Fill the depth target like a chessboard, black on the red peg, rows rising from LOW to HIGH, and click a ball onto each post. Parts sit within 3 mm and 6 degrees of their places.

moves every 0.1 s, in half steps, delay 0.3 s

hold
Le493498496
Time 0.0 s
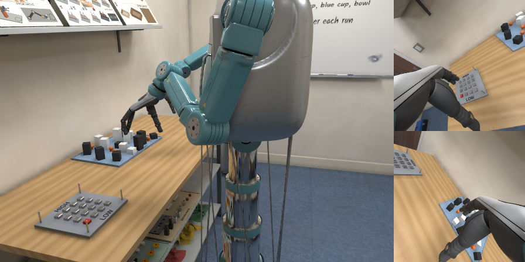C518 R456592618500600500400500500096t515488623i521606624m504606625e541509637 L452581515500600500600500500096t515512623i521394624m504394625e507561455

Le482494489
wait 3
B500500499
B500498493
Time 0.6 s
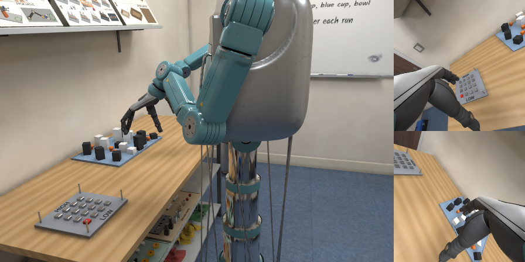C518 R456592618500600500400500500096t515488623i521606624m504606625e541509637 L452581515500600500600500500096t515512623i521394624m504394625e504561453

B500494483
B500489471
B501485459
B501482449
B500479442
B500476435
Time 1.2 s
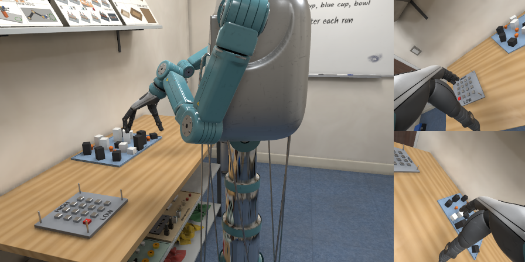C518 R464592627500600500400500507096t515488623i521606624m504606625e552509640 L453581524500600500600500493096t515512623i521394624m504394625e500561461

B500475430
B500474426
B500473425
B500473425
B499474427
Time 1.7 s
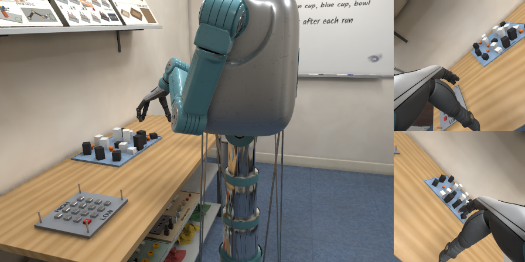C518 R501592657500600500406500534096t515488623i521606624m504606625e588509645 L463581561500600500594500466096t515512623i521394624m504394625e491561485

B499476431
B500478437
B501481445
B500484454
B500487464
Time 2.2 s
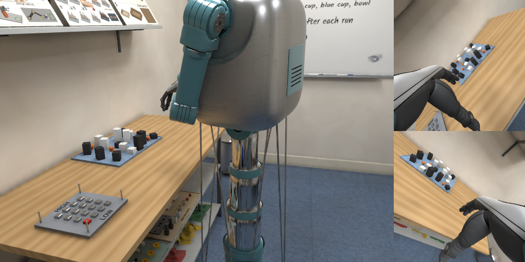C518 R542592674500600500417500556096t515488623i521606624m504606625e626509640 L481581591500600500583500444096t515512623i521394624m504394625e489561512

B500491475
B501495486
B501498493
B503498490
B507497480
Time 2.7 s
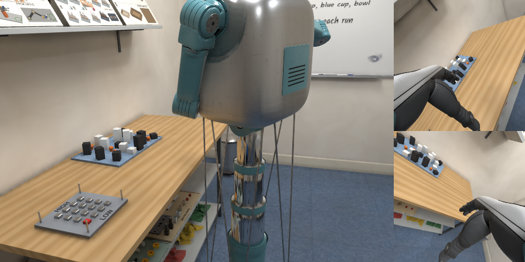C518 R567592679500600500427500568096t515488623i521606624m504606625e642509634 L494581606500600500574500432096t515512623i521394624m504394625e491561525

B511494467
B514491456
B516489447
B519488439
B521487432
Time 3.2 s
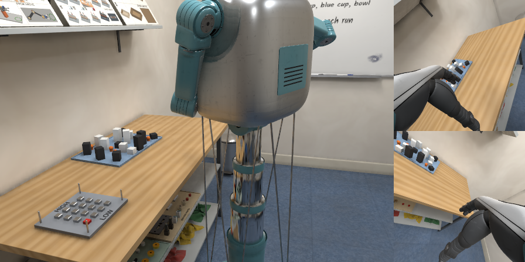C518 R577592681500600500432500574096t515488623i521606624m504606625e649509630 L498581614500600500568500426096t515512623i521394624m504394625e488561535

B522486428
B523486425
B523486425
B522486426
B522486429
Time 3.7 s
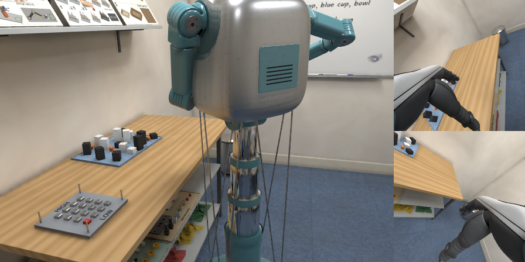C518 R609592683500600500453500588096t515488623i521606624m504606625e667509614 L516581637500600500547500412096t515512623i521394624m504394625e487561565

B521487434
B518488440
B515490448
B513492458
B510495469
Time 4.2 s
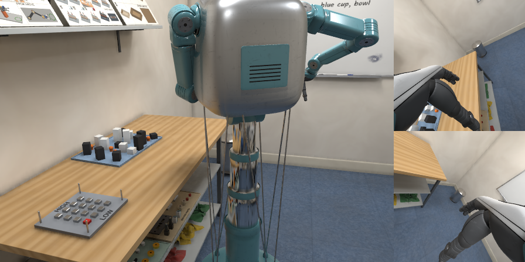C518 R643592675500600500479500598096t515488623i521606624m504606625e680509594 L542581657500600500521500402096t515512623i521394624m504394625e493561594

B506497480
hold
hold
hold
hold
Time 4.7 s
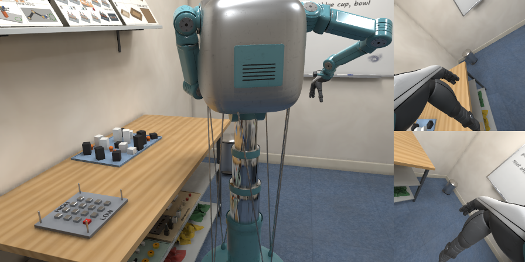C518 R658592668500600500492500600096t515488623i521606624m504606625e684509585 L555581663500600500509500400096t515512623i521394624m504394625e498561605

hold
hold
hold
hold
R500498500 L500498500
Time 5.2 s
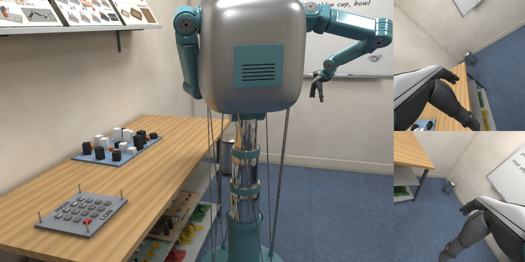C518 R658592668500600500491500600096t515488623i521606624m504606625e684509585 L555581663500600500509500400096t515512623i521394624m504394625e498561605

Re501506496 Le504510505
Re502514491 Le507520508
Re500524487 Le508526512
Re500528485 Le511528516
Re499532484 Le512530517
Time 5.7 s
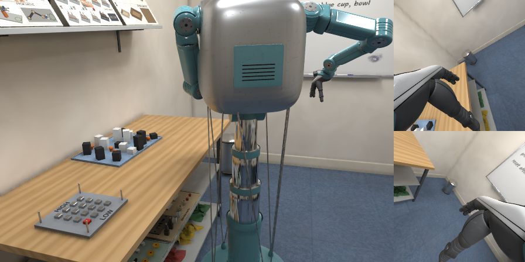C518 R658592668500600500491500600096t515488623i521606624m504606625e684510584 L555581663500600500509500400096t515512623i521394624m504394625e498563605

Re500534485 Le512530517
Re498532486 Le513526515
R500500500e499528490 L500500500e510522514
Re500520494 Le507516510
R500502500 L500502500
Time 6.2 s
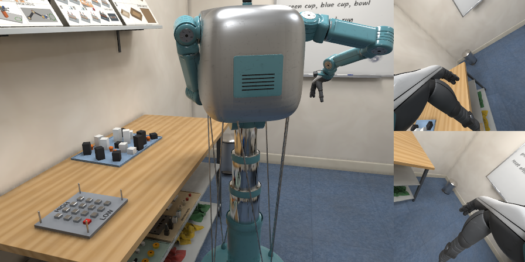C518 R658592668500600500491500600096t515488623i521606624m504606625e683519580 L555581663500600500509500400096t515512623i521394624m504394625e501571609

hold
hold
hold
hold
hold
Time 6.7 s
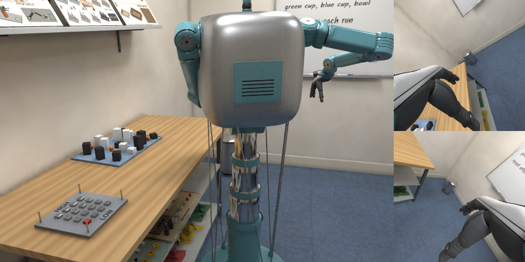C518 R658592668500600500491500600096t515488623i521606624m504606625e683521579 L555580663500600500509500400096t515512623i521394624m504394625e502573611

R500498500e499508498 L500498500e504506505
Re498514494 Le507510508
Re498518494 L500500500e507514508
R500502500 Le504512507
R500502500
hold
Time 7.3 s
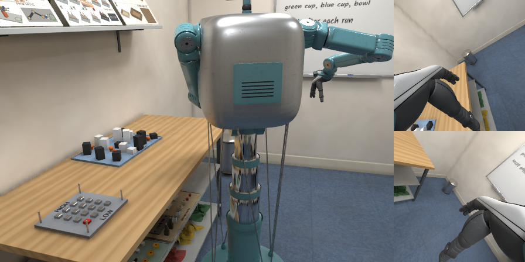C518 R658592668500600500491500600096t515488623i521606624m504606625e683523578 L555581663500600500509500400096t515512623i521394624m504394625e503574612

hold
hold
hold
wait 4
L476500505t500497501i500503501m500504500
L451498511t500491501i500509501m500509500e462508505
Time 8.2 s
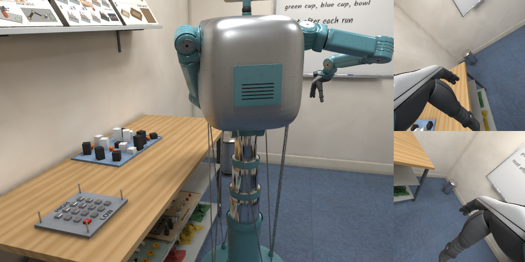C518 R658592668500600500491500600096t515488623i521606624m504606625e683524578 L555581663500600500509500400096t515512623i521394624m504394625e504575612

L425496514t500488501i500511501m500512500e442508507
L408494519t500488500i500512500m500512500
L398494520t500489500i500511500m500512500
L396496521t500488500i500511500m500512500
L396496521t500488500i500511500m500512500e413492495
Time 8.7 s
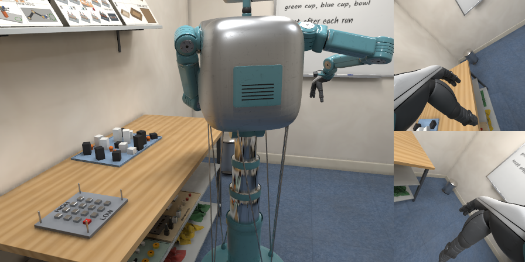C518 R658592668500600500491500600096t515488623i521606624m504606625e683525578 L540580666500600500509500400079t515500624i521406626m504406625e492577613

L396494521t500491500i500504500m500502500e403482498
L394494522t500499500m500501500e411482489
L396494521t500501500i500501500m500501500e425484479
L398494520t500489499i500509499m500506499
L396494521t500499500i500502500m500502500
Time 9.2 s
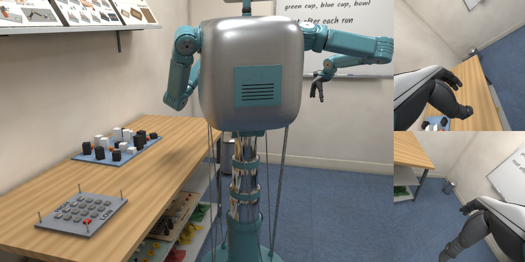C518 R658592668500600500491500600096t515488623i521606624m504606625e683525578 L512578673500600500509500400053t515486624i521418626m504417625e469574611

L396498521t500494500i500504500m500503500
L396498521t500504500i500498500m500500501
L395498519i500499500
L395498519
L396498521
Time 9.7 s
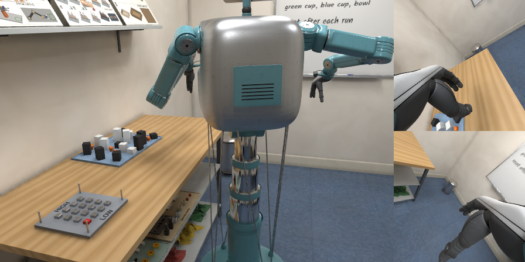C518 R658592668500600500491500600096t515488623i521606624m504606625e683525578 L484577679500600500509500400045t515482624i521423625m504422625e452570605

L396500521
L396500521
L396500521
L396500521
L396500521
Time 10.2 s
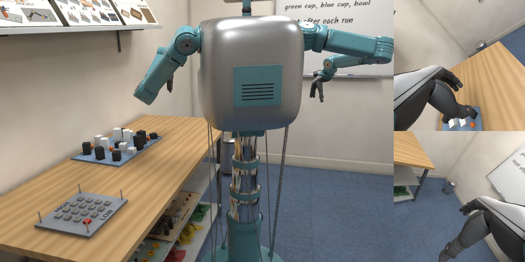C518 R658592668500600500491500600096t515488623i521606624m504606625e683525578 L456577685500600500508500400049t515485624i521422625m504421626e441563600

L396500521
L398500520
L405500518
L417500515
L437500513501498502500
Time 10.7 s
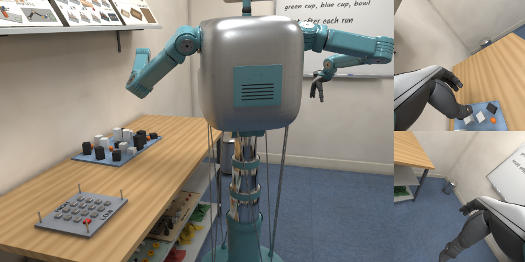C518 R658592668500600500491500600096t515488623i521606624m504606625e683525578 L428577692500600500509500400049t515485624i521422625m504421626e434555601

L459500508
L480500504
hold
hold
L500500500
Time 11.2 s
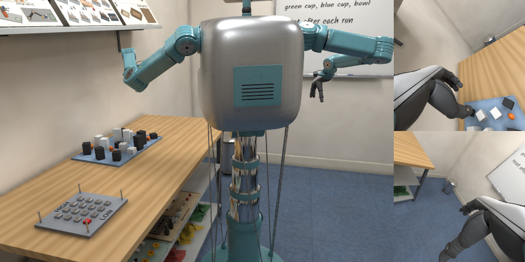C518 R658592668500600500491500600096t515488623i521606624m504606625e683525578 L413577695500600500509500400049t515485624i521422625m504421626e432550605

hold
R500506500e497518497 L500506500e501508502
R500516500e493540492 L500516500e500516500
R500528500e491556490 L501528502e498528501
R500538500e489566493 L500538500e496536499
R500546500e489570493 L500548500e497544497
R500554500e488570495 L500554500e497546497
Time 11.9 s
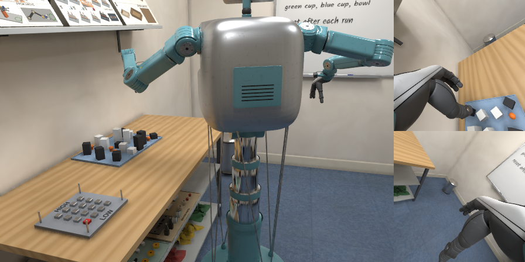C518 R658594668500600500491500600096t515488623i521606624m504606625e682532576 L413579695500600500509500400049t515485624i521422625m504421626e432553605

R500550500e491566497 L500550500e498544499
R500544500e491560497 L500544500e496542499
R500540500e493556498 L500540500e496540501
R500542500e493554498 L500542500e496542501
R500542500e491556498 L500542500e496542501
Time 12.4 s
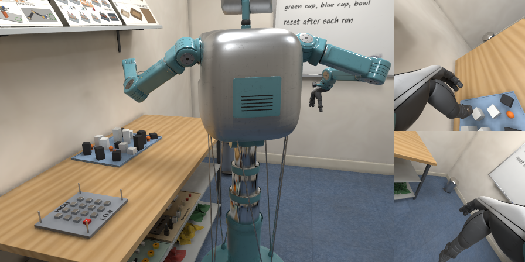C518 R658607668500600500491500600096t515488623i521606624m504606625e679550575 L413592695500600500509500400049t515485624i521422625m504421626e431565605

R500544500e491556498 L500544500e496542499
R500540500e494552500 L500542500e496540501
R500540500e494550500 L500542500e496540501
R500540500e491552498 L500540500e496540499
R500542500e491552498 L500540500e494540500
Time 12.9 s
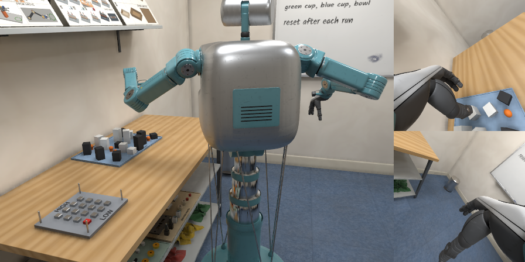C518 R658619668500600500491500600096t515488623i521606624m504606625e677564574 L413604695500600500509500400049t515485624i521422625m504421626e430577605

R500540500e492550500 L500540500e494540500
R500540500e492550500 L500540500e494540500
R500540500e489552499 L500542500e494540500
R500540500e489552499 L500540500e494540500
R500538500e489552499 L500538500e494540500
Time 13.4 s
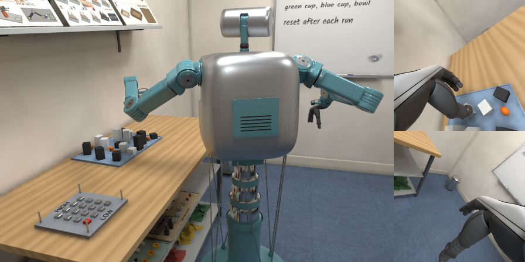C518 R658631668500600500491500600096t515488623i521606624m504606625e675578573 L413616695500600500509500400049t515485624i521422625m504421626e429588604

R500534500e489552499 L500532500e492536500
R500524500e491546498 L500524500e491530498
R500512500e491532498
L499502498
hold
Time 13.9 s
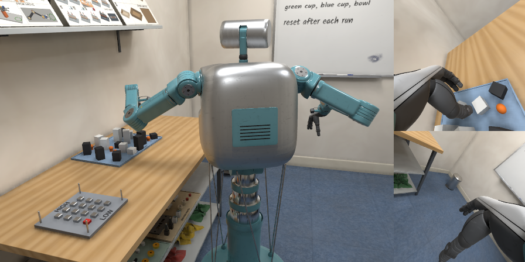C518 R658640668500600500491500600096t515488623i521606624m504606625e672592573 L413625695500600500509500400049t515485624i521422625m504421626e427598604

hold
hold
hold
L502518499
L504536499499500498500
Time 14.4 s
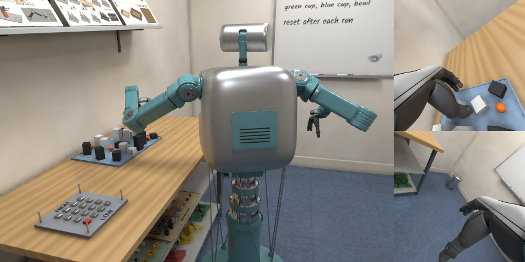C518 R658641668500600500491500600096t515488623i521606624m504606625e671593573 L413625695500600500509500400049t515485624i521422625m504421626e426598604

L504552499
L502560499
L500564500
L499560498t500497500i500503500m500504499
L500546500t500491500i500508500m500509499
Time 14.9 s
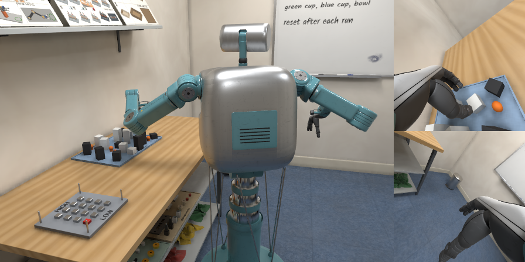C518 R658641668500600500491500600096t515488623i521606624m504606625e671593573 L413634695501600500509500400049t515485624i521422625m504421626e429602602

L500532500t500497500i500502500m500502500
L500518500t501487498i500508499m500504499
Lt500498500i500504500m500503500
Lt500497500i500505500m500505500
Lt500496500m500501500
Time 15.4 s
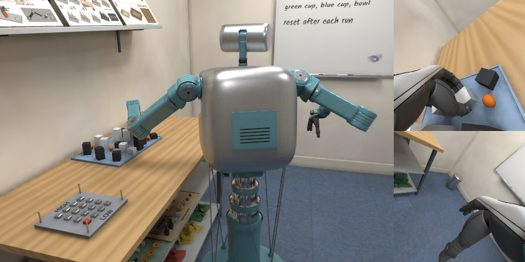C518 R658641668500600500491500600096t515488623i521606624m504606625e671593573 L413646695501600500509500400038t515480624i521426625m504427625e431606602

Lt501482495i500510497m500503498
Lt503470490i499518494m500507497
Lt503468489i499520494m500509497
Lt503469489i499522493m500511497
L500496500
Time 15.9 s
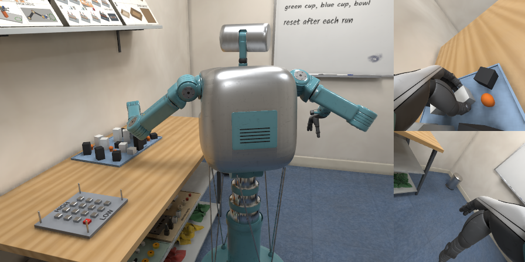C518 R658641668500600500491500600096t515488623i521606624m504606625e671593573 L413646695501600500509500400032t515476624i521429625m504428625e431606602

L500476500
L500450500
L499422498t503471490i499521494
L497406490500498500500t503472490i499520494m500510497
L491414463500492500500t503473491i499519494m500509497
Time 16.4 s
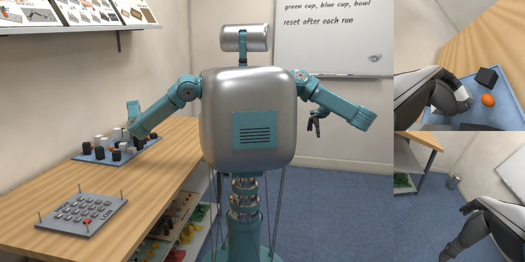C518 R658641668500600500491500600096t515488623i521606624m504606625e671593573 L413643695500600500509500400031t515475624i521430625m504429625e430604602

L484434434500488500500t503474492i500518495
L481464410499484498500t503475492m501508498
L480486398499482498500t502475492e508512416
L478498394498482499500e523528418
L478502392498480501500t502476493i499517496
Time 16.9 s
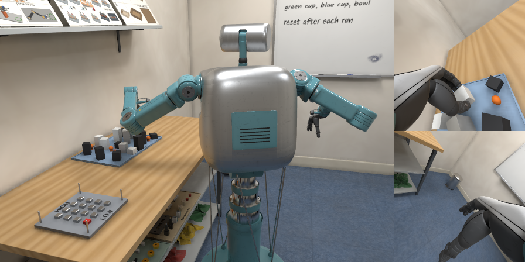C518 R658641668500600500491500600096t515488623i521606624m504606625e671593573 L411622685500600501516501401031t516475624i521430625m504429625e424597591

L478504392498480501500
L479502389498480501500
L484502390498480499500t502477493i499516495
L485504389498480499500t502478494i499515496m500507498
L487504389498480499500t502479494
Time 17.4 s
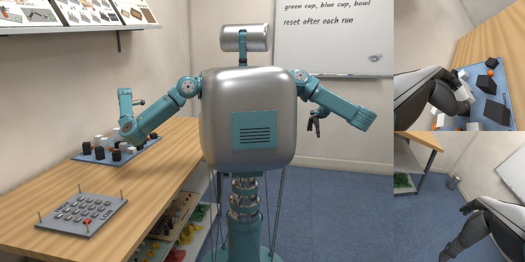C518 R658641668500600500491500600096t515488623i521606624m504606625e671593573 L404622656500600501533501406031t515476624i521430626m504429625e433606570

L492502390498480501500t502478494
L494502389498480501500
L496502389498480499500t502477493i500516496
L499504387498480499500
L502502389498480501500
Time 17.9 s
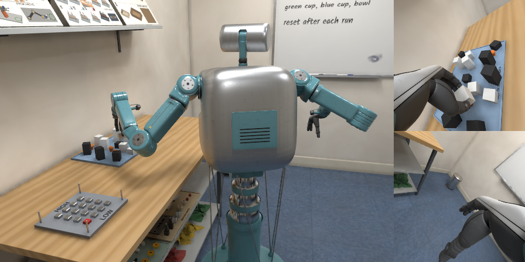C518 R658641668500600500491500600096t515488623i521606624m504606625e671593573 L401621627500600501550501413031t515476624i521430625m504429625e447611553

L504502390500480500500t503476493i499517495m500508498
L509502391499480498500
L511502392498480499500
L514500393498480501500
L518500392500480500500
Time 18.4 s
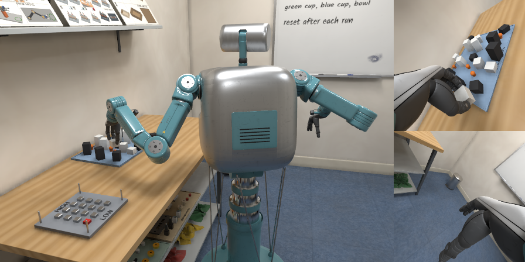C518 R658641668500600500491500600096t515488623i521606624m504606625e671593573 L400622598500600501565501424031t515476624i521430626m504429625e464612541

L522500393499480498500e563494479
L525500394498480499500e560494484
L527500396498480501500e558490485
L531500395498482501500e557492487
L533500396500482500500e540508507
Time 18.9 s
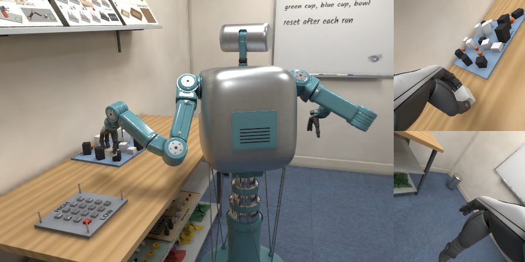C518 R658641668500600500491500600096t515488623i521606624m504606625e671593573 L404622568500600500578500437031t516476624i521430625m504429625e481610534

L530506397499480498500e516526526
L525516396499480498500e501530531
L517524397499482498500e502516514
L511530398498482499500e499504502
L505530405498482499500e497498497
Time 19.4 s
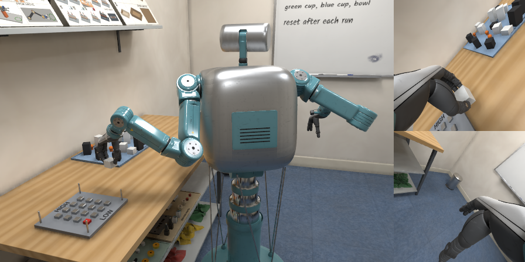C518 R658641668500600500491500600096t515488623i521606624m504606625e671593573 L412622540500600500588500452031t516476624i521430625m504429625e490613536

L502528418498484501500e498492492
L500522437498488501500e500490492
L500514458498492501500e498492492
L500508479e497498497
R500500500
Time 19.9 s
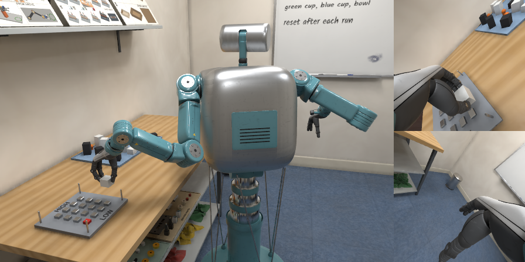C518 R658641668500600500491500600096t515488623i521606624m504606625e671593573 L413630515500600500594500467031t516476624i521430625m504429625e489612535

hold
hold
L501516502
L502534501
L502546501
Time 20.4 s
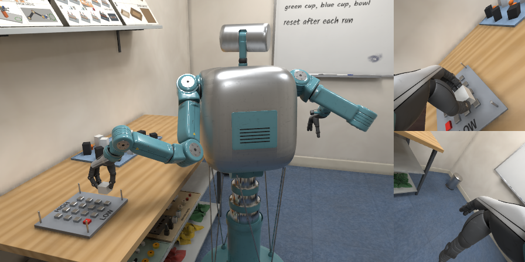C518 R658641668500600500491500600096t515488623i521606624m504606625e671593573 L413631511500600500595500469031t516476624i521430625m504429625e489612535

L502548499e496520522
L500540500e494518521
L498528501e498510513
L500520500e500506506
L502516499
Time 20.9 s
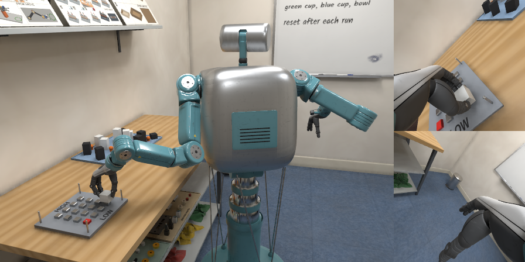C518 R658641668500600500491500600096t515488623i521606624m504606625e671593573 L414642511500600500595500469031t516476624i521430625m504429625e490616539

hold
hold
hold
Lt501488497i499508498m500504499
Lt500501500i500501500m500501500
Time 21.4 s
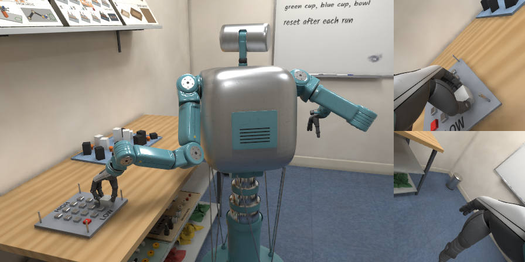C518 R658641668500600500491500600096t515488623i521606624m504606625e671593573 L413645511500600500595500469033t516477624i521429626m504429625e490617540

L500498500i500499500m500499500
Lt500501500i500499500m500498500
L500496500t500501500i500498500m500498500
L501490502t500502500i500498500m500497500
L498472507t500508500i500493500m500493500
L494456516500504500500t500507500i500494500m500495500
L480454544500516500500t500505500
L466462575502528499500i500499500
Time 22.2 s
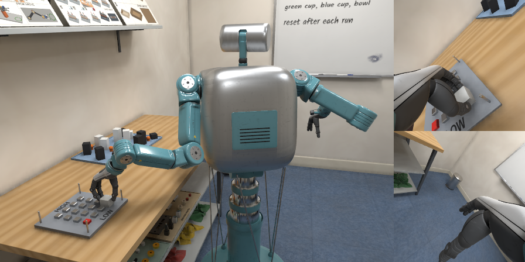C518 R658641668500600500491500600096t515488623i521606624m504606625e671593573 L413642512500600500595500469041t515480624i521425626m504424626e490617540

L462480595502532499500e465506508
L462494601500534500500e464514519
L463500605500536500500e464512519
L467500606500536500500e463510517
L472500607502536499500e462510520
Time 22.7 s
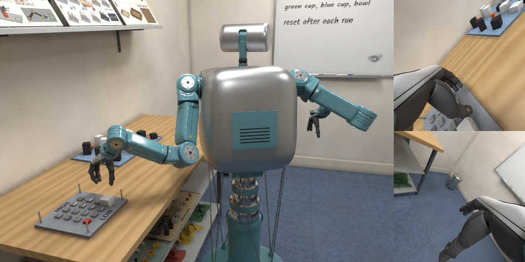C518 R658641668500600500491500600096t515488623i521606624m504606625e671593573 L406634532500600500585500448049t515485624i521421626m504421626e483617541

L474500606502536499500e461508522
L476500608502536499500e459506523
L479500609500536500500e460504520
L483500610500536500500e466494504
L485500609502534499500e464492505
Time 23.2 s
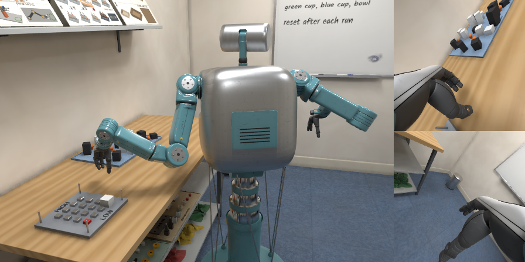C518 R658641668500600500491500600096t515488623i521606624m504606625e671593573 L399634561501600499563499422049t515485624i521421626m504421626e473619546

L489500608502534501500
L489500610502536501500
L491500609502536499500
L495500608502534499500
L497500601502532499500
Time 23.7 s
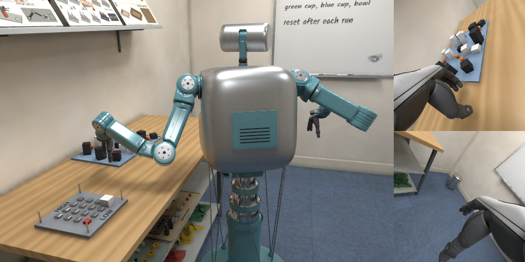C518 R658641668500600500491500600096t515488623i521606624m504606625e671593573 L396635590500600499534499406049t515485624i521421626m504421626e462618551

L498498590502528501500
L499500567501522502500
L501500546500514500500e478500525
L501500523502508499500
hold
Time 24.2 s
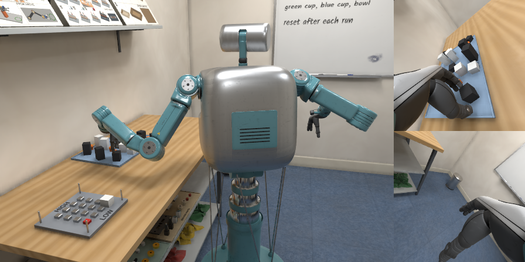C518 R658641668500600500491500600096t515488623i521606624m504606625e671593573 L396635615500600499507499400049t515485624i521421626m504421626e449616560

hold
hold
L500516500
L500532500t500497500i500503500m500503500
L502536499t500491500i500509500m500509500
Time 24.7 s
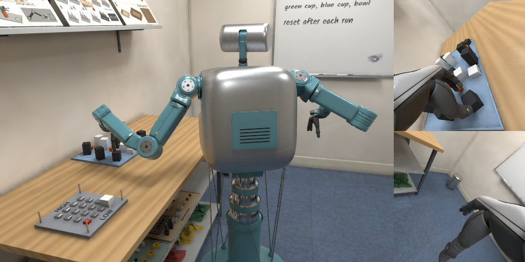C518 R658641668500600500491500600096t515488623i521606624m504606625e671593573 L396635618500600500503500400049t515485624i521421626m504421626e448617562

L502530499500498500500t500497500i500502500m500501500
L500518500t501486498i500509498m500504499
Lt500498500i500505500m500504500
Lt500497500i500505500
Li500501500m500501500
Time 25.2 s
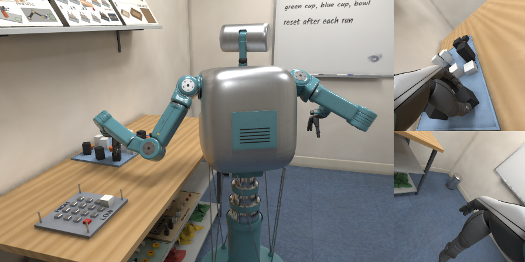C518 R658641668500600500491500600096t515488623i521606624m504606625e671593573 L396642618501600500504500400037t516479624i521427625m504426625e451619562

Lt501484496i500508497m500503498
Lt502472491i499516495m500507497
Lt503467489i499520494m501509497
Lt503469489m501510497
L501498496t503469489i499522494m501511497
L503492476500492500500
L504486451500484500500
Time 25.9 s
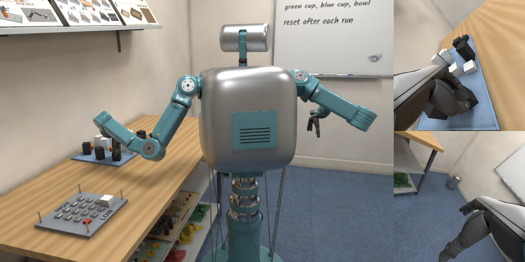C518 R658641668500600500491500600096t515488623i521606624m504606625e671593573 L396642618501600500504500400031t515475624i521429625m504428625e451619562

L508476422498474501500t503471490i500520494
L510470403500466500500t503473491i500519494m500509497
L511470392500464500500t503475492i500517495e549500462
L511470392500464500500t502477493i499516495m500508497e544498466
L509470393498464499500i499515496e540494465
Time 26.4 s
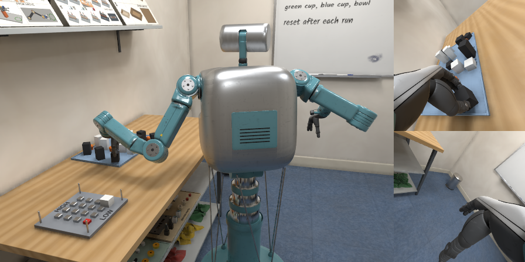C518 R658641668500600500491500600096t515488623i521606624m504606625e671593573 L397638606500600500519500402031t515475624i521430625m504429625e458619554

L509470393498464499500t502478494m500507498e542482452
L511474390500464500500e547472442
L510480388500462500500
L511486390500462500500t502477493
L511490390498462501500
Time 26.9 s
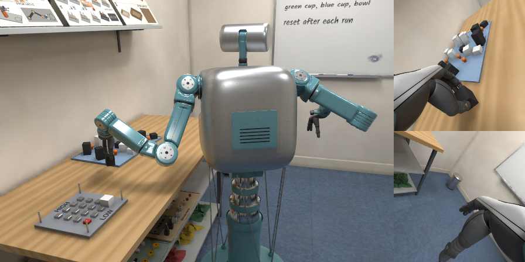C518 R658641668500600500491500600096t515488623i521606624m504606625e671593573 L399630576500600500550500414031t515476624i521430625m504429625e470615542

L512494388498462499500t503476493i500516496m500508498
L512496388499464498500t503474492i500517495e524494491
L510498388500464500500m500509497e517496495
L511502390498462501500i499517495e518492490
L510500395498464501500e516486485
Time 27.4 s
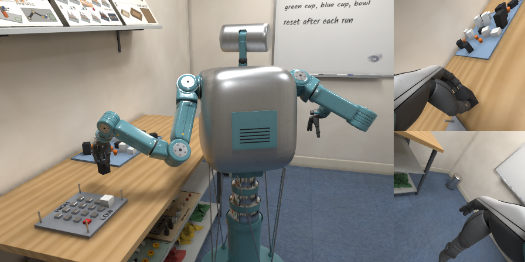C518 R658641668500600500491500600096t515488623i521606624m504606625e671593573 L402627543500600500579500439031t516476624i522430625m504429625e480612535

L509500405498468501500e510486484
L508500429498476499500
L505500455498484501500
L502500479498492501500
hold
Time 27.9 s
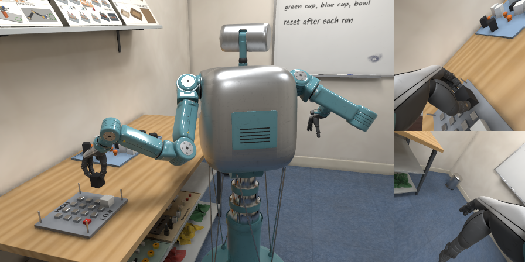C518 R658641668500600500491500600096t515488623i521606624m504606625e671593573 L403627518500600500593500464031t516476624i521430625m504429625e483609532

L500500500
hold
L500502500
L502516499
L504534499
L502544501500498500500
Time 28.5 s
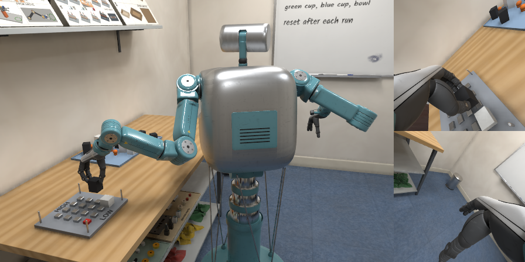C518 R658641668500600500491500600096t515488623i521606624m504606625e671593573 L404627514500600500595500469031t516476624i521430625m504429625e484608531

L501548502
L500540500
L500526500
L500518500
L502516499
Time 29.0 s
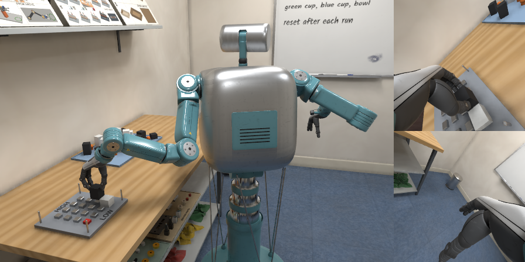C518 R658641668500600500491500600096t515488623i521606624m504606625e671593573 L404637514500600500595500470031t516476624i521430625m504429625e486612535

L502510499
hold
hold
Lt501487497i499509498m500504499
L500500500t500501500i500501500m500501500
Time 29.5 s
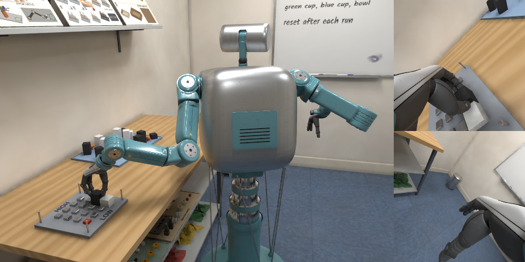C518 R658641668500600500491500600096t515488623i521606624m504606625e671593573 L404640514500600500595500470031t516476624i521430625m504429625e486613536

Li500499500m500499500
L500498500t500501500i500499500m500498500
L502496499t500501500i500498500m500498500
L501492502500502500500t500502500i500498500m500497500
L503478516500506500500t500508500i500493500m500494500
L503462532500512500500t500507500e496498499
L505444551500520500500i500496500m500497500
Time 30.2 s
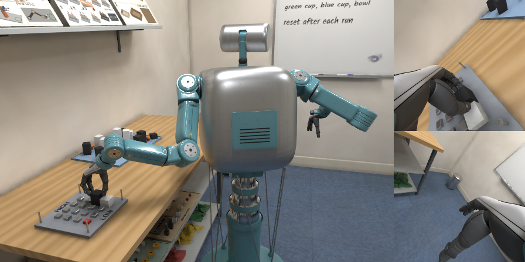C518 R658641668500600500491500600096t515488623i521606624m504606625e671593573 L404640514500600500595500469037t516478624i521426625m504426625e486613535

L506432567502524499500
L514434579502528499500
L522444587502532499500
L532464591502536499500
L537482595502538499500e506514513
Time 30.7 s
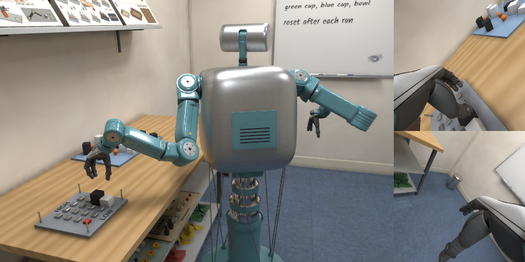C518 R658641668500600500491500600096t515488623i521606624m504606625e671593573 L407625529500600500588500452049t515485624i521421625m504421625e485611534

L540494597502538499500e506520519
L538500599502538499500e507516517
L536502600501538498500e513500500
L534502600501538498500e505496496
L532500599502538499500e494502502
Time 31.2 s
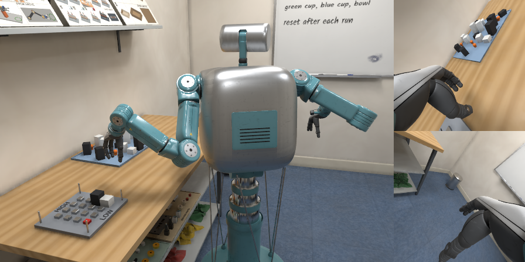C518 R658641668500600500491500600096t515488623i521606624m504606625e671593573 L417620554500600499567500426049t515485624i521421625m504421625e487614536

L528500600502538499500e488494493
L526500601502538499500e475494495
L524500599502538499500e461500501
L518500601502536499500e450490494
L516500602502536499500e439488498
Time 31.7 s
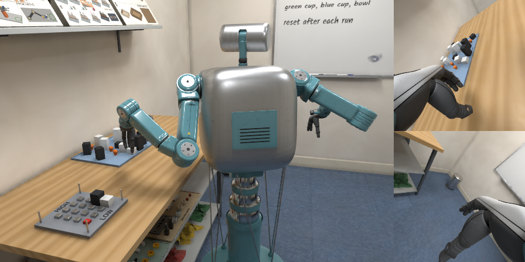C518 R658641668500600500491500600096t515488623i521606624m504606625e671593573 L426620580500600499538499407049t515485624i521421625m504421625e485612535

L515500600502538499500
L512500601502538499500
L508500602502536499500
L505500601502536499500
L501500602502538499500
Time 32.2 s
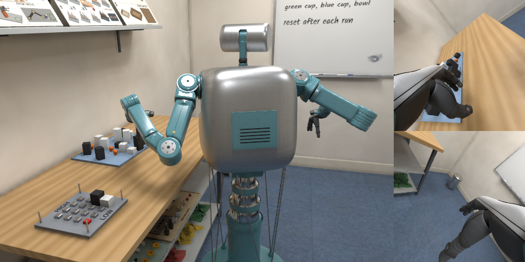C518 R658641668500600500491500600096t515488623i521606624m504606625e671593573 L431620610500600499500499400049t515485624i521421625m504421625e466611538

L498500603502538499500
L494500604502536499500
L491498603502536501500e420478581
L488498604502536501500
L486500605502536499500
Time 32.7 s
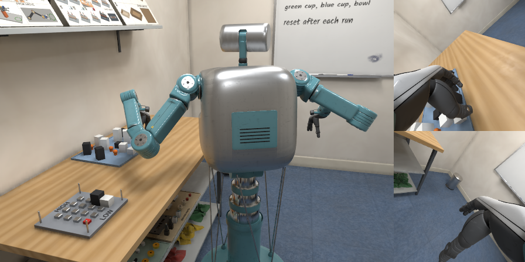C518 R658641668500600500491500600096t515488623i521606624m504606625e671593573 L432620637501600499466499406049t515485624i521421625m504421625e441607555

L484502605502538499500e442462597
L484506605504538499500
L487520602504536499500
L493534596502532501500
L499546592502532501500e503498606
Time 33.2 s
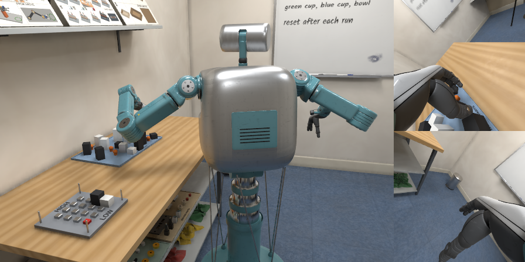C518 R658641668500600500491500600096t515488623i521606624m504606625e671593573 L429621663501600499438500421049t515485624i521421625m504421625e424596581

L505552593504532499500e524520614
L510554587504530499500
L511550578502528501500
L512536559502522501500
L510524539502514501500
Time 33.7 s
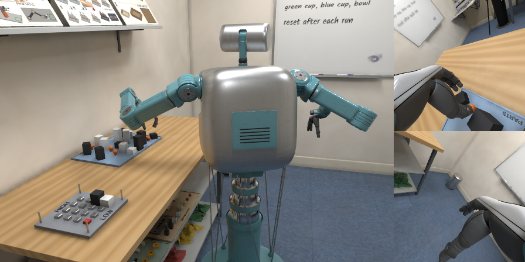C518 R658641668500600500491500600096t515488623i521606624m504606625e671593573 L429633687501600499418500442049t515485624i521421625m504421625e426595609

L504514520501508502500
hold
L501500502
hold
L500502500
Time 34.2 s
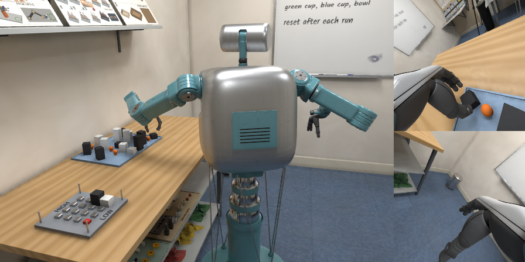C518 R658641668500600500491500600096t515488623i521606624m504606625e671593573 L431639696500600499412500453049t515485624i521421625m504421625e432595622

L500516500
L500530500t500497500i500502500m501503500
L502536499t500491500i500508500m501508500
L502532499t500496500i500506500m500505500
L500518500t500491499i500505499m500502499
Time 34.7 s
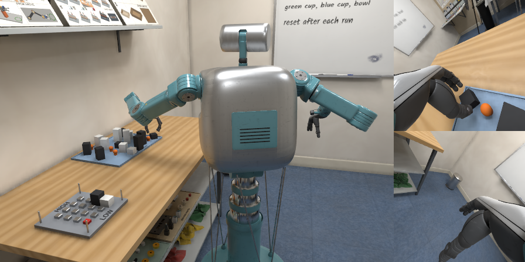C518 R658641668500600500491500600096t515488623i521606624m504606625e671593573 L431642696500600500412500453048t515485624i521421625m504421625e433596622

Lt499500500i500502500m500502500
Lt500497500i500505500m500505500
Lt500503500i500499500m500504500
Lt500498500i500501500m500501500
Lt501484497i500508498m500503499
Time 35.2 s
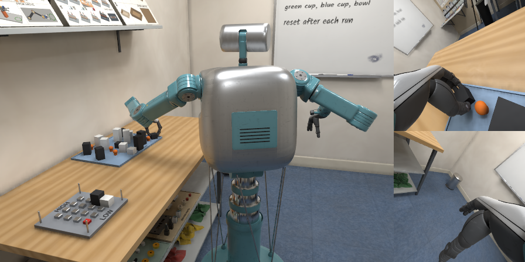C518 R658641668500600500491500600096t515488623i521606624m504606625e671593573 L431646696500600500412500453035t515478624i521428625m504428625e434597623

Lt502471492i499518495m500507497
Lt503467488i499521493m500511496
L500498500t503469489
L500478500t503468488i499522493m501512496
L501452496500498500500t503469489
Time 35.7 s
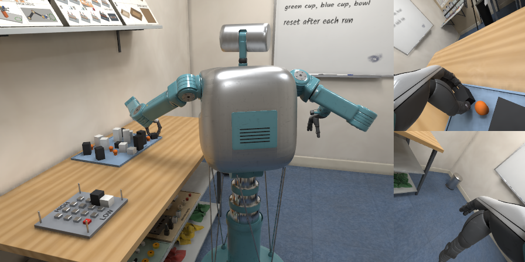C518 R658641668500600500491500600096t515488623i521606624m504606625e671593573 L431646696500600500412500453031t515475624i521430625m504429625e434597623

L502434472500490500500t503470490i500521494
L504432443500482500500t502472491i500520495m500511497
L507454419499476498500t502474491i500519495m500510497
L512480407501472498500t502476492i499517495m500509497
L514496402499470498500t502478494i499515496e493518375
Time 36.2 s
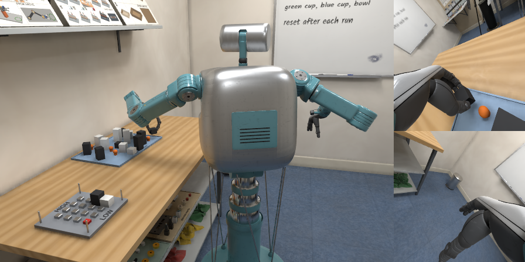C518 R658641668500600500491500600096t515488623i521606624m504606625e671593573 L432634690499600500415499447031t515476624i521430625m504429625e428596613

L514500400499470498500t501480494i499514496m500508497e519536383
L508502395499468498500t501480495m500507498e534540385
L506500389499466498500e544536384
L506502388498466499500t501479494e558536387
L503502386498466499500t502477493i500514496m500507498
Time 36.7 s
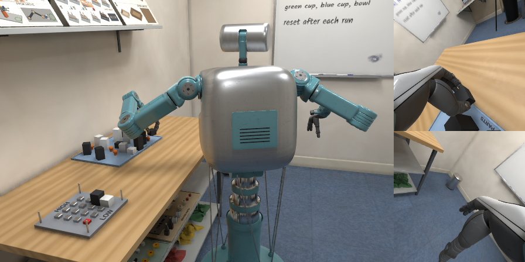C518 R658641668500600500491500600096t515488623i521606624m504606625e671593573 L434631664500600501433501426031t515476624i521430625m504430625e427601580

L501502385498464501500m500508498
L498502384498464501500t502475493i500516496
L499502385498464499500t502475492m501509497
L497504386498464499500
L494504385498464499500
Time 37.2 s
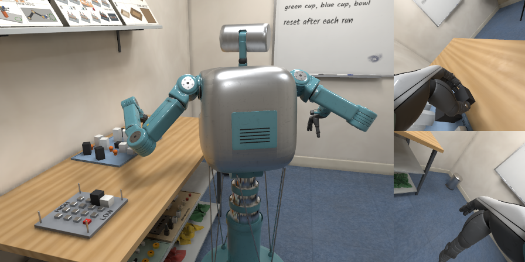C518 R658641668500600500491500600096t515488623i521606624m504606625e671593573 L434631633500600501460501408031t515476624i521430625m504429625e446608551

L494504385498466499500t503476493
L493502385498466499500
L491502386498464501500e601486467
L489502388500464500500t502477494i499515496m500508498e596496486
L489502388499466498500t502478494e583496492
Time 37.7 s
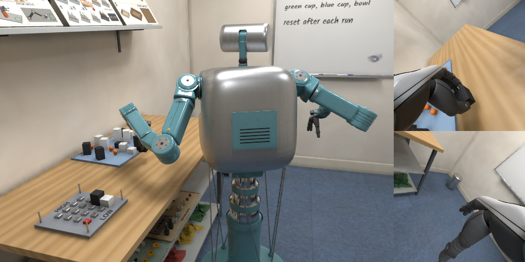C518 R658641668500600500491500600096t515488623i521606624m504606625e671593573 L432631603500600500492500400031t515476624i522430625m505429625e474606531

L485502388498466499500i499514496e566488491
L483502388498464501500t502479494e552502505
L483502388498464501500e535526525
L484502390500466500500e514536533
L479502389499466498500e495538533
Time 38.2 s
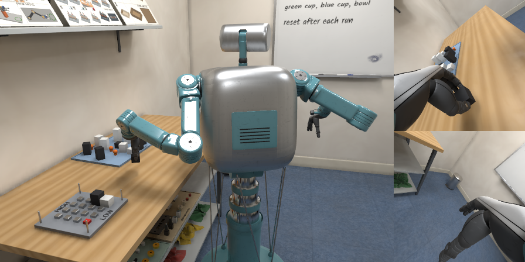C518 R658641668500600500491500600096t515488623i521606624m504606625e671593573 L428631573500600500525500403031t515476624i521430625m504429625e494605529

L479502389498464499500e478534530
L477502390498464499500e466528525
L476502392498466501500e464514511
L474502393498466501500e477488486
L473500391498464499500e490466466
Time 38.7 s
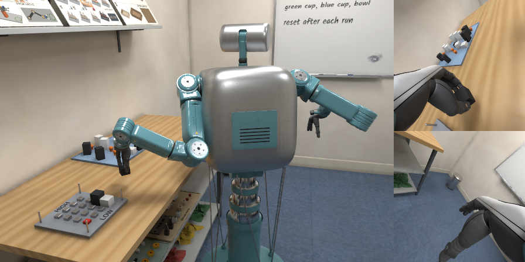C518 R658641668500600500491500600096t515488623i521606624m504606625e671593573 L422631543500600501555500416031t515476624i521430625m504429625e493614537

L471500390498464499500e488458462
L469500390498466501500e478462467
R500500500 L468500393498466501500e467466472
L468502393498464501500
L466502395498466501500
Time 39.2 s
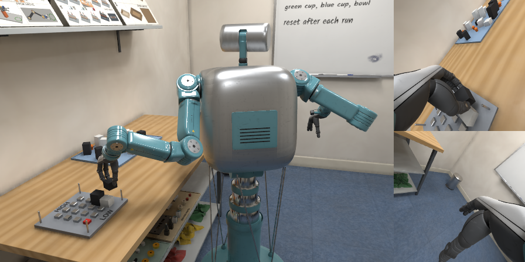C518 R658641668500600500491500600096t515488623i521606624m504606625e671593573 L414631513500600501579500438031t515476624i521430625m504429625e487606530

L469500403498468501500
L473500418498474501500
L480500441498480499500
L485502465498488499500
L492502486
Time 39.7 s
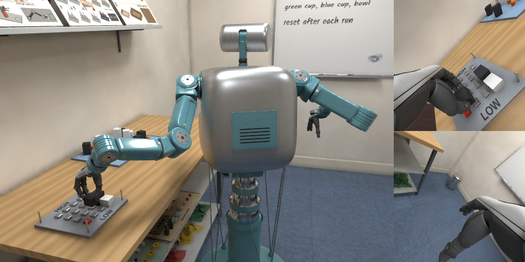C518 R658641668500600500491500600096t515488623i521606624m504606625e671593573 L406631487500600501593501463031t515476624i521430625m504429625e477595523

L497500497498498501500
L498500501
L498502501498500501500
hold
L501508502
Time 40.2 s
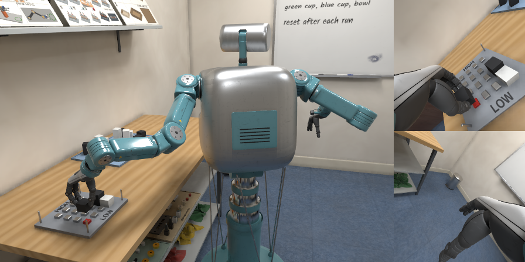C518 R658641668500600500491500600096t515488623i521606624m504606625e671593573 L404631482500600500595500469031t515476624i521430625m504429625e474592522

L501524502
L501538502500498500500
L500546500
L500544500
L500534500
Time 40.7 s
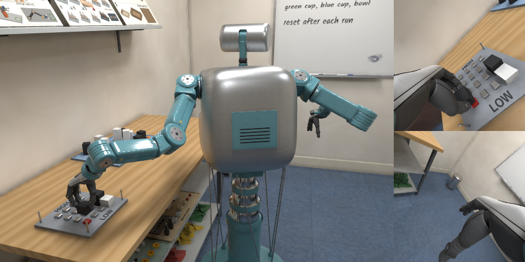C518 R658641668500600500491500600096t515488623i521606624m504606625e671593573 L404636483500600500595500469031t515476624i521430625m504429625e474594523

L500524500
L500518500t503478494
L500512500
L500506500
hold
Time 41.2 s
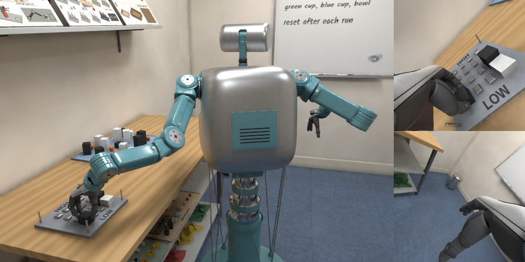C518 R658641668500600500491500600096t515488623i521606624m504606625e671593573 L404645483500600500595500470031t515476624i521430625m504429625e473596525

hold
Lt501488497i499508498m500504498
L500502500t500499500i500501500m500501500
Lt500501500i500499500m500499500
Lt500501500i500498500m500498500
L502498499t500501500i500498500m500497500
L501492502t500502500i500497500m500497500
L500474506500502500500t500507500i500493500m500493500
L497458518500504500500t500506500i500494500
L491454547500512500500m500496500e511512503
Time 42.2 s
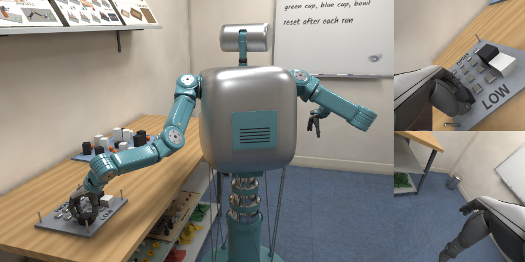C518 R658641668500600500491500600096t515488623i521606624m504606625e671593573 L404645483500600500595500470037t515479624i521428625m504427625e473596525

L484462578500520500500e512526513
L479478596502524499500e510532520
L479492604502526499500e504534522
L480500606502526499500e501534525
L482502606502526499500e497532526
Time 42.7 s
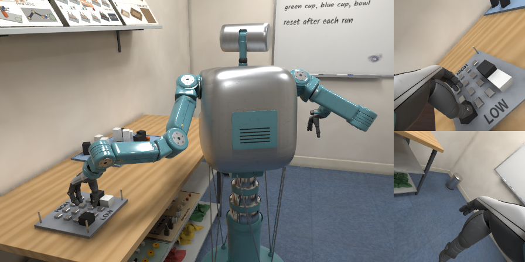C518 R658641668500600500491500600096t515488623i521606624m504606625e671593573 L402635495500600499591500460049t515485624i521422625m504421625e476600527

L482500608502526499500
L484500607502526499500
L486502607502526499500
L486500607502526501500
L489500608501526502500
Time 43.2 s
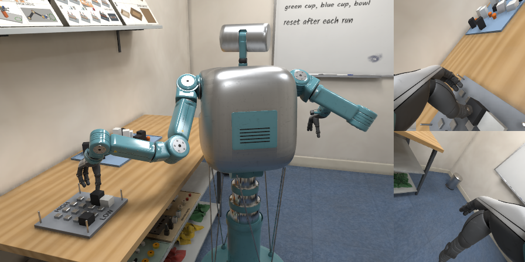C518 R658641668500600500491500600096t515488623i521606624m504606625e671593573 L398634524500600499579499439049t515485624i521421625m504421625e476609533

L491500607500526500500e477520528
L491500607502528499500e471520530
L491500607502526499500
L495500608502526499500
L495500608502526499500
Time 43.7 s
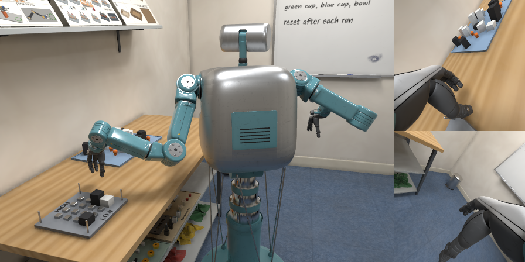C518 R658641668500600500491500600096t515488623i521606624m504606625e671593573 L395634553500600499562499422049t515485624i521421625m504421625e471614540

L495500608502526499500
L497500607500526500500e462510534
L499500607500526500500e462508539
L499500607502526499500e459504537
L499500607502526499500e457502538
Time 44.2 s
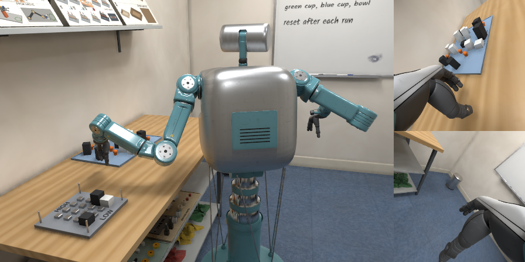C518 R658641668500600500491500600096t515488623i521606624m504606625e671593573 L395635582500600500541499409049t515485624i521421625m504421625e463617548

L501500608502526501500
L503498608501526502500
L503500608500526500500
L503500608502526499500
L505500605502526499500
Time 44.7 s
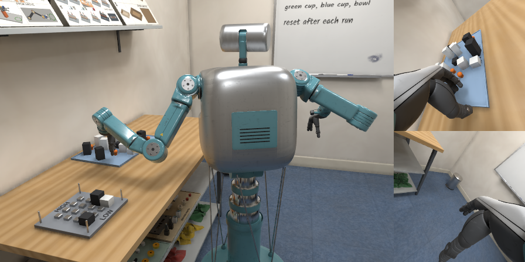C518 R658641668500600500491500600096t515488623i521606624m504606625e671593573 L395635611500600500518500402049t515485624i521421625m504421625e451617559

L507498598502524499500
L505498586502520499500
L503500566502516501500
L503500543501510502500
L503500522
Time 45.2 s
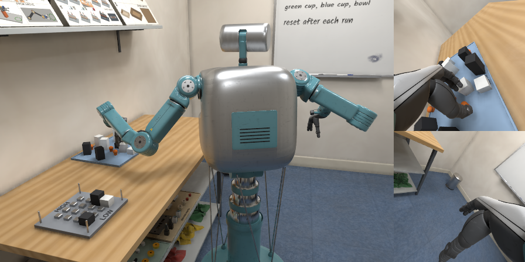C518 R658641668500600500491500600096t515488623i521606624m504606625e671593573 L397635639501600499494499400049t515485624i521421625m504421625e439613572

L502500506502502499500
L500500500
hold
L500502500
L500516500e509510503
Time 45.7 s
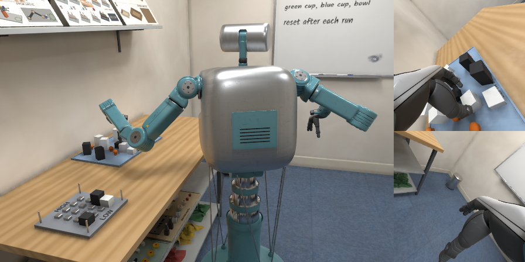C518 R658641668500600500491500600096t515488623i521606624m504606625e671593573 L398635647500600500487500401049t515485624i521421625m504421625e437612576

L500532500t500496500i500503500m500503500
L500536500t500490500i500508500m500509500
L500530500t500498500i500502500m500502500
L500518500t500490498i500506499m500503499
Lt500499500i500502500m500503500
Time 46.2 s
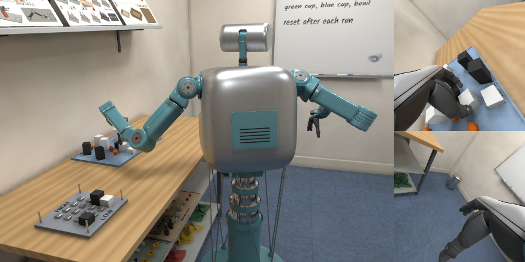C518 R658641668500600500491500600096t515488623i521606624m504606625e671593573 L398639647500600500487500401046t515483624i521423625m504422625e439614576

Lt500497500i500504500m500505500
Lt500503500i500499500
Lt501489498i499506499m500502499
Lt502476494i499513497m500505498
Lt503466488i499520494m500508496
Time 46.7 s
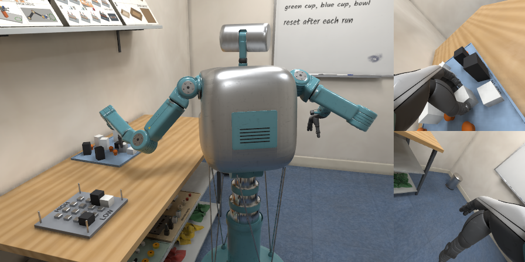C518 R658641668500600500491500600096t515488623i521606624m504606625e671593573 L398642647500600500487500401035t515478624i521428625m504429626e440615576

Lt503469489m500510497
L500496500t503469488i500522493m500512496
L500476500t503469489
L498452494t503470489
L496436472500494500500t503471490i499521494
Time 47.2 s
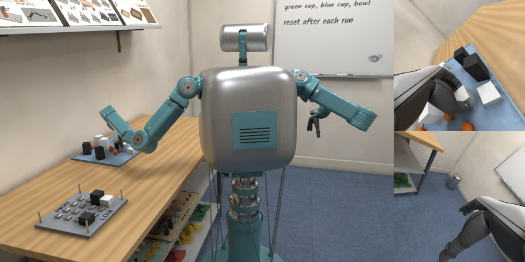C518 R658641668500600500491500600096t515488623i521606624m504606625e671593573 L398642647500600500487500401031t515474624i521429625m504428625e440615576

L493432443500486500500t502472490i499520494m500511497
L490454417500480500500t502474491i499519495m500510497
L487480402500476500500t502475492i499518495
L487496393499474498500i499517495m501509497
L486500391498474499500t502476493
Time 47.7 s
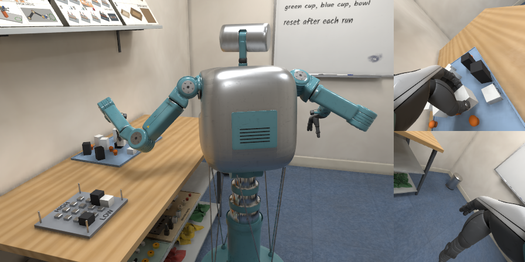C518 R658641668500600500491500600096t515488623i521606624m504606625e671593573 L397628639500600500494500400031t515475624i522429625m504429625e439612570

L488502391498474501500t502477493i499517496
L490502390498472501500i499516496e540496440
L492500390500472500500e540492440
L492500392500474500500
L495500393499474498500
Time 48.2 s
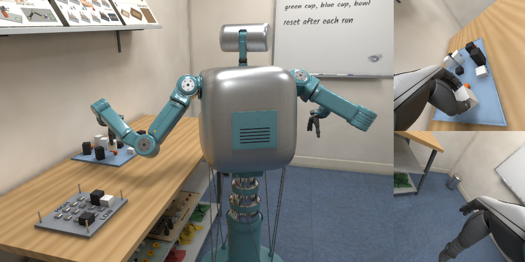C518 R658641668500600500491500600096t515488623i521606624m504606625e671593573 L393627610500600500519501402031t515475624i522429625m505429625e449614556

L496500390498474499500
L498500390498472501500
L499500392498472501500
L501500391498474501500
L501500391500474500500
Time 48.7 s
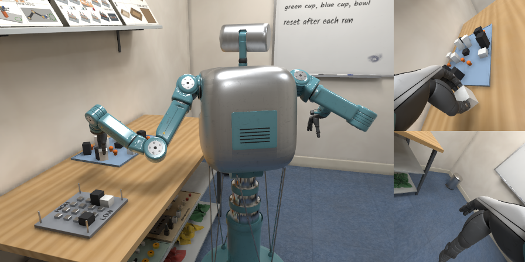C518 R658641668500600500491500600096t515488623i521606624m504606625e671593573 L390627581500600500542500409031t515475624i522429625m505429625e459612544

L503500393500474500500e523490479
L505500392498472501500
L505502392498472499500
L507500391498474499500
L507500391498474501500
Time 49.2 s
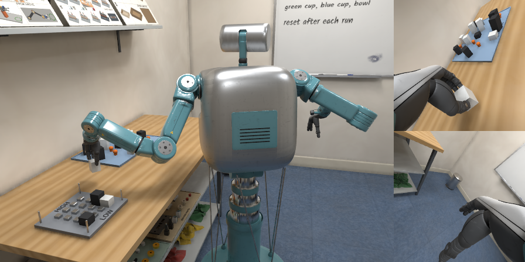C518 R658641668500600500491500600096t515488623i521606624m504606625e671593573 L390627551500600501564501423031t515475624i522429625m505429625e466609537

L508500393498474501500
L509500393500472500500
L511500392500472500500e502474480
L511500392498474501500e499470482
L512500394498474501500e496464478
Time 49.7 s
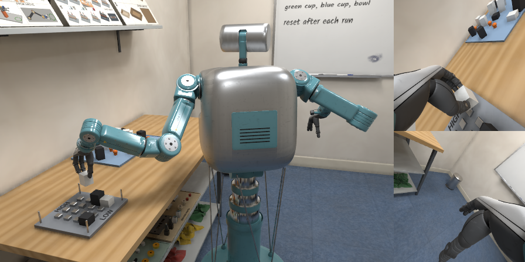C518 R658641668500600500491500600096t515488623i521606624m504606625e671593573 L391627519500600501582500443031t515475624i522429625m505429625e469602530

L512498400498474501500e494462479
L511498411498478501500e490462482
L507500433498484501500
L506500457498490501500
L502500479498494501500
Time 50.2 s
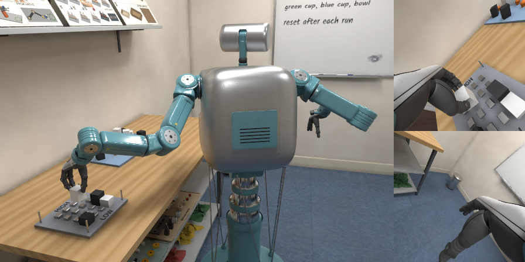C518 R658641668500600500491500600096t515488623i521606624m504606625e671593573 L394627494500600501593500463031t515475624i522429625m505429625e467593524

hold
hold
hold
L502516501499498498500
L505534503
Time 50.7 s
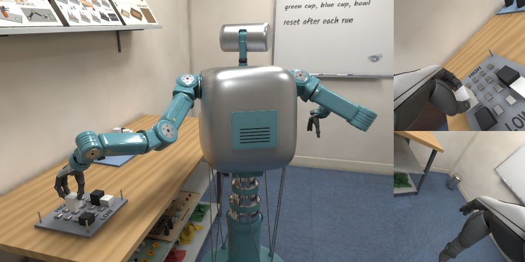C518 R658641668500600500491500600096t515488623i521606624m504606625e671593573 L394627485500600500595500469031t515475624i522429625m505429625e466589523

L503546503500498500500
L501548502
L500540500t503476493m499508498
L500528500
L500518500
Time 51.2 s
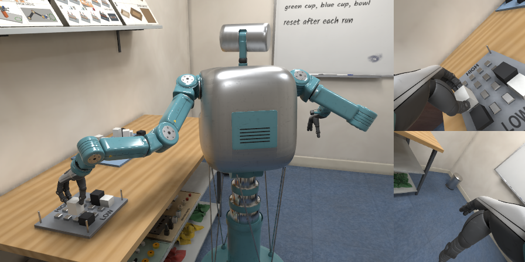C518 R658641668500600500491500600096t515488623i521606624m504606625e671593573 L395635486500600500596500471031t515475624i522429625m505429625e467593525

L502516499
hold
L502504499
hold
hold
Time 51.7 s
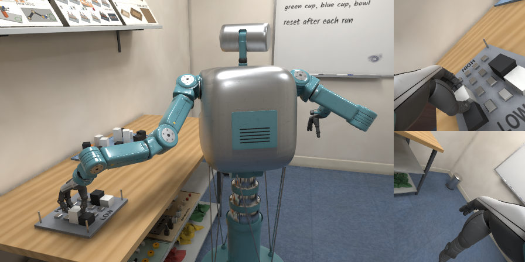C518 R658641668500600500491500600096t515488623i521606624m504606625e671593573 L395641486500600500596500470031t515475624i521429625m504429625e466594526

Lt502488497i499508498m500504499
L500502500t499500500i500501500m500501500
Lt500501500i500499500m500499500
L502500499t500501500i500498500m500498500
L502498499t500501500i500498500m500497500
L501492502t500502500i500498500m500497500
L498474507t501508500i500493500m500493500
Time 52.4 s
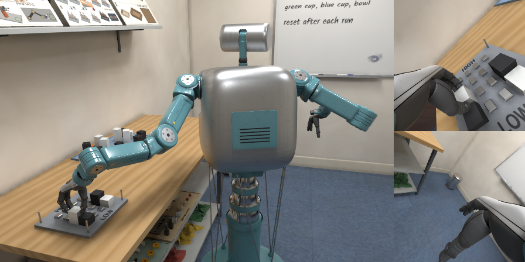C518 R658641668500600500491500600096t515488623i521606624m504606625e671593573 L395641486500600500596500470035t514477624i521428625m504427625e466594526

L490458516500498500500i500494500m500495500
L472454540500496500500i500497500m500498500
L456464568500494500500e494526516
L444480584500492500500e487536527
L442494591500492500500
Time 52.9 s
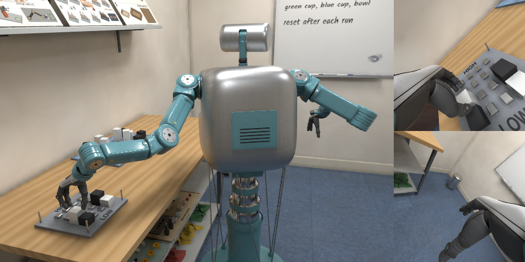C518 R658641668500600500491500600096t515488623i521606624m504606625e671593573 L394634488500600500596500472048t515484624i521421625m504420625e468595526

L444500592500492500500
L446500591502492501500
L447500593502490501500
L450500597500490500500
L454500597500492500500e470524538
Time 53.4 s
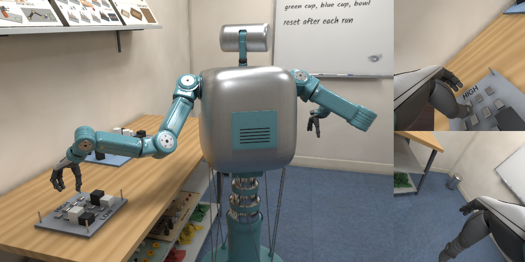C518 R658641668500600500491500600096t515488623i521606624m504606625e671593573 L380631512500600499598499479049t515485624i521421625m504421625e463603533

L457500599500492500500
L459500600500492500500
L462500601500492500500
L464500601501492502500
L466500602500490500500
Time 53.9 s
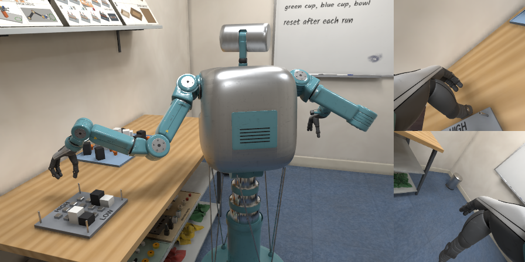C518 R658641668500600500491500600096t515488623i521606624m504606625e671593573 L367631538500600499599499487049t515485624i521421625m504421625e456609543

L469500603502490499500
L470500603502492499500
L473500604501492502500
L475500606500492500500
L477500605500492500500
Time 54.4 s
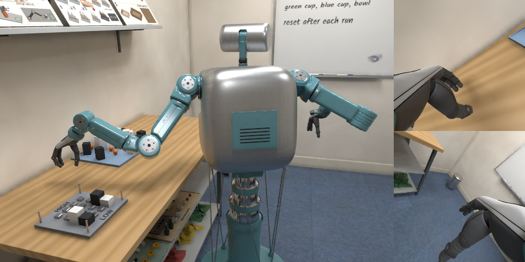C518 R658641668500600500491500600096t515488623i521606624m504606625e671593573 L358631569501600500600499497049t515485624i521421625m504421625e447611554

L479500604500492500500
L484500605500490500500
L484500607501490502500
L484500607501492502500
L488500606500492500500
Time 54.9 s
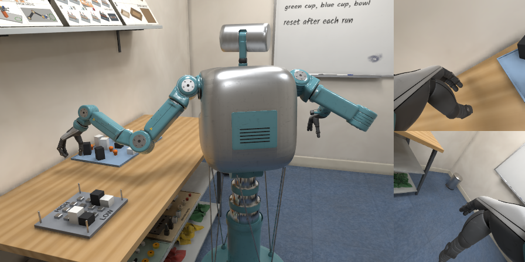C518 R658641668500600500491500600096t515488623i521606624m504606625e671593573 L353631595501600500600499504049t515485624i521421625m504421625e437610569

L491500607502492499500
L491500607502492501500
L492498598501492502500
L495498587500494500500
L497500566502496499500
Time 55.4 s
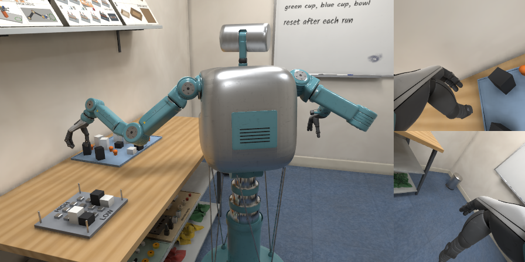C518 R658641668500600500491500600096t515488623i521606624m504606625e671593573 L351631627500600500599500513049t515485624i521421625m504421625e430605587

L498500542
L500500521
L500500506500500500500
hold
L500500500
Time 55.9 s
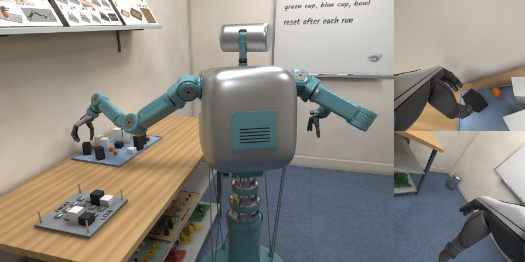C518 R658641668500600500491500600096t515488623i521606624m504606625e671593573 L350631642500600500599500517049t515485624i521421625m504421625e427601599

L500502500
L500516500
L502532499t500496500i500503500m500503500
L502536499t500491500i500508500m500509500
L500530500t500496500i500502500m501501500
L500518500t501487498i500508499m501504499
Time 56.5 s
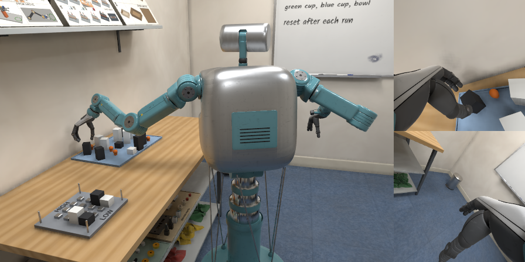C518 R658641668500600500491500600096t515488623i521606624m504606625e671593573 L350634642501600500599500517048t515485624i521422625m504422625e428602599

Lt500498500i500504500m500504500
Lt499498500i500505500
Lt500499500i500502500m500501500
Lt501484497i500509498m500502499
Lt503472491i499516495m500506497
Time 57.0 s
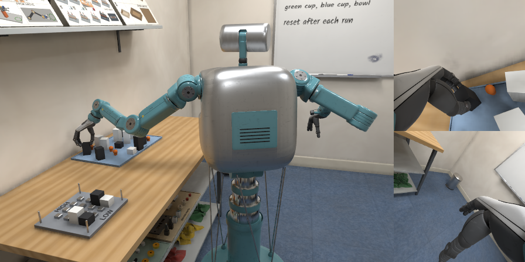C518 R658641668500600500491500600096t515488623i521606624m504606625e671593573 L350638642500600500599500517034t516477624i521428626m504428625e429603599

Lt503467488i499520493m500509496
Lt503469489m500510497
L501498498t503469489i500523493m501512497
L504494480
L511490455500504500500i499522494
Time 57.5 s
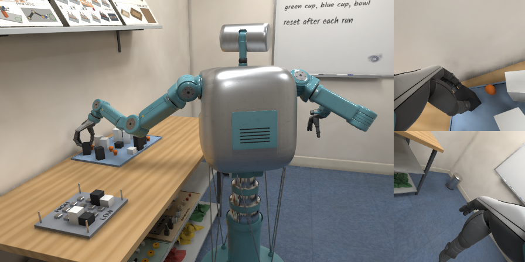C518 R658641668500600500491500600096t515488623i521606624m504606625e671593573 L350638642500600500599500517031t516474624i521429625m504428625e429603599

L518484428500506500500t503471490i498520495m500510497
L522478408500508500500t503473491i498518495
L526476398500510500500t502475492i499517495m500509497e526522415
L525476396500510500500t502477493i500516495m500508497e530518418
L525476396500510500500t502479494i500515496
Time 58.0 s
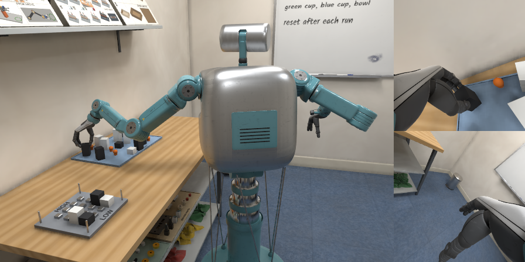C518 R658641668500600500491500600096t515488623i521606624m504606625e671593573 L353635631500600500599500514031t515475624i521429626m504429625e432608586

L526476398499508498500m500507498
L526476398498508499500
L526476398498510501500t502478493
L525478396500510500500
L526478398499508498500t502476493i499516496m500508498
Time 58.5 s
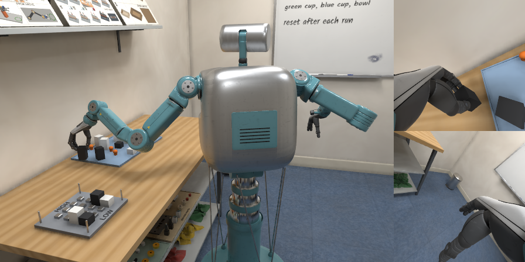C518 R658641668500600500491500600096t515488623i521606624m504606625e671593573 L359629603500600501600500505031t515476624i521429625m504429625e440612567

L526478398499508498500t502475492i499517495m500509497
L526480398499510498500t502474492
L525482396500510500500
L525488396500508500500
L527494396498508501500
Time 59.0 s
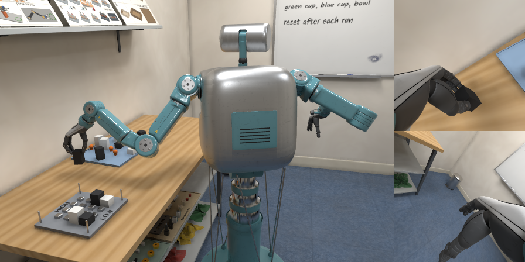C518 R658641668500600500491500600096t515488623i521606624m504606625e671593573 L366622572500600500600500495031t515475624i520429625m504429625e449612553

L527500396498510499500
L527502396499510498500
L525504396500508500500
L527504396500508500500
L527504396500510500500
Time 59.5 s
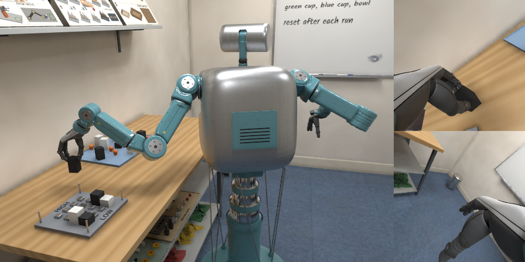C518 R658641668500600500491500600096t515488623i521606624m504606625e671593573 L372621546500600500599500487031t515475624i520429625m504429625e457609542

L527504396498510501500
L527504396498508501500
L527504396500508500500
L526504398500510500500
L524504405498510499500
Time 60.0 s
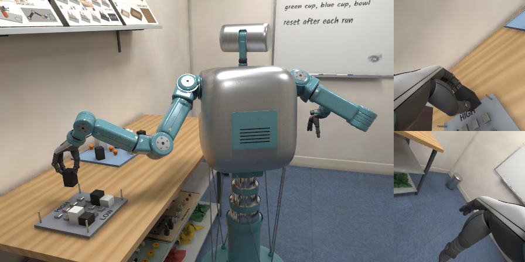C518 R658641668500600500491500600096t515488623i521606624m504606625e671593573 L378622518500600500598500478031t515475624i520429625m504429625e462601532

L521502416498508499500
L516502437
L510502457498502501500
L504502478
L502500493
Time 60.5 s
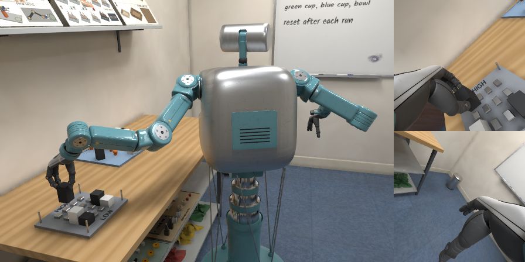C518 R658641668500600500491500600096t515488623i521606624m504606625e671593573 L384623493500600500595500470031t515475624i520429625m503429625e460588525

L500500500500500500500
hold
L500500500
L500502500
L504516499500502500500
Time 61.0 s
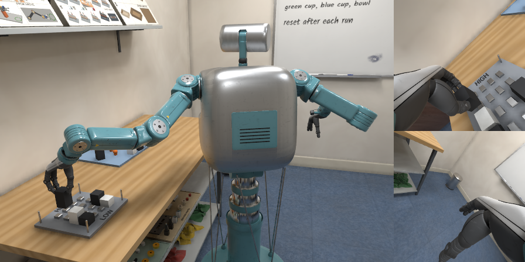C518 R658641668500600500491500600096t515488623i521606624m504606625e671593573 L385623489500600500595500469031t515475624i520429625m503429625e459586524

L504534499500504500500
L502544499
L500546500
L500538500
L501528502
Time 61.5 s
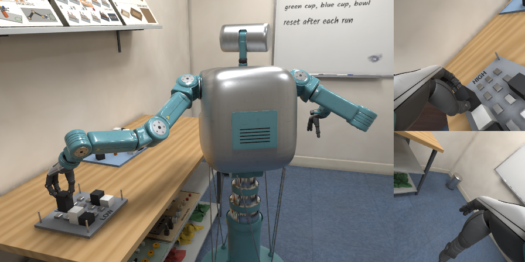C518 R658641668500600500491500600096t515488623i521606624m504606625e671593573 L385629489500600500595500468031t515475624i520429625m503429625e459587525

L500518500
L502516499
hold
hold
Lt501481495i500513497m501506498
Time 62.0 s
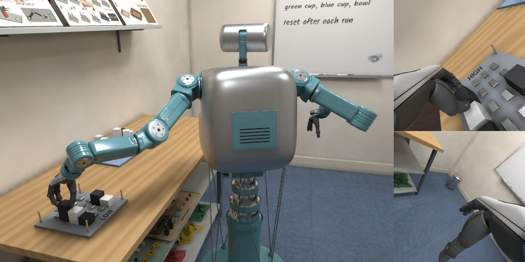C518 R658641668500600500491500600096t515488623i521606624m504606625e671593573 L385637489500600500595500468031t515475624i520429625m503429625e458589527

L500502500t500493499i500504500m500502500
L500500500t500501500i500499500m500499500
Lt500501500i500499500m500499500
L502498499t500502500i500499500m500498500
L501492502500502500500t500502500i500498500m500498500
L500478515500504500500t500507500i500495500m500495500
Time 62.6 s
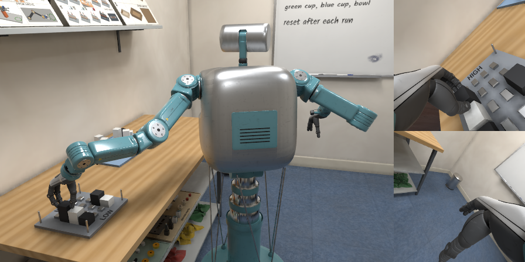C518 R658641668500600500491500600096t515488623i521606624m504606625e671593573 L385637489500600500595500468035t515477624i520427626m504427625e458589527

L500468534500508500500t500507500i500493500m500495500
L501474565500514500500i500496500e522540512
L502484591502520499500e526554524
L503494606502522499500i501500500
L502500610502524499500
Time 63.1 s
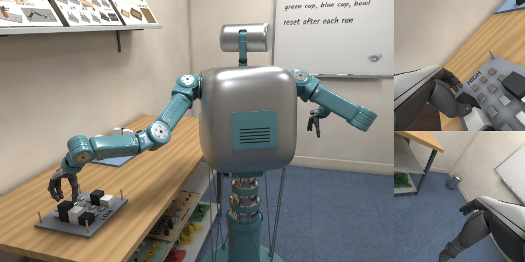C518 R658641668500600500491500600096t515488623i521606624m504606625e671593573 L386631496500600499592500462048t515484624i520421626m504422625e461594527

L500500611502524499500
L498500611502524499500
L496500610502524499500e497532530
L496502610502526499500e491530532
L494502611502526499500
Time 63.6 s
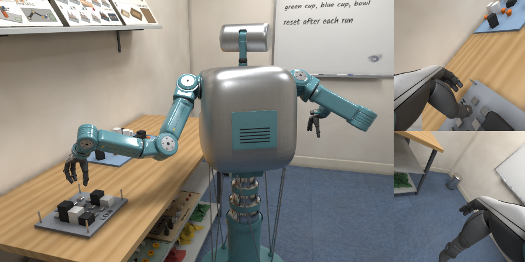C518 R658641668500600500491500600096t515488623i521606624m504606625e671593573 L387630525500600499582500443049t515485624i521421626m504421625e466606534

L491500609502524499500
L491498609502524499500
L489500610500524500500
L489500608500524500500
L487500608502524499500e467512535
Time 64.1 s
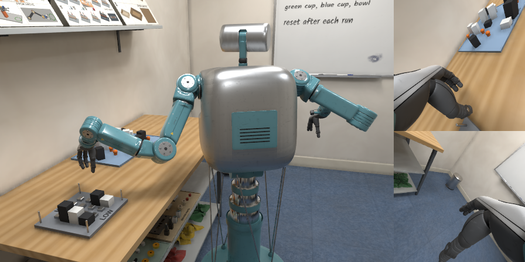C518 R658641668500600500491500600096t515488623i521606624m504606625e671593573 L386630555500600500567500426049t515485624i521421626m504421626e463612542

L487500608502524499500e462510539
L487500608502524499500
L484500607502524499500
L482500608501524502500
L482500608501524502500
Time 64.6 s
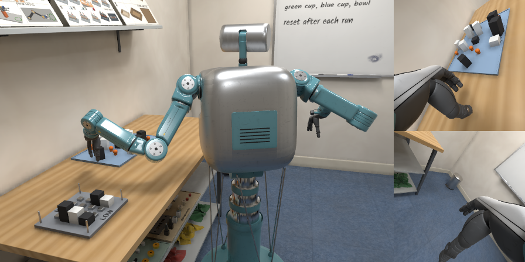C518 R658641668500600500491500600096t515488623i521606624m504606625e671593573 L383630584500600500549499413049t515485624i521421626m504421626e454614551

L482500608502524499500
L480498606502522499500
L480498606500522500500
L478500607501524502500
L478500607502524501500
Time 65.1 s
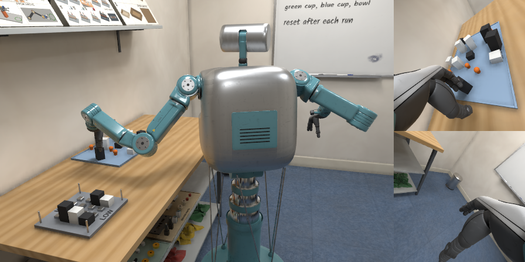C518 R658641668500600500491500600096t515488623i521606624m504606625e671593573 L379630614501600500529499404049t515485624i521421626m504421625e441611562

L478500607502524501500
L477500605502524499500
L478500599502522499500
L478498588502518501500
L482498566502514501500
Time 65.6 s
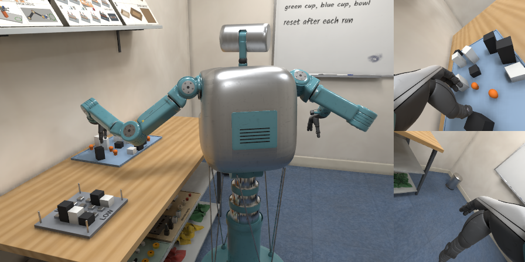C518 R658641668500600500491500600096t515488623i521606624m504606625e671593573 L374631643501600499506499400049t515485624i521421626m504421626e427602579

L488500543502510501500
L494500523
hold
L500500500500500500500
hold
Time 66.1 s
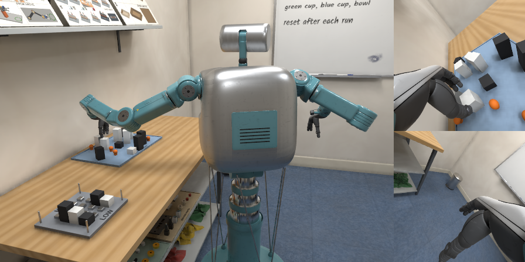C518 R658641668500600500491500600096t515488623i521606624m504606625e671593573 L370630658500600500495500400049t515485624i521421626m504421626e422593593

hold
L500518500
L500534500500502500500t500497500i500503500m501503500
L501536502t500491500i500509500m501509500
L501528502t500497500i500502500m500501500
L500518500t501486498i499509498m500504499
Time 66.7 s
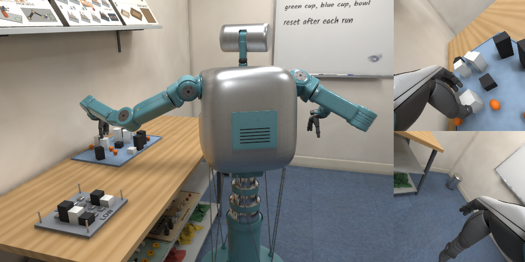C518 R658641668500600500491500600096t515488623i521606624m504606625e671593573 L370634658500600500494500400048t515485624i521421626m504422626e422594593

Lt500498500i500505500m500504500
Lt500497500i500505500
Lt500500501i500501500m500501500
Lt501485497i499507498m500502499
Lt503472491i499515495m500506497
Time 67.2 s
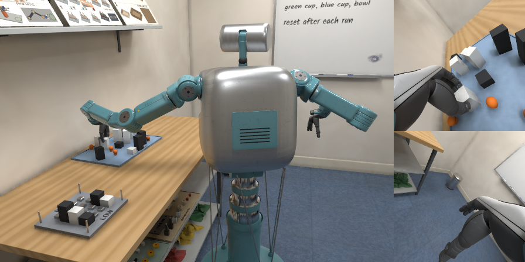C518 R658641668500600500491500600096t515488623i521606624m504606625e671593573 L370638658500600500494500400034t515478624i521429626m504429626e423595594

Lt504467488i499520494m500510497
hold
L501496498t503469488i500523493m500512496
L504480486500496500500t503470489
L506460471500492500500t502471490i500522494
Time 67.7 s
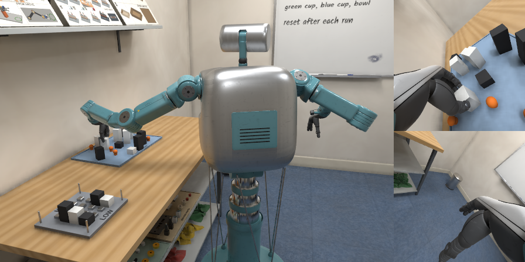C518 R658641668500600500491500600096t515488623i521606624m504606625e671593573 L370638658500600500494500400031t516474624i520429625m504428625e423595594

L508438452500486500500t502473491i499520494m501511497e508510452
L512426436500482500500t502475492i499518495m501510497e511512447
L511434417500478500500t502477493i499517496m500509498e516516443
L507450406500476500500t502478494i499516496m500508498
L504474396499474498500t502479494i499515496
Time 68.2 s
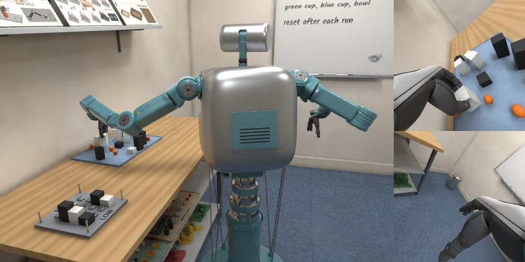C518 R658641668500600500491500600096t515488623i521606624m504606625e671593573 L372626648500600500503500400031t515475624i521429625m504428625e424597584

L503492391499472498500t502480494i499514496
L504500388499470498500t502481495i500513497m500507498
L508500389498470499500
L511502390498472499500t502478493i500515496
L513502390500472500500
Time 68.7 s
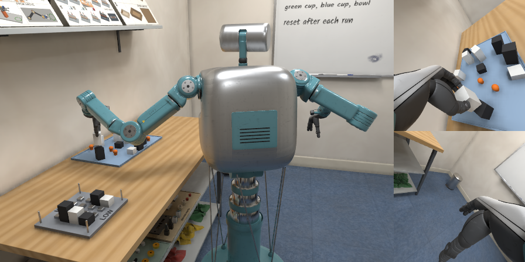C518 R658641668500600500491500600096t515488623i521606624m504606625e671593573 L373619621500600501528501404031t515475624i521429625m504429625e432604569

L515502389500470500500
L519502390499470498500t502477493i499516496m500508497
L521502391498472499500t502476493m500509497e545502442
L521502391498472499500i499517495e547498442
L523500391499470498500
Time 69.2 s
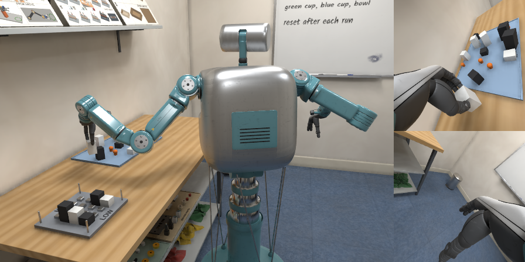C518 R658641668500600500491500600096t515488623i521606624m504606625e671593573 L376619588500600501555501417031t515475624i521429625m504429625e443610557

L524500392500470500500
L526500394500470500500
L528500393500472500500
L531502395499472498500e547490461
L531502395498470499500e553484455
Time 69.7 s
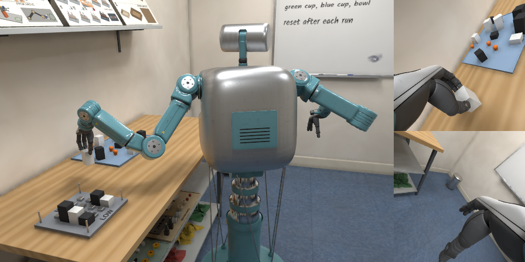C518 R658641668500600500491500600096t515488623i521606624m504606625e671593573 L381619561500600501574501433031t515476624i521430625m504429625e456610545

L533500394498470499500
L534498398500472500500
L532500405500474500500
L530502414498476501500
L524500434498482501500
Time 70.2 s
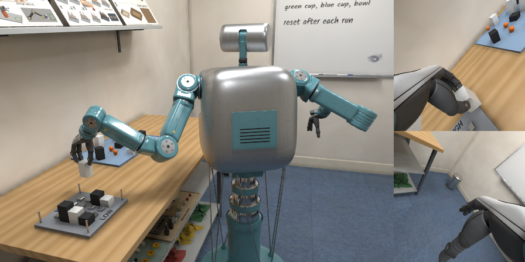C518 R658641668500600500491500600096t515488623i521606624m504606625e671593573 L389619533500600501589500455031t515476624i521430625m504429625e468607534

L516500457500488500500
L506500479
hold
hold
hold
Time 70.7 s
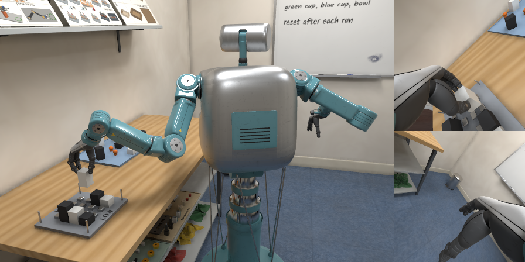C518 R658641668500600500491500600096t515488623i521606624m504606625e671593573 L394619517500600501595500469031t515476624i521430625m504429625e473605531

L502520501
L504544501498500499500
L502560501e509528522
L500562500500500500500
L500552500
L502536499
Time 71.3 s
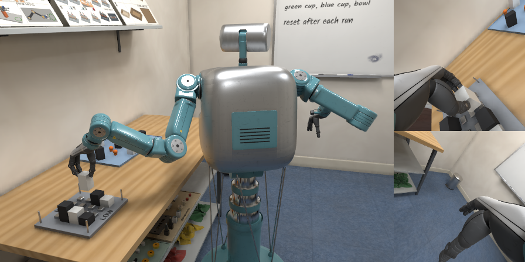C518 R658641668500600500491500600096t515488623i521606624m504606625e671593573 L395625517500600500595500469031t515476624i521430625m504429625e474609533

L500524500
L500518500
L500510500
hold
L501504502
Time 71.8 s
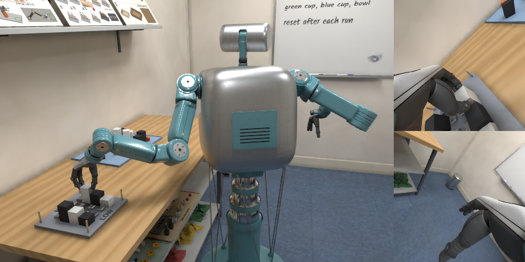C518 R658641668500600500491500600096t515488623i521606624m504606625e671593573 L394636517500600500595500469031t515476624i521430625m504429625e476612536

hold
Lt501481495i500512497m500506498
L500502500t500493499i500504500m500502500
Lt500501500i500499500m500499500
Lt500501500i500499500m500499500
L500500500t500502500i500498500m500498500
L500498500t500502500i500498500m500498500
L501492502t500506500i500494500m500494500
L498474507500502500500t500507500i500493500m500494500
L497456518500508500500i500496500m500496500
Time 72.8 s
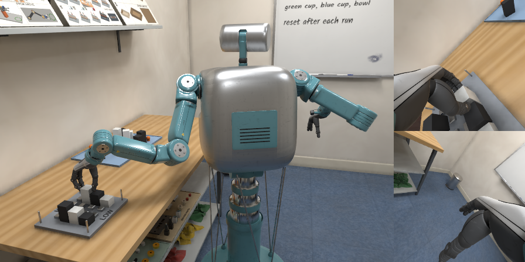C518 R658641668500600500491500600096t515488623i521606624m504606625e671593573 L395636517500600500595500469036t515478624i521427626m504427625e476612536

L492454548500518500500
L486464579500530500500
L481480596500536500500e473506514
L482494599502538499500e470510519
L484500599502538499500e470510519
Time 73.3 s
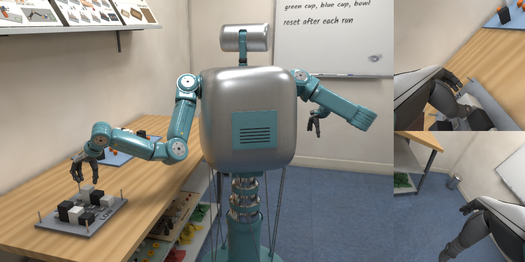C518 R658641668500600500491500600096t515488623i521606624m504606625e671593573 L394628525500600500592500460049t515485624i521421626m504421625e473610535

L488500598500538500500e472508519
L490500599500538500500e472506519
L496500597502538499500e472506519
L500500596502538499500e473506521
L502500596500538500500e476496509
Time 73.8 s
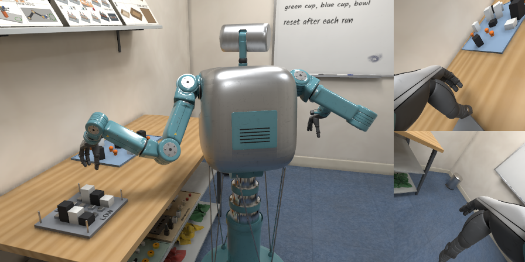C518 R658641668500600500491500600096t515488623i521606624m504606625e671593573 L390626551500600499572499431049t515485624i521421626m504421625e466612540

L506500596502538499500e479490500
L510500595502538499500e475492506
L512500595502538499500e470500517
L514500596502538499500
L518500595502536499500
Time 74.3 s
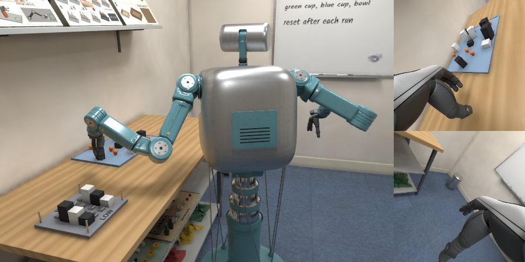C518 R658641668500600500491500600096t515488623i521606624m504606625e671593573 L391627578500600499543499410049t515485624i521421626m504421625e459611543

L522500594500536500500
L524500593500538500500
L526500592502538499500
L528500592502538499500
L530498591502538499500
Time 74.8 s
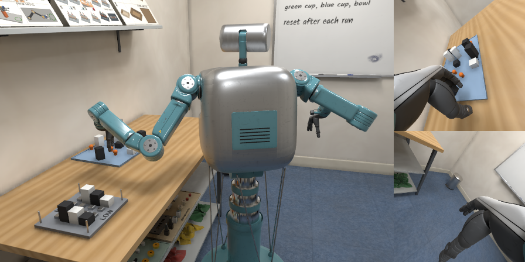C518 R658641668500600500491500600096t515488623i521606624m504606625e671593573 L397627603500600499509499400049t515485624i521421626m504421625e449611551

L532498593502538499500
L534500592502536499500
L536500592500536500500
L537500589500538500500
L537500583502536499500
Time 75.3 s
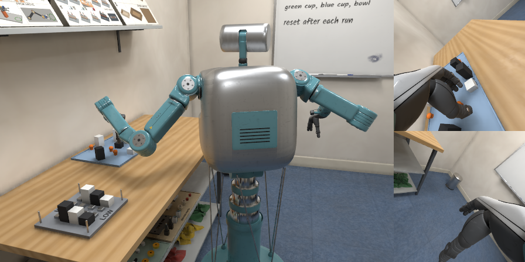C518 R658641668500600500491500600096t515488623i521606624m504606625e671593573 L406627628500600500474500404049t515485624i521421626m504421625e439609562

L533500574502530499500
L526500557502522499500
L518500538502516499500
L510500518
hold
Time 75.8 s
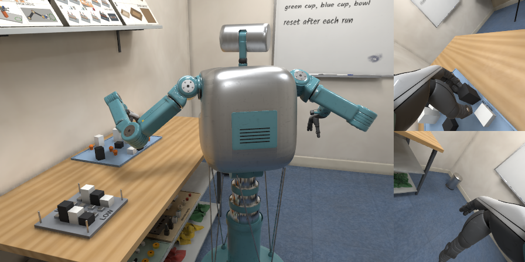C518 R658641668500600500491500600096t515488623i521606624m504606625e671593573 L416627651500600499444499417049t515485624i521421626m504421625e430604575

hold
L500500500
L500502500
L500516500
L500532500t500496500i500503500m500503500
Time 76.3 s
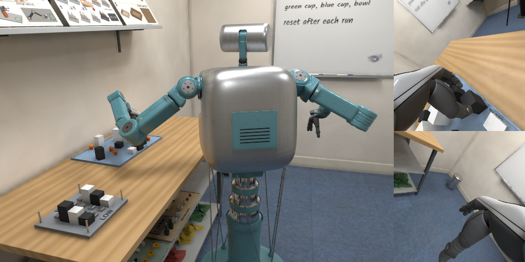C518 R658641668500600500491500600096t515488623i521606624m504606625e671593573 L418627653500600500441500419049t515485624i521421626m504421625e429603577

L500536500t500490500i500509500m500509500e515518500
L500530500t501496500i500502500m500501500
L500516500t501486498i500508499m501504499
Lt500497500i500504500m500504500
Lt500501500i500505500m500505500
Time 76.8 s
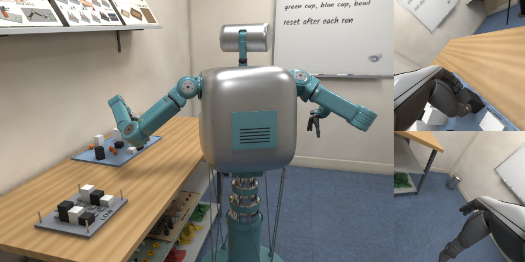C518 R658641668500600500491500600096t515488623i521606624m504606625e671593573 L418633653500600500441500419037t515479624i521427626m504427626e432606577

L500500500t500497500i500503500m500501500
Lt502481495i500510497m500503498
Lt503468490i500516495m500506497
Lt503467488i499520494m500509497
Lt503468488i499522493m501511497
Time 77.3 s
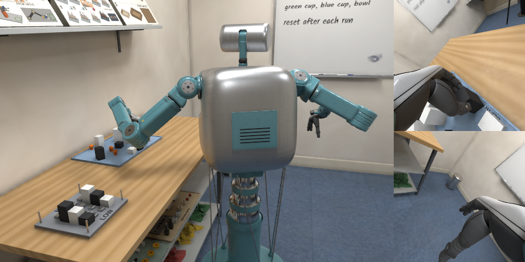C518 R658641668500600500491500600096t515488623i521606624m504606625e671593573 L418634653500600500441500419033t515477624i521429626m504428625e432607577

L499496498500498500500
L497480490500496500500
L496458480500492500500t503470490i499521494
L495432468500486500500t503472490i499520494m500510497
L492412459500484500500t503473491i499519495
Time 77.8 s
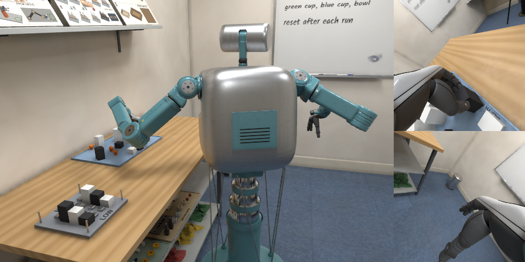C518 R658641668500600500491500600096t515488623i521606624m504606625e671593573 L417632652500600500442500418031t515474624i521429625m505428625e432606576

L488410447500480500500t503475492i500518495m500509497e491474469
L485418438500476500500t503476493i500517496m500508498e491462448
L484438426498470501500t503477493i499516496e503468434
L483460415498466501500t502478493i499516496e520480429
L482480412499464498500t502478494i499515496m500507498e535488423
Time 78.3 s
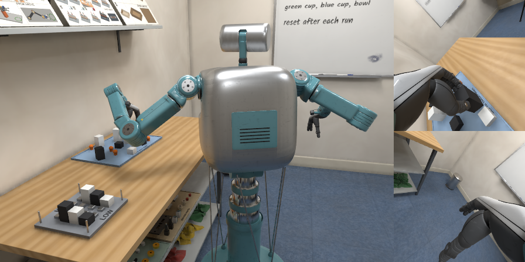C518 R658641668500600500491500600096t515488623i521606624m504606625e671593573 L414611640500600501457501410031t515475624i522429625m504428625e430601567

L479492410499464498500e543494427
L479498408500464500500t502477493i499516496m500508498e547506442
L481500408498464501500e551502441
L481500410498462501500e552490438
L479498410500462500500
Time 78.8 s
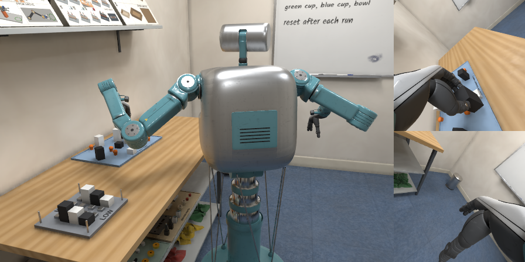C518 R658641668500600500491500600096t515488623i521606624m504606625e671593573 L408606614500600501492501400031t515475624i521429625m504428625e439599548

L479500410500464500500
L481502408498464499500
L481500408498464499500
L479500410500464500500
L479500410500464500500
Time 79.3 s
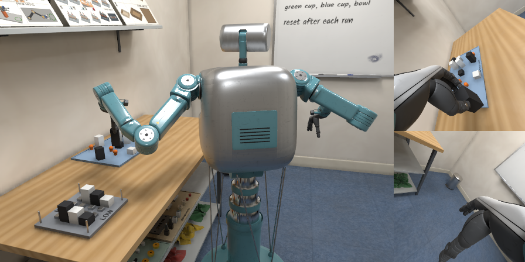C518 R658641668500600500491500600096t515488623i521606624m504606625e671593573 L402606592500600500524500403031t515475624i521429625m504428625e452599536

L481500410498462501500
L481500410498462501500
L479500408500464500500
L479500408500464500500
L481500410498464501500
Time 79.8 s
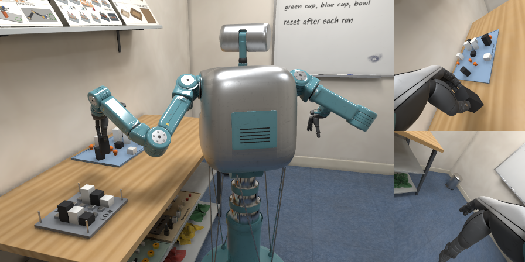C518 R658641668500600500491500600096t515488623i521606624m504606625e671593573 L396605565500600500558500419031t515475624i521429625m504428625e462598529

L481504410498462501500
L479510410498462501500e510504499
L481518410498464501500e506510505
L480526412500464500500
L481530416498466501500
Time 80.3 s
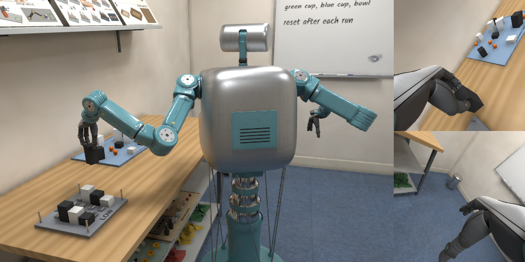C518 R658641668500600500491500600096t515488623i521606624m504606625e671593573 L390606543500600500580500440031t515475624i521429625m504428625e467596526

L484532426498470501500
L488526445498478501500
L492518465498484501500
L497508482
hold
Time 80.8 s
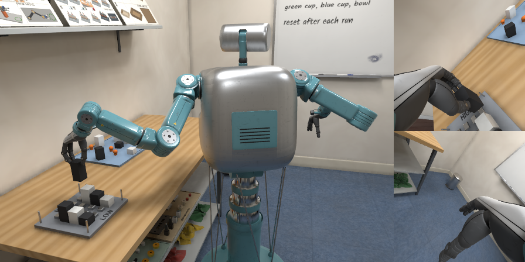C518 R658641668500600500491500600096t515488623i521606624m504606625e671593573 L385614522500600500594500465031t515475624i521429625m504428625e469597526

hold
hold
L501520502
L502542501
L502558501500502500500
L500562500
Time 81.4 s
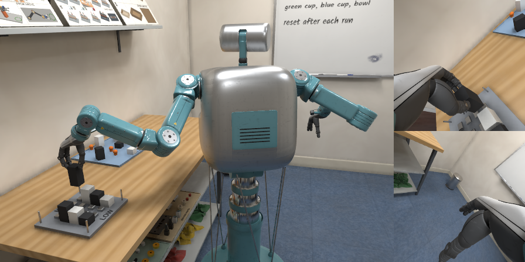C518 R658641668500600500491500600096t515488623i521606624m504606625e671593573 L385615520500600500595500469031t515475624i521429625m504428625e469597527

L500552500
L500536500
L500524500
L500518500
L500510500
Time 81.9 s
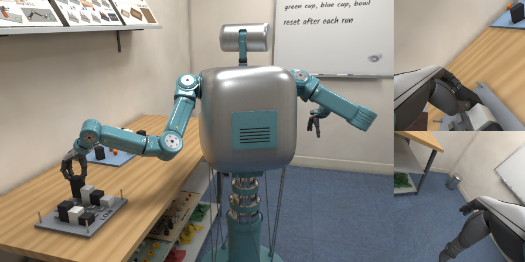C518 R658641668500600500491500600096t515488623i521606624m504606625e671593573 L385630520500600500595500468031t515475624i521429625m504428625e471603530

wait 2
L500502500t500483495i500512497m500506498
L500500500t500494499i500504500m500502500
Lt500501500i500499500m500499500
Lt500501500m500498500
L500498500t500501500i500498500m500498500
L501492502t500502500i500498500m500497500
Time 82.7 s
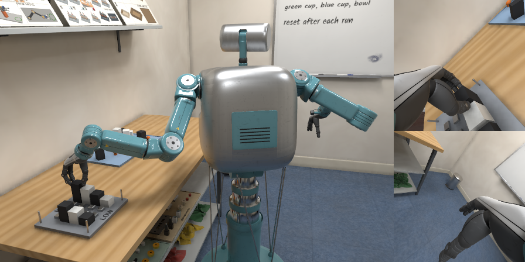C518 R658641668500600500491500600096t515488623i521606624m504606625e671593573 L385632520500600500595500468034t515477624i521428626m504428625e472604530

L502472508500502500500t500506500i500494500m500495500
L504456522500508500500t500508500i500494500m500494500e494492495
L509456552500520500500t500506500i500496500m500497500
L514466581502532499500
L519480597502536499500
L520492601500538500500
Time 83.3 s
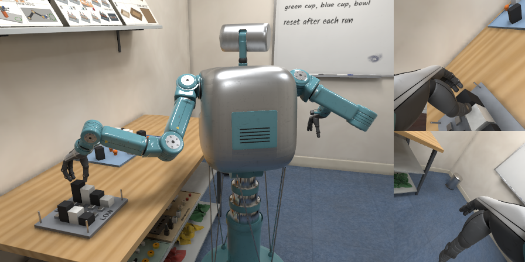C518 R658641668500600500491500600096t515488623i521606624m504606625e671593573 L386626524500600499593500464047t515484624i521422626m504421625e471603530

L520500601500538500500
L518502601502538499500
L518500601502540499500e482516518
L518500601502540499500e477514520
L518500601501538498500e476512518
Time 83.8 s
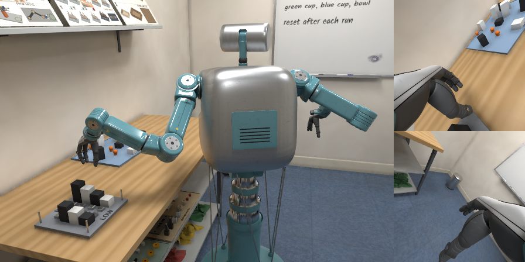C518 R658641668500600500491500600096t515488623i521606624m504606625e671593573 L391622549499600499576500435049t515485624i521421626m504421625e471606532

L518500601502538499500e472508519
L519500599500538500500e468506520
L519500599500538500500
L520500601502538499500
L518500601502538499500
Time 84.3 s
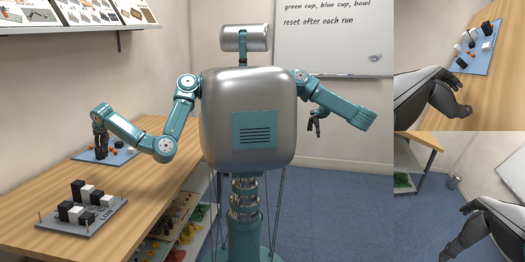C518 R658641668500600500491500600096t515488623i521606624m504606625e671593573 L397622577499600500548500412049t515485624i521421626m504421625e464608537

L517500599502538499500
L519500599502538499500
L519506599500538500500
L517514599500538500500
L517530597502536499500
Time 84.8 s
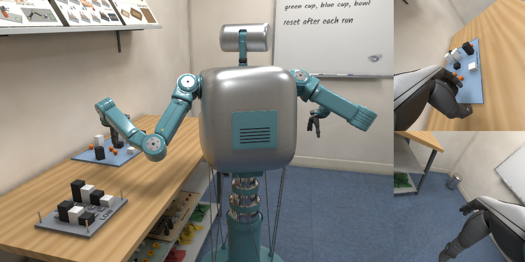C518 R658641668500600500491500600096t515488623i521606624m504606625e671593573 L403622604500600500514500401049t515485624i521421626m504421625e452608545

L518546593502534499500
L517554583500532500500
L513556571500526500500
L509546552502518499500
L505530532502512501500
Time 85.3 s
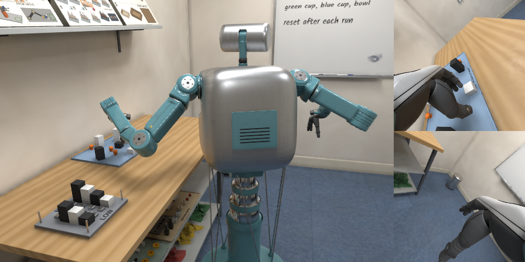C518 R658641668500600500491500600096t515488623i521606624m504606625e671593573 L409630629500600499480499402049t515485624i521421626m504421625e441608557

L503514516502506501500
hold
hold
L500500500500500500500
L500504500
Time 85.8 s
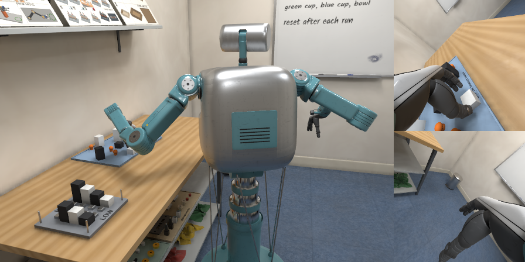C518 R658641668500600500491500600096t515488623i521606624m504606625e671593573 L411639639500600500467500406049t515485624i521421626m504421625e439609562

L500516500
L500532500t500496500i500503500m500503500
L500536500500502500500t500490500i500509500m500509500
L499530498t500496500i500503500m500501500
L500516500t501486498i500509499m501504499
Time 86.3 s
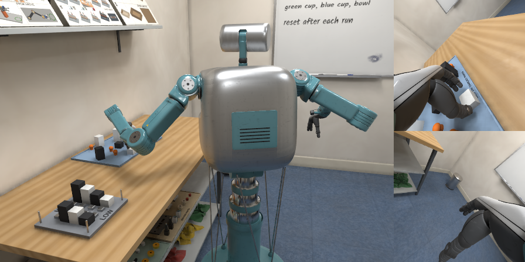C518 R658641668500600500491500600096t515488623i521606624m504606625e671593573 L411642640500600500467500406048t515485624i521422626m504422625e440610562

L500506500t500498500i500505500m500504500
Lt500502500i500503500
Lt500497499i500504499m500501500
Lt502481495i500511497m500502498
Lt503468490i500517495m501506497
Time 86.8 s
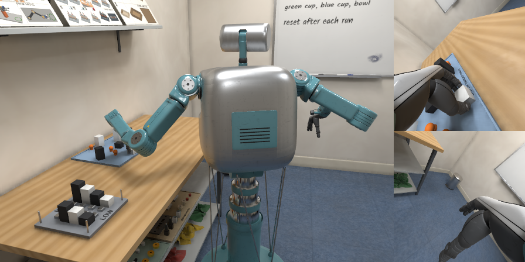C518 R658641668500600500491500600096t515488623i521606624m504606625e671593573 L411646640500600500466500406035t515478624i521429626m504429626e441611562

Lt503466489i499521494m500509497
Lt503468489i499522493m500510497
L501498496500498500500
L501492477500492500500t504470489
L500486452500486500500t504471490i500521494
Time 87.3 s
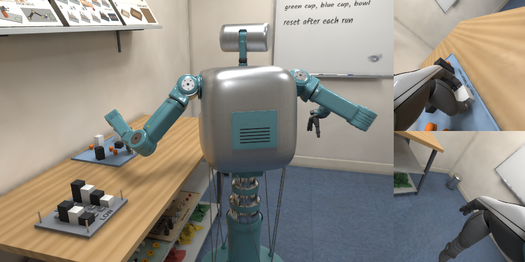C518 R658641668500600500491500600096t515488623i521606624m504606625e671593573 L411646639500600500466500406031t515475624i521429625m504428625e441611562

L500476425500478500500t503473491i500520494m501509498e544506451
L499470406500470500500t503474492i499519495m501508498
L500468398500468500500t503475492i499518495
L500468396500468500500t503477493i499517495
L500468396499468498500m500507498
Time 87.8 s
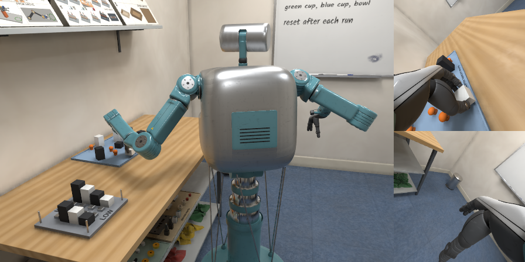C518 R658641668500600500491500600096t515488623i521606624m504606625e671593573 L410641624500600500482500402031t515475624i522429626m505428625e450612552

L500468396499468498500t502478494i499516496
L500468396498468501500
L500468396498466501500
L500468396499466498500
L500470396499468498500e548484473
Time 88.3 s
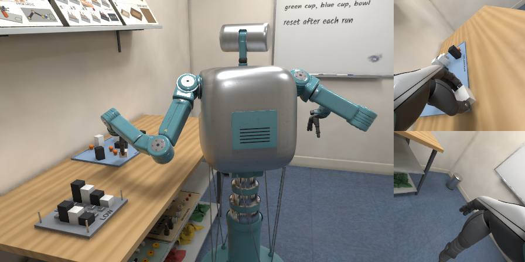C518 R658641668500600500491500600096t515488623i521606624m504606625e671593573 L409633596500600501513501401032t515475624i522429626m505428625e466609537

L499474394498468501500e547486477
L501480391498468501500
L501486391500466500500
L499488392500466500500
L499494392499466498500
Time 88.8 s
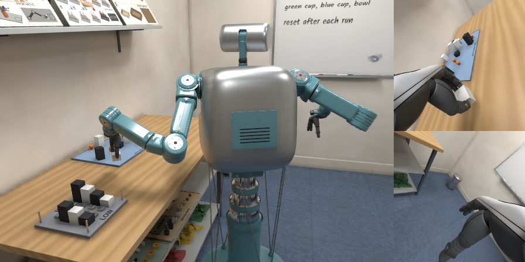C518 R658641668500600500491500600096t515488623i521606624m504606625e671593573 L409625564500600500545500411032t515475624i521429626m505428625e479604529

L501496391499466498500
L500498389498466501500e521490494
L500500389498466501500e506506505
L501502391498466501500e501504502
L499502394498466501500e502490493
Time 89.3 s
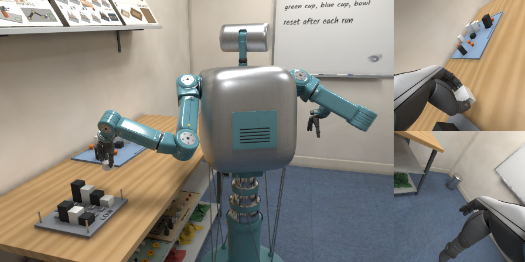C518 R658641668500600500491500600096t515488623i521606624m504606625e671593573 L408623537500600501569500427032t515475624i521429626m505428625e488600525

L501500391498466501500t503478493e500480487
L501500391498466499500e493476485
L499500398498468499500
L498500411498472501500t503477493
L498500432498478501500t503476493i499517495
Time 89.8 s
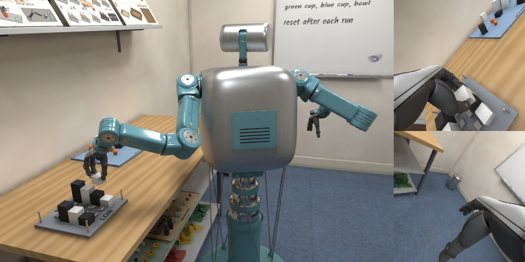C518 R658641668500600500491500600096t515488623i521606624m504606625e671593573 L407623508500600501588500453031t516475624i521429626m505428625e487597523

L499500454498486501500
L497498478498494501500
L500500494500498500500
hold
hold
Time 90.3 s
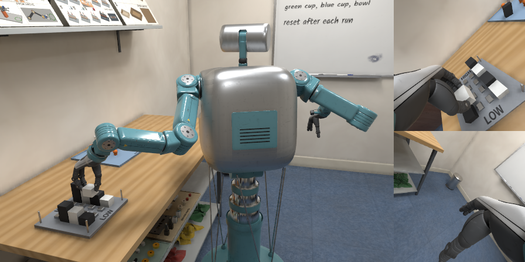C518 R658641668500600500491500600096t515488623i521606624m504606625e671593573 L407623492500600500595500468031t516475624i521429625m504428625e484592521

L501518502498498501500
L502538501
L502554499
L500564500
L500564500
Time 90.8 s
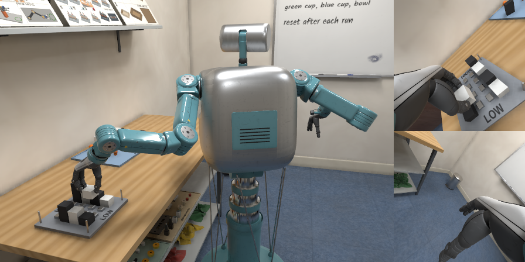C518 R658641668500600500491500600096t515488623i521606624m504606625e671593573 L407627492500600500595500470031t516475624i521429625m504428625e485594522

L500554500
L500538500
L500528500
L500520500
L500514500
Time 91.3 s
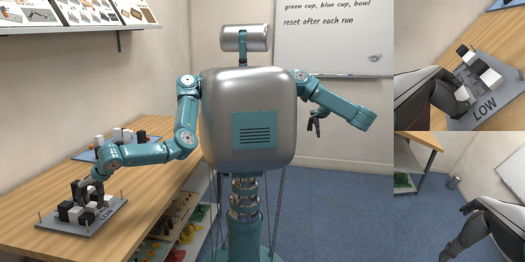C518 R658641668500600500491500600096t515488623i521606624m504606625e671593573 L407642492500600500595500469031t516475624i521429625m504428625e485599525

L500508500
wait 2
Lt501487497i499509498m500504499
L500502500t500499500i500500501m500500501
Lt500501500i500499500m500499500
L500500500t500501500i500499500m500498500
L500498500t500502499i500498499m500498499
L500492500t500502500i500497500m500497500
L500474500t500508500i500493500m500493500
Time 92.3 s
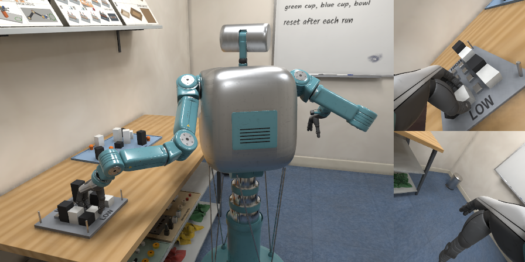C518 R658641668500600500491500600096t515488623i521606624m504606625e671593573 L407645492500600500595500469035t516478624i521428626m504427625e484600525

L501452502i500495500m500496500
L497426511t500505500e503482489
L493414525
L485432555
L477462584502498499500
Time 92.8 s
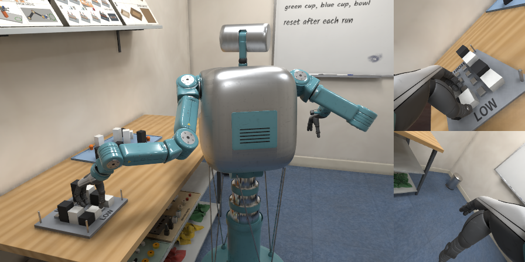C518 R658641668500600500491500600096t515488623i521606624m504606625e671593573 L407635493500600499595500469049t516485624i521421626m504421625e486598524

L474486600
L472496600
L472500602e489530520
L473500604e484530522
L473500604500498500500e481528520
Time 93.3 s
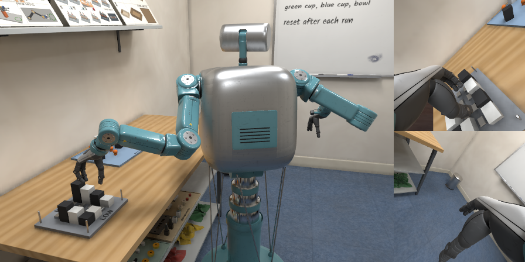C518 R658641668500600500491500600096t515488623i521606624m504606625e671593573 L402625514500600500596500471049t516485624i521421625m504421625e487600525

L475500604
L477500605
L479500604502500499500
L479502604
L479500604e459524529
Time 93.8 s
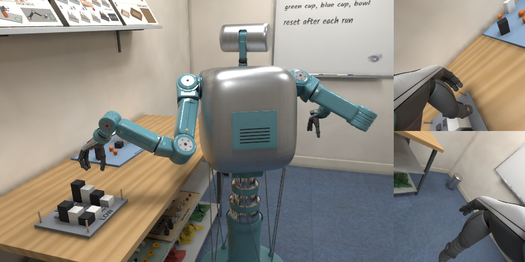C518 R658641668500600500491500600096t515488623i521606624m504606625e671593573 L396625543500600499596500472049t516485624i521421625m504421625e482607531

L482500606501498502500
L484500605
L486500605
L488500604
L490500605
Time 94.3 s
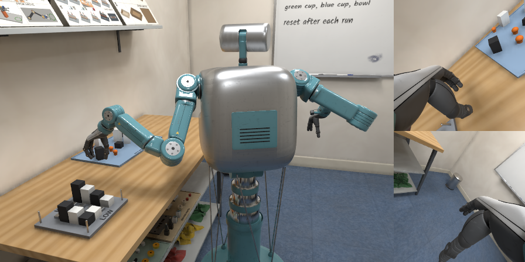C518 R658641668500600500491500600096t515488623i521606624m504606625e671593573 L391625571500600500596500473049t516485624i521421625m504421625e471613538

L491500607500498500500
L492500607
L494500606
L496500606502500499500
L499498607502498499500
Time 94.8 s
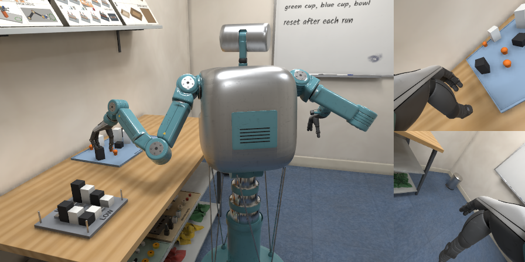C518 R658641668500600500491500600096t515488623i521606624m504606625e671593573 L389625600500600499597500474049t516485624i521421625m504421625e456615550

L501500606
L501502606
L500510604
L498522603e462488562
L493534600
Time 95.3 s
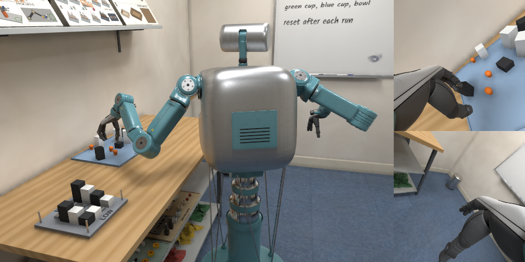C518 R658641668500600500491500600096t515488623i521606624m504606625e671593573 L390625629500600500597500475049t516485624i521421625m504421625e442614567

L491542595502498499500
L489542587
L490540576
L492532557
L496522537
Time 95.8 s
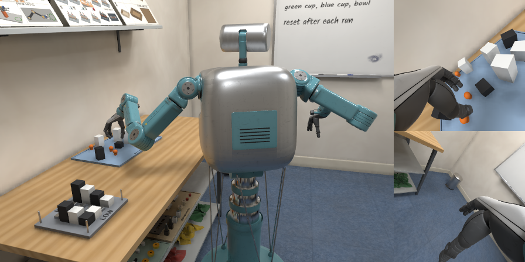C518 R658641668500600500491500600096t515488623i521606624m504606625e671593573 L388634655501600499597499476049t516485624i521421625m504421625e436612585

L499512519
L500504506
hold
hold
L500516500
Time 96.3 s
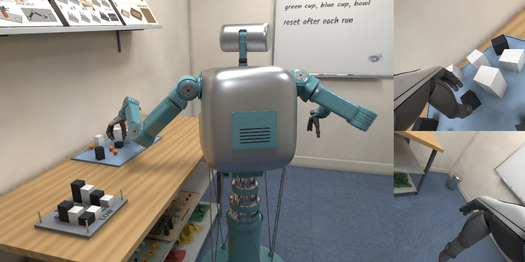C518 R658641668500600500491500600096t515488623i521606624m504606625e671593573 L387639664500600500597500476049t516485624i521421625m504421625e436612592

L500534500t500496500i500503500m500502500
L501538498t500491500i500508500m500508500
L501530498t500498500i500502500m500502500
L500516500t500491499i500505499m500503500
Lt499499500i500503500m500502500
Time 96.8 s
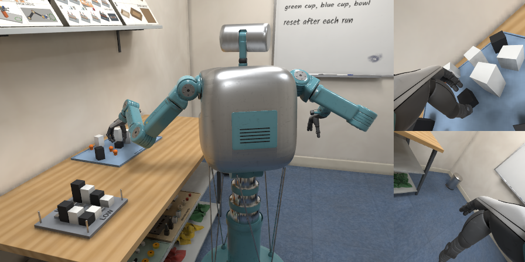C518 R658641668500600500491500600096t515488623i521606624m504606625e671593573 L387644664500600500597500476042t516482624i521424625m504424625e437614591

Lt499497500i500505500m500505500
Lt500503500i500499500
Lt500498500i500501500m500501500
Lt501484497i500509498m500503499
Lt502471492i499518496m500507498
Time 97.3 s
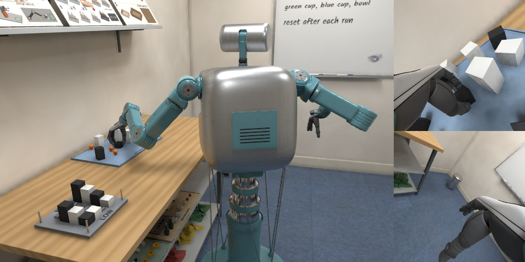C518 R658641668500600500491500600096t515488623i521606624m504606625e671593573 L387646664500600500597500476035t515479624i521429625m504429625e438614591

Lt503467488i499521493m500510496
L499496498t503469489m500511496
L502480487t504469489i499523493m500513496
L506460471m500512496
L508436456t503470490i500521494
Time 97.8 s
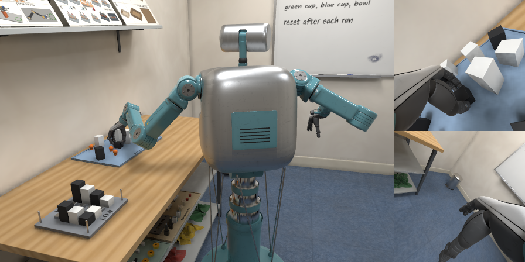C518 R658641668500600500491500600096t515488623i521606624m504606625e671593573 L387646663500600500597500476031t515475624i521430625m504429625e438614591

L510420443t503472490i500519494m501510497e485482457
L514422429498502501500t502474492i500517495m501509497
L519432419t502477493i499516496m500508498
L527456408t502478494i499515496
L533480400t502479494i499514496m500507498
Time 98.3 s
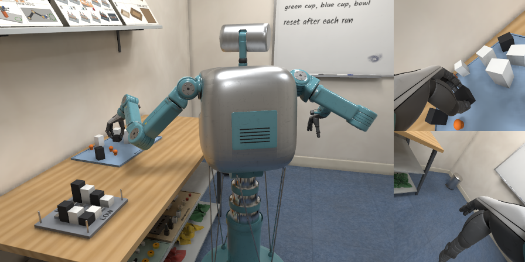C518 R658641668500600500491500600096t515488623i521606624m504606625e671593573 L389629651500600500597501475031t515476624i522430625m505429625e435611581

L533494394499502498500t501480495
L532498392t501481495i499513497
L530502393t502480495
L528502391t502479494i500514497e572506426
L526502392498502499500
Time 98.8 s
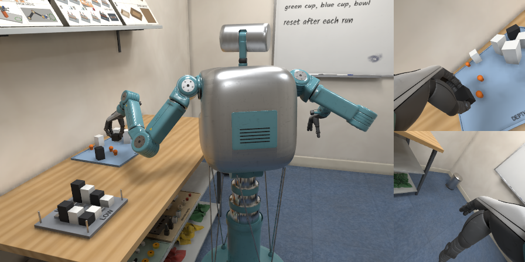C518 R658641668500600500491500600096t515488623i521606624m504606625e671593573 L397623624500600501597501474032t515476624i521430625m504429625e447616562

L526500392
L523500391
L521502391
L520502392500502500500
L517500390
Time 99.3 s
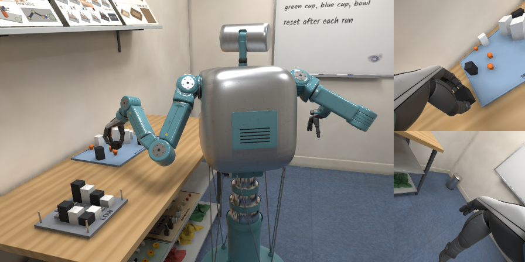C518 R658641668500600500491500600096t515488623i521606624m504606625e671593573 L403623595500600500596500473032t515476624i522430626m504429625e467616544

L515500391
L515500391
L513500392e545498497
L513500390498502501500e521520521
L511502390e502526529
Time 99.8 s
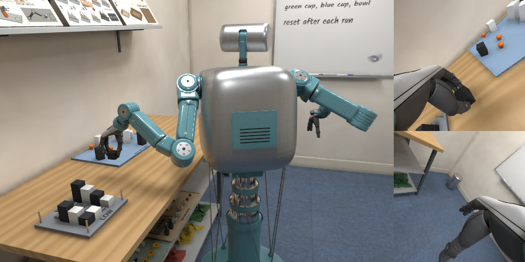C518 R658641668500600500491500600096t515488623i521606624m504606625e671593573 L407623565500600500596500472032t515476624i522430626m504429625e487611534

L509502391e487518521
L509502393499500498500e489500499
L509502393499502498500e496480478
L507500391e500466466
L505498392e502456460
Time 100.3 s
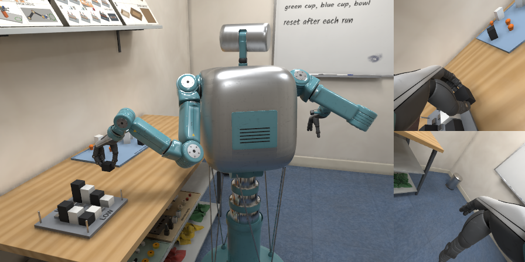C518 R658641668500600500491500600096t515488623i521606624m504606625e671593573 L409623535499600501596501471032t515476624i522430626m504429625e489615537

L503498399
L504500409498500501500
L503500432
L501500456
L499500477
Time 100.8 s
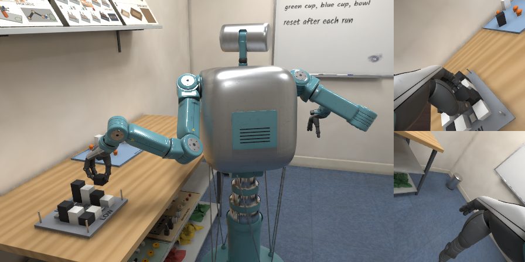C518 R658641668500600500491500600096t515488623i521606624m504606625e671593573 L410623508500600501595500469032t515476624i522430626m504429625e488604528

hold
hold
hold
L502518501
L502538501500498500500
L502556499
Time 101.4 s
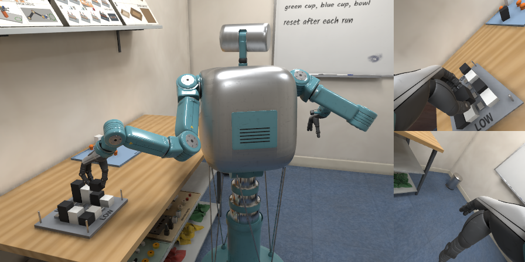C518 R658641668500600500491500600096t515488623i521606624m504606625e671593573 L410623501500600500595500470032t515476624i522430626m504429625e487602526

L502564499
L502562499e500526521
L500552500
L498538501
L500528500t503479494i499514496
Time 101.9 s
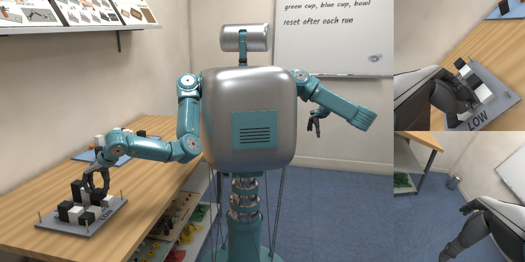C518 R658641668500600500491500600096t515488623i521606624m504606625e671593573 L410636501500600500596500470032t515476624i522430626m504429625e488607530

L500520500
L500516500
hold
hold
Lt503477494i499515496m500508498
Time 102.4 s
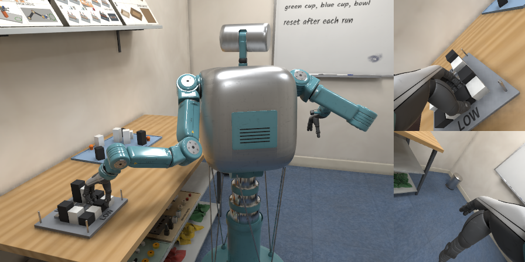C518 R658641668500600500491500600096t515488623i521606624m504606625e671593573 L410644501500600500596500470031t515476624i521430625m504429625e488610532

L501502502t503477493
Lt502482495i499512497m500506498
Lt501494499i500504499m500502499
L500500500t500501500i500499500m500499500
Lt500501500m500499500
L500498500t500502500i500498500m500498500
L500496500t500502500i500498500m500497500
L500490500t501506500i500494500m500494500
L500470500t500507500i500494500
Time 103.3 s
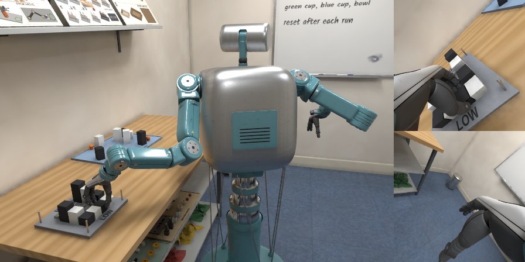C518 R658641668500600500491500600096t515488623i521606624m504606625e671593573 L410645501500600500596500470036t515479624i521428626m504427625e488610532

L500448500t500505500
L496422507500502500500
L488410522500504500500e488476481
L472434554500508500500e479492494
L458470584499514498500e473506506
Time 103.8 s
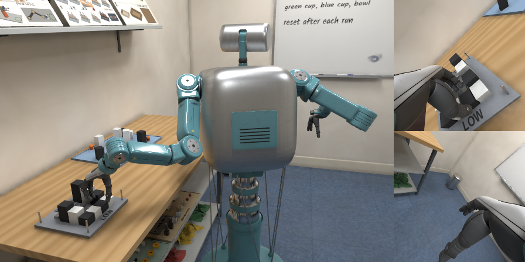C518 R658641668500600500491500600096t515488623i521606624m504606625e671593573 L410634502500600500595500470048t515485624i521421626m504422626e488606529

L450492599502518499500e466514512
L447498600502518499500e461516516
L449500601500518500500e460516518
L451500602500518500500e458514519
L454500604502518501500e456514522
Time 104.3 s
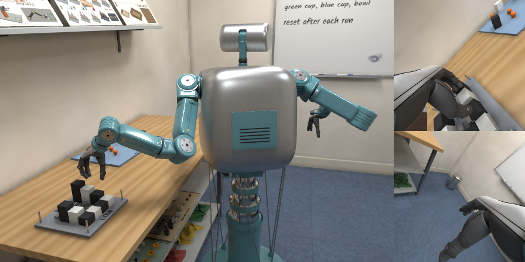C518 R658641668500600500491500600096t515488623i521606624m504606625e671593573 L398625526500600500590500457049t515485624i521421626m504421626e481607531

L458500603502518501500e455512524
L461500606500518500500
L465500607500518500500
L468500608500518500500
L472500609500518500500
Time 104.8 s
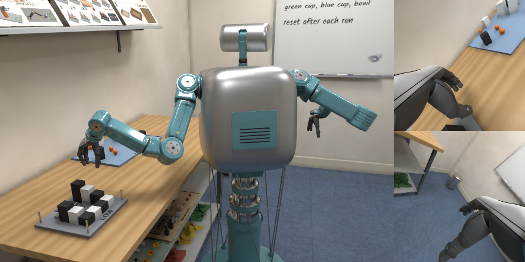C518 R658641668500600500491500600096t515488623i521606624m504606625e671593573 L389625552500600500583500444049t515485624i521421626m504421626e469610537

L477500609502518501500
L479500609502518501500
L481500610500518500500e451504540
L485500611500518500500
L490500612502520501500
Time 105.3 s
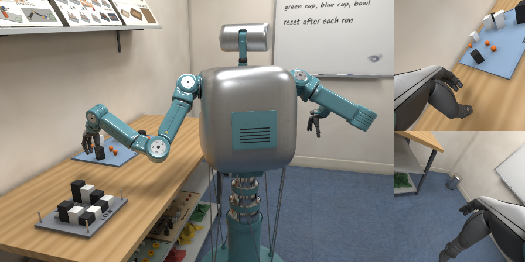C518 R658641668500600500491500600096t515488623i521606624m504606625e671593573 L382625581500600500572500431049t515485624i521421626m504421626e457611545

L492498613502520501500
L496498612500518500500
L498500611500518500500
L501500613502518499500
L504500611502518499500
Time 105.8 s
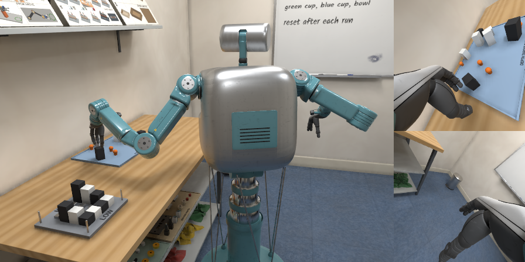C518 R658641668500600500491500600096t515488623i521606624m504606625e671593573 L380625612500600499559499419049t515485624i521421626m504421626e444610556

L509500612501518502500
L511500612501518502500
L513500611502518499500
L515500611502518499500
L519500611502518499500
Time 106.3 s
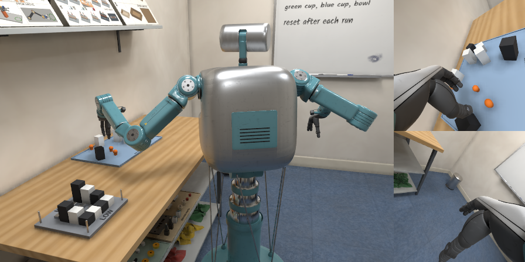C518 R658641668500600500491500600096t515488623i521606624m504606625e671593573 L382625642500600499544499410049t515485624i521421626m504421626e433606570

L521500613502520501500
L523500612502520501500
L525500610502518499500e487480581
L527498609502516499500
L529502608504516499500
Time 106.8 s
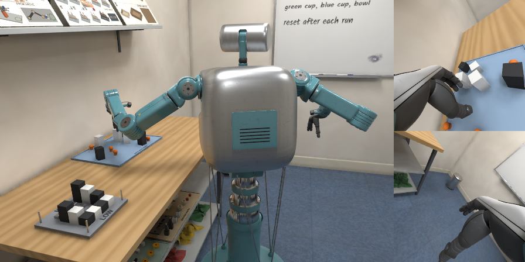C518 R658641668500600500491500600096t515488623i521606624m504606625e671593573 L388625672500600499528499404049t515485624i521421626m504421626e425598589

L526520594504516499500
L523538575502514501500
L513544544
L508540519
L503524503502500499500
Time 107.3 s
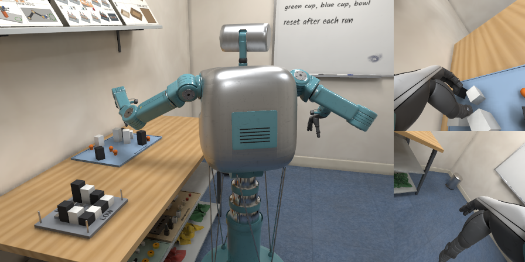C518 R658641668500600500491500600096t515488623i521606624m504606625e671593573 L395629697500600499514499401049t515485624i521421626m504421626e427596611

hold
hold
hold
L500516500
L498534501t500496500i500503500m500503500
L500538500t500494500i500509500m500509500
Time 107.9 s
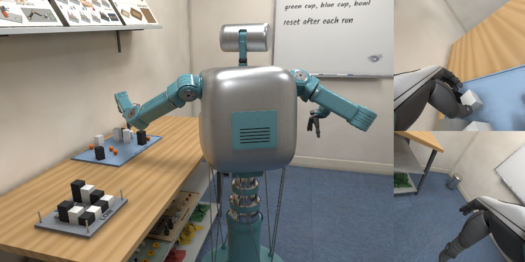C518 R658641668500600500491500600096t515488623i521606624m504606625e671593573 L396635699500600500513500401049t515485624i521421626m504421626e429598612

L500528500t500494500i500511500m500511500
L500516500t500495500i500506500m500506500
Lt500496500i500504500m500504500
Lt501489498i500507498m500503499
Lt502476494i499515496m500508497
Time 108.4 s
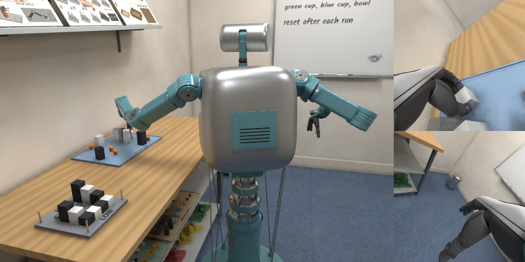C518 R658641668500600500491500600096t515488623i521606624m504606625e671593573 L396642699500600500513500401035t515480624i521430626m504430626e430600613

Lt503467489i499521493m500511496
Lt503470490i499519494m500510496
Li499520493m500511496
Lt502472491i499519494
L500496500t501475493i500518495m501510497
L500476500t501477494i500516496m501509498
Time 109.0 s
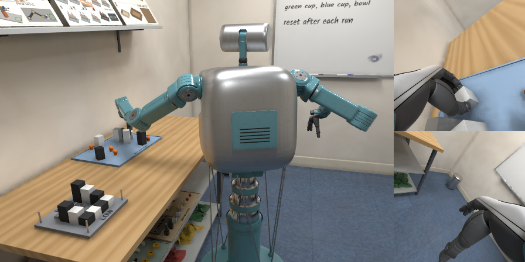C518 R658641668500600500491500600096t515488623i521606624m504606625e671593573 L396642699500600500513500401031t516477624i521431625m504431625e430600612

L500448500t501479495i500515496m501508498
L498418494t501482496i500513497m500507498
L495404483500498500500t501484496i500511497m500506498
L489420451500492500500t501485497i500509498
L486446419499486498500t501486497m500505498
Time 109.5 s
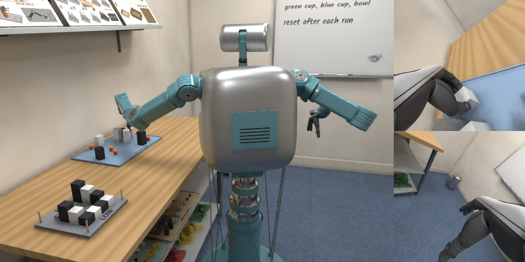C518 R658641668500600500491500600096t515488623i521606624m504606625e671593573 L396632699500600500513500401032t515478624i521432625m504432626e428597612

L482474399499484498500t501485497
L482492393499484498500t501484496i499510497e499518408
L481500389500482500500t501483496m500506498
L482502386500482500500i499511497
L484500386498482499500t501480495i500512497m500507498
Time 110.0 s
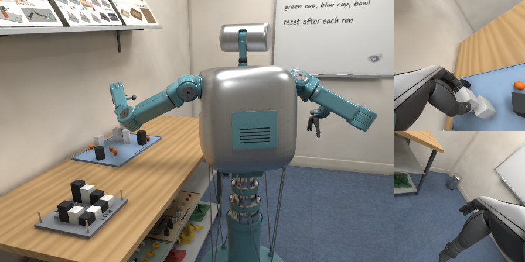C518 R658641668500600500491500600096t515488623i521606624m504606625e671593573 L392619678500600500525500403032t515479624i521432626m504431625e423595593

L486502385498480499500t501478494i500514496m501508497
L489502386498480499500
L490502384498480499500
L493502385498482499500t502479495
L494504385498482501500
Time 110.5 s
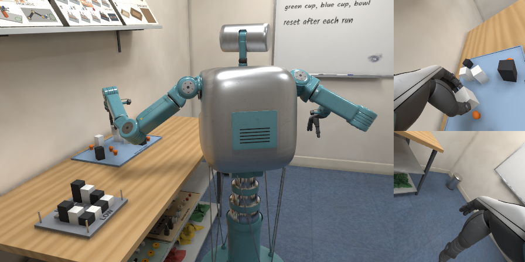C518 R658641668500600500491500600096t515488623i521606624m504606625e671593573 L387619648500600501541501409031t515478624i521432625m504432625e431605573

L498504384498480501500
L501502385498480499500
L501502385498482499500
L503502384498482499500
L507502385499480498500
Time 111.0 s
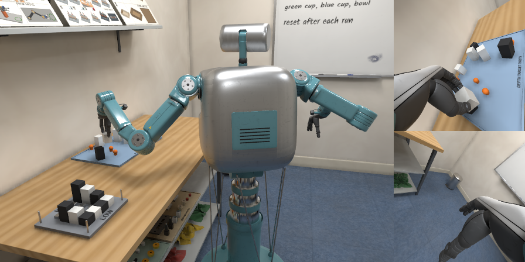C518 R658641668500600500491500600096t515488623i521606624m504606625e671593573 L385619618500600501556501417031t515478624i521432625m505432625e442610559

L510502386500480500500
L510502386498482501500
L510502388498482499500
L512502388499480498500
L515500389500480500500
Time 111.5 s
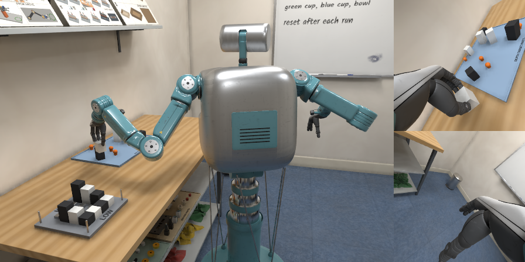C518 R658641668500600500491500600096t515488623i521606624m504606625e671593573 L386619587499600500570501428031t515478624i521432625m505432625e455612547

L516500388498482501500e539496476
L519500390498482501500
L521502389499482498500
L521500389499482498500
L521500391500482500500
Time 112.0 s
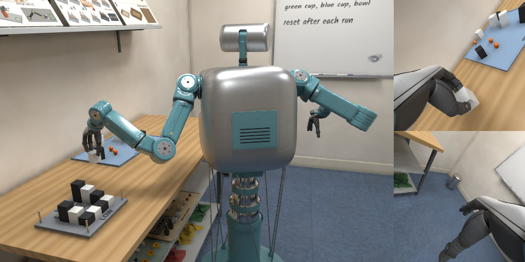C518 R658641668500600500491500600096t515488623i521606624m504606625e671593573 L390619557499600500581501442031t515478624i521432625m505432625e466611539

L523500391498480501500
L525500390498480501500e525482478
L526500392498482501500e519482480
L526500398500484500500t503480495i499513497m500507498e516478478
L525500409498484499500e513478479
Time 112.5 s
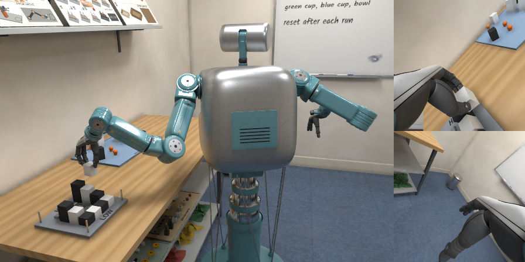C518 R658641668500600500491500600096t515488623i521606624m504606625e671593573 L395619527500600501590500457031t515478624i521432625m505432625e474606532

L519500432498488499500
L512500457498492501500
L506498477t502481495i499512496
Lt501481496
L500500500t501482496i500512497m500506498
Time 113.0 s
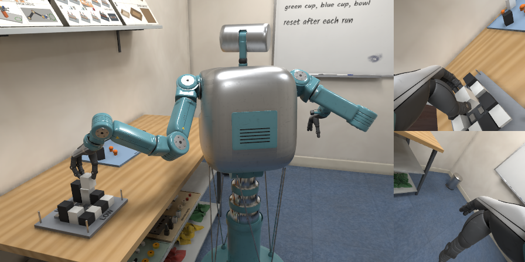C518 R658641668500600500491500600096t515488623i521606624m504606625e671593573 L400619505500600500595500468032t516478624i521432626m504432625e477601527

Lt501480495
L501504502t501478495i500513497m500507498
L499516502500502500500
L499534502500506500500t501480495
L498552501
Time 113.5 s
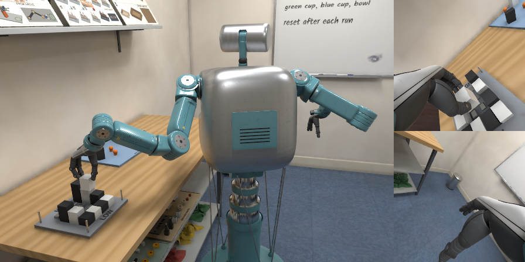C518 R658641668500600500491500600096t515488623i521606624m504606625e671593573 L400619505500600500595500469032t516478624i522432626m504432625e477601527

L500564500t501482496i499512497m500507498
L500564500t501483496i499511497m500506498
L500554500t501484496
L500538500
L500526500
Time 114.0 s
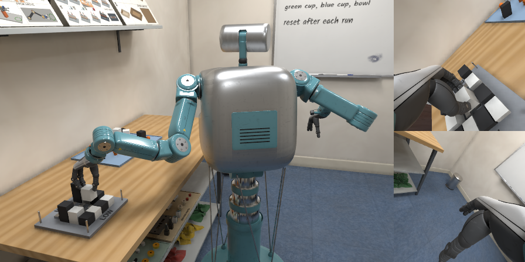C518 R658641668500600500491500600096t515488623i521606624m504606625e671593573 L400633505500600500594500466032t516478624i521432626m504431626e478606530

L502520499
L500516500t501481496i500512497
L500510500t501480495m500507497
Lm500507498
hold
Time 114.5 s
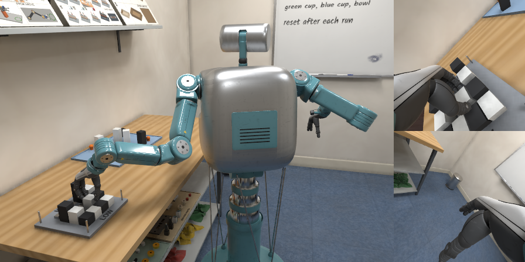C518 R658641668500600500491500600096t515488623i521606624m504606625e671593573 L400640505500600500594500466032t515479624i521432626m504432626e479608532

hold
L500502500t501489498i500506498m500503499
L500500500t500501500i500501500m500500499
Li500499500m500499500
Lt500501500i500498500m500498500
L500498500t500501500i500498500m500498500
L500490500t500502500i500497500m500497500
L500470500t500508500i500491500m500492500
L499448502t500506500e491486490
L494424516t500503500
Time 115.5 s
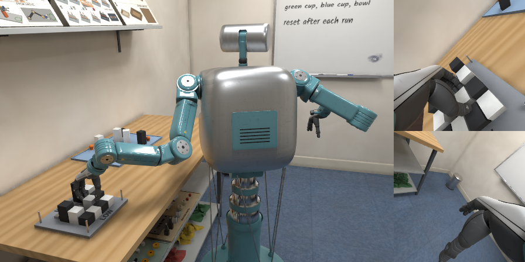C518 R658641668500600500491500600096t515488623i521606624m504606625e671593573 L400640505500600500594500466037t515481624i522429626m504429625e479608532

L488414535502502499500t500499500i500499500
L477436563502506499500
L468466589500508500500
L464488603500508500500e474524525
L463498607502508499500
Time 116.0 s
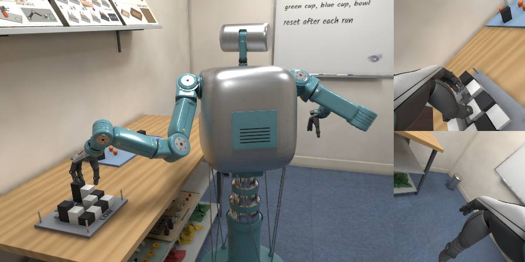C518 R658641668500600500491500600096t515488623i521606624m504606625e671593573 L398622512500600500593500464049t515486624i522421626m504422625e476604529

L465500607502506499500
L465500607500506500500
L468500608500508500500
L468500610502508499500e462518534
L472500609502508499500
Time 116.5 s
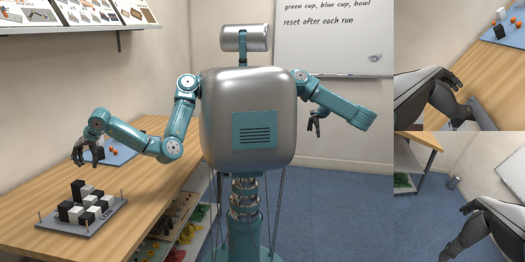C518 R658641668500600500491500600096t515488623i521606624m504606625e671593573 L389620541500600500591500458049t515485624i522422626m504422625e469610536

L474500608500508500500
L476500608500508500500
L477500609501508502500
L479500611501508502500
L481500610502508499500
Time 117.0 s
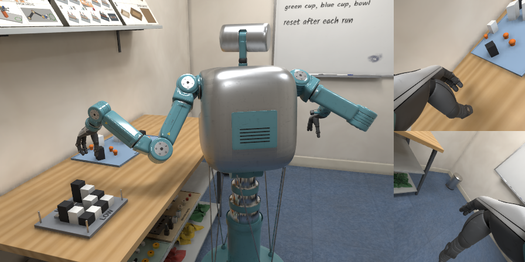C518 R658641668500600500491500600096t515488623i521606624m504606625e671593573 L382620571501600500588499452049t515485624i522422626m504422625e459613545

L484500612502508499500
L485500611501508502500
L489498610501508502500
L492498611502508499500
L494500612502508499500
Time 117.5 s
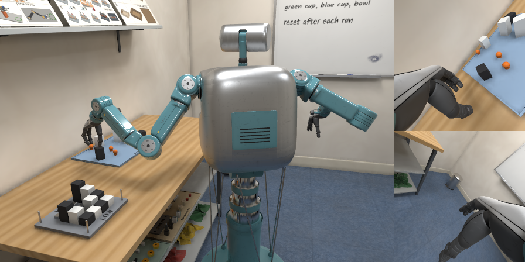C518 R658641668500600500491500600096t515488623i521606624m504606625e671593573 L378621604500600499584500445049t515485624i522422626m504422625e447613556

L496500612501508502500
L500500611501508502500
L502500610502508499500
L504500611502508499500
L507498613502508501500
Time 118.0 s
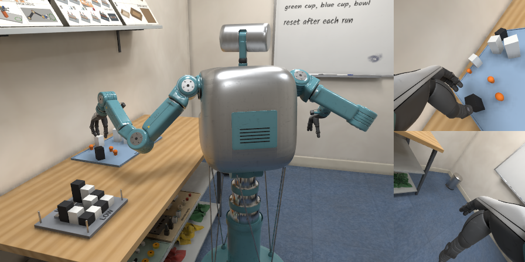C518 R658641668500600500491500600096t515488623i521606624m504606625e671593573 L378620631500600499580500440049t515485624i522422626m504422625e436609569

L511498612502506501500
L513500611502506499500
L517502612500508500500
L517504612502508499500
L512514609502508499500e498486584
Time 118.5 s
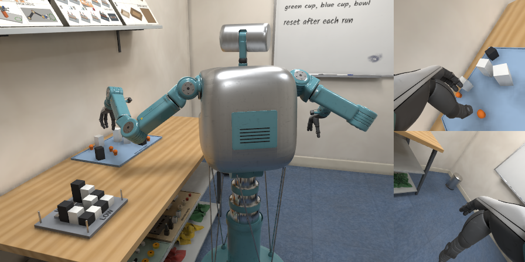C518 R658641668500600500491500600096t515488623i521606624m504606625e671593573 L381620661500600499576499435049t515485624i522422626m504422625e427602586

L504524610502508501500
L499536609502508501500
L494542606502508499500
L494542598502508499500
L493538588502508501500
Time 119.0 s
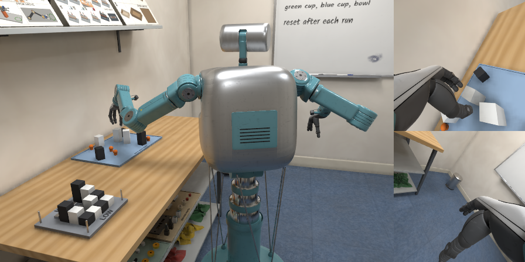C518 R658641668500600500491500600096t515488623i521606624m504606625e671593573 L383625690500600499571499430049t515485624i522422626m504422625e428597609

L496530568
L497520547502504501500
L501512523
L502506508
L501502502
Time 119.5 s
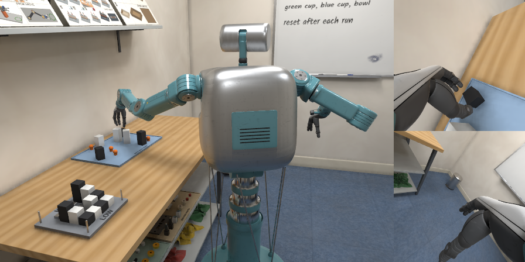C518 R658641668500600500491500600096t515488623i521606624m504606625e671593573 L381634710500600499568499426049t515485624i522422626m504422625e435590630

L501500502
hold
L500502500
L500516500
L500532500t500497500i500503500m500503500
L502536499t500491500i500509500m500509500
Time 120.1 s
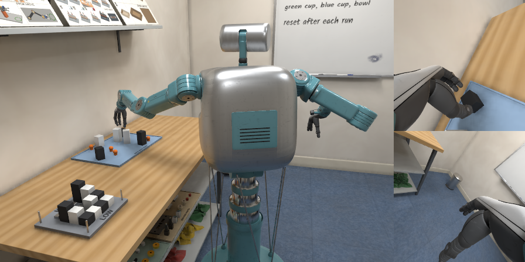C518 R658641668500600500491500600096t515488623i521606624m504606625e671593573 L382634711500600500567500426049t515485624i522422626m504422625e435590631

L502530499t500496500i499502500m500501500
L500518500t501486498i499509499m500504499
Lt500497500i500505500m500504500
Lt499500500
Lt500496499i500504499m500501500
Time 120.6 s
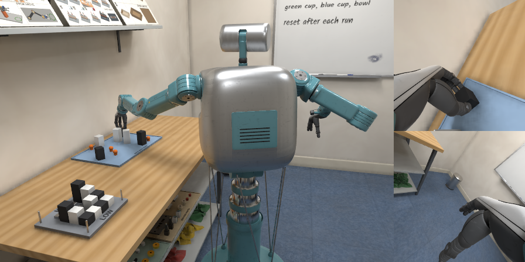C518 R658641668500600500491500600096t515488623i521606624m504606625e671593573 L382642711500600500567500426037t516478624i521427626m504426625e437592632

Lt501481495i499510497m500503498
Lt503469490i499517494m501506497
Lt503467489i499520494m501509497
Lt504468489i499522493m500511497
L500494500
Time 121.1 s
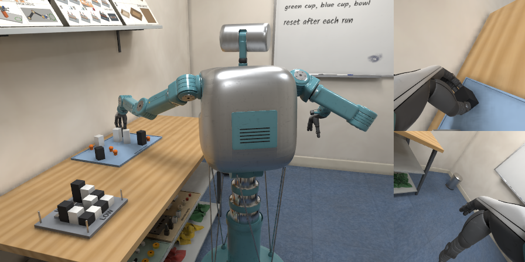C518 R658641668500600500491500600096t515488623i521606624m504606625e671593573 L382642711500600500567500426032t515476624i521430625m504428625e437592632

L500474500m500510497
L500450500t503470490i500521494m501509497
L498422494t503473491i500519495m501508498
L497406484t502474492i500518495
L494418452499496498500t502476492i500517495m500507497
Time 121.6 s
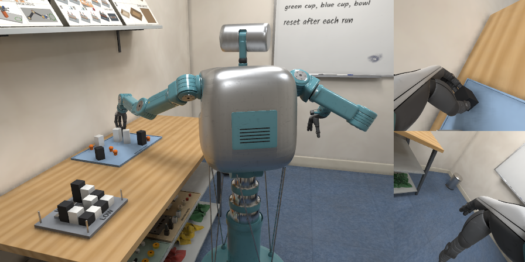C518 R658641668500600500491500600096t515488623i521606624m504606625e671593573 L382637711500600500567500426031t516475624i520430625m504429625e436591631

L492444419499494498500t502477493i500516495m500507497
L488474399500492500500t502478494i500515496m500506498
L488492391500492500500
L489500388499494498500t502477493i499516496m500507498
L489502388499494498500
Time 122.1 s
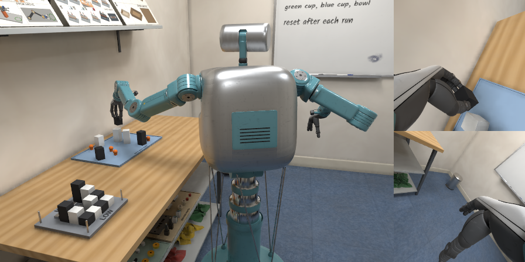C518 R658641668500600500491500600096t515488623i521606624m504606625e671593573 L380619696499600500570501429031t516476624i521430625m504429625e428593617

L491502388499492498500
L493502387498492499500t503475492i499518495
L495502387498492499500m501508498
L495502387498492499500t503474492i500518495
L497502386498492499500
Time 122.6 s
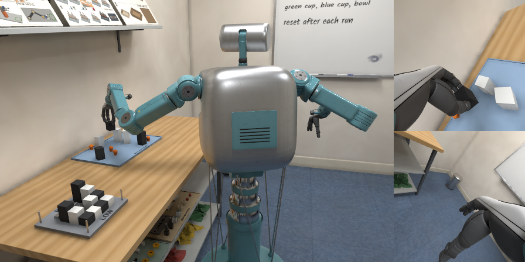C518 R658641668500600500491500600096t515488623i521606624m504606625e671593573 L377619666500600501574501433031t516475624i521430625m504429625e425599590

L499502385499492498500
L501502385499492498500
L503502384498490499500t502476492
L505504386498490499500
L505504386498492501500
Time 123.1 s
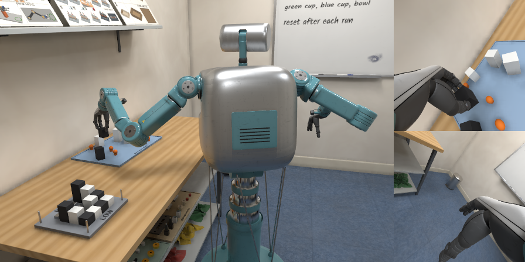C518 R658641668500600500491500600096t515488623i521606624m504606625e671593573 L375618636500600501579501439031t516475624i522430625m505429625e433607572

L507502385498492501500
L510502386499492498500
L512502388499492498500
L512502388498492499500
L515502389498492499500
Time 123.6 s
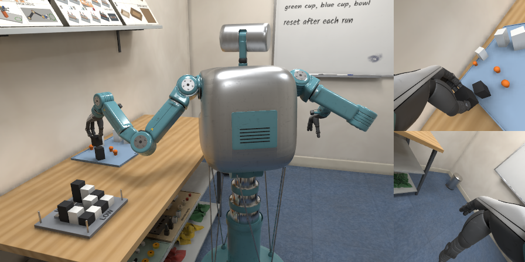C518 R658641668500600500491500600096t515488623i521606624m504606625e671593573 L377619606500600501583501445031t516475624i522430625m505429625e444612559

L515500389500492500500
L516500388500492500500
L519500390498492501500
L520502392498492499500
L520500392499492498500
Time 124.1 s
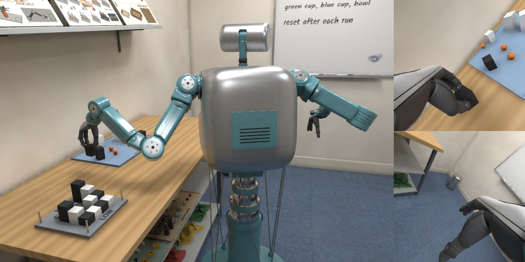C518 R658641668500600500491500600096t515488623i521606624m504606625e671593573 L380619573500600501587501452031t516475624i522430625m505429625e455613548

L521500391500492500500
L523500391500492500500e529488472
L526500392498492501500e525486474
L526500392498492499500e525482472
L526500392499492498500t503476492
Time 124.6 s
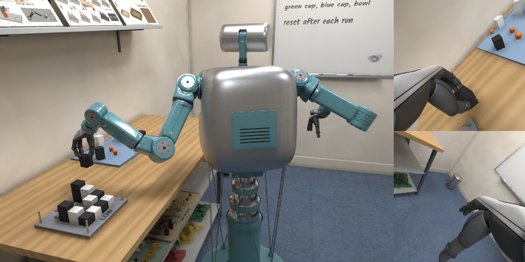C518 R658641668500600500491500600096t515488623i521606624m504606625e671593573 L385619546500600501590500457031t516475624i522430625m505429625e464610538

L528500393500492500500
L528500393498492501500
L529500395498492501500
L529500401500494500500
L528500412500494500500
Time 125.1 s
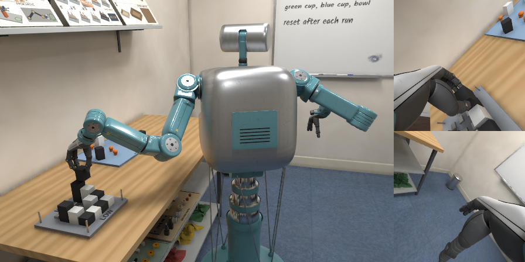C518 R658641668500600500491500600096t515488623i521606624m504606625e671593573 L392619514500600500594500465031t516475624i522430625m505429625e470603530

L520500433498494501500
L512500457
L506500479e495494497
L502500493
hold
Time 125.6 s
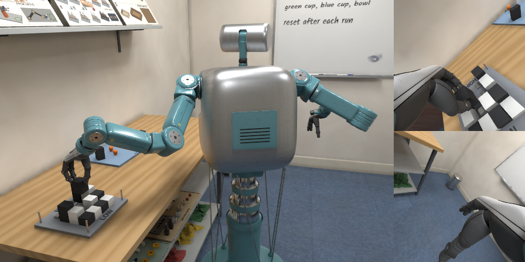C518 R658641668500600500491500600096t515488623i521606624m504606625e671593573 L397619496500600500595500468031t516475624i522430625m505429625e472595525

hold
L502518499
L502538499
L502554499
L502562499
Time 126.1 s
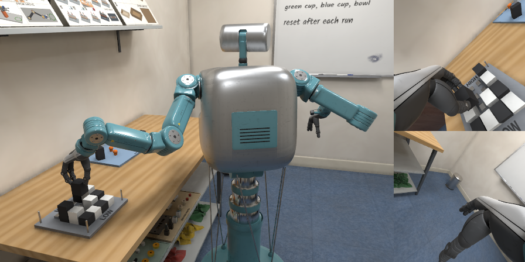C518 R658641668500600500491500600096t515488623i521606624m504606625e671593573 L397620495500600500595500468031t516475624i522430625m505429625e472596525

L502564499500498500500
L500554500
L500540500
L500528500
L500520500
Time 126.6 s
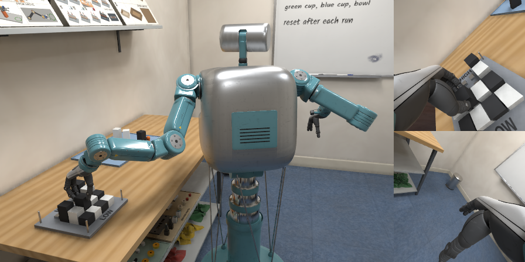C518 R658641668500600500491500600096t515488623i521606624m504606625e671593573 L398636495500600500595500469031t516475624i522430625m505429625e473602528

L500514500
L500508500
hold
hold
Lt501487497i499509498m500504499
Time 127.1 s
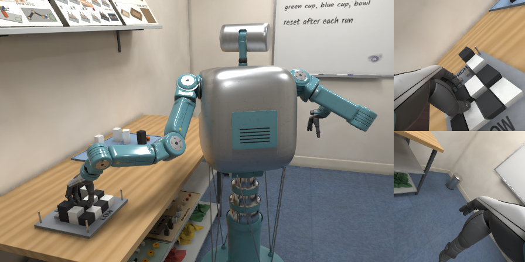C518 R658641668500600500491500600096t515488623i521606624m504606625e671593573 L398641495500600500595500469031t517475624i522430625m505429625e473603529

L500500500t500499500i500501500m500501500
Lt500501500i500499500m500499500
L500500500t500501500i500498500m500498500
L500498500t500501500i500498500m500497500
L500492500t500502500i500497500m500497500
L499470502t500508500i500494500m500494500
L498448507500502500500t499507500m500496500e496490493
L493436533500506500500
L486438565500508500500
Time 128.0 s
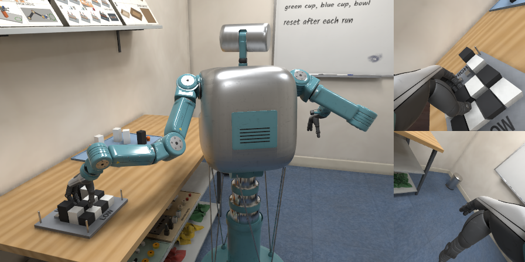C518 R658641668500600500491500600096t515488623i521606624m504606625e671593573 L398639495500600500595500469039t516479624i521426626m505425625e473602529

L481458589499512498500
L477480603502514499500
L475494610502516499500
L475500612502516499500e485532532
L477500609502514499500e479530534
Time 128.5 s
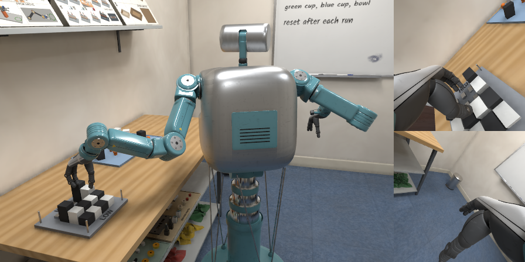C518 R658641668500600500491500600096t515488623i521606624m504606625e671593573 L395625510500600499593499462049t516485624i521421626m505422625e473605531

L477500609502514499500e478524532
L477500609502516499500e476520530
L477500609500516500500
L477500609500514500500
L475500610502514501500
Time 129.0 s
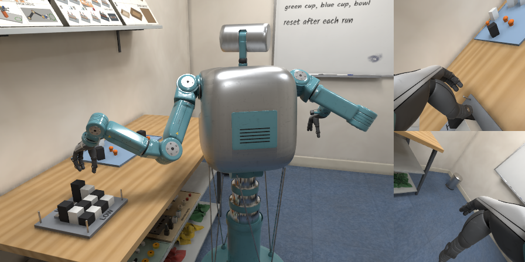C518 R658641668500600500491500600096t515488623i521606624m504606625e671593573 L389625540500600500587499450049t516485624i521421626m505422625e468612539

L477500609502516501500
L476500608500516500500
L477500609500514500500e458506540
L477500609502514499500
L477500609502516499500
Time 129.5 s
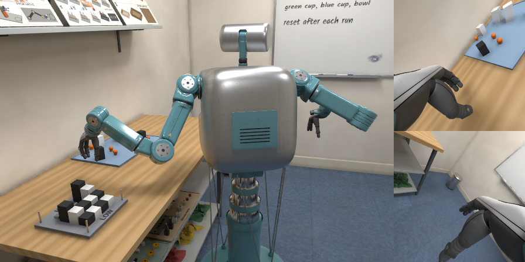C518 R658641668500600500491500600096t515488623i521606624m504606625e671593573 L383625570500600499579500438049t516485624i521421626m505422625e459614547

L477502609501516502500
L476508608501514502500
L476514608502514499500
L478518601502514499500
L481520589501512502500
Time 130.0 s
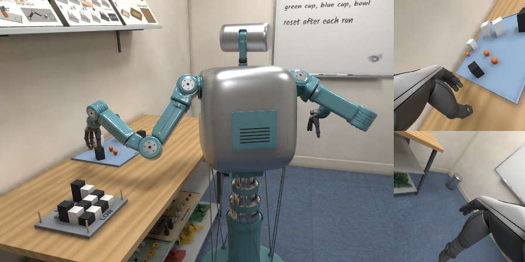C518 R658641668500600500491500600096t515488623i521606624m504606625e671593573 L378625600500600499569499428049t516485624i521421626m505422625e447614559

L486516565501508502500
L490512543502506501500
L496506520
L498502507
hold
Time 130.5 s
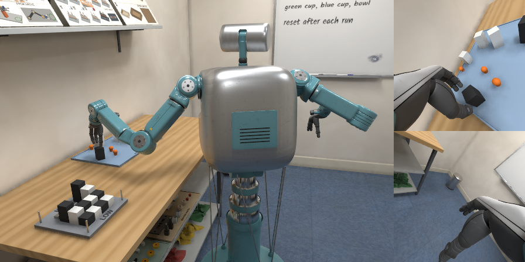C518 R658641668500600500491500600096t515488623i521606624m504606625e671593573 L373630623500600499562499421049t516485624i521421626m505422625e440612568

hold
L502516499
L502532499t500496500i500503500m500503500
L500536500t500491500i500509500m500508500
L499530498t500496500i500502500m500501500
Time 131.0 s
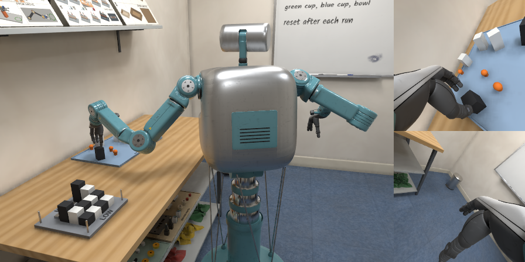C518 R658641668500600500491500600096t515488623i521606624m504606625e671593573 L373632625500600500561500421049t516485624i521421626m505422625e440613568

L499518498t500486498i499508498m500504499
Lt499498500i500504500m500504500
Lt499498500i500505500
Lt500496500i500503500m500501500
Lt502481495i499509497m500503498
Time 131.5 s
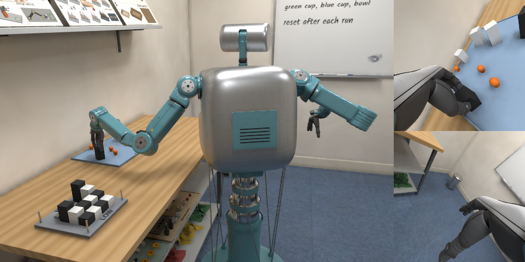C518 R658641668500600500491500600096t515488623i521606624m504606625e671593573 L373638624500600500561500421034t515476624i521428625m505427625e442615568

Lt503469490i499517495m500507497
Lt504468489i499519494m500509497
Lt503469489i500522494m500512497
L501498498
L504492480500496500500
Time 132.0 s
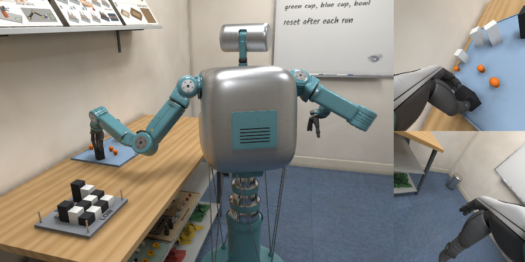C518 R658641668500600500491500600096t515488623i521606624m504606625e671593573 L373638624500600500561500421031t515474624i521429625m505428625e442615568

L508484458500494500500i499520494m500511497
L513472431500490500500t503472491i498518495m500510497
L515464412500486500500t503474491i498517495m500509497
L517462405499486498500t503476492i499516495m500508497e526500463
L517462403499486498500t503477493i500515496
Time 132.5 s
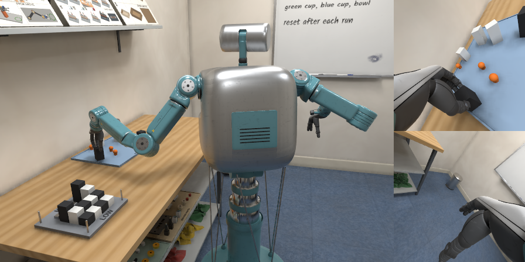C518 R658641668500600500491500600096t515488623i521606624m504606625e671593573 L374635616500600500564500423031t515475624i521429625m505428625e445615564

L517462403500486500500t502478493m500507498
L517460403498486501500t502477493
L517460403498486499500
L519464402499486498500
L518468401500486500500
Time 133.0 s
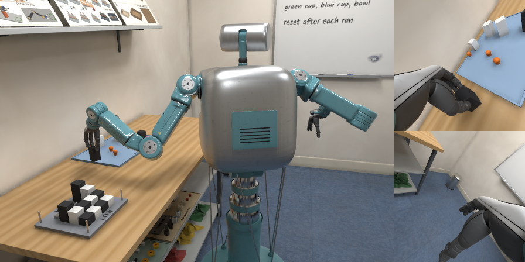C518 R658641668500600500491500600096t515488623i521606624m504606625e671593573 L378624589499600500574501433031t516475624i521429625m504429625e452614553

L517474399500484500500
L517480399499484498500
L519486396498484499500e522488470
L519492396498484501500
L519496396500484500500e530478462
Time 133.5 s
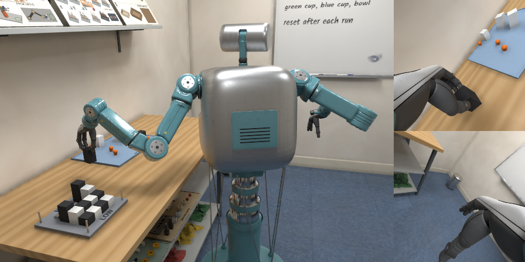C518 R658641668500600500491500600096t515488623i521606624m504606625e671593573 L383616559500600501584500445031t516475624i521429625m504429625e458610543

L519498396499484498500e538468453
L519500396498484499500
L519500396498486501500
L517500399500486500500
L517500405500486500500
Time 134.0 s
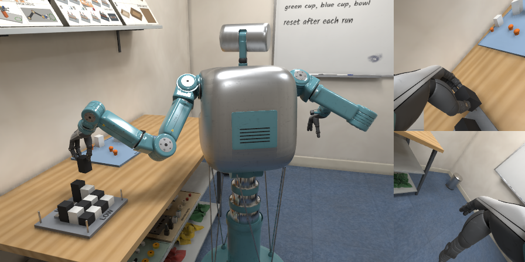C518 R658641668500600500491500600096t515488623i521606624m504606625e671593573 L387615534501600500590499457031t516475624i521429625m504429625e466604533

L516500416498486501500
L510498436498490501500
L506500458498494501500
L502500480
hold
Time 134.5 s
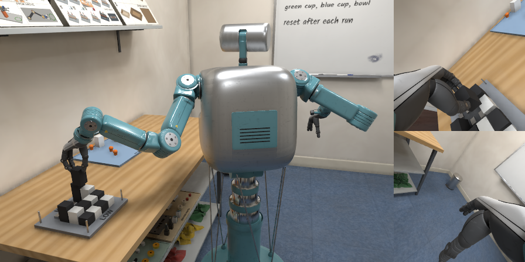C518 R658641668500600500491500600096t515488623i521606624m504606625e671593573 L391615510500600500595500468031t516475624i521429625m504429625e469598527

hold
L502518499
L504538499
L504554499e505528517
L502562499
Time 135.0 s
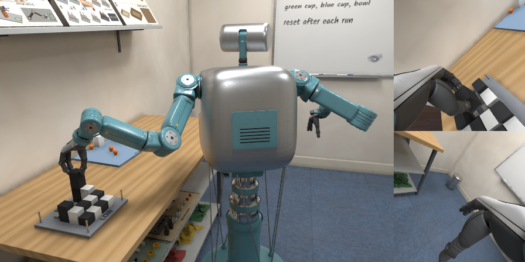C518 R658641668500600500491500600096t515488623i521606624m504606625e671593573 L391616508500600500595500469031t516475624i521429625m504429625e470598527

L500562500
L500554500
L500540500
L500528500
L500520500
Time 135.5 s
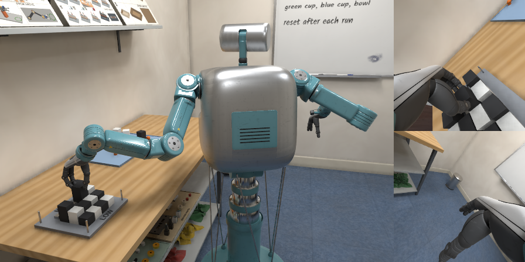C518 R658641668500600500491500600096t515488623i521606624m504606625e671593573 L391633507500600500595500469031t516475624i521429625m504429625e471604531

L500516500
hold
hold
Lt501477493
hold
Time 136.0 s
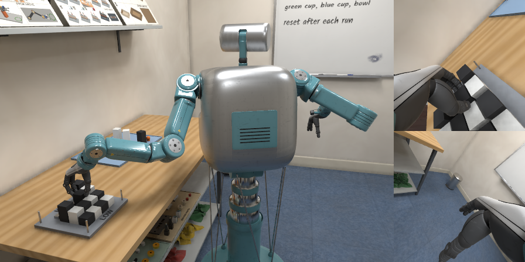C518 R658641668500600500491500600096t515488623i521606624m504606625e671593573 L391636507500600500595500469031t515475624i521429625m504429625e472606532

Lt500482495i500512497m500506498
Lt500494499i500504500m500502500
Lt500501500i500499500m500499500
L500500500t500501500i500499500
Lt500501500i500498500m500498500
L500498500t500502500i500498500m500497500
L500492500t500507500i500494500m500494500
L500470500t500508500i500493500m500494500
L498450507t500506500i500496500m500497500
L491436534
L486436565502502499500e487500504
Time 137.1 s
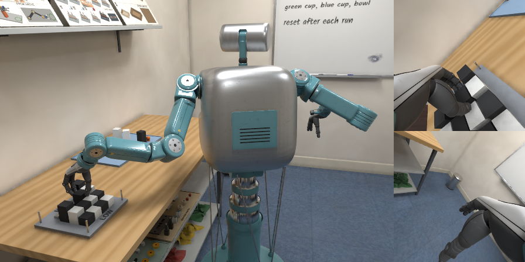C518 R658641668500600500491500600096t515488623i521606624m504606625e671593573 L391634507500600500595500469046t515483624i521422626m504422625e472605531

L479456590502504499500e482514516
L475480604500506500500e482524524
L474494608500506500500
L476498608502506499500
L476500608502506499500
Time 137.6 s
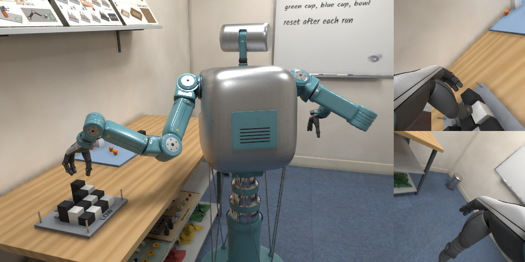C518 R658641668500600500491500600096t515488623i521606624m504606625e671593573 L388621526500600500594500466049t515485624i521421626m504421625e469606533

L474502608
L475502610500504500500e467518535
L475500610500506500500e463514538
L474498608500506500500e461510537
L474500608502506499500
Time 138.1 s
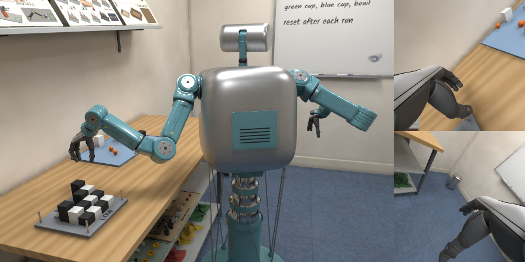C518 R658641668500600500491500600096t515488623i521606624m504606625e671593573 L382621555500600500593500462049t515485624i521421626m504421625e462612541

L476500608
L476500608501504502500
L476500608501506502500
L475500610500506500500
L475500610500506500500
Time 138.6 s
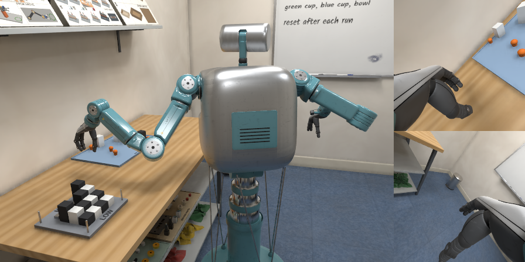C518 R658641668500600500491500600096t515488623i521606624m504606625e671593573 L376621585500600500591499458049t515485624i521421626m504421625e451613552

L476500608
L476500608502504501500
L474500608502506501500
L474500608500506500500
L476500608500506500500
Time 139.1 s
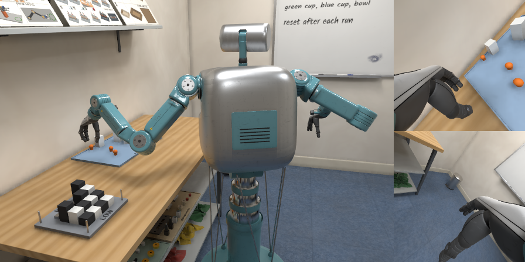C518 R658641668500600500491500600096t515488623i521606624m504606625e671593573 L370621614500600499589499454049t515485624i521421626m504421625e439610565

L476504608502506501500
L476510608
L476520608502504501500
L475526606502506501500
L477530597502506501500
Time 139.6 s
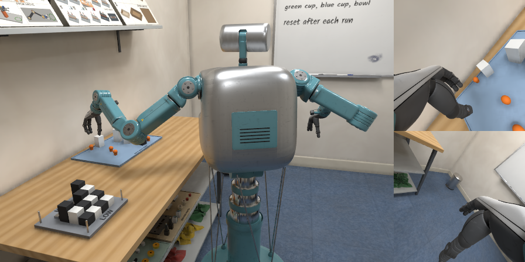C518 R658641668500600500491500600096t515488623i521606624m504606625e671593573 L364622644501600499587499450049t515485624i521421626m504421625e428602581

L482530585
L486526565502504499500
L490518545
L497510524
L500504508501500502500
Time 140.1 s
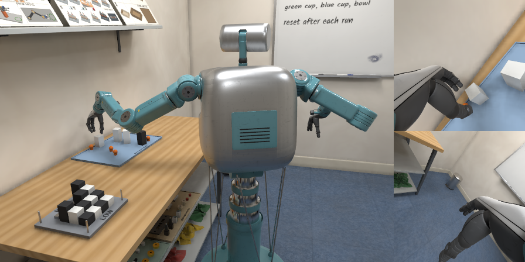C518 R658641668500600500491500600096t515488623i521606624m504606625e671593573 L359629667501600499585499447049t515485624i521421626m504421625e424595599

hold
hold
L500518500
L502534499t500496500i500503500m500503500
L502538499t500490500i500509500m500509500
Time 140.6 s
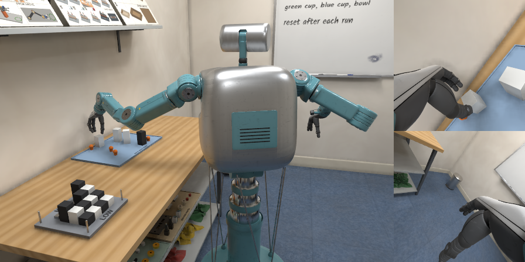C518 R658641668500600500491500600096t515488623i521606624m504606625e671593573 L358630670500600500584500446049t515485624i521421626m504421625e424595602

L500528500t500498500i500503500m500502500
L500518500t500490499i500506499m500503499
Lt500499500i500503500m500503500
Lt500497500i500505500m500505500
Lt500503500i500499500m500501500
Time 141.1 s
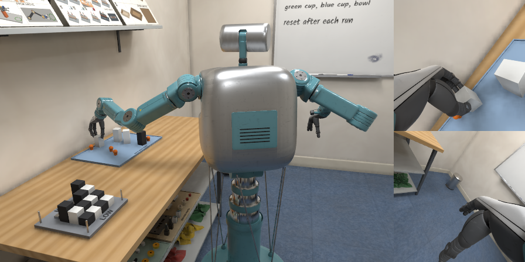C518 R658641668500600500491500600096t515488623i521606624m504606625e671593573 L358638670500600500584500446038t515479624i521427625m504426625e426597602

Lt501487497i500507498m500502499
Lt502474493i499514496m500506498
Lt503466489i499521494m500509497
Lt503469489m500510497
L499496498t503469488i499523493m500512496
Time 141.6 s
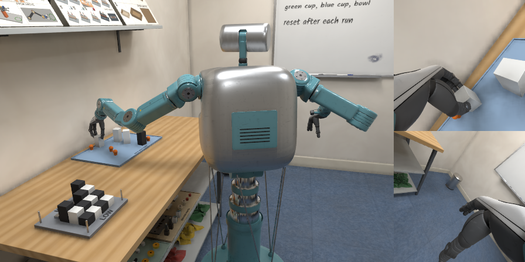C518 R658641668500600500491500600096t515488623i521606624m504606625e671593573 L358638670500600500584500446032t515475624i521429625m504428625e426597602

L502480487t503469489
L506460471500498500500t503470489
L509438453t503471490i500522494m501511497
L511424440500498500500t503472491i500520495m501510497
L513424427500496500500t502474492i500518495m501509497
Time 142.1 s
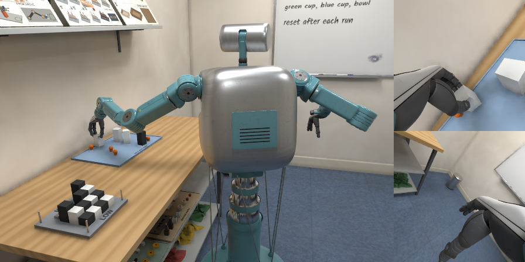C518 R658641668500600500491500600096t515488623i521606624m504606625e671593573 L359634667500600500585500447031t515475624i520429625m503429625e425597598

L517436418499496498500t502476492i500516495m500508497
L520456406499496498500t502478494i500515496m500508498
L519474398499496498500t502480494m500507498
L520488392499496498500t502479494
L520496392498496499500
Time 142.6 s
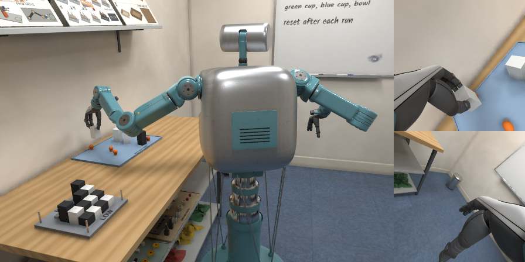C518 R658641668500600500491500600096t515488623i521606624m504606625e671593573 L362617647500600501586501449031t515475624i521429625m504429625e425598583

L521500391498494499500
L522500393t502477493m500508497
L522502393499496498500i499516495
L521502391499494498500
L521502391498494499500t502476492i499517495
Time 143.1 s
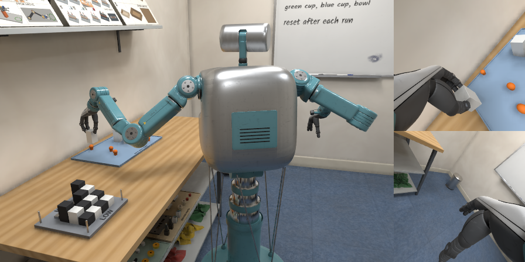C518 R658641668500600500491500600096t515488623i521606624m504606625e671593573 L367615618500600501588501453031t515475624i522430625m504429625e434607568

L520502392498496501500t503474492m500509498
L520502392499496498500t503473491i499518495
L521502391499496498500m501509497
L522500393498496501500
L522500393498494501500t503474492
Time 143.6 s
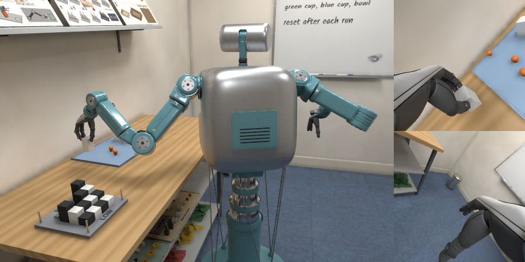C518 R658641668500600500491500600096t515488623i521606624m504606625e671593573 L372615589500600501590500457031t515476624i521430625m504429625e445611557

L520500394499494498500i499517495
L520502394499496498500
L520502394500496500500t502475492m500508497
L520500394500494500500
L522500393i500516496
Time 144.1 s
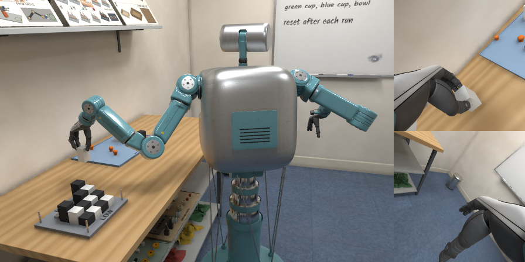C518 R658641668500600500491500600096t515488623i521606624m504606625e671593573 L377615560500600501592500460031t515476624i521430625m505429625e454611546

L522500393498496499500m500508498
L520500394498494501500i500517496e528470456
L521500396e532462453
L522500393500496500500
L521500396500494500500t502477493i499516495
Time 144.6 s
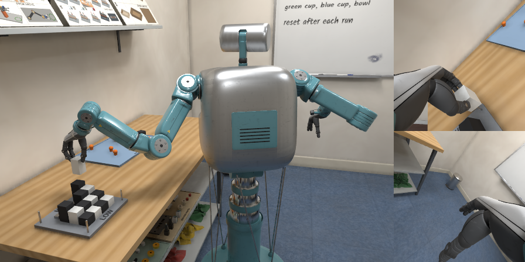C518 R658641668500600500491500600096t515488623i521606624m504606625e671593573 L382615531500600500593500464031t515475624i521429625m504429625e460605536

L519500402
L518500413498496499500t502478494i499515496m500508498
L513498433
L508498458498498501500
L504500480
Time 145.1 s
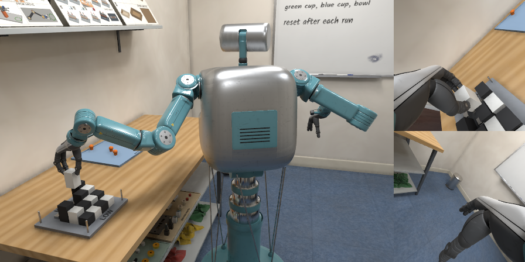C518 R658641668500600500491500600096t515488623i521606624m504606625e671593573 L387615504500600501595500468031t515476624i521430625m504429625e464594527

hold
hold
hold
L500518500500498500500
L502536499
L502554499
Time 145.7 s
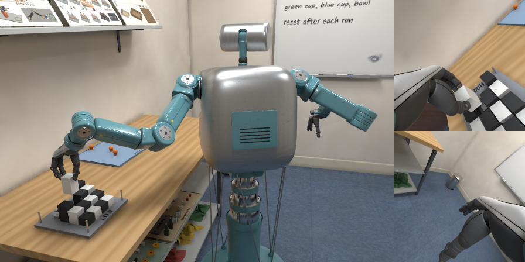C518 R658641668500600500491500600096t515488623i521606624m504606625e671593573 L388615498500600500595500469031t515476624i521430625m504429625e464591525

L502564499
L500562500
L500554500e498524515
L500540500
L500526500
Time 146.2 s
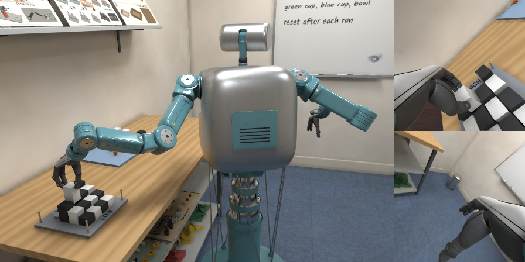C518 R658641668500600500491500600096t515488623i521606624m504606625e671593573 L388627498500600500595500469031t515476624i521430625m504429625e465597528

L500518500
L500516500
L500510500
hold
hold
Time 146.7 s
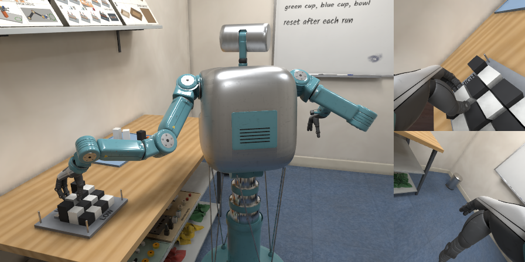C518 R658641668500600500491500600096t515488623i521606624m504606625e671593573 L388636498500600500595500469031t515476624i521430625m504429625e465600530

L500502500t501483496i500511498m500505498
Lt500494499i500504499m500502499
L500500500t500501500i500499500m500499500
Lt500501500i500499500m500499500
L500498500t500502500i500498500m500498500
L500492500t500502500i500498500m500498500
L499472504t500506500i500494500m500495500
L498452513500502500500t500507500i500494500m500494500
L489454547500508500500t500505500m500496500
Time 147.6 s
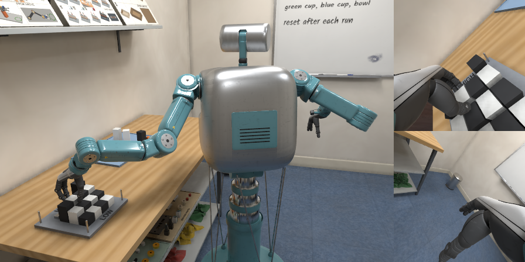C518 R658641668500600500491500600096t515488623i521606624m504606625e671593573 L388636498500600500595500469037t515479624i521427625m504427625e465600530

L481466581500514500500
L475484604500518500500e489530526
L475496610502518499500
L475500610502518499500
L477500609500520500500
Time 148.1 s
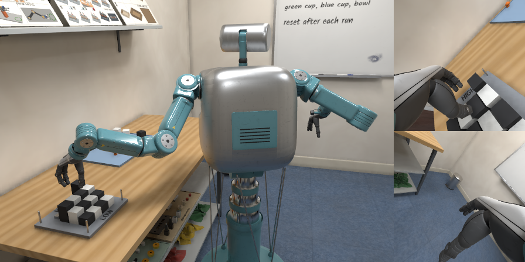C518 R658641668500600500491500600096t515488623i521606624m504606625e671593573 L385626513500600499592500461048t515485624i521421625m504421625e465603532

L482500612500520500500
L484500612502520499500
L485500611502520499500e476522537
L488500612502520499500e476520537
L490500614502520499500e479516534
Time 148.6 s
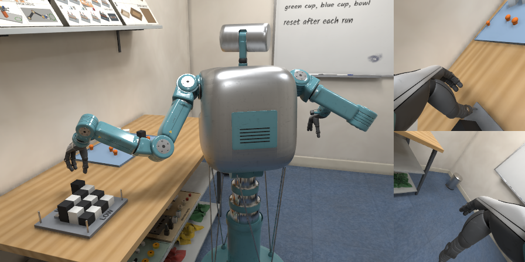C518 R658641668500600500491500600096t515488623i521606624m504606625e671593573 L380627544500600499584499445048t515485624i521421625m504421625e461609539

L494500611502518499500
L496498610502518501500
L498500611501520502500
L499500613500520500500
L501500615502520499500
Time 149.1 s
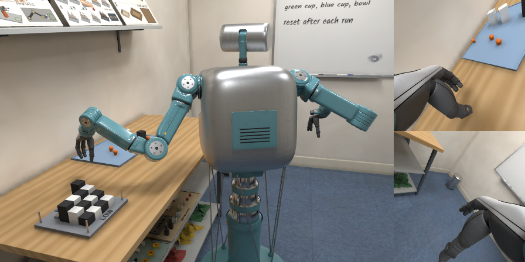C518 R658641668500600500491500600096t515488623i521606624m504606625e671593573 L379626574500600500573500431048t515485624i521421625m504421625e455613549

L504500611502520499500
L506500611502520499500
L509500612502520499500e470504545
L511500612500518500500
L513500611501518502500
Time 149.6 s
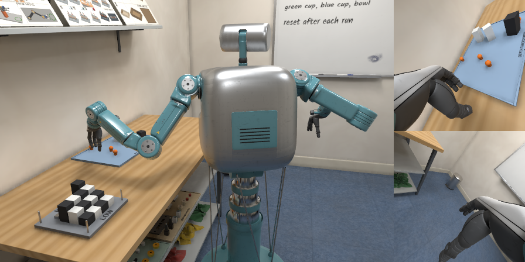C518 R658641668500600500491500600096t515488623i521606624m504606625e671593573 L380626608500600500557500418049t515485624i521421625m504421625e447614558

L515498611502520501500
L516500610502520499500
L517500612502520499500
L519500611502518499500
L521500611502518499500
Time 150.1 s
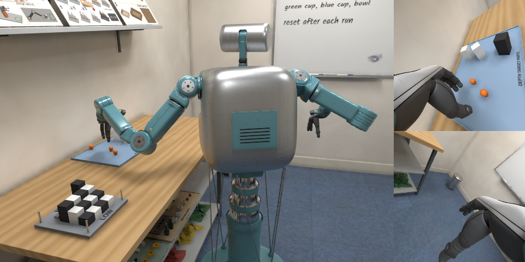C518 R658641668500600500491500600096t515488623i521606624m504606625e671593573 L384626635500600499543499410049t515485624i521421625m504421625e439612571

L523500610502520499500
L523500610502520499500
L522500602502518501500
L521498592502516501500e490486564
L517498570502512499500
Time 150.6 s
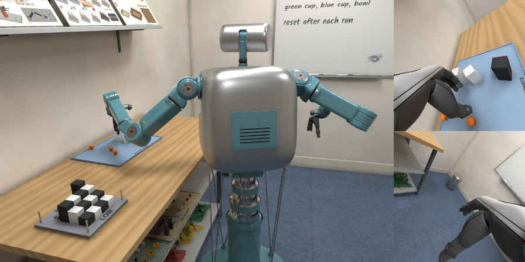C518 R658641668500600500491500600096t515488623i521606624m504606625e671593573 L391627664501600499526499403049t515485624i521421625m504421625e431607587

L512500547502508499500
L507502523
L502500508
hold
hold
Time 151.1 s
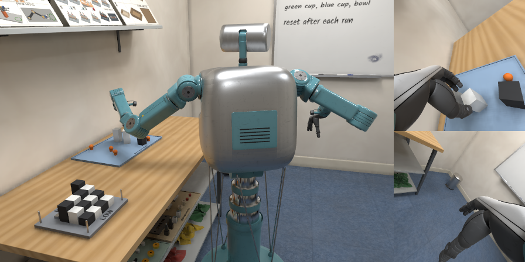C518 R658641668500600500491500600096t515488623i521606624m504606625e671593573 L395626680500600500517500401049t515485624i521421625m504421625e429604599

L500518500
L500534500t500496500i500503500m500503500
L499538498t500494500i500508500m500509500
L500528500t500494500i500511500m500511500
L500516500t500495500i500505500m500505500
Lt500496500i500505500m500504500
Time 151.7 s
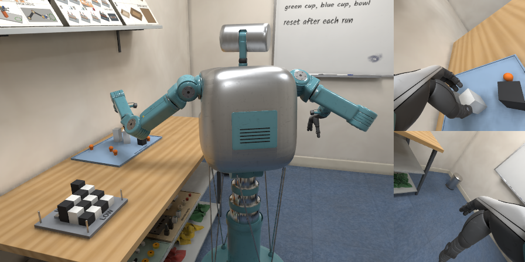C518 R658641668500600500491500600096t515488623i521606624m504606625e671593573 L395632681500600500517500401043t515482624i521424625m504425625e431606598

Lt501493499i500504499m500502499
Lt502481496i500512497m501507498
Lt503470490i499519494m501510496
Lt503469489i499520493m501511496
Lt503469490i499521494m500512496
Lt502471491i499520494
L501498498t502473492i500518495m500511497
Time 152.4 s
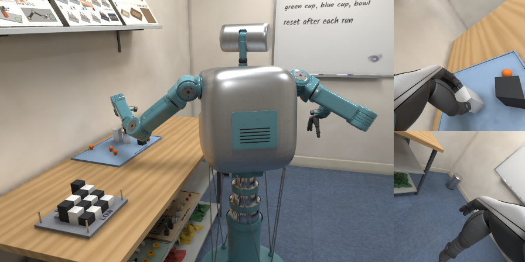C518 R658641668500600500491500600096t515488623i521606624m504606625e671593573 L395634681500600500517500401031t515477624i521431625m505431625e431607598

L500488479500496500500t502476493i500516495m500509497
L497474457500492500500t501479494i500514496m500508497
L496458430500488500500t501481496i499512497m500507498
L495446414500484500500t501483496i499511497
L494442406498482501500t501484496i499510497
L494442404498482501500m500506498
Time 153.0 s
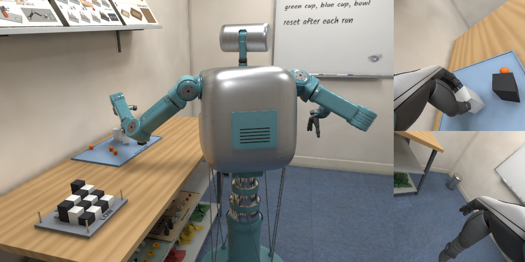C518 R658641668500600500491500600096t515488623i521606624m504606625e671593573 L395629672500600501522501402031t515478624i521432625m504431625e431607591

L494442404499482498500
L493444402499482498500t501480495i500512497m501507498
L488454399498482499500t502477494i500514496m501508497
L483464396498482499500t502475493i500515496m501509497e510496457
L476480394498480499500e514494448
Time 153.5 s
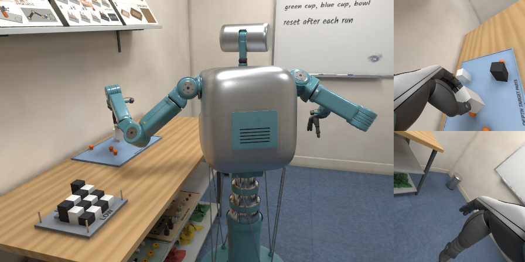C518 R658641668500600500491500600096t515488623i521606624m504606625e671593573 L392613646500600501538501408032t515478624i521432625m504431625e433608577

L471494392498480501500m500509497e518492436
L473498389500480500500t502476493e524492434
L477498390500480500500e526494442
L482500391498480499500t502477494i499514496e530490439
L485502389498478499500e533490442
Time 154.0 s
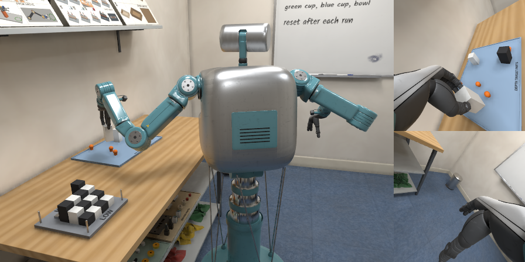C518 R658641668500600500491500600096t515488623i521606624m504606625e671593573 L385608617500600501554501416031t515478624i521432625m504431625e437607562

L491500388500478500500e537494449
L496500389500480500500t502478494m500508497e541488444
L502500389498480501500t502479495i500513497e542486446
L506500388498480501500
L512500388500480500500
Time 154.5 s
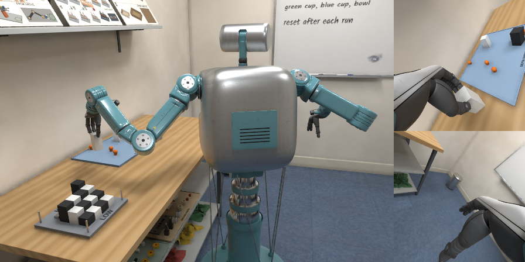C518 R658641668500600500491500600096t515488623i521606624m504606625e671593573 L381608588500600501569500428031t515478624i521432625m504431625e447605546

L515500389498480501500t501479495
L515502389498478499500
L511502390499478498500t501480495i499512497m500507498
L504504390500480500500t501481495
L498506390498480501500i499511497
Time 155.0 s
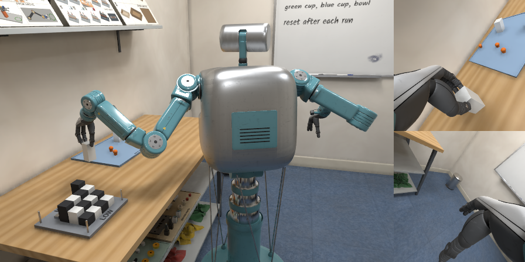C518 R658641668500600500491500600096t515488623i521606624m504606625e671593573 L383609557500600500582500443031t515478624i521432625m504432625e457603536

L496506389498480501500
L494506391498480501500i500512497
L494506397498480501500e498478486
L495504407498482501500t501480495
L496504430498486501500
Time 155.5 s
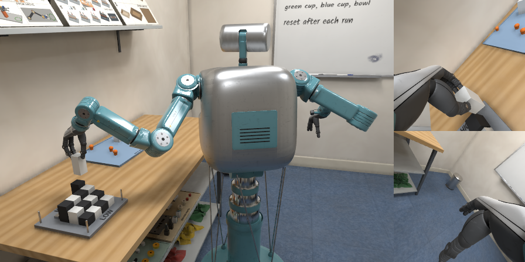C518 R658641668500600500491500600096t515488623i521606624m504606625e671593573 L383610527500600501591500459032t515478624i521432626m504431625e462598530

L497502455500492500500
L497500478500496500500
hold
L500500500
L500500500498500501500
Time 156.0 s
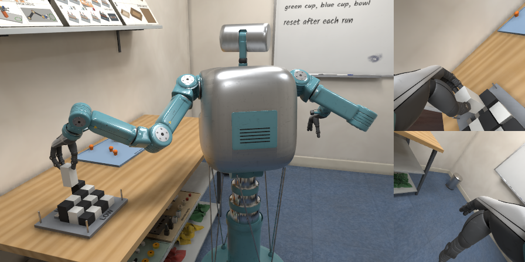C518 R658641668500600500491500600096t515488623i521606624m504606625e671593573 L381611511500600501595500469032t515478624i521432626m504431625e461593527

L500504500
L500524500
L498548501500502500500
L498568501
L500576500
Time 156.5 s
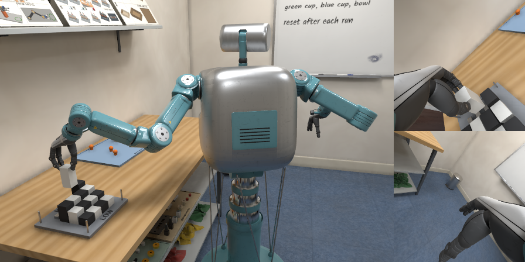C518 R658641668500600500491500600096t515488623i521606624m504606625e671593573 L381613511500600500595500469032t515478624i521432626m504431625e461594527

L500564500
L500546500
L500530500
L500522500
L500512500
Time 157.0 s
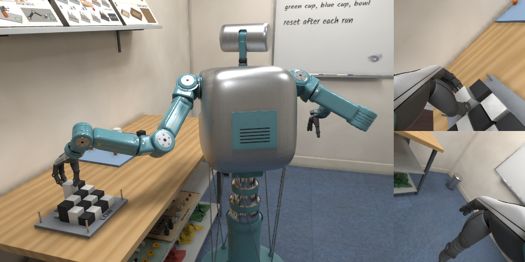C518 R658641668500600500491500600096t515488623i521606624m504606625e671593573 L381630511500600500595500468032t515478624i521432626m504431625e463601531

hold
hold
hold
L500502500t501490498i500506498m500504499
L500500500t500499500i500501500m500501500
Lt500501500i500499500m500499500
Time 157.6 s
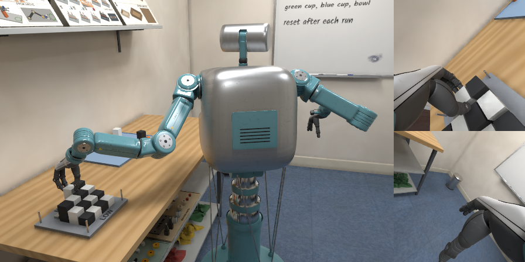C518 R658641668500600500491500600096t515488623i521606624m504606625e671593573 L381632511500600500595500468032t515478624i521432626m504431625e464602532

Lt500501500i500498500m500498500
L500498500t500501500i500498500m500497500
L502492499t500502500i500497500m500497500
L507478502t500507500i500491500m500492500
L520466504t500506500i500492500
L548466508t501503500e534512496
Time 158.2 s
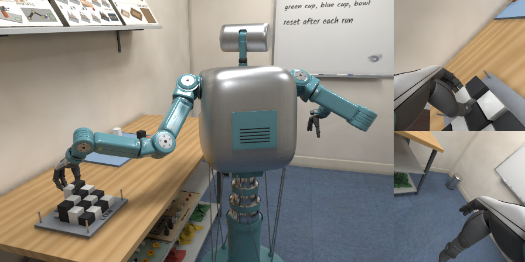C518 R658641668500600500491500600096t515488623i521606624m504606625e671593573 L381632511500600500595500468038t514481624i521429626m504428626e464601531

L572476512e557526502
L579488514e564528504
L573498513t500501500i500499500m501498500e559524507
L555502509501498498500
L537502505
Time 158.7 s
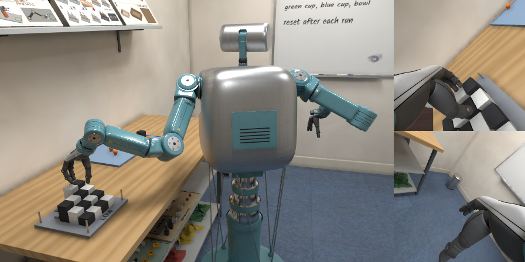C518 R658641668500600500491500600096t515488623i521606624m504606625e671593573 L395625513499600499595500468050t515486624i521421626m503421626e475605531

L518500503
hold
L500500500
hold
L501500504500502500500t500499500i500501500m500501500
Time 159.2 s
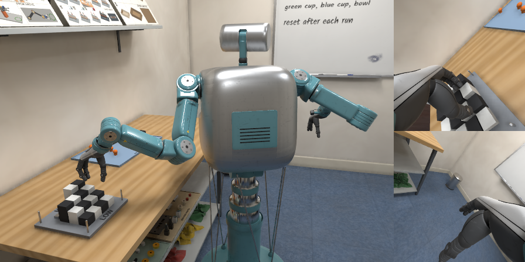C518 R658641668500600500491500600096t515488623i521606624m504606625e671593573 L404625514500600500595500469052t515487624i521420626m504420626e482608532

L501494525500508500500
L502488549500516500500
L506482575500524500500t500499500m500501500
L506478594500530500500
L506476605500534500500e487514512
L507476606502536499500e479514515
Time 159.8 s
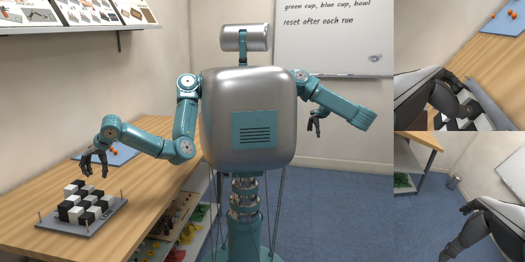C518 R658641668500600500491500600096t515488623i521606624m504606625e671593573 L404622524500600499591500459050t515486624i521421626m504421626e483609532

L508478608502536499500
L508482608502536499500
L506488609502536499500e482494497
L506492609502538499500e478492496
L508496608502536499500
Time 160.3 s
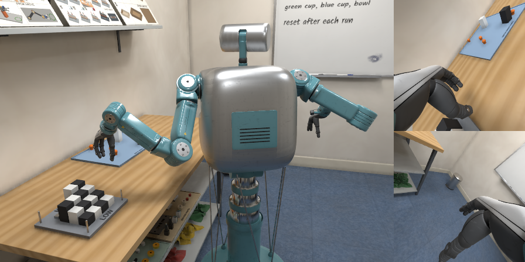C518 R658641668500600500491500600096t515488623i521606624m504606625e671593573 L407616552500600499573500432050t515486624i521421626m504421626e478612536

L506498611502536499500e462494505
L506500611502536499500e460484498
L508500608502536499500
L508500608502536499500
L506500611502536499500
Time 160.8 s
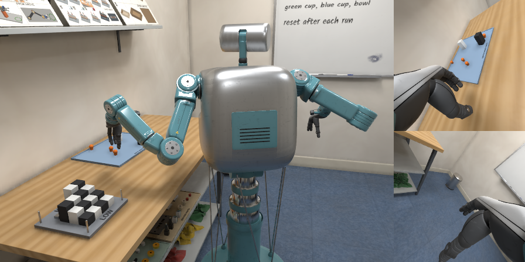C518 R658641668500600500491500600096t515488623i521606624m504606625e671593573 L410615582500600499546499411049t515486624i521421626m504421626e470609536

L506500611500536500500
L508500608500536500500
L508500608502536499500
L506500609502536501500
L506506609502536501500
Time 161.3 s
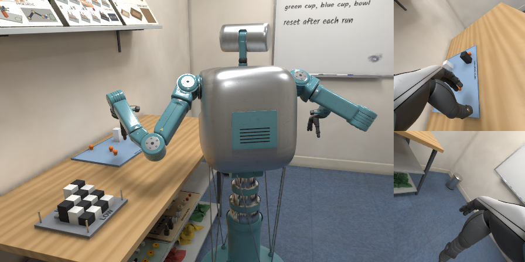C518 R658641668500600500491500600096t515488623i521606624m504606625e671593573 L413616614500600499511499401049t515486624i521421626m504421626e452607544

L505512607502536499500
L507518606502536499500
L507522606502534499500e450488578
L507526606502534501500e456486582
L505528605502534501500e457476580
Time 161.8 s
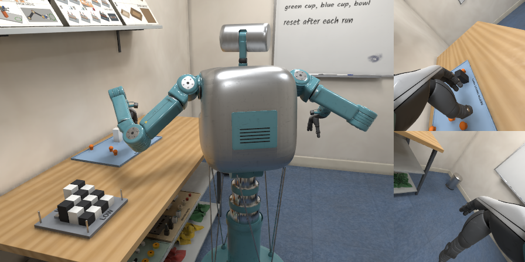C518 R658641668500600500491500600096t515488623i521606624m504606625e671593573 L415618640500600499480499402049t515486624i521421626m504421626e434602560

L505528599502532499500
L506524588502528499500
L503518566502520501500
L501512544502514501500
L500506521
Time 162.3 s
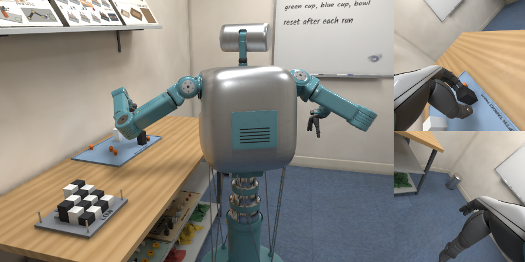C518 R658641668500600500491500600096t515488623i521606624m504606625e671593573 L418625667500600498452499412049t515486624i521421626m504421626e423594582

hold
L501500502502500499500
hold
L500500500
L500504500
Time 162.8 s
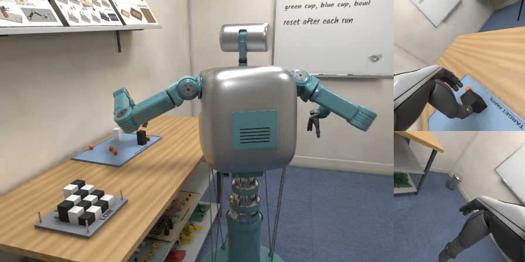C518 R658641668500600500491500600096t515488623i521606624m504606625e671593573 L418627673500600499446499416049t515486624i521421626m504421626e422593588

L500518500
L500532500t500497500i500503500m500503500
L500534500t500492500i500509500m500509500
L500528500t500499500i500502500m500502500
L502518499t500490499i500506499m500503499
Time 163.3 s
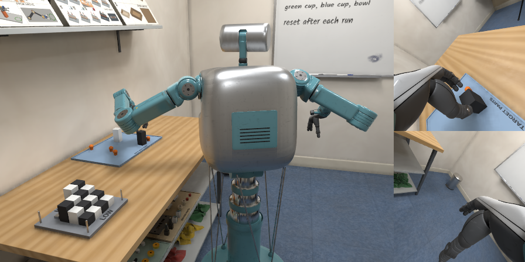C518 R658641668500600500491500600096t515488623i521606624m504606625e671593573 L418630673500600500446500416048t515485624i521422626m504422626e422594588

Lt500499500i500503500m500503500
L500500500t500496500i500505500m500505500
Lt500502500i500499500m500505500
Lt501492499i500504499m500502499
Lt502479495i499512497m500505498
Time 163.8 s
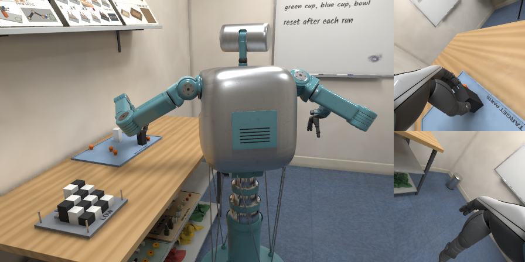C518 R658641668500600500491500600096t515488623i521606624m504606625e671593573 L418634673500600500446500416035t515479624i521429626m505429626e423596587

Lt503467489i499520494m500508496
Lt503468488i499521493m500510496
L499498496500498500500t503468488i499522493m500512496
L495492476500492500500t503469489
L489486451500486500500
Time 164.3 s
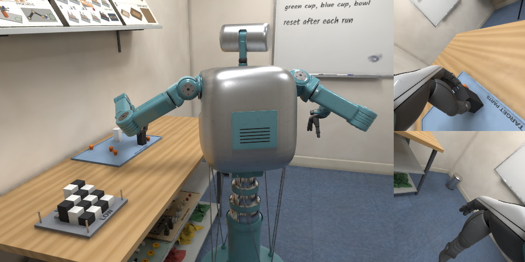C518 R658641668500600500491500600096t515488623i521606624m504606625e671593573 L418634673500600500446500416031t516475624i521430625m504429625e423596587

L485480423502478499500t502471490i500521494m500511497
L482474405500470500500t502473491i500519494m500510497
L478472394498468499500t501475492i499518495m500509497
L476472392498468499500t501477493i499517495
L478472392500468500500t501478494i499516496m501508498
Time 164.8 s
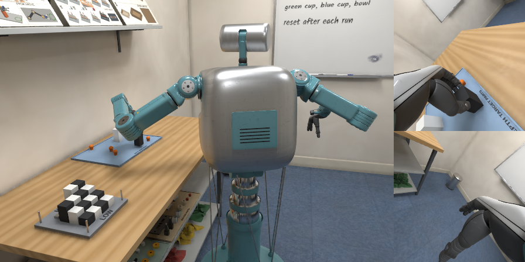C518 R658641668500600500491500600096t515488623i521606624m504606625e671593573 L415630658500600501461501408031t515476624i522430625m504430625e427599572

L478472394498468501500t502479494i500515496
L478472394498468499500
L478472394498468499500t502479494
L478474392498466501500
L478472392500466500500t502478494
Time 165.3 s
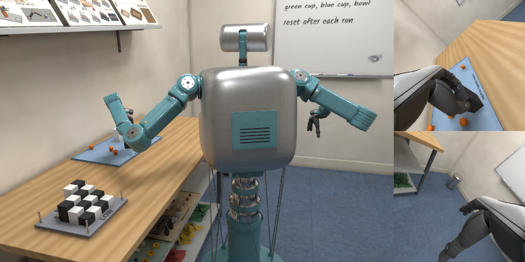C518 R658641668500600500491500600096t515488623i521606624m504606625e671593573 L408622629500600501490501401031t515476624i521430625m505429625e440603553

L478472394499468498500i499515496m500508497
L478474394499468498500
L478478394498468499500
L478482392498468501500t502477493
L477488390500468500500t502476493
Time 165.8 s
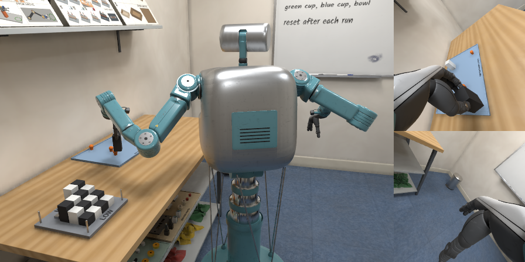C518 R658641668500600500491500600096t515488623i521606624m504606625e671593573 L401614600500600501521501402031t515476624i521430625m505430625e452603540

L477492390500466500500i499516496
L478494392499466498500t502475492m500509497
L478496392498466499500
L477500390498468501500
L477500390498468501500
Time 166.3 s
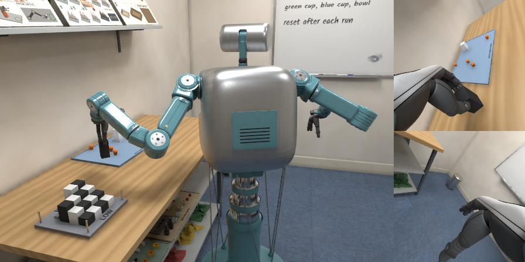C518 R658641668500600500491500600096t515488623i521606624m504606625e671593573 L395611571500600501550501413031t515476624i521430625m505430625e461601532

L477500390498466501500t502476493m500508497e511486486
L477500390498466501500
L478500392500466500500
L477500390498466501500t502478494i500516496m500508498
L477500390498466501500
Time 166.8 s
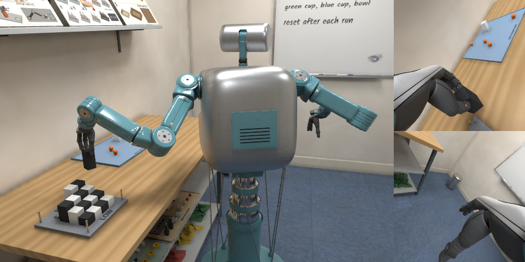C518 R658641668500600500491500600096t515488623i521606624m504606625e671593573 L388611541500600500574500433031t515476624i521430625m504430625e465596527

L476500392498466501500
L478500400498470501500
L481500410498472501500t502479494i499514496m500507498
L486500431498478501500i499513496
L489500455498486501500t502480495
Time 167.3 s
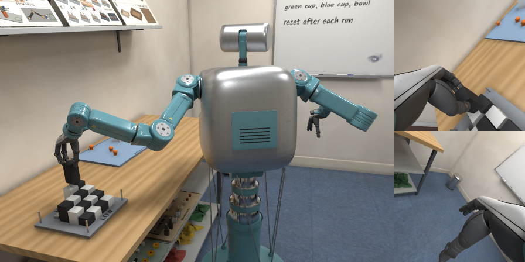C518 R658641668500600500491500600096t515488623i521606624m504606625e671593573 L381611512501600501591500458031t515477624i521431625m504430625e463587524

L493500477t502479494
L496500493498498501500t502478494i500515496
L498500501t502477494
Lt502476493m500508497
L501502502
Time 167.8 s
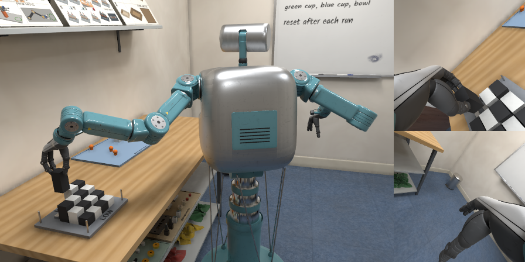C518 R658641668500600500491500600096t515488623i521606624m504606625e671593573 L378611501500600500595500469031t515477624i521430625m504430625e460583523

L501518502
L501536504
L501554502
L501564502
L500562500
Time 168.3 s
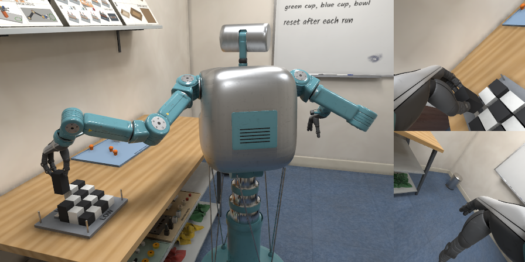C518 R658641668500600500491500600096t515488623i521606624m504606625e671593573 L378615502500600500595500469031t515477624i522431625m504430625e460585524

L502554499
L502540499
L500528500
L500520500
L500514500
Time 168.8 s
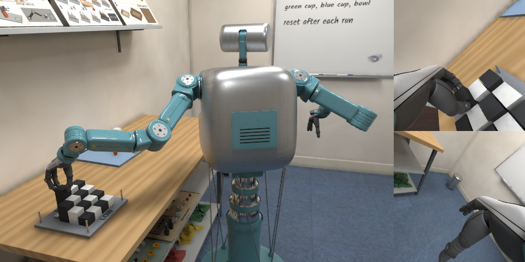C518 R658641668500600500491500600096t515488623i521606624m504606625e671593573 L379630502500600500595500469031t515477624i522431625m504430625e461591526

L500508500
hold
hold
L500504500t502482495i499512497m501506498
L500502500t501494499i500504499m500502499
Lt500501500i500499500m500499500
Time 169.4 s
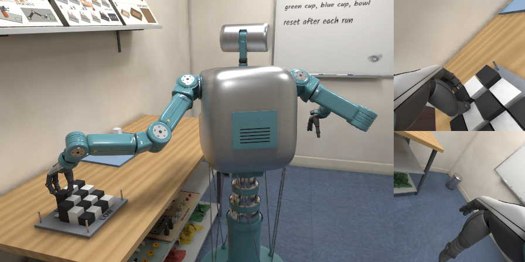C518 R658641668500600500491500600096t515488623i521606624m504606625e671593573 L378633502500600500595500469032t515477624i521430625m504430625e461592527

Lt500501500i500499500
L500498500t500502500i500498500m500498500
L501494502t500502500i500498500m500498500
L500476508t500505500i500494500m500494500e502502501
L502460520t500506500i500494500m500494500
L505460553
L508472583
L510486602
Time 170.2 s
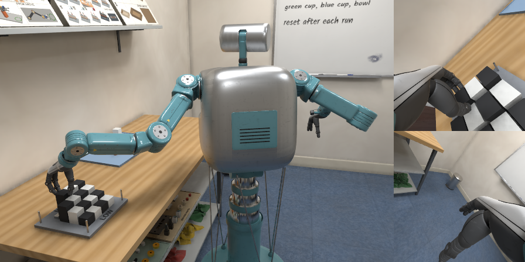C518 R658641668500600500491500600096t515488623i521606624m504606625e671593573 L379628504500600500595500469044t515483624i522424625m504423625e462593527

L511496607
L511500607502498499500
L509500606e509538524
L507500606
L506500609
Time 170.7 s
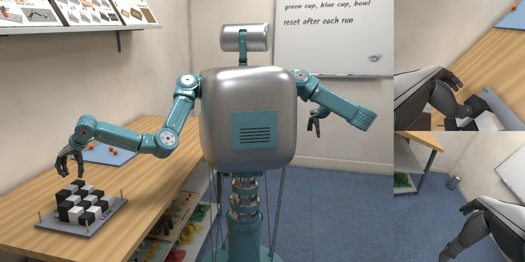C518 R658641668500600500491500600096t515488623i521606624m504606625e671593573 L382624527500600499595500469049t515485624i522422625m504421625e469602530

L507500606
L505500607
L503500608500500500500
L503500608e473522535
L501500606
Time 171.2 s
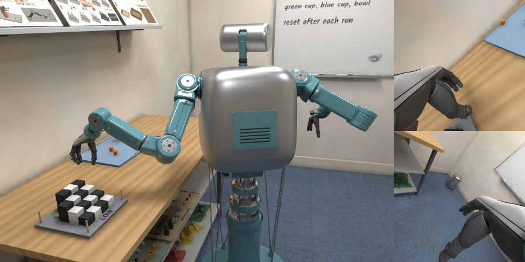C518 R658641668500600500491500600096t515488623i521606624m504606625e671593573 L384624555500600500595500470049t515485624i522422625m504421625e468610536

L499500607502500499500
L499500607
L499500607500498500500
L496500606
L494500606
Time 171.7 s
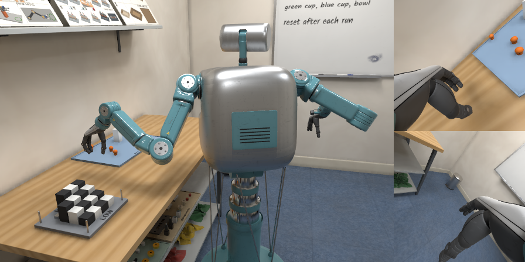C518 R658641668500600500491500600096t515488623i521606624m504606625e671593573 L386624584500600500596500471049t515485624i522422625m504421625e459614546

L492500607
L492500607
L492500605
L490500605
L486500607
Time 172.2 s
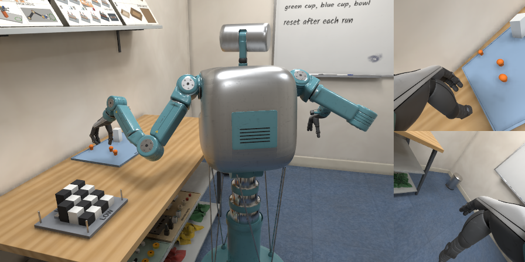C518 R658641668500600500491500600096t515488623i521606624m504606625e671593573 L385624613500600499596500471049t515485624i522422625m504421625e446614560

L486500607502498501500
L484500605
L484500605e459470571
L484502607
L486504607
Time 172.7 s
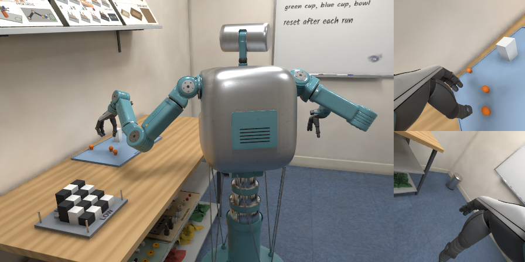C518 R658641668500600500491500600096t515488623i521606624m504606625e671593573 L382624642500600499596500473049t515485624i522422625m504421625e434609580

L491504607502500499500
L496506606
L498508599
L499510588
L500508569
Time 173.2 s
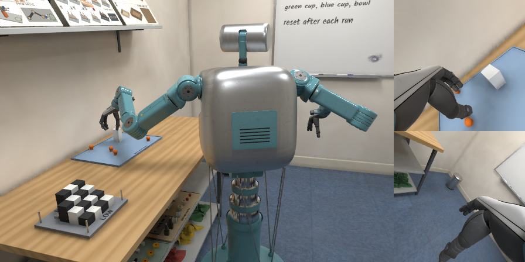C518 R658641668500600500491500600096t515488623i521606624m504606625e671593573 L380625671500600499596499473049t515485624i522422625m504421625e428601602

L501504546
L503502524
hold
hold
hold
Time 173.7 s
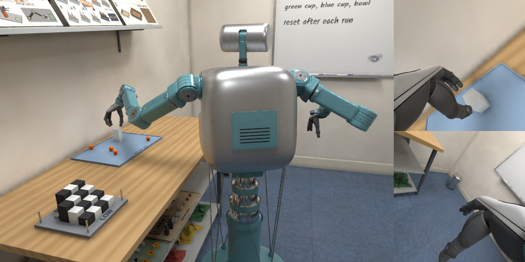C518 R658641668500600500491500600096t515488623i521606624m504606625e671593573 L380626688500600499596500473049t515485624i522422625m504421625e431598617

L500518500
L500534500500498500500t501497500i499503500m500503500
L500538500t501491500i499508500m500508500
L500530500t501496500i500502500m500501500
L500518500t501486498i500508499m500504499
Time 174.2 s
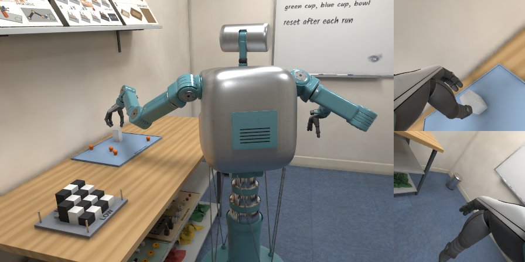C518 R658641668500600500491500600096t515488623i521606624m504606625e671593573 L380630689500600500596500473048t515485624i521422625m504422625e432599617

Lt500498500i500504500m500504500
Lt499497500
Lt500499500i500502500m500499500
Lt501484497i500509498m500502499
Lt503472491i499516495m500506497
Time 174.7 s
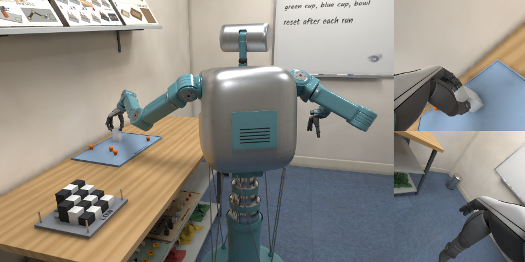C518 R658641668500600500491500600096t515488623i521606624m504606625e671593573 L380634689500600500596500474034t515478624i521429626m504428625e432600617

Lt503468489i499520494m500510497
hold
L501498496t503469489i500523493m501512497
L501492475
L500486450t503470489i499522493m501511497
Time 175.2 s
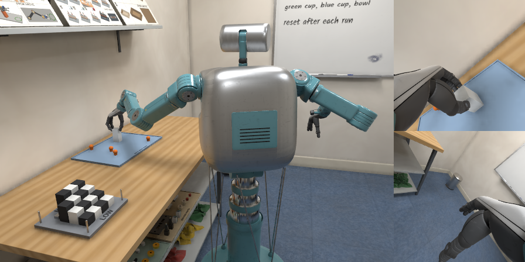C518 R658641668500600500491500600096t515488623i521606624m504606625e671593573 L380634689500600500596500474031t515475624i521429625m504428625e432600617

L498478423t503471490i499520494m500510497
L500472404500502500500t503473491i499518495m500509497
L502468395t503475492i499517495
L501466393t503476492m500508497
L499468392t503477493i499516496m500508498
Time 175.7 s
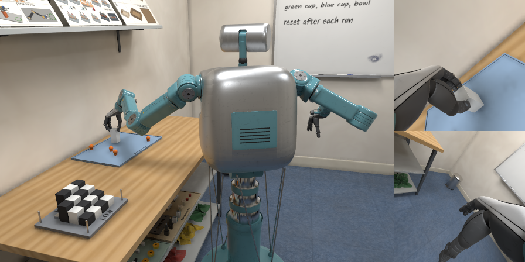C518 R658641668500600500491500600096t515488623i521606624m504606625e671593573 L379630674500600500596500473031t515475624i522430625m504428625e429603601

L499468392t502477493
L501470391
L501470391
L501470391498502499500
L501470391e526506442
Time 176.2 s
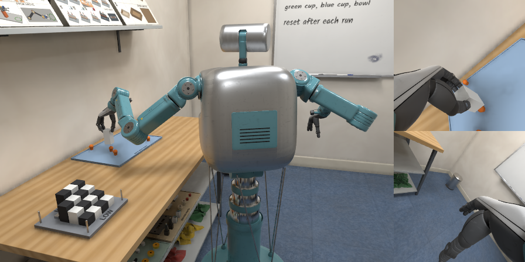C518 R658641668500600500491500600096t515488623i521606624m504606625e671593573 L379621645500600501596501473031t516475624i521429625m504428625e431606578

L499470392t502478494i499516496e527504444
L499470392m500507498
L501470391
L501470391
L501472391500500500500
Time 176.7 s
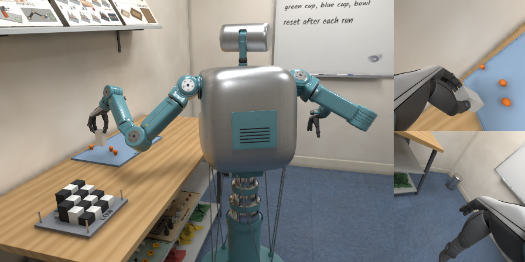C518 R658641668500600500491500600096t515488623i521606624m504606625e671593573 L378612613500600500596500472031t516476624i521429625m504429625e438608563

L501478391e526488446
L500484389e531480436
L500490389e532484447
L500496389
L500502389498502499500
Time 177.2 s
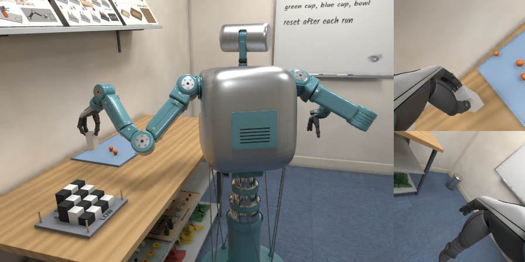C518 R658641668500600500491500600096t515488623i521606624m504606625e671593573 L377606586500600501596501471031t516475624i521429625m504429625e445607550

L500506389
L500508389
L500508389500500500500
L500506389
L502506389
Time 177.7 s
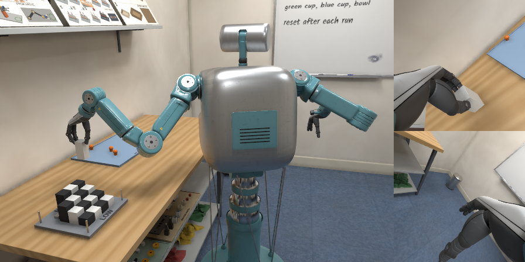C518 R658641668500600500491500600096t515488623i521606624m504606625e671593573 L377607556500600500595500470031t516475624i521429625m504429625e453604540

L502508389t501478493i500515496
L500508389
L500508389
L500508389498502501500
L500508389t502476493i499516496m501508498
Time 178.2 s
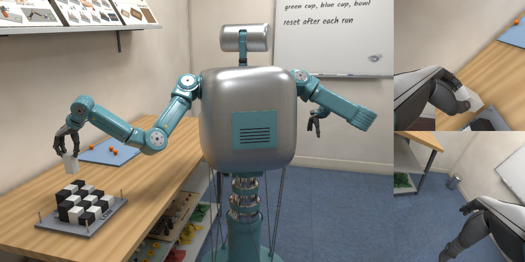C518 R658641668500600500491500600096t515488623i521606624m504606625e671593573 L376609526500600501595500470031t515475624i521429625m504429625e456597532

L500506398
L500504410
L500504431
L499502454
L497500478
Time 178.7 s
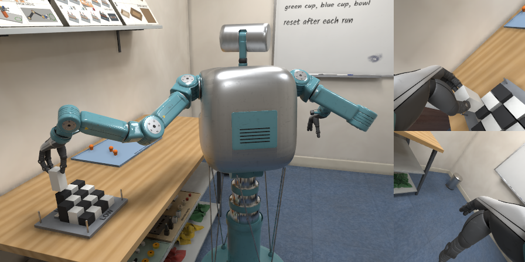C518 R658641668500600500491500600096t515488623i521606624m504606625e671593573 L376611496500600501595500469031t515475624i521429625m504428625e453582526

L498500492
hold
hold
L502518499t502478493
L503536497
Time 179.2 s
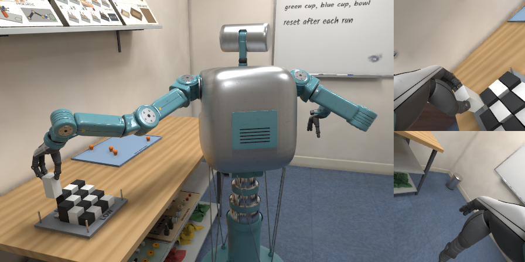C518 R658641668500600500491500600096t515488623i521606624m504606625e671593573 L375611492500600500595500469031t515475624i521429626m504428625e450576526

L501554498
L500564500
L500562500
L500554500
L500540500
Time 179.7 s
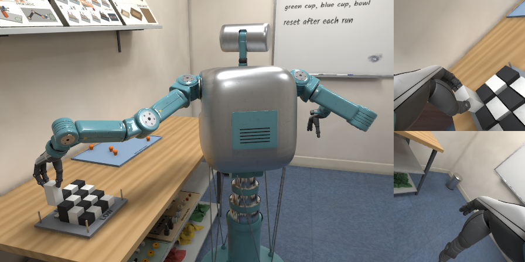C518 R658641668500600500491500600096t515488623i521606624m504606625e671593573 L376622491500600500595500469031t515475624i521429625m504429625e450580527

L500528500t502477493
L500518500
L500514500
L500508500
L502504499
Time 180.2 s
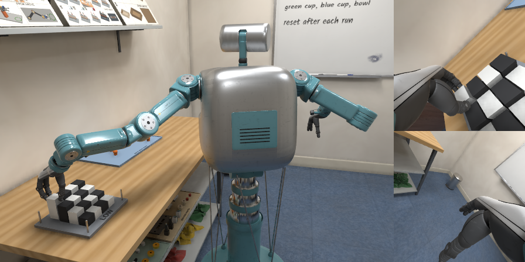C518 R658641668500600500491500600096t515488623i521606624m504606625e671593573 L376632491500600500595500469031t515475624i521429625m504429625e449582529

hold
hold
Lt502482495i500512497m500506498
L499502498t500494499i500504499m500502499
Lt500501500i500499500m500499500
L500500500t500501500i500499500m500499500
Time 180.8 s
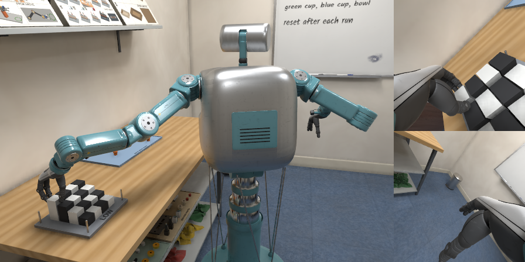C518 R658641668500600500491500600096t515488623i521606624m504606625e671593573 L376633491500600500595500469031t516475624i521429625m504429625e449583529

L500498500t500501500i500498500m500498500
L500494500t500502500i500498500m500497500
L500476508500502500500t500506500i500494500m500494500
L502460520500504500500t500508500i500494500m500494500e514518498
L505456551500512500500t500506500i500496500m500497500
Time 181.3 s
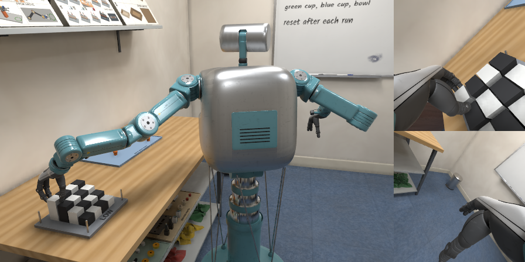C518 R658641668500600500491500600096t515488623i521606624m504606625e671593573 L375632491500600500595500469037t516478624i521427626m504426625e449582529

L505462580500520500500
L507478598502526499500
L507492606502528499500t500496500i500503500m500503500
L508500608502528499500t500494500i500505500m500505500
L507500606502528499500i500505500m500505500
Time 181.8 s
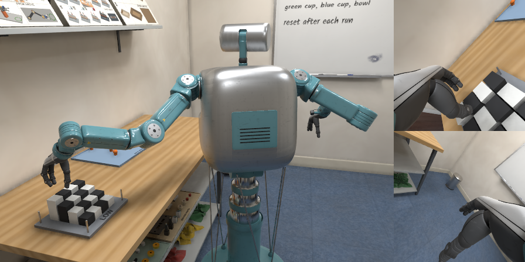C518 R658641668500600500491500600096t515488623i521606624m504606625e671593573 L377623507500600499590500457049t515485624i521421626m504421625e455592530

L509500606502528499500t500495500i500505500m500505500e500538527
L508500608502528499500t500493499i500505499m500502499e497536530
L506500609502526499500t499500500i500502500m500502500e494530529
L507500606502528499500t500495499i500505499m500503499e492524528
L507502606502528499500t501487497i499510498m500506499
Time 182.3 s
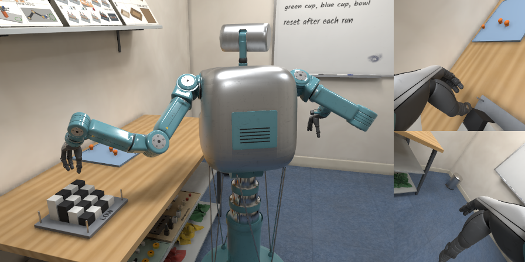C518 R658641668500600500491500600096t515488623i521606624m504606625e671593573 L380622535500600499577500436035t516478624i521428625m504428625e457604537

L507500606502528499500t500501500i500499500m500500501e492510515
L507500606502526499500m500498501e492502507
L506500605502526499500
L506500605502528499500
L507500606502528499500
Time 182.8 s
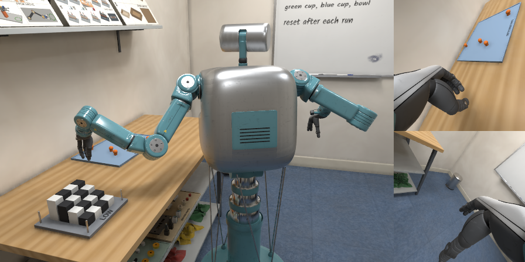C518 R658641668500600500491500600096t515488623i521606624m504606625e671593573 L383622564500600499558499419028t516474623i521431625m504430625e456608542

L507500606502526499500
L506500605502526499500
L506500605502528499500
L506504605500528500500
L508516602500526500500
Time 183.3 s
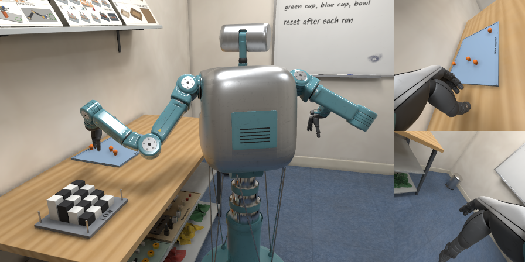C518 R658641668500600500491500600096t515488623i521606624m504606625e671593573 L385623593500600500536500407034t515477624i521429625m504429625e449609549

L507532598502524499500
L505546593502522501500
L505556586502522501500
L506560575502520499500
L505556563500516500500
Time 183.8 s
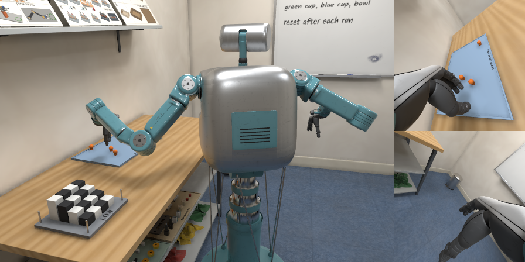C518 R658641668500600500491500600096t515488623i521606624m504606625e671593573 L388629620500600499513499401034t515477624i521429625m504428625e441610560

L504542547500512500500
L501528531502508501500
L500514515
hold
hold
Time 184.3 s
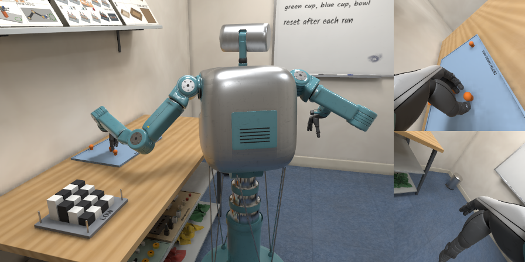C518 R658641668500600500491500600096t515488623i521606624m504606625e671593573 L389641635500600500499500400034t515477624i521429625m504428625e439611568

hold
hold
hold
L499500498
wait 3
L500518500
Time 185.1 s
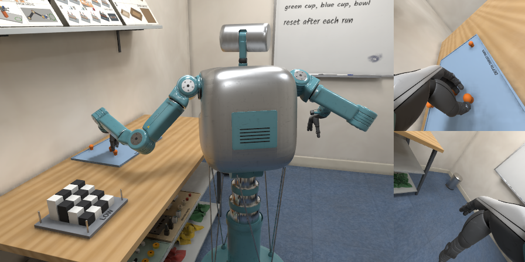C518 R658641668500600500491500600096t515488623i521606624m504606625e671593573 L389642635500600500499500400034t515477624i521429625m504428625e439611568

L500534500t500498500i500502500m500502500
L500536500t500497500
L502528501t500499500i500501500
L502518499t500497500i500501500m500501500
L500506500t500500501
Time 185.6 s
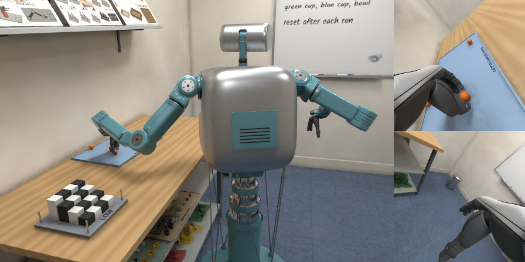C518 R658641668500600500491500600096t515488623i521606624m504606625e671593573 L389647635500600500499500400031t515476624i521430625m504430625e440613568

hold
Lt500499500i500502500m500503500
Lt500493500i500507500m500508500
Lt500489500i500511500m500511500
Lt500495499i500501499m500501499
Lt500499500i500501500m500502500
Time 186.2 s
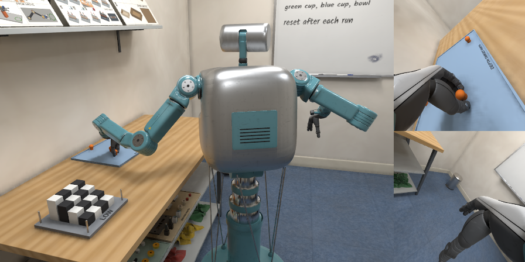C518 R658641668500600500491500600096t515488623i521606624m504606625e671593573 L389649635500600500499500400025t515473624i521433625m504434625e441613568

Lt500499500i500501500m500501500
Lt500494499i500506500m500504500
Lt501490497i500508498m500504498
Lt501488496i499508497m500504498
hold
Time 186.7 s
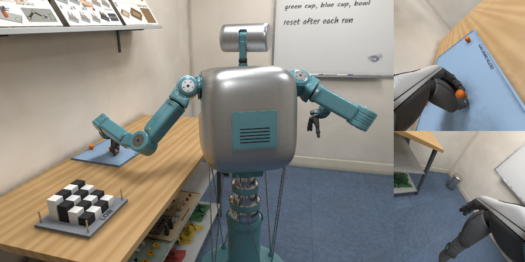C518 R658641668500600500491500600096t515488623i521606624m504606625e671593573 L389649635500600500499500400013t515467625i521439626m504440625e441613568

Lt501489497i499508498m500504499
hold
Lt501489497
L499498496t501488496i500509497
L497492476500492500500
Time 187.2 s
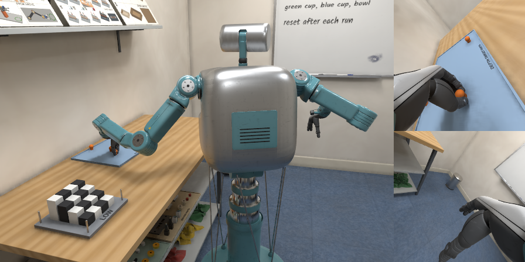C518 R658641668500600500491500600096t515488623i521606624m504606625e671593573 L389649635500600500499500400010t515466624i521440625m504440625e441613568

L496486451500484500500
L496478424500476500500e532508461
L494472404502472499500
L493470394502468499500
L493470394500468500500
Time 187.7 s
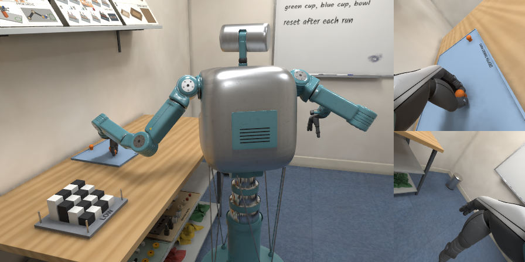C518 R658641668500600500491500600096t515488623i521606624m504606625e671593573 L389647628500600500507500400010t515465624i522440625m504441625e445614563

L493470394500468500500
L493470394500468500500
L493474394500466500500
L494480391500466500500
L494486389500466500500
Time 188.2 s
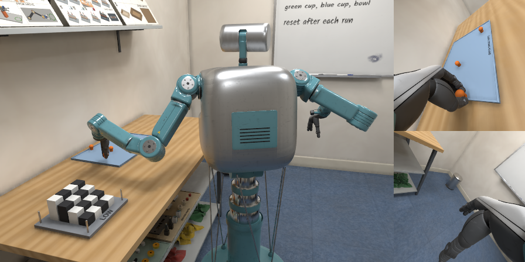C518 R658641668500600500491500600096t515488623i521606624m504606625e671593573 L386639600499600502536502407010t515465624i522440625m504441625e455614549

L494492389501466502500e530496476
L492496390501466502500e528496481
L492498390500466500500e523492480
L494498389500466500500
L494498391501466502500
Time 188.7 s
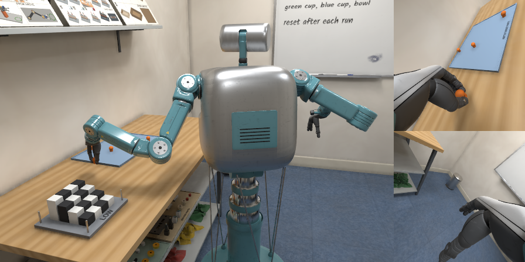C518 R658641668500600500491500600096t515488623i521606624m504606625e671593573 L383635570498600503563504423010t515465624i522440625m504441625e464612541

L494500397501468502500
L493500408499472502500
L494500431498480501500
L497500455498486501500
L499500477
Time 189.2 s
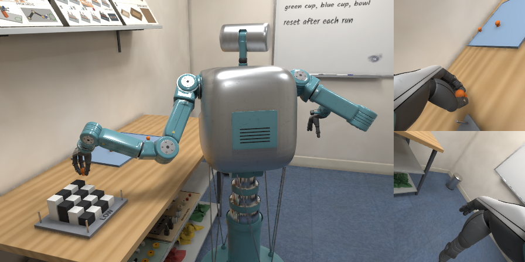C518 R658641668500600500491500600096t515488623i521606624m504606625e671593573 L381634539496600503585505447010t515465624i522440625m504441625e468608536

hold
hold
hold
hold
hold
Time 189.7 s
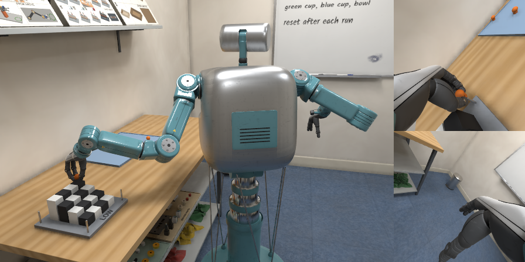C518 R658641668500600500491500600096t515488623i521606624m504606625e671593573 L380634533495600502588505453010t515465624i522440625m504441625e468607534

L499500502
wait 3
L502504499
L502508501
L502512501
L500514500
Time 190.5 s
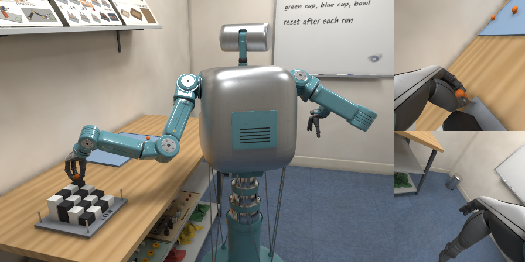C518 R658641668500600500491500600096t515488623i521606624m504606625e671593573 L380634533495600502588505453010t515465624i522440625m504441625e468607534

L499512498
L500508500
hold
hold
hold
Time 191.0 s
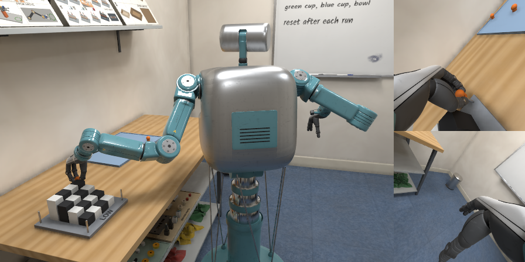C518 R658641668500600500491500600096t515488623i521606624m504606625e671593573 L380638533495600502588505453010t515465624i522440625m504441625e468608535

L500504500
L500508500
L500510500
L500508500
L502508499
L500508500
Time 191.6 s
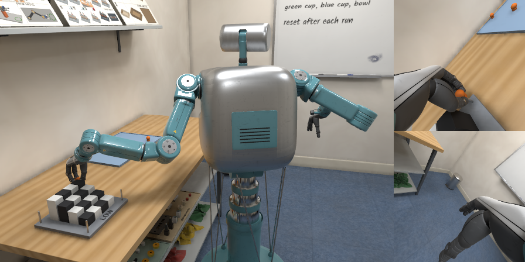C518 R658641668500600500491500600096t515488623i521606624m504606625e671593573 L380639533495600502588505453010t515465624i522440625m504441625e469609536

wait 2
L500504500t501492498i499507498
L500502500t500497499i500502499m500501499
L500500500t500501500i500499500m500499500
Lt500501500i500499500m500498500
Lt500502500i500498500m500498500
Lt500502500i500498500m500497500
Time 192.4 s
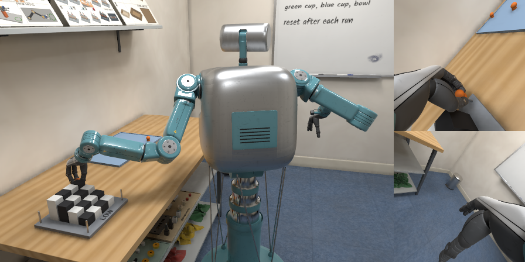C518 R658641668500600500491500600096t515488623i521606624m504606625e671593573 L380639533495600502588505453013t515467624i522439625m504440625e469609536

L500500500t500506500i500494500m500494500
L500494500t500511500i500489500m500489500
L501474502
L499452511i499494500e492492494
L499440540500502500500
L499440571500506500500
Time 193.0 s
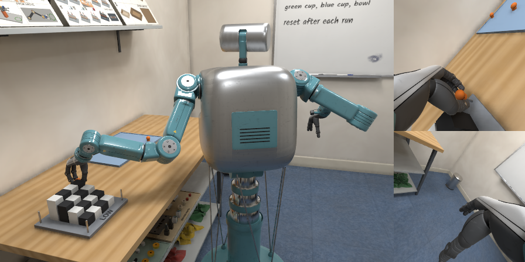C518 R658641668500600500491500600096t515488623i521606624m504606625e671593573 L380637533495600502588505453033t515477624i522429625m504429625e469608535

L497460595499508498500
L497482607501508498500t500499500
L496496612501508498500t501495500i500503500m500501500
L496498612499508498500t500499500i500502500m500502500e476520532
L497500614500510500500t501497500i500503500
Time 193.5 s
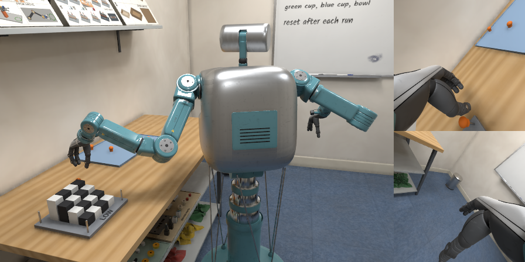C518 R658641668500600500491500600096t515488623i521606624m504606625e671593573 L380625553496600502586504448037t515479624i521427625m504427625e465608536

L497500614500510500500t500502500i501500500m500501500
L496500612499508498500i500499500
L496500612499508498500i500499500
L496500612501508498500
L496500612502510499500
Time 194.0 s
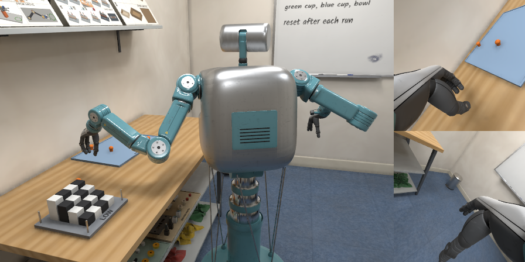C518 R658641668500600500491500600096t515488623i521606624m504606625e671593573 L380625586498600501581502441034t515478624i521429625m504429625e458612545

L498500611500510500500
L498500611499508498500
L496504612499508498500
L496512612500508500500
L498530605500508500500
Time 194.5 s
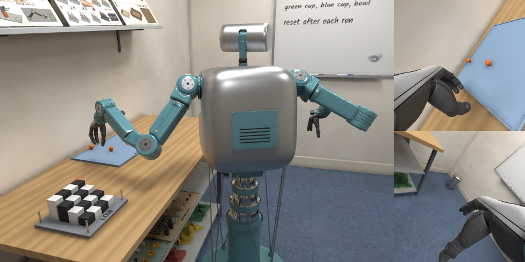C518 R658641668500600500491500600096t515488623i521606624m504606625e671593573 L380625614499600501576501435034t515478624i521429625m504429625e446612557

L498548597500508500500
L496558585502508499500
L499560571502506499500
L501550552
L500534534501502502500
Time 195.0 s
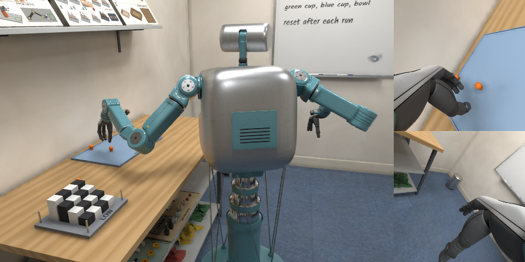C518 R658641668500600500491500600096t515488623i521606624m504606625e671593573 L380634641500600500571500430034t515478624i521429625m504429625e438611570

L499516517
L499506504
hold
hold
L500516500
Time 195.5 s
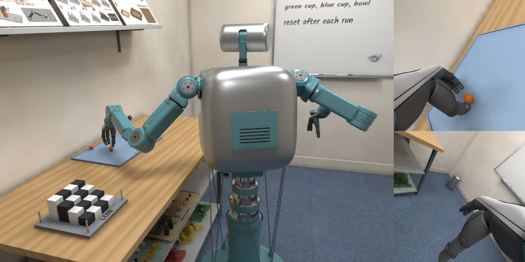C518 R658641668500600500491500600096t515488623i521606624m504606625e671593573 L380642649500600500570500429034t515478624i521429625m504429625e438613575

L502532499t500498500i500502500m500502500
L502536499m500501500
L500530500500502500500t501493499i500505499m500502500
L500518500t500499500i500501500m501500500
L500506500t500496499i500504499m500502499
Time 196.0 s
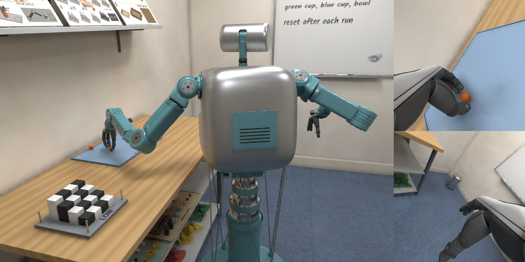C518 R658641668500600500491500600096t515488623i521606624m504606625e671593573 L380647649500600500570500429032t515477624i521430625m504430625e439614575

Lt500502500i500498500m500500501
Lt500500501i500501500m500502500
Lt500495501i500506501m500507501
Lt500490501i500510501m500512500
Lt500498500i500501500m500501500
Lt500492498i500504498m500503498
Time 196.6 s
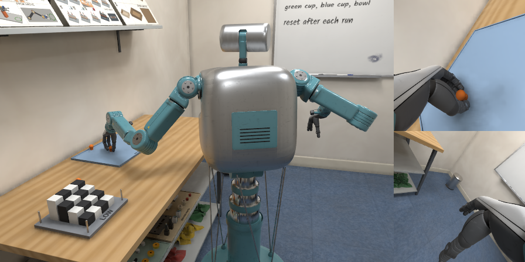C518 R658641668500600500491500600096t515488623i521606624m504606625e671593573 L380649649500600500570500428027t515474624i521432625m504432625e440615575

Lt501489496i500507497m500503498
Lt501490497i500507498m500505499
Lt501495499i500505499m500503500
Lt501494499i499506499
Lt501493498
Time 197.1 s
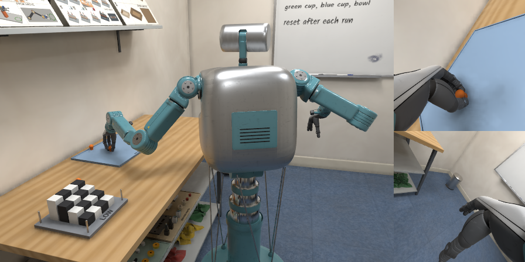C518 R658641668500600500491500600096t515488623i521606624m504606625e671593573 L380649649500600500570500428011t515466623i521439625m504440624e440615575

hold
L499498496500498500500t501492498m500502499
L497490478502492499500i500506498
L497478455502484499500
L496466430500476500500
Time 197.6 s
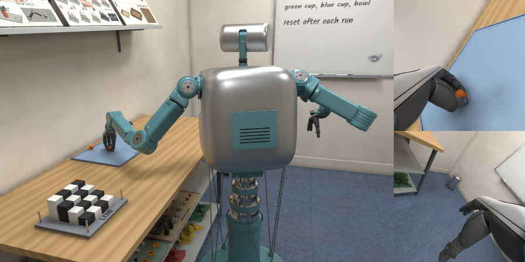C518 R658641668500600500491500600096t515488623i521606624m504606625e671593573 L380649649500600500570500428011t515466624i521439626m504440625e440615575

L492456412500468500500
L492452404500466500500t501491497i499507498m500503499
L491452402498464501500t501489497
L493454400498464501500t501488496i499508497
L492458398500464500500m500504499
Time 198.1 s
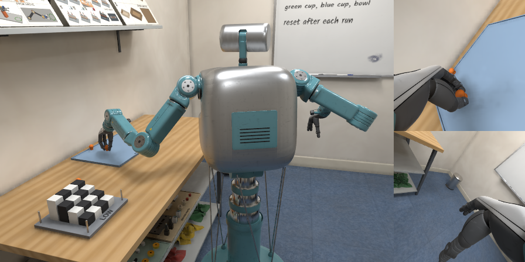C518 R658641668500600500491500600096t515488623i521606624m504606625e671593573 L378641632500600501583501444011t515466624i521440625m504441625e445615565

L492466396500464500500i500509497
L491476394498462501500
L491486394498462501500
L492494396500462500500
L491498394498462501500t501491497i499507497
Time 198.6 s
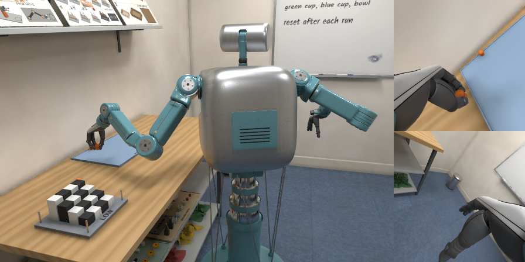C518 R658641668500600500491500600096t515488623i521606624m504606625e671593573 L376630605499600501597502474010t515465624i521440625m504441625e450615556

L491500394498462501500t501489497i499508497m501504498
L491502394498462501500t501490497
L491502394498462501500t501489497
L494500395498462501500t501490497i499507498m500503499
L494500395499462502500t501491498i499506499
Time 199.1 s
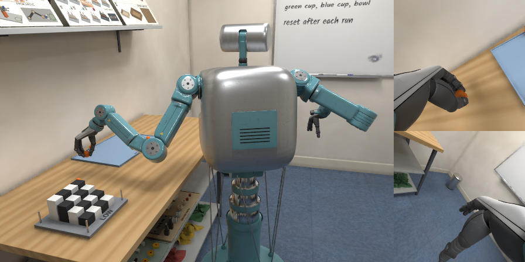C518 R658641668500600500491500600096t515488623i521606624m504606625e671593573 L372629577498600500600502510010t515466624i521440625m504441625e456615551

L491500394499462502500t501490497i499507498
L491500394498462501500t501488496i499508497m500504498
L492500396498462501500
L492500396498462501500
L491502394498462501500
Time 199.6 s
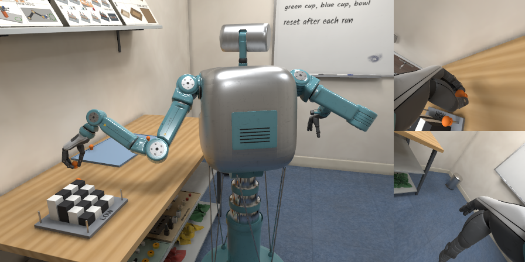C518 R658641668500600500491500600096t515488623i521606624m504606625e671593573 L370629548497600499590503544010t515466624i521440625m504441625e457613547

L489506395499462502500
L490510397497462503500
L492512396496462501500
L491512394498462501500
L490512397498464501500
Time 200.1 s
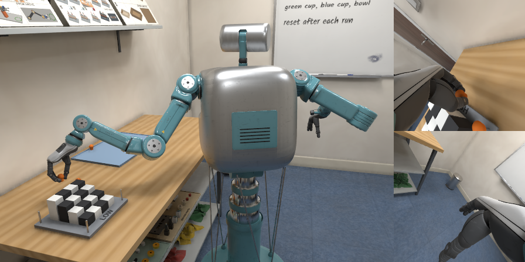C518 R658641668500600500491500600096t515488623i521606624m504606625e671593573 L367630519497600498569503573010t515466624i521440625m504441625e452608544

L490512403496466501500
L490510413496468501500
L493508435496476501500
L496504457496484501500
L497502478
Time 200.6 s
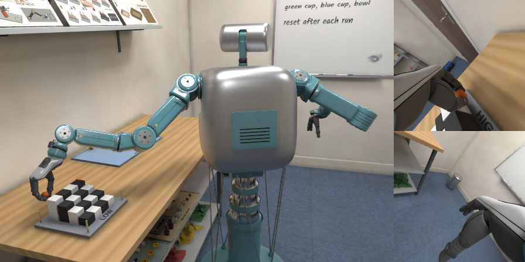C518 R658641668500600500491500600096t515488623i521606624m504606625e671593573 L364633492499600497541504591010t515466624i521440625m504441625e441594542

hold
Lt500492498i500506498m501503498
hold
Lm500503499
L502504499m500503499
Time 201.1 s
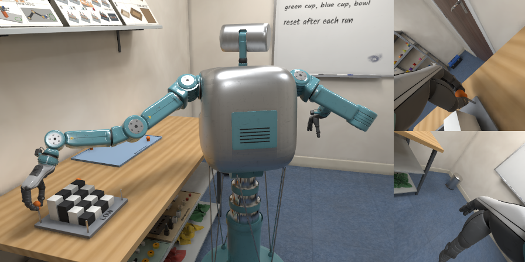C518 R658641668500600500491500600096t515488623i521606624m504606625e671593573 L363634484499600495531505595010t515466624i521440625m504441625e437589542

L502506499
L502510499
L500514500
L500514500
L500508500
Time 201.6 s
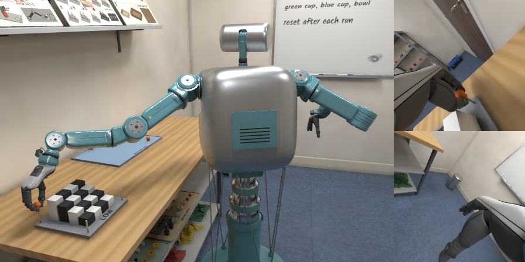C518 R658641668500600500491500600096t515488623i521606624m504606625e671593573 L363635484498600495532505595011t515466624i521440625m504441625e438589542

L500504500
hold
hold
hold
L500504500
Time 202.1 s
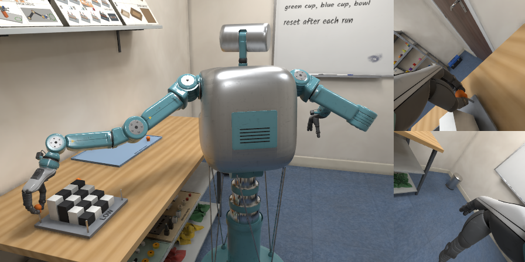C518 R658641668500600500491500600096t515488623i521606624m504606625e671593573 L363638484499600495532505595011t515466624i521440625m504441625e438589543

L500508500
L500508500
L500508500
L500510500t502490497
Lt502489497i500507498m500504498
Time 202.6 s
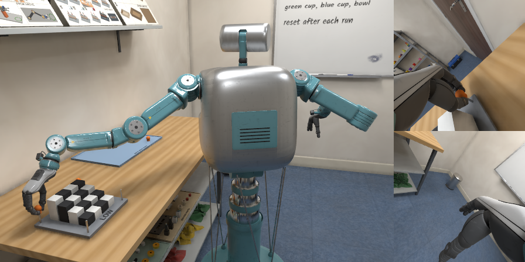C518 R658641668500600500491500600096t515488623i521606624m504606625e671593573 L363639484499600495532506595011t515466624i521440625m504441624e437590543

Lt502487496
hold
Li499507498
hold
Lt501491497i499506498m500503499
L500504500t500497499i500502499m500501499
L500502500t500501500i501500500m500499500
Lt500501500i501499500m500499500
Lt500502500i500498500m500498500
Lt500502500i500497500m500497500
L500500500t500506500i500494500m500493500
Lt500511500i500489500m500488501
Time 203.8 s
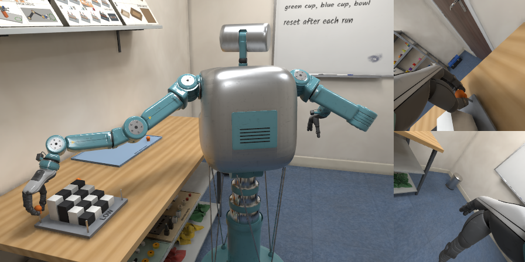C518 R658641668500600500491500600096t515488623i521606624m504606625e671593573 L363639484499600495532505595013t515468624i522439625m504440624e437590543

L500494500
L500474500
L498452507500502500500
L493438533500512500500
L487438562498522501500
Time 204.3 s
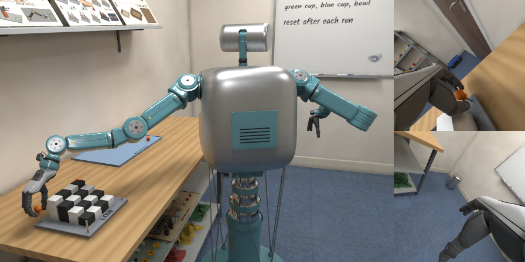C518 R658641668500600500491500600096t515488623i521606624m504606625e671593573 L363638484499600495532505595035t514478624i522428625m504428625e438590542

L480460587498530501500t501500500
L477484603498534501500t501498500i499502500m501501500
L477498609498538501500t501496500i499501500
L477502609499538502500t500499500e517534514
L477502609499538502500t500497500i500501500m500501500
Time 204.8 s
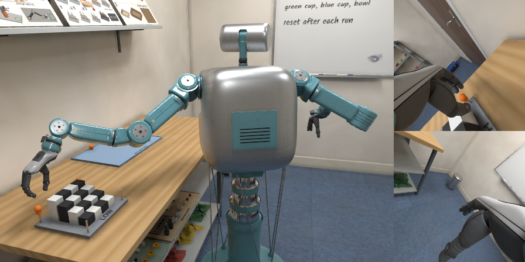C518 R658641668500600500491500600096t515488623i521606624m504606625e671593573 L360625499496600494548507588037t515479624i522427625m504427625e443597543

L477502611499538502500t500493499i500505500m500502500
L480502613499538502500t500499500i500501500m499500500
L481500610499538502500t500503500
L483500610499538502500m500499500
L485502609499538502500
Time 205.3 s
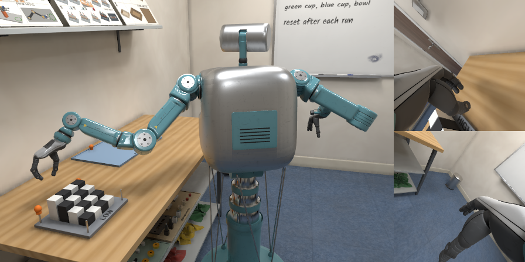C518 R658641668500600500491500600096t515488623i521606624m504606625e671593573 L355625528492599493574511566029t515474624i521431625m504429625e446605548

L487502610501540502500
L489500610501538504500e495504512
L489500610499538504500
L491500609499538504500
L491500609501538504500
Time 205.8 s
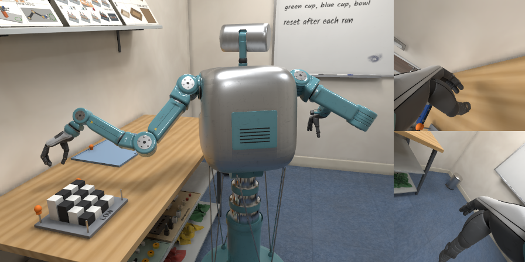C518 R658641668500600500491500600096t515488623i521606624m504606625e671593573 L351625558487599495592514535034t515478624i521429625m504428625e445609552

L493500609501538504500
L497500609501538504500
L499500609501538504500
L499498609501538504500
L502500610501538504500e477490520
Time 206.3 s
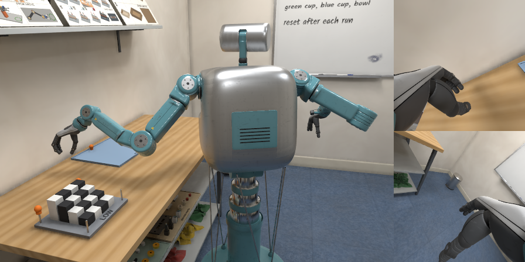C518 R658641668500600500491500600096t515488623i521606624m504606625e671593573 L350625588482598499598518501034t515478624i521429625m504428625e442609558

L506500609503538503500
L507502606503536503500
L505512605503536503500
L500526604503536503500
L497540601503534503500
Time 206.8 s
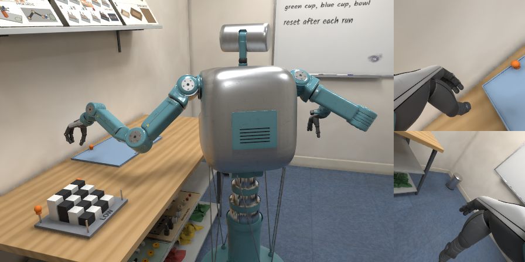C518 R658641668500600500491500600096t515488623i521606624m504606625e671593573 L351625618480598507592521467034t515478624i521429625m504428625e436607564

L493550596503534503500
L492552586502530501500
L491548574502526501500
L494538556503520503500
L496526537502514501500
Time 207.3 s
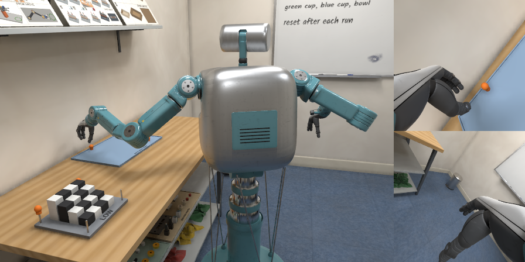C518 R658641668500600500491500600096t515488623i521606624m504606625e671593573 L351634646481597515576524440034t515478624i521429625m504428625e430604576

L499514517
hold
hold
L500518500
L500534500t500498500i500502500m500502500
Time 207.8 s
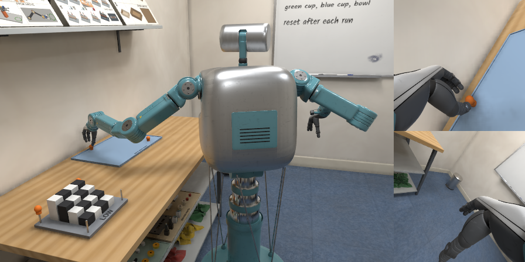C518 R658641668500600500491500600096t515488623i521606624m504606625e671593573 L351641657482597518568525431034t515478624i521429625m504428625e428603582

L501538502i500501500m500501500
L500530500t500493500i500503500m500502500
L500516500t500501500i500499500m500499500
L500506500t500497500i500503500m500502500
Lt500503500i500499500m500501500
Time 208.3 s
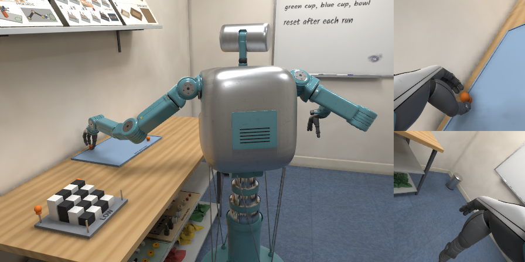C518 R658641668500600500491500600096t515488623i521606624m504606625e671593573 L351648657482597519568526431031t515476624i521430625m504429625e429604584

Lt500500501i500502500m500502500
Lt500495500i500506500m500506500
Lt500491501i500511501m500511501
Lt500499500i500501500m500500501
Lt500497499i500502499m500500499
Lt501493497i500504497m500499498
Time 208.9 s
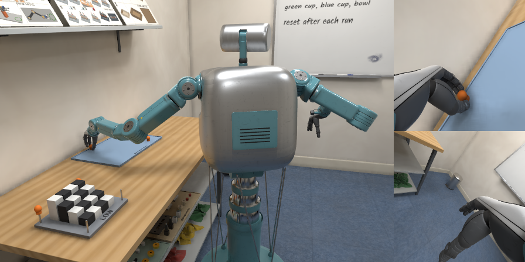C518 R658641668500600500491500600096t515488623i521606624m504606625e671593573 L351648657482597519568526431022t515471624i521435625m504434625e429604584

Lt501488497i500509497m500506498
L500502500501500502500m500505499
Lt501495499i500505499m500502500
Lt501496499
Lt501495499i499506499
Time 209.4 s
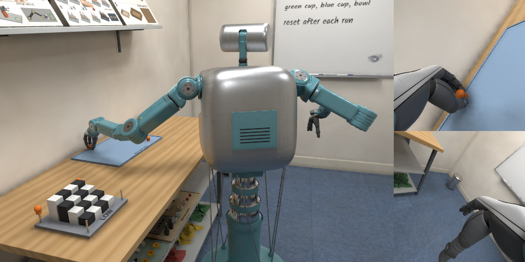C518 R658641668500600500491500600096t515488623i521606624m504606625e671593573 L351649657482597519568526431012t515465623i521438625m504438624e429605584

L501500496
L508494477499496498500m500501500
L516486456499490498500i500507498
L525478430498486499500
L531472409498482499500t501492498m500502500
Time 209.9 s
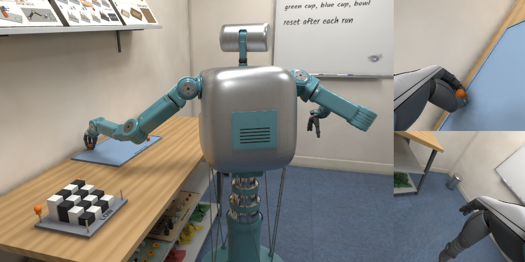C518 R658641668500600500491500600096t515488623i521606624m504606625e671593573 L351649656482597519568526431012t515466624i521438625m504439624e430605582

L535468400497478497500t501491498i499507498
L534468398499478496500t501490497i499508497m500502499
L534468398499478496500t502489497m500502499
L534470398497478497500i500510497m500503498
L534470398497478497500m500503499
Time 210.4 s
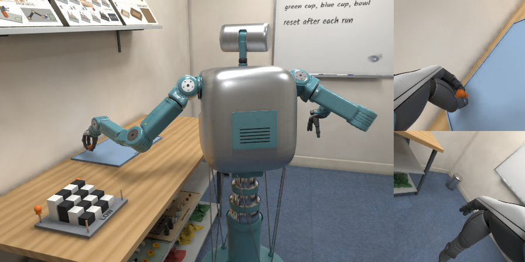C518 R658641668500600500491500600096t515488623i521606624m504606625e671593573 L358642634481597514578524443012t515466624i521438625m504439625e440610562

L535470400499480496500
L535468400499480496500
L535468400499478496500
L535470400498478494500
L535470400498478494500
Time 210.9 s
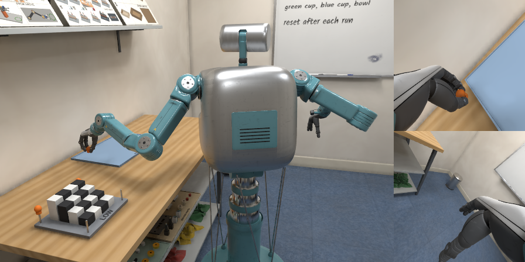C518 R658641668500600500491500600096t515488623i521606624m504606625e671593573 L367632603481598509589521461011t515466624i522439625m504441624e453611547

L533470400499478496500
L532470398499480496500
L534474398499480496500
L536478397499478496500
L536484397499478496500
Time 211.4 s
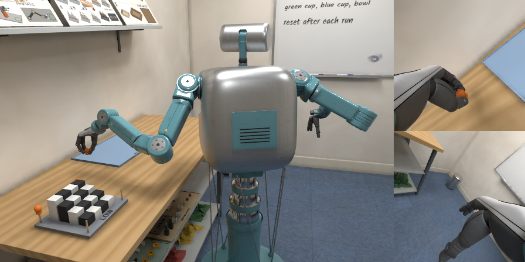C518 R658641668500600500491500600096t515488623i521606624m504606625e671593573 L375625578483598505596518478011t515466624i522439625m504441624e466608536

L535492395499478496500
L535502395499478496500
L533508396499478496500
L533514396501478496500
L535516395501478496500
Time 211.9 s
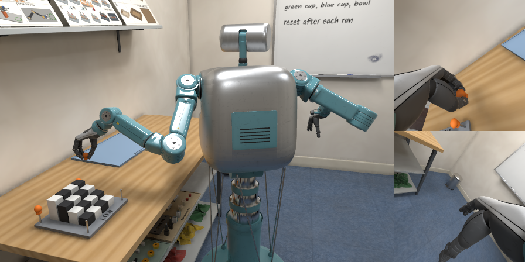C518 R658641668500600500491500600096t515488623i521606624m504606625e671593573 L384620550485599501599515497011t515466624i522439625m504441624e480604528

L535518395499478496500e534502502
L533518396499478496500e516524518
L534520398501478496500e500538529
L536522397501478496500e496528522
L536522397499478496500t502488496e502506506
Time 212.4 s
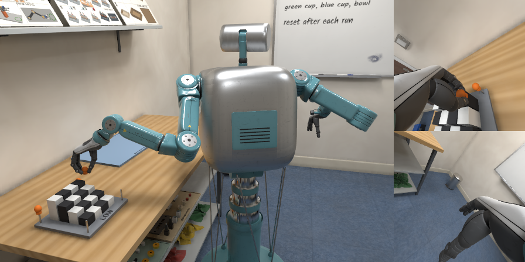C518 R658641668500600500491500600096t515488623i521606624m504606625e671593573 L393625518489599498598511519011t515466624i522439625m504441624e490604528

L535520395499478496500e504490493
L535518395499478498500
L534518398501478498500
L531518403501478496500
L528516412499480498500
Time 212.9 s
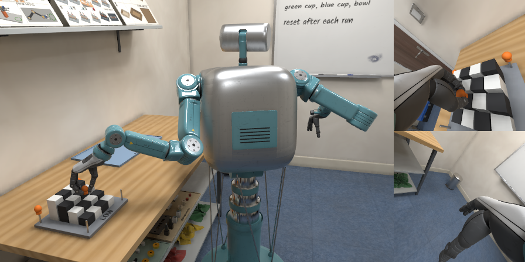C518 R658641668500600500491500600096t515488623i521606624m504606625e671593573 L402630493493600498593508537011t515465624i522439625m504441624e490606529

L520512435499486498500
L514508458499492498500
L506502479
L500500494498498501500
hold
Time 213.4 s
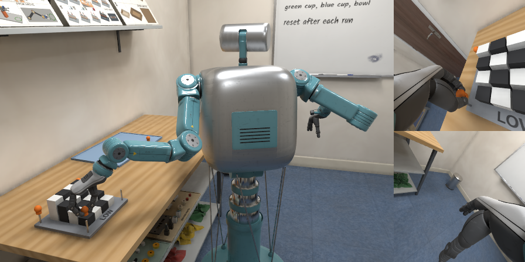C518 R658641668500600500491500600096t515488623i521606624m504606625e671593573 L408634471495600498586505551011t515465624i522439625m504441624e488600525

hold
L502504501
L504508499
L502512499
L500514500
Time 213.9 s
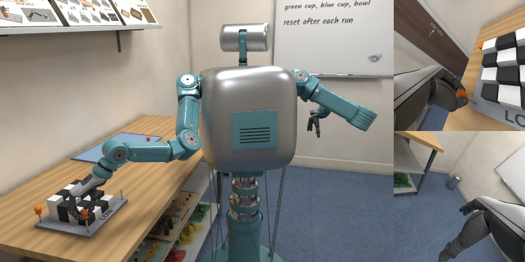C518 R658641668500600500491500600096t515488623i521606624m504606625e671593573 L409634469495600497585505553011t515465624i522439625m504441624e488600525

L500512500
L500508500
hold
hold
hold
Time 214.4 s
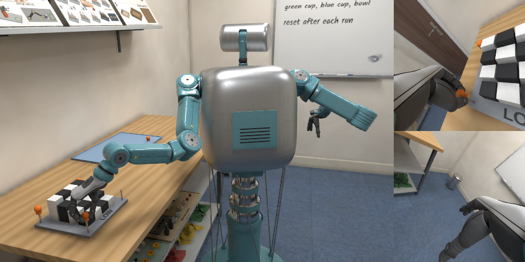C518 R658641668500600500491500600096t515488623i521606624m504606625e671593573 L409637469495600497585506553010t515465624i522439625m504441624e488601526

L500504500
L500508500
L500508500
L500508500
L500510500
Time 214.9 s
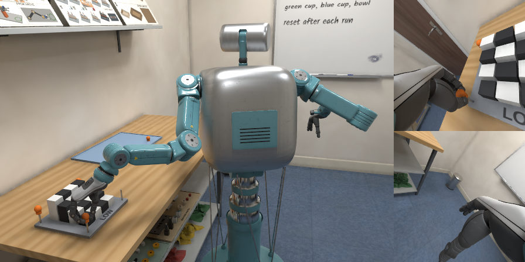C518 R658641668500600500491500600096t515488623i521606624m504606625e671593573 L409638469495600497585505553010t515465624i522439625m504441624e488602526

L500510500
hold
hold
L500506500t501494499i499504499m500501500
L500504500t500499500i500500501m500500501
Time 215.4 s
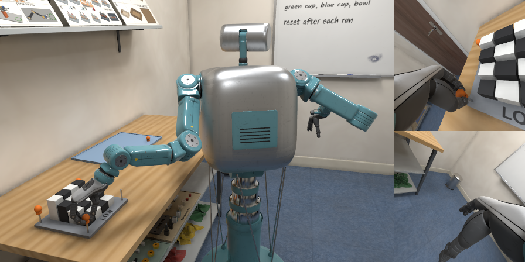C518 R658641668500600500491500600096t515488623i521606624m504606625e671593573 L409638469495600497585506553012t515467624i521438626m504441625e488602526

L500502500t500501500i500499500m500499500
Lt500501500i500498500m500498500
Lt500502499i500498499m500497499
Lt500503500i500497500m500497500
L500500500t500510500i500492500m500491501
L500494500t500511500i500491500m500489501
L499474502t500509500
L500454506500502500500e502490493
L499438532500510500500m500498500e511492495
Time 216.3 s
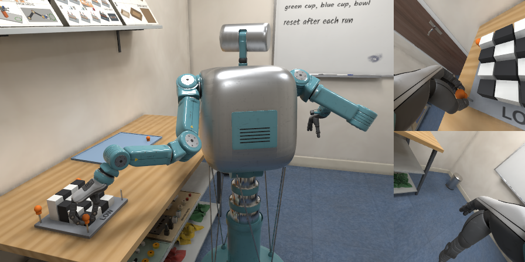C518 R658641668500600500491500600096t515488623i521606624m504606625e671593573 L409639469495600497585505553025t515473624i521432625m504434625e488602526

L496436562500520500500e518498499
L495458587501528498500e510520514
L493484602501532498500t501498500i500501500m500502500e499544532
L493498609502534499500t501496500i499502500m500501500e492554542
L493500609502536499500t500498500i500501500m500501500e495544537
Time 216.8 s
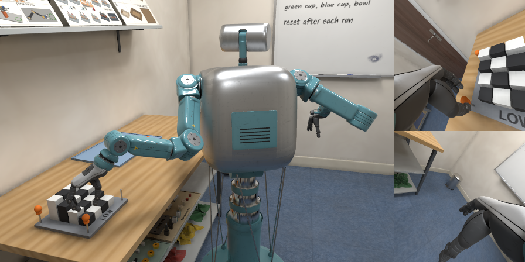C518 R658641668500600500491500600096t515488623i521606624m504606625e671593573 L409625478495600497590506544037t515480624i522427625m504427625e491602526

L494502611502536499500t500497500i500502500m500501500e492540536
L496502610501536498500t500501500i500500501e491538538
L496500610501536498500i500500501e493532533
L496500610502536499500i500499500
L496502612502536499500
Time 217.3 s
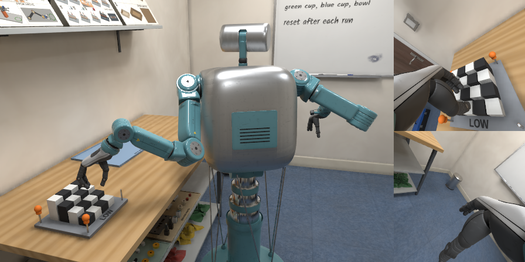C518 R658641668500600500491500600096t515488623i521606624m504606625e671593573 L408625507495600499599505514032t515476624i521429625m504429625e489614537

L498502611501536498500
L500502611501536498500e491516519
L500500611502536499500e491514517
L500500611502534499500e492506509
L502500610502534499500e488504508
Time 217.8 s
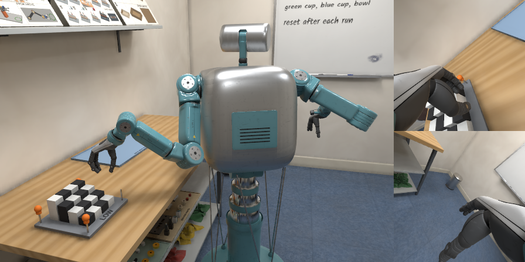C518 R658641668500600500491500600096t515488623i521606624m504606625e671593573 L408625536497600500598503481034t515478624i521428625m504429625e489619542

L503500608502536499500e479508515
L504500610502536499500
L504500610501534498500
L506500609501534498500
L506500609500534500500e459510523
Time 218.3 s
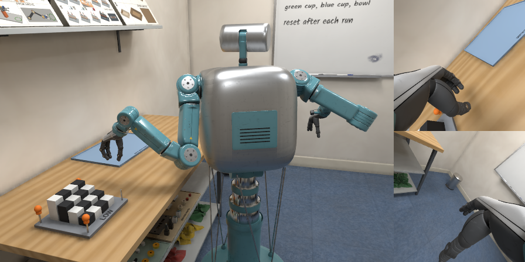C518 R658641668500600500491500600096t515488623i521606624m504606625e671593573 L410625566497600501587503451034t515478624i521428625m504429625e485621546

L507500606500534500500e457502511
L510498608502536499500e454490499
L511498607502536499500e447486497
L511500607502534499500e441490512
L512502609500534500500e436496530
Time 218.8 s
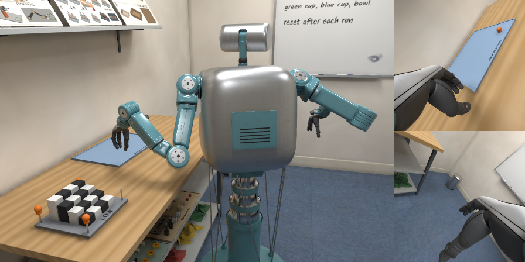C518 R658641668500600500491500600096t515488623i521606624m504606625e671593573 L412625595498600501567502426034t515478624i521428625m504429625e474622549

L512500609500534500500
L515498606502534499500
L517498606502534499500
L518500607502534499500
L516506608500534500500
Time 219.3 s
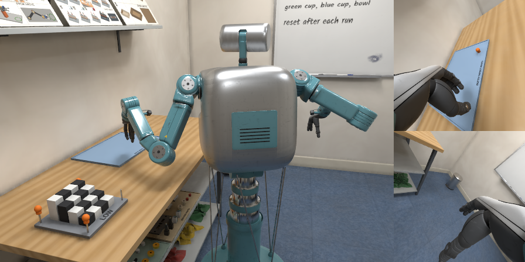C518 R658641668500600500491500600096t515488623i521606624m504606625e671593573 L417625624499600500540501408034t515478624i521428625m504429625e457620558

L516512608500534500500
L513522605502534499500e460490568
L510534602502532499500e471494569
L505542601502532499500
L504546597502530499500
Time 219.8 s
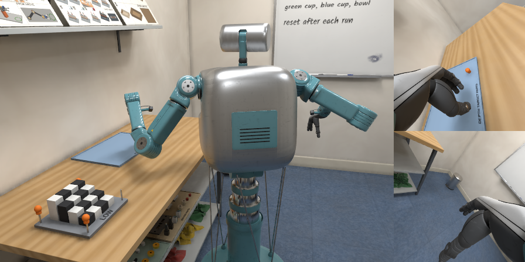C518 R658641668500600500491500600096t515488623i521606624m504606625e671593573 L422626653500600500509500400034t515478624i521428625m504429625e442616575

L502546589502528499500
L503542580502524499500
L502532562502518501500
L502522541502512501500
L500510521502506499500
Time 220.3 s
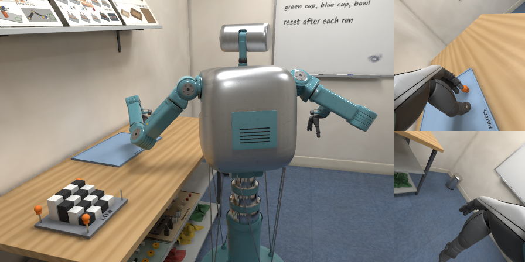C518 R658641668500600500491500600096t515488623i521606624m504606625e671593573 L424638678500600499481499402034t515478624i521428625m504429625e436613593

L500504506502502499500
hold
hold
L500516500
L500532500t500498500i500502500m500502500
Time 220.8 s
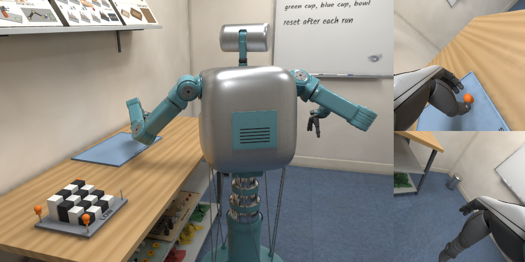C518 R658641668500600500491500600096t515488623i521606624m504606625e671593573 L425642686500600500473500404034t515478624i521428625m504429625e437612598

L500536500m500501500
L500530500t500493499i500505499m500502499
L500518500t500501500i500501500m501500500
Lt500497500i500503500m500502500
Lt500502501i500499501m500500501
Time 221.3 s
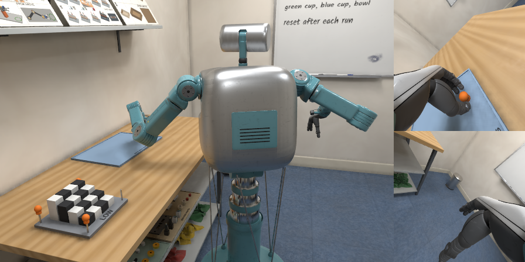C518 R658641668500600500491500600096t515488623i521606624m504606625e671593573 L425648686500600500473500404031t515476624i521430625m504430625e438614598

Lt500497500i500502500
Lt500500501i500502500m500501500
Lt500494500i500506500m500507500
Lt500490500m500511500
Lt500495500i500506500m500507500
Lt500496500i500506500m500505500
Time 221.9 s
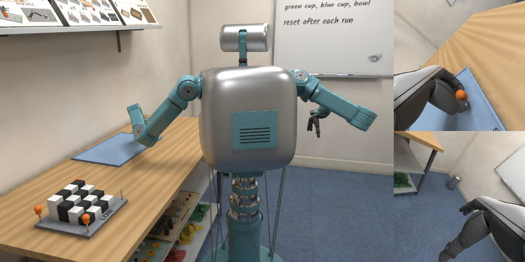C518 R658641668500600500491500600096t515488623i521606624m504606625e671593573 L425649686500600500473500404024t515473624i521434626m504433625e439614598

Lt500499499i500502499m500501499
Lt501493498i500504498m500502499
Lt501488496i499506497m500503498
Lt501487496i499508497
Lm500504499
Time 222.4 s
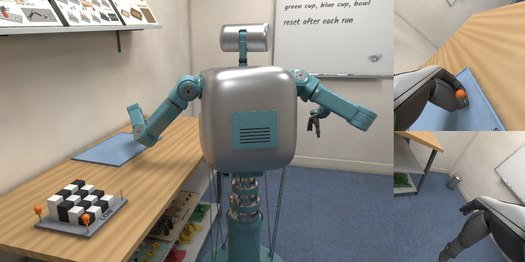C518 R658641668500600500491500600096t515488623i521606624m504606625e671593573 L425649686500600500473500404012t515467624i521439625m504441625e439614598

hold
hold
L500488479
L501474454500498500500e501504460
L502458430500496500500
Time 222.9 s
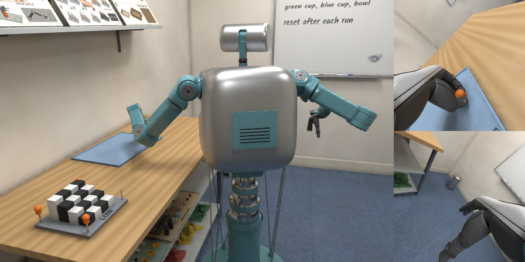C518 R658641668500600500491500600096t515488623i521606624m504606625e671593573 L425649686500600500473500404010t515466624i521439625m504441625e439614598

L504450415502496499500
L503446407500496500500
L502446403499496498500
L502446403499496498500
L504448403499494498500e522500435
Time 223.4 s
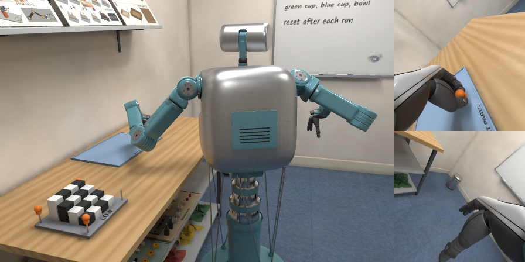C518 R658641668500600500491500600096t515488623i521606624m504606625e671593573 L425638667499600501476501403010t515466624i521439625m504441625e438614581

L505458398499494498500e533504438
L504470394499494498500
L503482393500496500500
L503490391500496500500
L504496388499494498500
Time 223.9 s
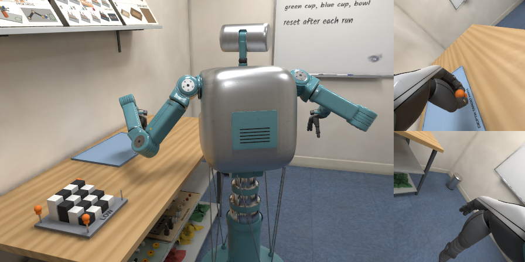C518 R658641668500600500491500600096t515488623i521606624m504606625e671593573 L425626640500600502482502402010t515466624i521439625m504441625e446614562

L504500388499494498500
L504502388499494498500e564476428
L502500389500494500500e565470430
L502500389500494500500
L503502391499494498500
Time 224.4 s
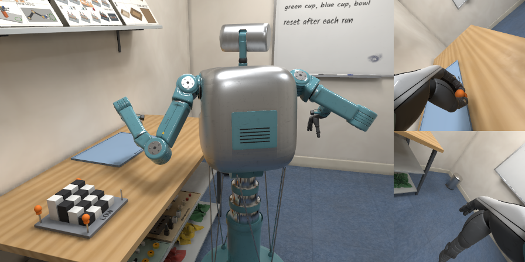C518 R658641668500600500491500600096t515488623i521606624m504606625e671593573 L425625610500600503487503401010t515466624i521439625m504441625e462613543

L504502390499494498500
L504500390
L504500388500496500500
L502504389500494500500e540480480
L503508391498494501500e533482484
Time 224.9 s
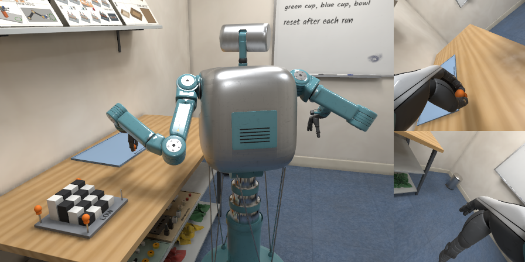C518 R658641668500600500491500600096t515488623i521606624m504606625e671593573 L425625578500600504492504400010t515466624i521439625m504441625e479607531

L503512393498494499500e527482486
L503516393499494498500
L503520393500494500500
L503524393500494500500
L501526393500494500500
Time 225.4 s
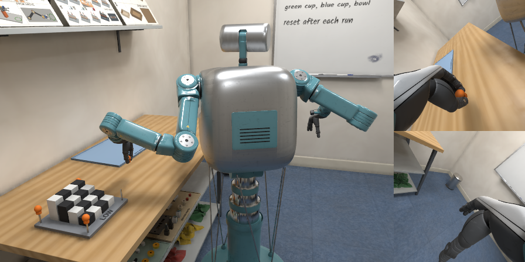C518 R658641668500600500491500600096t515488623i521606624m504606625e671593573 L425627551500600505497505400010t515466624i521439625m504441625e487601526

L502524401498494501500
L501520412
L501516433498496499500
L501512456
L500506479
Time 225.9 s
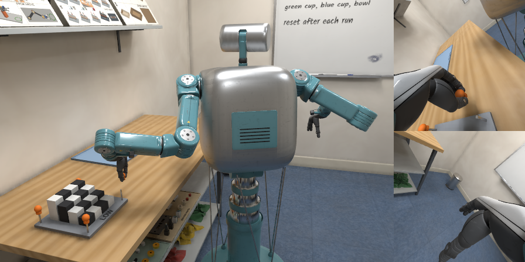C518 R658641668500600500491500600096t515488623i521606624m504606625e671593573 L425633524499600506502506400010t515466624i521439625m504441625e486595522

hold
hold
hold
L499504498
L501508498
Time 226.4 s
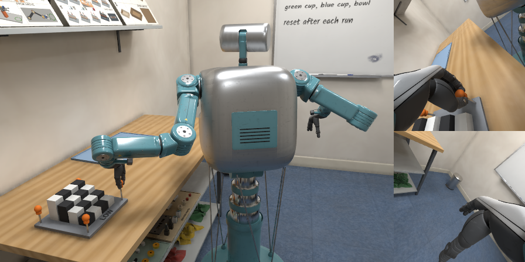C518 R658641668500600500491500600096t515488623i521606624m504606625e671593573 L425634518500600505504505400010t515466624i521439625m504441625e484593521

L500512500
L500514500
L500512500
L500508500
hold
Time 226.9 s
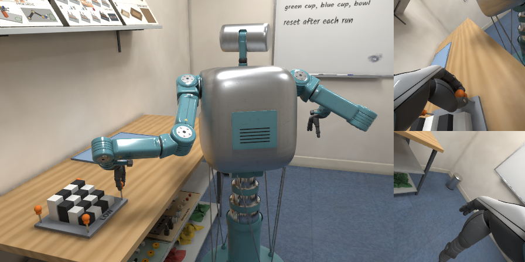C518 R658641668500600500491500600096t515488623i521606624m504606625e671593573 L425637517500600505504505400010t515466624i521439625m504441625e484594522

hold
hold
L500504500
L500508500
L500508500
L500508500
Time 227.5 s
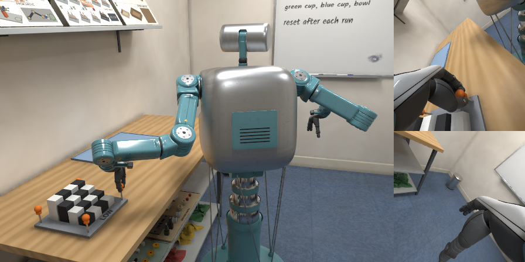C518 R658641668500600500491500600096t515488623i521606624m504606625e671593573 L425638517500600505503505400010t515466624i521439625m504441625e484594522

L500508500t500490497m501504498
hold
L500506500
hold
hold
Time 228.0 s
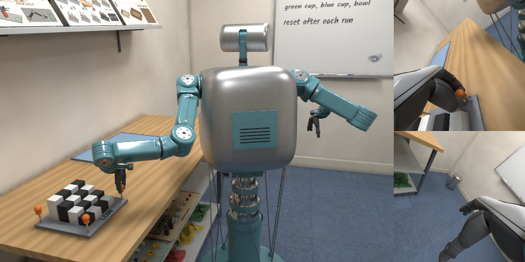C518 R658641668500600500491500600096t515488623i521606624m504606625e671593573 L425639518500600505503505400010t515465624i521439625m504442625e484595522

L499504498t500495499i500504499m500502499
L499500498t500499500i500500501m500501500
Lt500501500i500499500m500499500
Lt500502500i500499500m500498500
Lt500502500i500498499m500498500
L500500500t500503500i500498500m500497500
Lt500509500i500491500m500489500
L500494500t500511500i500489500m500487500
L499474504i500493500m500491500
L498448507
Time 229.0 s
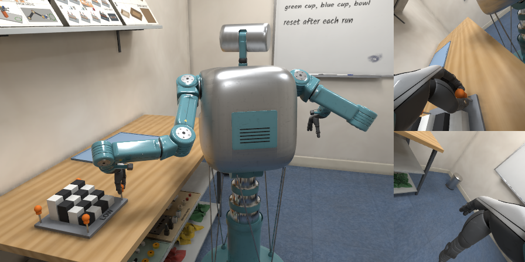C518 R658641668500600500491500600096t515488623i521606624m504606625e671593573 L425639517500600505504505400020t515470624i521434625m504436625e484594522

L495420512
L492402515
L489400520
L489412524t500503500i500497500m500497500e484474490
L487440527t500509500i500491500m500491500
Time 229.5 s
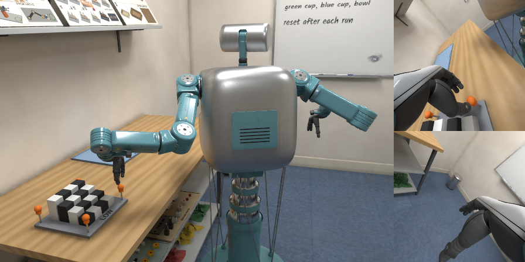C518 R658641668500600500491500600096t515488623i521606624m504606625e671593573 L424623520500600505504505400037t515479624i521427625m504427625e484589519

L489468526t500514500i500486500m500486500
L493488517t500514500i500487500m500487500
hold
hold
L500500500
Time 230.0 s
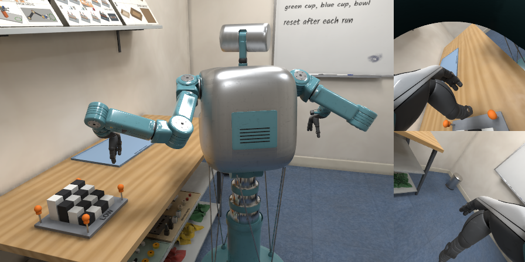C518 R658641668500600500491500600096t515488623i521606624m504606625e671593573 L422609526500600505504505400062t515491624i521414626m504414625e481585518

hold
hold
hold
hold
hold
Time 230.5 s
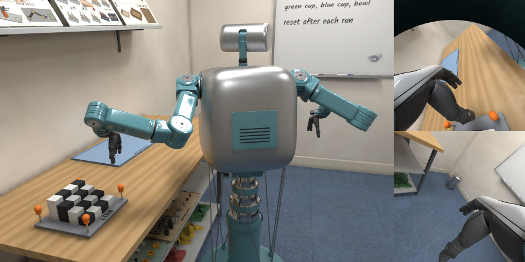C518 R658641668500600500491500600096t515488623i521606624m504606625e671593573 L422609526500600505504505400070t515496624i521411625m504411625e481585518

hold
hold
hold
hold
hold
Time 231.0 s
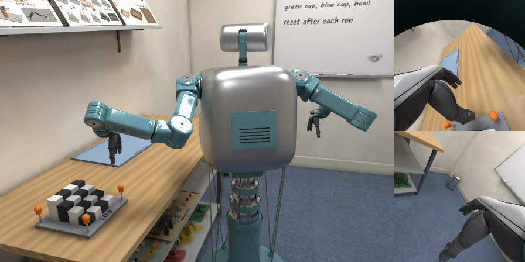C518 R658641668500600500491500600096t515488623i521606624m504606625e671593573 L422609526500600505504505400070t515496624i521411625m504411625e481585518

done
